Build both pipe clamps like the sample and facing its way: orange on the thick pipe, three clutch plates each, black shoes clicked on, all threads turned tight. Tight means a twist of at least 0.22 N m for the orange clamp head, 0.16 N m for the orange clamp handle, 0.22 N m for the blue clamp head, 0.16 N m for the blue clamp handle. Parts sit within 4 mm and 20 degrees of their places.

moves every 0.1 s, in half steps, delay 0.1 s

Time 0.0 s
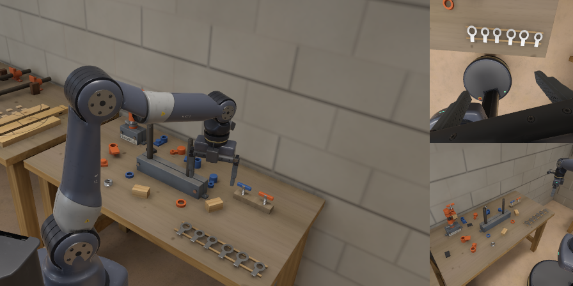C530 R511659474501600500598499481110e444577427

hold
B502502499
B508505495
B516511490
B524517485
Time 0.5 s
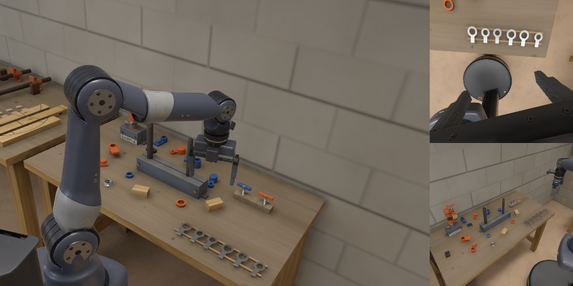C530 R511658475501600500598500480110e444577428

B531521481
B538525476
B545530472
B548532470
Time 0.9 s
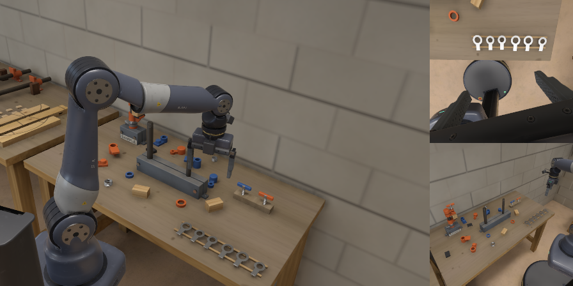C530 R509659486500600500596500474110e439577442

B552534468
R500500500 B555536466
B557538464
B558538464
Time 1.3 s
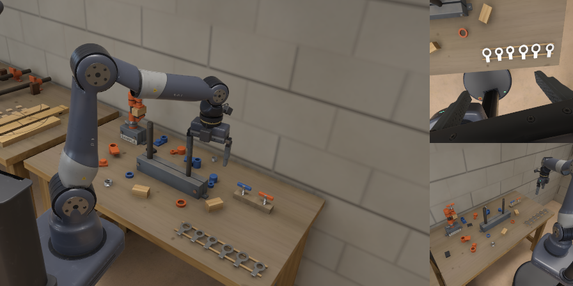C530 R507659506501600500593500463110e432577472

B557537465
B555536466
B551534467
B548532470
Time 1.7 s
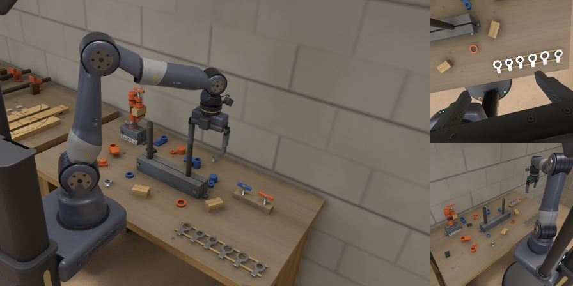C530 R507659523501600500588499453110e429577498

B542528474
B535524478
B529519482
B522515486
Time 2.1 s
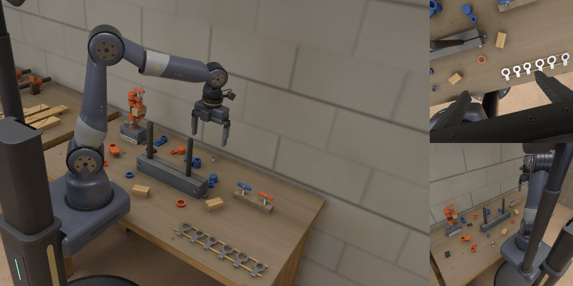C530 R508659534501600500585499448110e429577512

B514510491
B506504496
hold
hold
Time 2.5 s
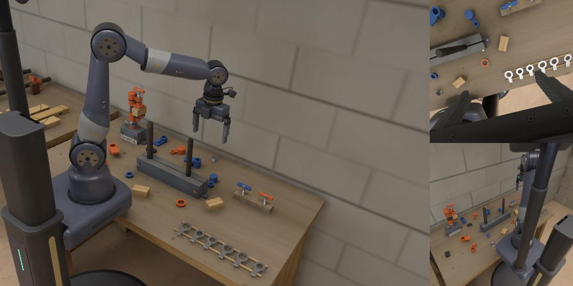C530 R508659538501600500584499446110e429577519

hold
hold
R485510502497508502460
R465522504493518504460
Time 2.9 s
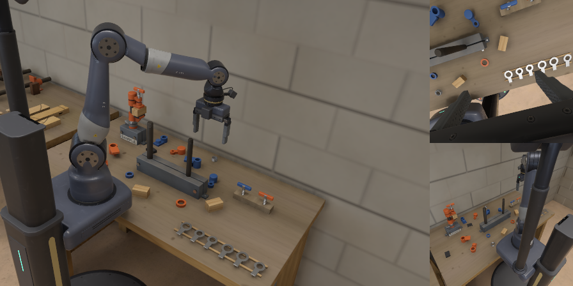C530 R508659538500600500584499445110e429577519

R443538506491528508460
R425550507488536512460
R418554511487542513461
R414556512488544514500
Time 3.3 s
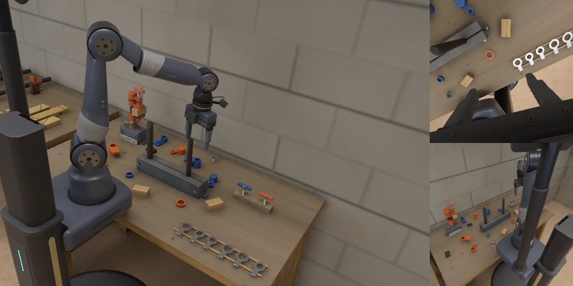C530 R493670540491599492566500425073e425576520

R412558513489544516500
R410558514490544518500
R411560518492546519500
R416560522493546520500
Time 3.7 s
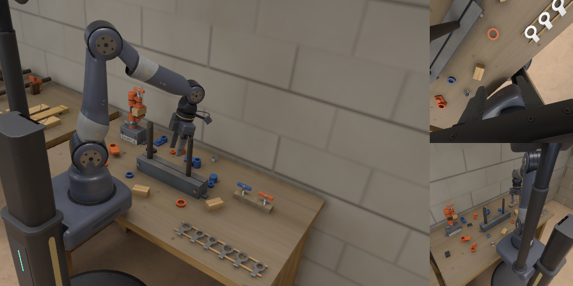C530 R476681543478597489542500409052e425576521

R417560529493546520500
R419558536496546521500
R422558544499546522500
R429558552501546521500
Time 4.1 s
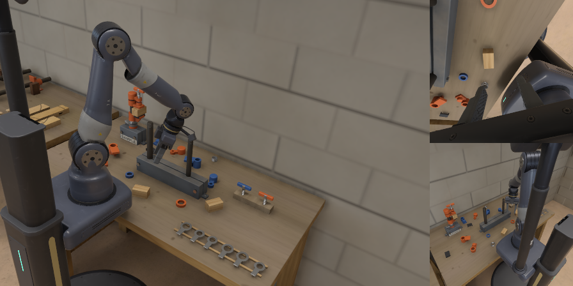C530 R458694550461592497508500400052e429578525

R434558558502546520500
R437558566504546519500
R441556570507546519500
R445556572509544518500
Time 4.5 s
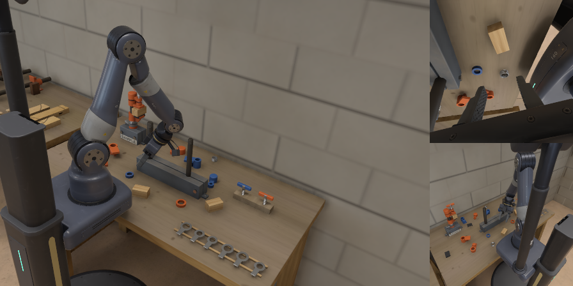C530 R442708565448584516470500405052e441583535

R447556576510544517500
R450556576510546517500
R451554574512544516500
R455550569514542515500
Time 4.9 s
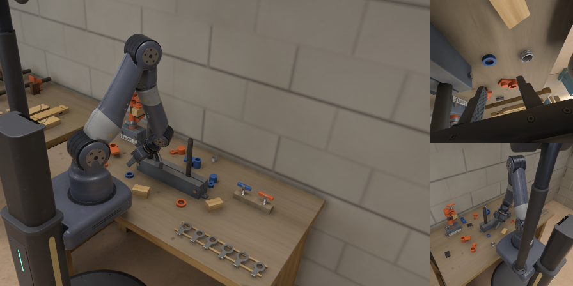C530 R432719579446576536444499417052e449590546

R467538554512534509500
R479526536509522504500
R491514520505512501500
hold
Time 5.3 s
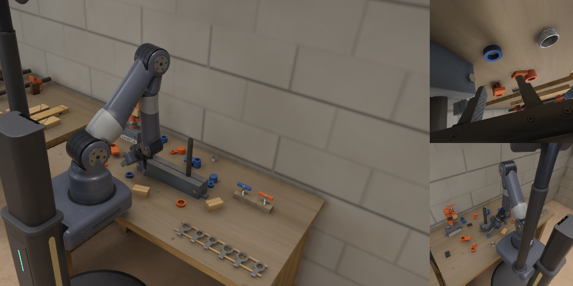C530 R425727590451570551428500431052e454601559

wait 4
R501498497
hold
hold
hold
R499518498
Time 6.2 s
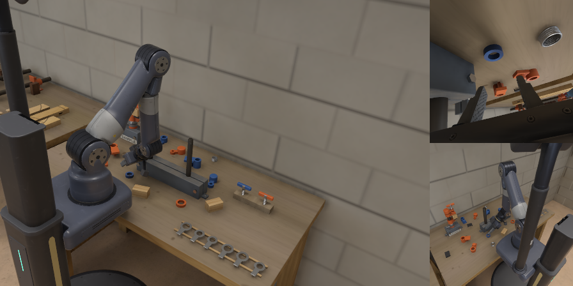C530 R425727590451570552427500432052e455602560

R502536499
R502550499
R502558499
R502550499
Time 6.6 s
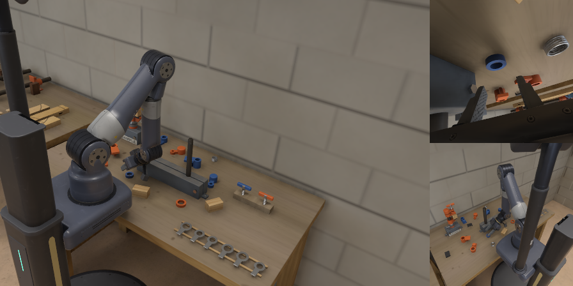C530 R425734590451570552427500432052e459609565

R502534499
R499516498
R499504498
hold
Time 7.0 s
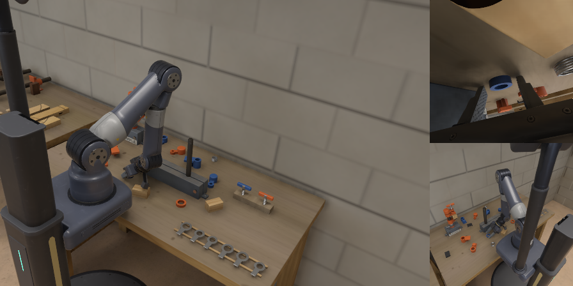C530 R426742590451570552427500432052e464618569

R499498498500500500474
hold
hold
hold
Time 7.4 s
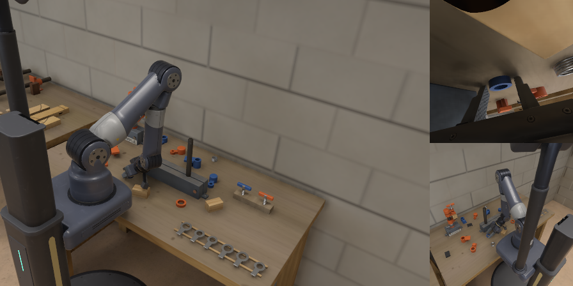C530 R425742590451570552427500432040e464618569

hold
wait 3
R502480499
R503458498
R511432496
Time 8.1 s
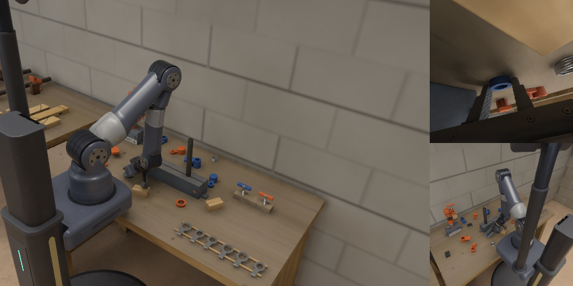C530 R426741590451570552427500432035e463616568

R522414494
R533404492
R536404490
R539404491
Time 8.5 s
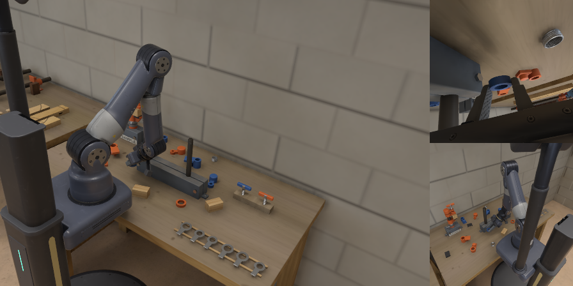C530 R430723589452570552427500432035e455598555

R541404490
R541402490
R539404491
R545406489
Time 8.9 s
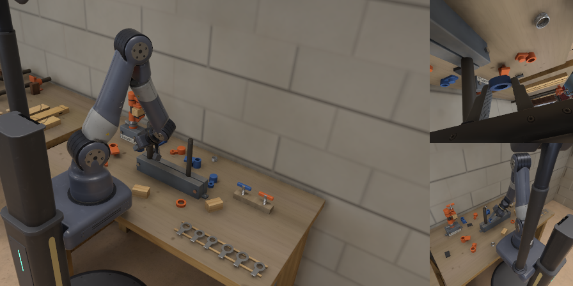C530 R439702587452570553427501432035e441584537

R551412488
R560418487
R569424487
R580438485
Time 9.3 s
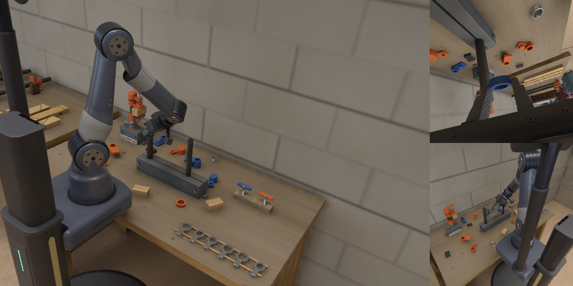C530 R450683584452570553427501432035e430578526

R589454482
R597474479
R599492478
R600504480
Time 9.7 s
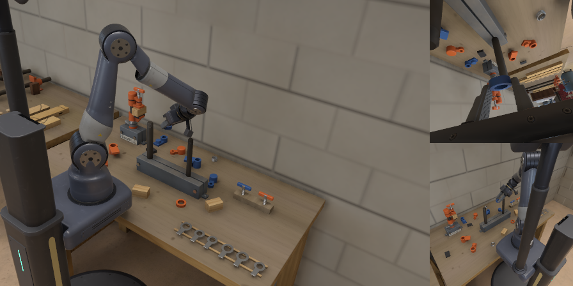C530 R472672579451570553427500432035e439581525

R594514481
R565522487
R537526492
R514516496
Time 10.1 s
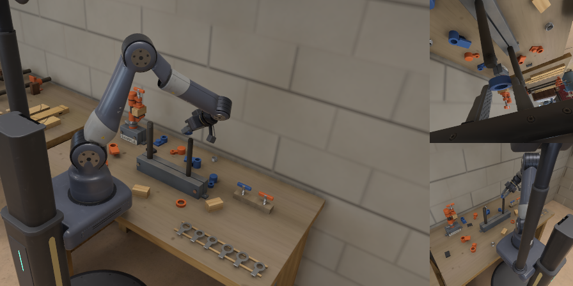C530 R489676575451570552427500432035e452586526

R503506498
hold
hold
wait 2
R496498500
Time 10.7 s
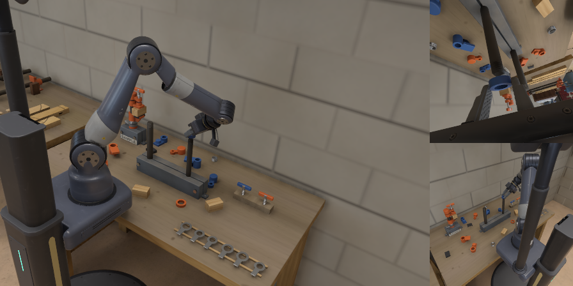C530 R490678575451570553427500432035e453587526

hold
hold
hold
R502510499
R501520497
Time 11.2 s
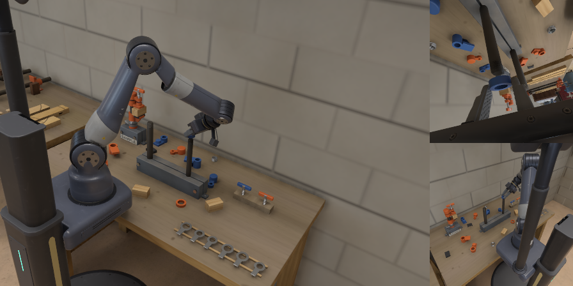C530 R490678575451570553427500432035e453587526

R501524497
R499524498499500498500
R500536500
R500550500
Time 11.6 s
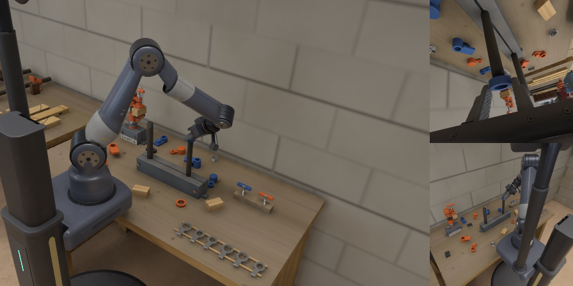C530 R490683575452570552427500432035e456589527

R499566498
R499574498
R500580500
R500582500
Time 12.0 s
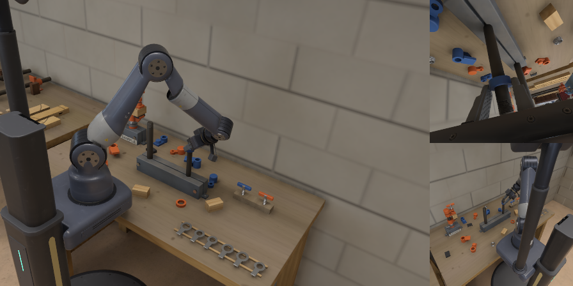C530 R490696575452570552427500432035e462593529

R499580498
R499578498
R499572498
R500562500
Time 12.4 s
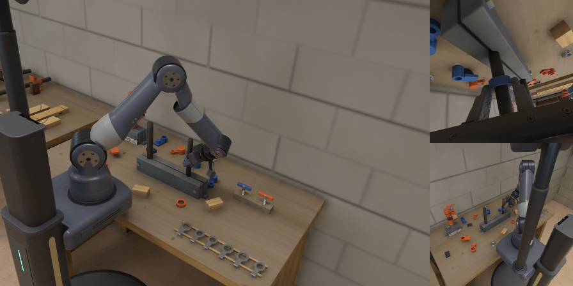C530 R490714575451570552427500432035e472603532

R500546500
R499528498
R499512498
hold
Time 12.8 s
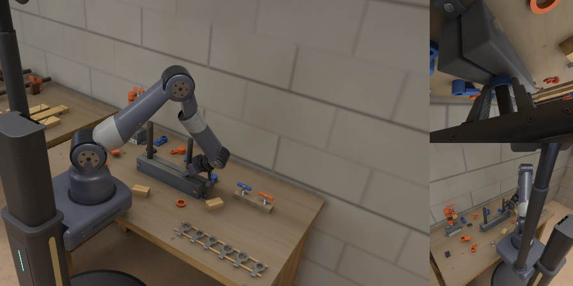C530 R490725575452570552427500432035e478610533

hold
R500498500
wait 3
R497500499500500500512
hold
hold
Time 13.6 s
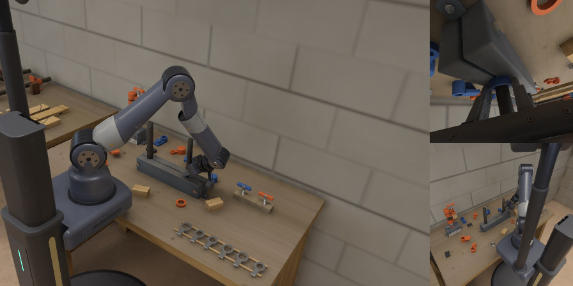C530 R490725575452570552427500432037e478610534

hold
R504494495
R512482486
R523472468499496498486
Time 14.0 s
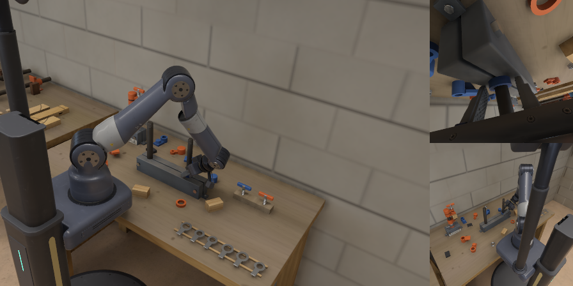C530 R490724575452570552427500432047e478610533

R537468441494486494500
R548476420490474487500
R549492406487464482500
R551504398484456477500
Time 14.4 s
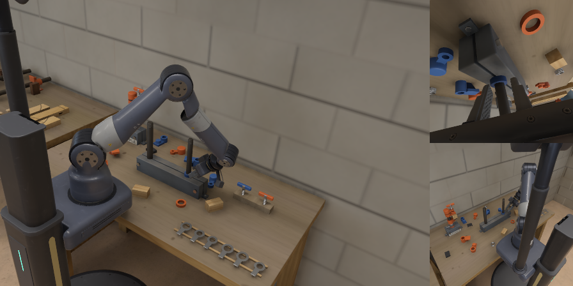C530 R498719563450575544434501425033e478607528

R550510396483452475500
R551512395486452473500
R554512396490452471500
R554512396492452470500
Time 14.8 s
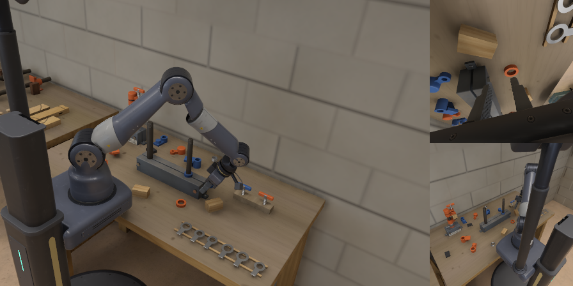C530 R509720541454587519463501407033e479607523

R557510396493450469500
R558510398496450470500
R557510401498450469500
R557510403502452468500
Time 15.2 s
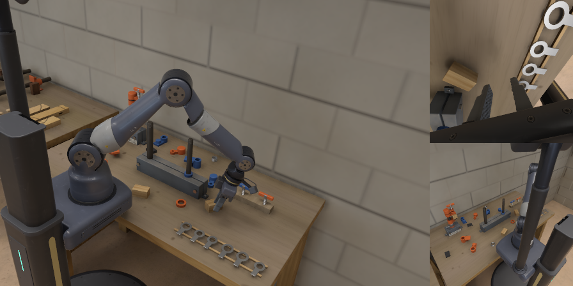C530 R521723518471596501499501400033e478607516

R557508403505452469500
R558508402508450470500
R558508405510450471500
R556508406513452471500
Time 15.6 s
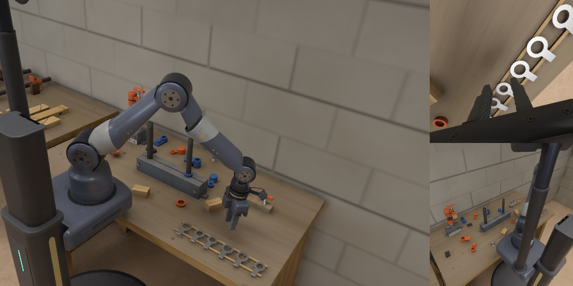C530 R535725494496600499539500408033e478607503

R555506409514454473500
R554506412516452476500
R552504415519454477500
R544504425518458480500
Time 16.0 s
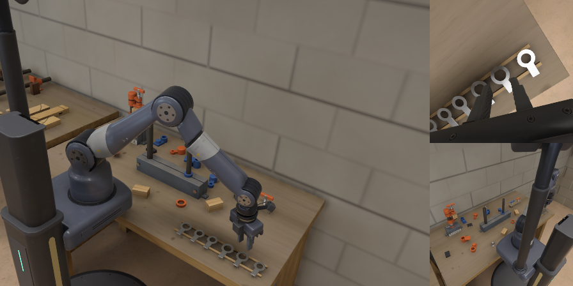C530 R547726474513598512569500427033e480615487

R533502443514466485500
R521502464509478492500
R509500483504490495500
hold
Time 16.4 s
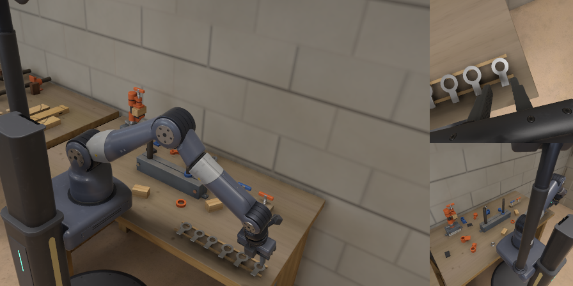C530 R554727463518595525582500443033e481622479

hold
hold
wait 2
R499500503
R500500504
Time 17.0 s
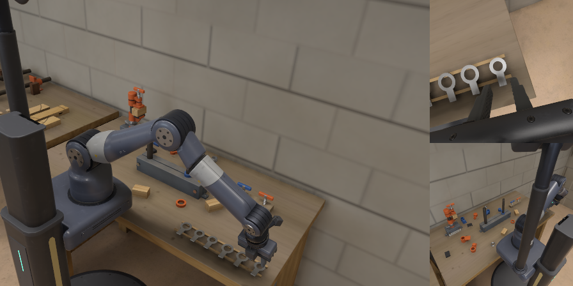C530 R554727463518595525583499443033e481622479

hold
hold
hold
R496514500
R496532500500502500500
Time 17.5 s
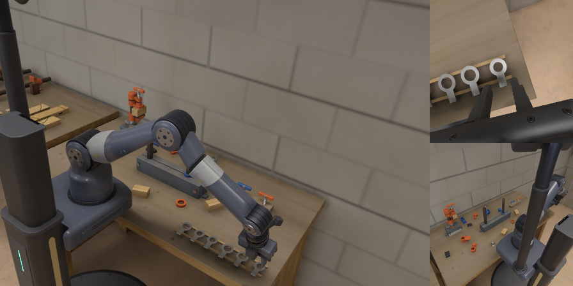C530 R554727463518595525583499443033e482623479

R496550500
R497556502500502500500
R497548502
R497534502
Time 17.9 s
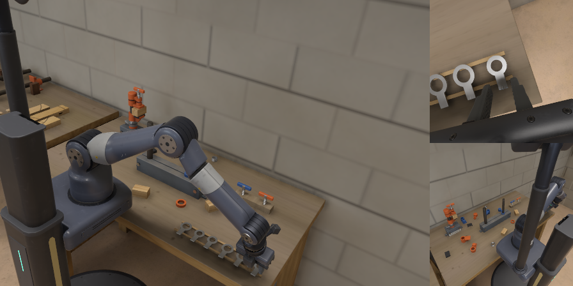C530 R553737463518595525582499442033e484628478

R498516501
hold
hold
R500496500500500500475
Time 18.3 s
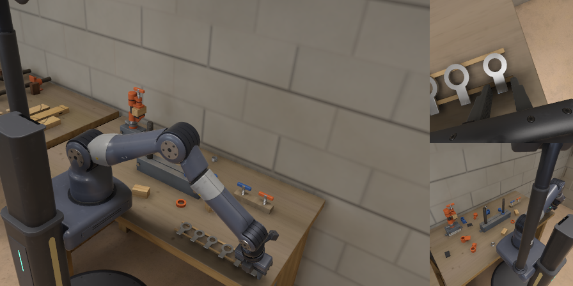C530 R553742463518595525582499442033e485631477

hold
R498498501
hold
hold
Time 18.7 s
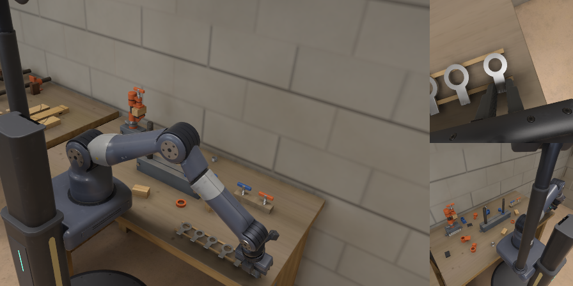C530 R553742463518595525582500442017e485631477

hold
R498480501
R496458505500502500500
R486436520500506500500
R477422539500510500500
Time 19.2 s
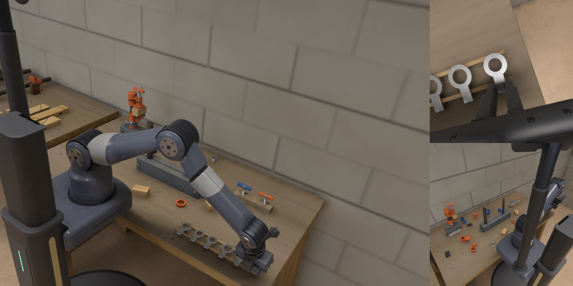C530 R553738464518595525581499442016e484628478

R469416553500514500500
R463418559500516500500
R461420560500516500500
R461422560500516500500
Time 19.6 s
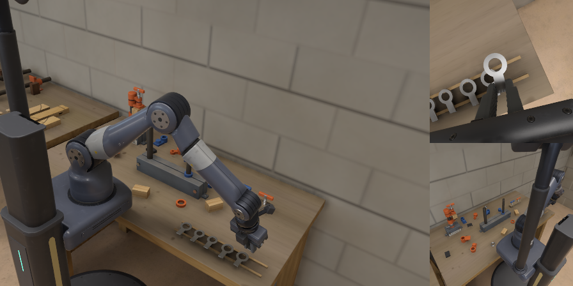C530 R547721474521595523575499434016e475610486

R462422562501516502500
R462420562501518502500
R463424559501516502500
R462422562500516500500
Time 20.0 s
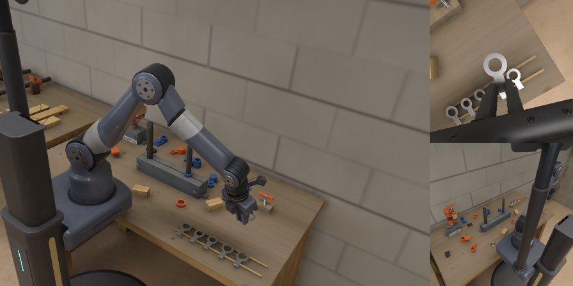C530 R538702489524595519565499424016e459591499

R461426563500518500500
R460428566500520500500
R458434570500522500500
R453442574500526500500
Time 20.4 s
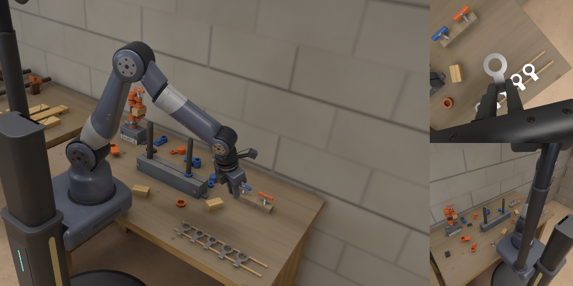C530 R531688501527595516555499417016e448584506

R453454577501528502500
R450460581503530501500
R448470585502534499500
R448480585500536500500
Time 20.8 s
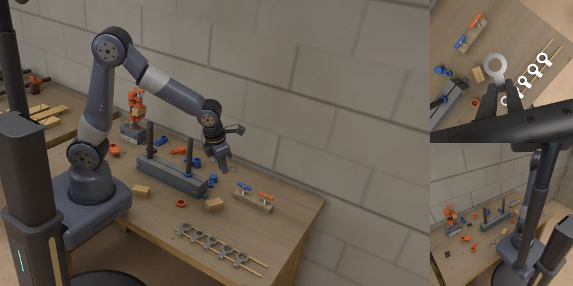C530 R521677518529595510536499407016e431578514

R446488588500538500500
R448496585503538501500
R445500587503540501500
R446500586501540502500
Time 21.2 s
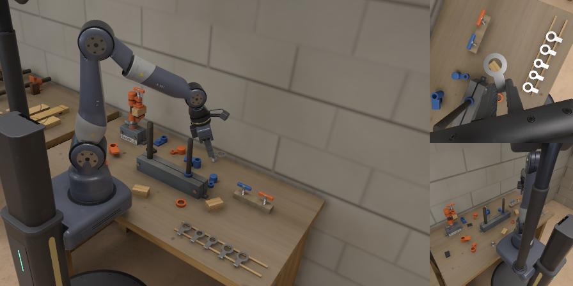C530 R510674537532595502509499400016e420576517

R446500588500540500500
R446500588502540499500
R445502587503540501500
R446504586503540501500
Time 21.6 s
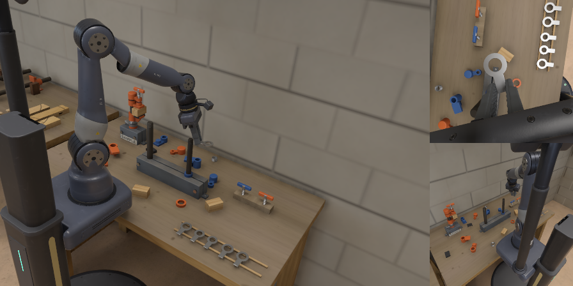C530 R498674556531595493480499402016e418576520

R449510582501538502500
R451514578501536502500
R464520556502526499500
R478524534502516499500
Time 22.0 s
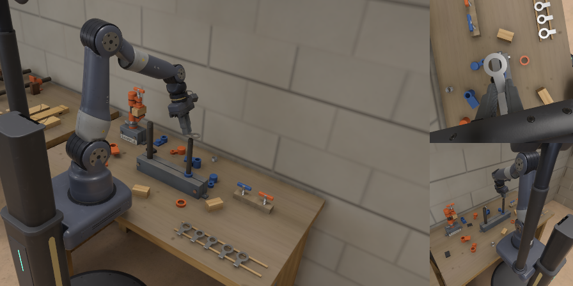C530 R486676575528595485453499411016e422577529

R490516515501508502500
hold
hold
hold
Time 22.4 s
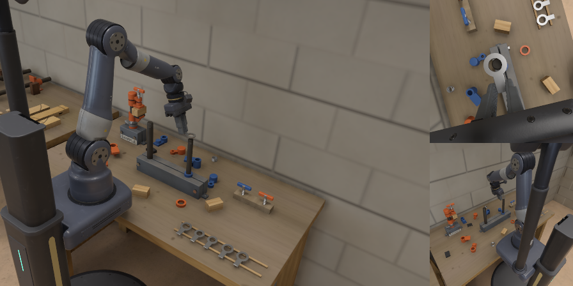C530 R483679580526595483447500415016e424578533

hold
R499500498
R500500496
hold
hold
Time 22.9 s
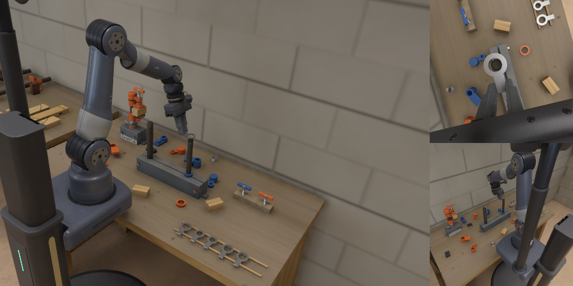C530 R483679579526595483447500415016e424578533

hold
R499510498
R499522498
R500528500
R500532500
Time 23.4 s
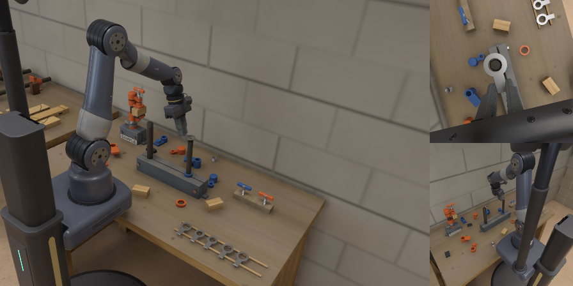C530 R483682579526595483447500415016e425579535

R499548498
R501568497
R502580499
R500582500
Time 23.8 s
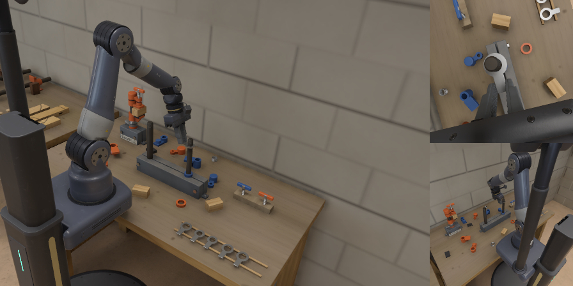C530 R483693579526595483447500415016e429581539

R499582498
R499582498
R499578498
R499570498
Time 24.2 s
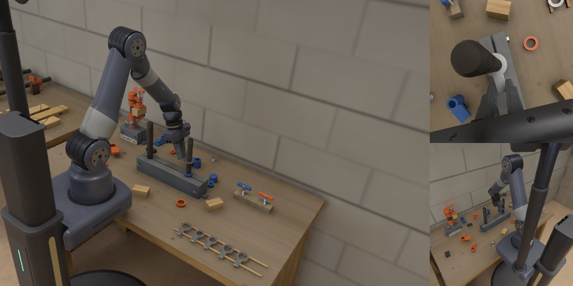C530 R483713579526595483447500415016e439589552

R499548498
R499530498
R499514498
hold
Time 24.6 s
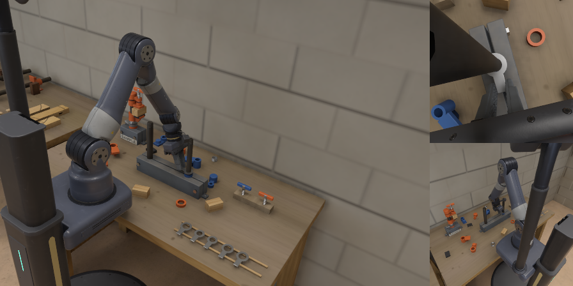C530 R483722579526595483447500415016e442593557

hold
hold
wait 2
R502496499
hold
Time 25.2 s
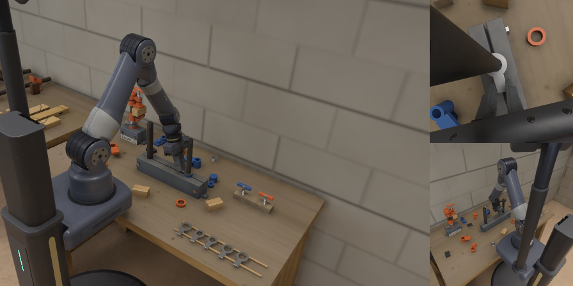C530 R483723579526595483447500415016e443593557

hold
hold
R500500500500500500511
hold
R499498498
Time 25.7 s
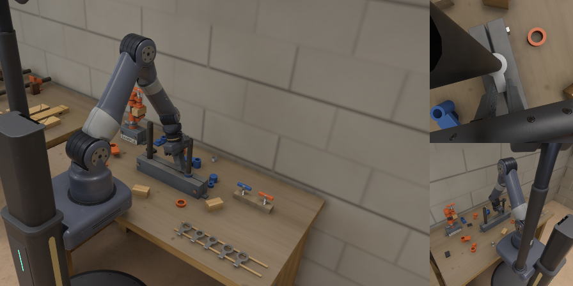C530 R483723579526595483447500415023e443593557

hold
R497488499
R493472504
R486460497503496501505
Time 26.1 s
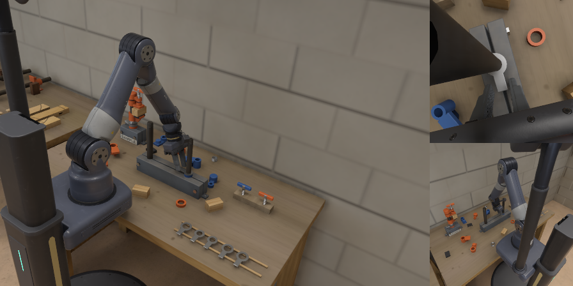C530 R483721579526595483447500415027e442592557

R478458478502490503500
R473470451504478507500
R472488421505468513500
R479504403505460513500
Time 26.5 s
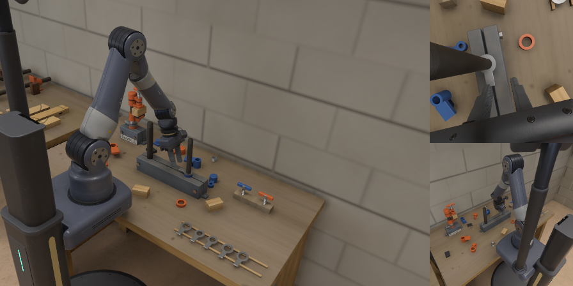C530 R477714570523597490461500408032e436584544

R490512394504456511500
R506514396502454508500
R520516397500452504500
R531514407498454501500
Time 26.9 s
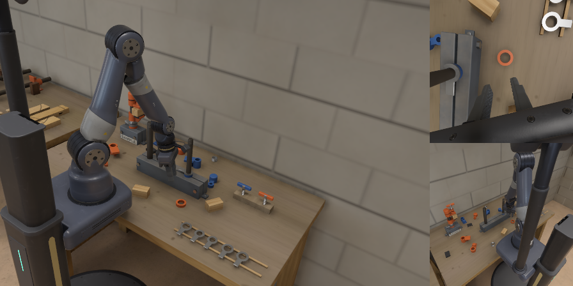C530 R477717550519598499489501401032e437582534

R538512419496458498500
R541512429498460497500
R541510436500464496500
R542510438500466496500
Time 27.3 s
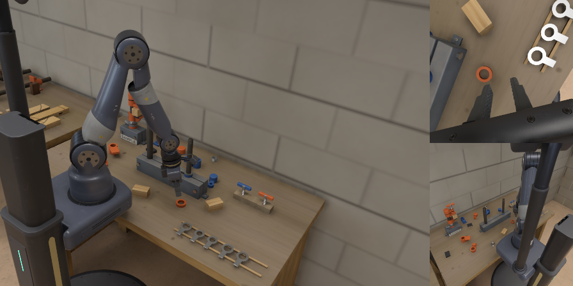C530 R485719533520598504520500402032e444582524

R541510440500466496500
R543510439500464496500
R545512436501462495500
R547512430502460496500
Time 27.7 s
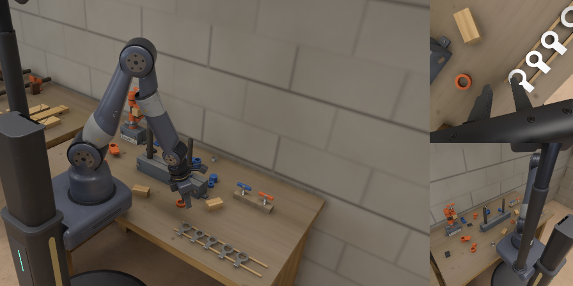C530 R494722519522597510544500410032e451585515

R553514422501456495500
R558514417503452493500
R558514417504452495500
R552512420504454495500
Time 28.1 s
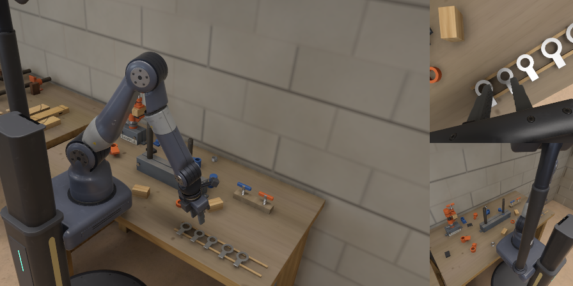C530 R506725502520596520571500429032e459591502

R540510439502464496500
R527508459501476497500
R512504481499488498500
R503500493
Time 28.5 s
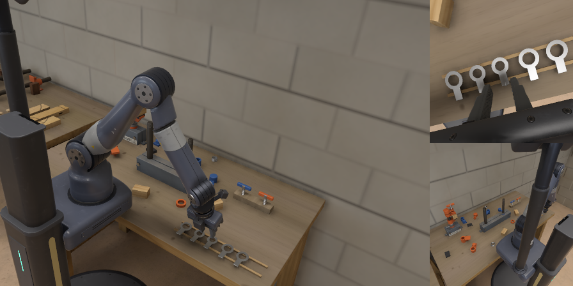C530 R514727490516595526585500448032e465597491

hold
hold
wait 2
R499500505
hold
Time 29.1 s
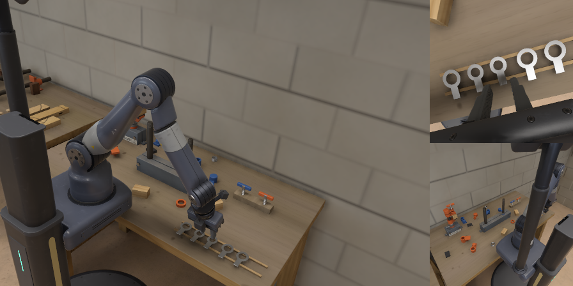C530 R514727489516595526586499448032e465598491

hold
hold
R498516501
R498534501500502500500
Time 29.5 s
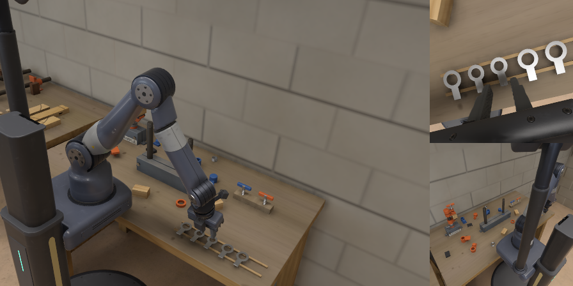C530 R514727490517595526586499448032e465598491

R498552501
R498558501500502500500
R500550500
R500534500
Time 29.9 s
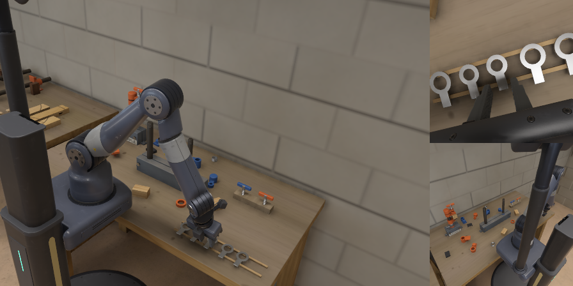C530 R513739490516595526585500447032e471604489

R498518501
hold
hold
R500498500500500500476
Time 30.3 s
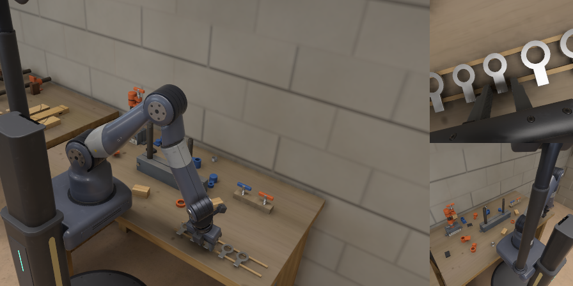C530 R513742490517595525585499447032e474608488

hold
hold
R498500501
hold
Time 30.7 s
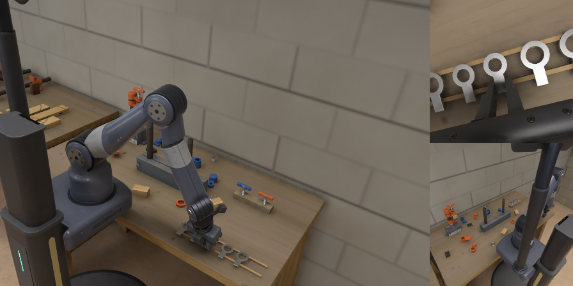C530 R514742490517595525585499447016e474608488

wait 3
R498480501
R498458504500502500500
R494434517500506500500
R488418535500512500500
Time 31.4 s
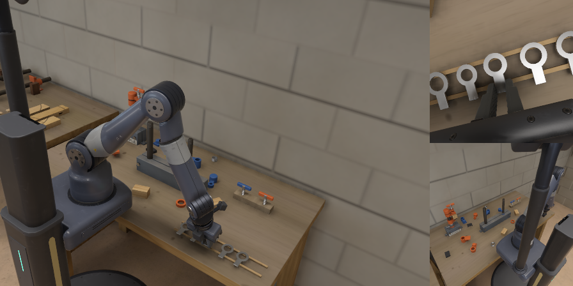C530 R513738490517595525584499447016e472604489

R484410547500516500500
R481412551500518500500
R482412552500520500500
R482412552502520499500
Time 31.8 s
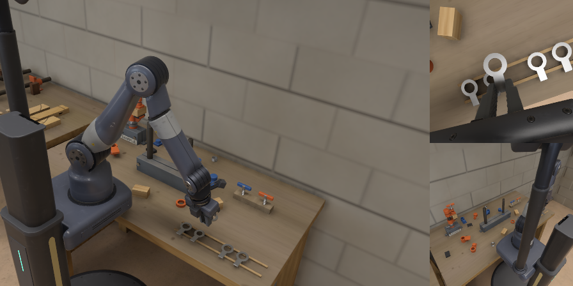C530 R511719499520595523578499437016e458590499

R482414552503518501500
R481412553501520502500
R482412555500522500500
R481416558500524500500
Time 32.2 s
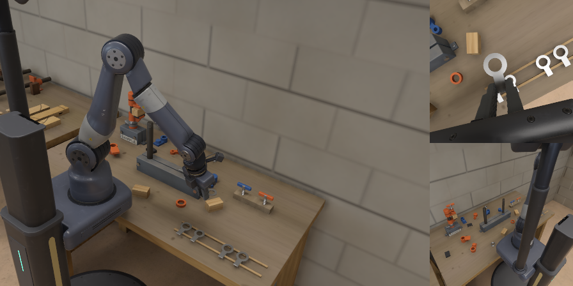C530 R506697512524595519566499425016e434578511

R480422563500528500500
R476430570502532499500
R473440576503538501500
R471450585503544501500
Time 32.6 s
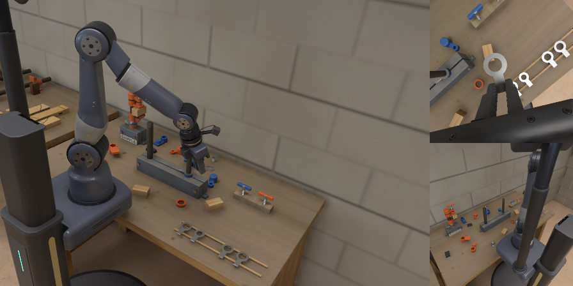C530 R502681527528595514548498412016e415575515

R471466587501548502500
R470476590500554500500
R469488593502556499500
R467496597503558501500
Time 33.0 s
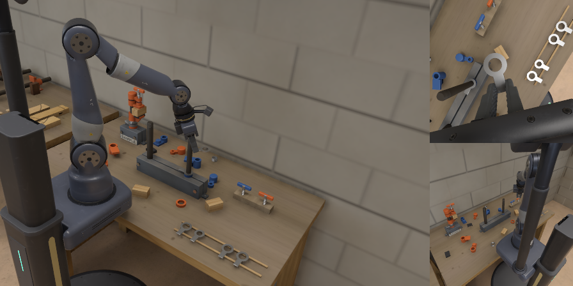C530 R496674544531595504518498402016e411575515

R466502595503558501500
R466506595503560501500
R465510593503558501500
R468516587501554502500
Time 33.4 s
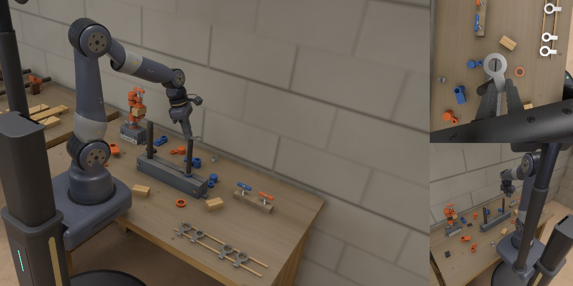C530 R489674565531595492475500403016e417575521

R476522561500538500500
R485526534502522499500
R495516515503512501500
R499506503
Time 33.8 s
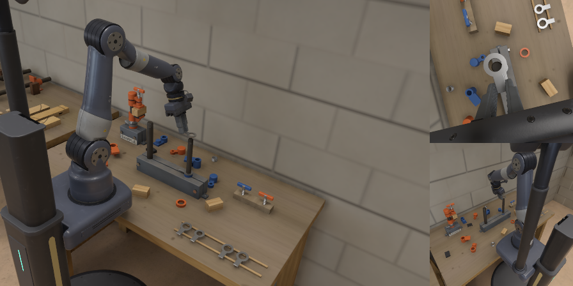C530 R484679579527595483448500414016e423578532

hold
hold
hold
hold
R501498497
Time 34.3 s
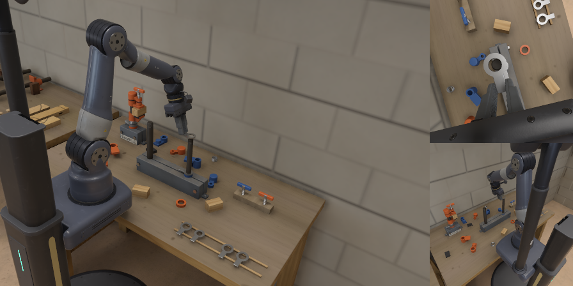C530 R484679579526595484447500415016e424578533

hold
hold
R501500497
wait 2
R499508498
R499520498
R500526500
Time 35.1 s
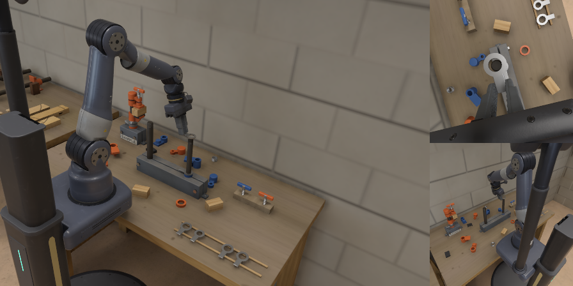C530 R484680579526595484447500415016e424578533

R500530500
R499548498
R499566498
R502578499
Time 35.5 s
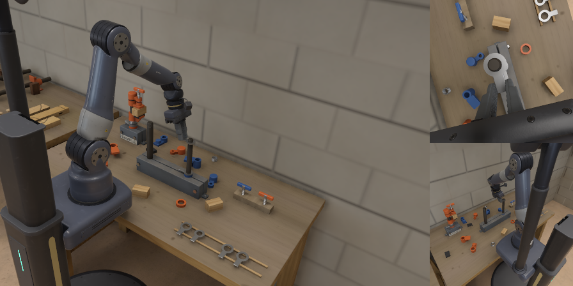C530 R483688579526595484447500415016e427580537

R501582497
R499584498
R499582498
R500576500
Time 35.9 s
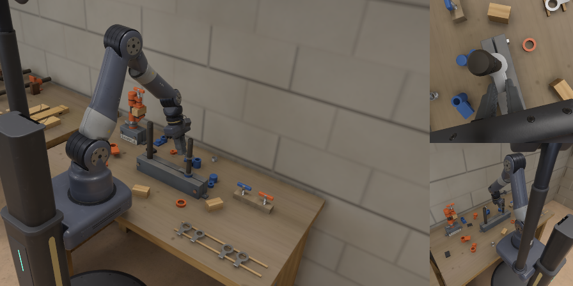C530 R483708579526595484447500415016e437586549

R500566500
R499548498
R499530498
R501514497
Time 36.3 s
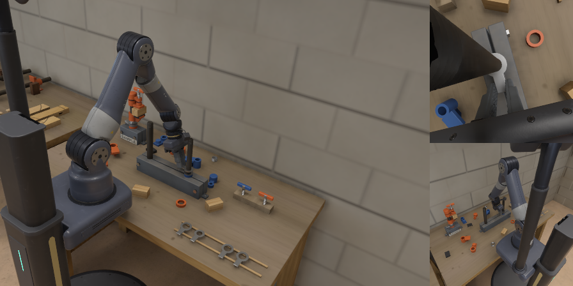C530 R483720579526595484447500415016e441591555

hold
hold
R499498498500500500511
hold
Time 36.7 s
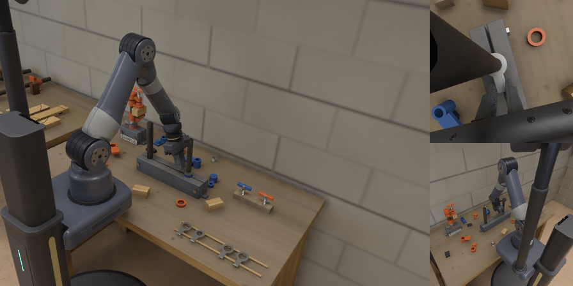C530 R483722579526595484447500415016e442592556

hold
hold
R500496500
R497482502
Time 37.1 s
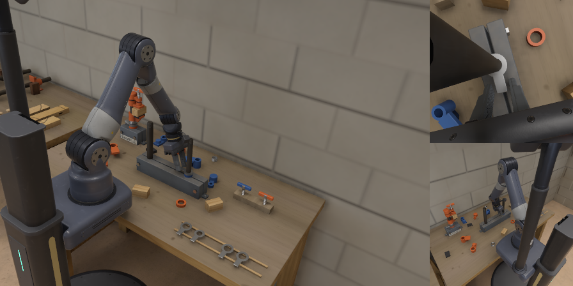C530 R483722579526595484447500415027e442592556

R489468502501498502505
R481460492501494502500
R475460478502488503500
R467476452505476509500
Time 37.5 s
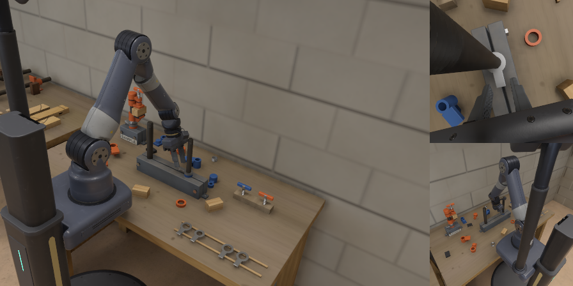C530 R481716579526595485449500414032e439589552

R463494426505466513500
R467508410504460511500
R479514403503454510500
R498516403501452506500
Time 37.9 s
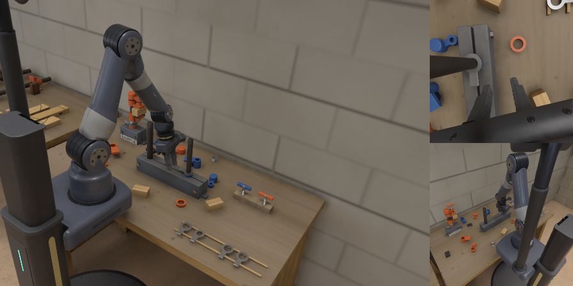C530 R473715562521598495474500403032e434581537

R514516406499450503500
R523516414498454501500
R529514424499458498500
R532512432500460496500
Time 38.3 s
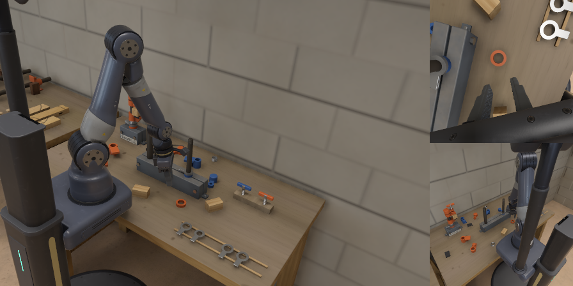C530 R476718545519598502505501400032e438581530

R531510442500466496500
R529508450498470497500
R530508452500470496500
R528508453500472496500
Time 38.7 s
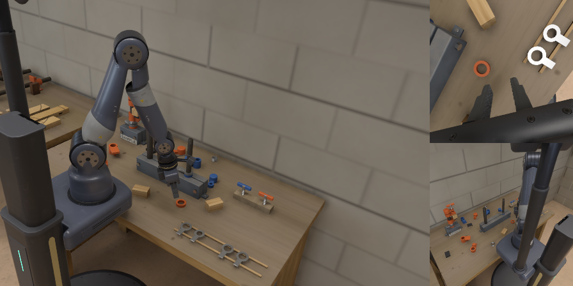C530 R482720532521598507530500405032e444582522

R527508451500472496500
R527510451501470497500
R531512447502466496500
R539514433502458496500
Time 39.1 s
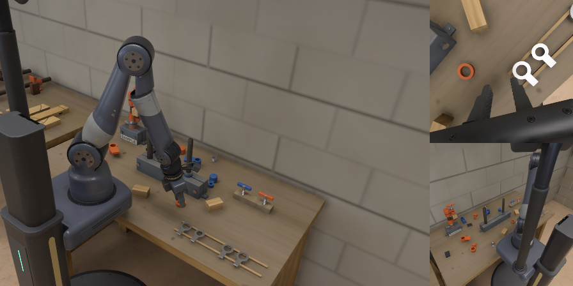C530 R488722521522597511549500413032e450584515

R544516422503454493500
R545516420504452495500
R540514430502456496500
R530510445502466496500
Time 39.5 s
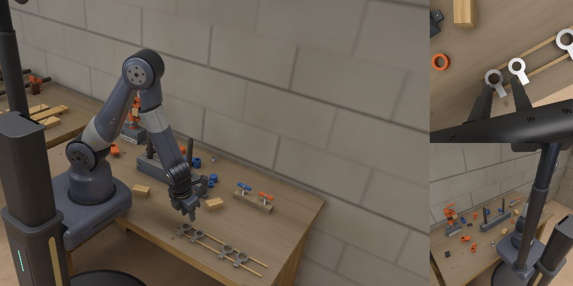C530 R497725505519596521574500433032e457590501

R519506465501480497500
R507502484
R501500497500498500500
hold
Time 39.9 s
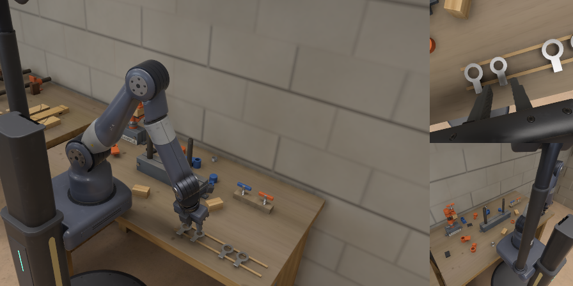C530 R502727496517595526585499447032e461593494

hold
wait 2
R500498504
hold
R499500503
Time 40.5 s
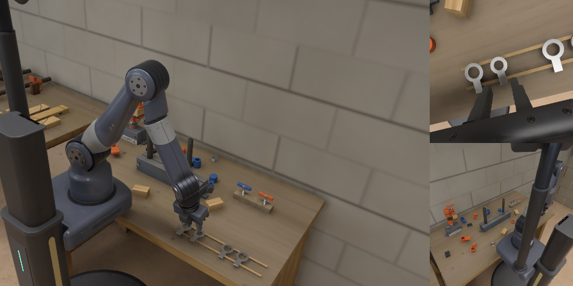C530 R502727497517595526585500447032e461593494

R498500501
hold
R498500501
R498514501
R498530501500502500500
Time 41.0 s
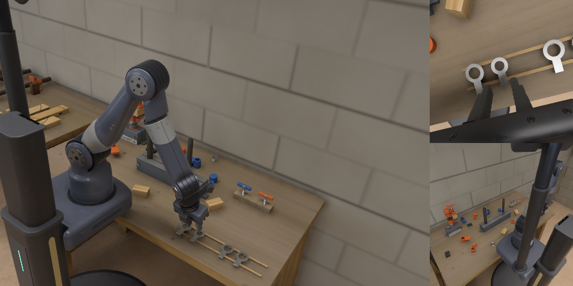C530 R501727497517595526585500447032e461593494

R500546500
R500556500
R500552500
R500540500
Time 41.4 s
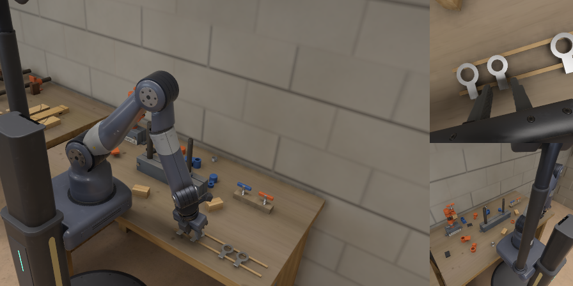C530 R501738497517595526584500446032e468600492

R498520501
hold
hold
R500498500499502498475
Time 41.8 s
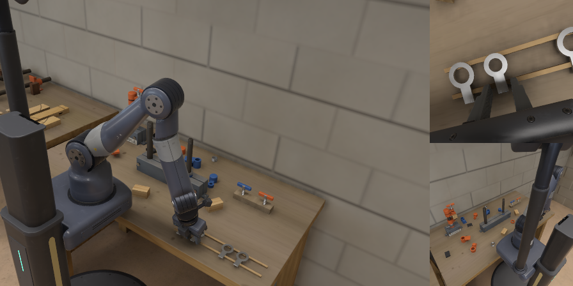C530 R501742497517595526584500446032e472604490

hold
R500500500500500500500
hold
hold
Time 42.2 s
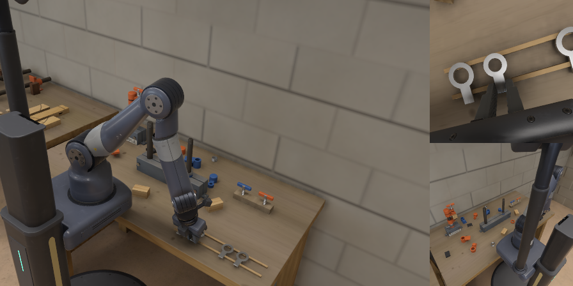C530 R501742497517595525584499446017e472604490

R498500501
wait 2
R499480503
R499456505500502500500
R496430516500506500500
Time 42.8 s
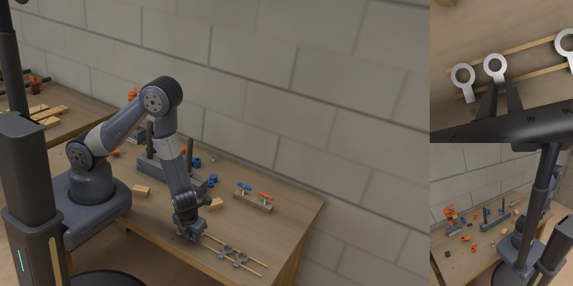C530 R501739497517595525584499445016e471603491

R492416533500512500500
R490406546500518500500
R489406551500520500500
R487408552501520502500
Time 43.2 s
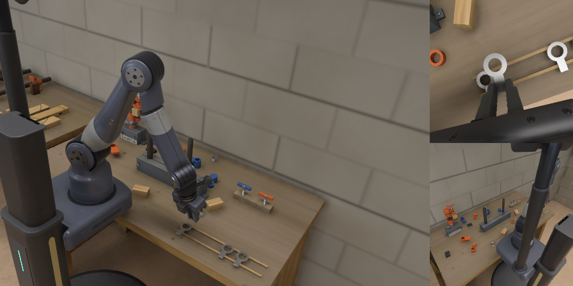C530 R500720505520595523578499437016e457590500

R489408551501520502500
R489406551502522499500
R488406554502522499500
R487410557501524502500
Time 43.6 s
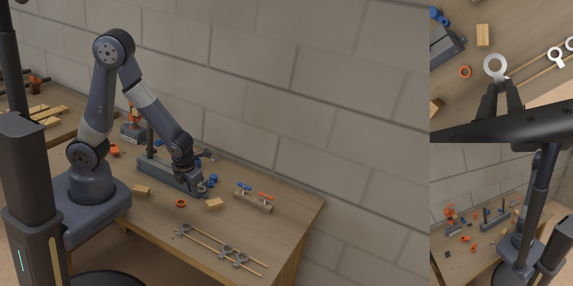C530 R497700516524595520567499426016e435579510

R487414561501528502500
R485422569502536499500
R485430576502542499500
R483446580503546501500
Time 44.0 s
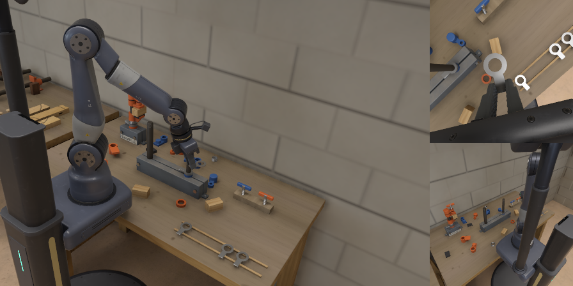C530 R494682530528595514548498412016e413575515

R481458586503550501500
R480474591503556501500
R480486591503558501500
R480496591501560502500
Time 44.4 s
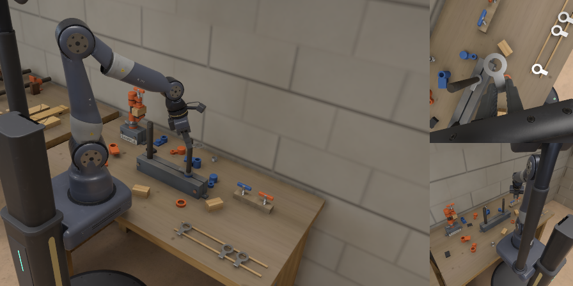C530 R490674552532595501506499400016e409575514

R477500595501564502500
R476508600502566499500
R476514596502564499500
R480520575502550499500
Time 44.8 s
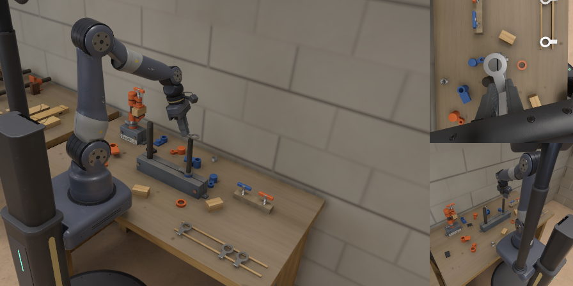C530 R486675570530595489466500406016e417576522

R487526545503530501500
R495520519503516501500
R499508505
hold
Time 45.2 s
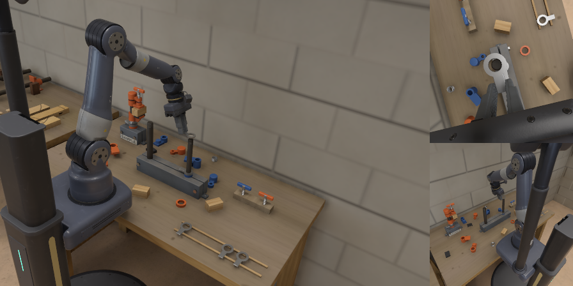C530 R483679579527595484447500415016e424578533

hold
hold
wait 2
R502500496
hold
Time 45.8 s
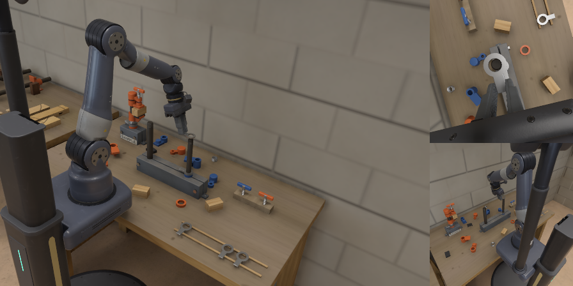C530 R483679579527595484447501415016e424578533

hold
hold
R501508497
R501520497
R500526500
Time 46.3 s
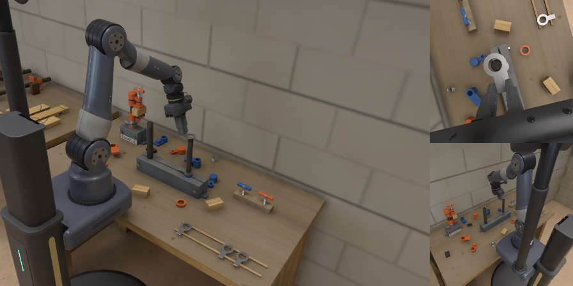C530 R484680579527595484447501415016e424578533

R500530500
R499548498
R501564497
R500576500
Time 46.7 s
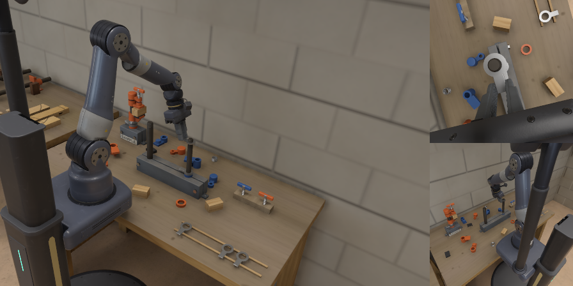C530 R484688579527595484447500415016e427579537

R500580500
R499582498
R499580498
R499572498
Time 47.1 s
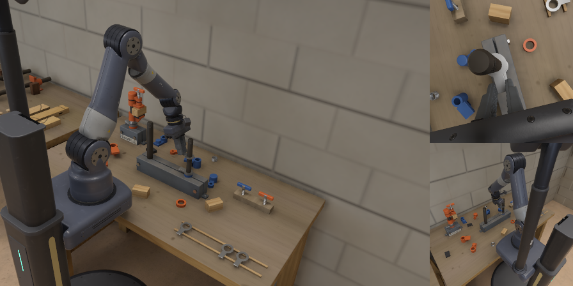C530 R483708579527595484447500415016e436586549

R499562498
R501546497
R502526499
R499512498
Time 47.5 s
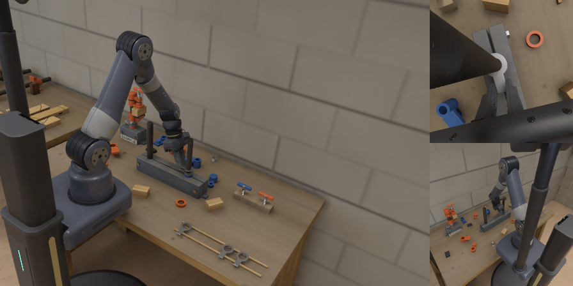C530 R484720579527595484447500415016e442591555

hold
hold
hold
R500498500500500500511
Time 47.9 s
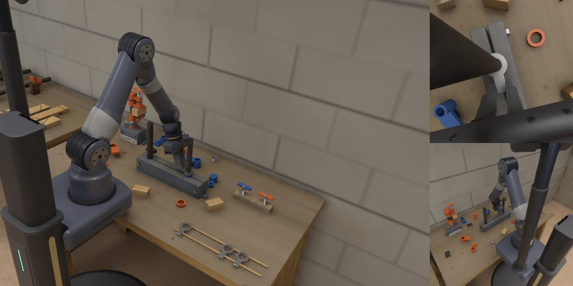C530 R483721579527595484447501415016e442592556

hold
hold
hold
R497490499
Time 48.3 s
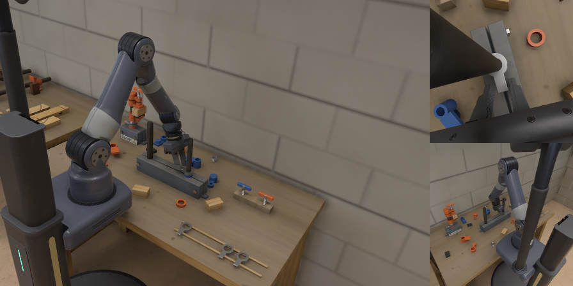C530 R483721579527595484447500415027e442592556

R492472502
R494460513502504503517
R502462527506506510500
R519480547512512521500
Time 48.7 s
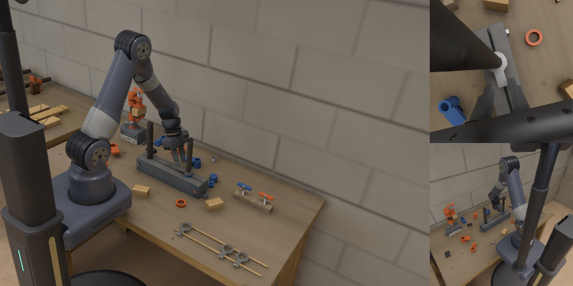C530 R482716581526595484446501416032e439589553

R537502566521518532500
R553520580529522536500
R559526584530524535500
R561528587533524536500
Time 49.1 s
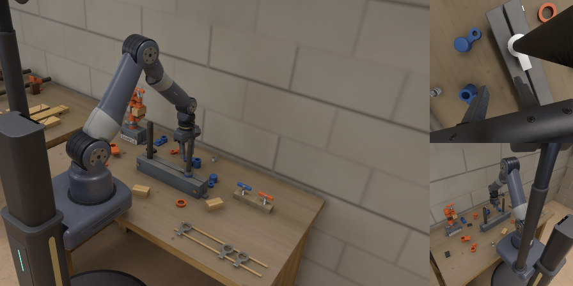C530 R490715594505600496436500423044e448594555

R559526588537524534500
R561526587537524531500
R560524585538524529500
R564524588541524529500
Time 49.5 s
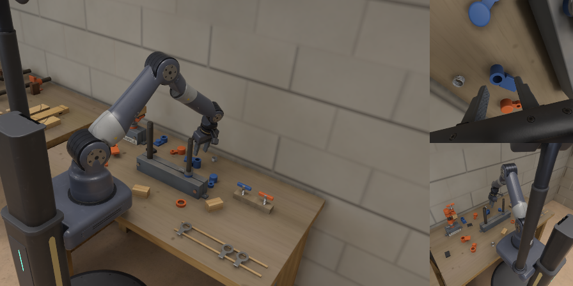C530 R503721613481596523424500436044e464609559

R563522586540524528500
R555520572534522522500
R542514554528518516500
R524508532519510508500
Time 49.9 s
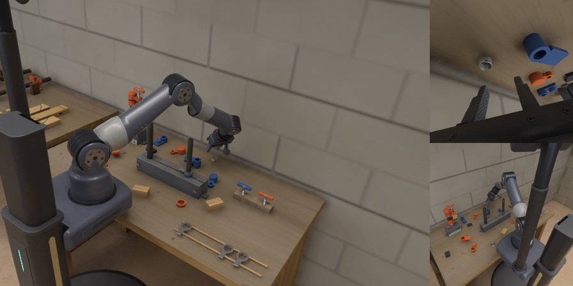C530 R518726632470579554413500451044e479632562

R510502513508504502500
R499500503
hold
hold
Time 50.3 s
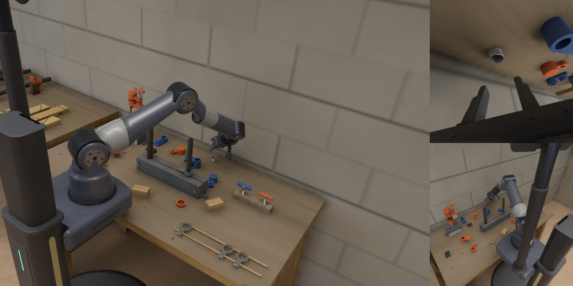C530 R520727635470575559411501453044e480634562

hold
hold
R497498499
hold
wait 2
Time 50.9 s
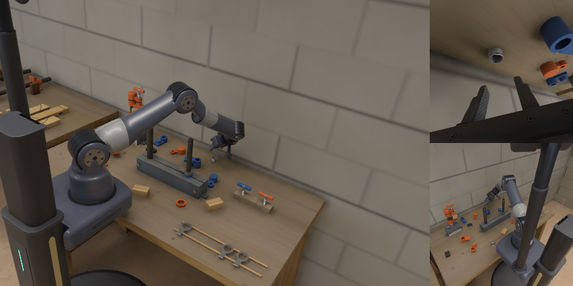C530 R520727635470575559411501454044e480634562

R499516498
R498534497
R498552497
R499558498
R497548499
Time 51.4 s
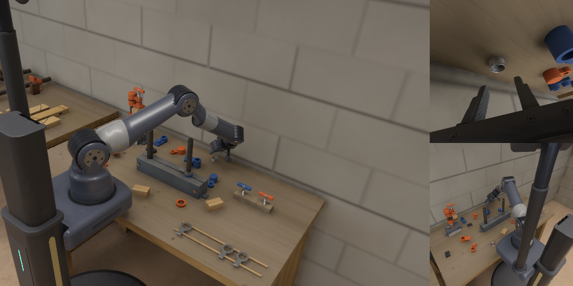C530 R520734635470575559412501453044e481638563

R497532499
R499516498
hold
hold
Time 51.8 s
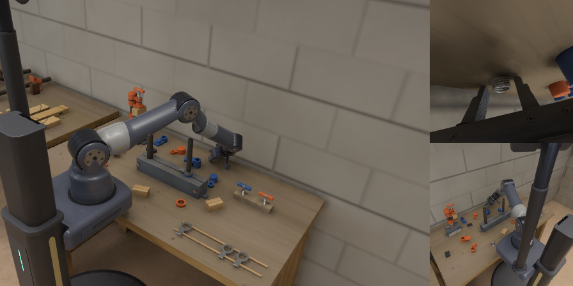C530 R519742635470575559412501453044e483644564

R499498498500500500474
hold
hold
hold
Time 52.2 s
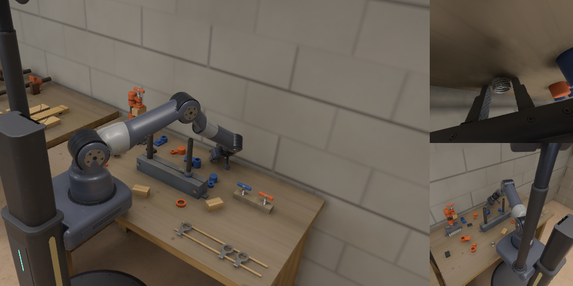C530 R519742635470575559411501453032e483644564

hold
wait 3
R499478498
R498456497
R493432488
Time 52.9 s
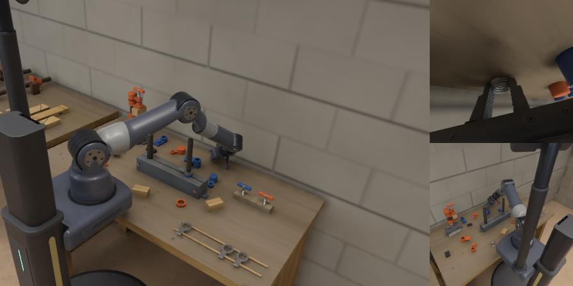C530 R519741635470575559411501453028e482643564

R488414477500498500500
R486404469
R481404465499496503500
R480404463
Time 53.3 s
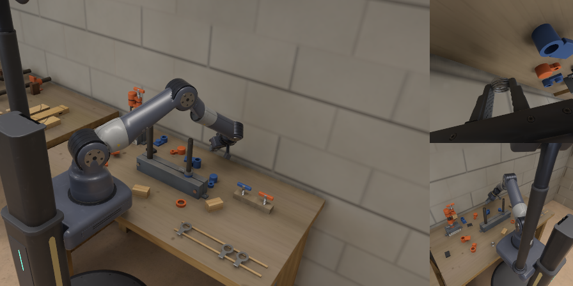C530 R518723631470575559412502453028e479628560

R481402460500496500500
R481404460500494500500
R479402461500494500500
R479404457500494500500
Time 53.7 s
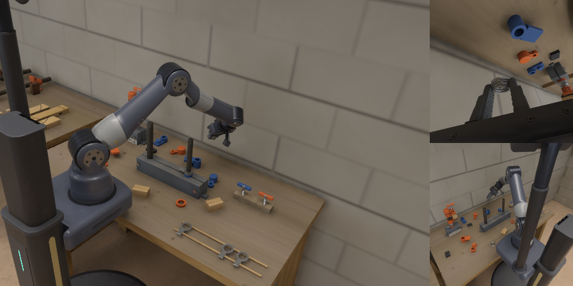C530 R513703623468575558413501450028e472612552

R475408450500494500500
R472416442500494500500
R468424435500492500500
R465438425501490502500
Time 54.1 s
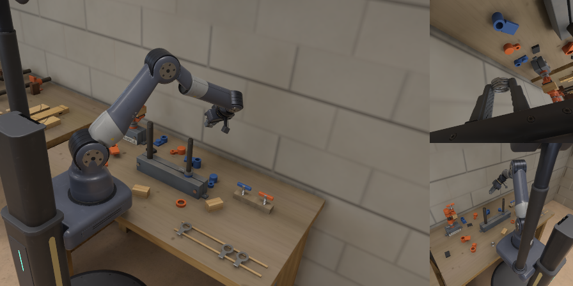C530 R508683612466575557415501447028e463598544

R460452417499488503500
R455472408498486501500
R454492407500486500500
R455504406500486500500
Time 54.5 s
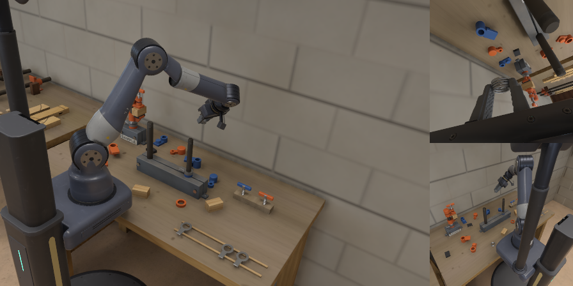C530 R500673595461575554420501440028e454589534

R459512412498486501500
R469520437498490501500
R481526460500494500500
R491518482500496500500
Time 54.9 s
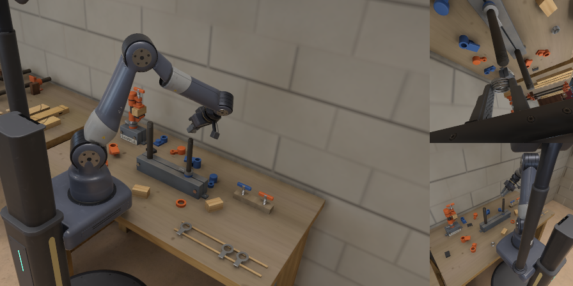C530 R491675577456575550425500433028e449585527

hold
hold
hold
R499510498499500498500
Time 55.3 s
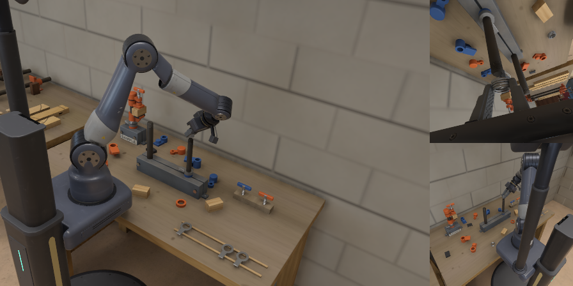C530 R490677575455575549427500432028e450585526

R499520498
R499526498
R500528500
R500544500
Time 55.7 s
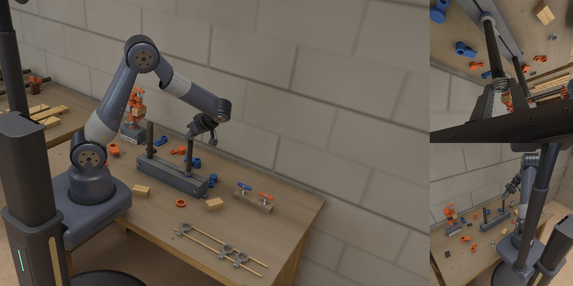C530 R490682575456575549427501432028e452587527

R499558498
R499570498
R500580500
R500584500
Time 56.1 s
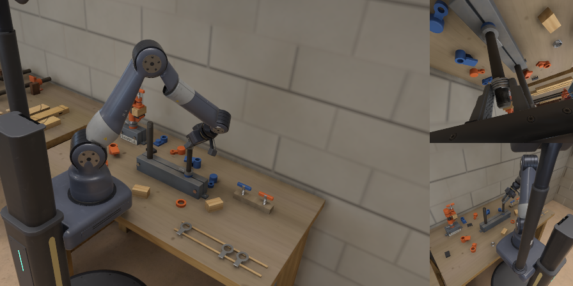C530 R490696575455575549427500432028e461592530

R499582498
R499576498
R500566500
R500548500
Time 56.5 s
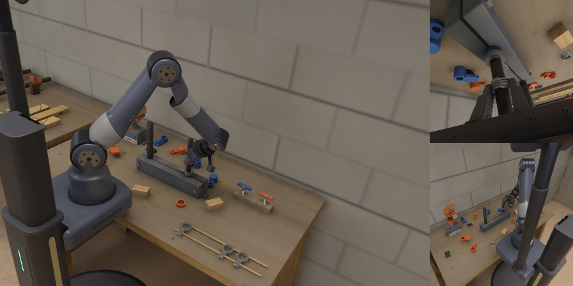C530 R490711575455575549427500432028e468599532

R499530498
R499514498
hold
hold
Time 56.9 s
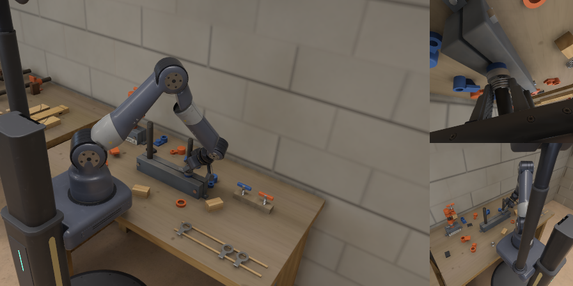C530 R490719575455575549427501432028e473603533

R499500498500500500512
hold
hold
R498498501
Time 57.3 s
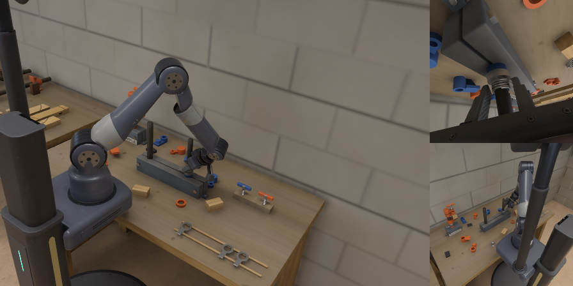C530 R490719575455575549427500432040e473603533

R502490496
R512478486
R519456477499500498512
R522430475495500496500
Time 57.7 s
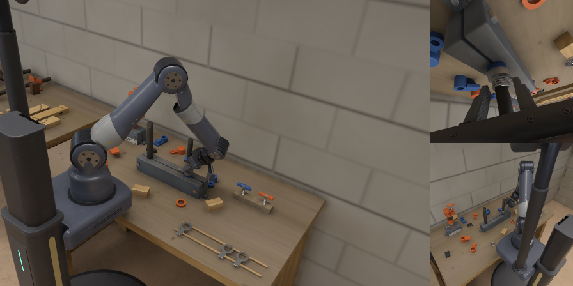C530 R491717573455575549427500432040e472602532

R517410481494500494500
R511402487493500492500
R506398494489498490500
R503398501487498489500
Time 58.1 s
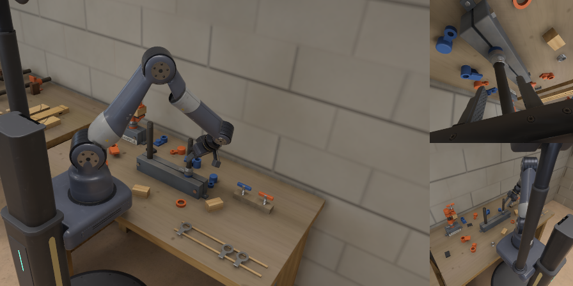C530 R495696569459580545427501432052e458590527

R501404509486494488500
R501412521486486485500
R504434537485478483500
R506466557484470481500
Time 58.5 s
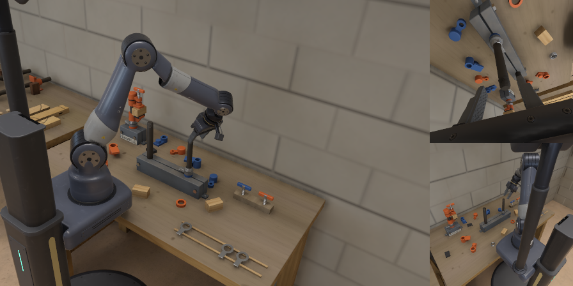C530 R496678571465587535430501428052e448584527

R505490571489464486500
R503498582498460497500
R501512583503460505500
R500534574504466511500
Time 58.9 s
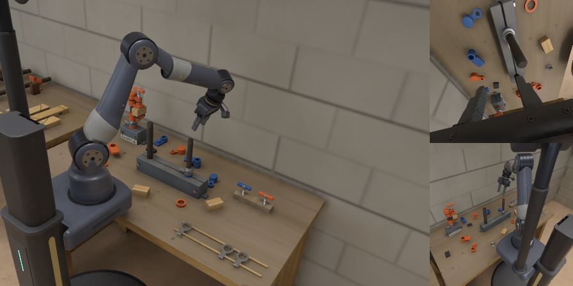C530 R497673586466592519452500413052e449587537

R499556566506472515500
R502574557505476513500
R501586548503482510500
R499590545503486510500
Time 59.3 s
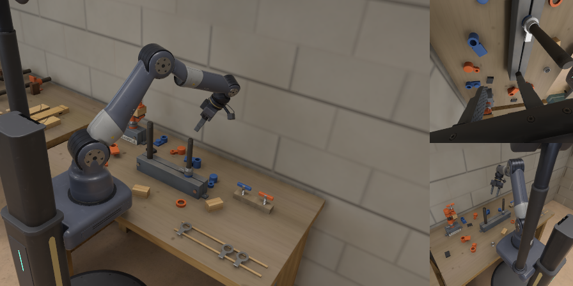C530 R498685601454588513473500404052e460599550

R499594540504486507500
R501594537503488505500
R500594535501488506500
R500588535501490506500
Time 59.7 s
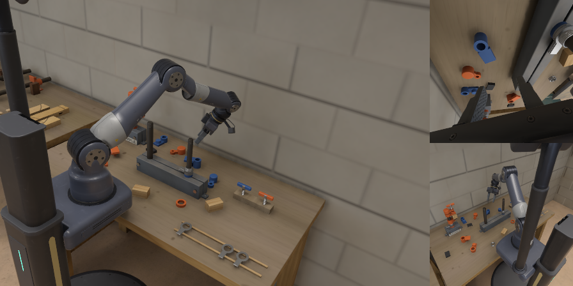C530 R498705611448585509483500401052e469615560

R499576529503492505500
R499556522502494503500
R500532512501496502500
R500514504
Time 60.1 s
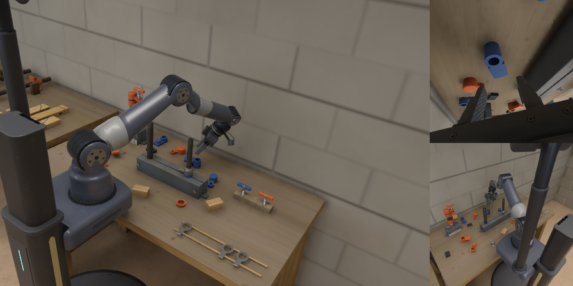C530 R498722617444582506490500401052e474631568

hold
hold
R499514498
R499534498500502500500
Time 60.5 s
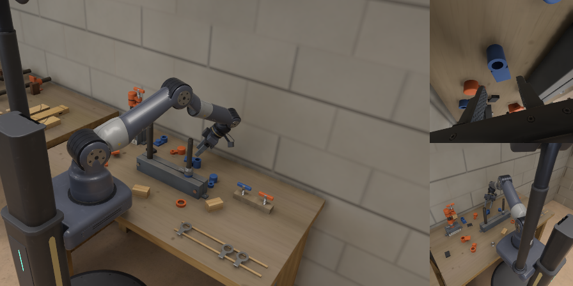C530 R498724618443582506491501400052e475633568

R499550498
R499558498
R499550498
R499534498
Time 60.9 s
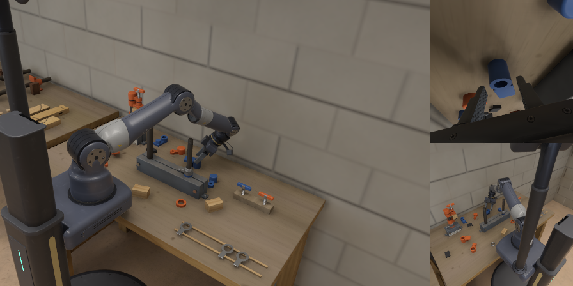C530 R498737618443582506490500401052e477641570

R499518498
hold
hold
R499498498500500500474
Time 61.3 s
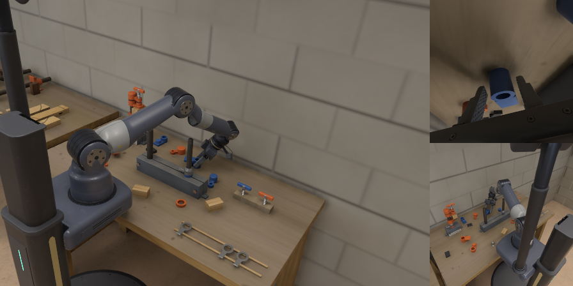C530 R498739618443582506490501401052e477643570

hold
hold
hold
R499498498
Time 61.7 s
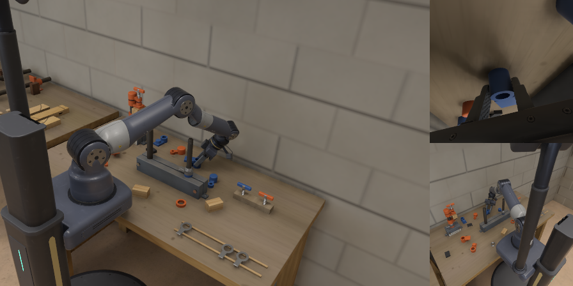C530 R498739618443582506490500401036e477643570

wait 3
R499478498
R498456497
R490426494501492497500
R481404492500486496500
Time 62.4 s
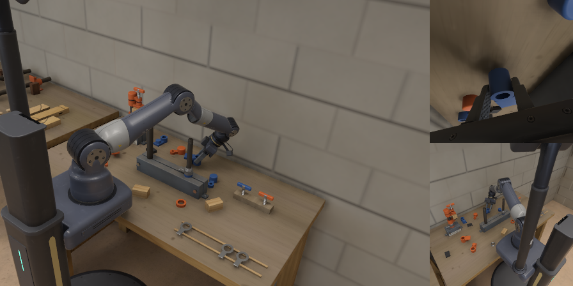C530 R497731617444583505492501400036e475636569

R476394491500480496500
R472394489500478496500
R470396488500476496500
R471396487501476495500
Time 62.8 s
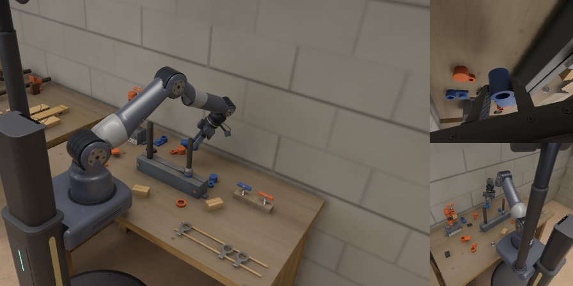C530 R492711616447585497506500400036e469623568

R470396488501476495500
R471398487501478495500
R471396487501474495500
R472396484501468495500
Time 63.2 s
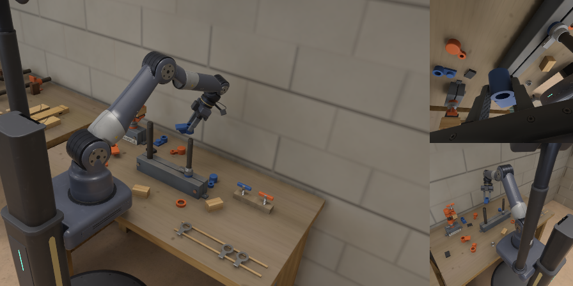C530 R486690613453588489523501403036e459609564

R472400480502460492500
R473408474506452490500
R477426469508442490500
R483452468507438491500
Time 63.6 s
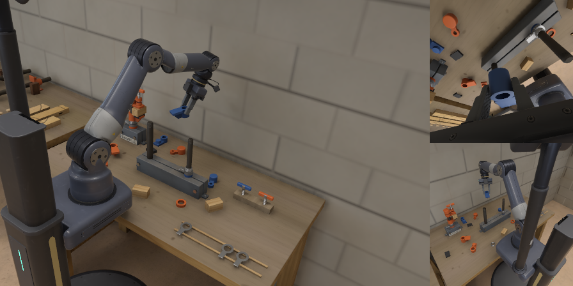C530 R480668608467592477559501419036e446595558

R490476468505438492500
R495490468506438494500
R497496467505436497500
R497498467504434500500
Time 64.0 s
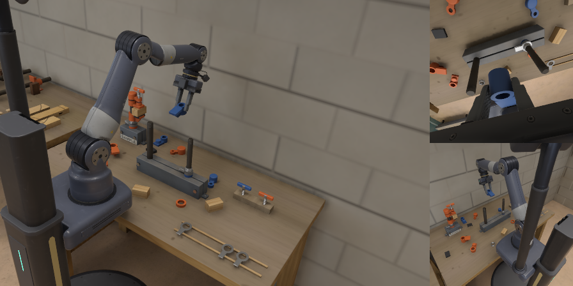C530 R478665602483594470587500450036e440590555

R494498466498436501500
R496496465496434500500
R498496466491436501500
R500498465488436500500
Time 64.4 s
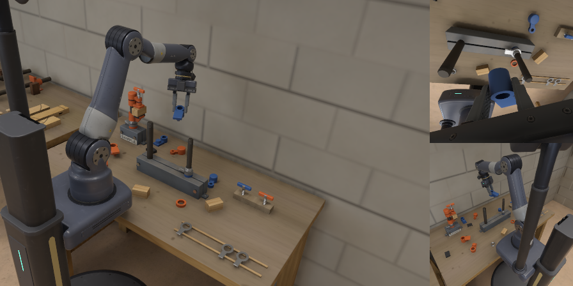C530 R477665594502593464600499503036e432585549

R507502461487436498500
R517506458486436497500
R528514453485438495500
R536518451486438492500
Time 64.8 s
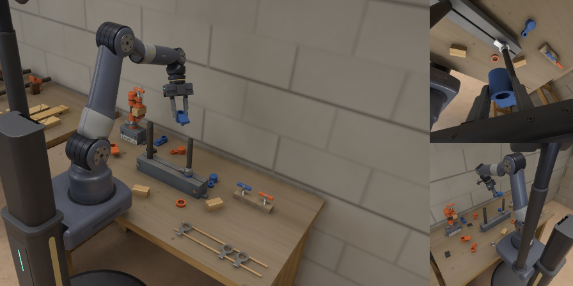C530 R480667587520589460589500545036e428582544

R544522448487438489500
R545524447488442488500
R542522457491454489500
R528514469495470491500
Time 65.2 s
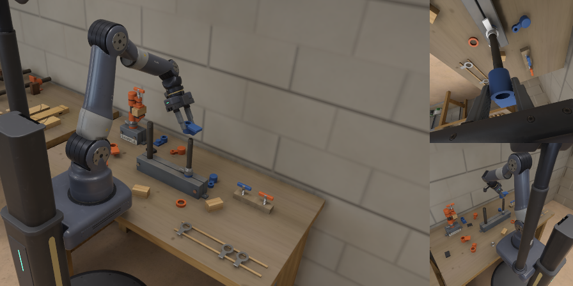C530 R489673576543584466561500579036e424579537

R514506485498484497500
hold
hold
R499498498499502498500
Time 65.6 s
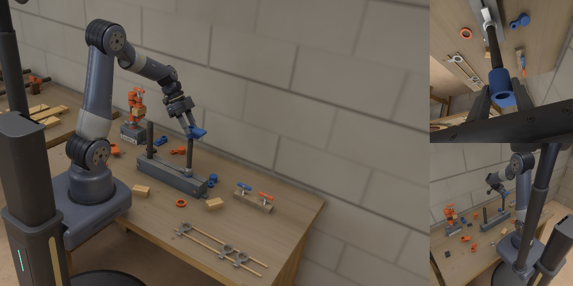C530 R492674573548582470552500585036e423578534

hold
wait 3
R502496499
hold
hold
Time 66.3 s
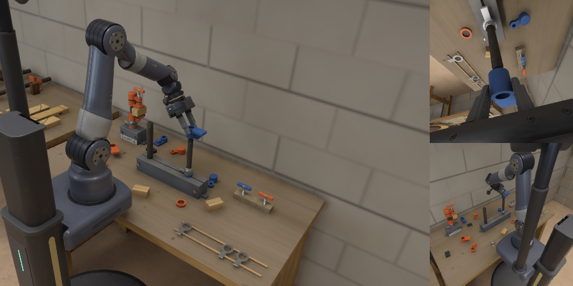C530 R492674573549582469553500585036e423578534

R501498497
hold
hold
R498506501
R498516501
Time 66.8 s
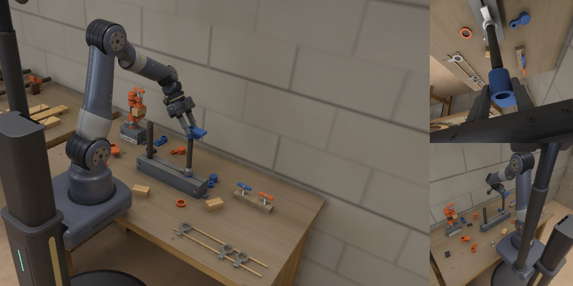C530 R492675573549582470553500585036e424578535

R497522499
R499524498
R500532500
R500544500
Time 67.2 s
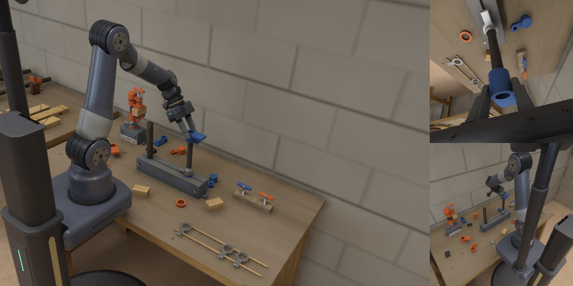C530 R492680573549582470553500585036e425579537

R499560498
R499570498
R499574498
R499574498
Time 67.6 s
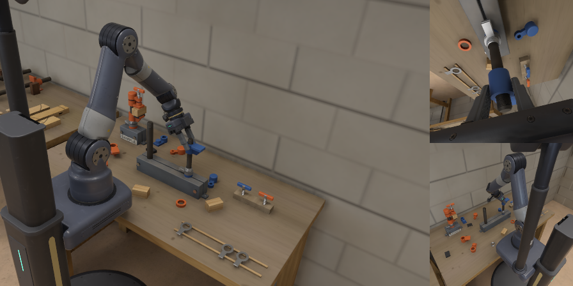C530 R492697573549582469553500585036e432584547

R499566498
R499556498
R499538498
R499524498
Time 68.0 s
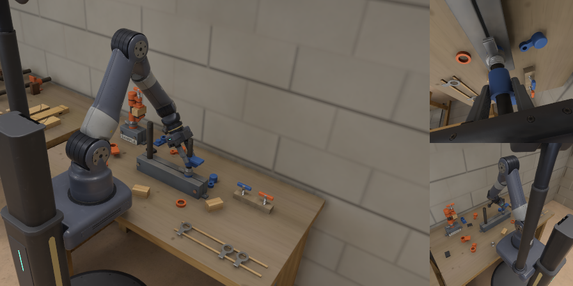C530 R492709573548582469553500585036e437589554

R499510498
hold
hold
R499498498
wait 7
R499500498500500500511
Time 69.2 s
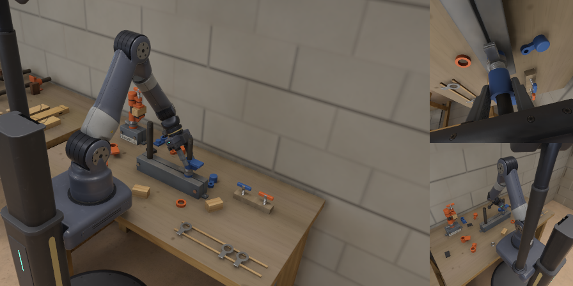C530 R492711573549582470553500585036e438590556

hold
hold
hold
R498496501
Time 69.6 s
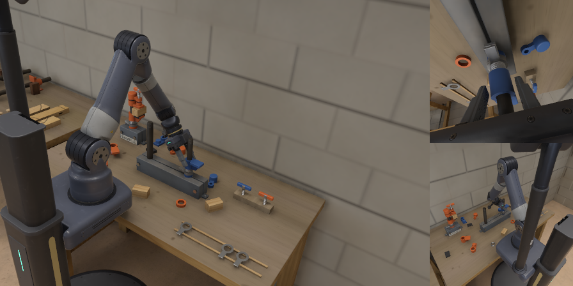C530 R492711573549582470553500585047e438590556

R491482505
R480468514500504500515
R465460528504516502500
R453460542507530508500
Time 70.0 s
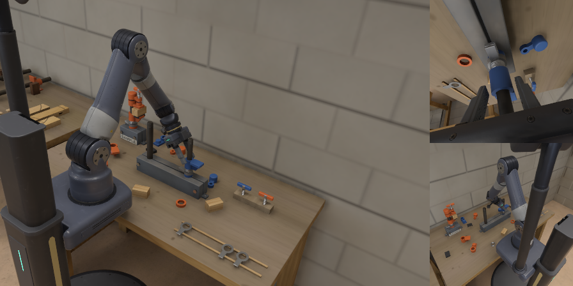C530 R490708575548582469554500584047e436589555

R449472551510544513500
R449488559514554515500
R451496562515560514500
R452498561516560511500
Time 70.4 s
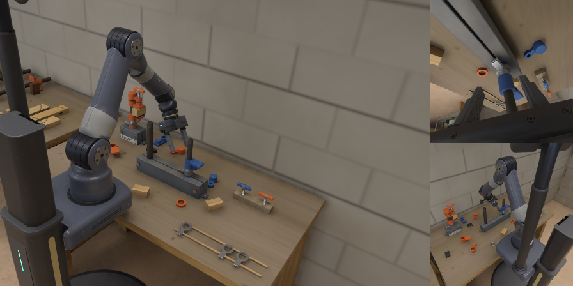C530 R479702586531588463577499564062e433589557

R452498561520560509500
R454500563520560507500
R453502565519560505500
R454510567521558504500
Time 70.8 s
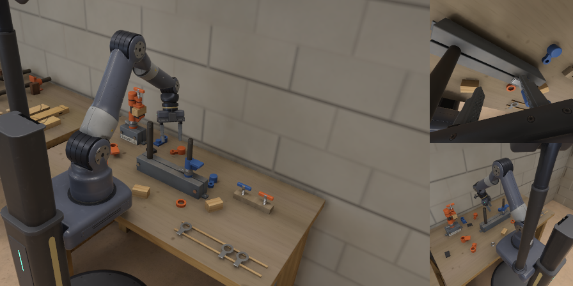C530 R469701600509594467597499523062e434592562

R452518573522560501500
R452528573520558498500
R451540578520556495500
R451548578520554495500
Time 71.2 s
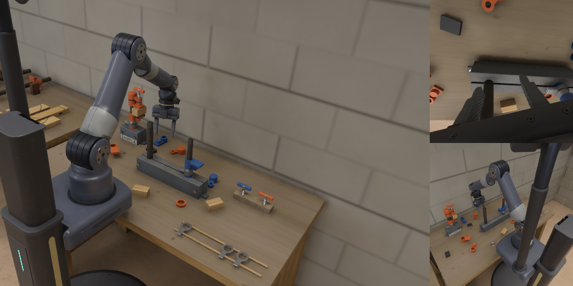C530 R459705616497598480598499480062e433596567

R455554573518550494500
R459562571515546494500
R462564565512540493500
R465562558511536491500
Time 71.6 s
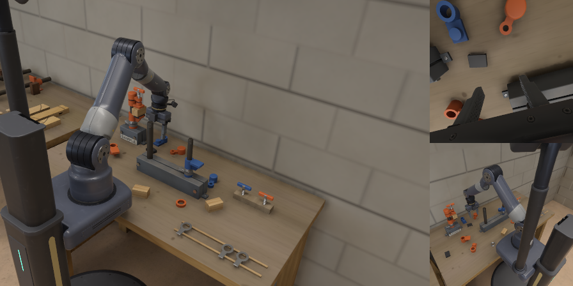C530 R449717633496600494583500444062e430603576

R473548544509526492500
R484530528507518496500
R494514513
hold
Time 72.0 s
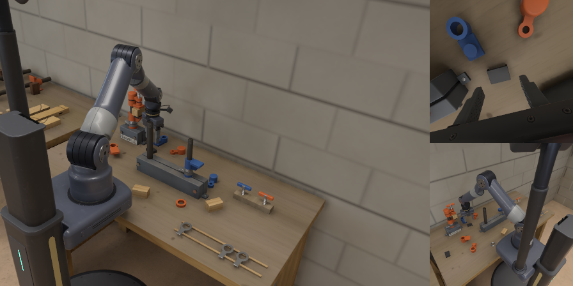C530 R443728643500600500570500428062e427610584

hold
hold
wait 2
R501496497
hold
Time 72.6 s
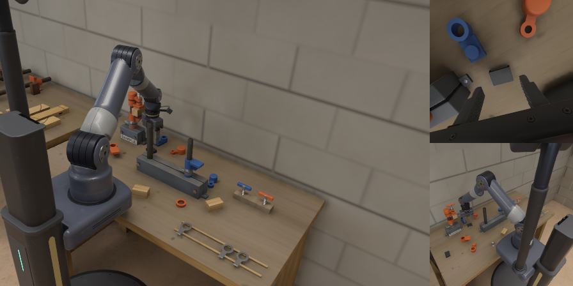C530 R443728644500600500569500428062e427611585

hold
R501502497
R499516498
R499532498
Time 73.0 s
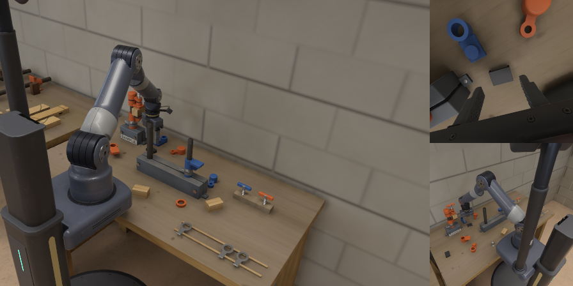C530 R443729644500600500569500428062e427611585

R499548498
R501556497
R501550497
R501536497
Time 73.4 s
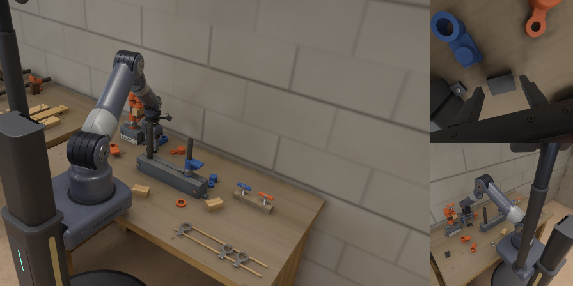C530 R443740644500600500569500428062e428617589

R501516497
hold
hold
R499498498500500500474
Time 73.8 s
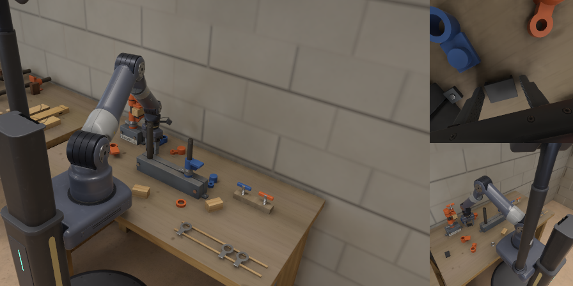C530 R443743644500600500569500428062e429620590

hold
hold
R501498497
hold
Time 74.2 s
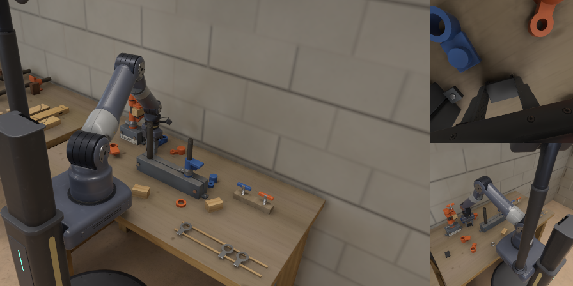C530 R443743644500600500569500428045e429620591

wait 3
R501478497
R503454493
R510430482500506500500
R519414473500510500500
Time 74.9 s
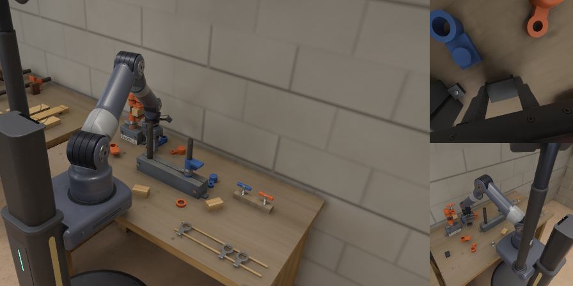C530 R443739644500600500569500428045e428617589

R528404465500512500500
R531402458500514500500
R532402456500516500500
R531404458498516501500
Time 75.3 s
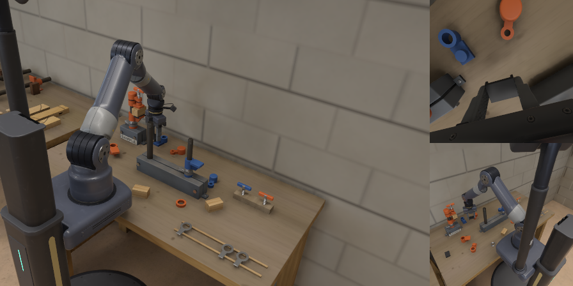C530 R448719637500600501562500422045e429603577

R531406458498516501500
R531406458500516500500
R533406457500514500500
R533406457499514498500
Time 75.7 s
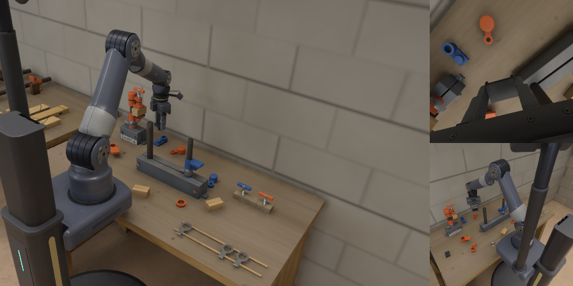C530 R455698628500600501552501415045e429591563

R531406458499516498500
R532404456500518500500
R539410449498520501500
R544422441498526501500
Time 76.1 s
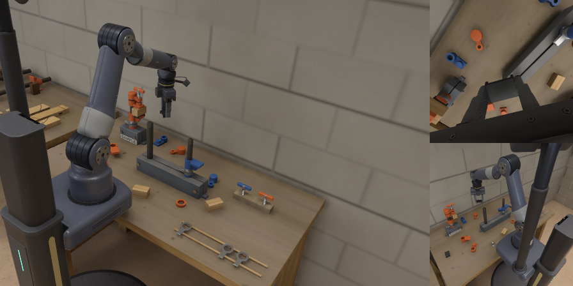C530 R462678619501600501542501409045e427584549

R554448431500536500500
R561474422500544500500
R565490414500548500500
R567498413499550498500
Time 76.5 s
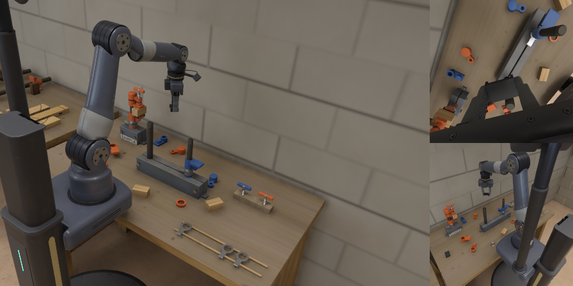C530 R473666604500600501517501401045e426580538

R567500413499550498500
R567500413498550501500
R566500412498550501500
R564504415499550498500
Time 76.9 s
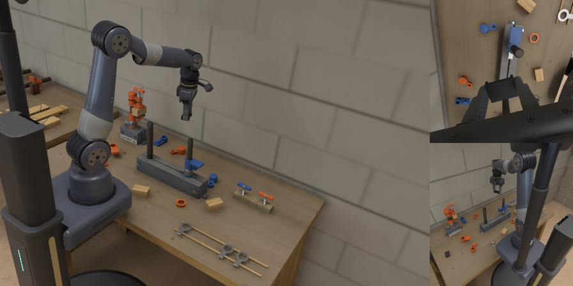C530 R489665583500600501474500403045e429579530

R554522431499542498500
R541546448499530498500
R525576469500518500500
R510598485500508500500
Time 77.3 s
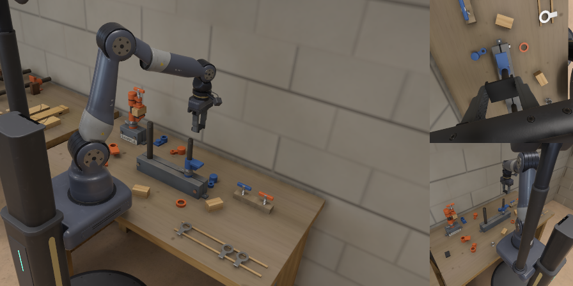C530 R499671570500600500450500413045e433579529

R502604496
R499600498
R499578498
R500554500
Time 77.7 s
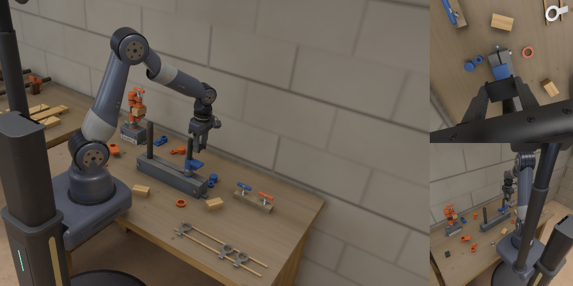C530 R501694568500600500447500415045e444584535

R500526500
hold
hold
hold
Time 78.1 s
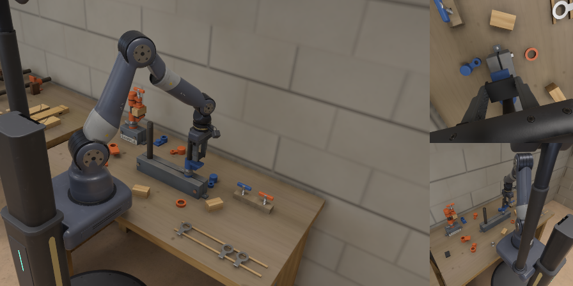C530 R501700568500600500447500415045e446585536

hold
R498500501
hold
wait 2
R499512498
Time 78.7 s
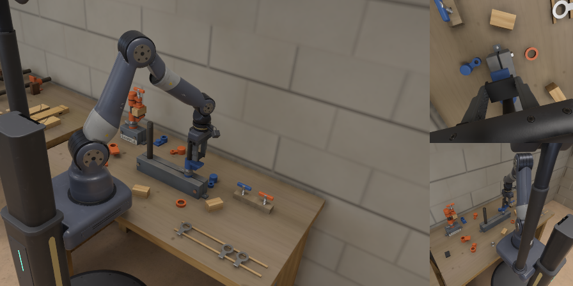C530 R501700568500600500447500415045e446585536

R499524498500502500500
R499524498
R499522498
R499518498
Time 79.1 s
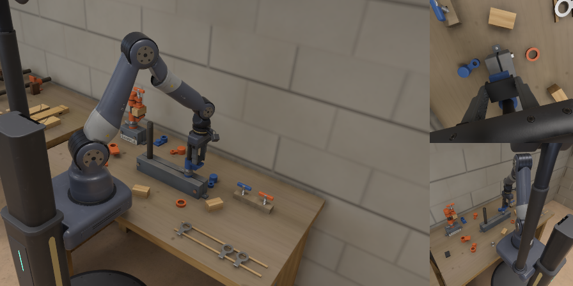C530 R500704568500600500446500416045e448587537

R502518499
R500518500
R499518498
R499522498
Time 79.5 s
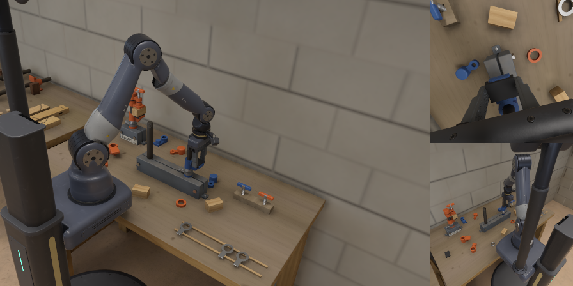C530 R501707568500600501446501416045e450588538

R499526498
R499526498
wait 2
R499512498
R499500498
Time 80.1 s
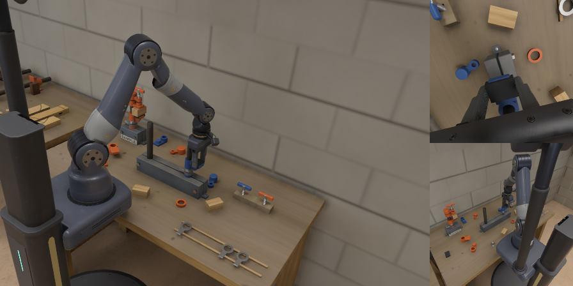C530 R501708568500600501447501415045e450588538

R499498498
R499498498500500500512
hold
hold
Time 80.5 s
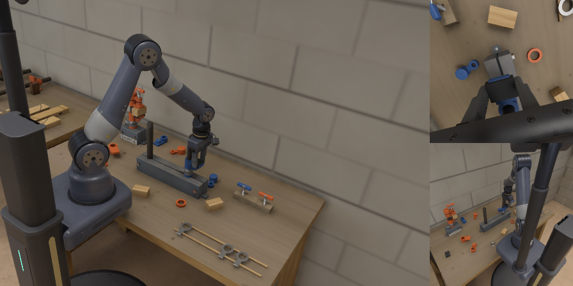C530 R501708568500600501446501416045e450588538

hold
R500496500
R500482500
R501466497500500500523
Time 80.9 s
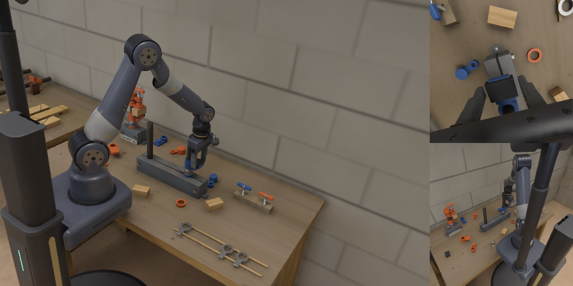C530 R501707568500600501446500416057e449587537

R507466489500506500500
R517480478500514500500
R530512464500524500500
R540544450500530500500
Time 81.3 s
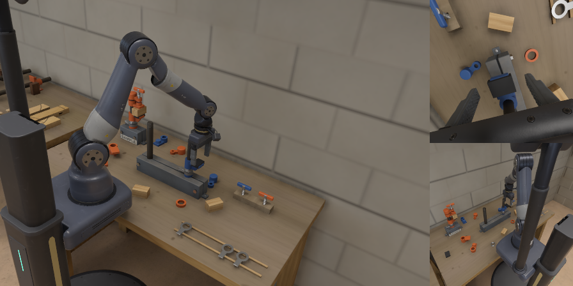C530 R503701566500600501442501418080e447586535

R545564443499534498500
R547570442499536498500
R546568445499536498500
R542562449499532498500
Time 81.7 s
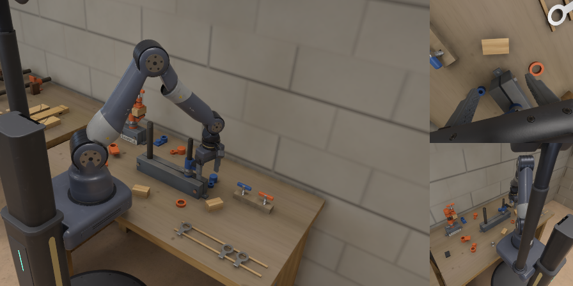C530 R512713554500600500424500435080e459592533

R533550457500526500500
R524536470500518500500
R510516485499510498500
R502504496
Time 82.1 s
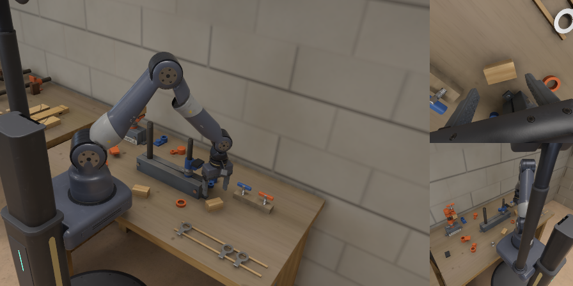C530 R519725545500600500413500451080e469599531

hold
hold
R497516499
R497536499500498500500
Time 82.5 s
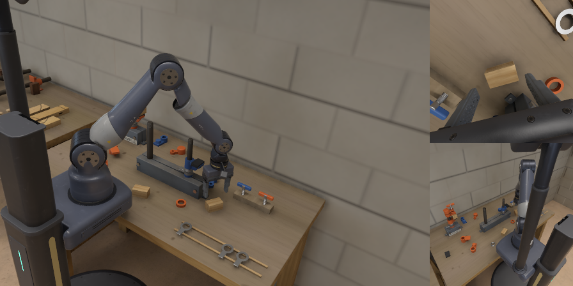C530 R520725544501600500412501453080e469600531

R500552500
R500558500
R500550500
R499534498
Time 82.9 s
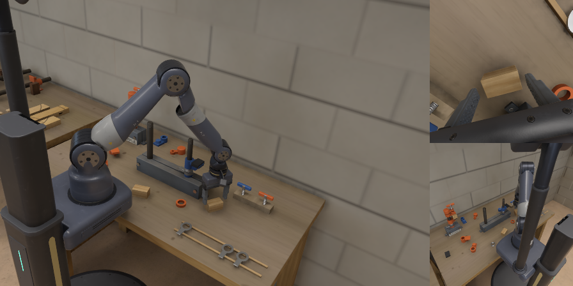C530 R520737544500600500412500452080e476607533

R499518498
hold
hold
R497498499500500500473
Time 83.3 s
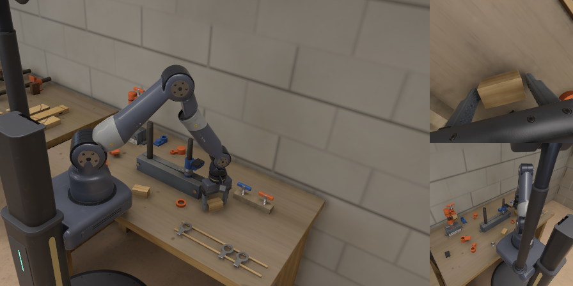C530 R520741544501600500412500452080e478609533

hold
hold
hold
hold
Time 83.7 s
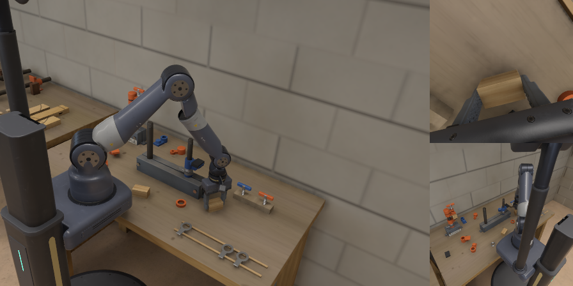C530 R520740544501600500412500452063e478609533

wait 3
R500480500
R500458500
R497432499
R497414499
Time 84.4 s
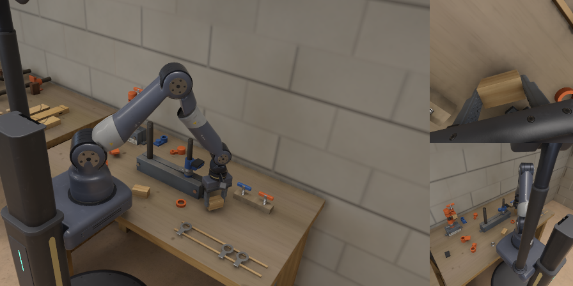C530 R520735544501600500412500452063e473604532

R498400504500498500500
R493400509500494500500
R482404520500488500500
R468412533500480500500
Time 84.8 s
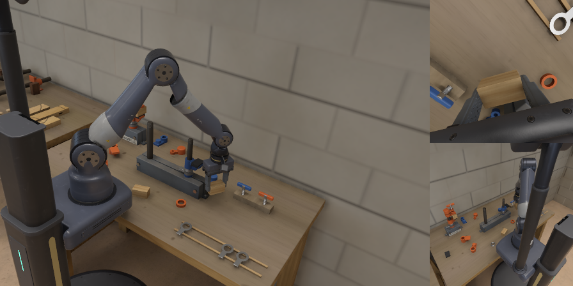C530 R519716545501600500413501450063e464595530

R455424550500468500500
R448442561501462502500
R443460569501458502500
R443472569500458500500
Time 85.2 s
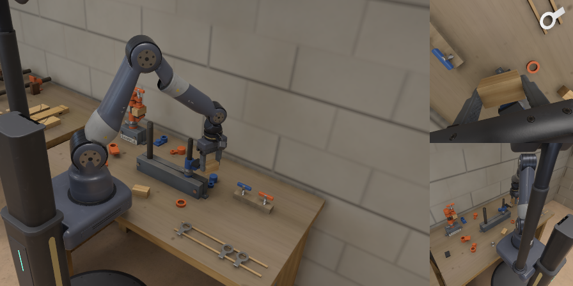C530 R511700555501600500426501433063e450586531

R453484554500466500500
R466492537500476500500
R482496517501488502500
R494498506
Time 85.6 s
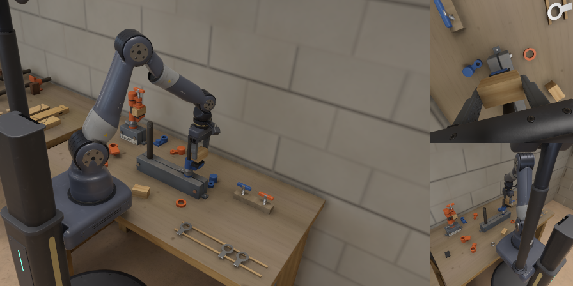C530 R501696567501600500445500416063e443584534

hold
hold
hold
R502506499
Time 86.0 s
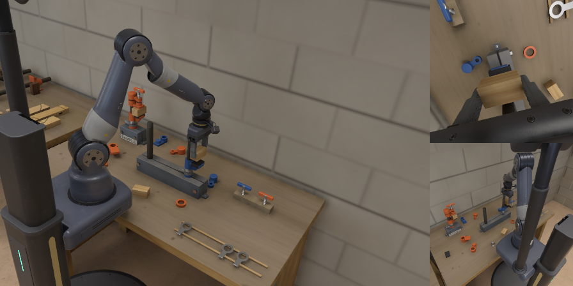C530 R500696568500600500447500415063e443584535

R502514499
R499516498
R499516498
R499516498
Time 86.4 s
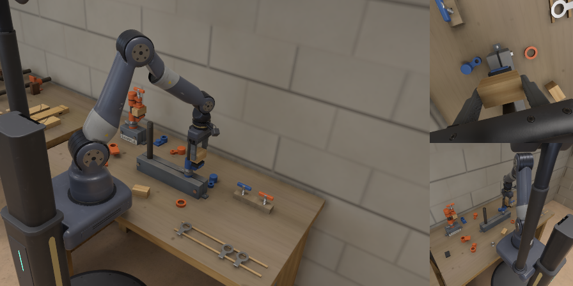C530 R500699568500600500447500415063e444585535

R499514498
hold
R500500500
hold
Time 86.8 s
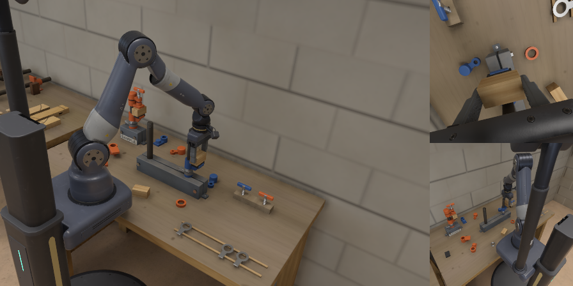C530 R500701568500600500447500415063e446586536

hold
R499500498500498500512
hold
R499498498500500500500
R500498500
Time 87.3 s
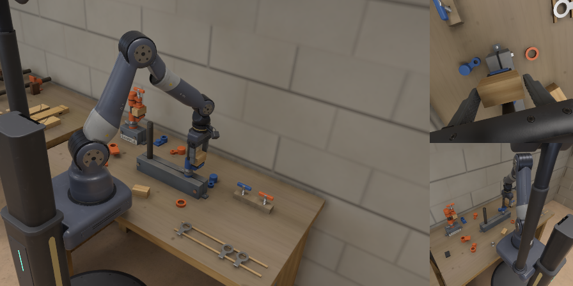C530 R500701568500600500447500415075e446586536

R500496500
R499480498
R496462500500500500477
R482458509501494502500
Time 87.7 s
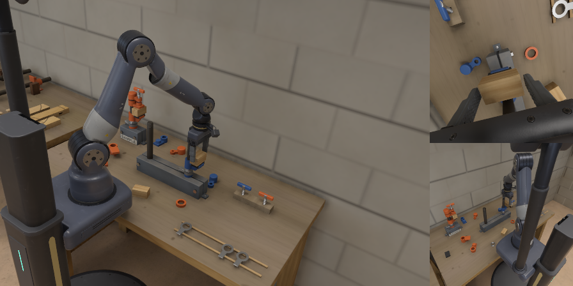C530 R500698568500600500447500415074e445585536

R462466518501486502500
R438490532501476502500
R417512545502468503500
R410528556501462506500
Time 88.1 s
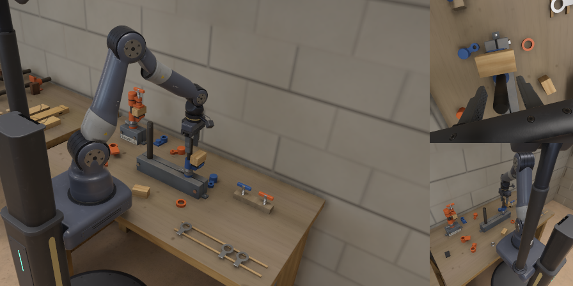C530 R490694574499600501459500409052e438582534

R415532565501460506500
R426536575501458506500
R437538582501458506500
R446538588502458508500
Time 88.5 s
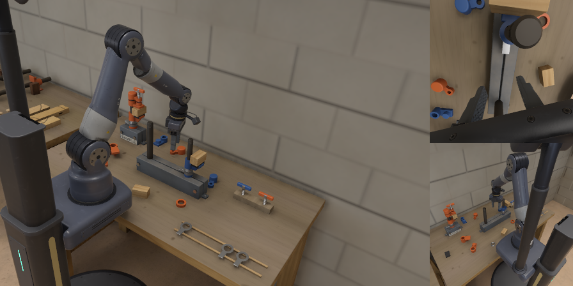C530 R473701589495600500488500401052e435583542

R455536592502458508500
R461536595501458506500
R467536597499460505500
R470534597499460505500
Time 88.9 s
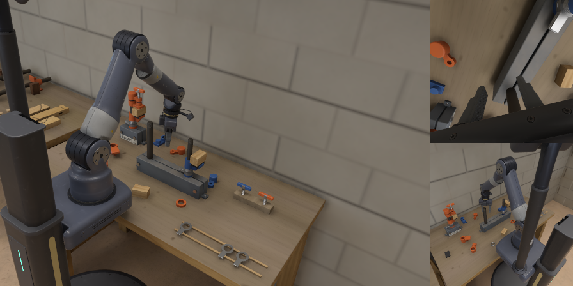C530 R464709610490600498520500402052e437591557

R470536597500458507500
R469536596500458507500
R470536597499460505500
R470536597499460505500
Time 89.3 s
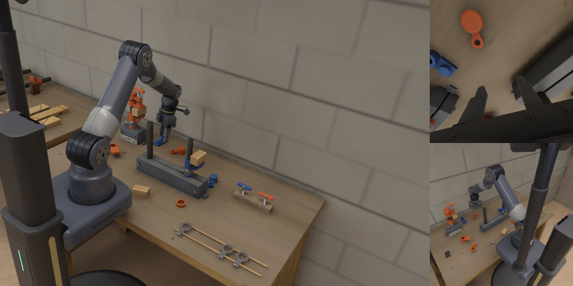C530 R457717631487599492549500413052e437603574

R470536597499458505500
R470534595498458504500
R472530586499462503500
R480524568499470503500
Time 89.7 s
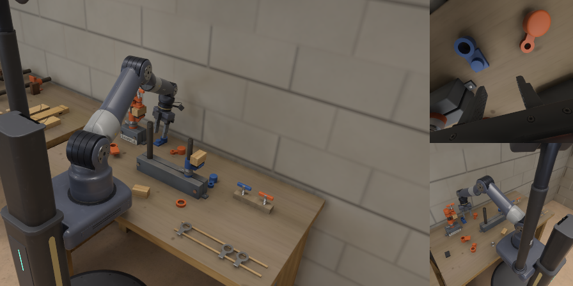C530 R450726655487598485576500435052e434627593

R488516549499480503500
R495508526500490500500
hold
R501496497
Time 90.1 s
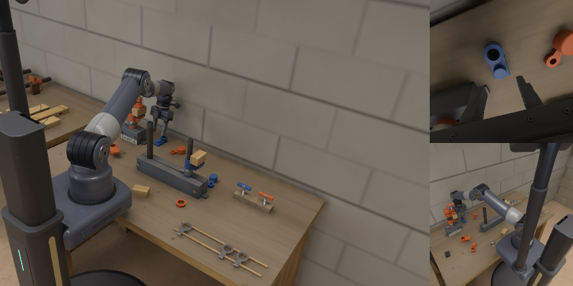C530 R448729662489598483582499442052e433637597

hold
hold
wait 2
R502498496
hold
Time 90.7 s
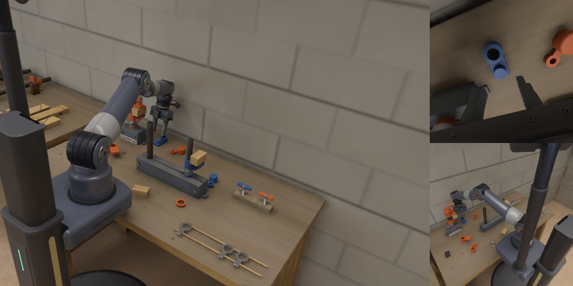C530 R448728662489598483581500442052e433636597

hold
hold
R501514497
R501534497
R501550497
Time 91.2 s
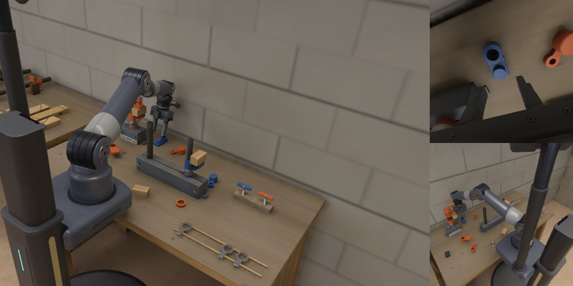C530 R448730661489598483581500442052e433637597

R499556498
R499548498
R501536497
R501516497
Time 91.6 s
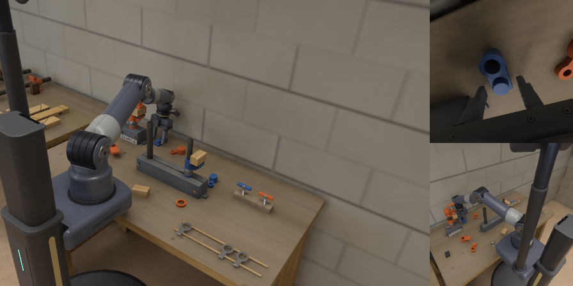C530 R448741661488598483581500442052e434644599

hold
hold
R501498497500500500474
hold
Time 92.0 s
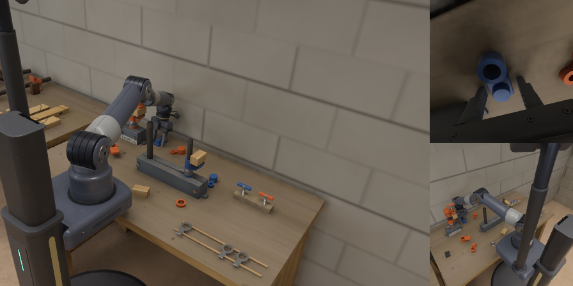C530 R448743661488598483581500442050e434645600

hold
hold
hold
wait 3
R501478497
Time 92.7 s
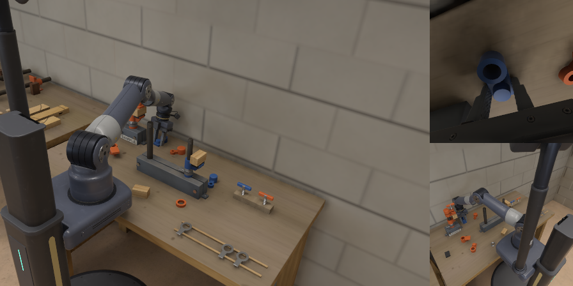C530 R448743661488598483581500442035e434645600

R503454493501498502500
R511424479503492501500
R521408462500488500500
R527400451500484500500
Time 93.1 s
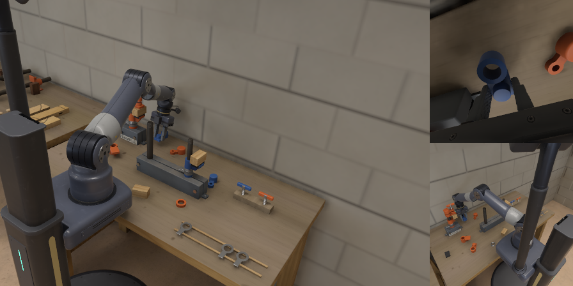C530 R450732658489598484584500445035e434637597

R530402445500480500500
R532404441500478500500
R531404439499478498500
R531404442499478498500
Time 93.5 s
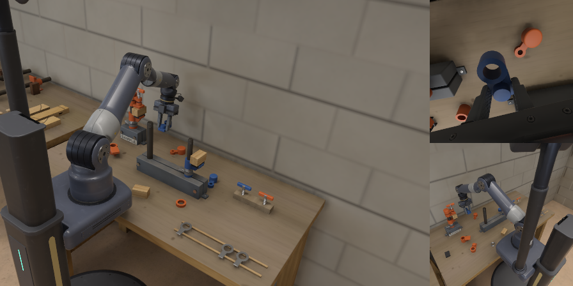C530 R456712647491598482591500458035e435618588

R532404441498478501500
R536406439498478501500
R537414436500476500500
R538418431500470500500
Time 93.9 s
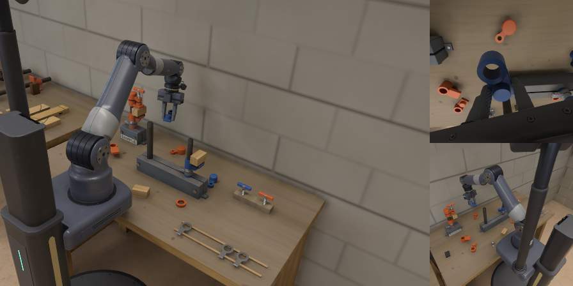C530 R463692634495598480596500474035e435604576

R541424424500464500500
R548436416500460500500
R552448411500456500500
R552464408499450498500
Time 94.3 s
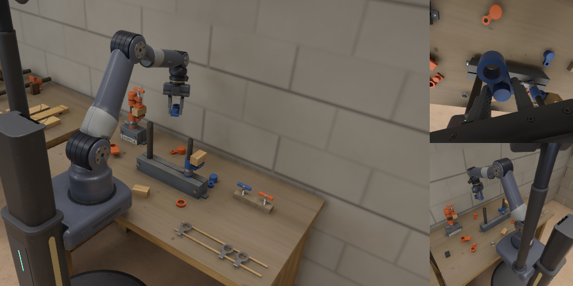C530 R474677615501598480600500506035e434590558

R553478405499446498500
R556488402500444500500
R558494402500444500500
R557498401500442500500
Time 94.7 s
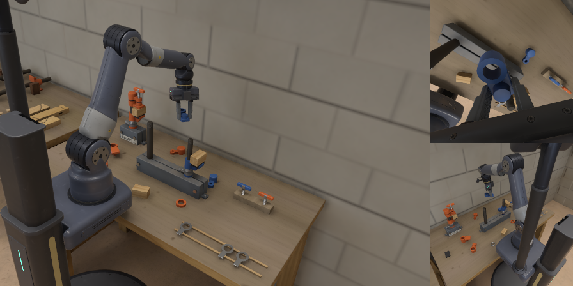C530 R486674594510598482589500545035e432583543

R555500404500442500500
R554502407499444498500
R550508412499446498500
R536516435500460500500
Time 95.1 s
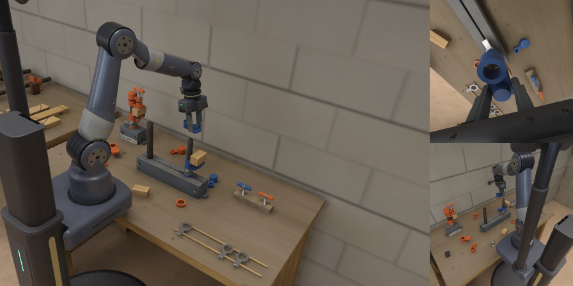C530 R497675573517598487562500578035e430579532

R523518461500476500500
R512512481500488500500
hold
hold
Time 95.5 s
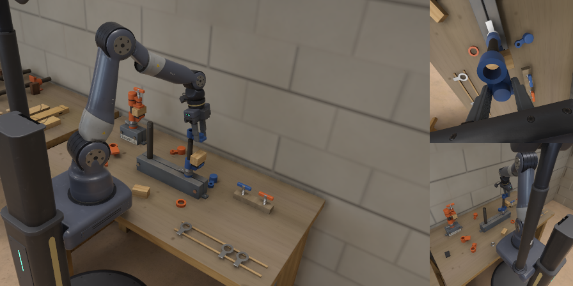C530 R501678568518598489553500585035e431579531

hold
hold
hold
R498500501
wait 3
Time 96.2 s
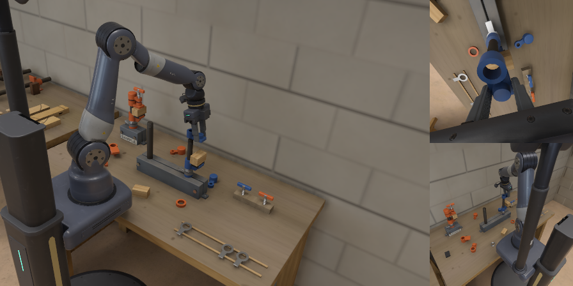C530 R500679568518598489553500585035e431579531

R497508499
R498520501
R498528501
R499530498
R499542498
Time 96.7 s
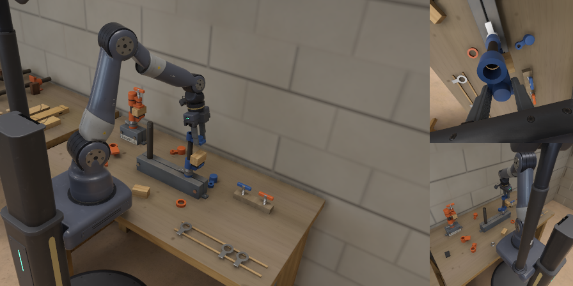C530 R500684569518598489553500585035e433580533

R500552500
R499546498
R499530498
R499512498
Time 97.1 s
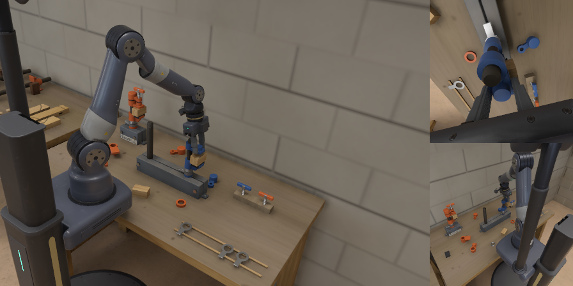C530 R500693568518598489553500585035e437582536

hold
R497498499
hold
hold
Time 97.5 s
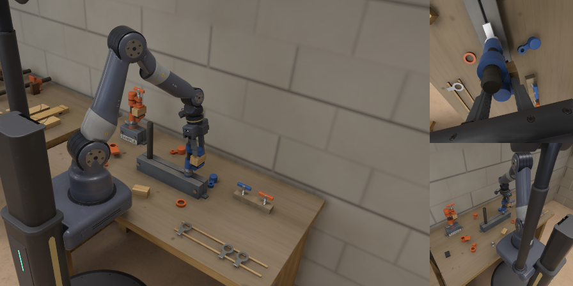C530 R500695568518598489553500585035e438582536

R499500498500500500511
hold
hold
hold
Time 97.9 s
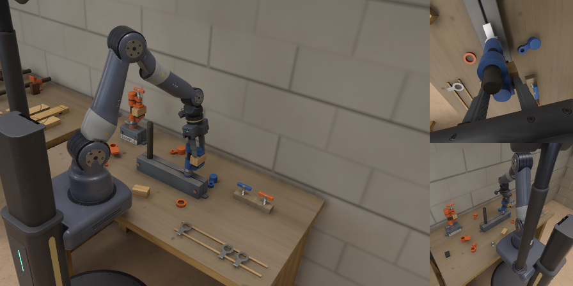C530 R500695568518598489553500585046e438582536

R500496500
R497480502
R494458506500502500506
R499432514501508502500
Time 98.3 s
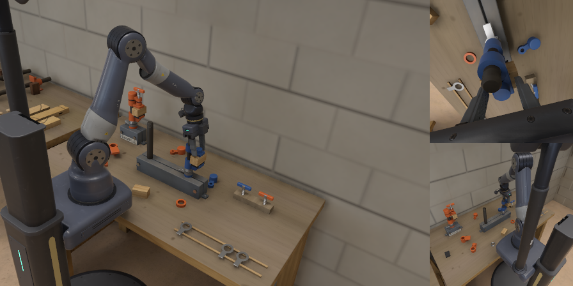C530 R500692569518598489553500585046e436581535

R510416524502516503500
R527426537507532508500
R542448547509546511500
R548480548511550510500
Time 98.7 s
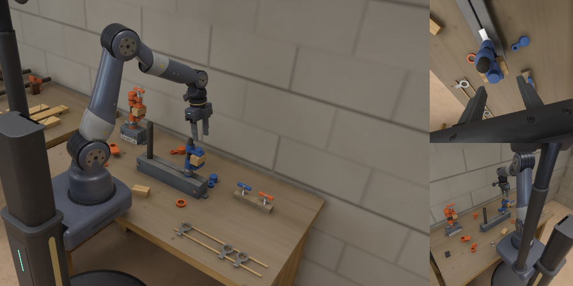C530 R503676576512599490568499573052e438582536

R541508545512548509500
R536544541511544507500
R532578534509538507500
R525596527507526503500
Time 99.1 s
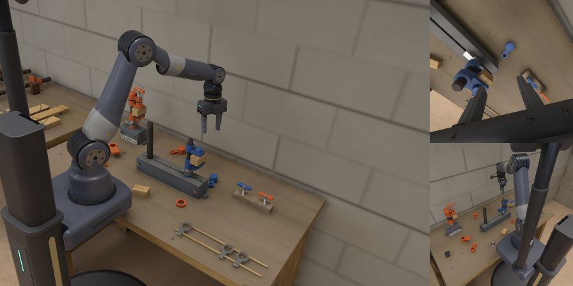C530 R512682585503600495589500546052e450590544

R518602519505518501500
R514604515504514500500
R512604512504510500500
R511602510504508500500
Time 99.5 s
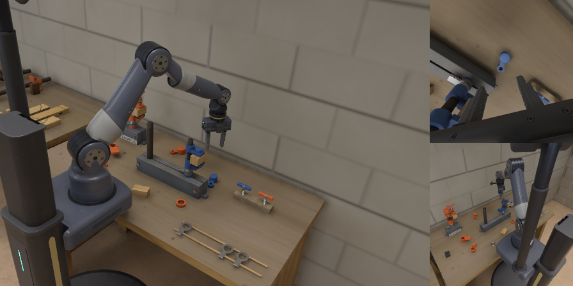C530 R516701589501600498594500534052e458597549

R510598508503508501500
R507578508503506501500
R505554504502504499500
R501522502
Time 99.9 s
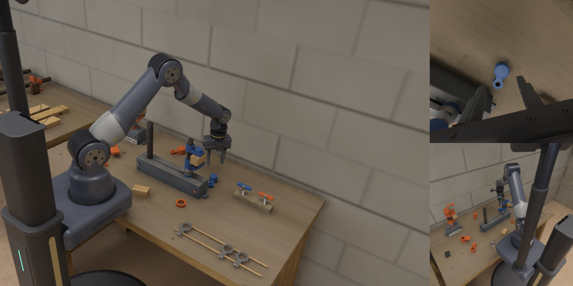C530 R519723592500600500596500528052e467609555

R498506501
hold
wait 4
R498496497
hold
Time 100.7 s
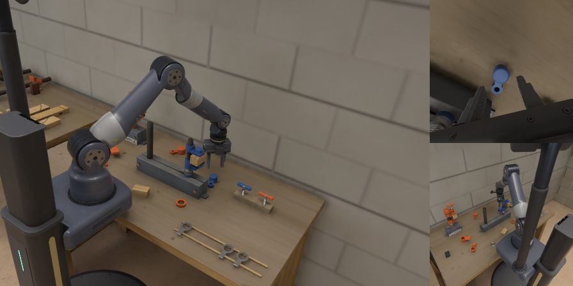C530 R519725592501600500596499528052e467609556

R501498497
hold
hold
R497516499
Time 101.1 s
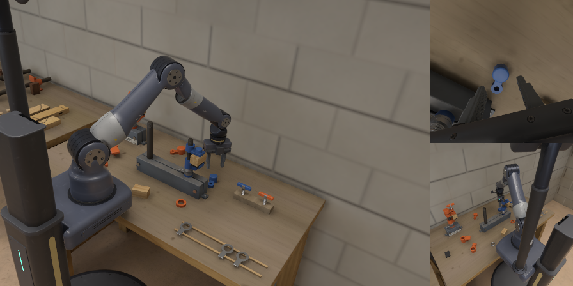C530 R519725592501600500596499528052e467609556

R497534499
R499550498
R500558500500502500500
R499550498
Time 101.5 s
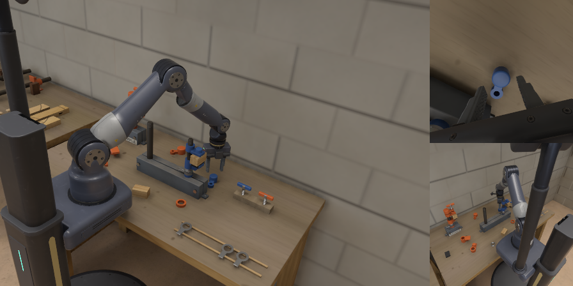C530 R519732592501600500596499528052e470613557

R499534498
R499516498
hold
hold
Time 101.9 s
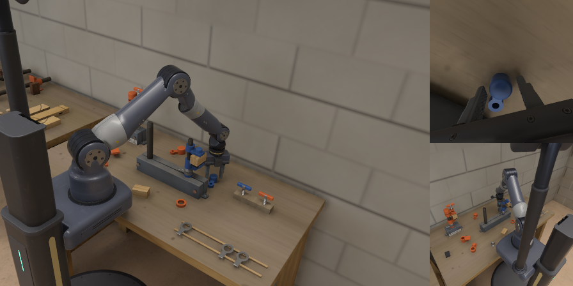C530 R519740592500600500596500527052e472618559

R499496498502500499473
hold
R499498498
hold
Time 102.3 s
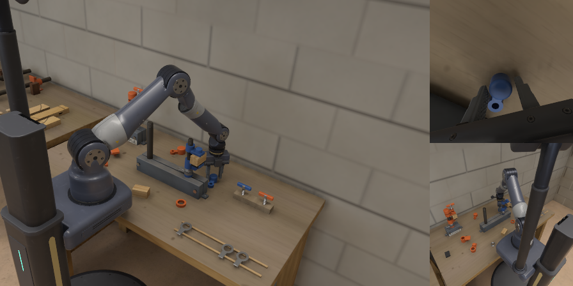C530 R519740592501600500596499527041e472618559

hold
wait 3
R499480498
R497456499500498500500
R495426496500496500500
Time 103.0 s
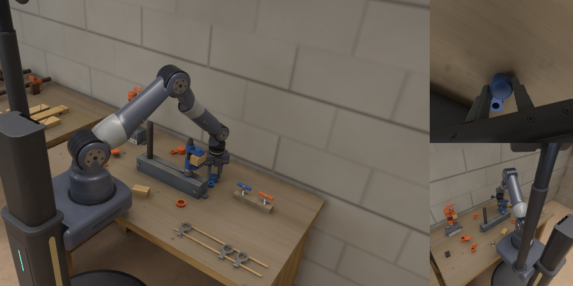C530 R519739592501600500596499527035e472617559

R492404495500494500500
R489394493500490500500
R486394492498488501500
R488390491500488500500
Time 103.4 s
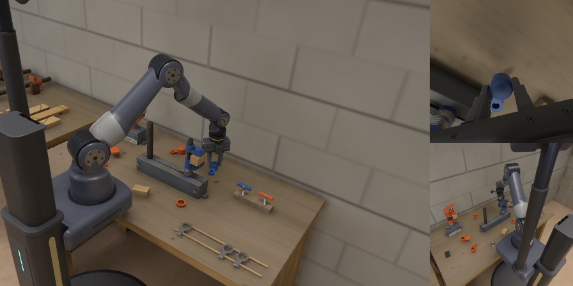C530 R517721591501600500595499532035e465606554

R487394489500488500500
R486392488500486500500
R483394487500482500500
R476394484500474500500
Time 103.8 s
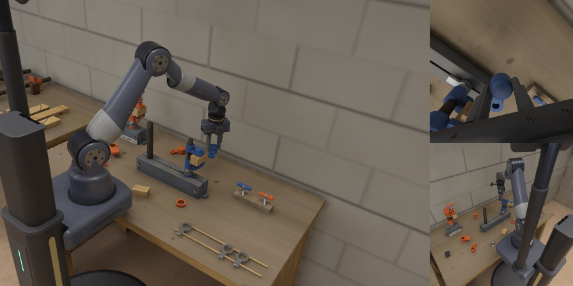C530 R515698589501600500591499541035e455594547

R472402480500466500500
R465424477498458501500
R460446472498448501500
R455472471500440500500
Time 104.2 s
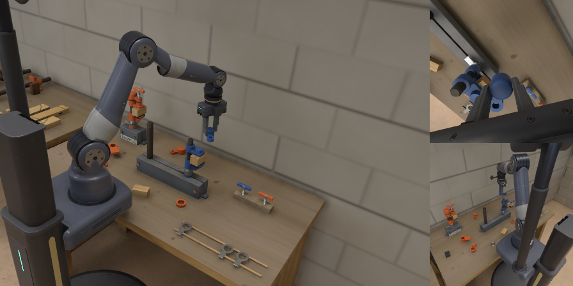C530 R507676584501600500575499566035e442584538

R453492468501438502500
R449500465500436500500
R449502465500440500500
R458502472500454500500
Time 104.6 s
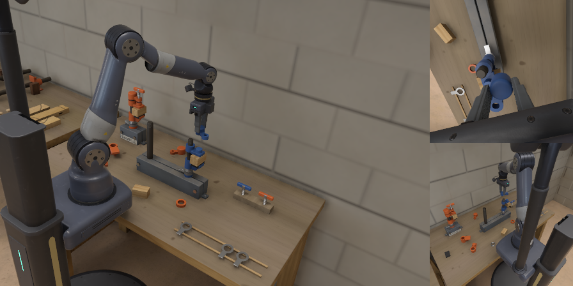C530 R498674578501600501542499591035e435581533

R469502479498468501500
R484502489498482501500
R495500496500494500500
R499498498
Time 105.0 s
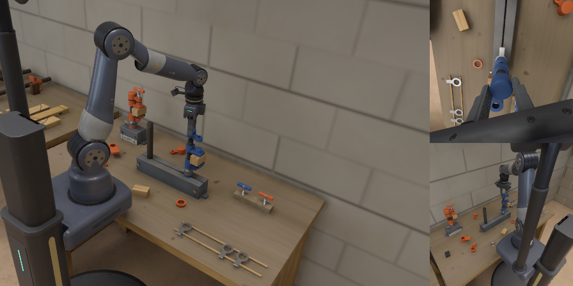C530 R491675574500600500517500599035e430579530

hold
hold
R500506500
R499516498500498500500
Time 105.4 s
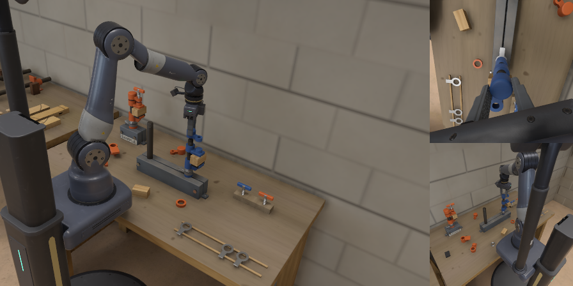C530 R491675574500600500517500599035e430579529

R499520498
R500518500
R500516500
R499514498
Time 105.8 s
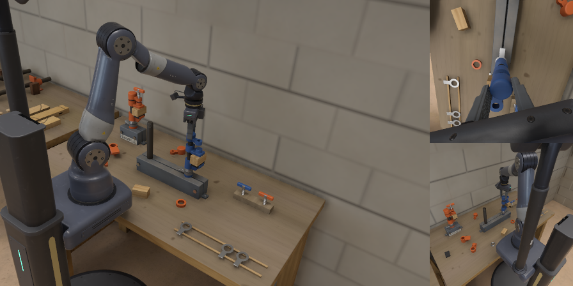C530 R491680574500600500516500599035e431579531

R499508498
hold
hold
R500504500500518500500
R500504500500540500500
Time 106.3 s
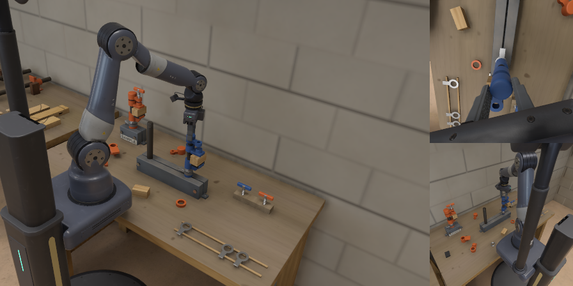C530 R491681574500600500516500599035e432579531

R500504500500566500500
R499504498500586500500
R499504498500598500500
R499504498500604500500
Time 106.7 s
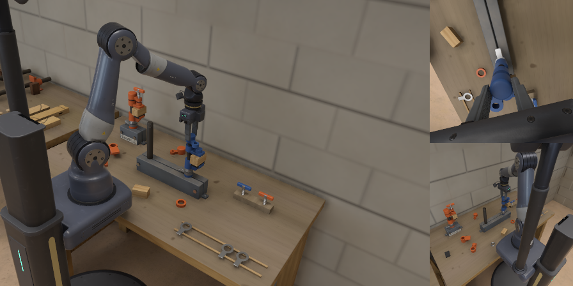C530 R491681574500600500557499582035e432579531

R499504498500604500500
R499504498500604500500
R499504498500606500500
R499504498500602500500
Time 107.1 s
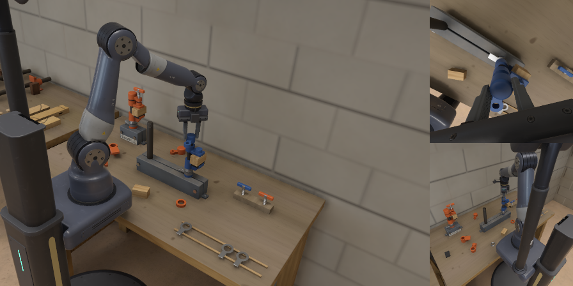C530 R491681574501600500599499510035e432579531

R499504498500604500500
R499504498500604500500
R499502498500602500500
R499502498500596500500
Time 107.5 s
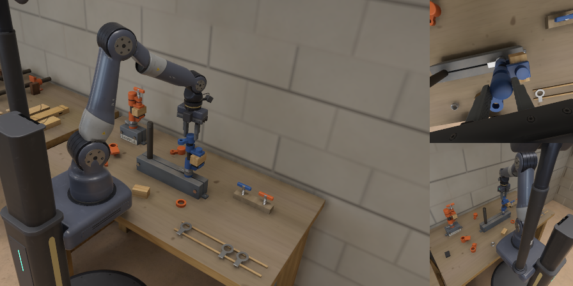C530 R491681574501600500584500446035e432579531

R499500498500578500500
R499500498500554500540
R499500498500528500540
R500500500500510500537
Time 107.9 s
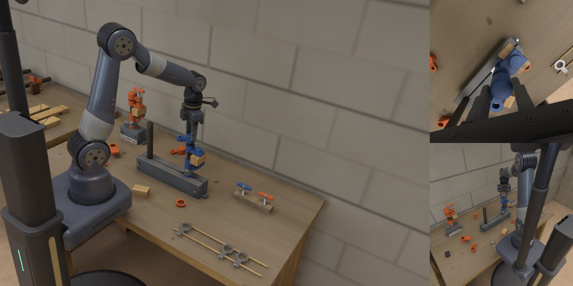C530 R491681574501600500542500409041e432579531

hold
hold
hold
hold
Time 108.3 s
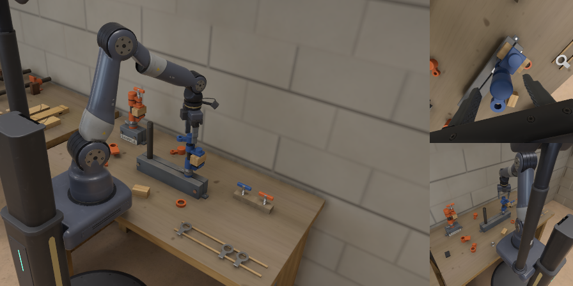C530 R491681574501600500537500407077e432579531

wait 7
R484510496
R464518494
R450514502500494500500
R443506513500488500500
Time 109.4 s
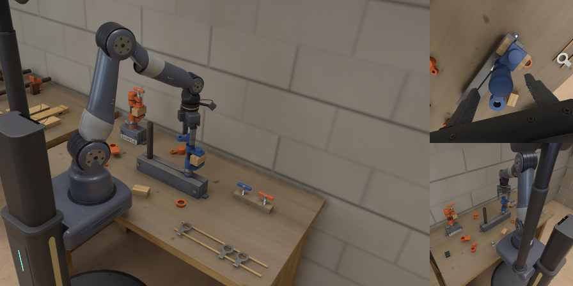C530 R488683574501600500538500407078e430579530

R445502533500484500500
R453500549501482502500
R475500564501478502500
R502500569500478500500
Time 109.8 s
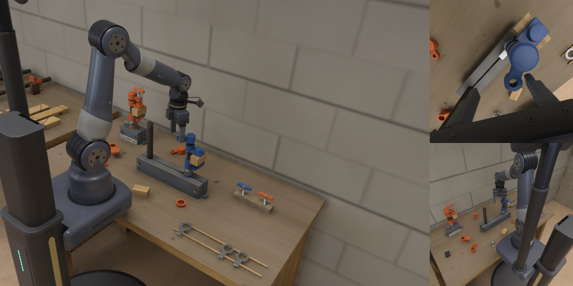C530 R476684580501600500548500412078e426578531

R530500559500478500500
R555500542501476502500
R568500508501478502500
R569500480502478499500
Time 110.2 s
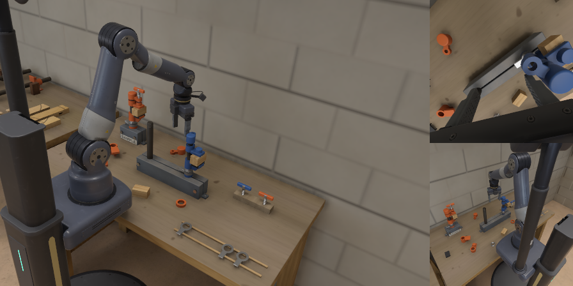C530 R484684593500600500564500423078e435583541

R552500450502478499500
R534500433500480500500
R509500425500480500500
R488498426499480498500
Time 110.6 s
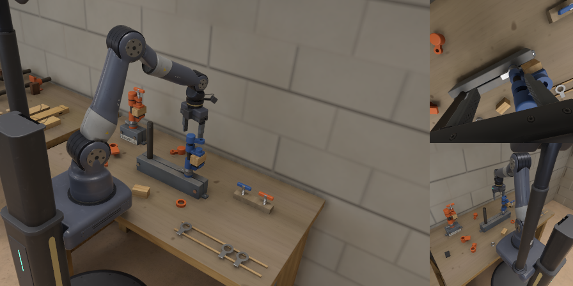C530 R493685582500600500575500434078e436582535

R460498437499482498500
R443500450500482500500
R430500469500480500500
R426500493498480501500
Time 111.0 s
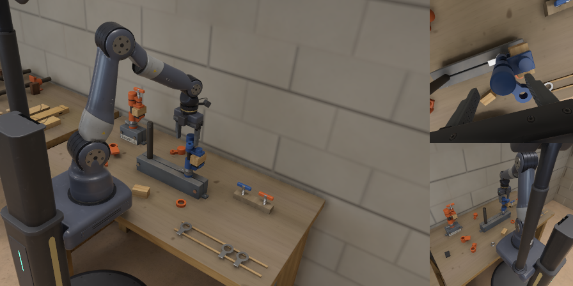C530 R484685570500600501584500445078e426578527

R431500525498480501500
R444500547500478500500
R474500562500478500500
R500500567499478503500
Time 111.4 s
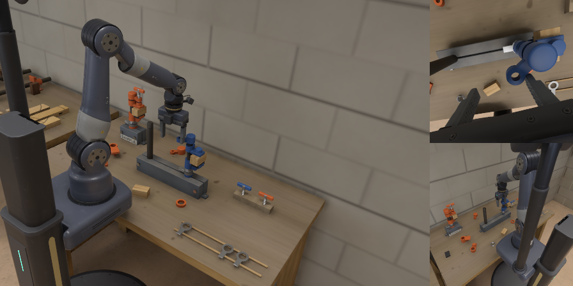C530 R471685577501600500592499460078e423577529

R533500559501478502500
R557500541502478499500
R571500509500478500500
R570500481500478500500
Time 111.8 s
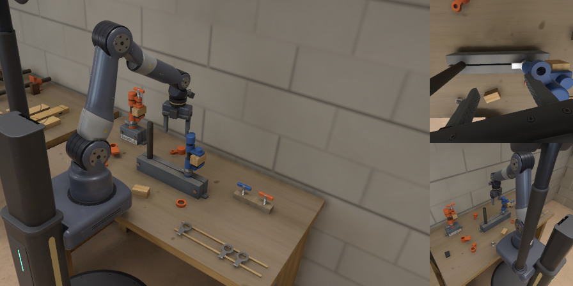C530 R478685587501600500596499474078e429580535

R559500455502480499500
R541498440502480499500
R520498428500480500500
R496500423499482498500
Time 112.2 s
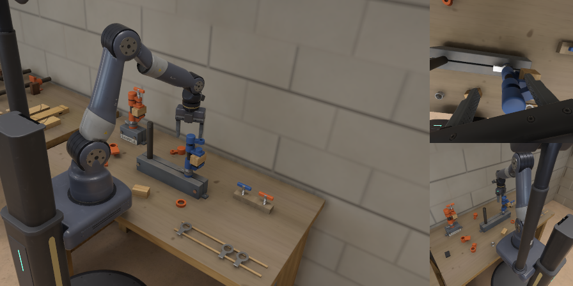C530 R490685579500600501599500489078e434581534

R471500431499482498500
R452500443500480500500
R436500463500480500500
R428500489498480501500
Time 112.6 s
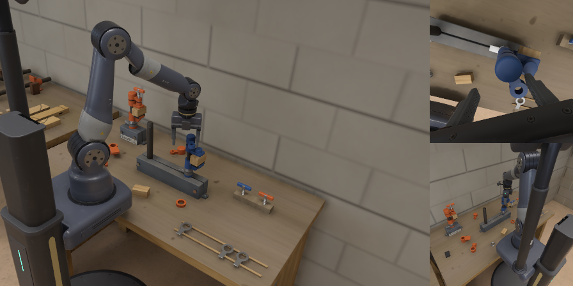C530 R483685564501600501600499506078e424577524

R432500519498480501500
R444500543500478500500
R473500560500478500500
R503500568500478500500
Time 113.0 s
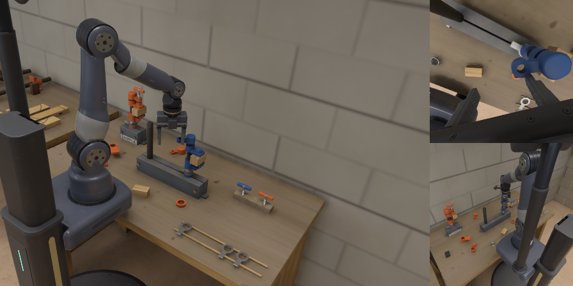C530 R471685568501600500598499520078e420576523

R534500561501476502500
R558500542501478502500
R574500514500480500500
R574500491500480500500
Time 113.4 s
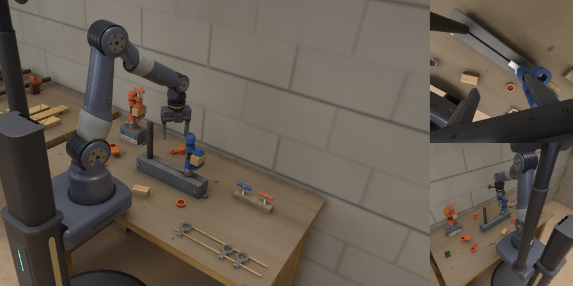C530 R477685580500600500593500536078e427578532

R564500467502480499500
R550500447502480499500
R531500430502480499500
R509500425499482498500
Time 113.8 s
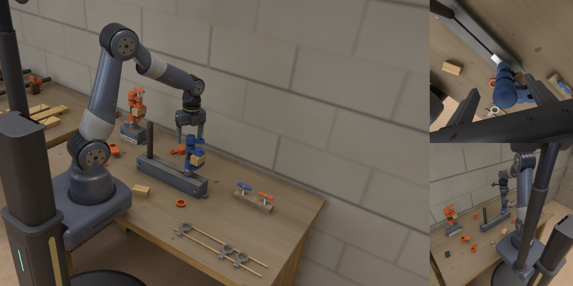C530 R491685574500600500587500550078e434580532

R483500429499482498500
R460500437500480500500
R439500457500478500500
R430500484497478499500
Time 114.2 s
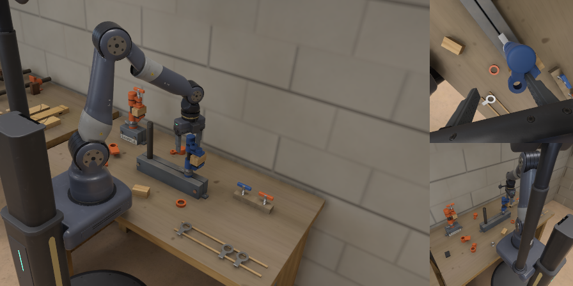C530 R486686558500600501577499564078e425577523

R433500517497478499500
R448500545500478500500
R477500563501478502500
R504500570501478502500
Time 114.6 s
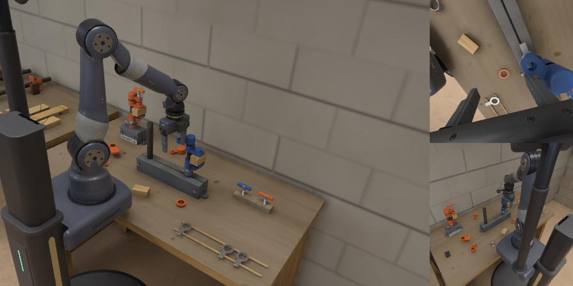C530 R475686561501600500567499574078e420576522

R534500561500480500500
R555500546500480500500
R568500525501480502500
R571500506503480501500
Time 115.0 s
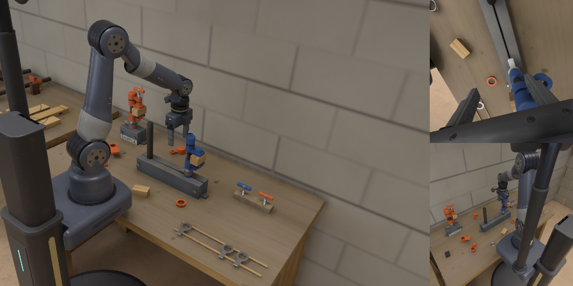C530 R482686575500600500553500585078e430579531

R555500491502480499500
R531498489501480497500
R513498495499470498500
R502500499500460500500
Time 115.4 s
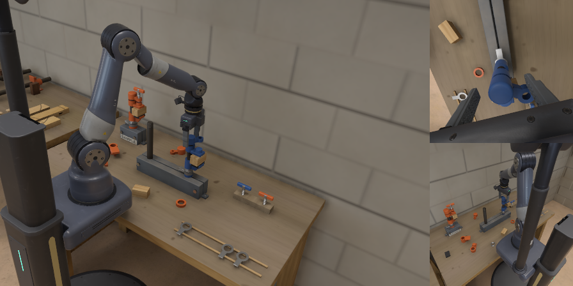C530 R492686574500600500538500593078e435581533

R497500502500454500500
R497498502500454500500
R496498500502454499500
R495500499502454499500
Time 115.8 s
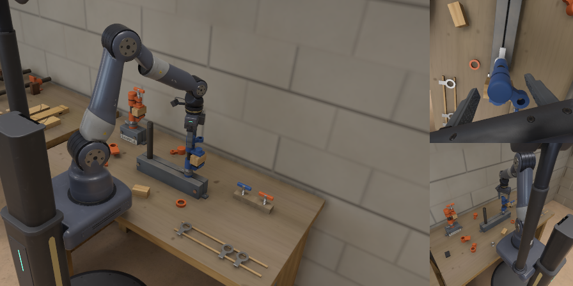C530 R492686574500600500509500600078e435581533

R495500499500460500500
R497500499500468500500
R499500498500482500500
hold
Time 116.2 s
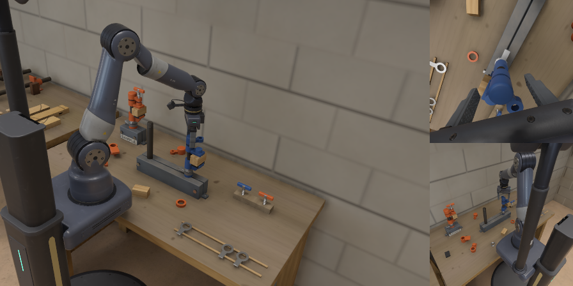C530 R491686574501600500477500597078e434580532

hold
hold
R500498500500486500500
R500498500500472500460
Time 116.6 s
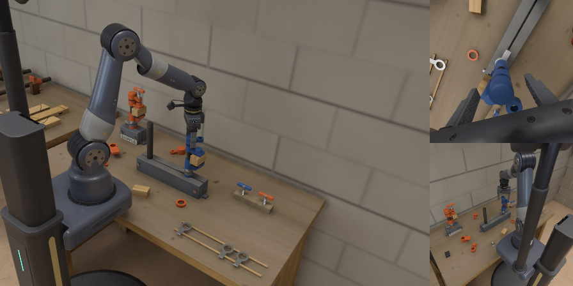C530 R491686574501600500472500596078e434580532

R500500500500480500460
R499500498500494500460
R499500498500498500461
hold
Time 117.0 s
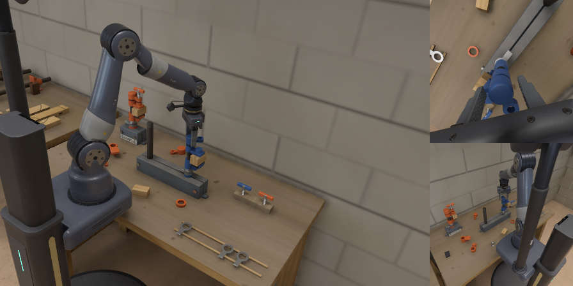C530 R491686574501600500463500593051e434580533

hold
hold
hold
R500498500500506500500
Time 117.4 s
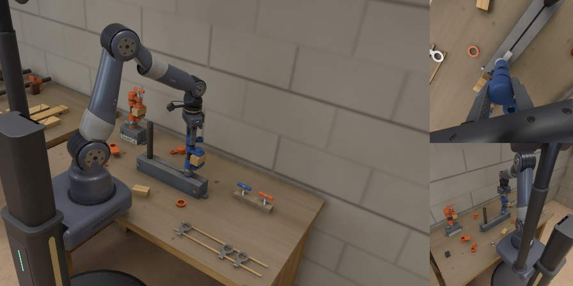C530 R491686574501600500463500593035e434580533

R500498500500530500500
R500498500500556500500
R500498500500566500500
R500498500500570500500
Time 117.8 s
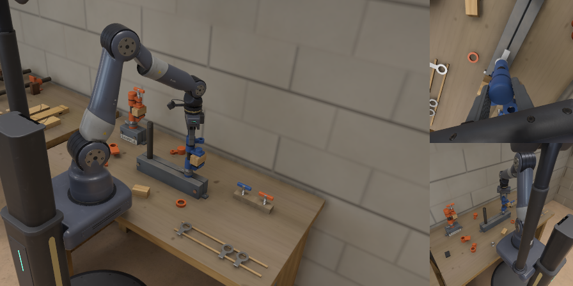C530 R491686574501600500497500600035e434580533

R500498500500568500500
R500498500500568500500
R500498500500556500500
R500498500500544500500
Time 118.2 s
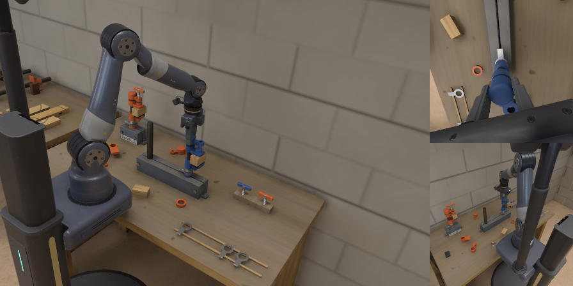C530 R491686574500600500539500592035e434580533

R500498500500534500500
R500498500500528500500
R500498500500522500500
R500498500500518500500
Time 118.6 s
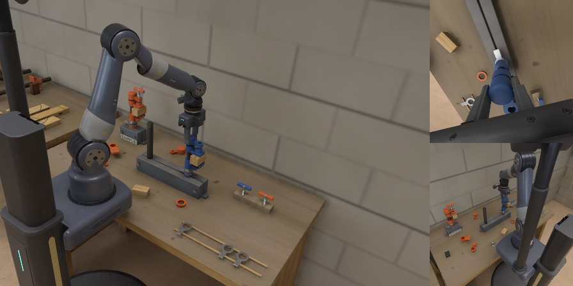C530 R491686574500600500561500579035e434580533

R500498500500512500500
hold
hold
R500498500500502500513
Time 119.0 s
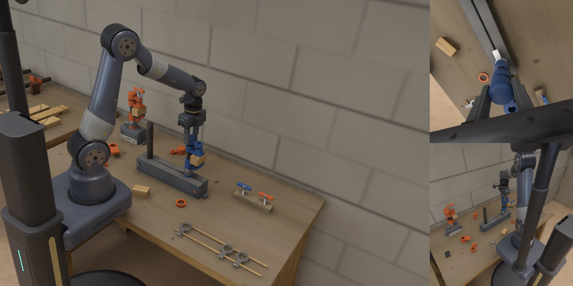C530 R491686574500600500564500576035e434580533

hold
hold
hold
R499496498
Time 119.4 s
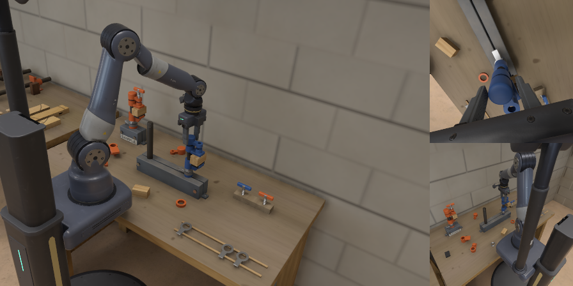C530 R491686574501600500565499576048e434580533

R499482498
R502464499500502500531
R512454497500510500500
R529452494500522500500
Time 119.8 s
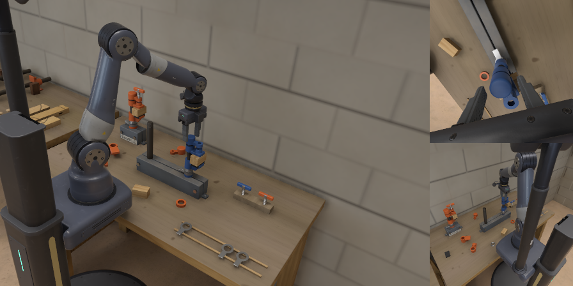C530 R492681574501600500566500575058e433580531

R549466489500540500500
R565484487500554500500
R576494487500560500500
R578500486500562500500
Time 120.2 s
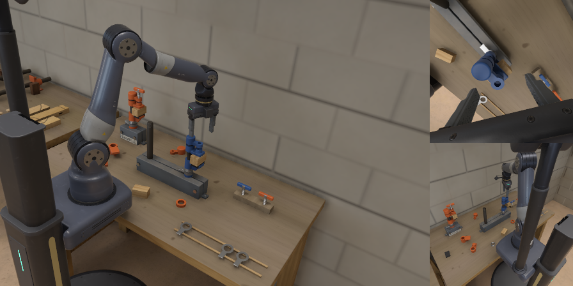C530 R503675572500600500587500550079e436581531

R578512486500562500500
R580522485500562500500
R582538486499560498500
R584554485499558498500
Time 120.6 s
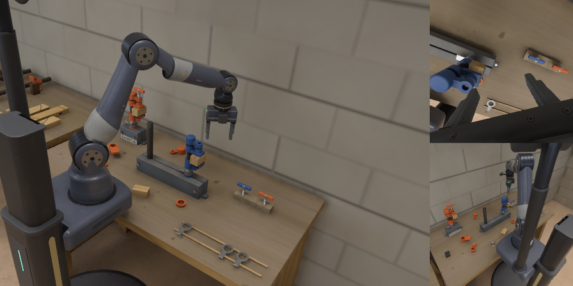C530 R521678569500600500600500505079e448586534

R576566487500552500500
R569574487502544499500
R558578489501534497500
R554584489499530498500
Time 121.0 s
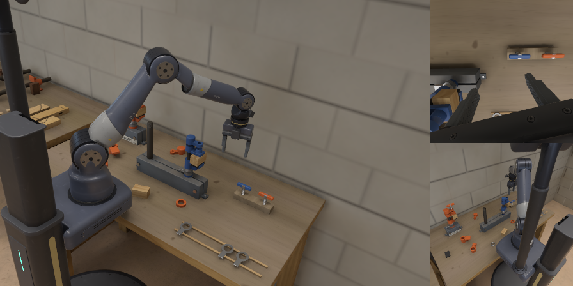C530 R537693566500600500595500469079e464597537

R550586491500528500500
R546580491502526499500
R535562493501520497500
R525542495499512498500
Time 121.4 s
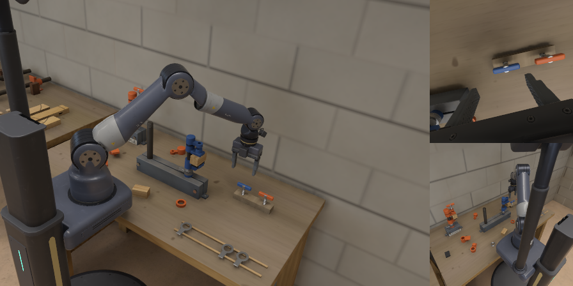C530 R548712564500600500586500449079e478612539

R511520496500506500500
R503506498
hold
hold
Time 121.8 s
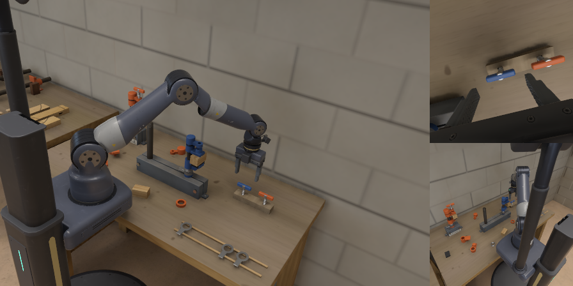C530 R550715563500600500585500447079e480615539

hold
R497498499
R496496500
hold
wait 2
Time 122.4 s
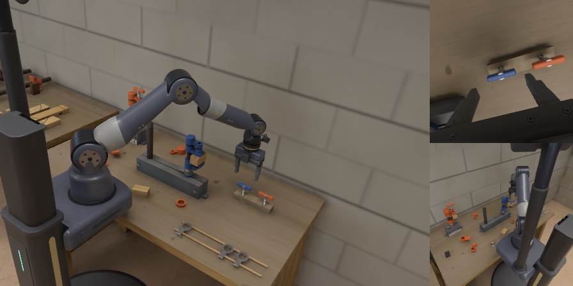C530 R550715564500600500585500447079e480614539

R497516499
R497534499
R497552499
R497558499
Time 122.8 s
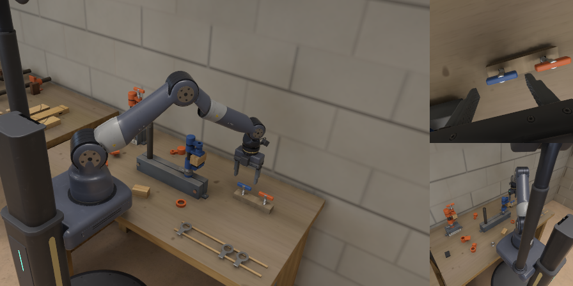C530 R550720564500600500585500447079e481616540

R499550498
R500532500
R499516498
hold
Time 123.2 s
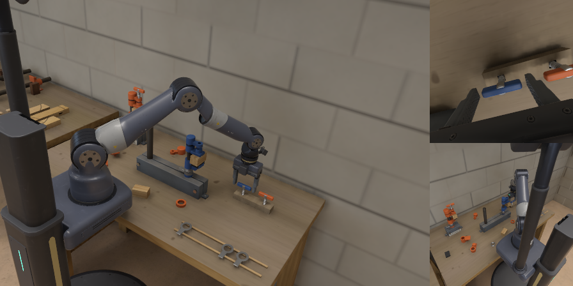C530 R550730564500600500585500447079e484621541

hold
R498498501500500500474
hold
hold
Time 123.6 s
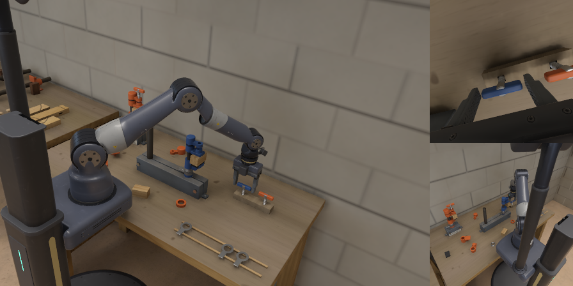C530 R550730564500600500585500447070e485622541

hold
hold
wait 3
R499478498
R496456498
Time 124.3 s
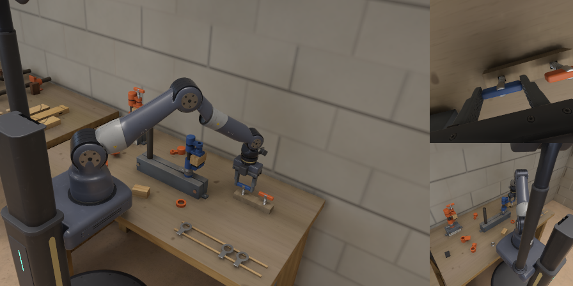C530 R550730564500600500585500447063e485622541

R490426499
R482406501
R473396502499502498500
R466398502
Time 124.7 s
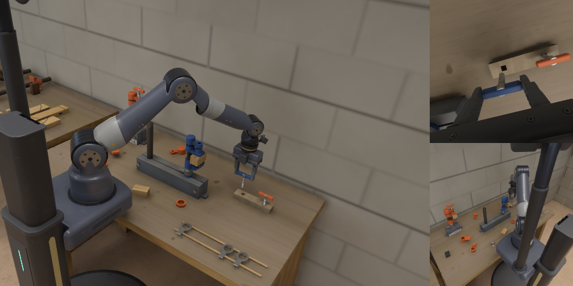C530 R547713564500600500585500447063e479613540

R462396502500502500500
R462398502501502502500
R455400503501502502500
R449404505500504500500
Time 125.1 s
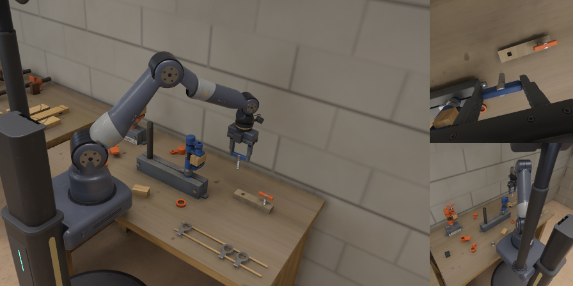C530 R538689565501600500584500445063e465597536

R438412505500506500500
R427422506500506500500
R416436508500506500500
R408450506498506501500
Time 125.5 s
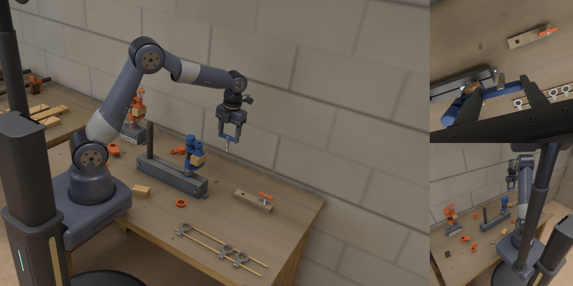C530 R523672567501600500581499441063e449586533

R402464507499508503500
R406478507501508502500
R424490506500506500500
R446498504500504500500
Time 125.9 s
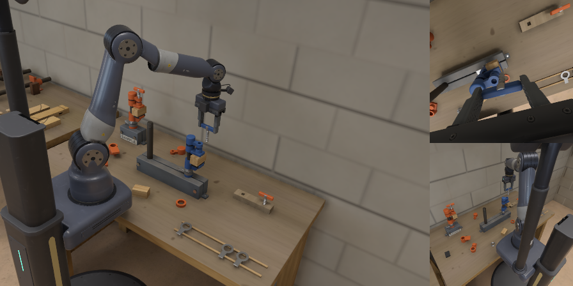C530 R504667568501600500578499437063e434580529

R472500503
R491498501501502502500
R502498499
hold
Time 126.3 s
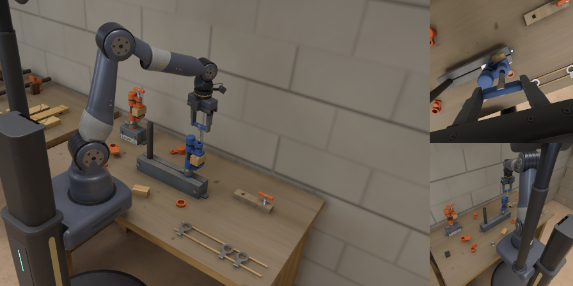C530 R500667569500600500577500436063e432579528

hold
hold
hold
R502500499
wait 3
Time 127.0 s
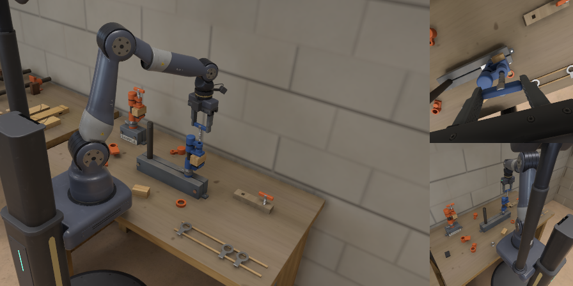C530 R500667569500600500577500436063e432579528

R499508498
R500518500502502499500
R500522500
R499518498
R499510498
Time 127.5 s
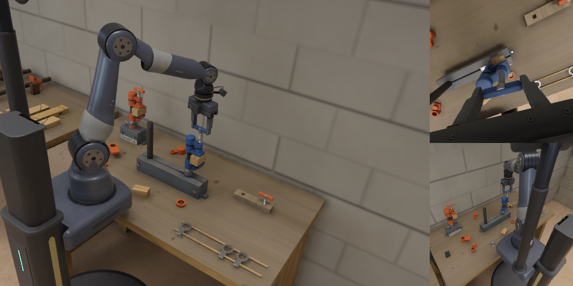C530 R500670569501600501576500435063e433579528

hold
hold
R500504500499518498500
R500504500499540498500
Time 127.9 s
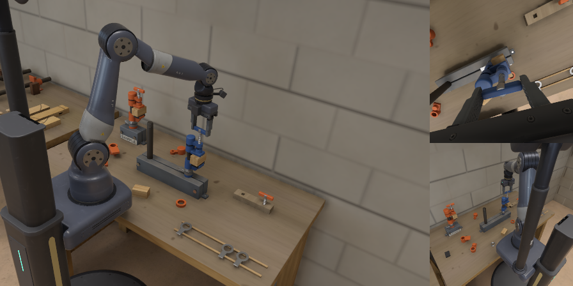C530 R500671569500600501576500435063e433579529

R500504500499568498500
R502504499499588498500
R501504497499598498500
R501504497499600498500
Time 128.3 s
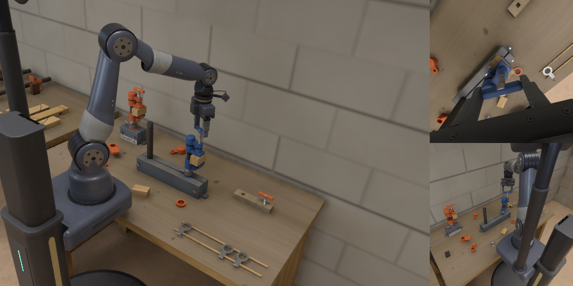C530 R500671569501600501539501408063e433579529

R501504497498604501500
R499504498498604501500
R499504498498606501500
R499504498498604501500
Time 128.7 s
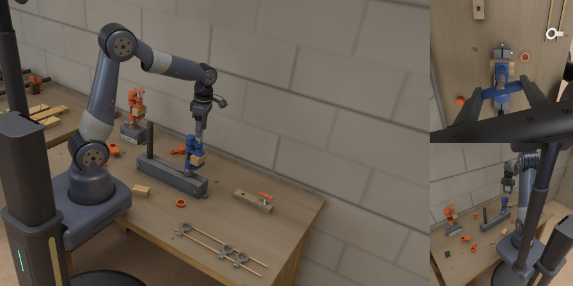C530 R500672568501600501466501406063e433579528

R499504498498604501500
R499504498498604501500
R499504498498604501500
R499502498501596502500
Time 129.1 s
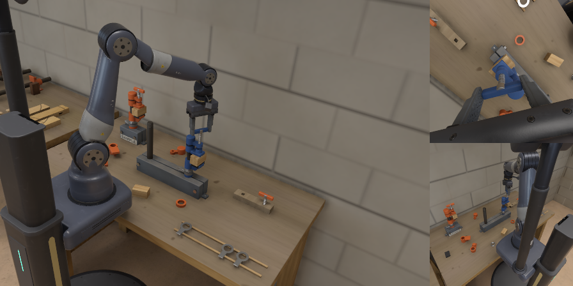C530 R500672568501600500410501456063e433579529

R500502500501578502500
R500502500499554503511
R500502500501528502500
hold
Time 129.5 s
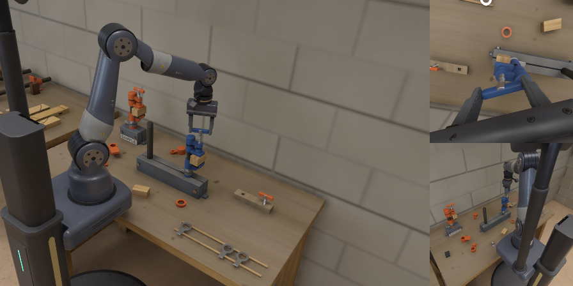C530 R500672568501600499401501512069e433579529

R499498498500502500500
hold
hold
hold
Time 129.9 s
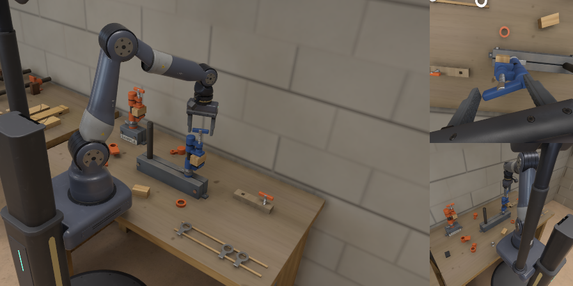C530 R500672568501600499401501516074e433579529

R500500504500488500500
R501500509502478499500
R498500513502472499500
R496498512500468500500
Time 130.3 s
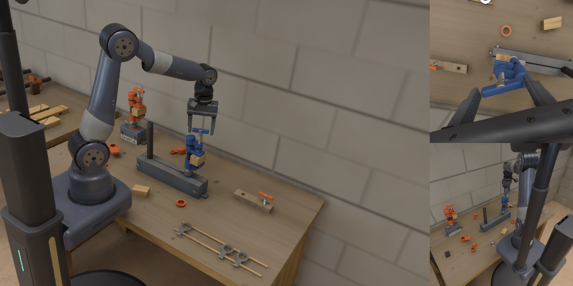C530 R500672569501600500400501506074e434580529

R496500512500466500500
R492500510501468502500
R485500506501474502500
R478500502500482500500
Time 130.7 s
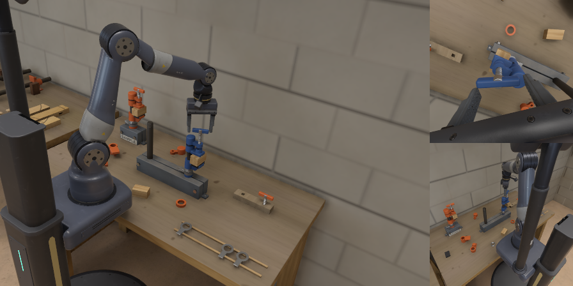C530 R499672572500600500402500482074e434580530

R480500493500490500500
R486500485500492500500
R503500470500486500500
R514498457500478500500
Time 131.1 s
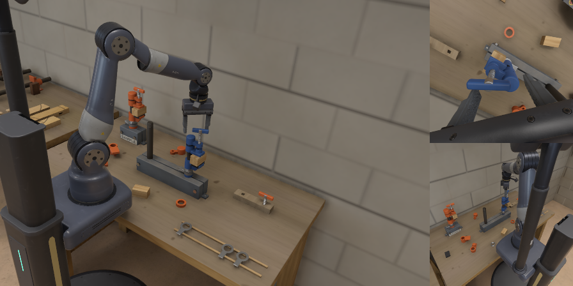C530 R496672570500600500404500473074e431579529

R509500448500474500500
R496502446500474500500
R481500453500472500500
R468500461500470500500
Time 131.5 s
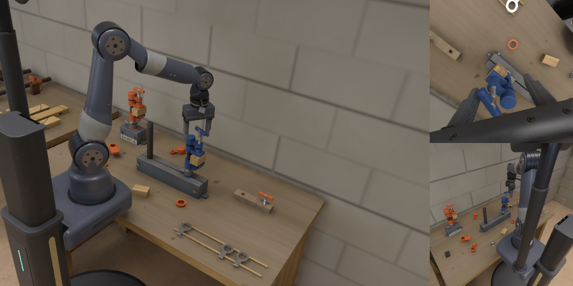C530 R496673559500600501412501452074e427577524

R456500477500470500500
R455500494500468500500
R465500516500466500500
R478500534498466501500
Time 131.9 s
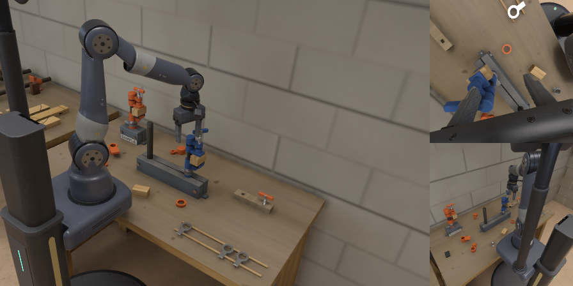C530 R488673556501600501424501435074e422576521

R500502542498468501500
R520502542500468500500
R537502531502470499500
R547500521502470499500
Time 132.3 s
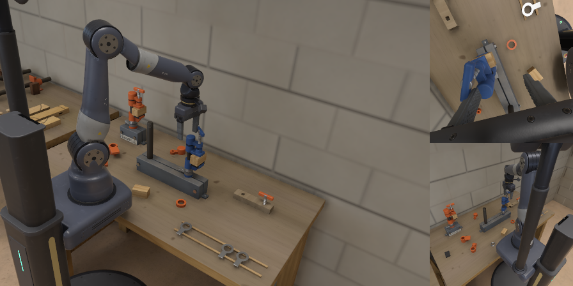C530 R490673565501600500445500417074e426577525

R554500505500472500500
R554500489500474500500
R547500474500474500500
R537500461500474500500
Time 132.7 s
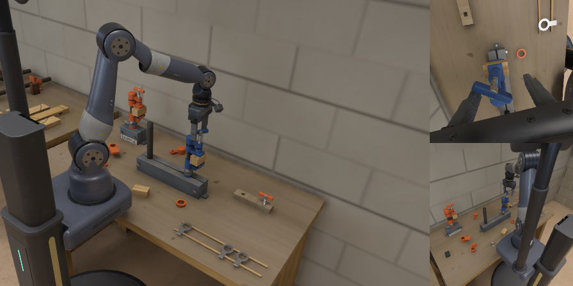C530 R501673564500600500463500407074e433579527

R523500453502472499500
R507502449501470497500
R488500453499470498500
R473500463498468501500
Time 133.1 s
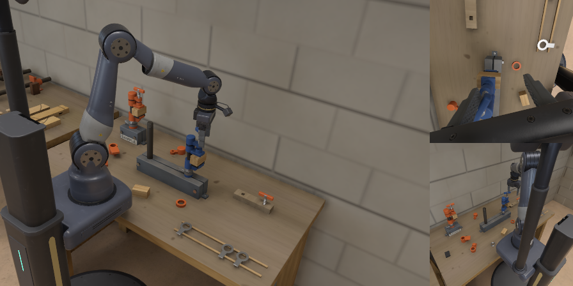C530 R503674554501600501485501401074e432578524

R464500482500468500500
R462500502500468500500
R468500524500466500500
R480502540500468500500
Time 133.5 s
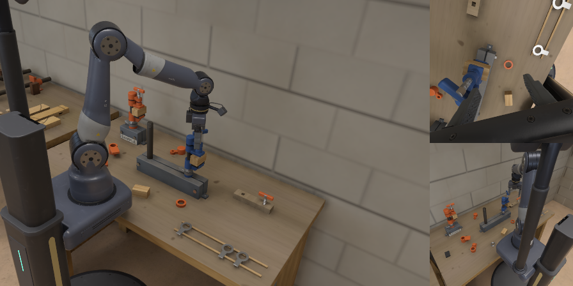C530 R497674552501600500507500400074e428577522

R496502549500470500500
R514500550500470500500
R532500542500472500500
R542500531500474500500
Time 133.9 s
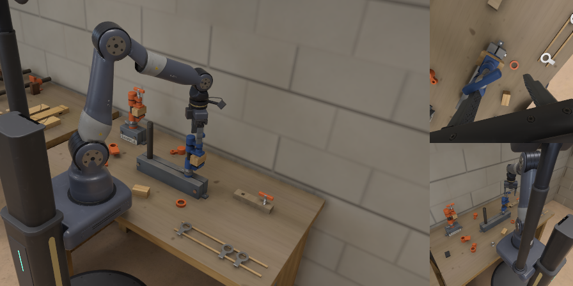C530 R497674562501600500530500404074e429578525

R551502519500474500500
R552502506500474500500
R551500488502474499500
R543500474502472499500
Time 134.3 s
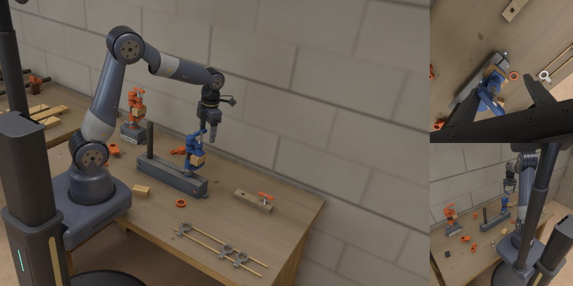C530 R508674566500600500548500412074e438581530

R529500462500470500500
R513500455500468500500
R492500458500468500500
R473500470499468498500
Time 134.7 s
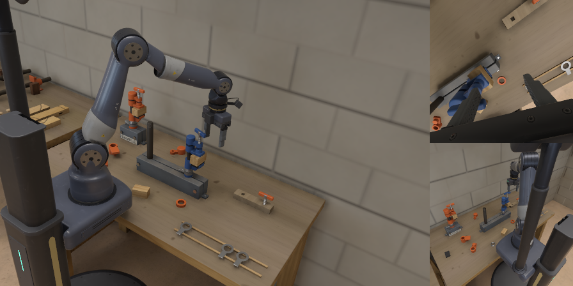C530 R513675558500600500567500426074e442582528

R461500489499466498500
R456500508500466500500
R459500529500468500500
R469500542500470500500
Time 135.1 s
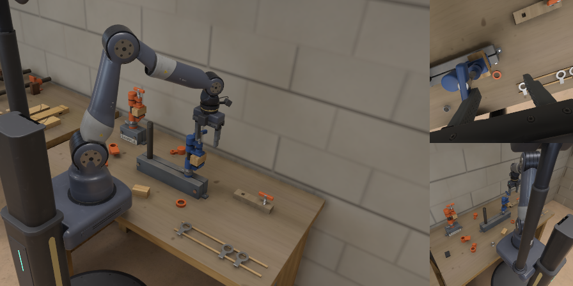C530 R504675558501600500585499447074e435579526

R486500550501472502500
R501502553501474502500
R518502550500474500500
R530500543500474500500
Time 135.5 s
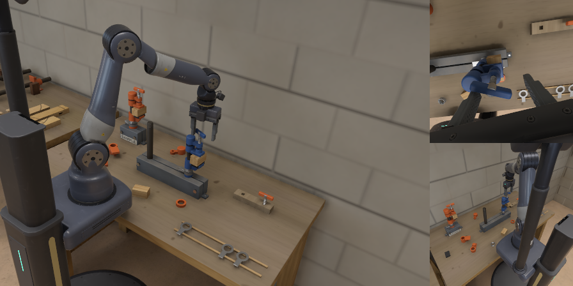C530 R504675569501600500594499466074e438581531

R539500530500474500500
R547500516502472499500
R548500499502470499500
R544500481502468499500
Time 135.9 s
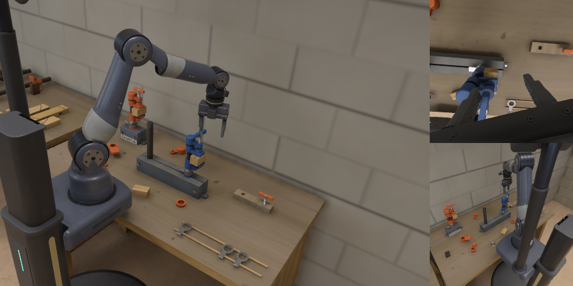C530 R512675573500600500599500484074e443584534

R527500467500468500500
R509500460500468500500
R483500464500468500500
R464500470500466500500
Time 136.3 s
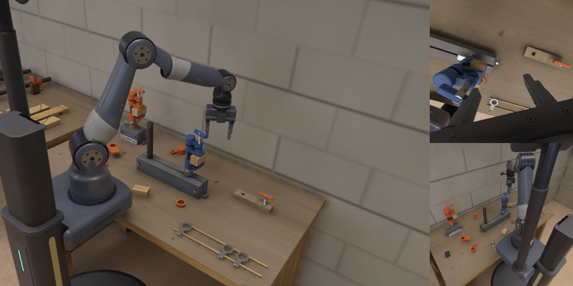C530 R516676566500600500599500511074e445584532

R452500486499468498500
R449500500500472500500
R455500503500480500500
R466500497500486500500
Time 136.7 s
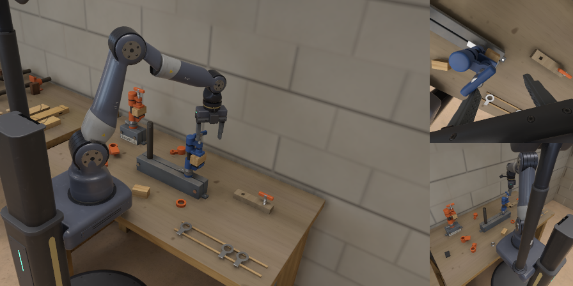C530 R507676565501600501595499530074e440582530

R474500495
R477500500
R479500515
R484498528
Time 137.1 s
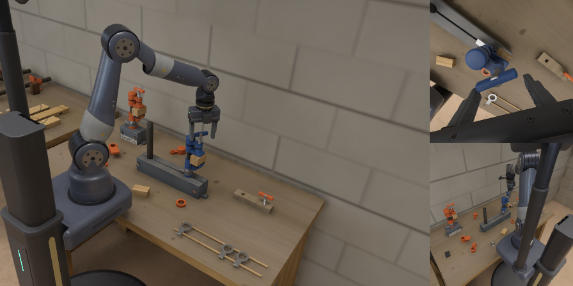C530 R502676565501600500594499534074e435580528

R492498521
hold
hold
hold
R499500498500486500500
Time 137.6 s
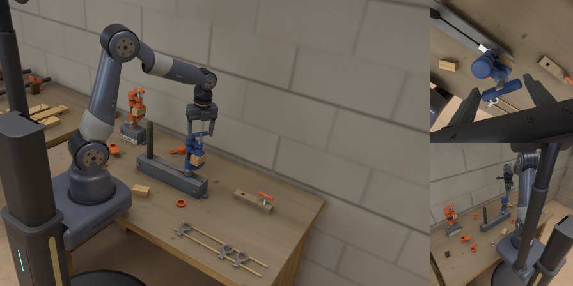C530 R500676568501600500594499534074e435580529

R499500498500474500479
R500498500500482500500
R500498500
hold
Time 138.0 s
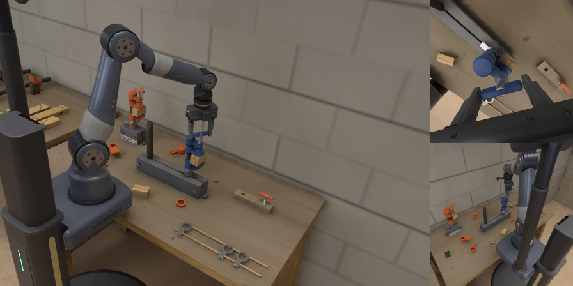C530 R500676568501600500589499545064e435580529

R500500500500504500500
R500500500500528500500
R500500500500554500500
R500500500500566500500
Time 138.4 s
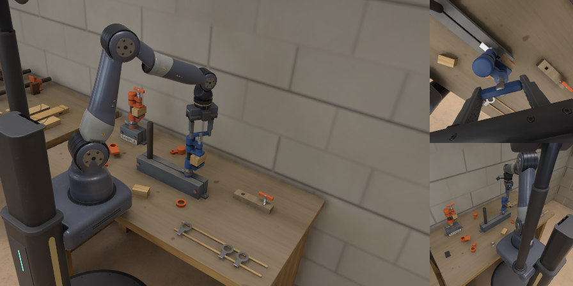C530 R500676568501600500595499532063e435580529

R500500500500568500500
R500500500500570500500
R500498500500566500500
R500498500500554500500
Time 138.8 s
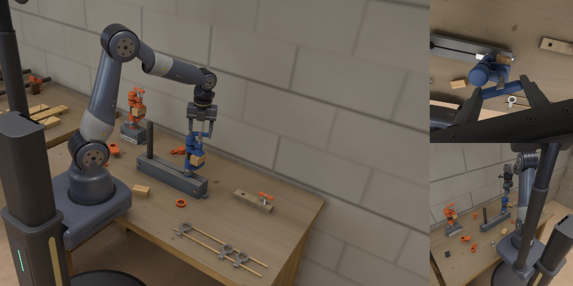C530 R500676568501600500598499482063e435580530

R500498500500542500500
R500498500500534500500
R500498500500530500500
R500498500500522500500
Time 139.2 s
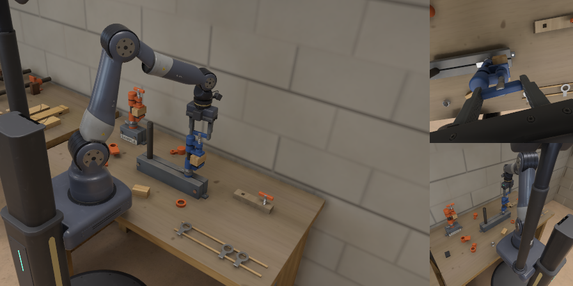C530 R500676568501600500589499455063e435580530

R500498500500518500500
hold
hold
hold
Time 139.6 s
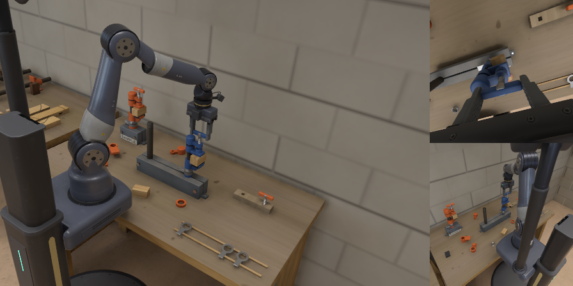C530 R500676568501600500583499445063e435580530

R500498500500502500513
hold
hold
hold
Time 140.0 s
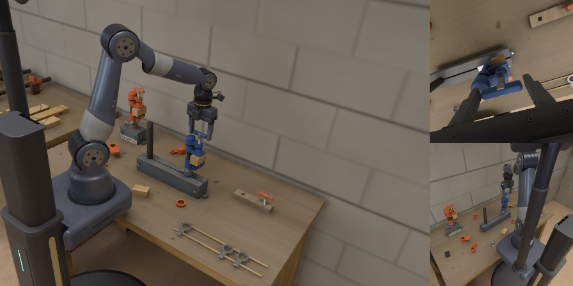C530 R500676569501600500583499444076e435580530

R499490498
R499472498
R489456502500500500481
R473454509
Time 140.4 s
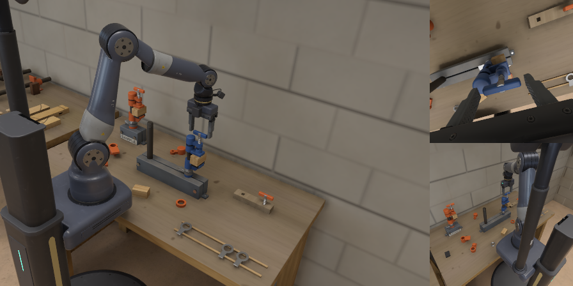C530 R500672569501600500583499444076e434579529

R450460521
R424474533
R407490539500502500500
R402506535499506503500
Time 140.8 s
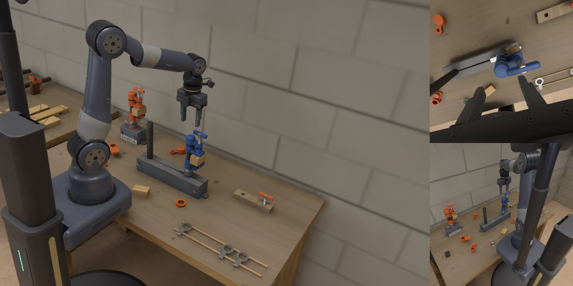C530 R487665575501600500583499444057e425577526

R404522527498518504500
R411538516494534506500
R426556500492546510500
R450568483491556512500
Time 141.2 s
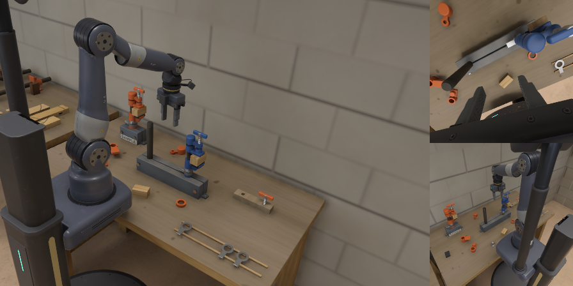C530 R467671580498600497571499429057e418576524

R468574470491562517500
R477576465492564519500
R481572467493560520500
R480570470494560522500
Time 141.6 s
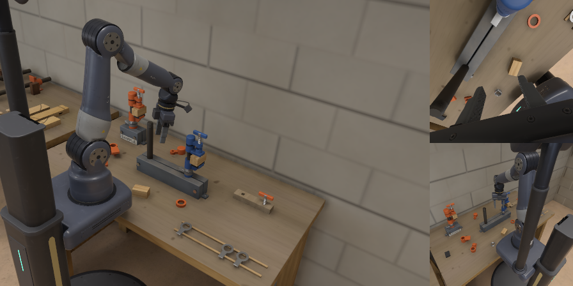C530 R460687574484599495533501405057e422577528

R480570470496562525500
R481568472499558526500
R485566471503556528500
R493570469507558531500
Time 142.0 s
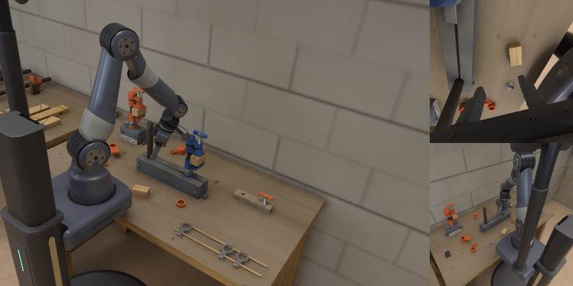C530 R456703568464593505488501401057e433580533

R516568465508550530500
R541564459510542529500
R562556459513530525500
R577548457513520522500
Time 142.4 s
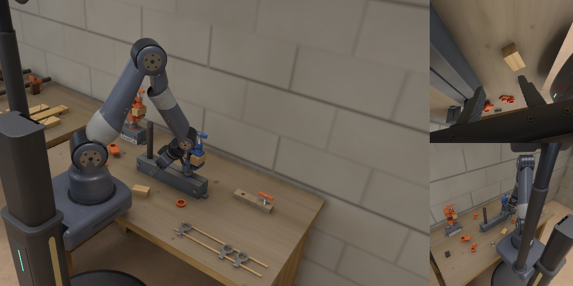C530 R461717560450582527453500412057e455590533

R584538457510512517500
R583530460508504514500
R574524468506500510500
R556518476504500507500
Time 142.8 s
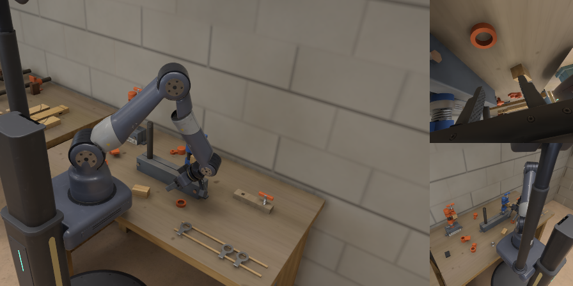C530 R479725551442572537447501415057e476605525

R533510485503500505500
R512504493
hold
hold
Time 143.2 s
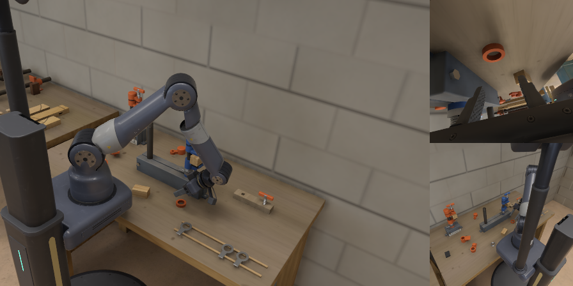C530 R485727548439569539447501415057e482611522

hold
hold
hold
R498498501
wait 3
R500516500
R500536500
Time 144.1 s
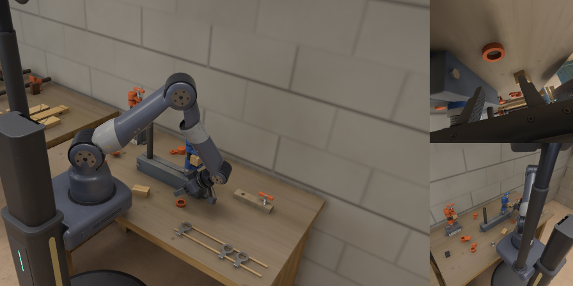C530 R485727548439570539447501415057e482611522

R500552500
R499558498
R499550498
R500536500
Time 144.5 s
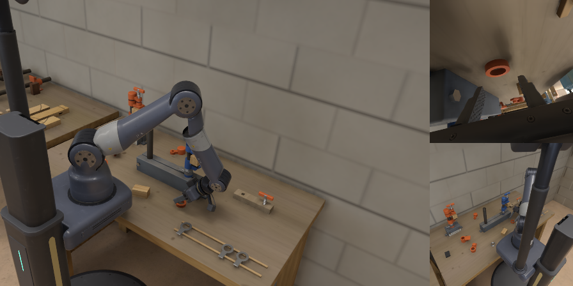C530 R485737548439569539447501415057e487619522

R500516500
hold
hold
R498500501500500500474
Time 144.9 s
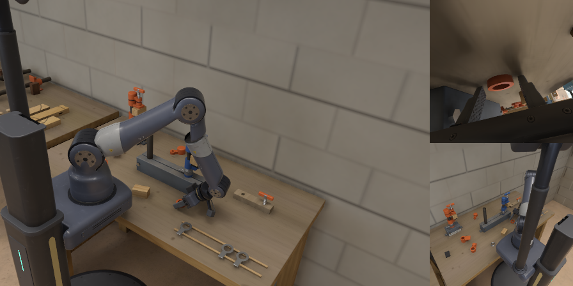C530 R485742548439570539447501415057e489623522

hold
hold
R499498498
hold
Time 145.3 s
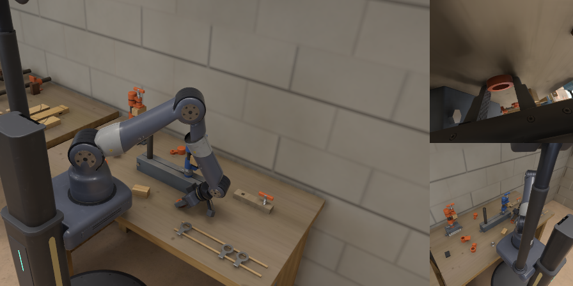C530 R485742548439570539447501415040e489623522

hold
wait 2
R498480501
R496456500
R487430501
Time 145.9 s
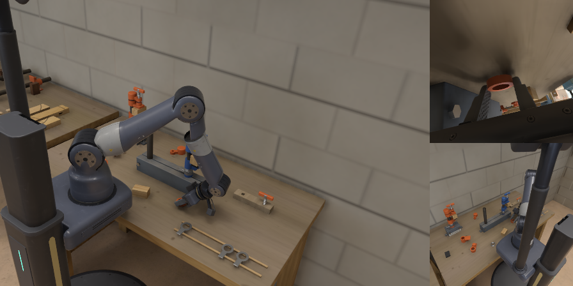C530 R485739548439570539447501415039e488622522

R476410503500498500500
R465402504500496500500
R459398506500494500500
R458398504500494500500
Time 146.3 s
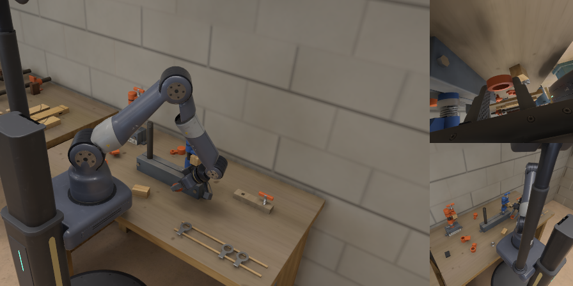C530 R479720549439570537448501414039e478606522

R459400506501494502500
R459400506501494502500
R458402508501494502500
R456402512501494502500
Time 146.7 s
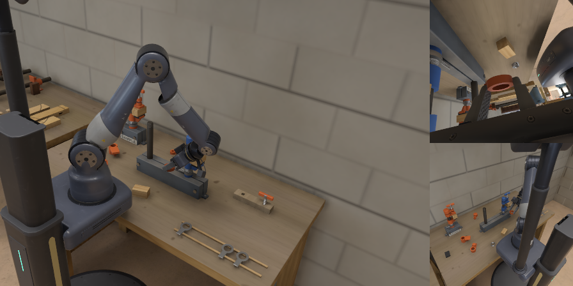C530 R470698550438570535452501412039e460591522

R453408519501492502500
R446414530501486502500
R440424540500484500500
R438444556500480500500
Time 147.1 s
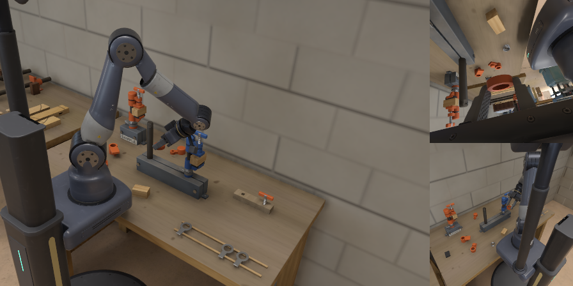C530 R460679556435570530459501409039e440581522

R436464568501476502500
R445486579499474503500
R455500589501476502500
R469510596501478502500
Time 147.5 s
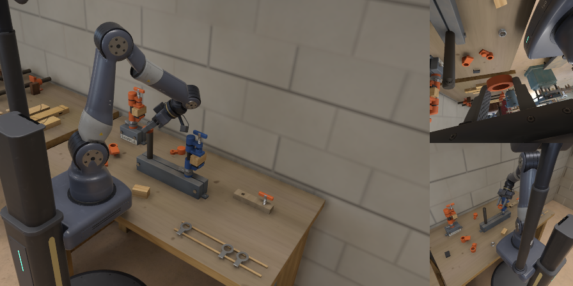C530 R447672571431570517477500403039e431578526

R481514600501480502500
R495518601501482502500
R504518596503486501500
R508516577502490499500
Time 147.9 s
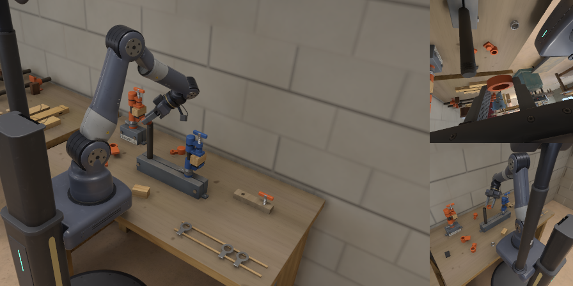C530 R443675593428569506492500400039e436583540

R507512551502494499500
R506508526
hold
hold
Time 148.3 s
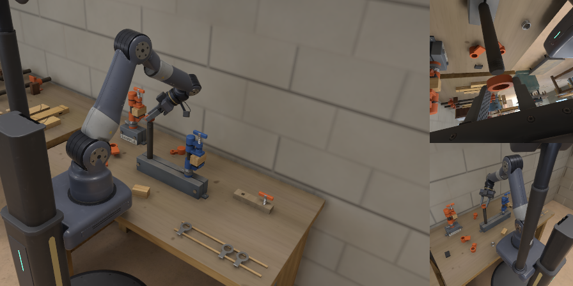C530 R445677603428570504496501400039e440588549

R499500498
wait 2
R501500497
R502500496
hold
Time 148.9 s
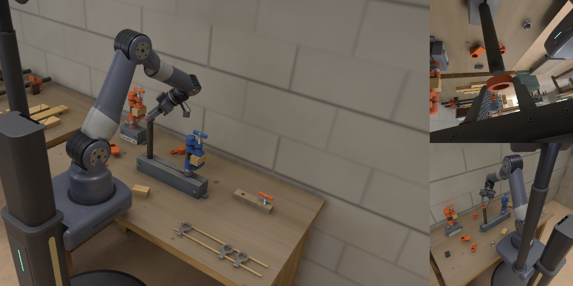C530 R444678602428570504496501400039e440588549

hold
hold
R500508500
R502520499
R501524497
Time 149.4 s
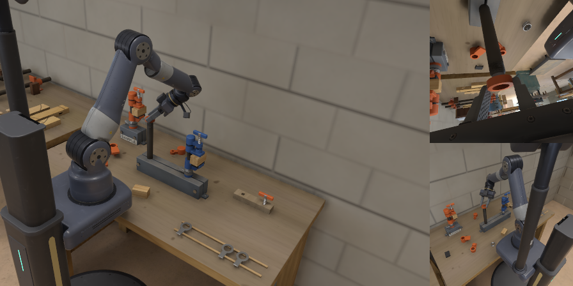C530 R445679602428570504496501400039e441588549

R501526497499500498500
R499536498
R499550498
R500564500
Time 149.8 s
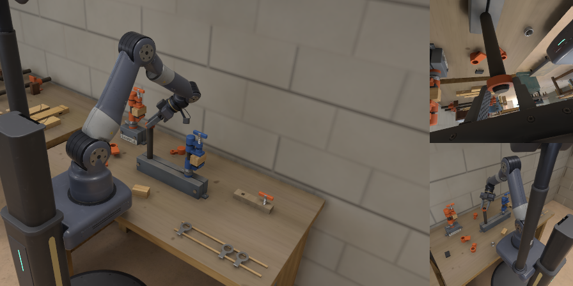C530 R445687602429570503496500400039e443590552

R502574499
R501578497
R499580498
R499582498
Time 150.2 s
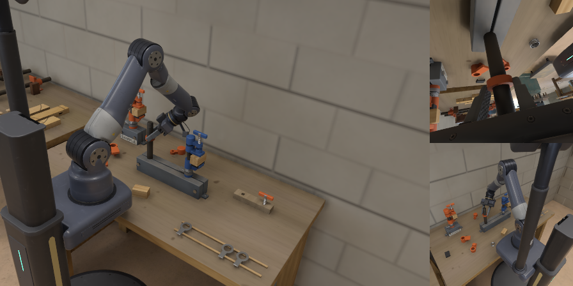C530 R445703602428570503496500400039e449597558

R499578498
R501568497
R502560499
R502544499
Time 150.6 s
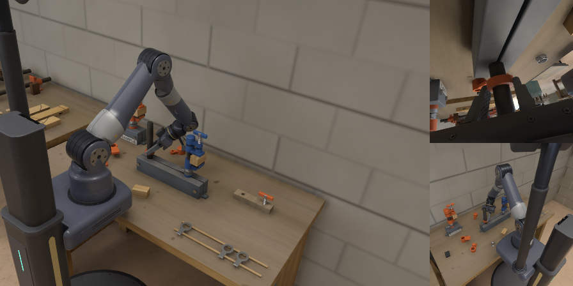C530 R445720602428570503496500400039e455606566

R499528498
R499512498
hold
hold
R499498498
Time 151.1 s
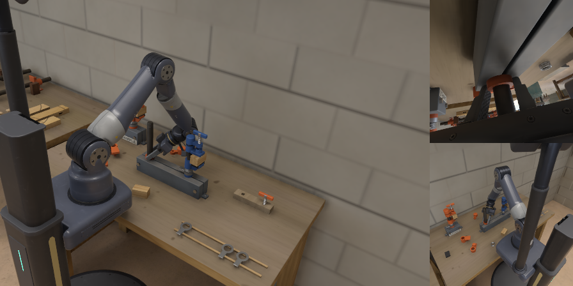C530 R445725602429570503496500400039e458611568

hold
hold
hold
R499498498500500500513
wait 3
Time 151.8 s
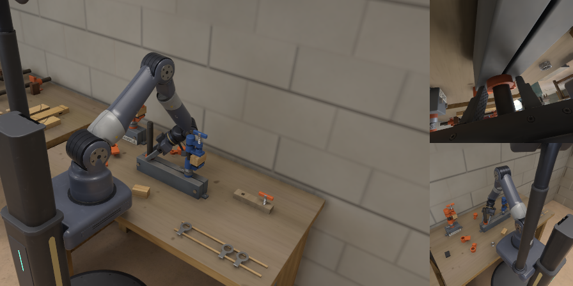C530 R445725602429570503496500400052e458611568

R506496499
R518484499
R530468496500500496480
R539454495500500484500
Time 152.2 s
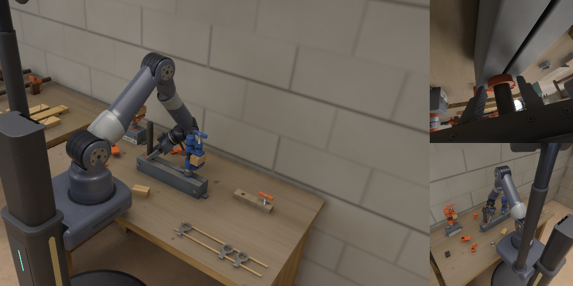C530 R447723602429570503496500400052e458610568

R538448494500500469500
R529452490499496456500
R524460474499492447500
R528474446502482445500
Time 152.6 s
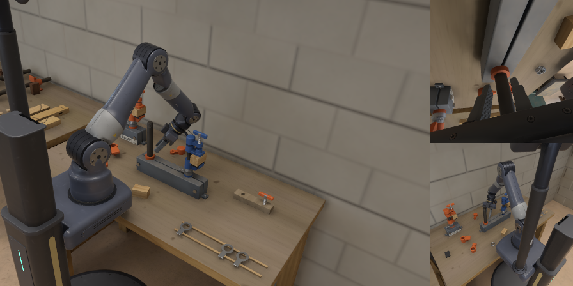C530 R455712601450586502498501400032e446595557

R535484421503472447500
R538494407504468456500
R540498399505464462500
R538500396506464471500
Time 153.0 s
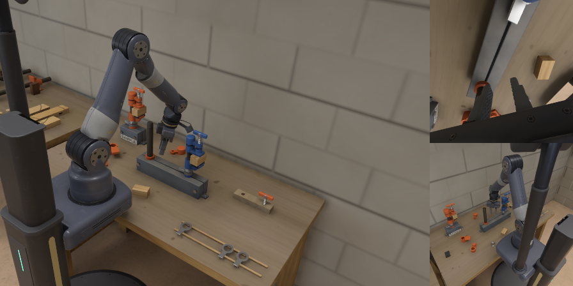C530 R463709583484599498519501402032e436584544

R534500401506464478500
R535500398505464485500
R534502396504464491500
R532506397501466495500
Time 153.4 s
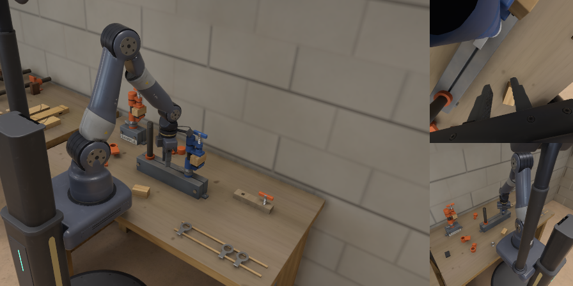C530 R469709564498600500541501409032e434581534

R531512400501466495500
R530518403503470493500
R531524404507472491500
R531530404509474488500
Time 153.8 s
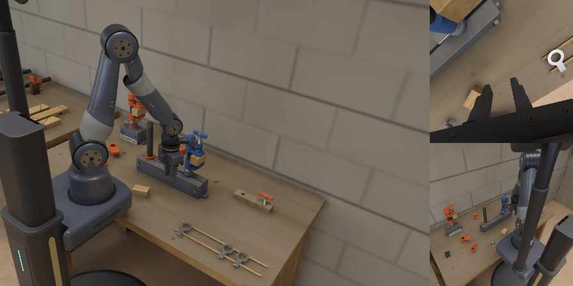C530 R476711543503600503562500422032e435579525

R532534409511476487500
R529534415512480488500
R528534423512482488500
R526534426512482488500
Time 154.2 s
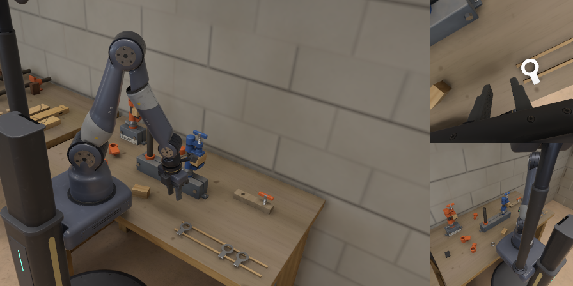C530 R482718523510599512575500434032e444582515

R526536426513482490500
R523530437513484490500
R516522453509488492500
R507514473504494495500
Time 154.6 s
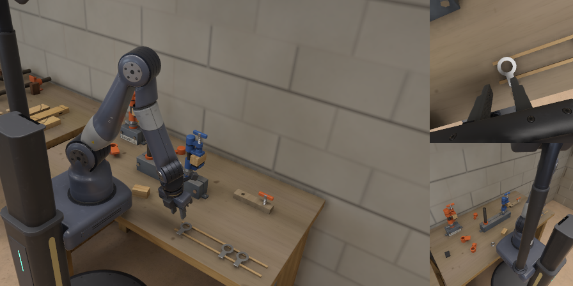C530 R488726506516596524584500445032e456589499

R502504492501498497500
R500500500
hold
hold
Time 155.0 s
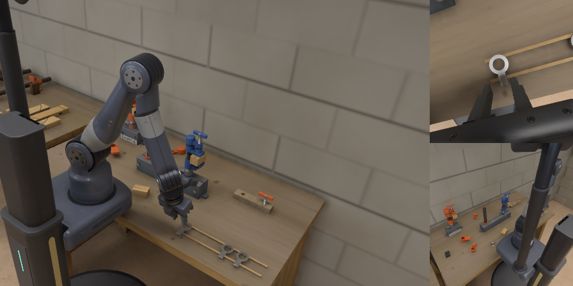C530 R488727504517595526585499447032e457590497

hold
hold
R499500503
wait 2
R500516500
R500534500
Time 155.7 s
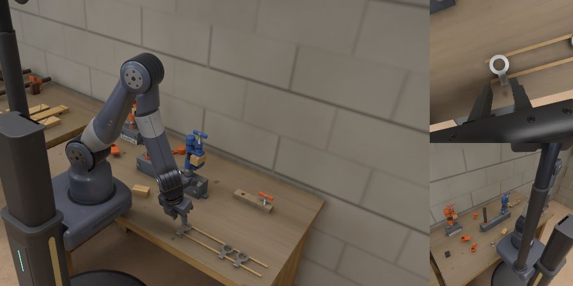C530 R488727504517595526585499447032e457590497

R501550502
R498558501500502500500
R498550501
R500536500
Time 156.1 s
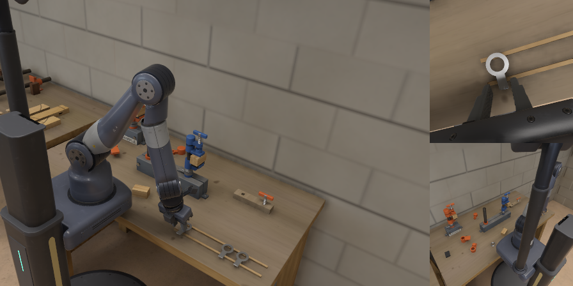C530 R488739505517595526584500446032e469600493

R500516500
hold
hold
R500500500500500500476
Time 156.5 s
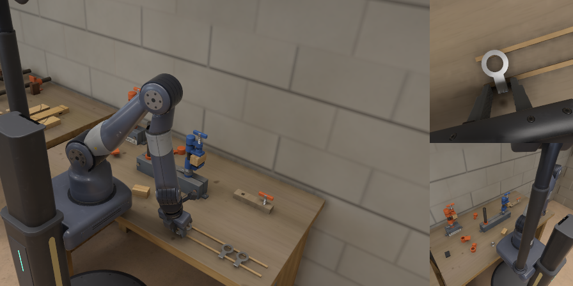C530 R488742505517595526584499446032e470602493

hold
hold
hold
hold
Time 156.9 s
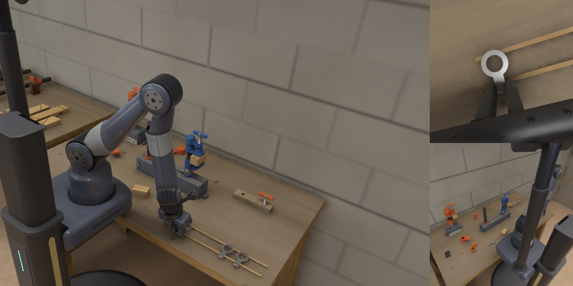C530 R488742504517595526584499446016e471602493

hold
R499478503
R497456507500502500500
R487434522500506500500
R481416539500512500500
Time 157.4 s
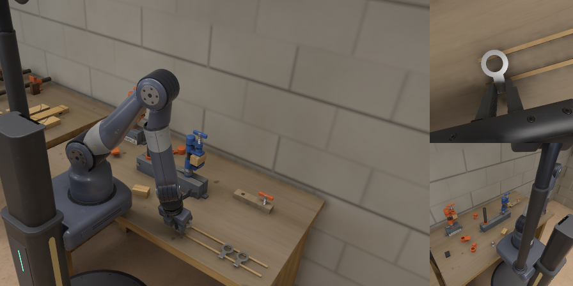C530 R488738505517595525584499445016e467598494

R475410552500516500500
R471412557500518500500
R470414560501520502500
R471412561503520501500
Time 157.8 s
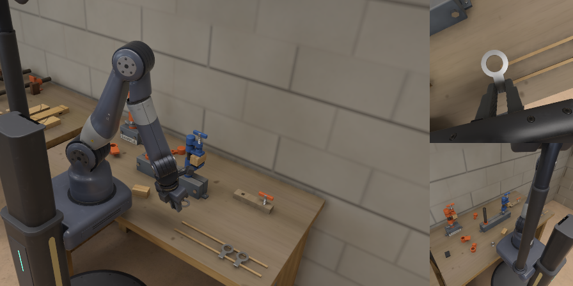C530 R483719515520595523577499437016e446583507

R471412561503520501500
R470414560501520502500
R472416559501520502500
R470416562502522499500
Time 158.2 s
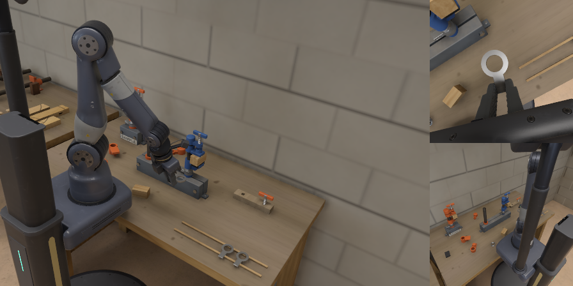C530 R477698530524595520566499425016e408575514

R467424566503526501500
R466430572501530502500
R465438582501534502500
R462450585503536501500
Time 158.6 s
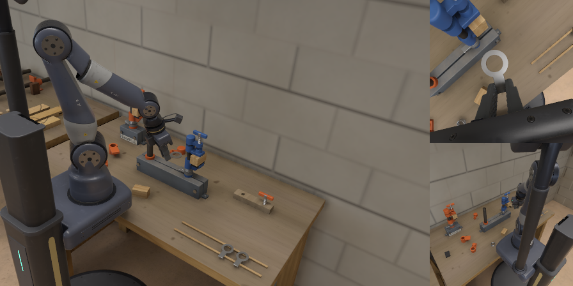C530 R470683543527595515552499415016e392577507

R458460590503540501500
R456472594501544502500
R456488594501546502500
R453496598501548502500
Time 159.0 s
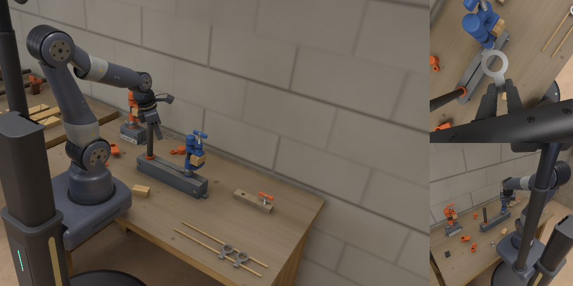C530 R461674562531595508526499403016e398577500

R452500599501550502500
R452502599501550502500
R452504596501550502500
R451506597501550502500
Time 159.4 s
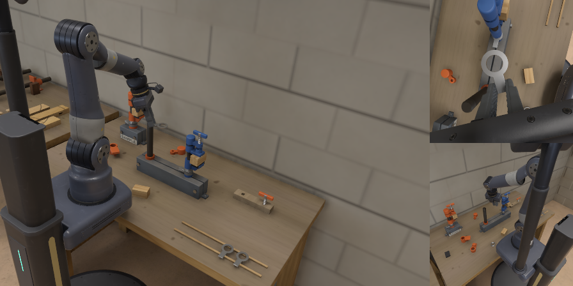C530 R450673585532595495485500401016e411575521

R450512592501548502500
R453516586501544502500
R466524564501534502500
R482526536501520502500
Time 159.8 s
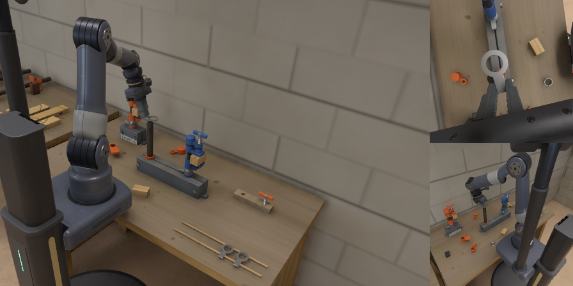C530 R441676603528595486455500411016e413578538

R492518514502510499500
R499506503502502499500
R501500497
hold
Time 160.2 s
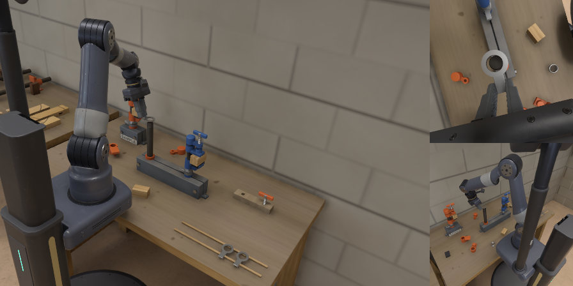C530 R438680608527595484447501415016e413581545

hold
hold
R502498496
hold
R502498496
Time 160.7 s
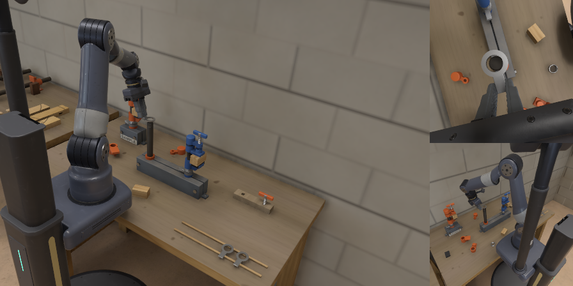C530 R438679608527595484447500415016e413580545

hold
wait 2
R502510499
R502520499
R502526499
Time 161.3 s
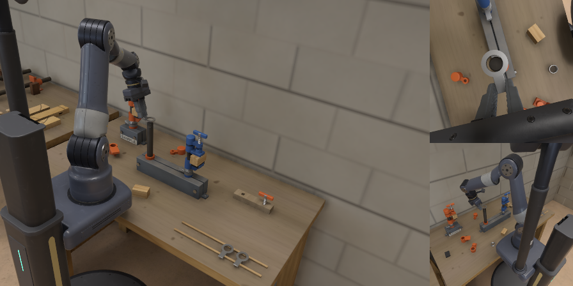C530 R438680608527595484447501415016e413580545

R499530498
R499550498
R501568497
R502580499
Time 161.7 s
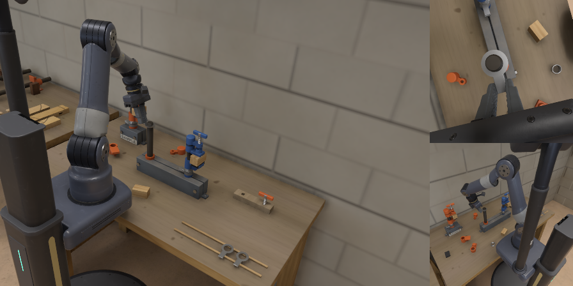C530 R438690608527595484447500415016e414583552

R502582499
R501584497
R501584497
R499576498
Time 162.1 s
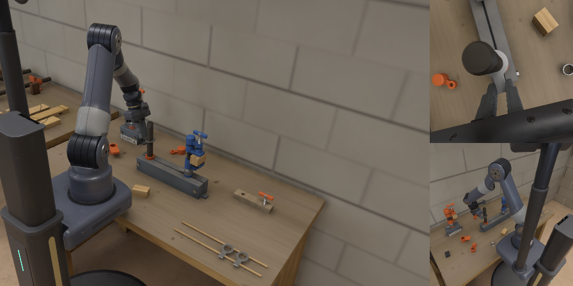C530 R439709608527595484447500415016e416590564

R501568497
R501548497
R501530497
R500514500
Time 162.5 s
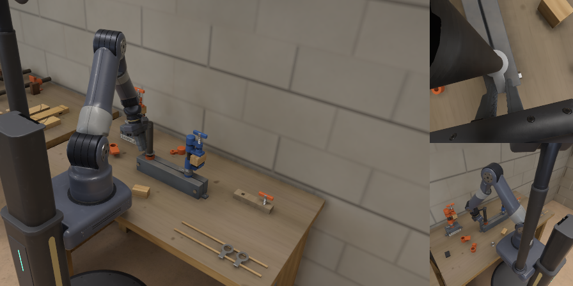C530 R438721608527595484447500415016e417595571

hold
hold
hold
R501498497500500500511
hold
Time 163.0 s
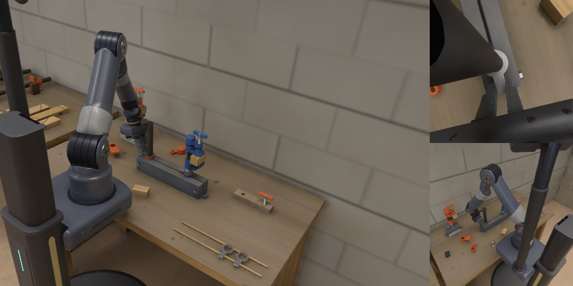C530 R438723608527595484447500415016e417596572

hold
hold
R498488501
R493470504
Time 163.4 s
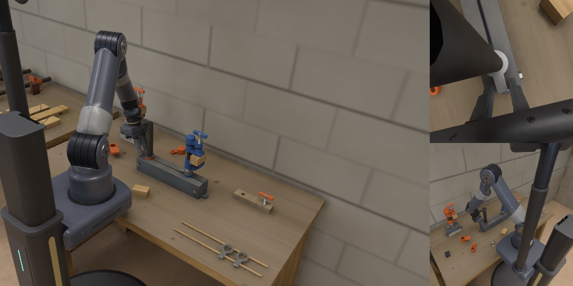C530 R438723608527595484447500415027e417596572

R481450500500500500505
R463430489
R452428475
R453438460500498500500
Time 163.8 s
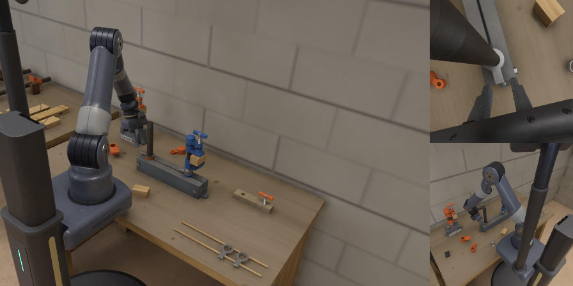C530 R433711607527595484447501415032e412588562

R468452442500492500500
R496464423500482500500
R524476411499472503500
R543486409498468501500
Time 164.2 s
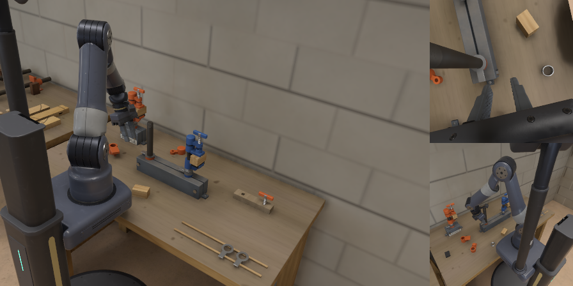C530 R428701593528595487456501410032e410580544

R555494409500466500500
R560498413500466500500
R563498411500464500500
R564498413499464498500
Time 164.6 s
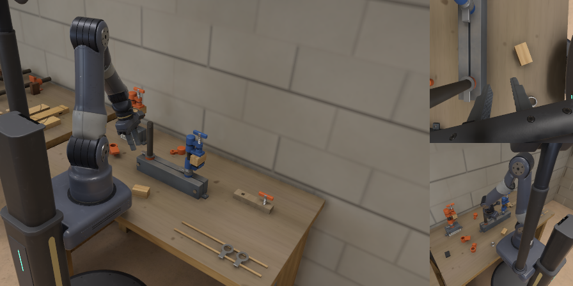C530 R440700574530595495480501402032e412576526

R564498413499464498500
R564500415500464500500
R560500420500468500500
R555498428499470498500
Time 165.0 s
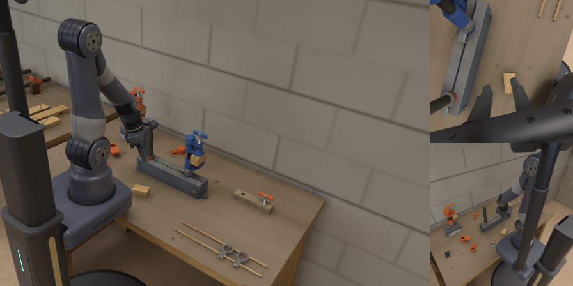C530 R451700557531595502504501400032e409575514

R552498432499472498500
R551500437499474498500
R547502442499478498500
R548502444497478499500
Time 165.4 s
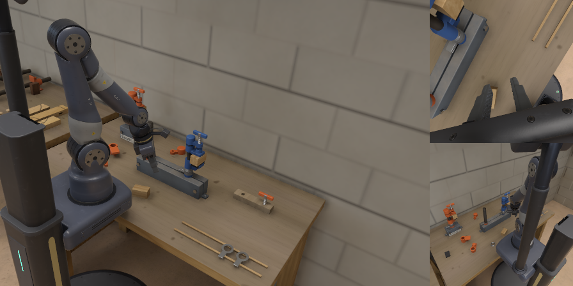C530 R463700541530595509528501404032e404575512

R551504444497478499500
R552508443500478500500
R553512440500478500500
R562516433500474500500
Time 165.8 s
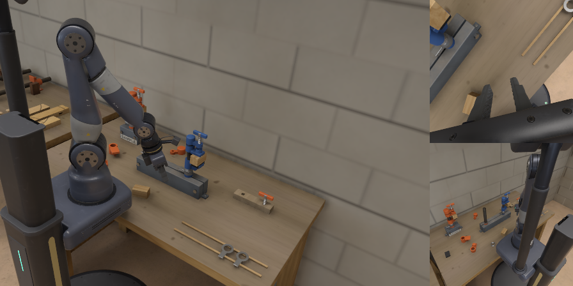C530 R472701530529595513541500409032e410575514

R572522429499474498500
R576528429499474498500
R576532429497474499500
R575534434498476501500
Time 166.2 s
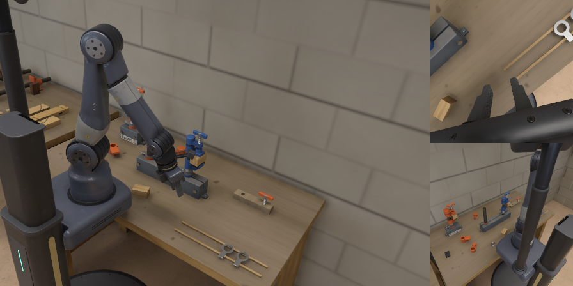C530 R488707513525595519559500420032e434579509

R576538436500478500500
R575538439499480498500
R577540438499480498500
R575538439499480498500
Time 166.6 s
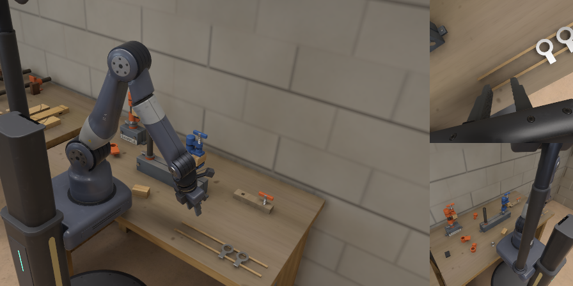C530 R505715498522595522572500431032e454588498

R574538440499480498500
R574538440497480499500
R567534444498484501500
R552528458500486500500
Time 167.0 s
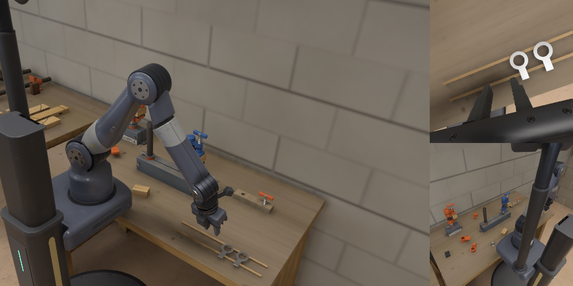C530 R521724485518595525582500442032e467600489

R533518473499492498500
R514506489499496498500
R503500498
hold
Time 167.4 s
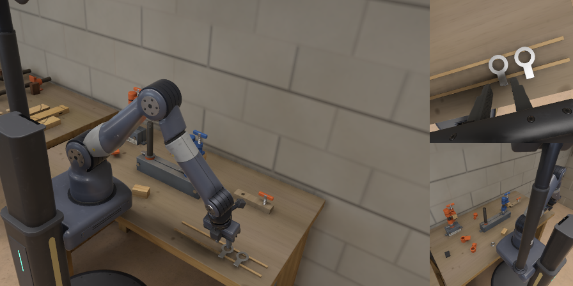C530 R527727480516595526585500447032e470604487

hold
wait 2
R497498502
R496498505
hold
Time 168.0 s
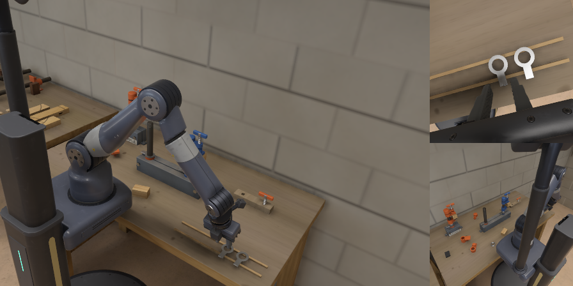C530 R527727480517595526585499447032e470604487

hold
hold
R498516501
R498536501500502500500
R498552501
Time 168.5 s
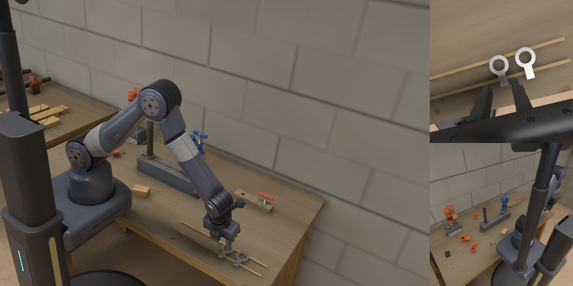C530 R526729480517595526585500447032e472606486

R498558501
R498550501
R500534500
R500516500
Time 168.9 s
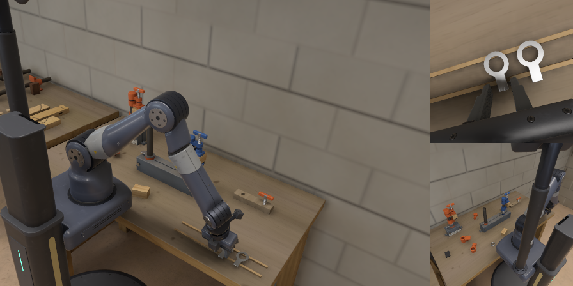C530 R526741480517595526584500446032e477613484

hold
hold
R498498501500500500475
hold
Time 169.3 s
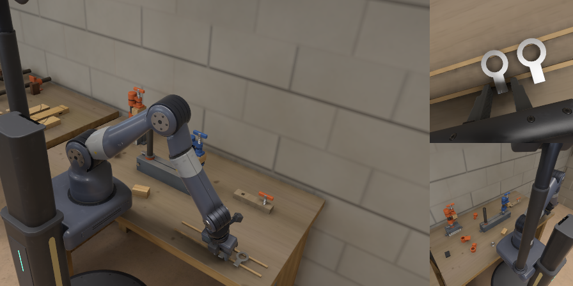C530 R526742480517595526584500446032e477613484

hold
hold
hold
hold
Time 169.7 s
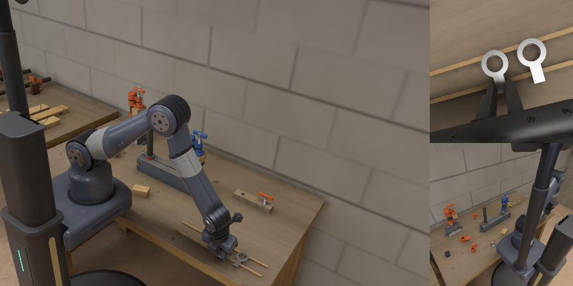C530 R526742480517595526584500446016e477613484

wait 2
R498480501
R494456506500502500500
R484436524500506500500
R472424542500510500500
R461420556500514500500
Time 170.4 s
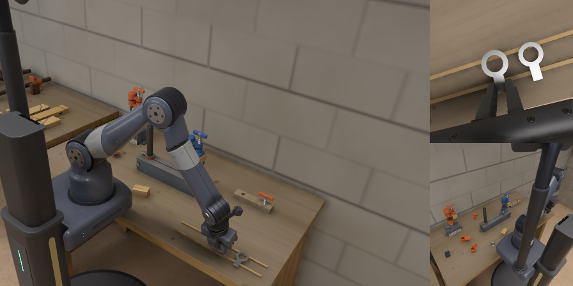C530 R524732484518595525583499444016e470603489

R457422561500516500500
R455424564500518500500
R455422564500518500500
R455424564503516501500
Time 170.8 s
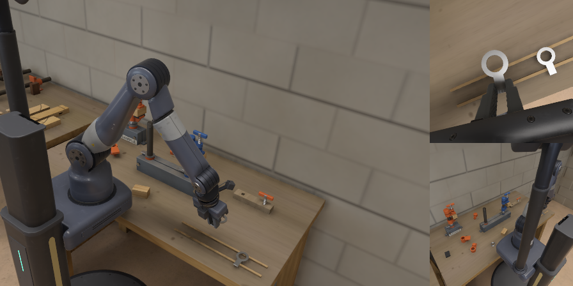C530 R515715497521595522575499433016e454588501

R455424564503516501500
R456426563500516500500
R455424564500516500500
R455426564501516502500
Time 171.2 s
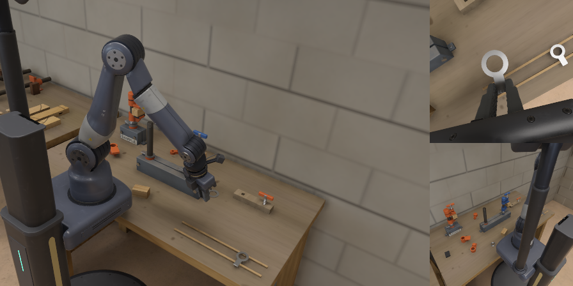C530 R506698511524595519566499425016e434578510

R452428568501518502500
R451434571500522500500
R450442572502524499500
R447450576503526501500
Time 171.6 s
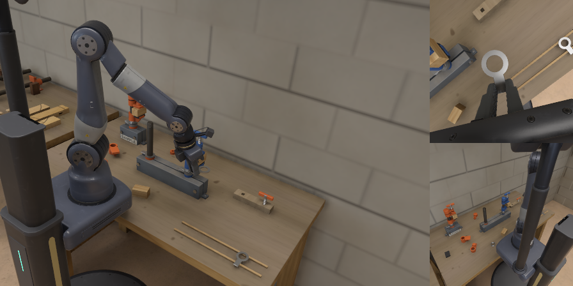C530 R495683526527595516554498416016e411575514

R444458582501528502500
R441468584501530502500
R442476586503532501500
R440486587503534501500
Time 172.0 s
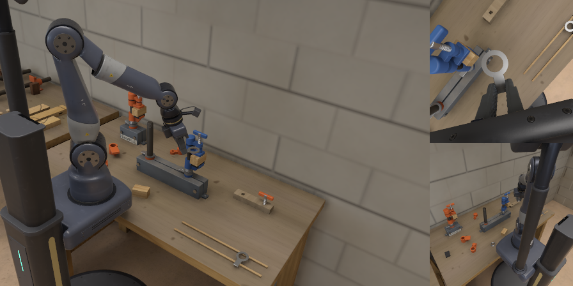C530 R485676541530595511537499407016e400575511

R442494586501534502500
R441498589501536502500
R438500591501538502500
R438502588501536502500
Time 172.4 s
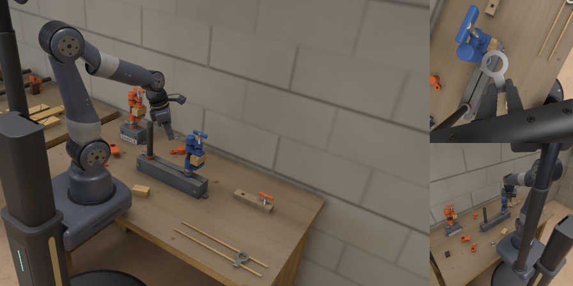C530 R472673560532595503512500401016e402576506

R439502590501536502500
R438502591501536502500
R437502589501536502500
R437502589501538502500
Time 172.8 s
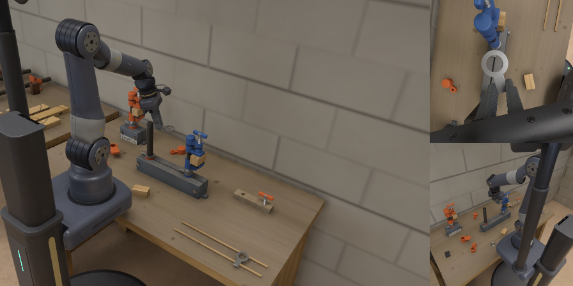C530 R458673580531595495485500401016e410575516

R438506588500536500500
R439512585500536500500
R443516580501534502500
R459522560501524502500
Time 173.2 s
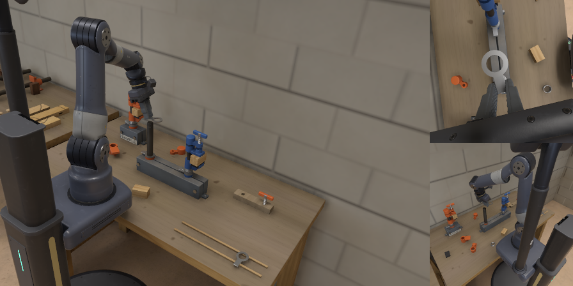C530 R445674599529595487459500409016e413577534

R475526536501514502500
R488516514501508502500
hold
hold
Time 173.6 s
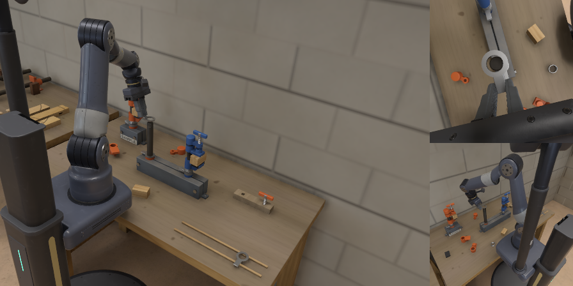C530 R438679608526595484447500415016e413580545

hold
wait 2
R504500495
hold
hold
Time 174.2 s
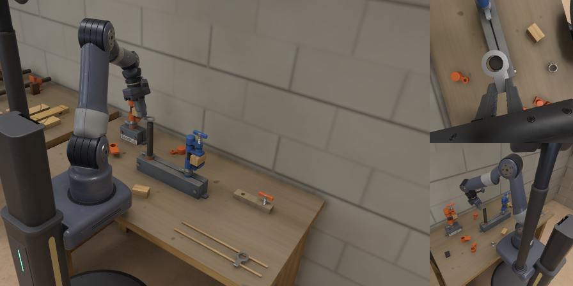C530 R438679608526595484447500415016e413580545

hold
R501510497
R501520497
R502526499
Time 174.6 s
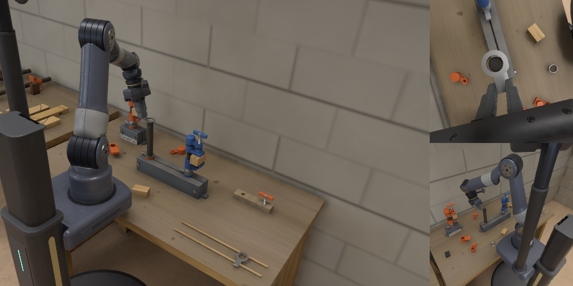C530 R439681608526595484447500415016e413581546

R502530499
R501548497
R501564497
R500576500
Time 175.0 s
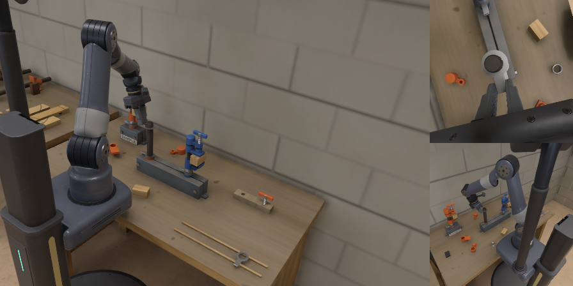C530 R439690608526595484447500415016e414582549

R500582500
R501586497
R501582497
R501576497
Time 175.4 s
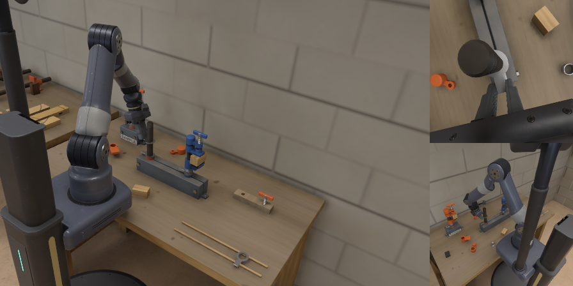C530 R439710608526595484447500415016e416589563

R501566497
R502546499
R500528500
R499512498
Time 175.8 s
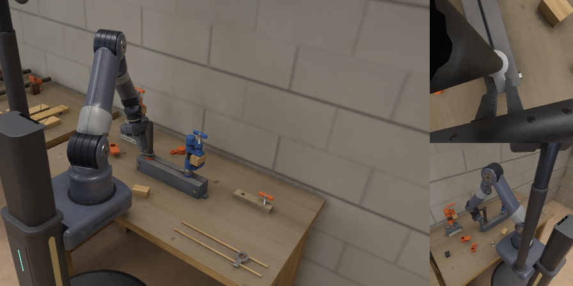C530 R439721608526595484447500415016e417594570

hold
R501498497
hold
R502500499500500500511
hold
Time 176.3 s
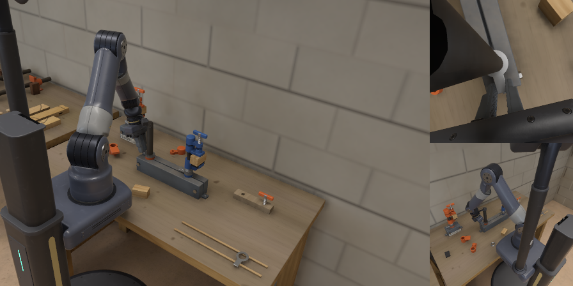C530 R438722608526595484447500415016e417595571

R501498497
hold
R499496498
R497480502
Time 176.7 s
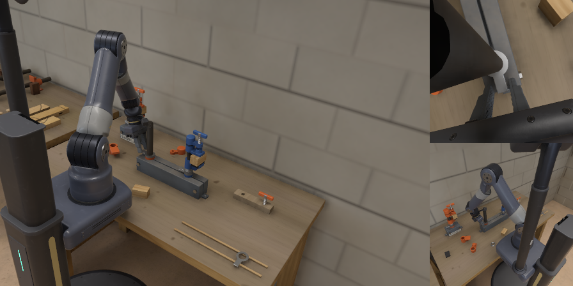C530 R439722608526595484447500415027e417595571

R488462503500500500505
R474450495
R460448484
R453464465500498500500
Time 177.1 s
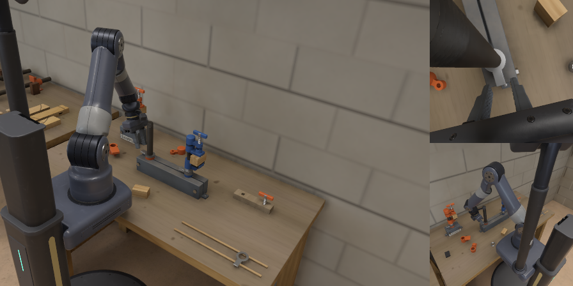C530 R434714607526595484447500415032e413590564

R457478447500494500500
R484488426500486500500
R514494415500478500500
R541496408500472500500
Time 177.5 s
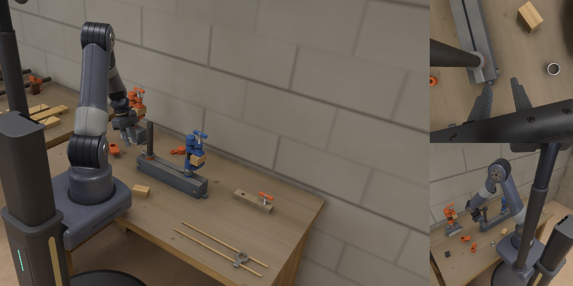C530 R428709597527595486452501412032e410585556

R553498410498468501500
R562498412498468501500
R564498415500468500500
R565498417500468500500
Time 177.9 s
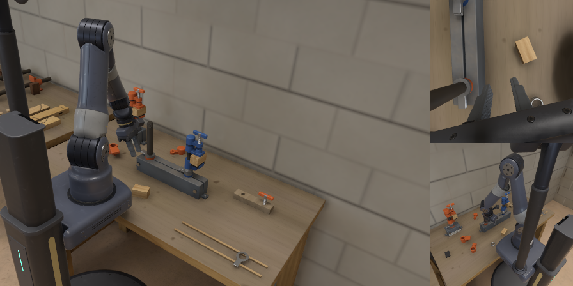C530 R440709576530595493476500403032e415578538

R565500417500468500500
R565500417499468498500
R566498416499468498500
R565498422499470498500
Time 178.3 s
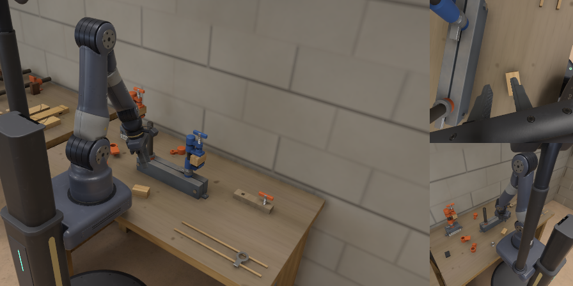C530 R453709558531595500500500400032e417576526

R561498426499472498500
R551498437500476500500
R542498449500480500500
R539498456499482498500
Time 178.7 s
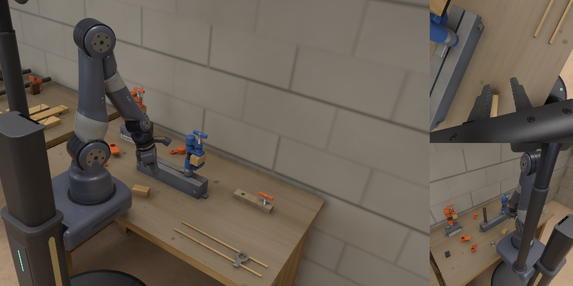C530 R463709544530595506518501402032e419576521

R537498457499484498500
R536498455499484498500
R535500458499484498500
R537502457499482498500
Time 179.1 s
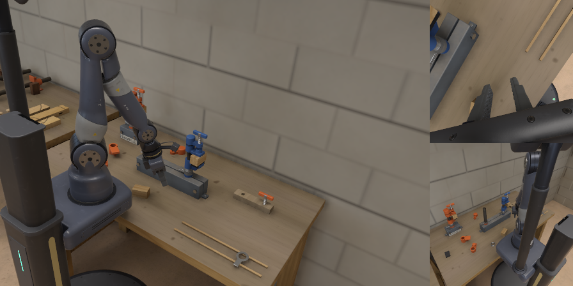C530 R471709535530595509529500404032e421576518

R541504455500482500500
R549506445498480501500
R558508437497476499500
R567512430499474498500
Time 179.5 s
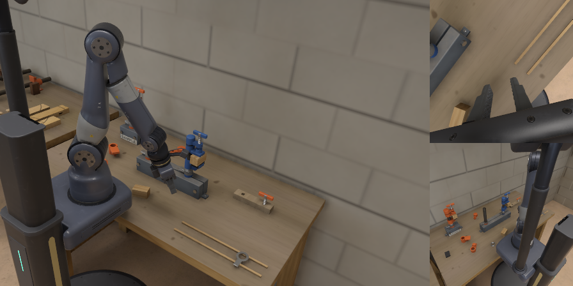C530 R482710522528595513543500410032e431578514

R573516426500474500500
R576518429500474500500
R578520432499476498500
R578522435497478499500
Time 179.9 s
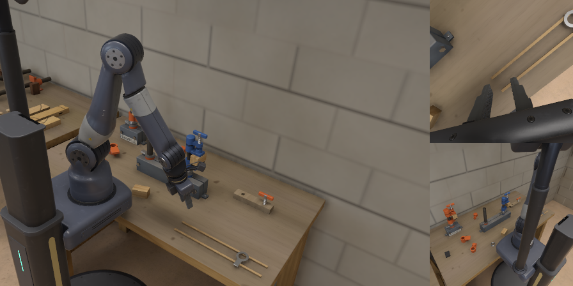C530 R495713508525595518558500419032e443582506

R576524436497480499500
R579524437499480498500
R579524437500480500500
R579524437500482500500
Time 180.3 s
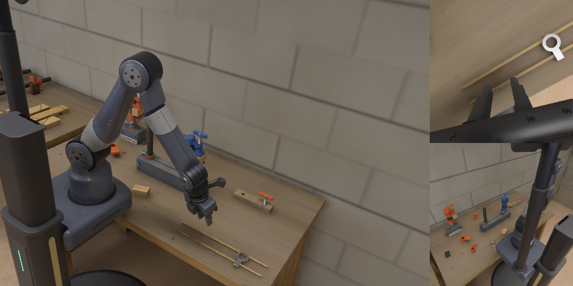C530 R512718494522595522570500429032e457591497

R578526440499482498500
R578524440499482498500
R575524442499482498500
R559518451499486498500
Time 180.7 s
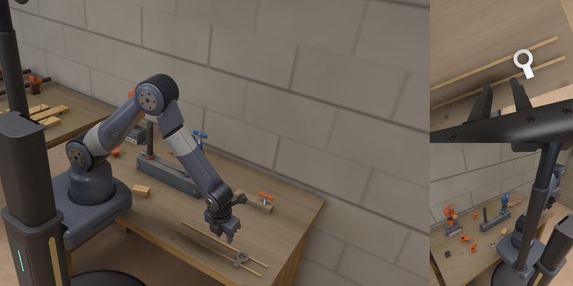C530 R530724480519595525580500440032e469603488

R542512465500490500500
R524506481500494500500
R509502495
R501498502499500498500
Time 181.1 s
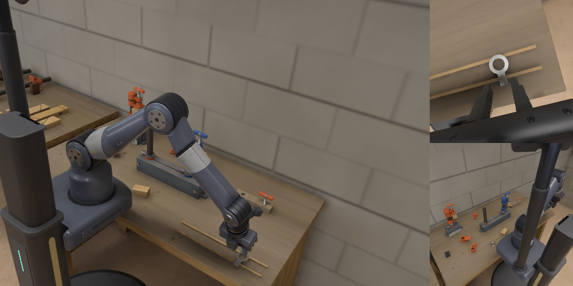C530 R539727472516595526585500447032e476612483

hold
hold
R498498501
R497498502
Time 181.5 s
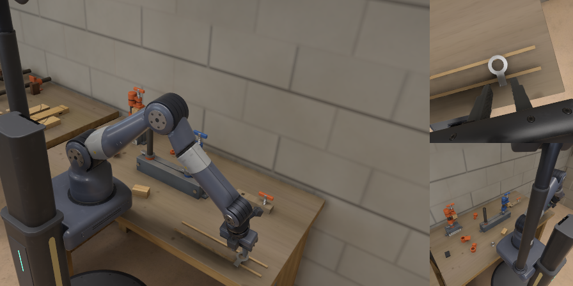C530 R540727472517595526585500447032e476612483

R495498503
hold
hold
R499514503
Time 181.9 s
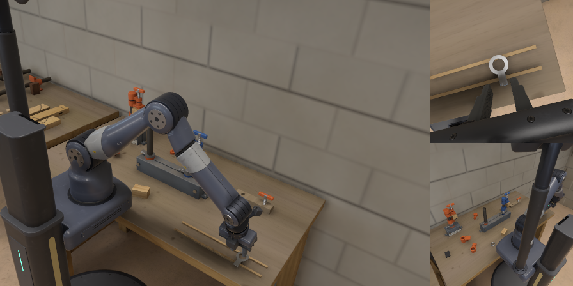C530 R539727472517595526585500447032e475611483

R499534503500502500500
R498552504
R498558501
R498550501500502500500
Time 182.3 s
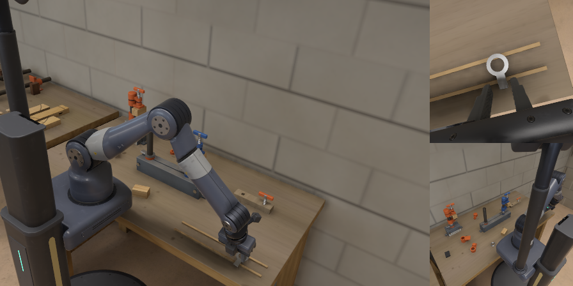C530 R539737472517595526584500446032e479617481

R498534501
R498516501
hold
hold
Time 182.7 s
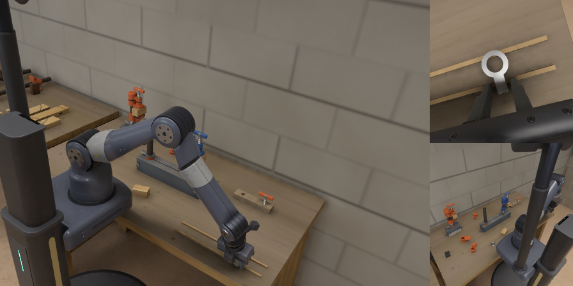C530 R539742472517595526584500446032e481620481

R498496501499500498476
R498498501
R498498501500500500500
hold
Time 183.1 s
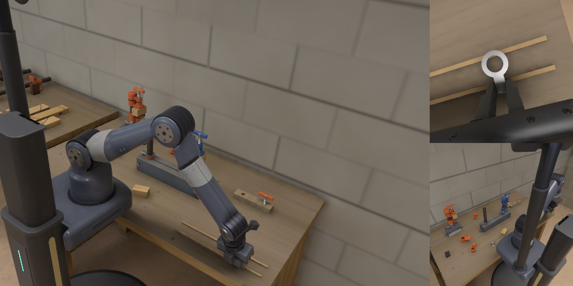C530 R539742472518595526584499446017e481620481

hold
hold
R498480501
R496458505
R483436522500504500500
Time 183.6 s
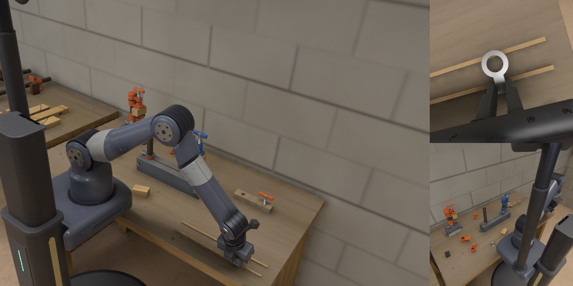C530 R539739472517595526584499445016e480619481

R467426543500510500500
R458420558500514500500
R452424564500516500500
R450426565500516500500
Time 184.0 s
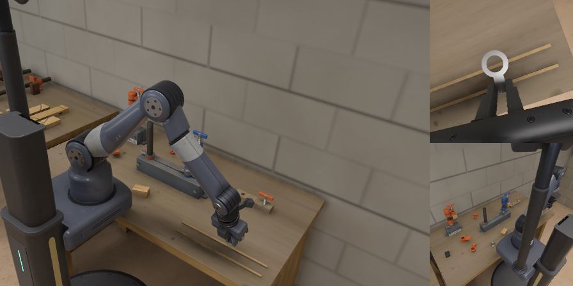C530 R532723482520595524579499439016e472605488

R449426567501516502500
R449426567501516502500
R449426567501516502500
R452428564500516500500
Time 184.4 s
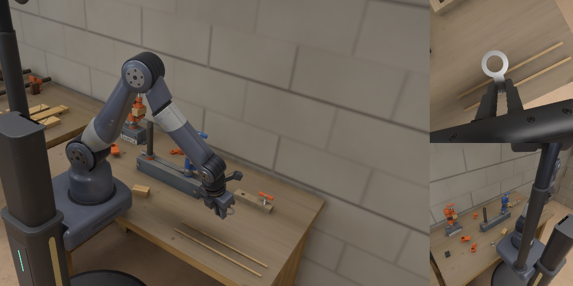C530 R521707497522595521571499429016e457590499

R452428564500514500500
R450428565503514501500
R450430565503516501500
R448434568500518500500
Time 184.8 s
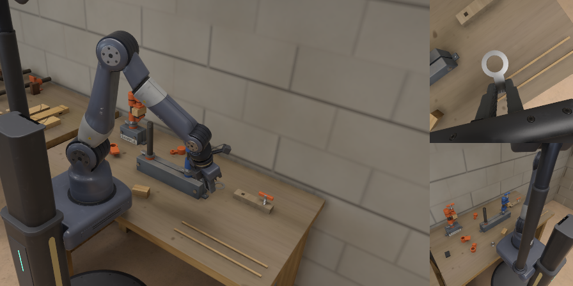C530 R510690513525595518561499421016e432578511

R447440571500520500500
R445448575501522502500
R442454579501526502500
R442464579503528501500
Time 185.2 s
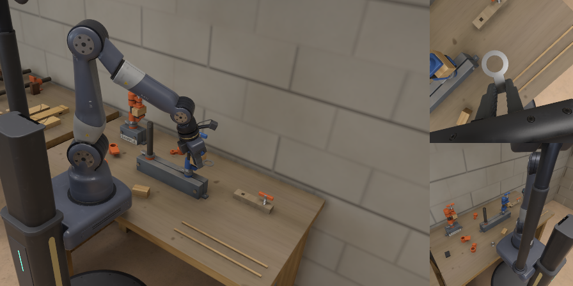C530 R499679527528595514549499413016e416575514

R439472581503528501500
R436482585501530502500
R436488587500532500500
R436496585500532500500
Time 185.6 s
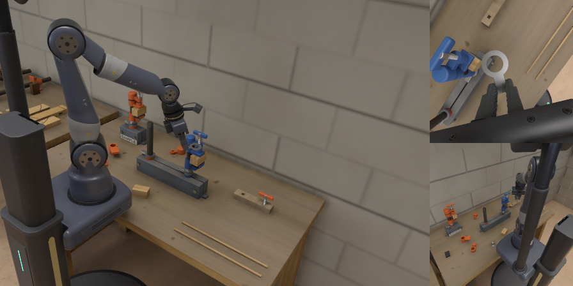C530 R486674545531595508528499404016e402575511

R435500586503534501500
R436502585503534501500
R437500586501534502500
R436500587501534502500
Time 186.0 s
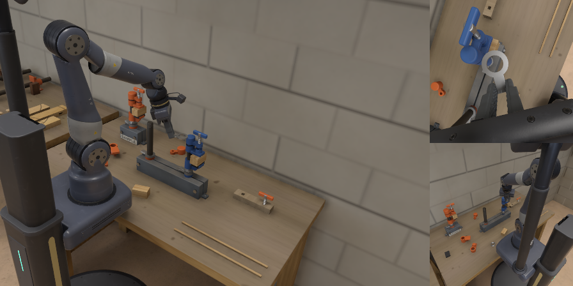C530 R472673563532595501504500400016e403575508

R436502587501532502500
R435502586501534502500
R435502586501534502500
R436502585501532502500
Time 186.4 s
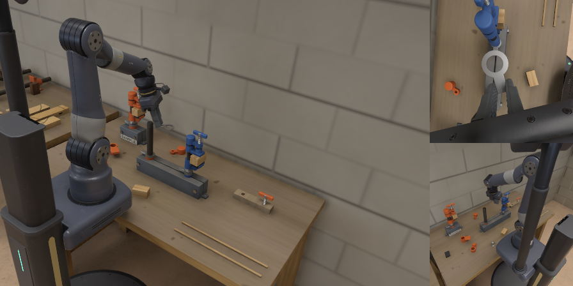C530 R456673584531595492476500403016e412575521

R434504588501534502500
R436510585501534502500
R439516578501532502500
R455522557501522502500
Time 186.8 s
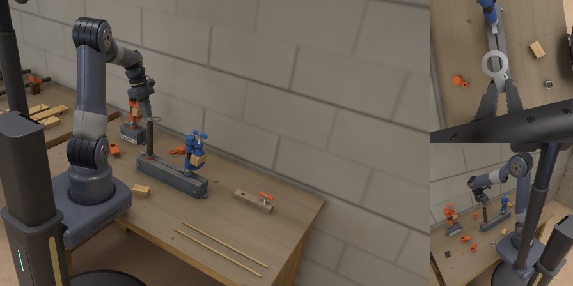C530 R442675603528595485452500412016e413578538

R472524535500514500500
R489516516
hold
R502500496501500502500
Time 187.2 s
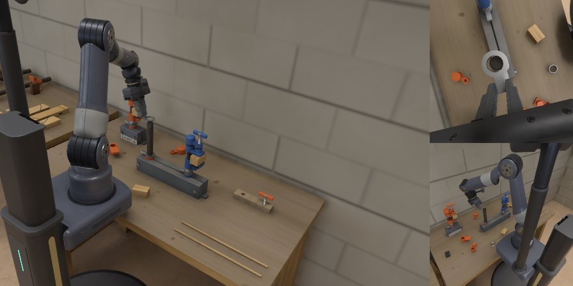C530 R438679608527595484447500415016e413580545

hold
R501502497
R502510499
R502518499
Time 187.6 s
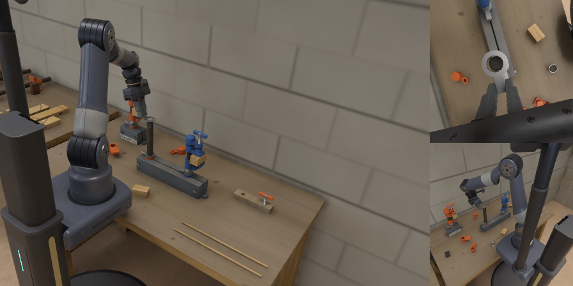C530 R438679608526595484447500415016e413580545

R502524499
R501530497
R501546497
R500564500
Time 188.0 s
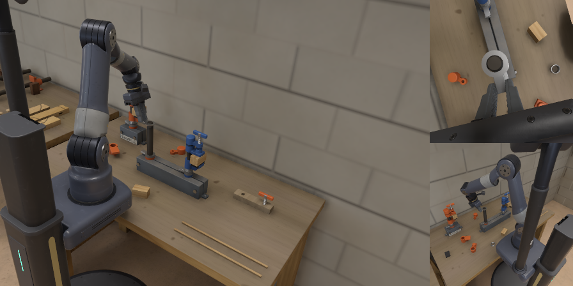C530 R438685608527595484447500415016e414581548

R500576500
R500580500
R500582500
R500582500
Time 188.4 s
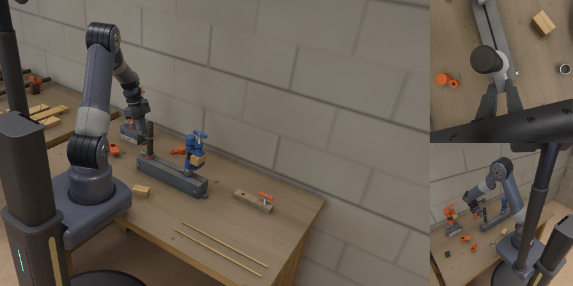C530 R438702608526595484447500415016e415586557

R499574498
R499562498
R499546498
R500528500
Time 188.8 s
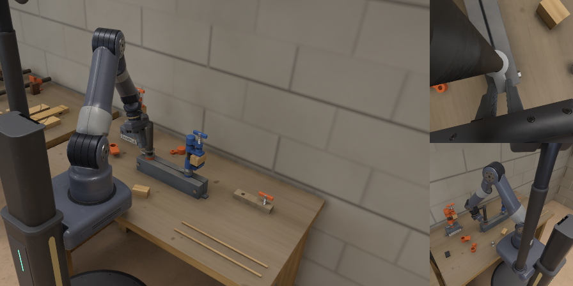C530 R438718608527595484447500415016e416593568

R500512500
hold
hold
R499498498500500500511
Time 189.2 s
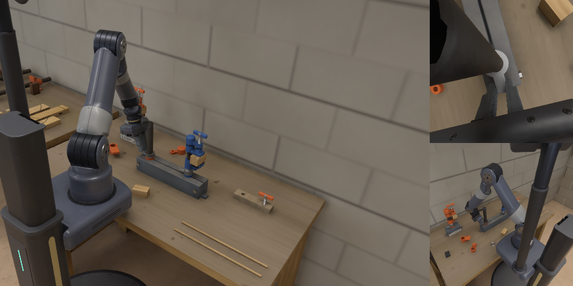C530 R438721608527595483447500415016e416595571

hold
hold
hold
R502494499
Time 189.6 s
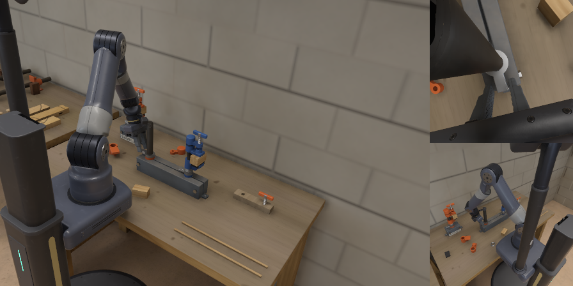C530 R438721608527595483447500415027e416595571

R498480501
R492466502501500502522
R481462495504494507500
R472468484507486512500
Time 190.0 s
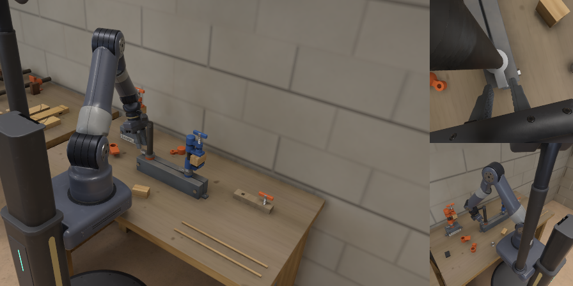C530 R436715608525596485449500414038e415591566

R462490464512476523500
R455510448516466535500
R451524438516462542500
R449530435513462546500
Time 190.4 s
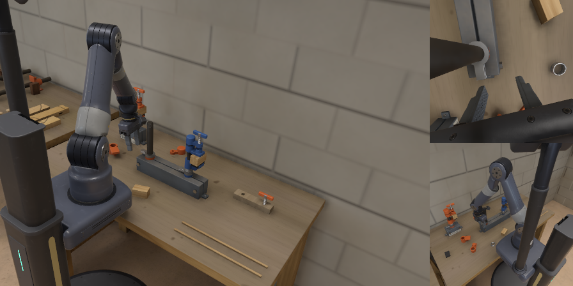C530 R426716598504600499470500405049e416585556

R453528437509464546500
R454526439508464549500
R454524439505464551500
R454522439503464552500
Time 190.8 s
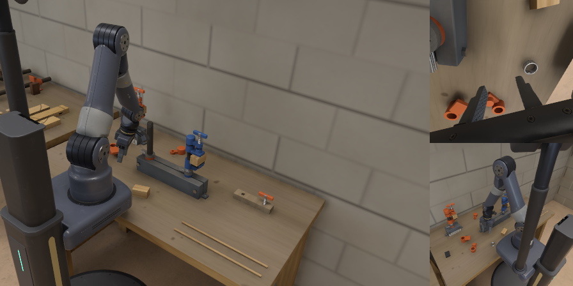C530 R416722585470595501495499400049e424587557

R454520439500466554500
R459518443496470549500
R468514454496474540500
R478508467496482528500
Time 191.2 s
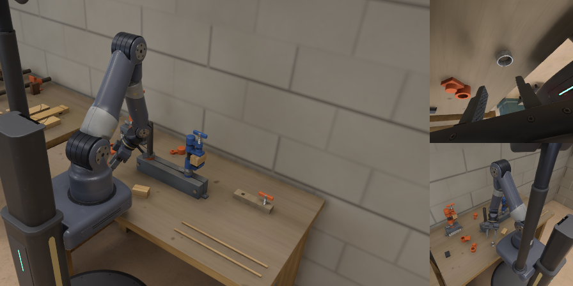C530 R408726574442581491516500401049e434594565

R489502481498490515500
hold
hold
hold
hold
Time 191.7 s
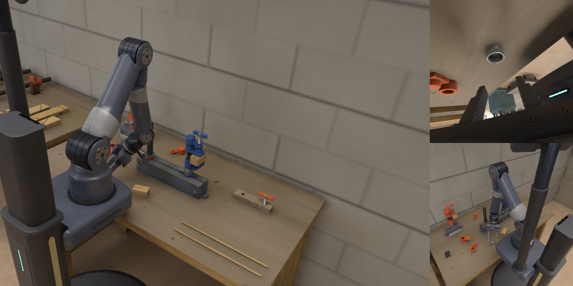C530 R406727571435575486522501402049e439599569

R501502497
R501502495
hold
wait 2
R502516499
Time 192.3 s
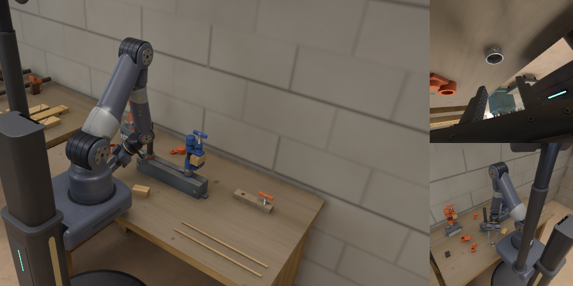C530 R406727571435575486522501402049e439599569

R503536501
R501552502
R500558500
R502548499
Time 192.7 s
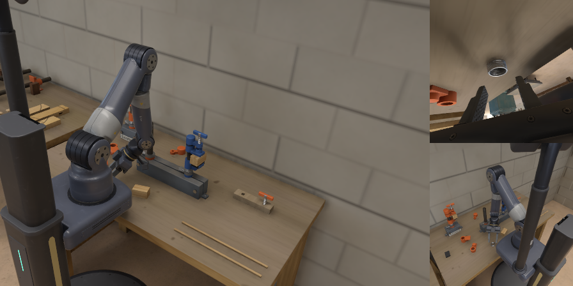C530 R406736571435575486522501403049e442606574

R502534499
R502518499
hold
hold
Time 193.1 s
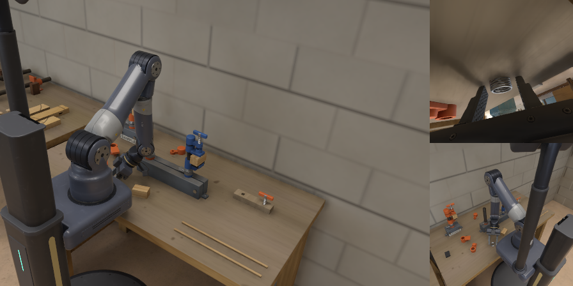C530 R407742571435575486522501403049e445614580

R499500498500500500474
hold
hold
hold
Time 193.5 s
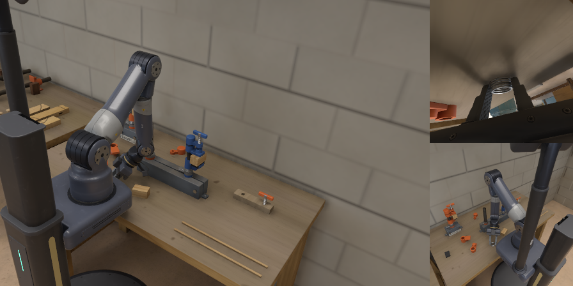C530 R407742571435575486522501403034e445614580

hold
hold
R502476499
R503452501500502500500
R509426507500508500500
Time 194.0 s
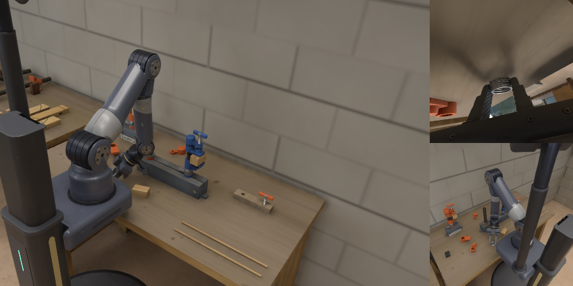C530 R407737571435575486522501402033e443609577

R514406512500512500500
R519392517500516500500
R523394519500518500500
R526394520499518503500
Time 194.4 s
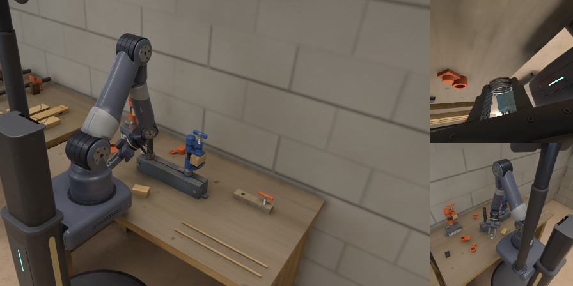C530 R411716575434575494510501401033e436591558

R525392522499520503500
R525394522500522500500
R529394525500524500500
R535396531501530502500
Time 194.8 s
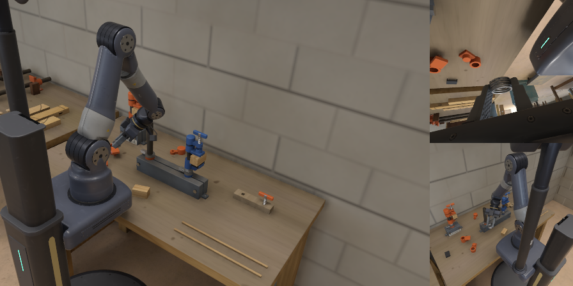C530 R416695579434575503496501400033e429582542

R544402539501540502500
R554416547500552500500
R562434554500562500500
R566460556501568502500
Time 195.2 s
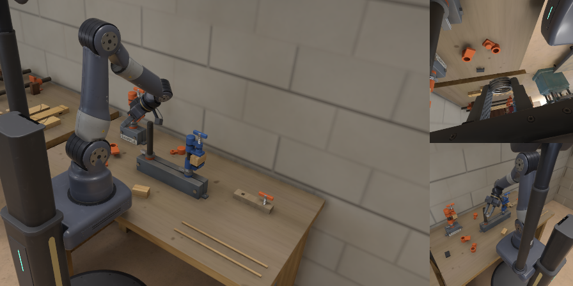C530 R426676588439575524464501407033e421577527

R566484556501570502500
R564502553500568500500
R563512546502566499500
R548522534502548499500
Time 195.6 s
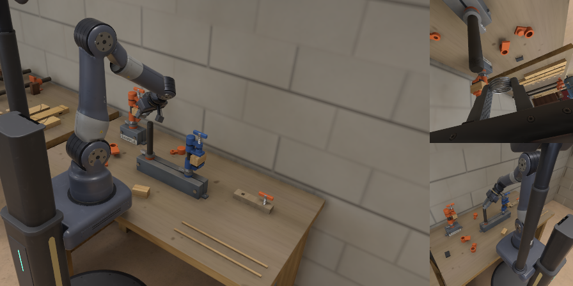C530 R440673599458575552423500437033e419576523

R531526521499532498500
R516520511499516498500
hold
hold
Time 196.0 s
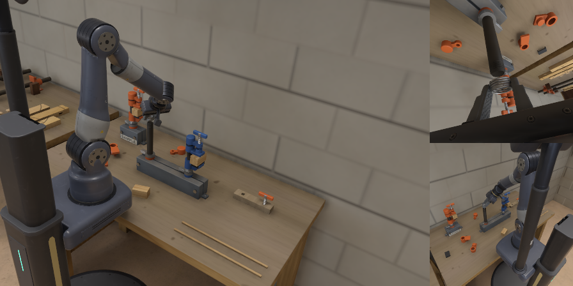C530 R446677604470575559411501454033e420576525

R501498497500500500500
R501500497
R501510497
R501520497501500502500
R499526498
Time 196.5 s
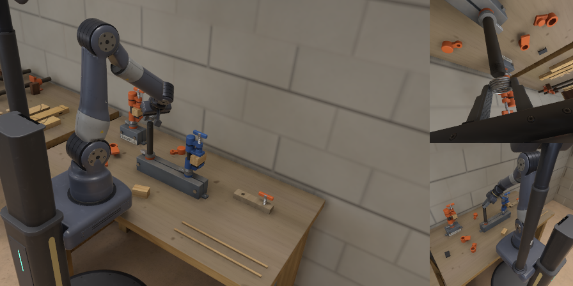C530 R446678603470575559411501454033e420576525

R499530498
R500542500
R502558499
R502570499
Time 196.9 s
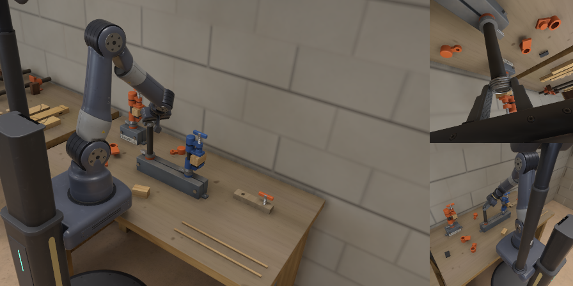C530 R446686603469574560411500454033e425578530

R501580497
R499584498
R499584498
R502574499
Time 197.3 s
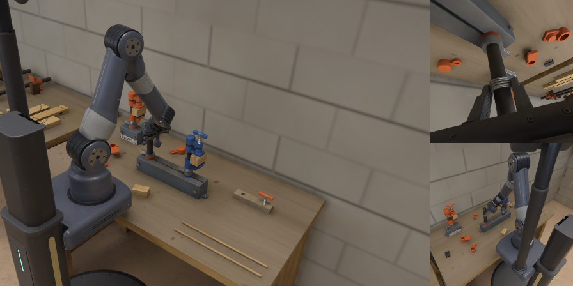C530 R446703603469574559411500453033e437584542

R502564499
R501550497
R501530497
R501512497
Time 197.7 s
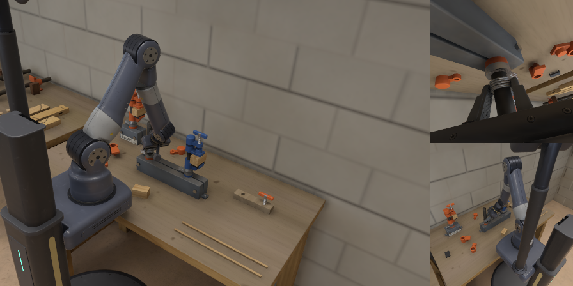C530 R446717603469574559412500453033e448592552

hold
hold
R501500497500500500511
hold
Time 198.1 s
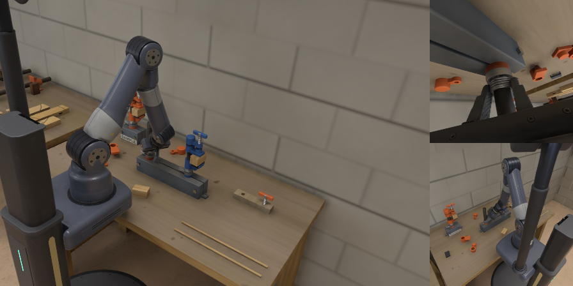C530 R446719603469574559412500453033e449593553

hold
R500498500
R501496497
R504484488
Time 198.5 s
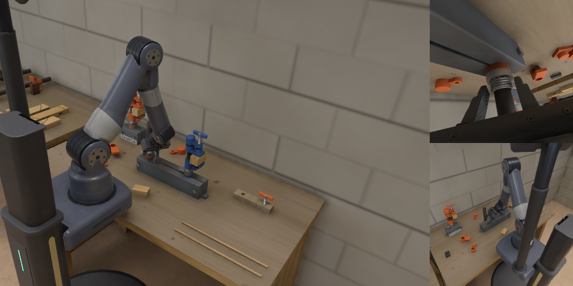C530 R446719603469574559412500453044e449594553

R508470474500500500507
R500464458499500498500
R484468446496500498500
R456482442492500495500
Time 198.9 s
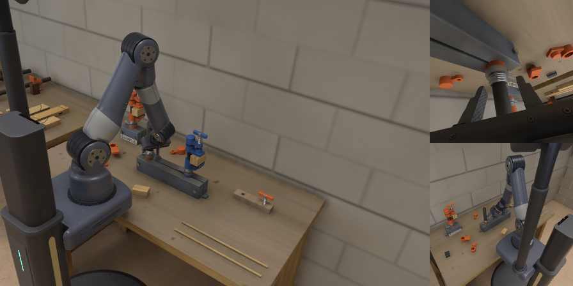C530 R446712595470575559411501453051e444587544

R429498447486502492500
R413512475477502488500
R410520505471502487500
R423520523474502488500
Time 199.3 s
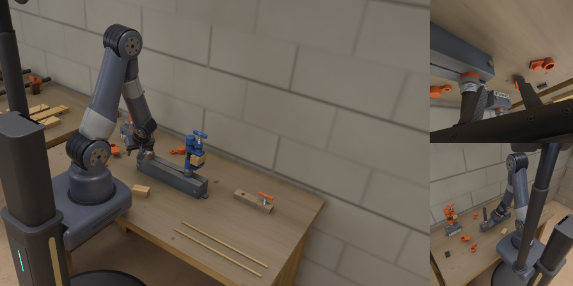C530 R431713589476584549411501454051e434583542

R441516526477500488500
R449514528478500490500
R452512529480502491500
R454510528483502491500
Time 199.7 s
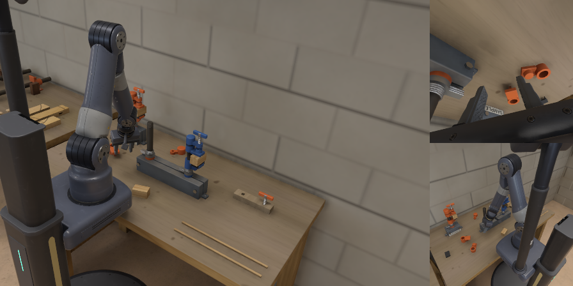C530 R418717595484593533411501455051e421582548

R457510526483502491500
R459510525481502492500
R453512535478504490500
R447514552474504488500
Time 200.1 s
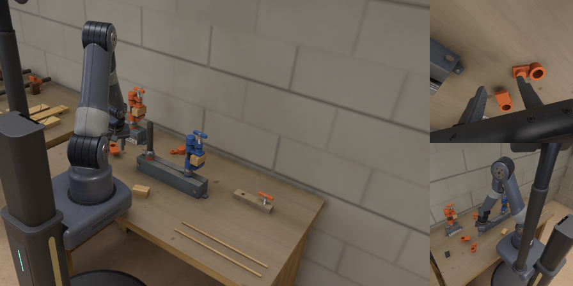C530 R408719602490597521410500455051e413584555

R462514569474504488500
R489510583479502489500
R507506578487502494500
R511504561491502496500
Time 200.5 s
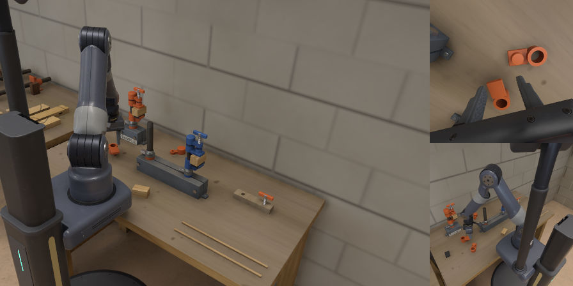C530 R401722618499600503410501457051e405592567

R510502536
R505500513
hold
hold
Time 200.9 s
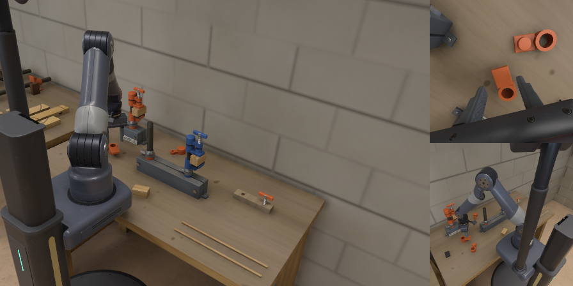C530 R403723625500600500409500458051e406597573

R502500499
R502514499
R501532497
R501550497
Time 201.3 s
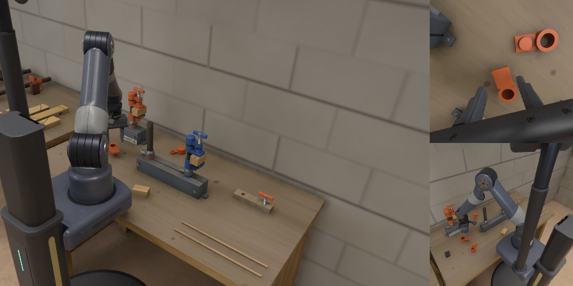C530 R403725625500600501409500458051e406597574

R501558497500498500500
R501552497
R502534499
R502516499
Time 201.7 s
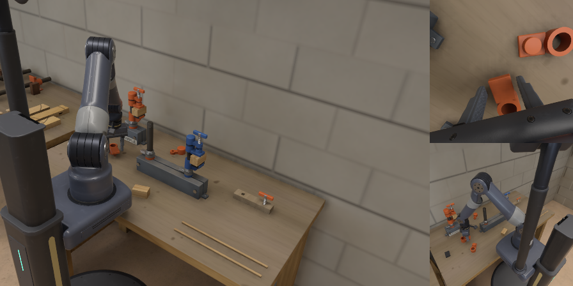C530 R403736625500600500410500457051e405604581

R501504497
hold
R501498497500500500474
hold
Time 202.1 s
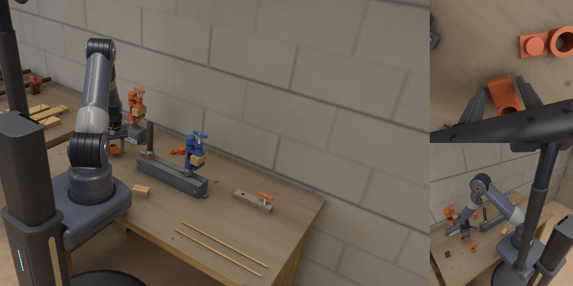C530 R403738625500600500410500457051e405606582

hold
hold
hold
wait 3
R502480499
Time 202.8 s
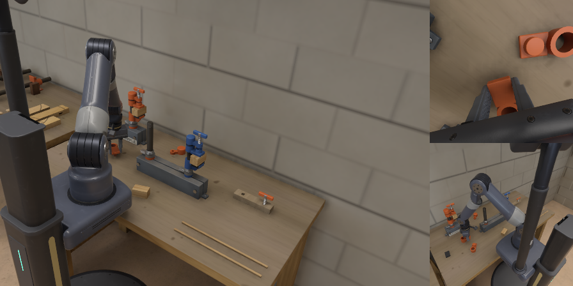C530 R403738625500600500410500457035e405606582

R503458498
R510430494503498501500
R519406489503496501500
R526396485500494500500
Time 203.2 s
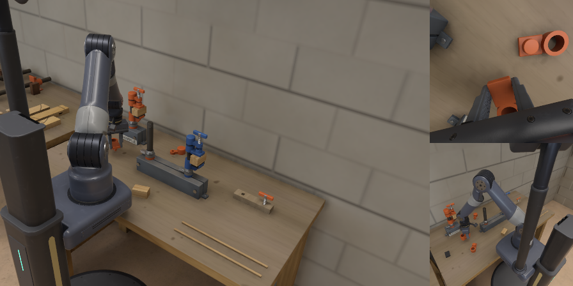C530 R405727624500600500410501456035e406600577

R529400483500494500500
R532400483500492500500
R534398482500492500500
R535398481500492500500
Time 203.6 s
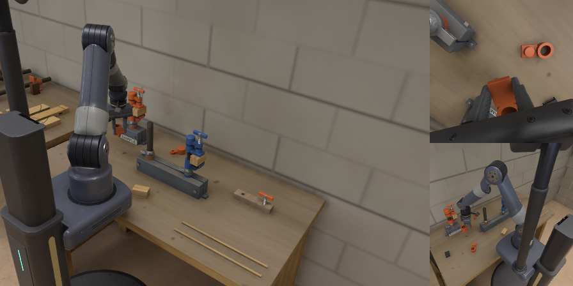C530 R411706620501600500413500451035e409589562

R534398482501492502500
R535402481500492500500
R541404478500490500500
R549410473500486500500
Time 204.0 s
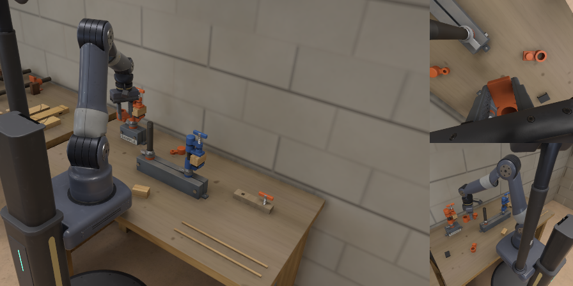C530 R419685616500600500416500446035e412581547

R557416471502484499500
R569428463502480499500
R580444459500474500500
R586468456500472500500
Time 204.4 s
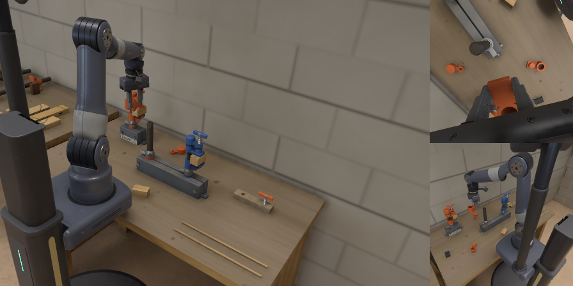C530 R434667608501600500426501433035e414577532

R590488456500470500500
R587508455500468500500
R579522460500472500500
R554532470500482500500
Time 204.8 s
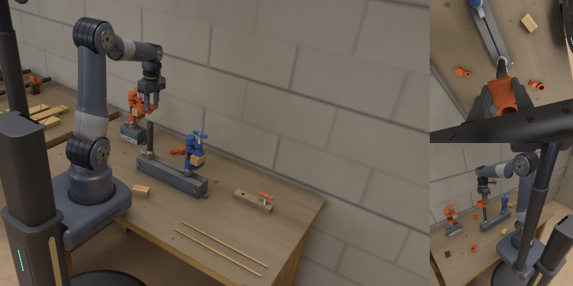C530 R452668598501600500443500418035e417576529

R530534484500490500500
R510520494
R502504499500498500500
hold
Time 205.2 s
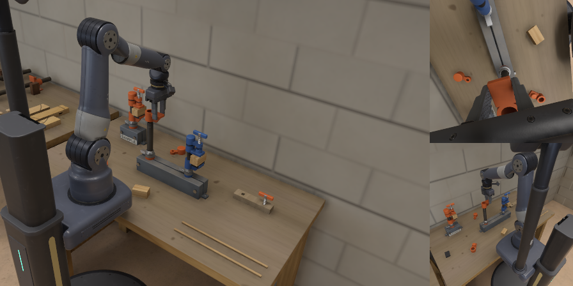C530 R456673596501600500447500415035e418577530

hold
R501510497
R501522497503502501500
R502526499
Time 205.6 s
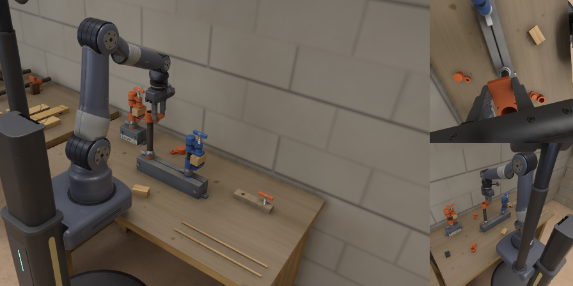C530 R456675596501600500447500415035e419577531

R500530500
R499548498
R501568497
R502580499
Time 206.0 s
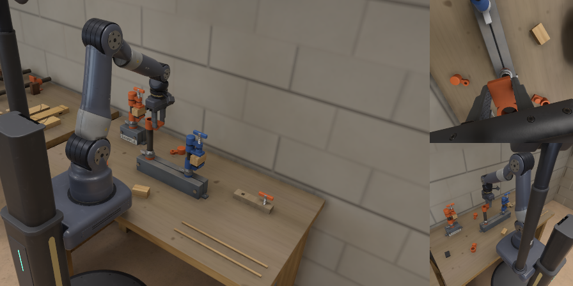C530 R456685596501600500446501416035e421578534

R499584498
R501580497500500500500
R501572497
R499554498
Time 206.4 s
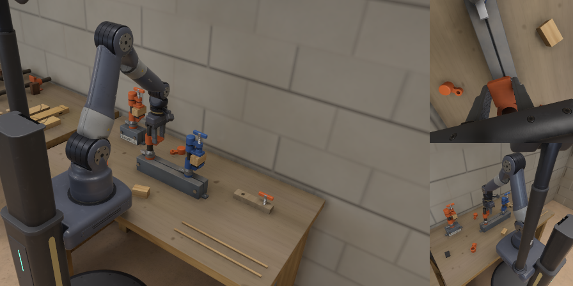C530 R456703596501600500446501416035e426582545

R499532498
R499510498
R501500497
hold
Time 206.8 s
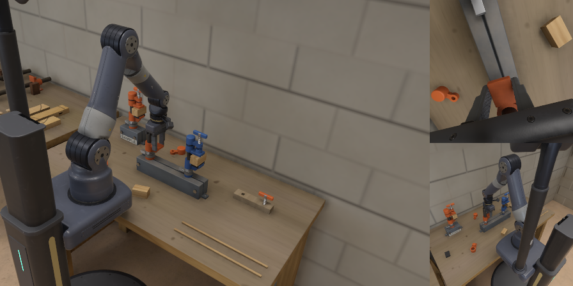C530 R456710596501600500446501416035e430585550

hold
R499500498500500500511
hold
hold
hold
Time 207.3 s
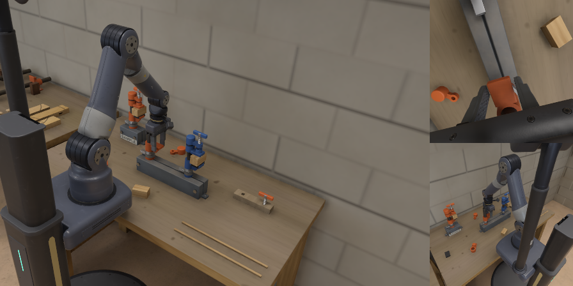C530 R456710596501600500446501416046e430585550

R501496497
R502478499
R499460498500500500515
R491452485
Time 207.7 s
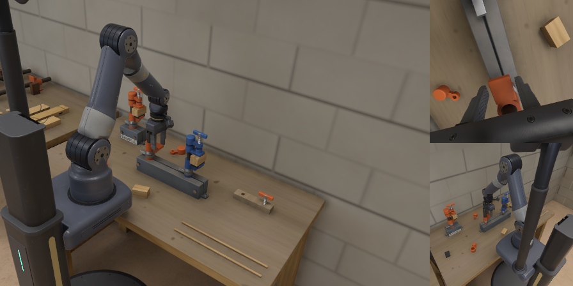C530 R456707596501600500446501416051e429584549

R484452470
R470468450
R455486441
R436496459500502500500
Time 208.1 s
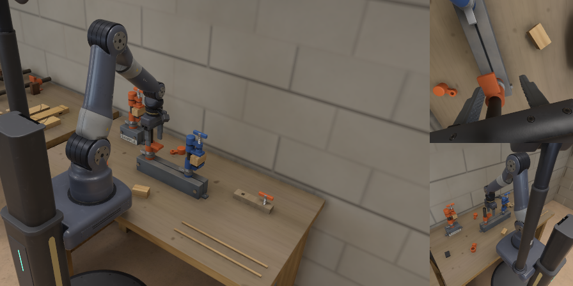C530 R451699589501600500446501416061e423579539

R420500487500504500500
R412502520498504501500
R407504539499506503500
R405504547501506502500
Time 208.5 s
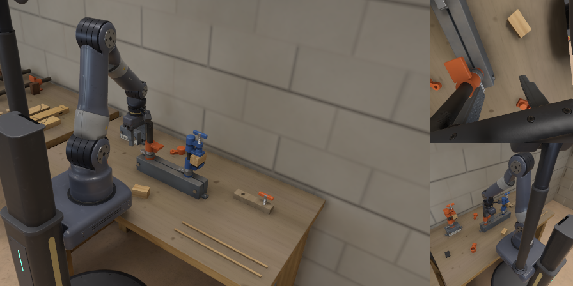C530 R434699588501600500444501417061e416577534

R404502550501506502500
R406502549501506502500
R409502550501506502500
R407504551
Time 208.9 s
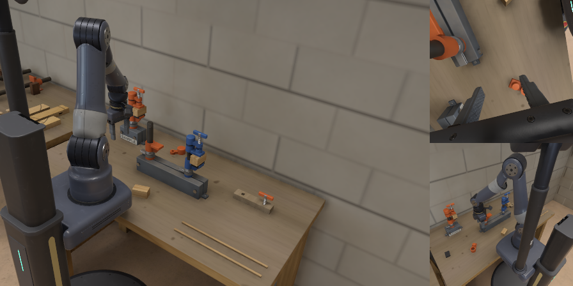C530 R413700599501600500440501420061e411579540

R409506550501504502500
R409512554501506502500
R412520559501506502500
R424534564
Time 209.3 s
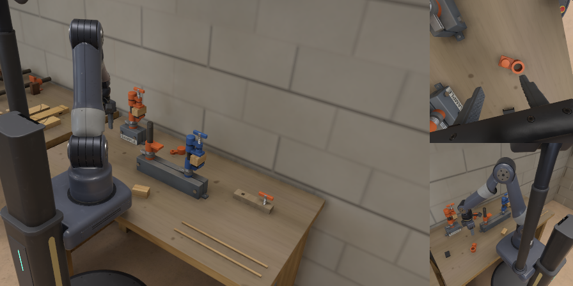C530 R393702611501600500438501422061e404582550

R432544566501504502500
R439550566
R441552570501502502500
R441554570501504502500
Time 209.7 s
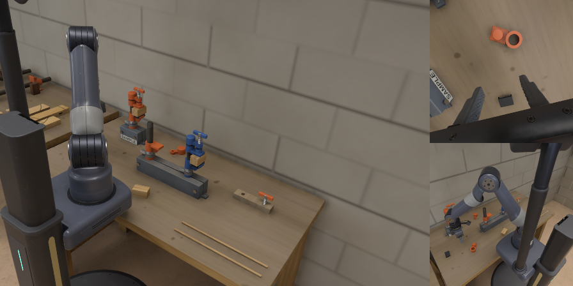C530 R379712625501600500436501423061e395592565

R441554570
R444552566500502500500
R447550564500502500500
R460538550503502501500
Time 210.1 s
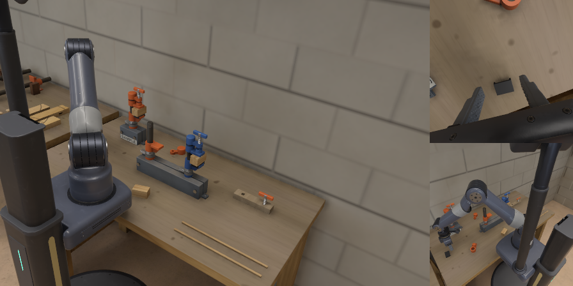C530 R366723641501600499434500425061e387606579

R471526534
R484512516
hold
hold
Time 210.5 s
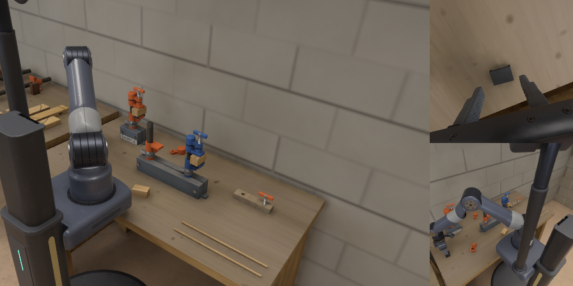C530 R360729647500600501434501425061e383616585

hold
hold
R502498499
R503496498
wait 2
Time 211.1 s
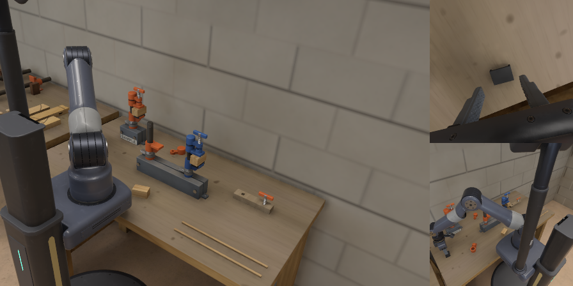C530 R361728647500600501434501425061e383615585

hold
R502516499
R502534499
R501550497
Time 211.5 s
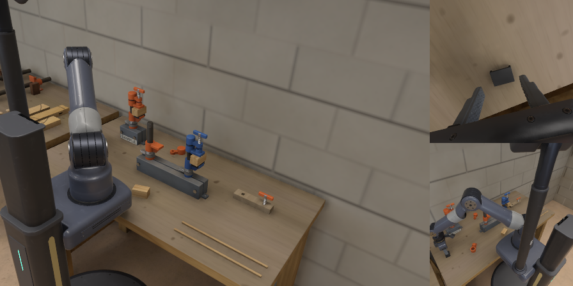C530 R361731647500600501434501425061e383616586

R501558497
R499550498
R502534499
R502516499
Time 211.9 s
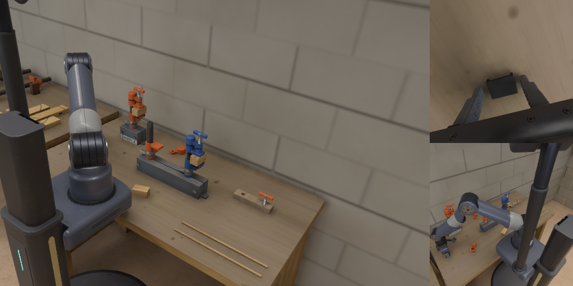C530 R361742647500600501434501425061e381624590

hold
hold
R501498497500502500474
hold
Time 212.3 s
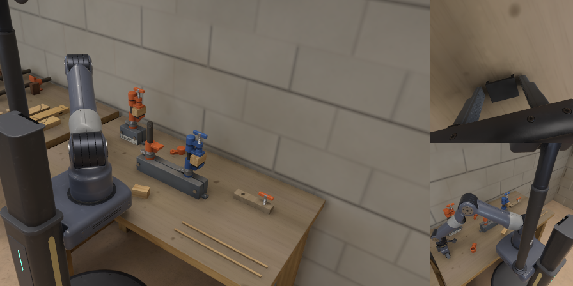C530 R361743647500600501433501425061e381624590

hold
hold
hold
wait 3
R501478497
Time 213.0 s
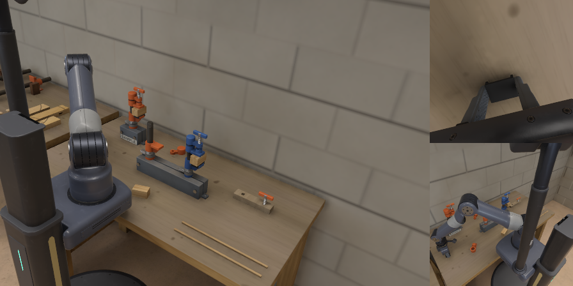C530 R361743647500600501433501426045e381624590

R505456492
R520436474500498500500
R539428456
R551428441500498500500
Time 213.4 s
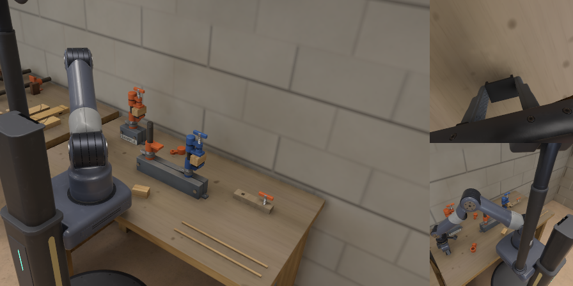C530 R364733644500600501434501425045e383617587

R558430433498496501500
R559432430
R559432430499498498500
R559432430499496498500
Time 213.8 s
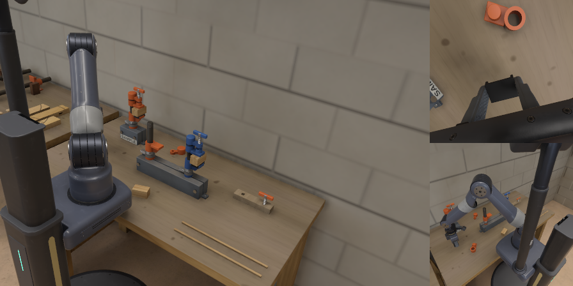C530 R376718629500600501435500424045e391600574

R559432430
R566436431500498500500
R572448434500496500500
R581464437499494498500
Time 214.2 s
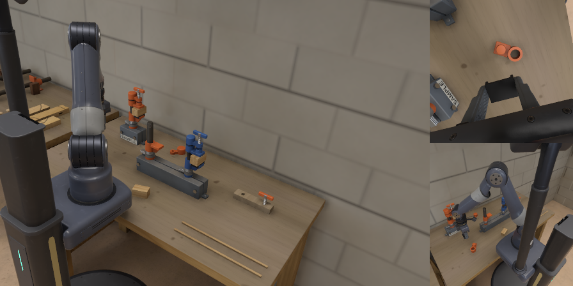C530 R389704614500600501437501423045e400586557

R592478440499494498500
R599488443
R602494444500494500500
R599498448499494498500
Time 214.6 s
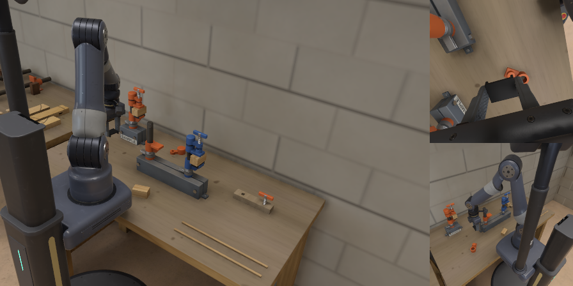C530 R409700602500600501440501420045e408580544

R600498450499494498500
R600498450499494498500
R600498450499494498500
R599498459499494498500
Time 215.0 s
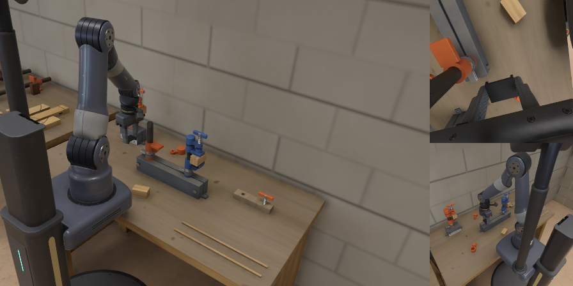C530 R430700590500600501444501417045e415578536

R598498477499494498500
R592498513
R576498545500498500500
R556500555
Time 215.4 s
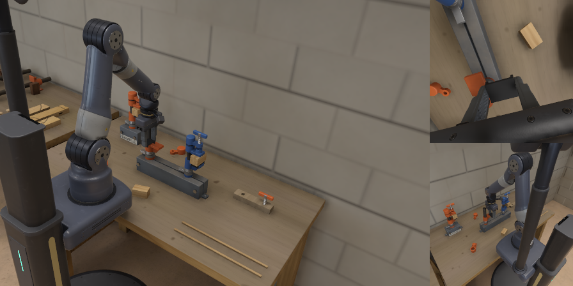C530 R452699590500600500447500415045e423579539

R531500544
R513500525
hold
hold
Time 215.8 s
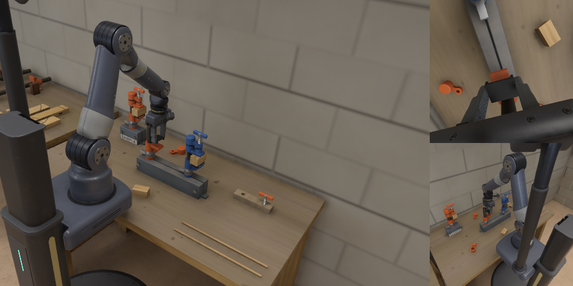C530 R456699596500600500447500415045e426581544

hold
R500498500
R502500499
R502512499
R502524499
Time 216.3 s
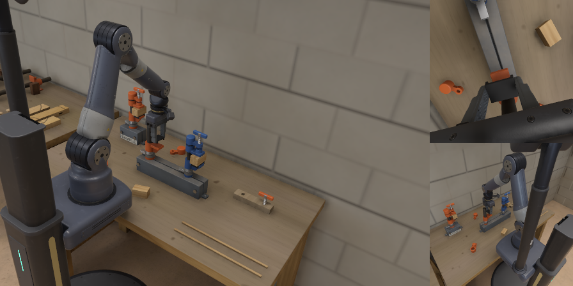C530 R457700596500600501447501415045e426581544

R499526498
R499522498
R502518499
R502516499
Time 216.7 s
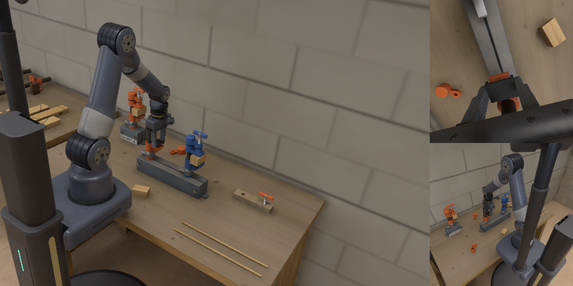C530 R456705596500600500447500415045e428583547

R499518498
R499518498
R499520498
R501524497
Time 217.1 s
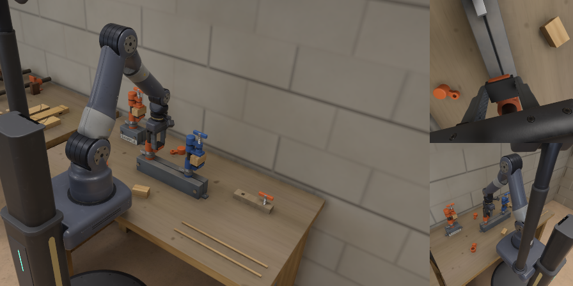C530 R456708596500600501447501415045e429584549

R501524497
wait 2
R502510499
R502500499500500500500
R502496499
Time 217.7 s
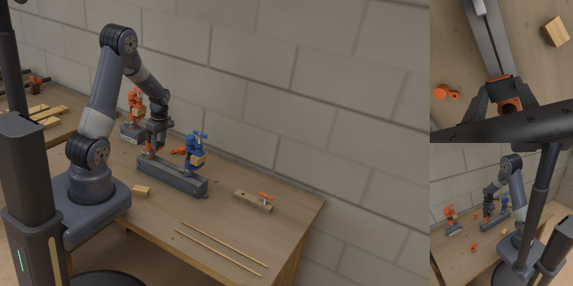C530 R457708596500600501447501415045e429584549

R501496497500500500512
hold
hold
hold
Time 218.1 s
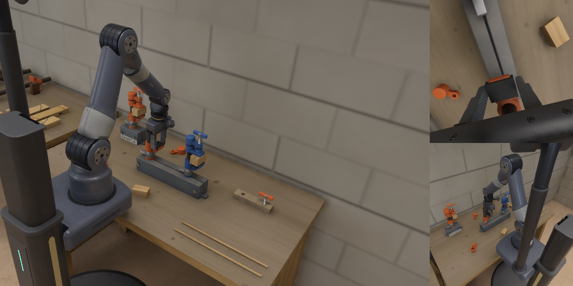C530 R457707596500600501447501415057e429584548

R500496500
R500480500
R501462497500498500523
R496456486501486502500
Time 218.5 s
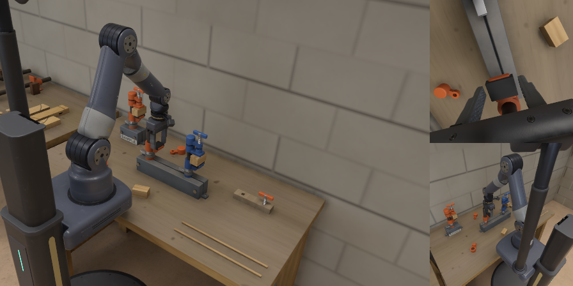C530 R457706596500600501447501415057e429583547

R492462475503472505500
R487480459503456510500
R481498448503444512500
R480508447503436512500
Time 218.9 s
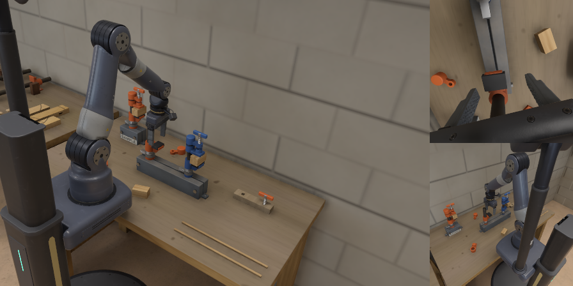C530 R455698591496600502465501407080e425580539

R481508448501434513500
R484508449499434514500
R485504451498434515500
R484502454497434514500
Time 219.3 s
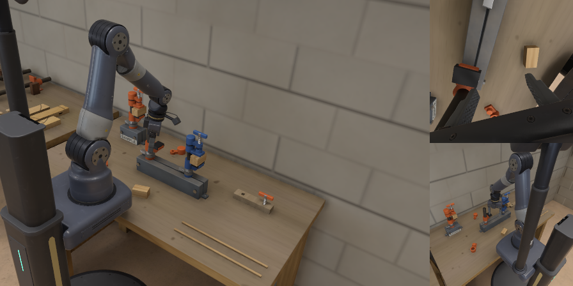C530 R450700579484599498518500402080e426579535

R486502457494436513500
R487500454491434512500
R491500457492436510500
R489506455490434511500
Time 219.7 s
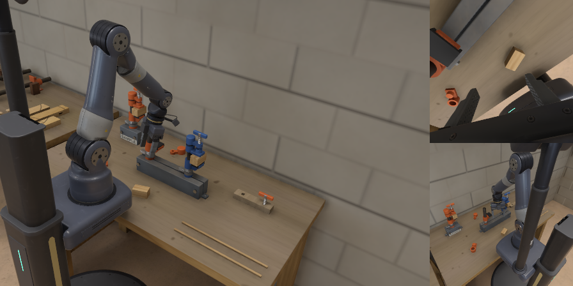C530 R447700569480596484562500422080e426579536

R491514457489434509500
R493532457488436507500
R495552461489442504500
R496574470490454503500
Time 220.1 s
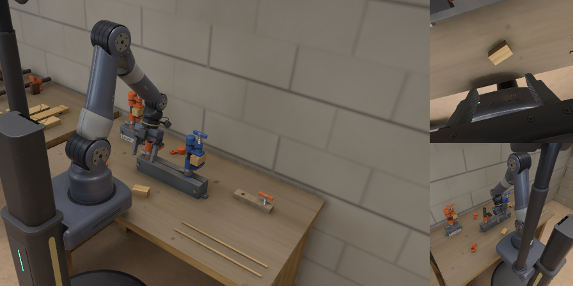C530 R445704561485594469589500455080e426580539

R497586479492468502500
R497576488497482502500
R500552496
R501528497
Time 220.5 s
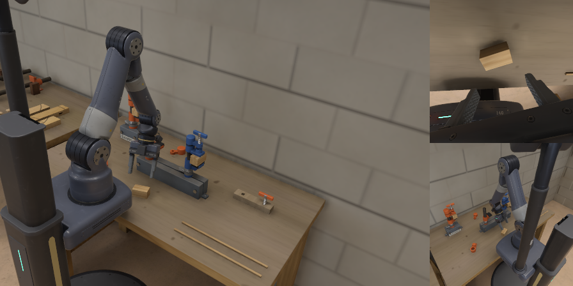C530 R445721557492591460598500480080e434588554

hold
hold
hold
hold
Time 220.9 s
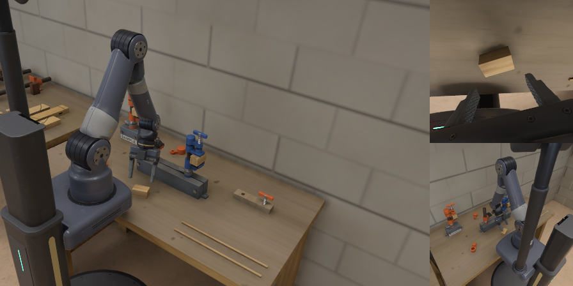C530 R445724556492592461598500480080e436590557

hold
R500500500
hold
hold
R499500498
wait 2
R500516500
R500536500500498500500
R500552500
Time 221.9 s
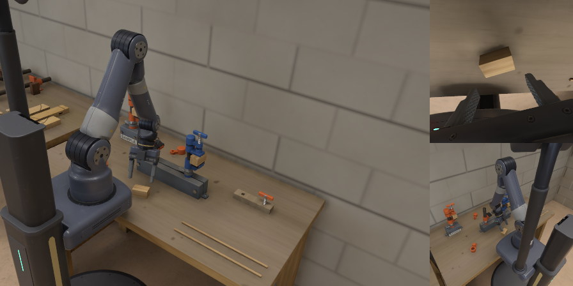C530 R444727557492592461598500480080e437593561

R500558500
R500550500
R500536500
R499518498
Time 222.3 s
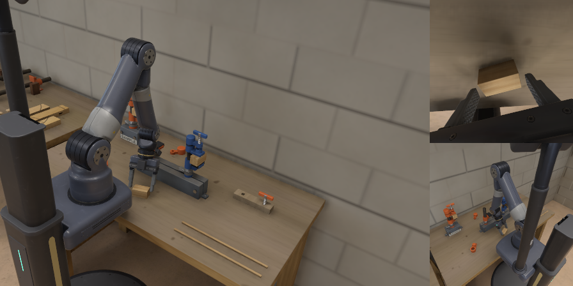C530 R444737557492591460598500481080e442600568

hold
hold
R502498499500500500473
hold
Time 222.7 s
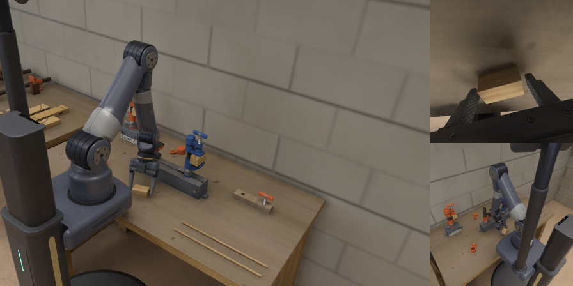C530 R444740557492592461598500481080e443602570

hold
hold
hold
hold
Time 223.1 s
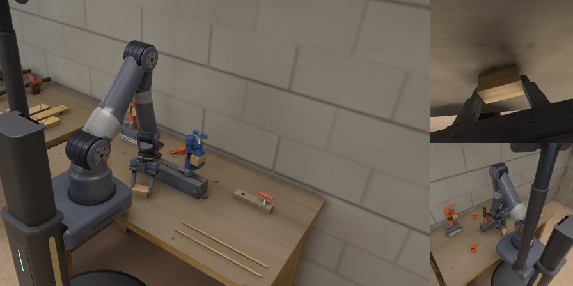C530 R444739557492591460598500481063e443602570

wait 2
R500480500
R502458499502502499500
R512432500504514500500
R524412505508526498500
R533404508510534497500
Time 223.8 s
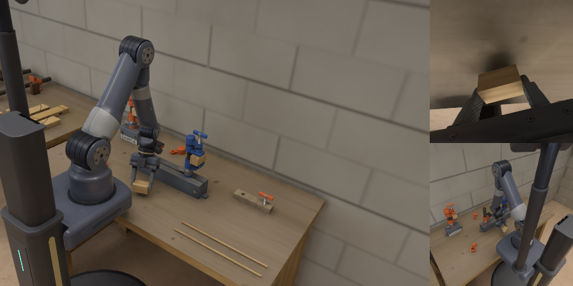C530 R445731557491592462597500477063e440595562

R538404510511538496500
R544402511513542495500
R542404512510542494500
R541404515509546492500
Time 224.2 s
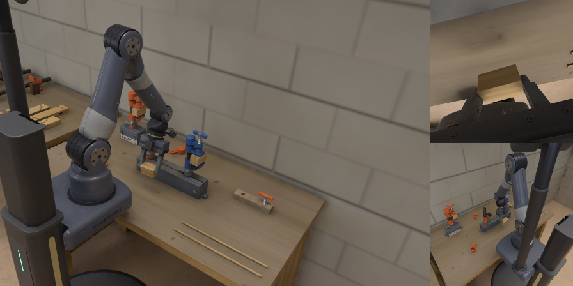C530 R455707559485596476585500447063e431580537

R540406520509550492500
R531422528506556494500
R523438538501562497500
R511462545498564501500
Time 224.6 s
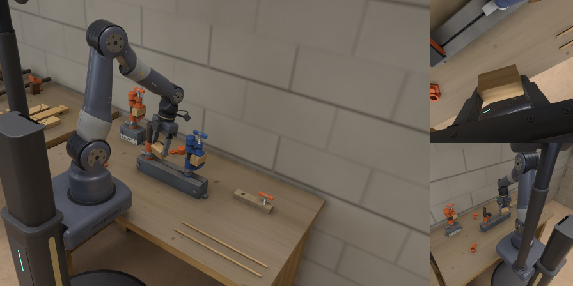C530 R462690564483598487562500422063e425577529

R500482551499566505500
R490500557498566508500
R481514562500566512500
R478524564501564513500
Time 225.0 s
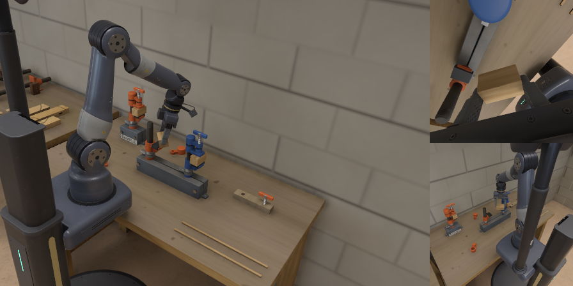C530 R462685575475597495518500402063e427578531

R476528565501564513500
R476528565504562514500
R477528563505560513500
R484520547505546509500
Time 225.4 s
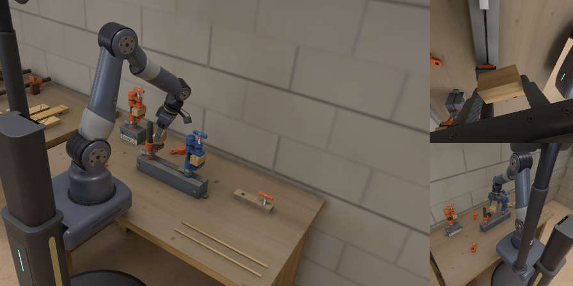C530 R457691589467594510470500404063e432581537

R487514533504534507500
R493506516
R499502505503506501500
hold
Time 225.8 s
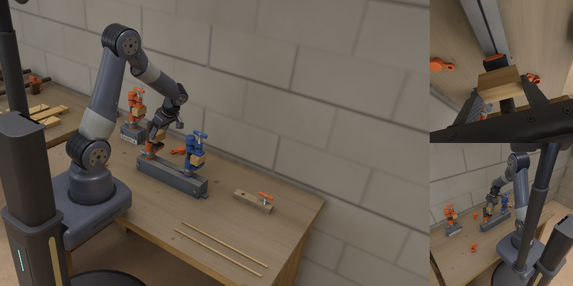C530 R455695597466591522447501415063e433582540

R501498497500500500500
hold
R501500497
R501506497
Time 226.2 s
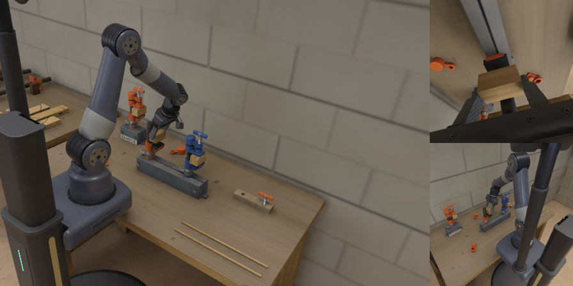C530 R455695597466591522447501416063e433582540

R501514497501500502500
R502516499
R502516499
R499516498
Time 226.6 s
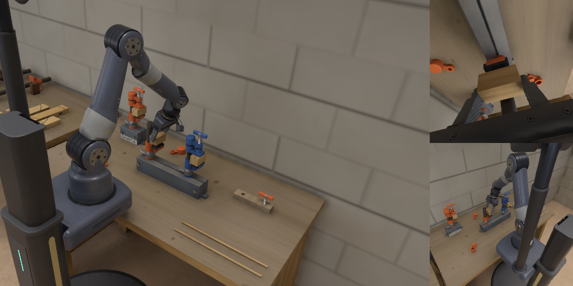C530 R455698597465591523446501416063e435583541

R499514498
hold
hold
hold
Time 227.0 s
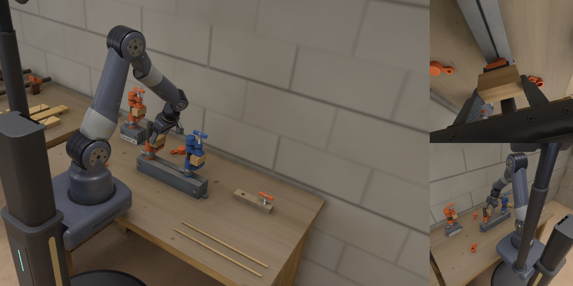C530 R455700597465591523446501416063e436584543

R499500498500500500512
hold
hold
hold
R504488495
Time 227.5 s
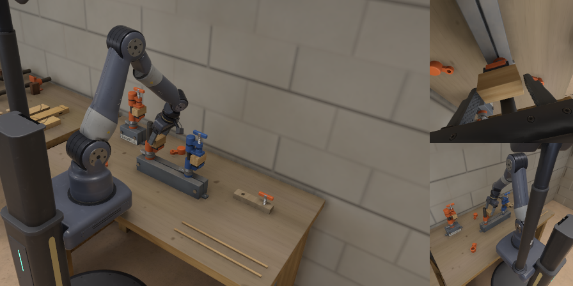C530 R455700597465591523446501416075e436584543

R511472491
R514458480500500500477
R512454462
R501464443
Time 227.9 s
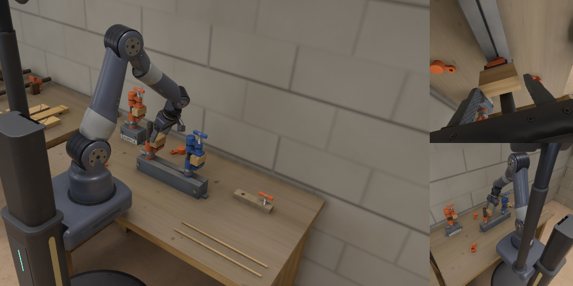C530 R457695595465591523447501416071e434582539

R485480432499496498500
R459494438497486495500
R428502457493474488500
R406506479491462482500
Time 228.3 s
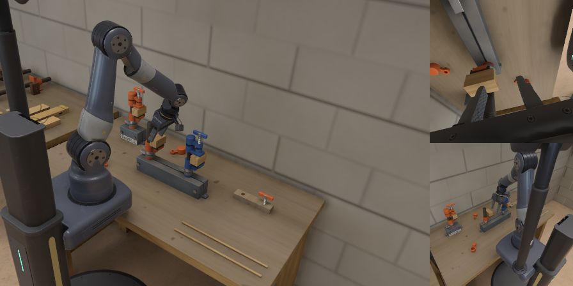C530 R451690581467592519453501412052e424577528

R401506498493458481500
R402510512493458481500
R404518522495458480500
R406532530498460480500
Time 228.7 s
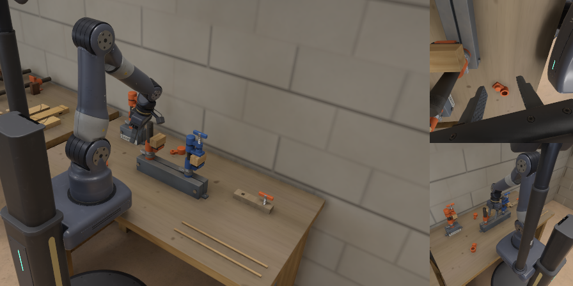C530 R433692581476597506478501403052e416576526

R414544535500466484500
R421556540501470486500
R430564546502474487500
R436572550501478490500
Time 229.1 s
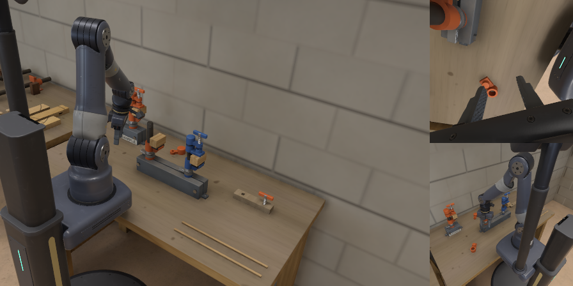C530 R414701589489599500505500400052e412577535

R444576550502480492500
R448580550503482493500
R452580548503484493500
R460568542501488495500
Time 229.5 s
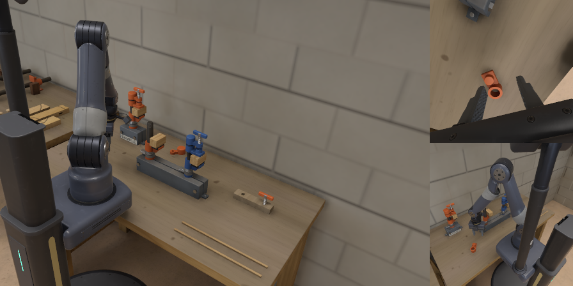C530 R399719601497600500522500402052e404588562

R468552533502490496500
R482530517
R494512506502498499500
hold
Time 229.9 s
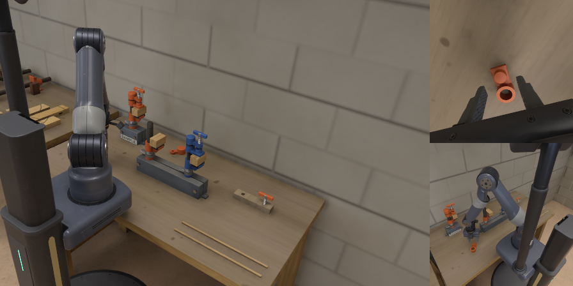C530 R394729607500600500528500404052e400594569

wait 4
R502498499
R503498498
hold
hold
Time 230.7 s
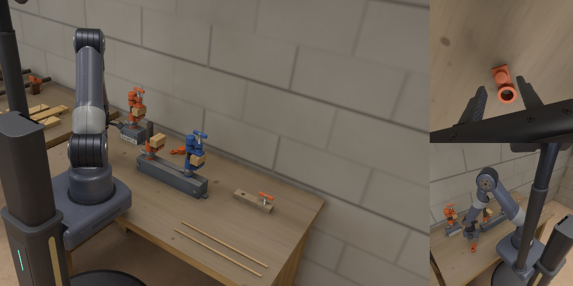C530 R394729607500600501528500404052e400594570

hold
R500516500
R500534500
R502550499
R502556499
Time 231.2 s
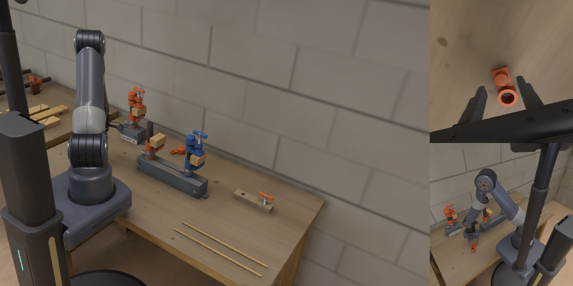C530 R394733607500600500528500404052e399597573

R501548497
R501534497
R501516497
hold
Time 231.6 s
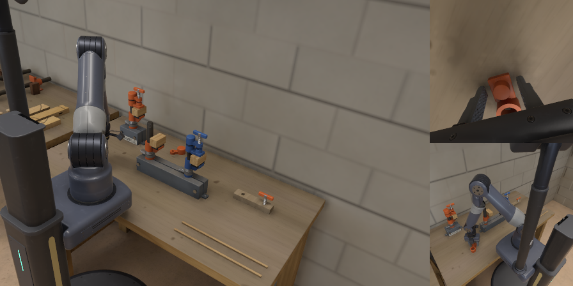C530 R394744607500600500528500404052e398605581

hold
R502498499500500500474
hold
hold
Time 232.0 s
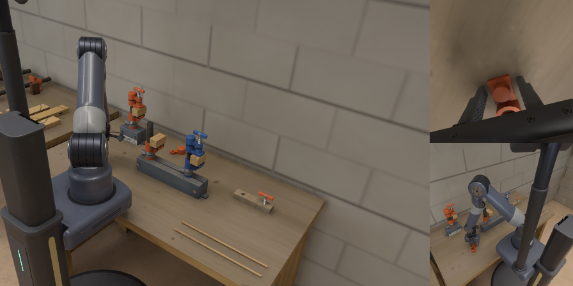C530 R394744607500600501528500404048e398605581

R501500497
hold
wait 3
R501482497
R503460498
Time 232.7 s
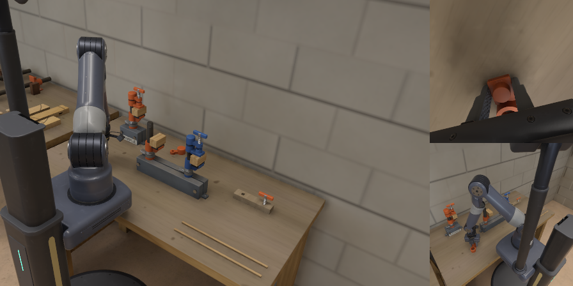C530 R394743607500600500528500404035e398604580

R512432497500502500500
R523412496500506500500
R532402495501510502500
R535404493500512500500
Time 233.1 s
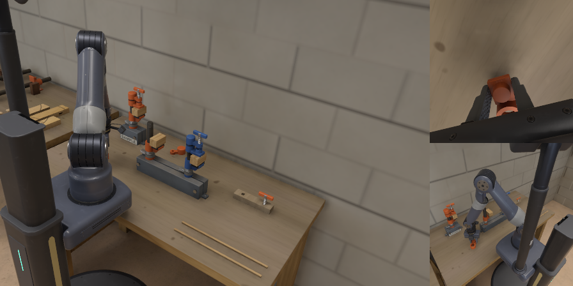C530 R396731607501600501526500404035e401595571

R537404492500512500500
R540402493500510500500
R540406493500510500500
R540402493500512500500
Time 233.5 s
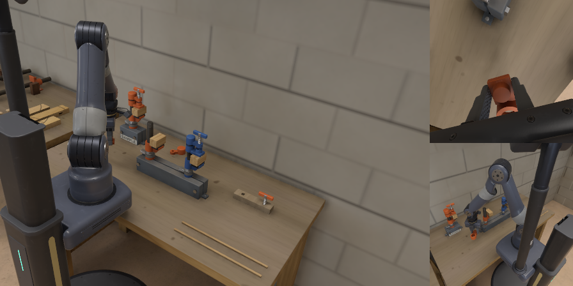C530 R404710605500600501518501402035e407584554

R542406492500514500500
R549410492500516500500
R559414490500520500500
R566422489500526500500
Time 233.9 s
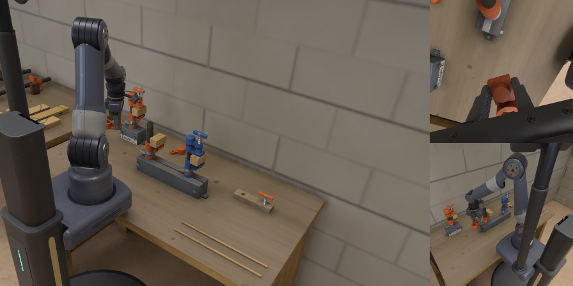C530 R414690604500600501508501400035e410578537

R577434489500532500500
R588450487500536500500
R596470485499540498500
R600486485499544498500
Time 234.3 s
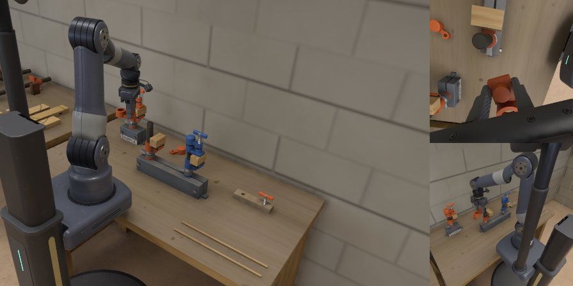C530 R430676601500600501485501401035e413576528

R597502484500544500500
R593510484500542500500
R566520489500530500500
R541524494500518500500
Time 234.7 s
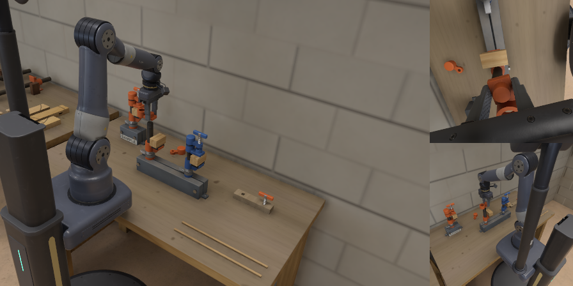C530 R452676597500600500452500412035e418577531

R520516498
R506504499502502499500
hold
hold
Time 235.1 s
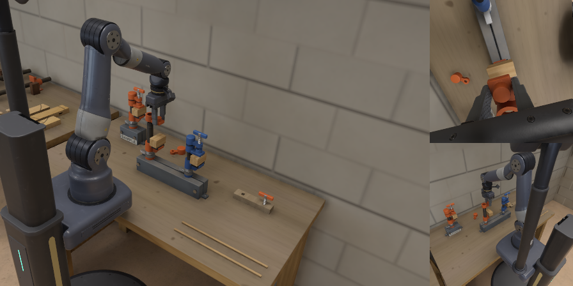C530 R456679597500600500447500415035e420577533

hold
hold
R497498499
hold
hold
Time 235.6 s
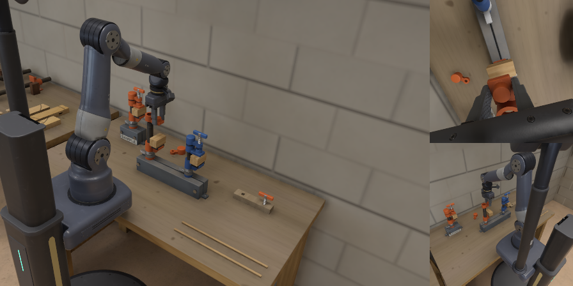C530 R456679597501600501447501415035e420577533

hold
R501508497
R501520497500502500500
R502528499
R500530500
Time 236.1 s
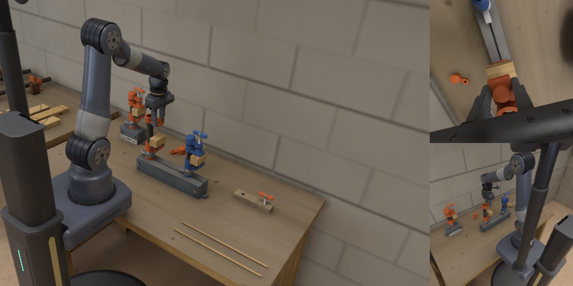C530 R456681596501600500447501415035e420578534

R500542500
R499552498
R501546497
R501530497
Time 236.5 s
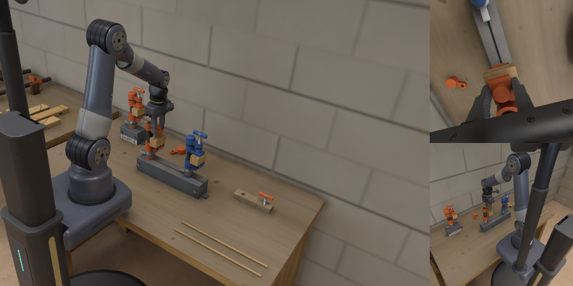C530 R456691597501600500446501416035e423579539

R501514497
hold
hold
R500498500
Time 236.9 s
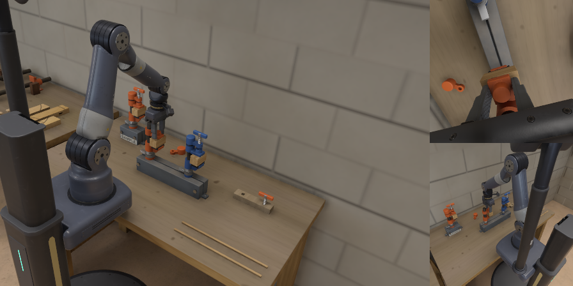C530 R456695597501600500446501416035e424580541

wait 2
R501498497
hold
R500498500
hold
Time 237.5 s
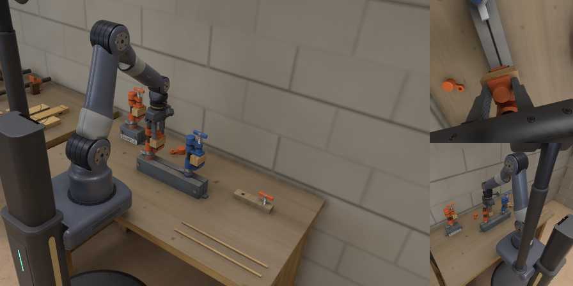C530 R456695596501600500446501416035e424580541

hold
hold
R499500498500500500511
hold
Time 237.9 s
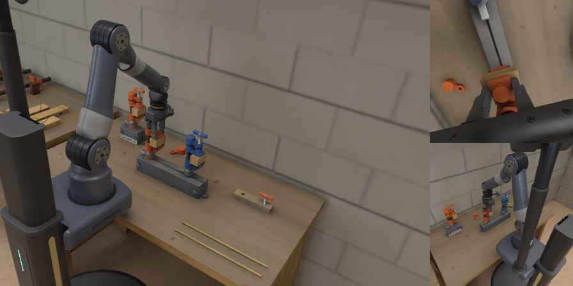C530 R456695597501600500446501416035e424580541

hold
R502498499
R502496499
R501482497
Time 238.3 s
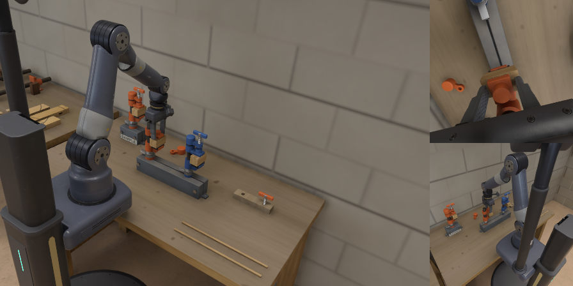C530 R456695597501600500447500416046e424580541

R500466500500500500511
R505456513500502500500
R515456529500504500500
R526468555500506500500
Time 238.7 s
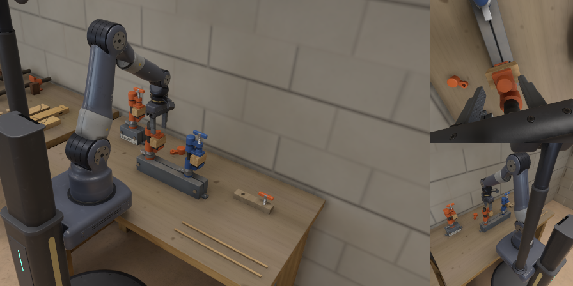C530 R457687600501600500445501416057e423579539

R536480576500508500500
R542490589500510500500
R543496591500512500500
R542502589500512500500
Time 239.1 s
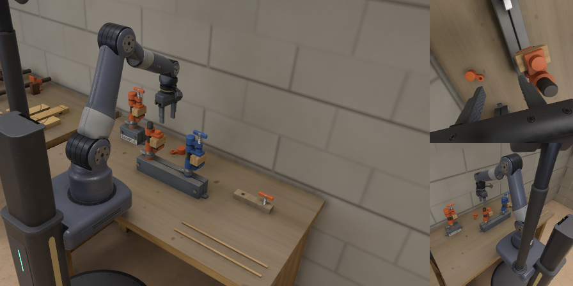C530 R465684615501600500440500420057e428584548

R543510591503512501500
R541526588503512501500
R535542579502510499500
R530562566502508499500
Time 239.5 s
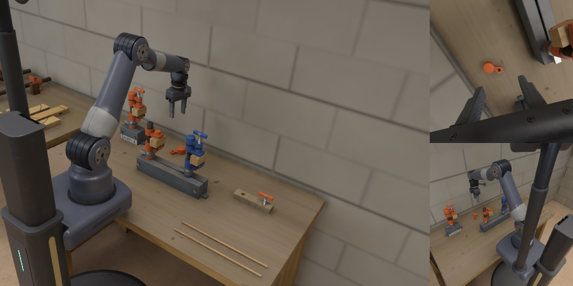C530 R474688635500600500433500426057e436594564

R524578551502506499500
R516590535502504499500
R510596520
R505598509
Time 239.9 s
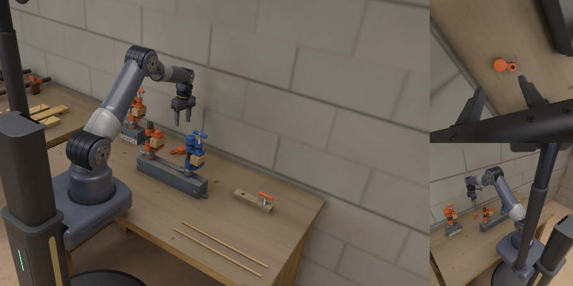C530 R478706645500600500430500428057e442608577

R501592502
R499572498
R500548496
R500522496
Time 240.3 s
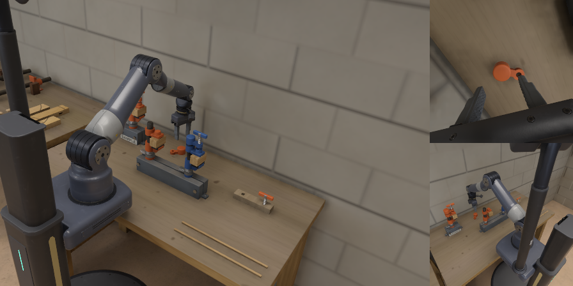C530 R479723646500600500430500428057e445618583

R501506497
hold
R499498498
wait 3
R501496497
hold
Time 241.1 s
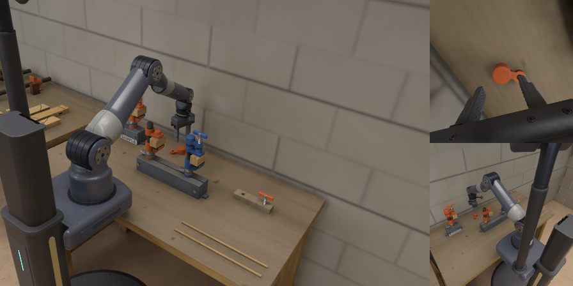C530 R479725646501600501430501428057e445619583

hold
hold
R499516498
R499534498
R499552498
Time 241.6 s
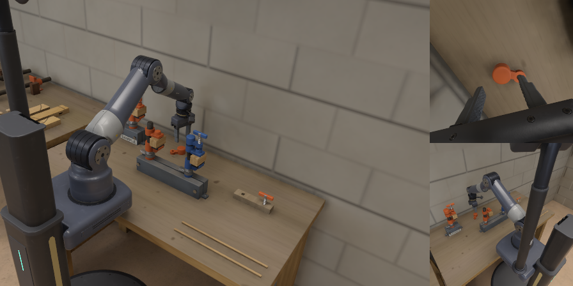C530 R479726646501600501430501428057e446619584

R499556498500498500500
R499548498
R499534498
R501518497
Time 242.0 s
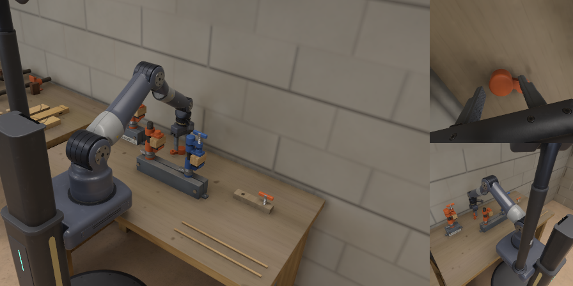C530 R479739646500600500431500428057e447627587

hold
hold
R499496498500500500474
hold
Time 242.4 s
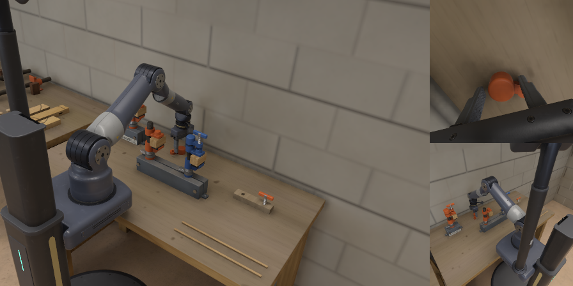C530 R479740646500600500431500428057e448628588

hold
hold
hold
hold
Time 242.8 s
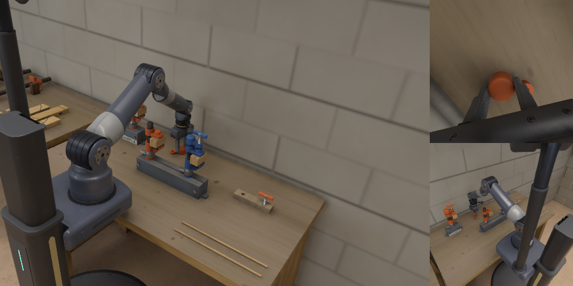C530 R479740646500600500431500428041e448628588

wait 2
R501480497
R501458497
R497428495500494500500
R491406489500488500500
R489394486500484500500
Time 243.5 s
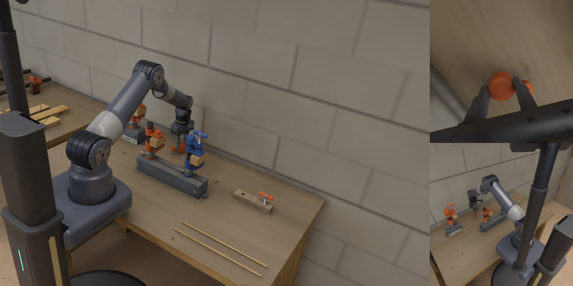C530 R478729645501600500433500426041e445619583

R489392481500482500500
R488394479500482500500
R489394481500482500500
R489394481500480500500
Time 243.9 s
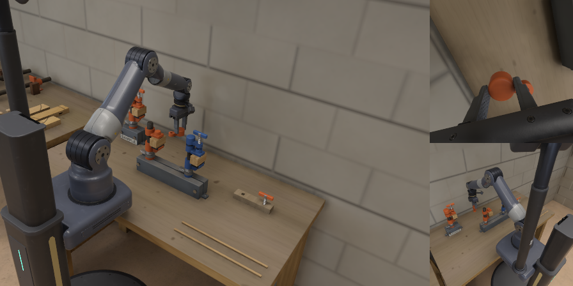C530 R476709642501600500442501418041e441608577

R489396481501480502500
R485398479499476503500
R483398475498468501500
R479404468500458500500
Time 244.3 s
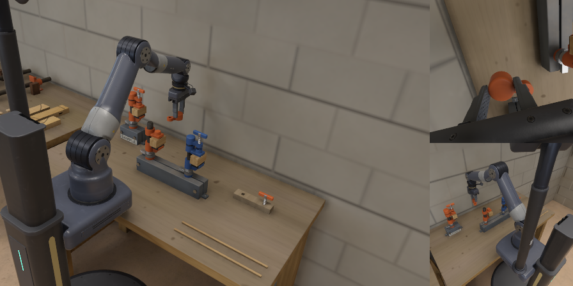C530 R472684637500600500459500409041e435595565

R475412462500448500500
R471434459500440500500
R471456459500438500500
R473472458500436500500
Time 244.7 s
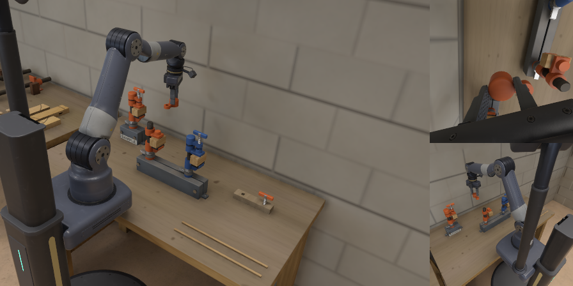C530 R467668630501600501499501400041e429587555

R473484458500434500500
R471494459498434501500
R471500459498436501500
R471506459500436500500
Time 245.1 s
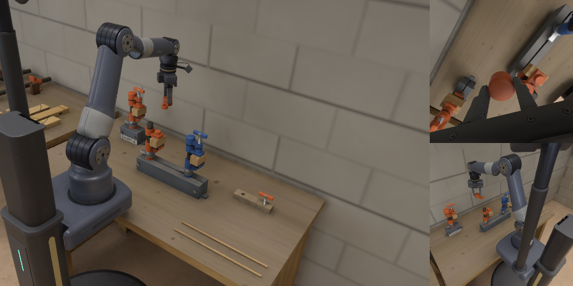C530 R461666621500600500546500411041e425582547

R472508456500436500500
R470512453500436500500
R467518452500434500500
R466524451500436500500
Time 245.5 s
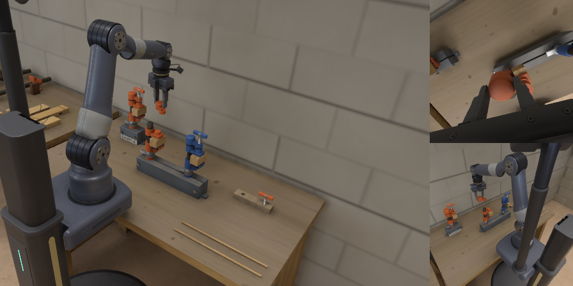C530 R455668613501600501578500438041e421580541

R467526452500440500500
R475524462500454500500
R481518472498468501500
R491510485498482501500
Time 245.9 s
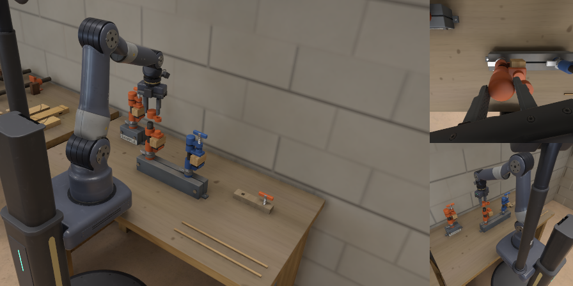C530 R448674604501600501597500476041e418577534

hold
R501498497
hold
hold
R500506500
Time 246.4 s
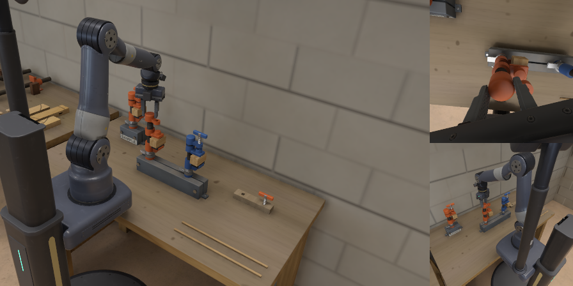C530 R447675602500600501599500484041e417577533

R500514500
R502518499
R502518499
R502516499
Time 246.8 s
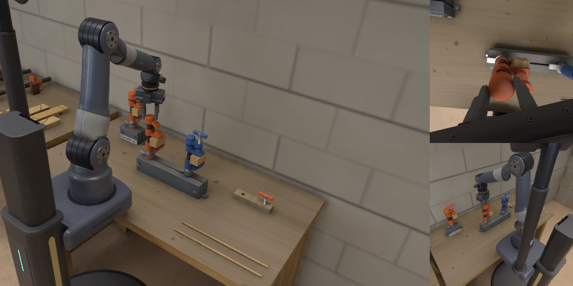C530 R447679602500600501599500484041e418578534

R499514498
hold
hold
R501504497500520500500
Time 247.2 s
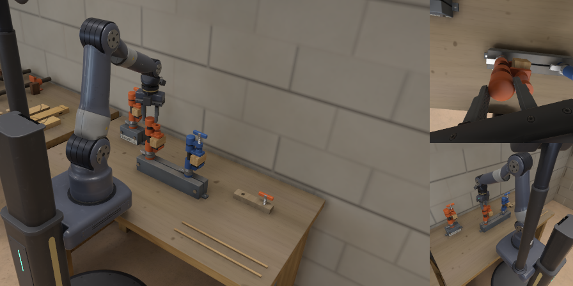C530 R447681602500600501599500484041e418578536

R501504497500542500500
R501504497500566500500
R501504497500586500500
R501504497500600500500
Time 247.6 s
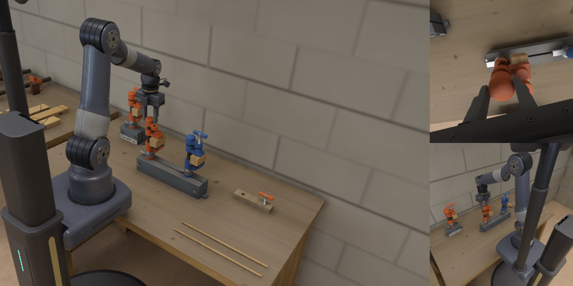C530 R447681602500600501582500442041e418578536

R501504497500604500500
R501504497500604500500
R501504497500602500500
R501504497500604500500
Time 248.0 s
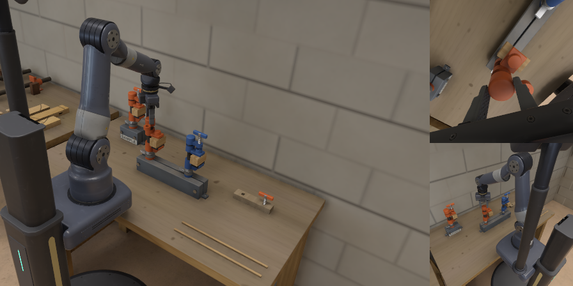C530 R447681602500600501528501404041e418578536

R501504497500604500500
R501504497500604500500
R501502497500602500500
R501502497500600500500
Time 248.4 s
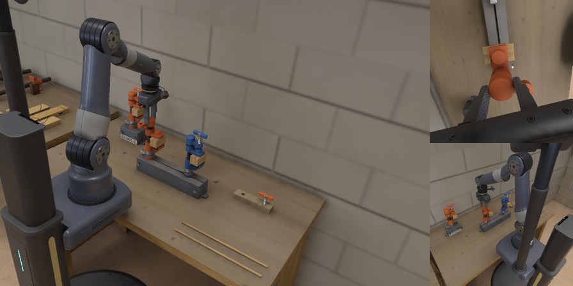C530 R447681602501600501454501411041e418578536

R501502497500598500500
R501500497500578500500
R501500497500554500537
R501500497500528500500
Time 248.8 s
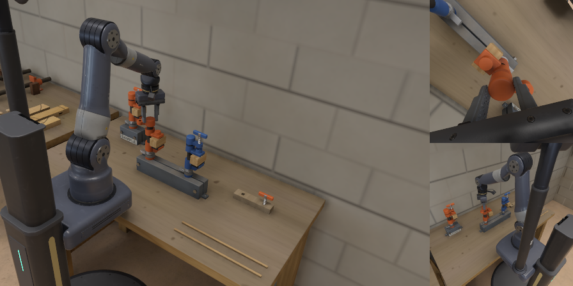C530 R447681602501600500409501459044e418578536

R501500497500510500500
hold
hold
hold
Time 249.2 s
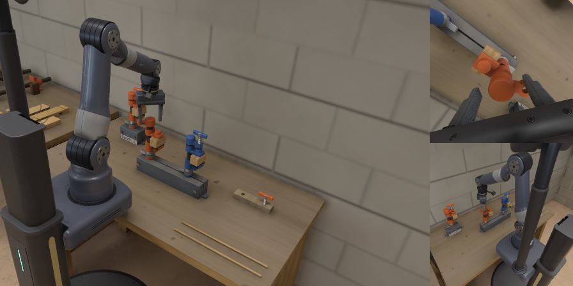C530 R447681602501600500407501463078e418578536

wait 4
R502500499
hold
hold
hold
R499500498500488500500
R500500500500474500500
R500500500500462500500
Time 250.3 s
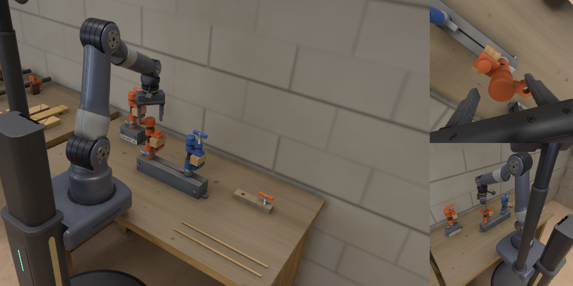C530 R447681602501600500408501460078e418578536

R502500499500456500500
R501500497500454500500
R499500498501458502500
R492508507501474502500
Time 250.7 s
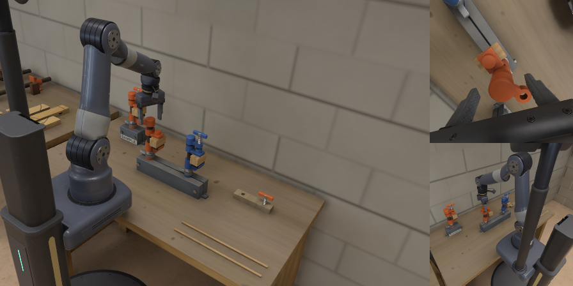C530 R447682602501600500425501434078e418578536

R486516515500488500500
R482514532500488500500
R481506546500482500500
R490502562500476500500
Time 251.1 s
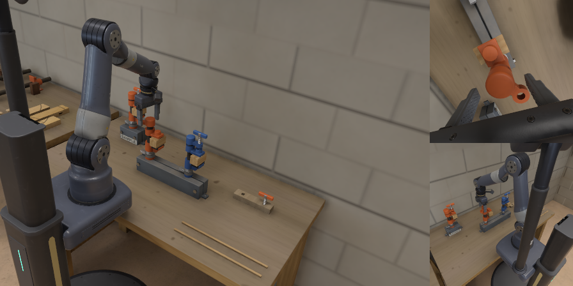C530 R444684606500600500436500423078e419579540

R504500570500472500500
R531500563500470500500
R552500548503466501500
R566500517503464501500
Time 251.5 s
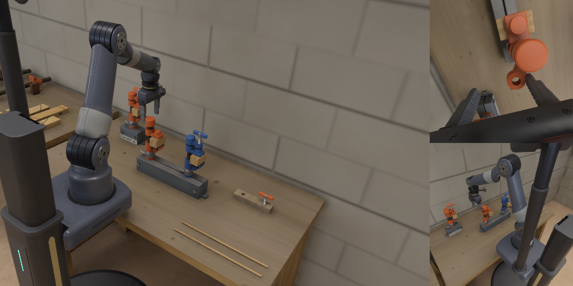C530 R447684621500600500456500410078e423585553

R564500483500464500500
R548498452500464500500
R523498433500466500500
R492498428502468499500
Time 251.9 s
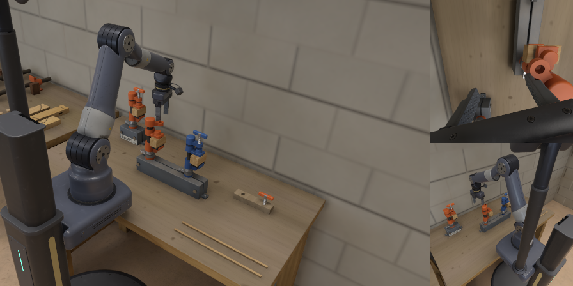C530 R459685616500600500482500402078e426583548

R466500432500468500500
R447500446499470498500
R435500462499472498500
R426500486498472501500
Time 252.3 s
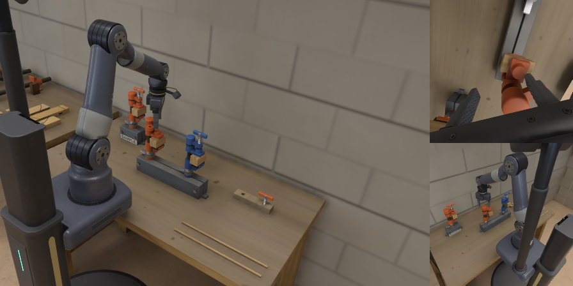C530 R452685605501600501503501400078e421580540

R424500506498472501500
R432500531500470500500
R445498549501470502500
R470500562499470503500
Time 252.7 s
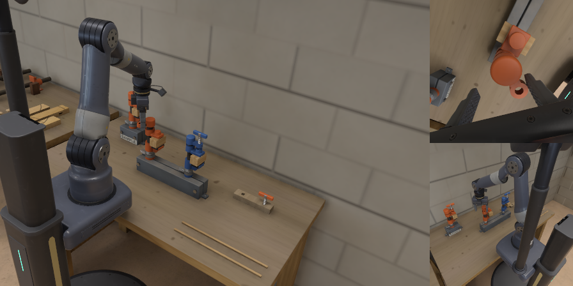C530 R437685606501600501525500403078e416579539

R493500570498466501500
R527500561500464500500
R553500543503462501500
R568500508503464501500
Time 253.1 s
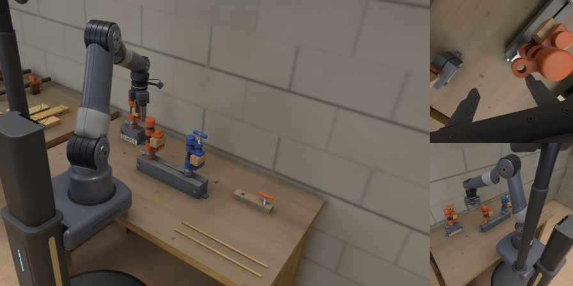C530 R437685621501600500551499414078e419583551

R565498475500466500500
R550498447500468500500
R529498431500470500500
R507500421500470500500
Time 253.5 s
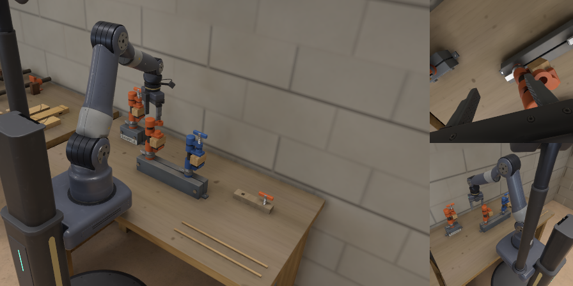C530 R448685614500600500571500429077e422581546

R487500424500470500500
R463500434500472500500
R445498447499472498500
R433498466499470498500
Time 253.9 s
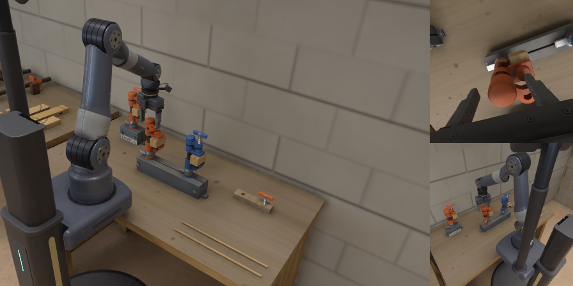C530 R443685600500600501585500447078e417577534

R427500487500470500500
R429500514498468501500
R444500538498468501500
R470500560501466502500
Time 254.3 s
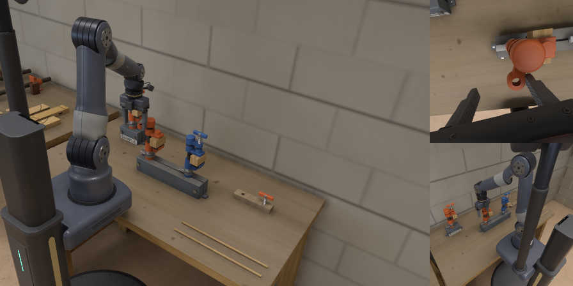C530 R430685598501600500594499465078e413577532

R498500567501464502500
R534500554500464500500
R560500534501466502500
R571500506501466502500
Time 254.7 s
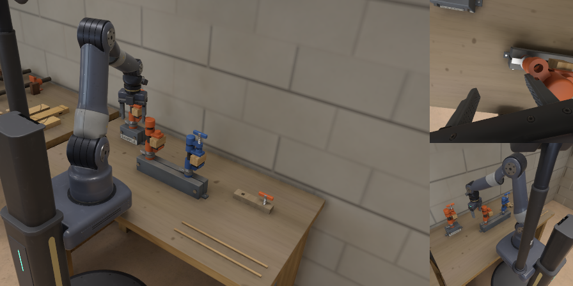C530 R429685611501600500600499491078e415579542

R572498480500468500500
R559498455502472499500
R548500439502470499500
R526500426500470500500
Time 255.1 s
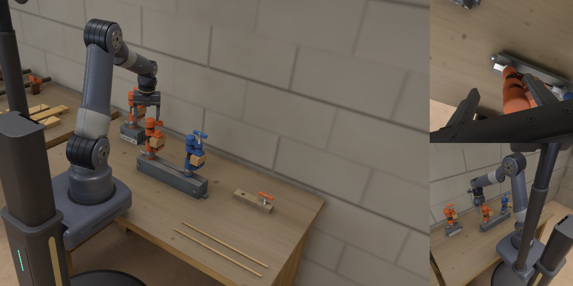C530 R445685606500600501598500518078e419579539

R505500422499472498500
R483500424499472498500
R463500434499470498500
R443500455500468500500
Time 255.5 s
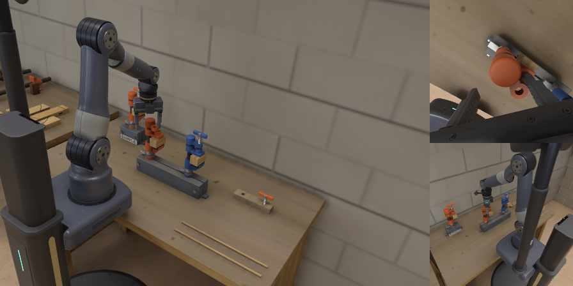C530 R445686592500600501593500536078e416577530

R431500478500466500500
R433500512498464501500
R449500540498466501500
R480500561500466500500
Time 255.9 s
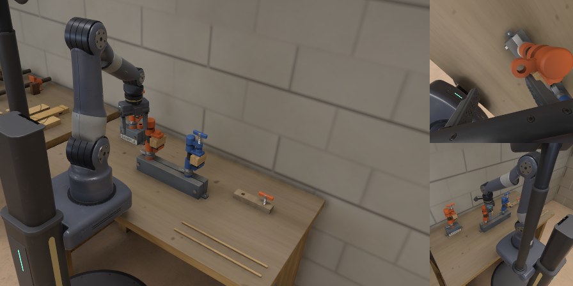C530 R432686588501600501581499559078e412575524

R509500569500464500500
R540500560501466502500
R562500542501468502500
R572498515500470500500
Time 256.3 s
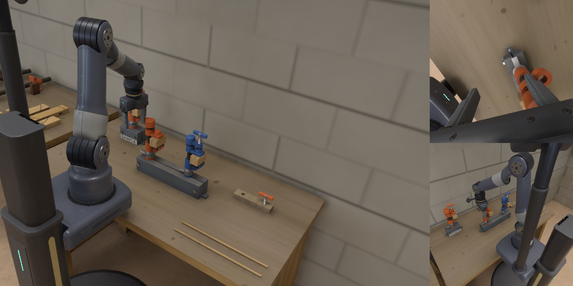C530 R434686602500600500561500579078e416578537

R573498501502472499500
R555500491502474499500
R534500491502476499500
R513500495500468500500
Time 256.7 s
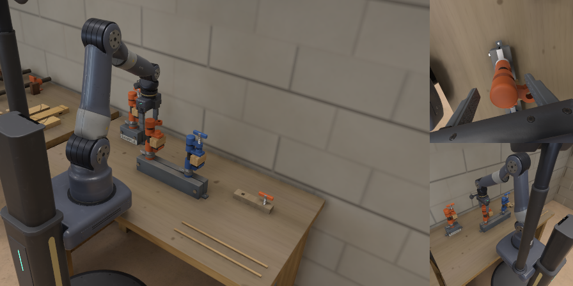C530 R446686602500600500545500589078e419579538

R504500500500460500500
R498500501500454500500
R496498500500452500500
R496498500500452500500
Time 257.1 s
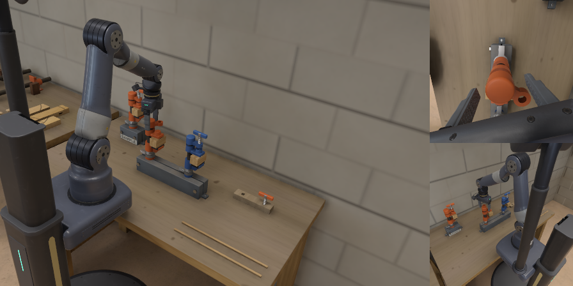C530 R448686602500600500513500599078e420579538

R496498500502454499500
R497500499502460499500
R499500498500468500500
R499500498500482500500
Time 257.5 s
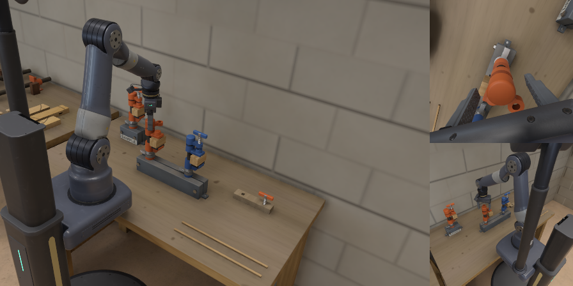C530 R447686602501600501484499599078e419579538

hold
hold
hold
R502498499500490500500
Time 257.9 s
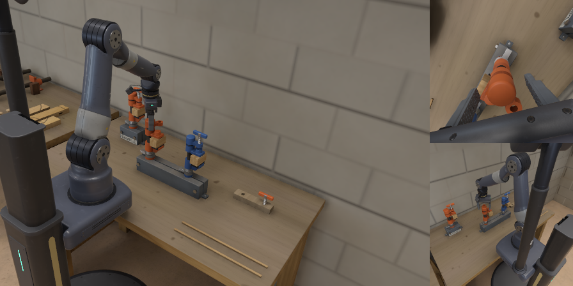C530 R447686602501600501476500597078e419579538

R502498499500480500460
R499500498500484500460
R499500498500496500460
R501500497500500500465
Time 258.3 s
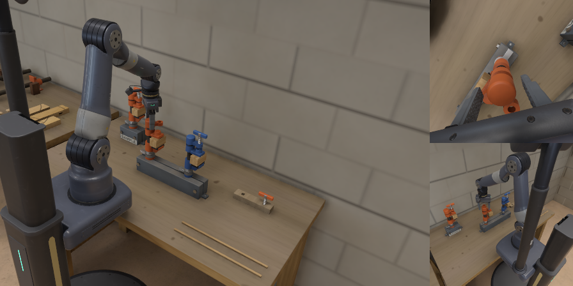C530 R447686602501600500467500594062e419579538

R502498499
hold
hold
hold
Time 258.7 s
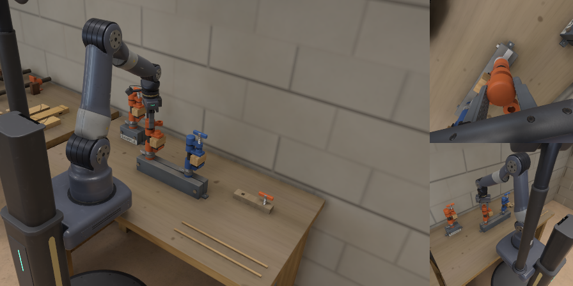C530 R447686602501600500467500594041e419579538

R501498497500504500500
R501498497500528500500
R501498497500552500500
R501498497500562500500
R501498497500566500500
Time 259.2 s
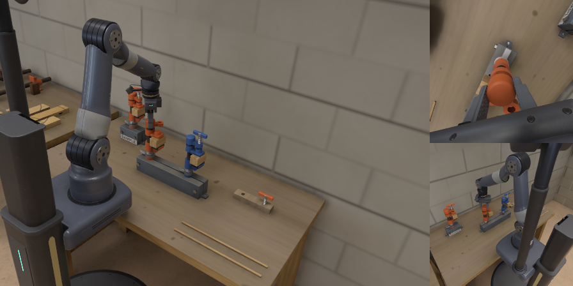C530 R447686602501600500486500599041e419579538

R501498497500568500500
R501498497500564500500
R501498497500554500500
R501498497500542500500
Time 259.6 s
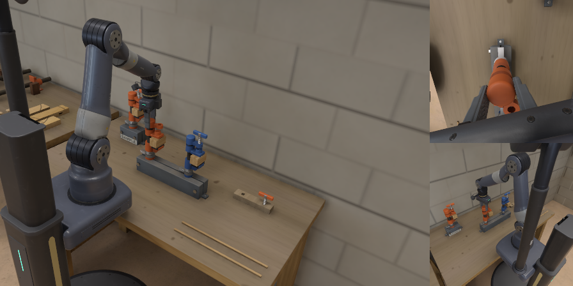C530 R447686602501600500539499592041e419579538

R501498497500534500500
R501498497500528500500
R502498499500524500500
R502498499500518500500
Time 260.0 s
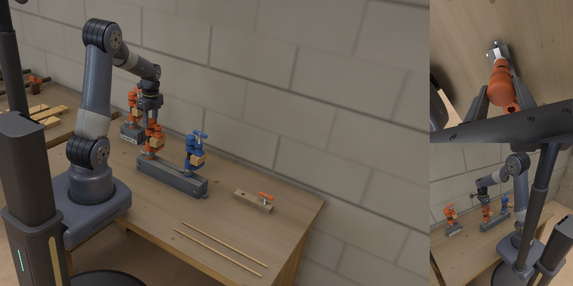C530 R447686602501600500558499581041e419579538

R500498500500512500500
hold
R500498500
hold
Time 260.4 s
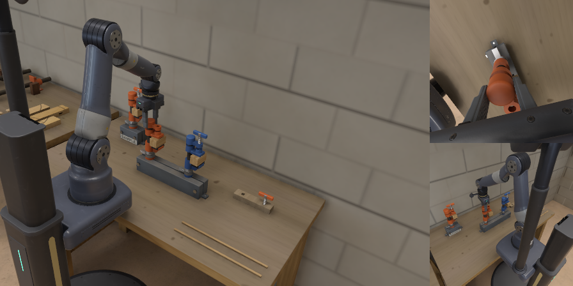C530 R447686602501600500564499576041e419579538

R500498500500502500513
hold
hold
hold
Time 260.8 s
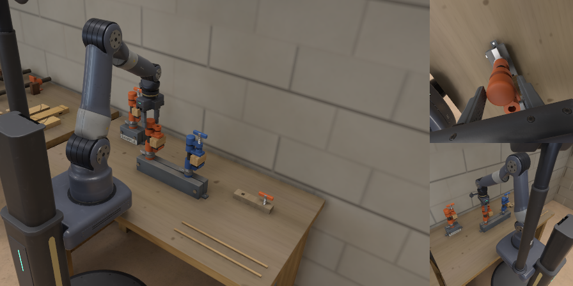C530 R447686603501600500565499576054e419579538

R501496497
R501480497
R504460495500500500526
R522446489500506500500
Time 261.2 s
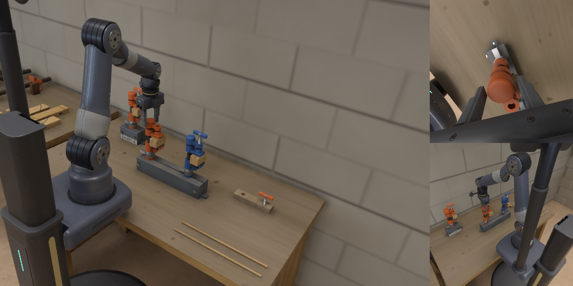C530 R447683602501600500565499576055e419578537

R544442481500512500500
R570448470500518500500
R590460463500524500500
R599472459500528500500
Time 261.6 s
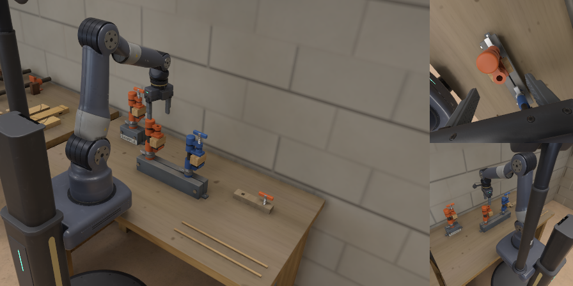C530 R458672597501600500573499569080e419577532

R603478457500530500500
R600482457500532500500
R604486456499534498500
R604490456499536498500
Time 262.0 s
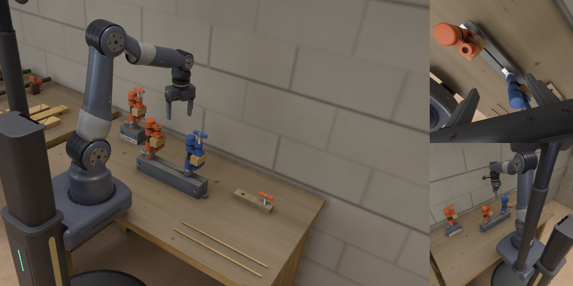C530 R480667588500600501587500550080e424578531

R603494457500538500500
R604496456500540500500
R604500456499540498500
R604500456499540498500
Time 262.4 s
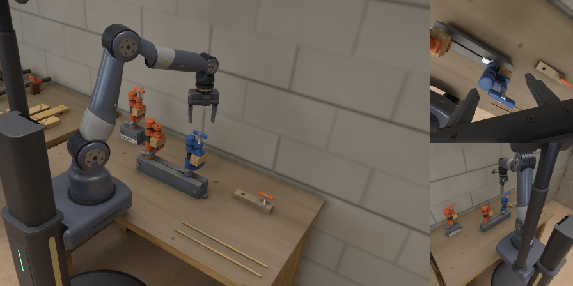C530 R503666579500600501597500523080e435581533

R604502456499540498500
R603508457499540498500
R601518458500538500500
R597532459500536500500
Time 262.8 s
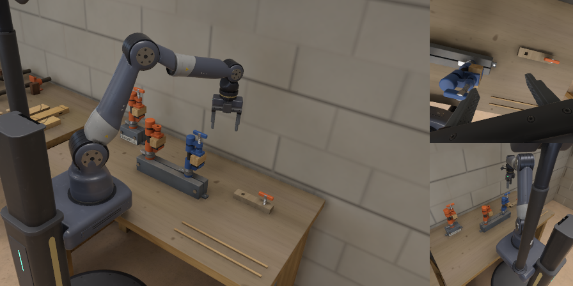C530 R525667569500600500600500493080e449586534

R595546460499534498500
R586556465499528498500
R580568466501526497500
R572578469501522497500
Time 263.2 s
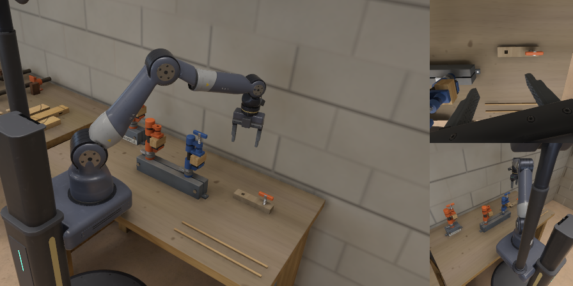C530 R545678561500600500595500470080e466597534

R564582474500520500500
R560588476500518500500
R557590475501516497500
R556590476501514497500
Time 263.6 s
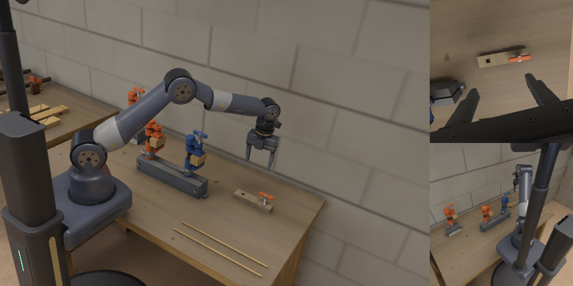C530 R561699554500600500589500454080e483616534

R552584478500514500500
R541566483500510500500
R527546486499506498500
R514520492499504498500
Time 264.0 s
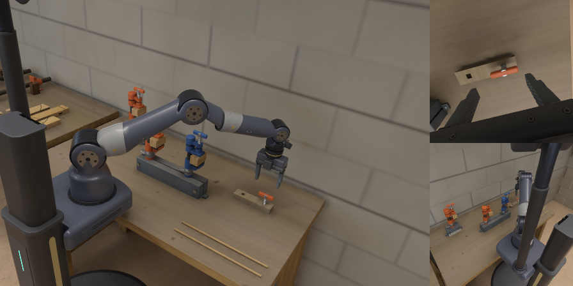C530 R571714550500600500585500448080e491631533

R503504498
hold
hold
hold
hold
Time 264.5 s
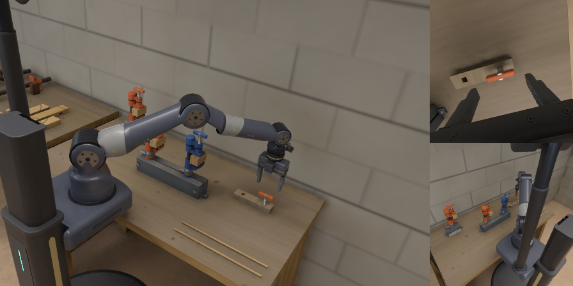C530 R571715550500600500585500447080e492632533

hold
R496496500
hold
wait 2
R497516499
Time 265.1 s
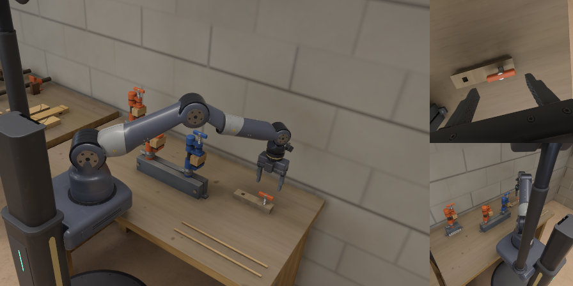C530 R571715550500600500585500447080e492632533

R497534499
R497550499
R497556499
R497550499
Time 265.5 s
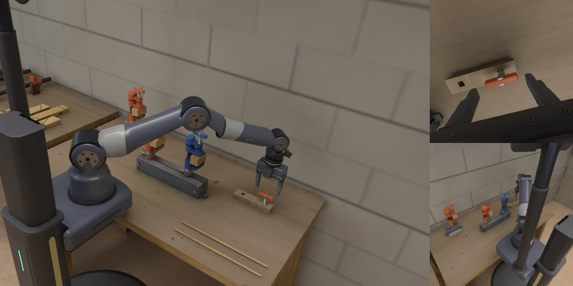C530 R571725550500600500585500447080e493636533

R497534499
R499516498
hold
hold
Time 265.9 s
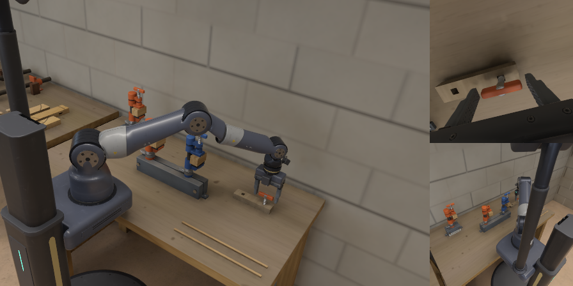C530 R571730550500600500585500447080e494639533

R498496501502500499474
hold
hold
hold
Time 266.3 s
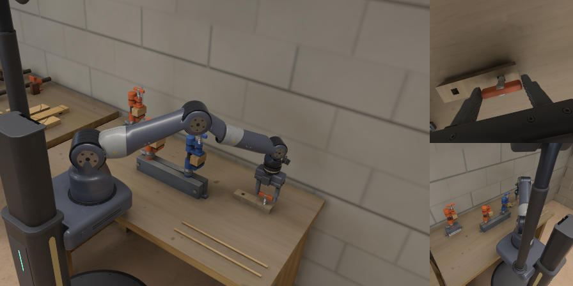C530 R571730550500600500585500447063e494639533

hold
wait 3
R497476499
R495452499
R484424496
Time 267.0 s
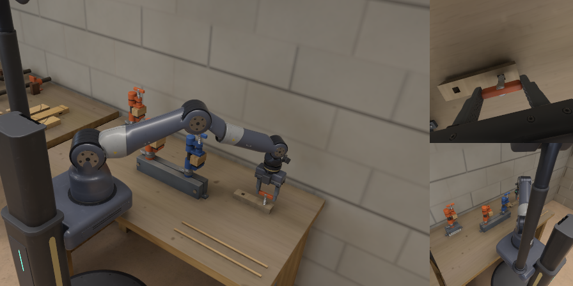C530 R571727550500600500585500447063e494638533

R466406494
R452396494500502500500
R442398493
R438402490
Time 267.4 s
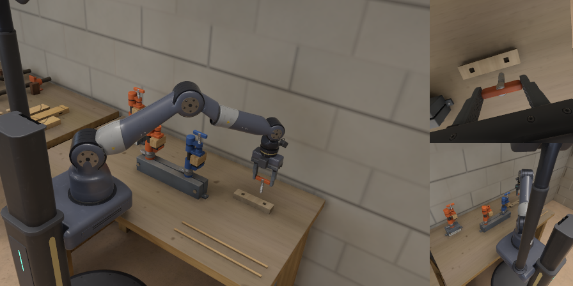C530 R563707549501600500584500446063e487621532

R436406490
R437406491498502501500
R437404491
R435406492
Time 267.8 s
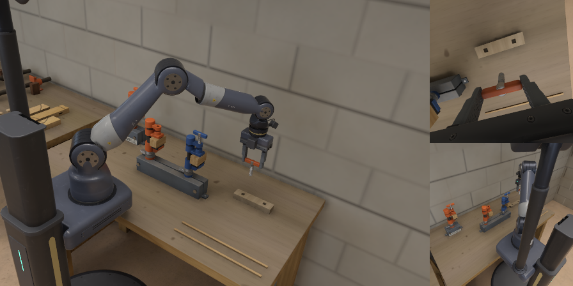C530 R550687547501600500584499445063e473603529

R431410494500502500500
R420420503
R409436512501502502500
R400460524501504502500
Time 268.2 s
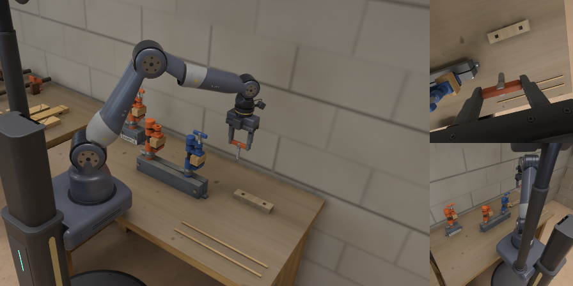C530 R534669547501600500583499445063e457589527

R397482534500504500500
R395494539500504500500
R395498542501504502500
R396498541501504502500
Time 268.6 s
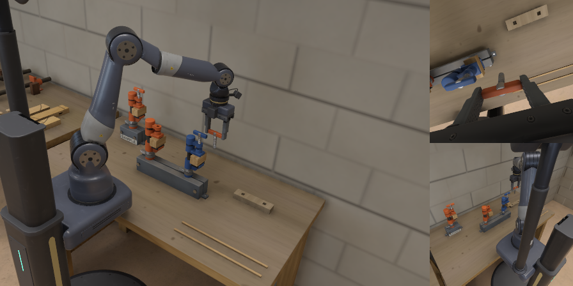C530 R511665555501600500581499442063e438580525

R395498542500504500500
R396498541500504500500
R398500544501504502500
R402500551501504502500
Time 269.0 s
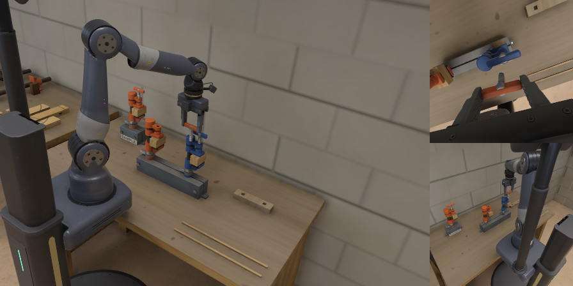C530 R489665565502600500580499439063e423576523

R409500561
R417502575501502502500
R425502582501504502500
R430502586
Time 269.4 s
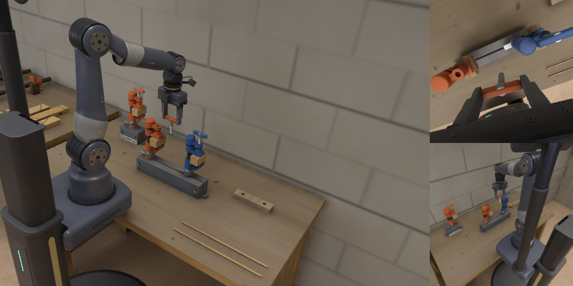C530 R467666581501600500578499437063e416575522

R437502582501502502500
R450504565
R465502547
R482500525
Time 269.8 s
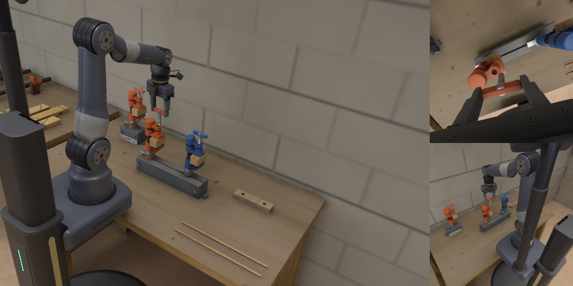C530 R456667596501600500577500436063e417576528

R496498509
hold
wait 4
R503500498
hold
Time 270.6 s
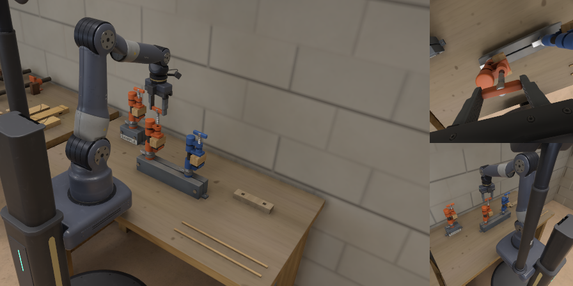C530 R456667597500600501577500437063e417576528

hold
hold
R500508500
R502518499
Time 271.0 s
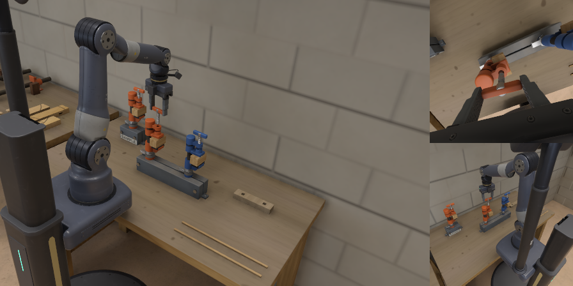C530 R456667597500600501577500437063e417576528

R502522499
R501518497
R501510497
hold
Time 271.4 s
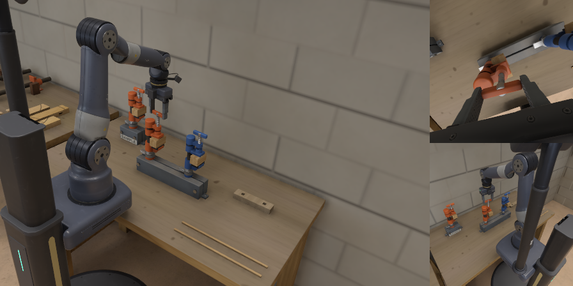C530 R456671597500600501577500437063e418577530

hold
R502506499499518498500
R502506499499540498500
R501506497500566500500
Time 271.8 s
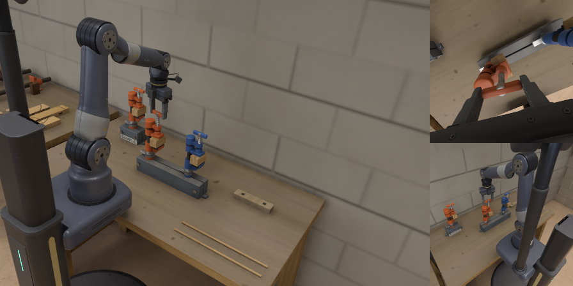C530 R456671597500600501568500427063e418577530

R502506496499588498500
R502506496499600498500
R502506496499604498500
R501506497499602498500
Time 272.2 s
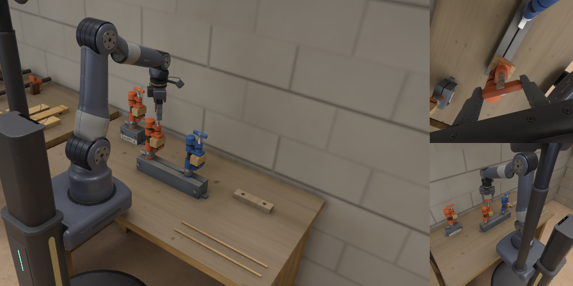C530 R456671597501600501505501400063e418577530

R501506497499604498500
R501506497499604498500
R501506497499604498500
R501506497500604500500
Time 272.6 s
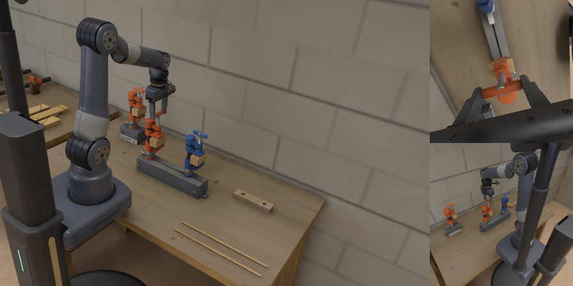C530 R456672597501600500435501424063e418577530

R501506497500604500500
R501504497498602501500
R501504497498596501500
R501502497500578500500
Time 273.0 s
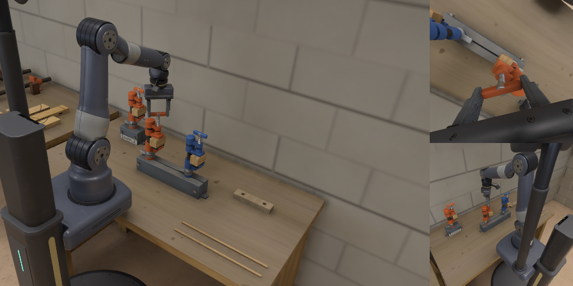C530 R456672597501600500402501480063e418577530

R501502497498554501511
R501502497498528501500
R501502497500510500500
hold
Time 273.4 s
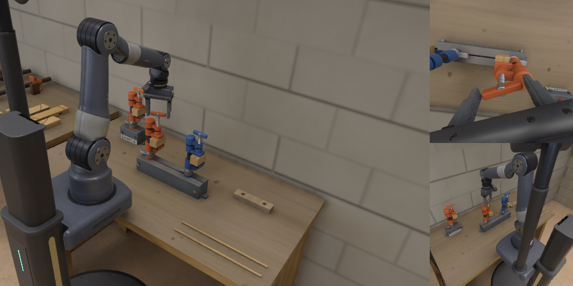C530 R456672597500600500401500514074e418577530

hold
hold
R500500504500490500500
R501500509500478500500
R500500512500470500500
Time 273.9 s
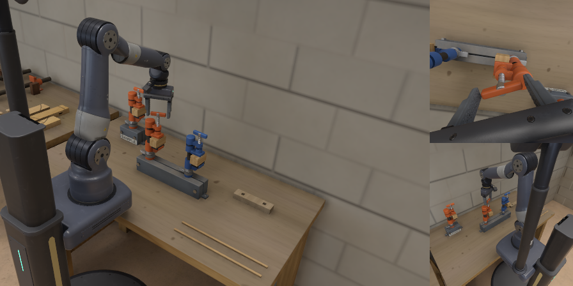C530 R456672597500600500400500509074e418577531

R499500510500468500500
R496500509500468500500
R493500509501468502500
R485500506501474502500
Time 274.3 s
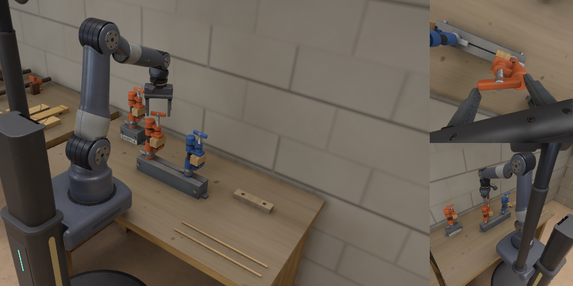C530 R455672600501600500401500485074e419577532

R478500502500484500500
R480500493502490499500
R491500485502492499500
R503500470500486500500
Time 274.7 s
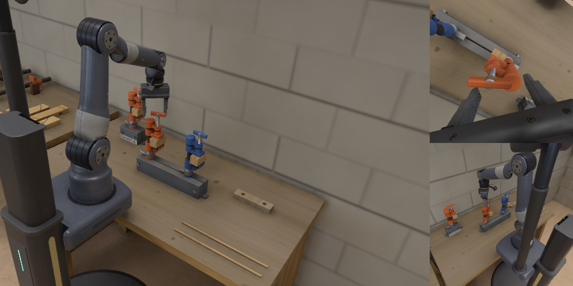C530 R451672600501600501404501473074e418577532

R514500457500478500500
R510500447500474500500
R500500446500474500500
R485500451500472500500
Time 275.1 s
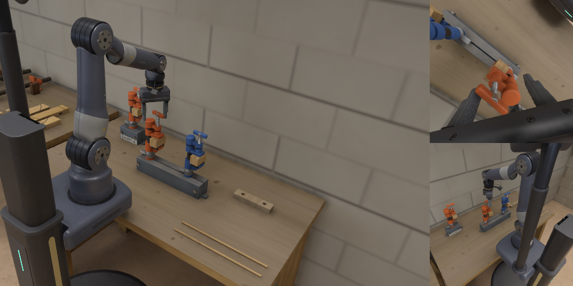C530 R453673589501600501411501455074e415576523

R469500460498470501500
R458500476498468501500
R455500494500468500500
R465502516500468500500
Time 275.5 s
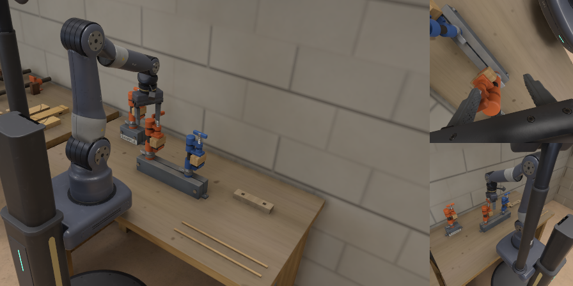C530 R446673584500600500422501438074e411575518

R480500533500466500500
R501500541500468500500
R518502543500468500500
R537502534501468502500
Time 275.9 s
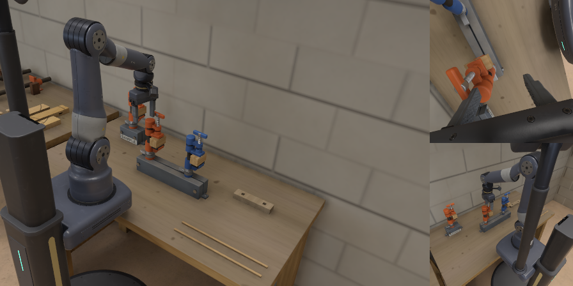C530 R443673591501600500439501421074e412575521

R550500521501470502500
R553500503500472500500
R551500488500474500500
R547500474500474500500
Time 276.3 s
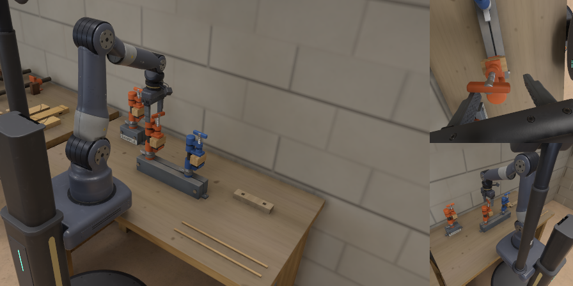C530 R453673594500600500458500409074e416576528

R540500462500474500500
R525500452501472497500
R511500449501470497500
R492500451500470500500
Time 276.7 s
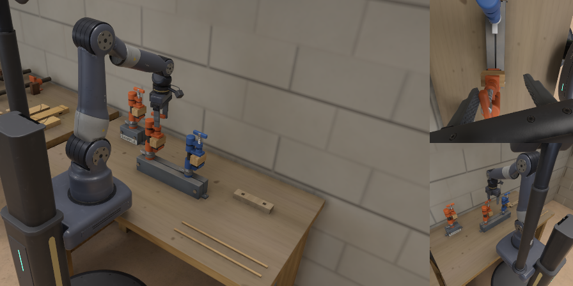C530 R460674586501600501478501402074e417576525

R475500462498470501500
R464502482500468500500
R462502502500466500500
R469500523500466500500
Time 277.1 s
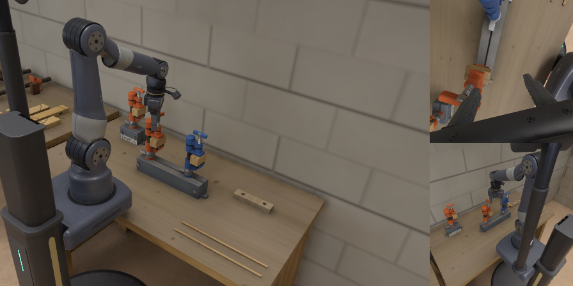C530 R454674580500600501505501400074e412575518

R480500540500466500500
R496502549500470500500
R513502548500472500500
R530500543500472500500
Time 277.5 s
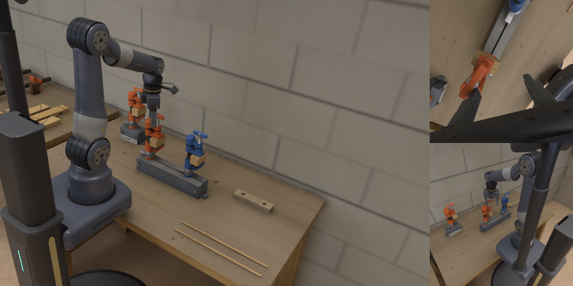C530 R452674588501600500525500403074e414575522

R543500533500474500500
R551500519500474500500
R554502505500474500500
R551500488502472499500
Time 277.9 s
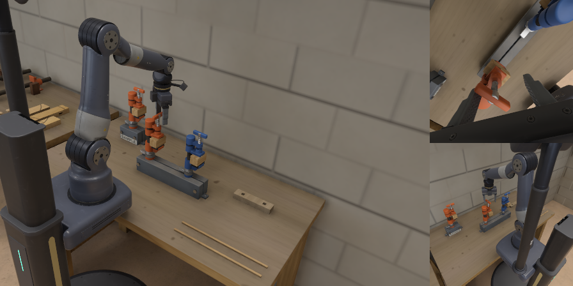C530 R461674594500600500545499411074e419577531

R546500475502472499500
R530500461500470500500
R515500454500468500500
R492500458500468500500
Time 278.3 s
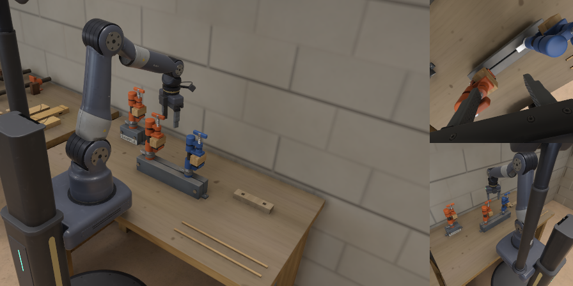C530 R469675589500600500564500423074e422577531

R474500469500466500500
R461500489500466500500
R456500508500468500500
R463502527500470500500
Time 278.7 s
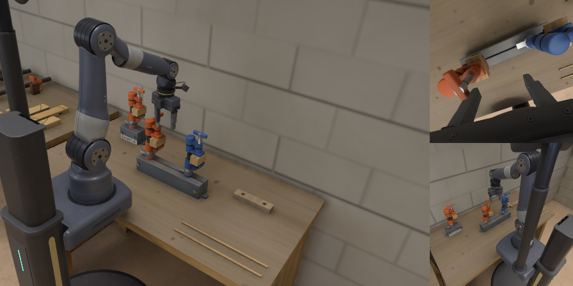C530 R463675584500600501581500441074e418576525

R471502541500470500500
R486500550500470500500
R500500551500472500500
R518500550500474500500
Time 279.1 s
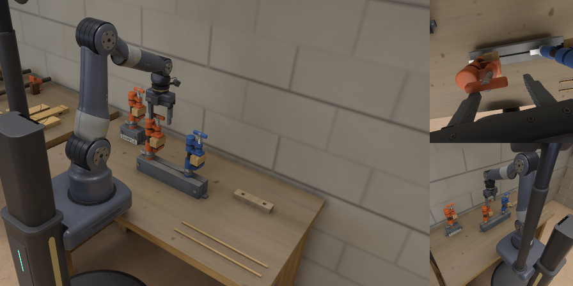C530 R459675593501600500592499461074e418576529

R531500544501474502500
R542502531501474502500
R548502518500472500500
R548500499502470499500
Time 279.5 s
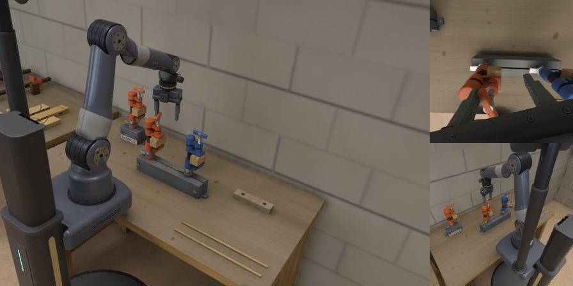C530 R465675602500600500598500480074e424579537

R545500482502468499500
R529500466500468500500
R509500460500468500500
R485500460500466500500
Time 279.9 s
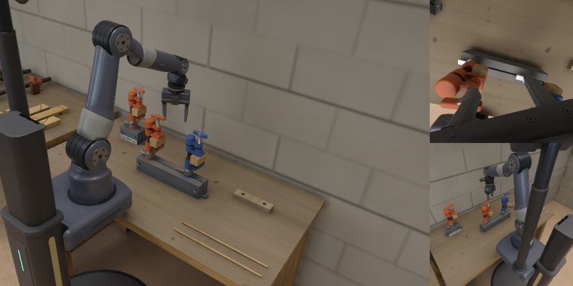C530 R473676598500600500600500503074e427580538

R467500468499466498500
R452500486499468498500
R451500499500472500500
R459500501501480502500
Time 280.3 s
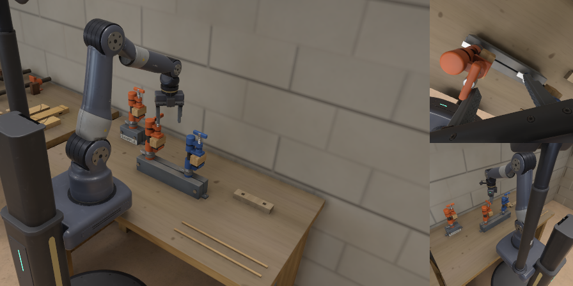C530 R466676593501600500596499528074e422578532

R468500498501488502500
R474500495
R476500498
R480498514
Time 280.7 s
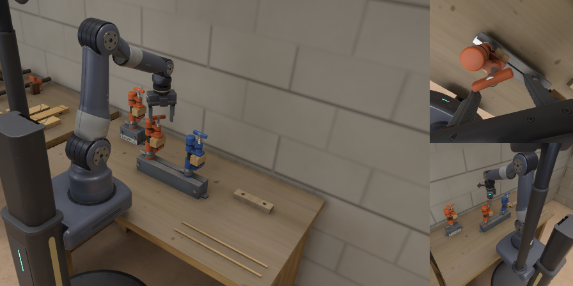C530 R459676593500600501593499536074e419577530

R483498526
R491500520
R498500508
R500500500500500500500
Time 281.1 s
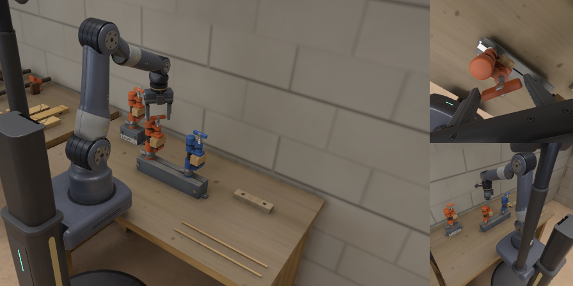C530 R456676597500600500594500535074e419577532

hold
R501500497500498500500
R502498499500490500500
R502498499500482500500
R500500500500486500500
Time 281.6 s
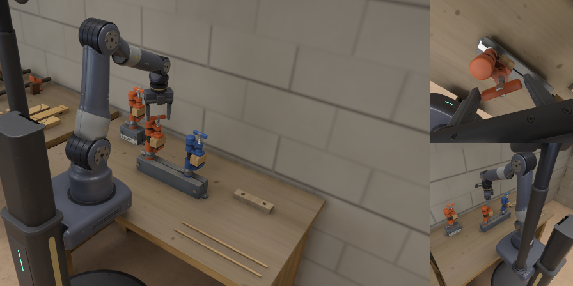C530 R456676597500600500592500538074e419577532

R499500498
hold
R501498497500500500479
hold
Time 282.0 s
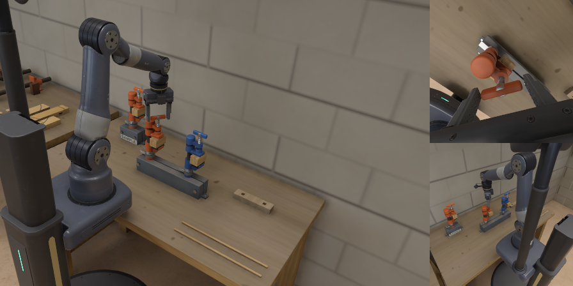C530 R456676597500600500590500544074e419577532

hold
hold
R502500499500504500500
R502500499500526500500
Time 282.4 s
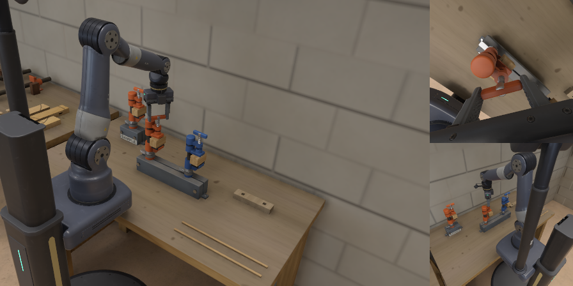C530 R456676597500600500590500544063e419577532

R502500499500552500500
R502500499500564500500
R502500499500566500500
R502500499500566500500
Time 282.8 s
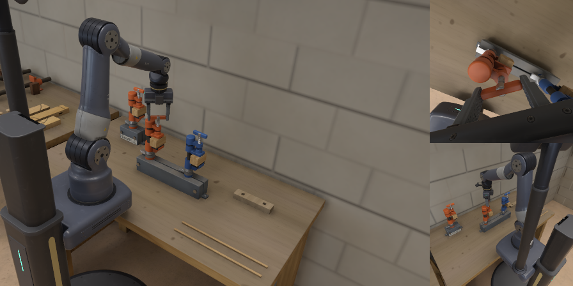C530 R456676597500600500600500508063e419577532

R502500499500564500500
R502500499500554500500
R502498499500542500500
R502498499500534500500
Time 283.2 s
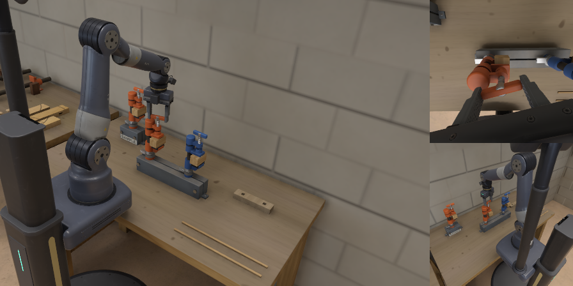C530 R456676597500600500595500468063e419577532

R502498499500530500500
R502498499500524500500
R502498499500518500500
hold
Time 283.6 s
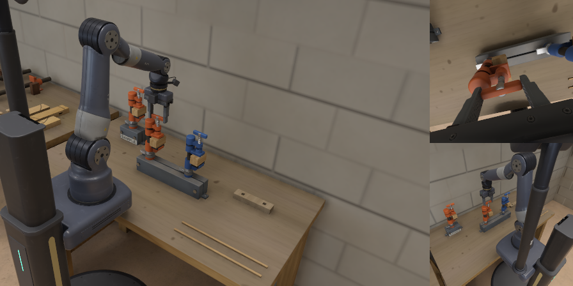C530 R456676597500600500586500449063e419577532

hold
R502498499500502500513
hold
hold
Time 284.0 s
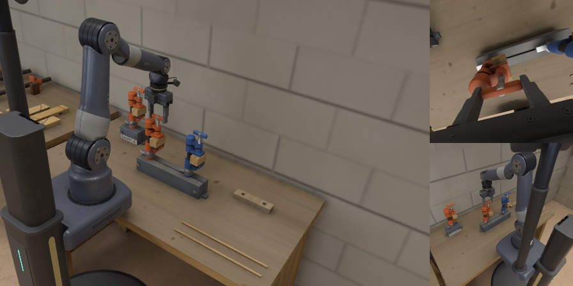C530 R456676597500600500584500445071e419577532

hold
R500498500
R500482500
R498462497500500500534
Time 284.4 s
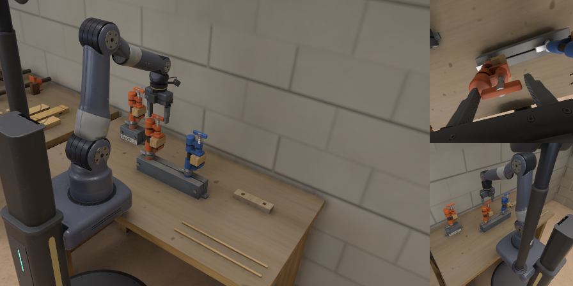C530 R456675597500600500583500445076e419577531

R493440484
R483428468
R472424449
R465430437
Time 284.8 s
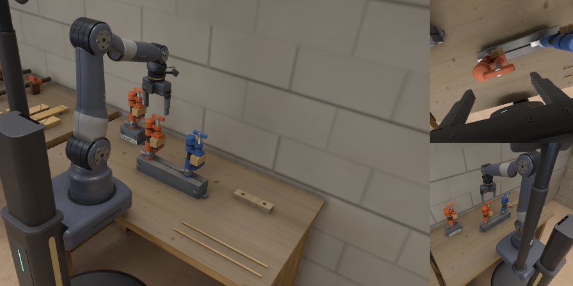C530 R453662592500600500583500445100e415576525

R463438431
R465442433
R471454447
R481470465
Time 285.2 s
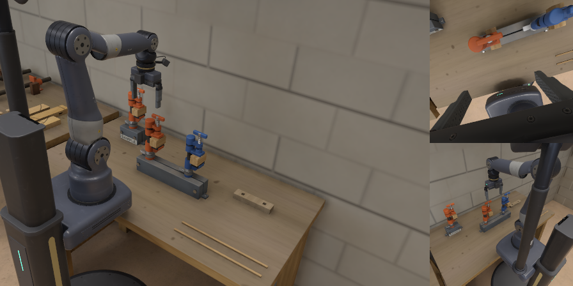C530 R445649579501600501583500445110e405575507

R491486482
hold
hold
hold
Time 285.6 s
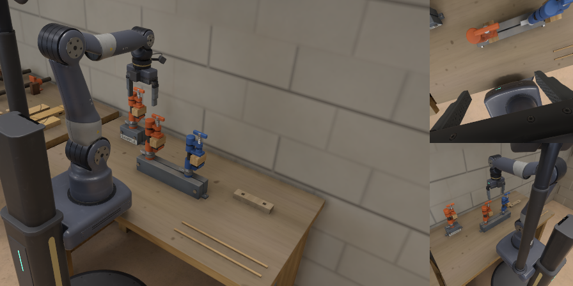C530 R443646575500600500583500445110e402576502

hold
hold
hold
hold
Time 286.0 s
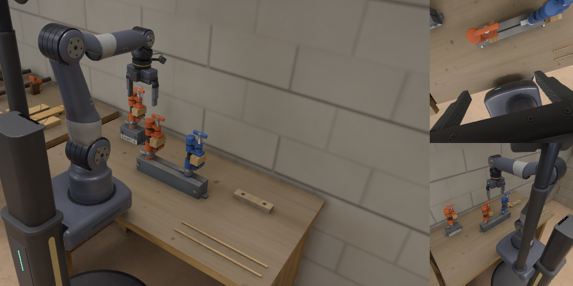C530 R443646575500600500583500445110e403576502

hold
hold
hold
hold
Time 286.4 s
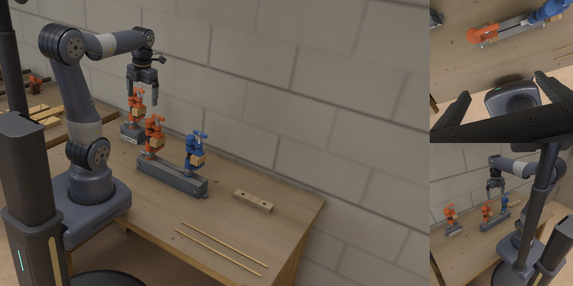C530 R443646575500600500583500445110e403576502

done
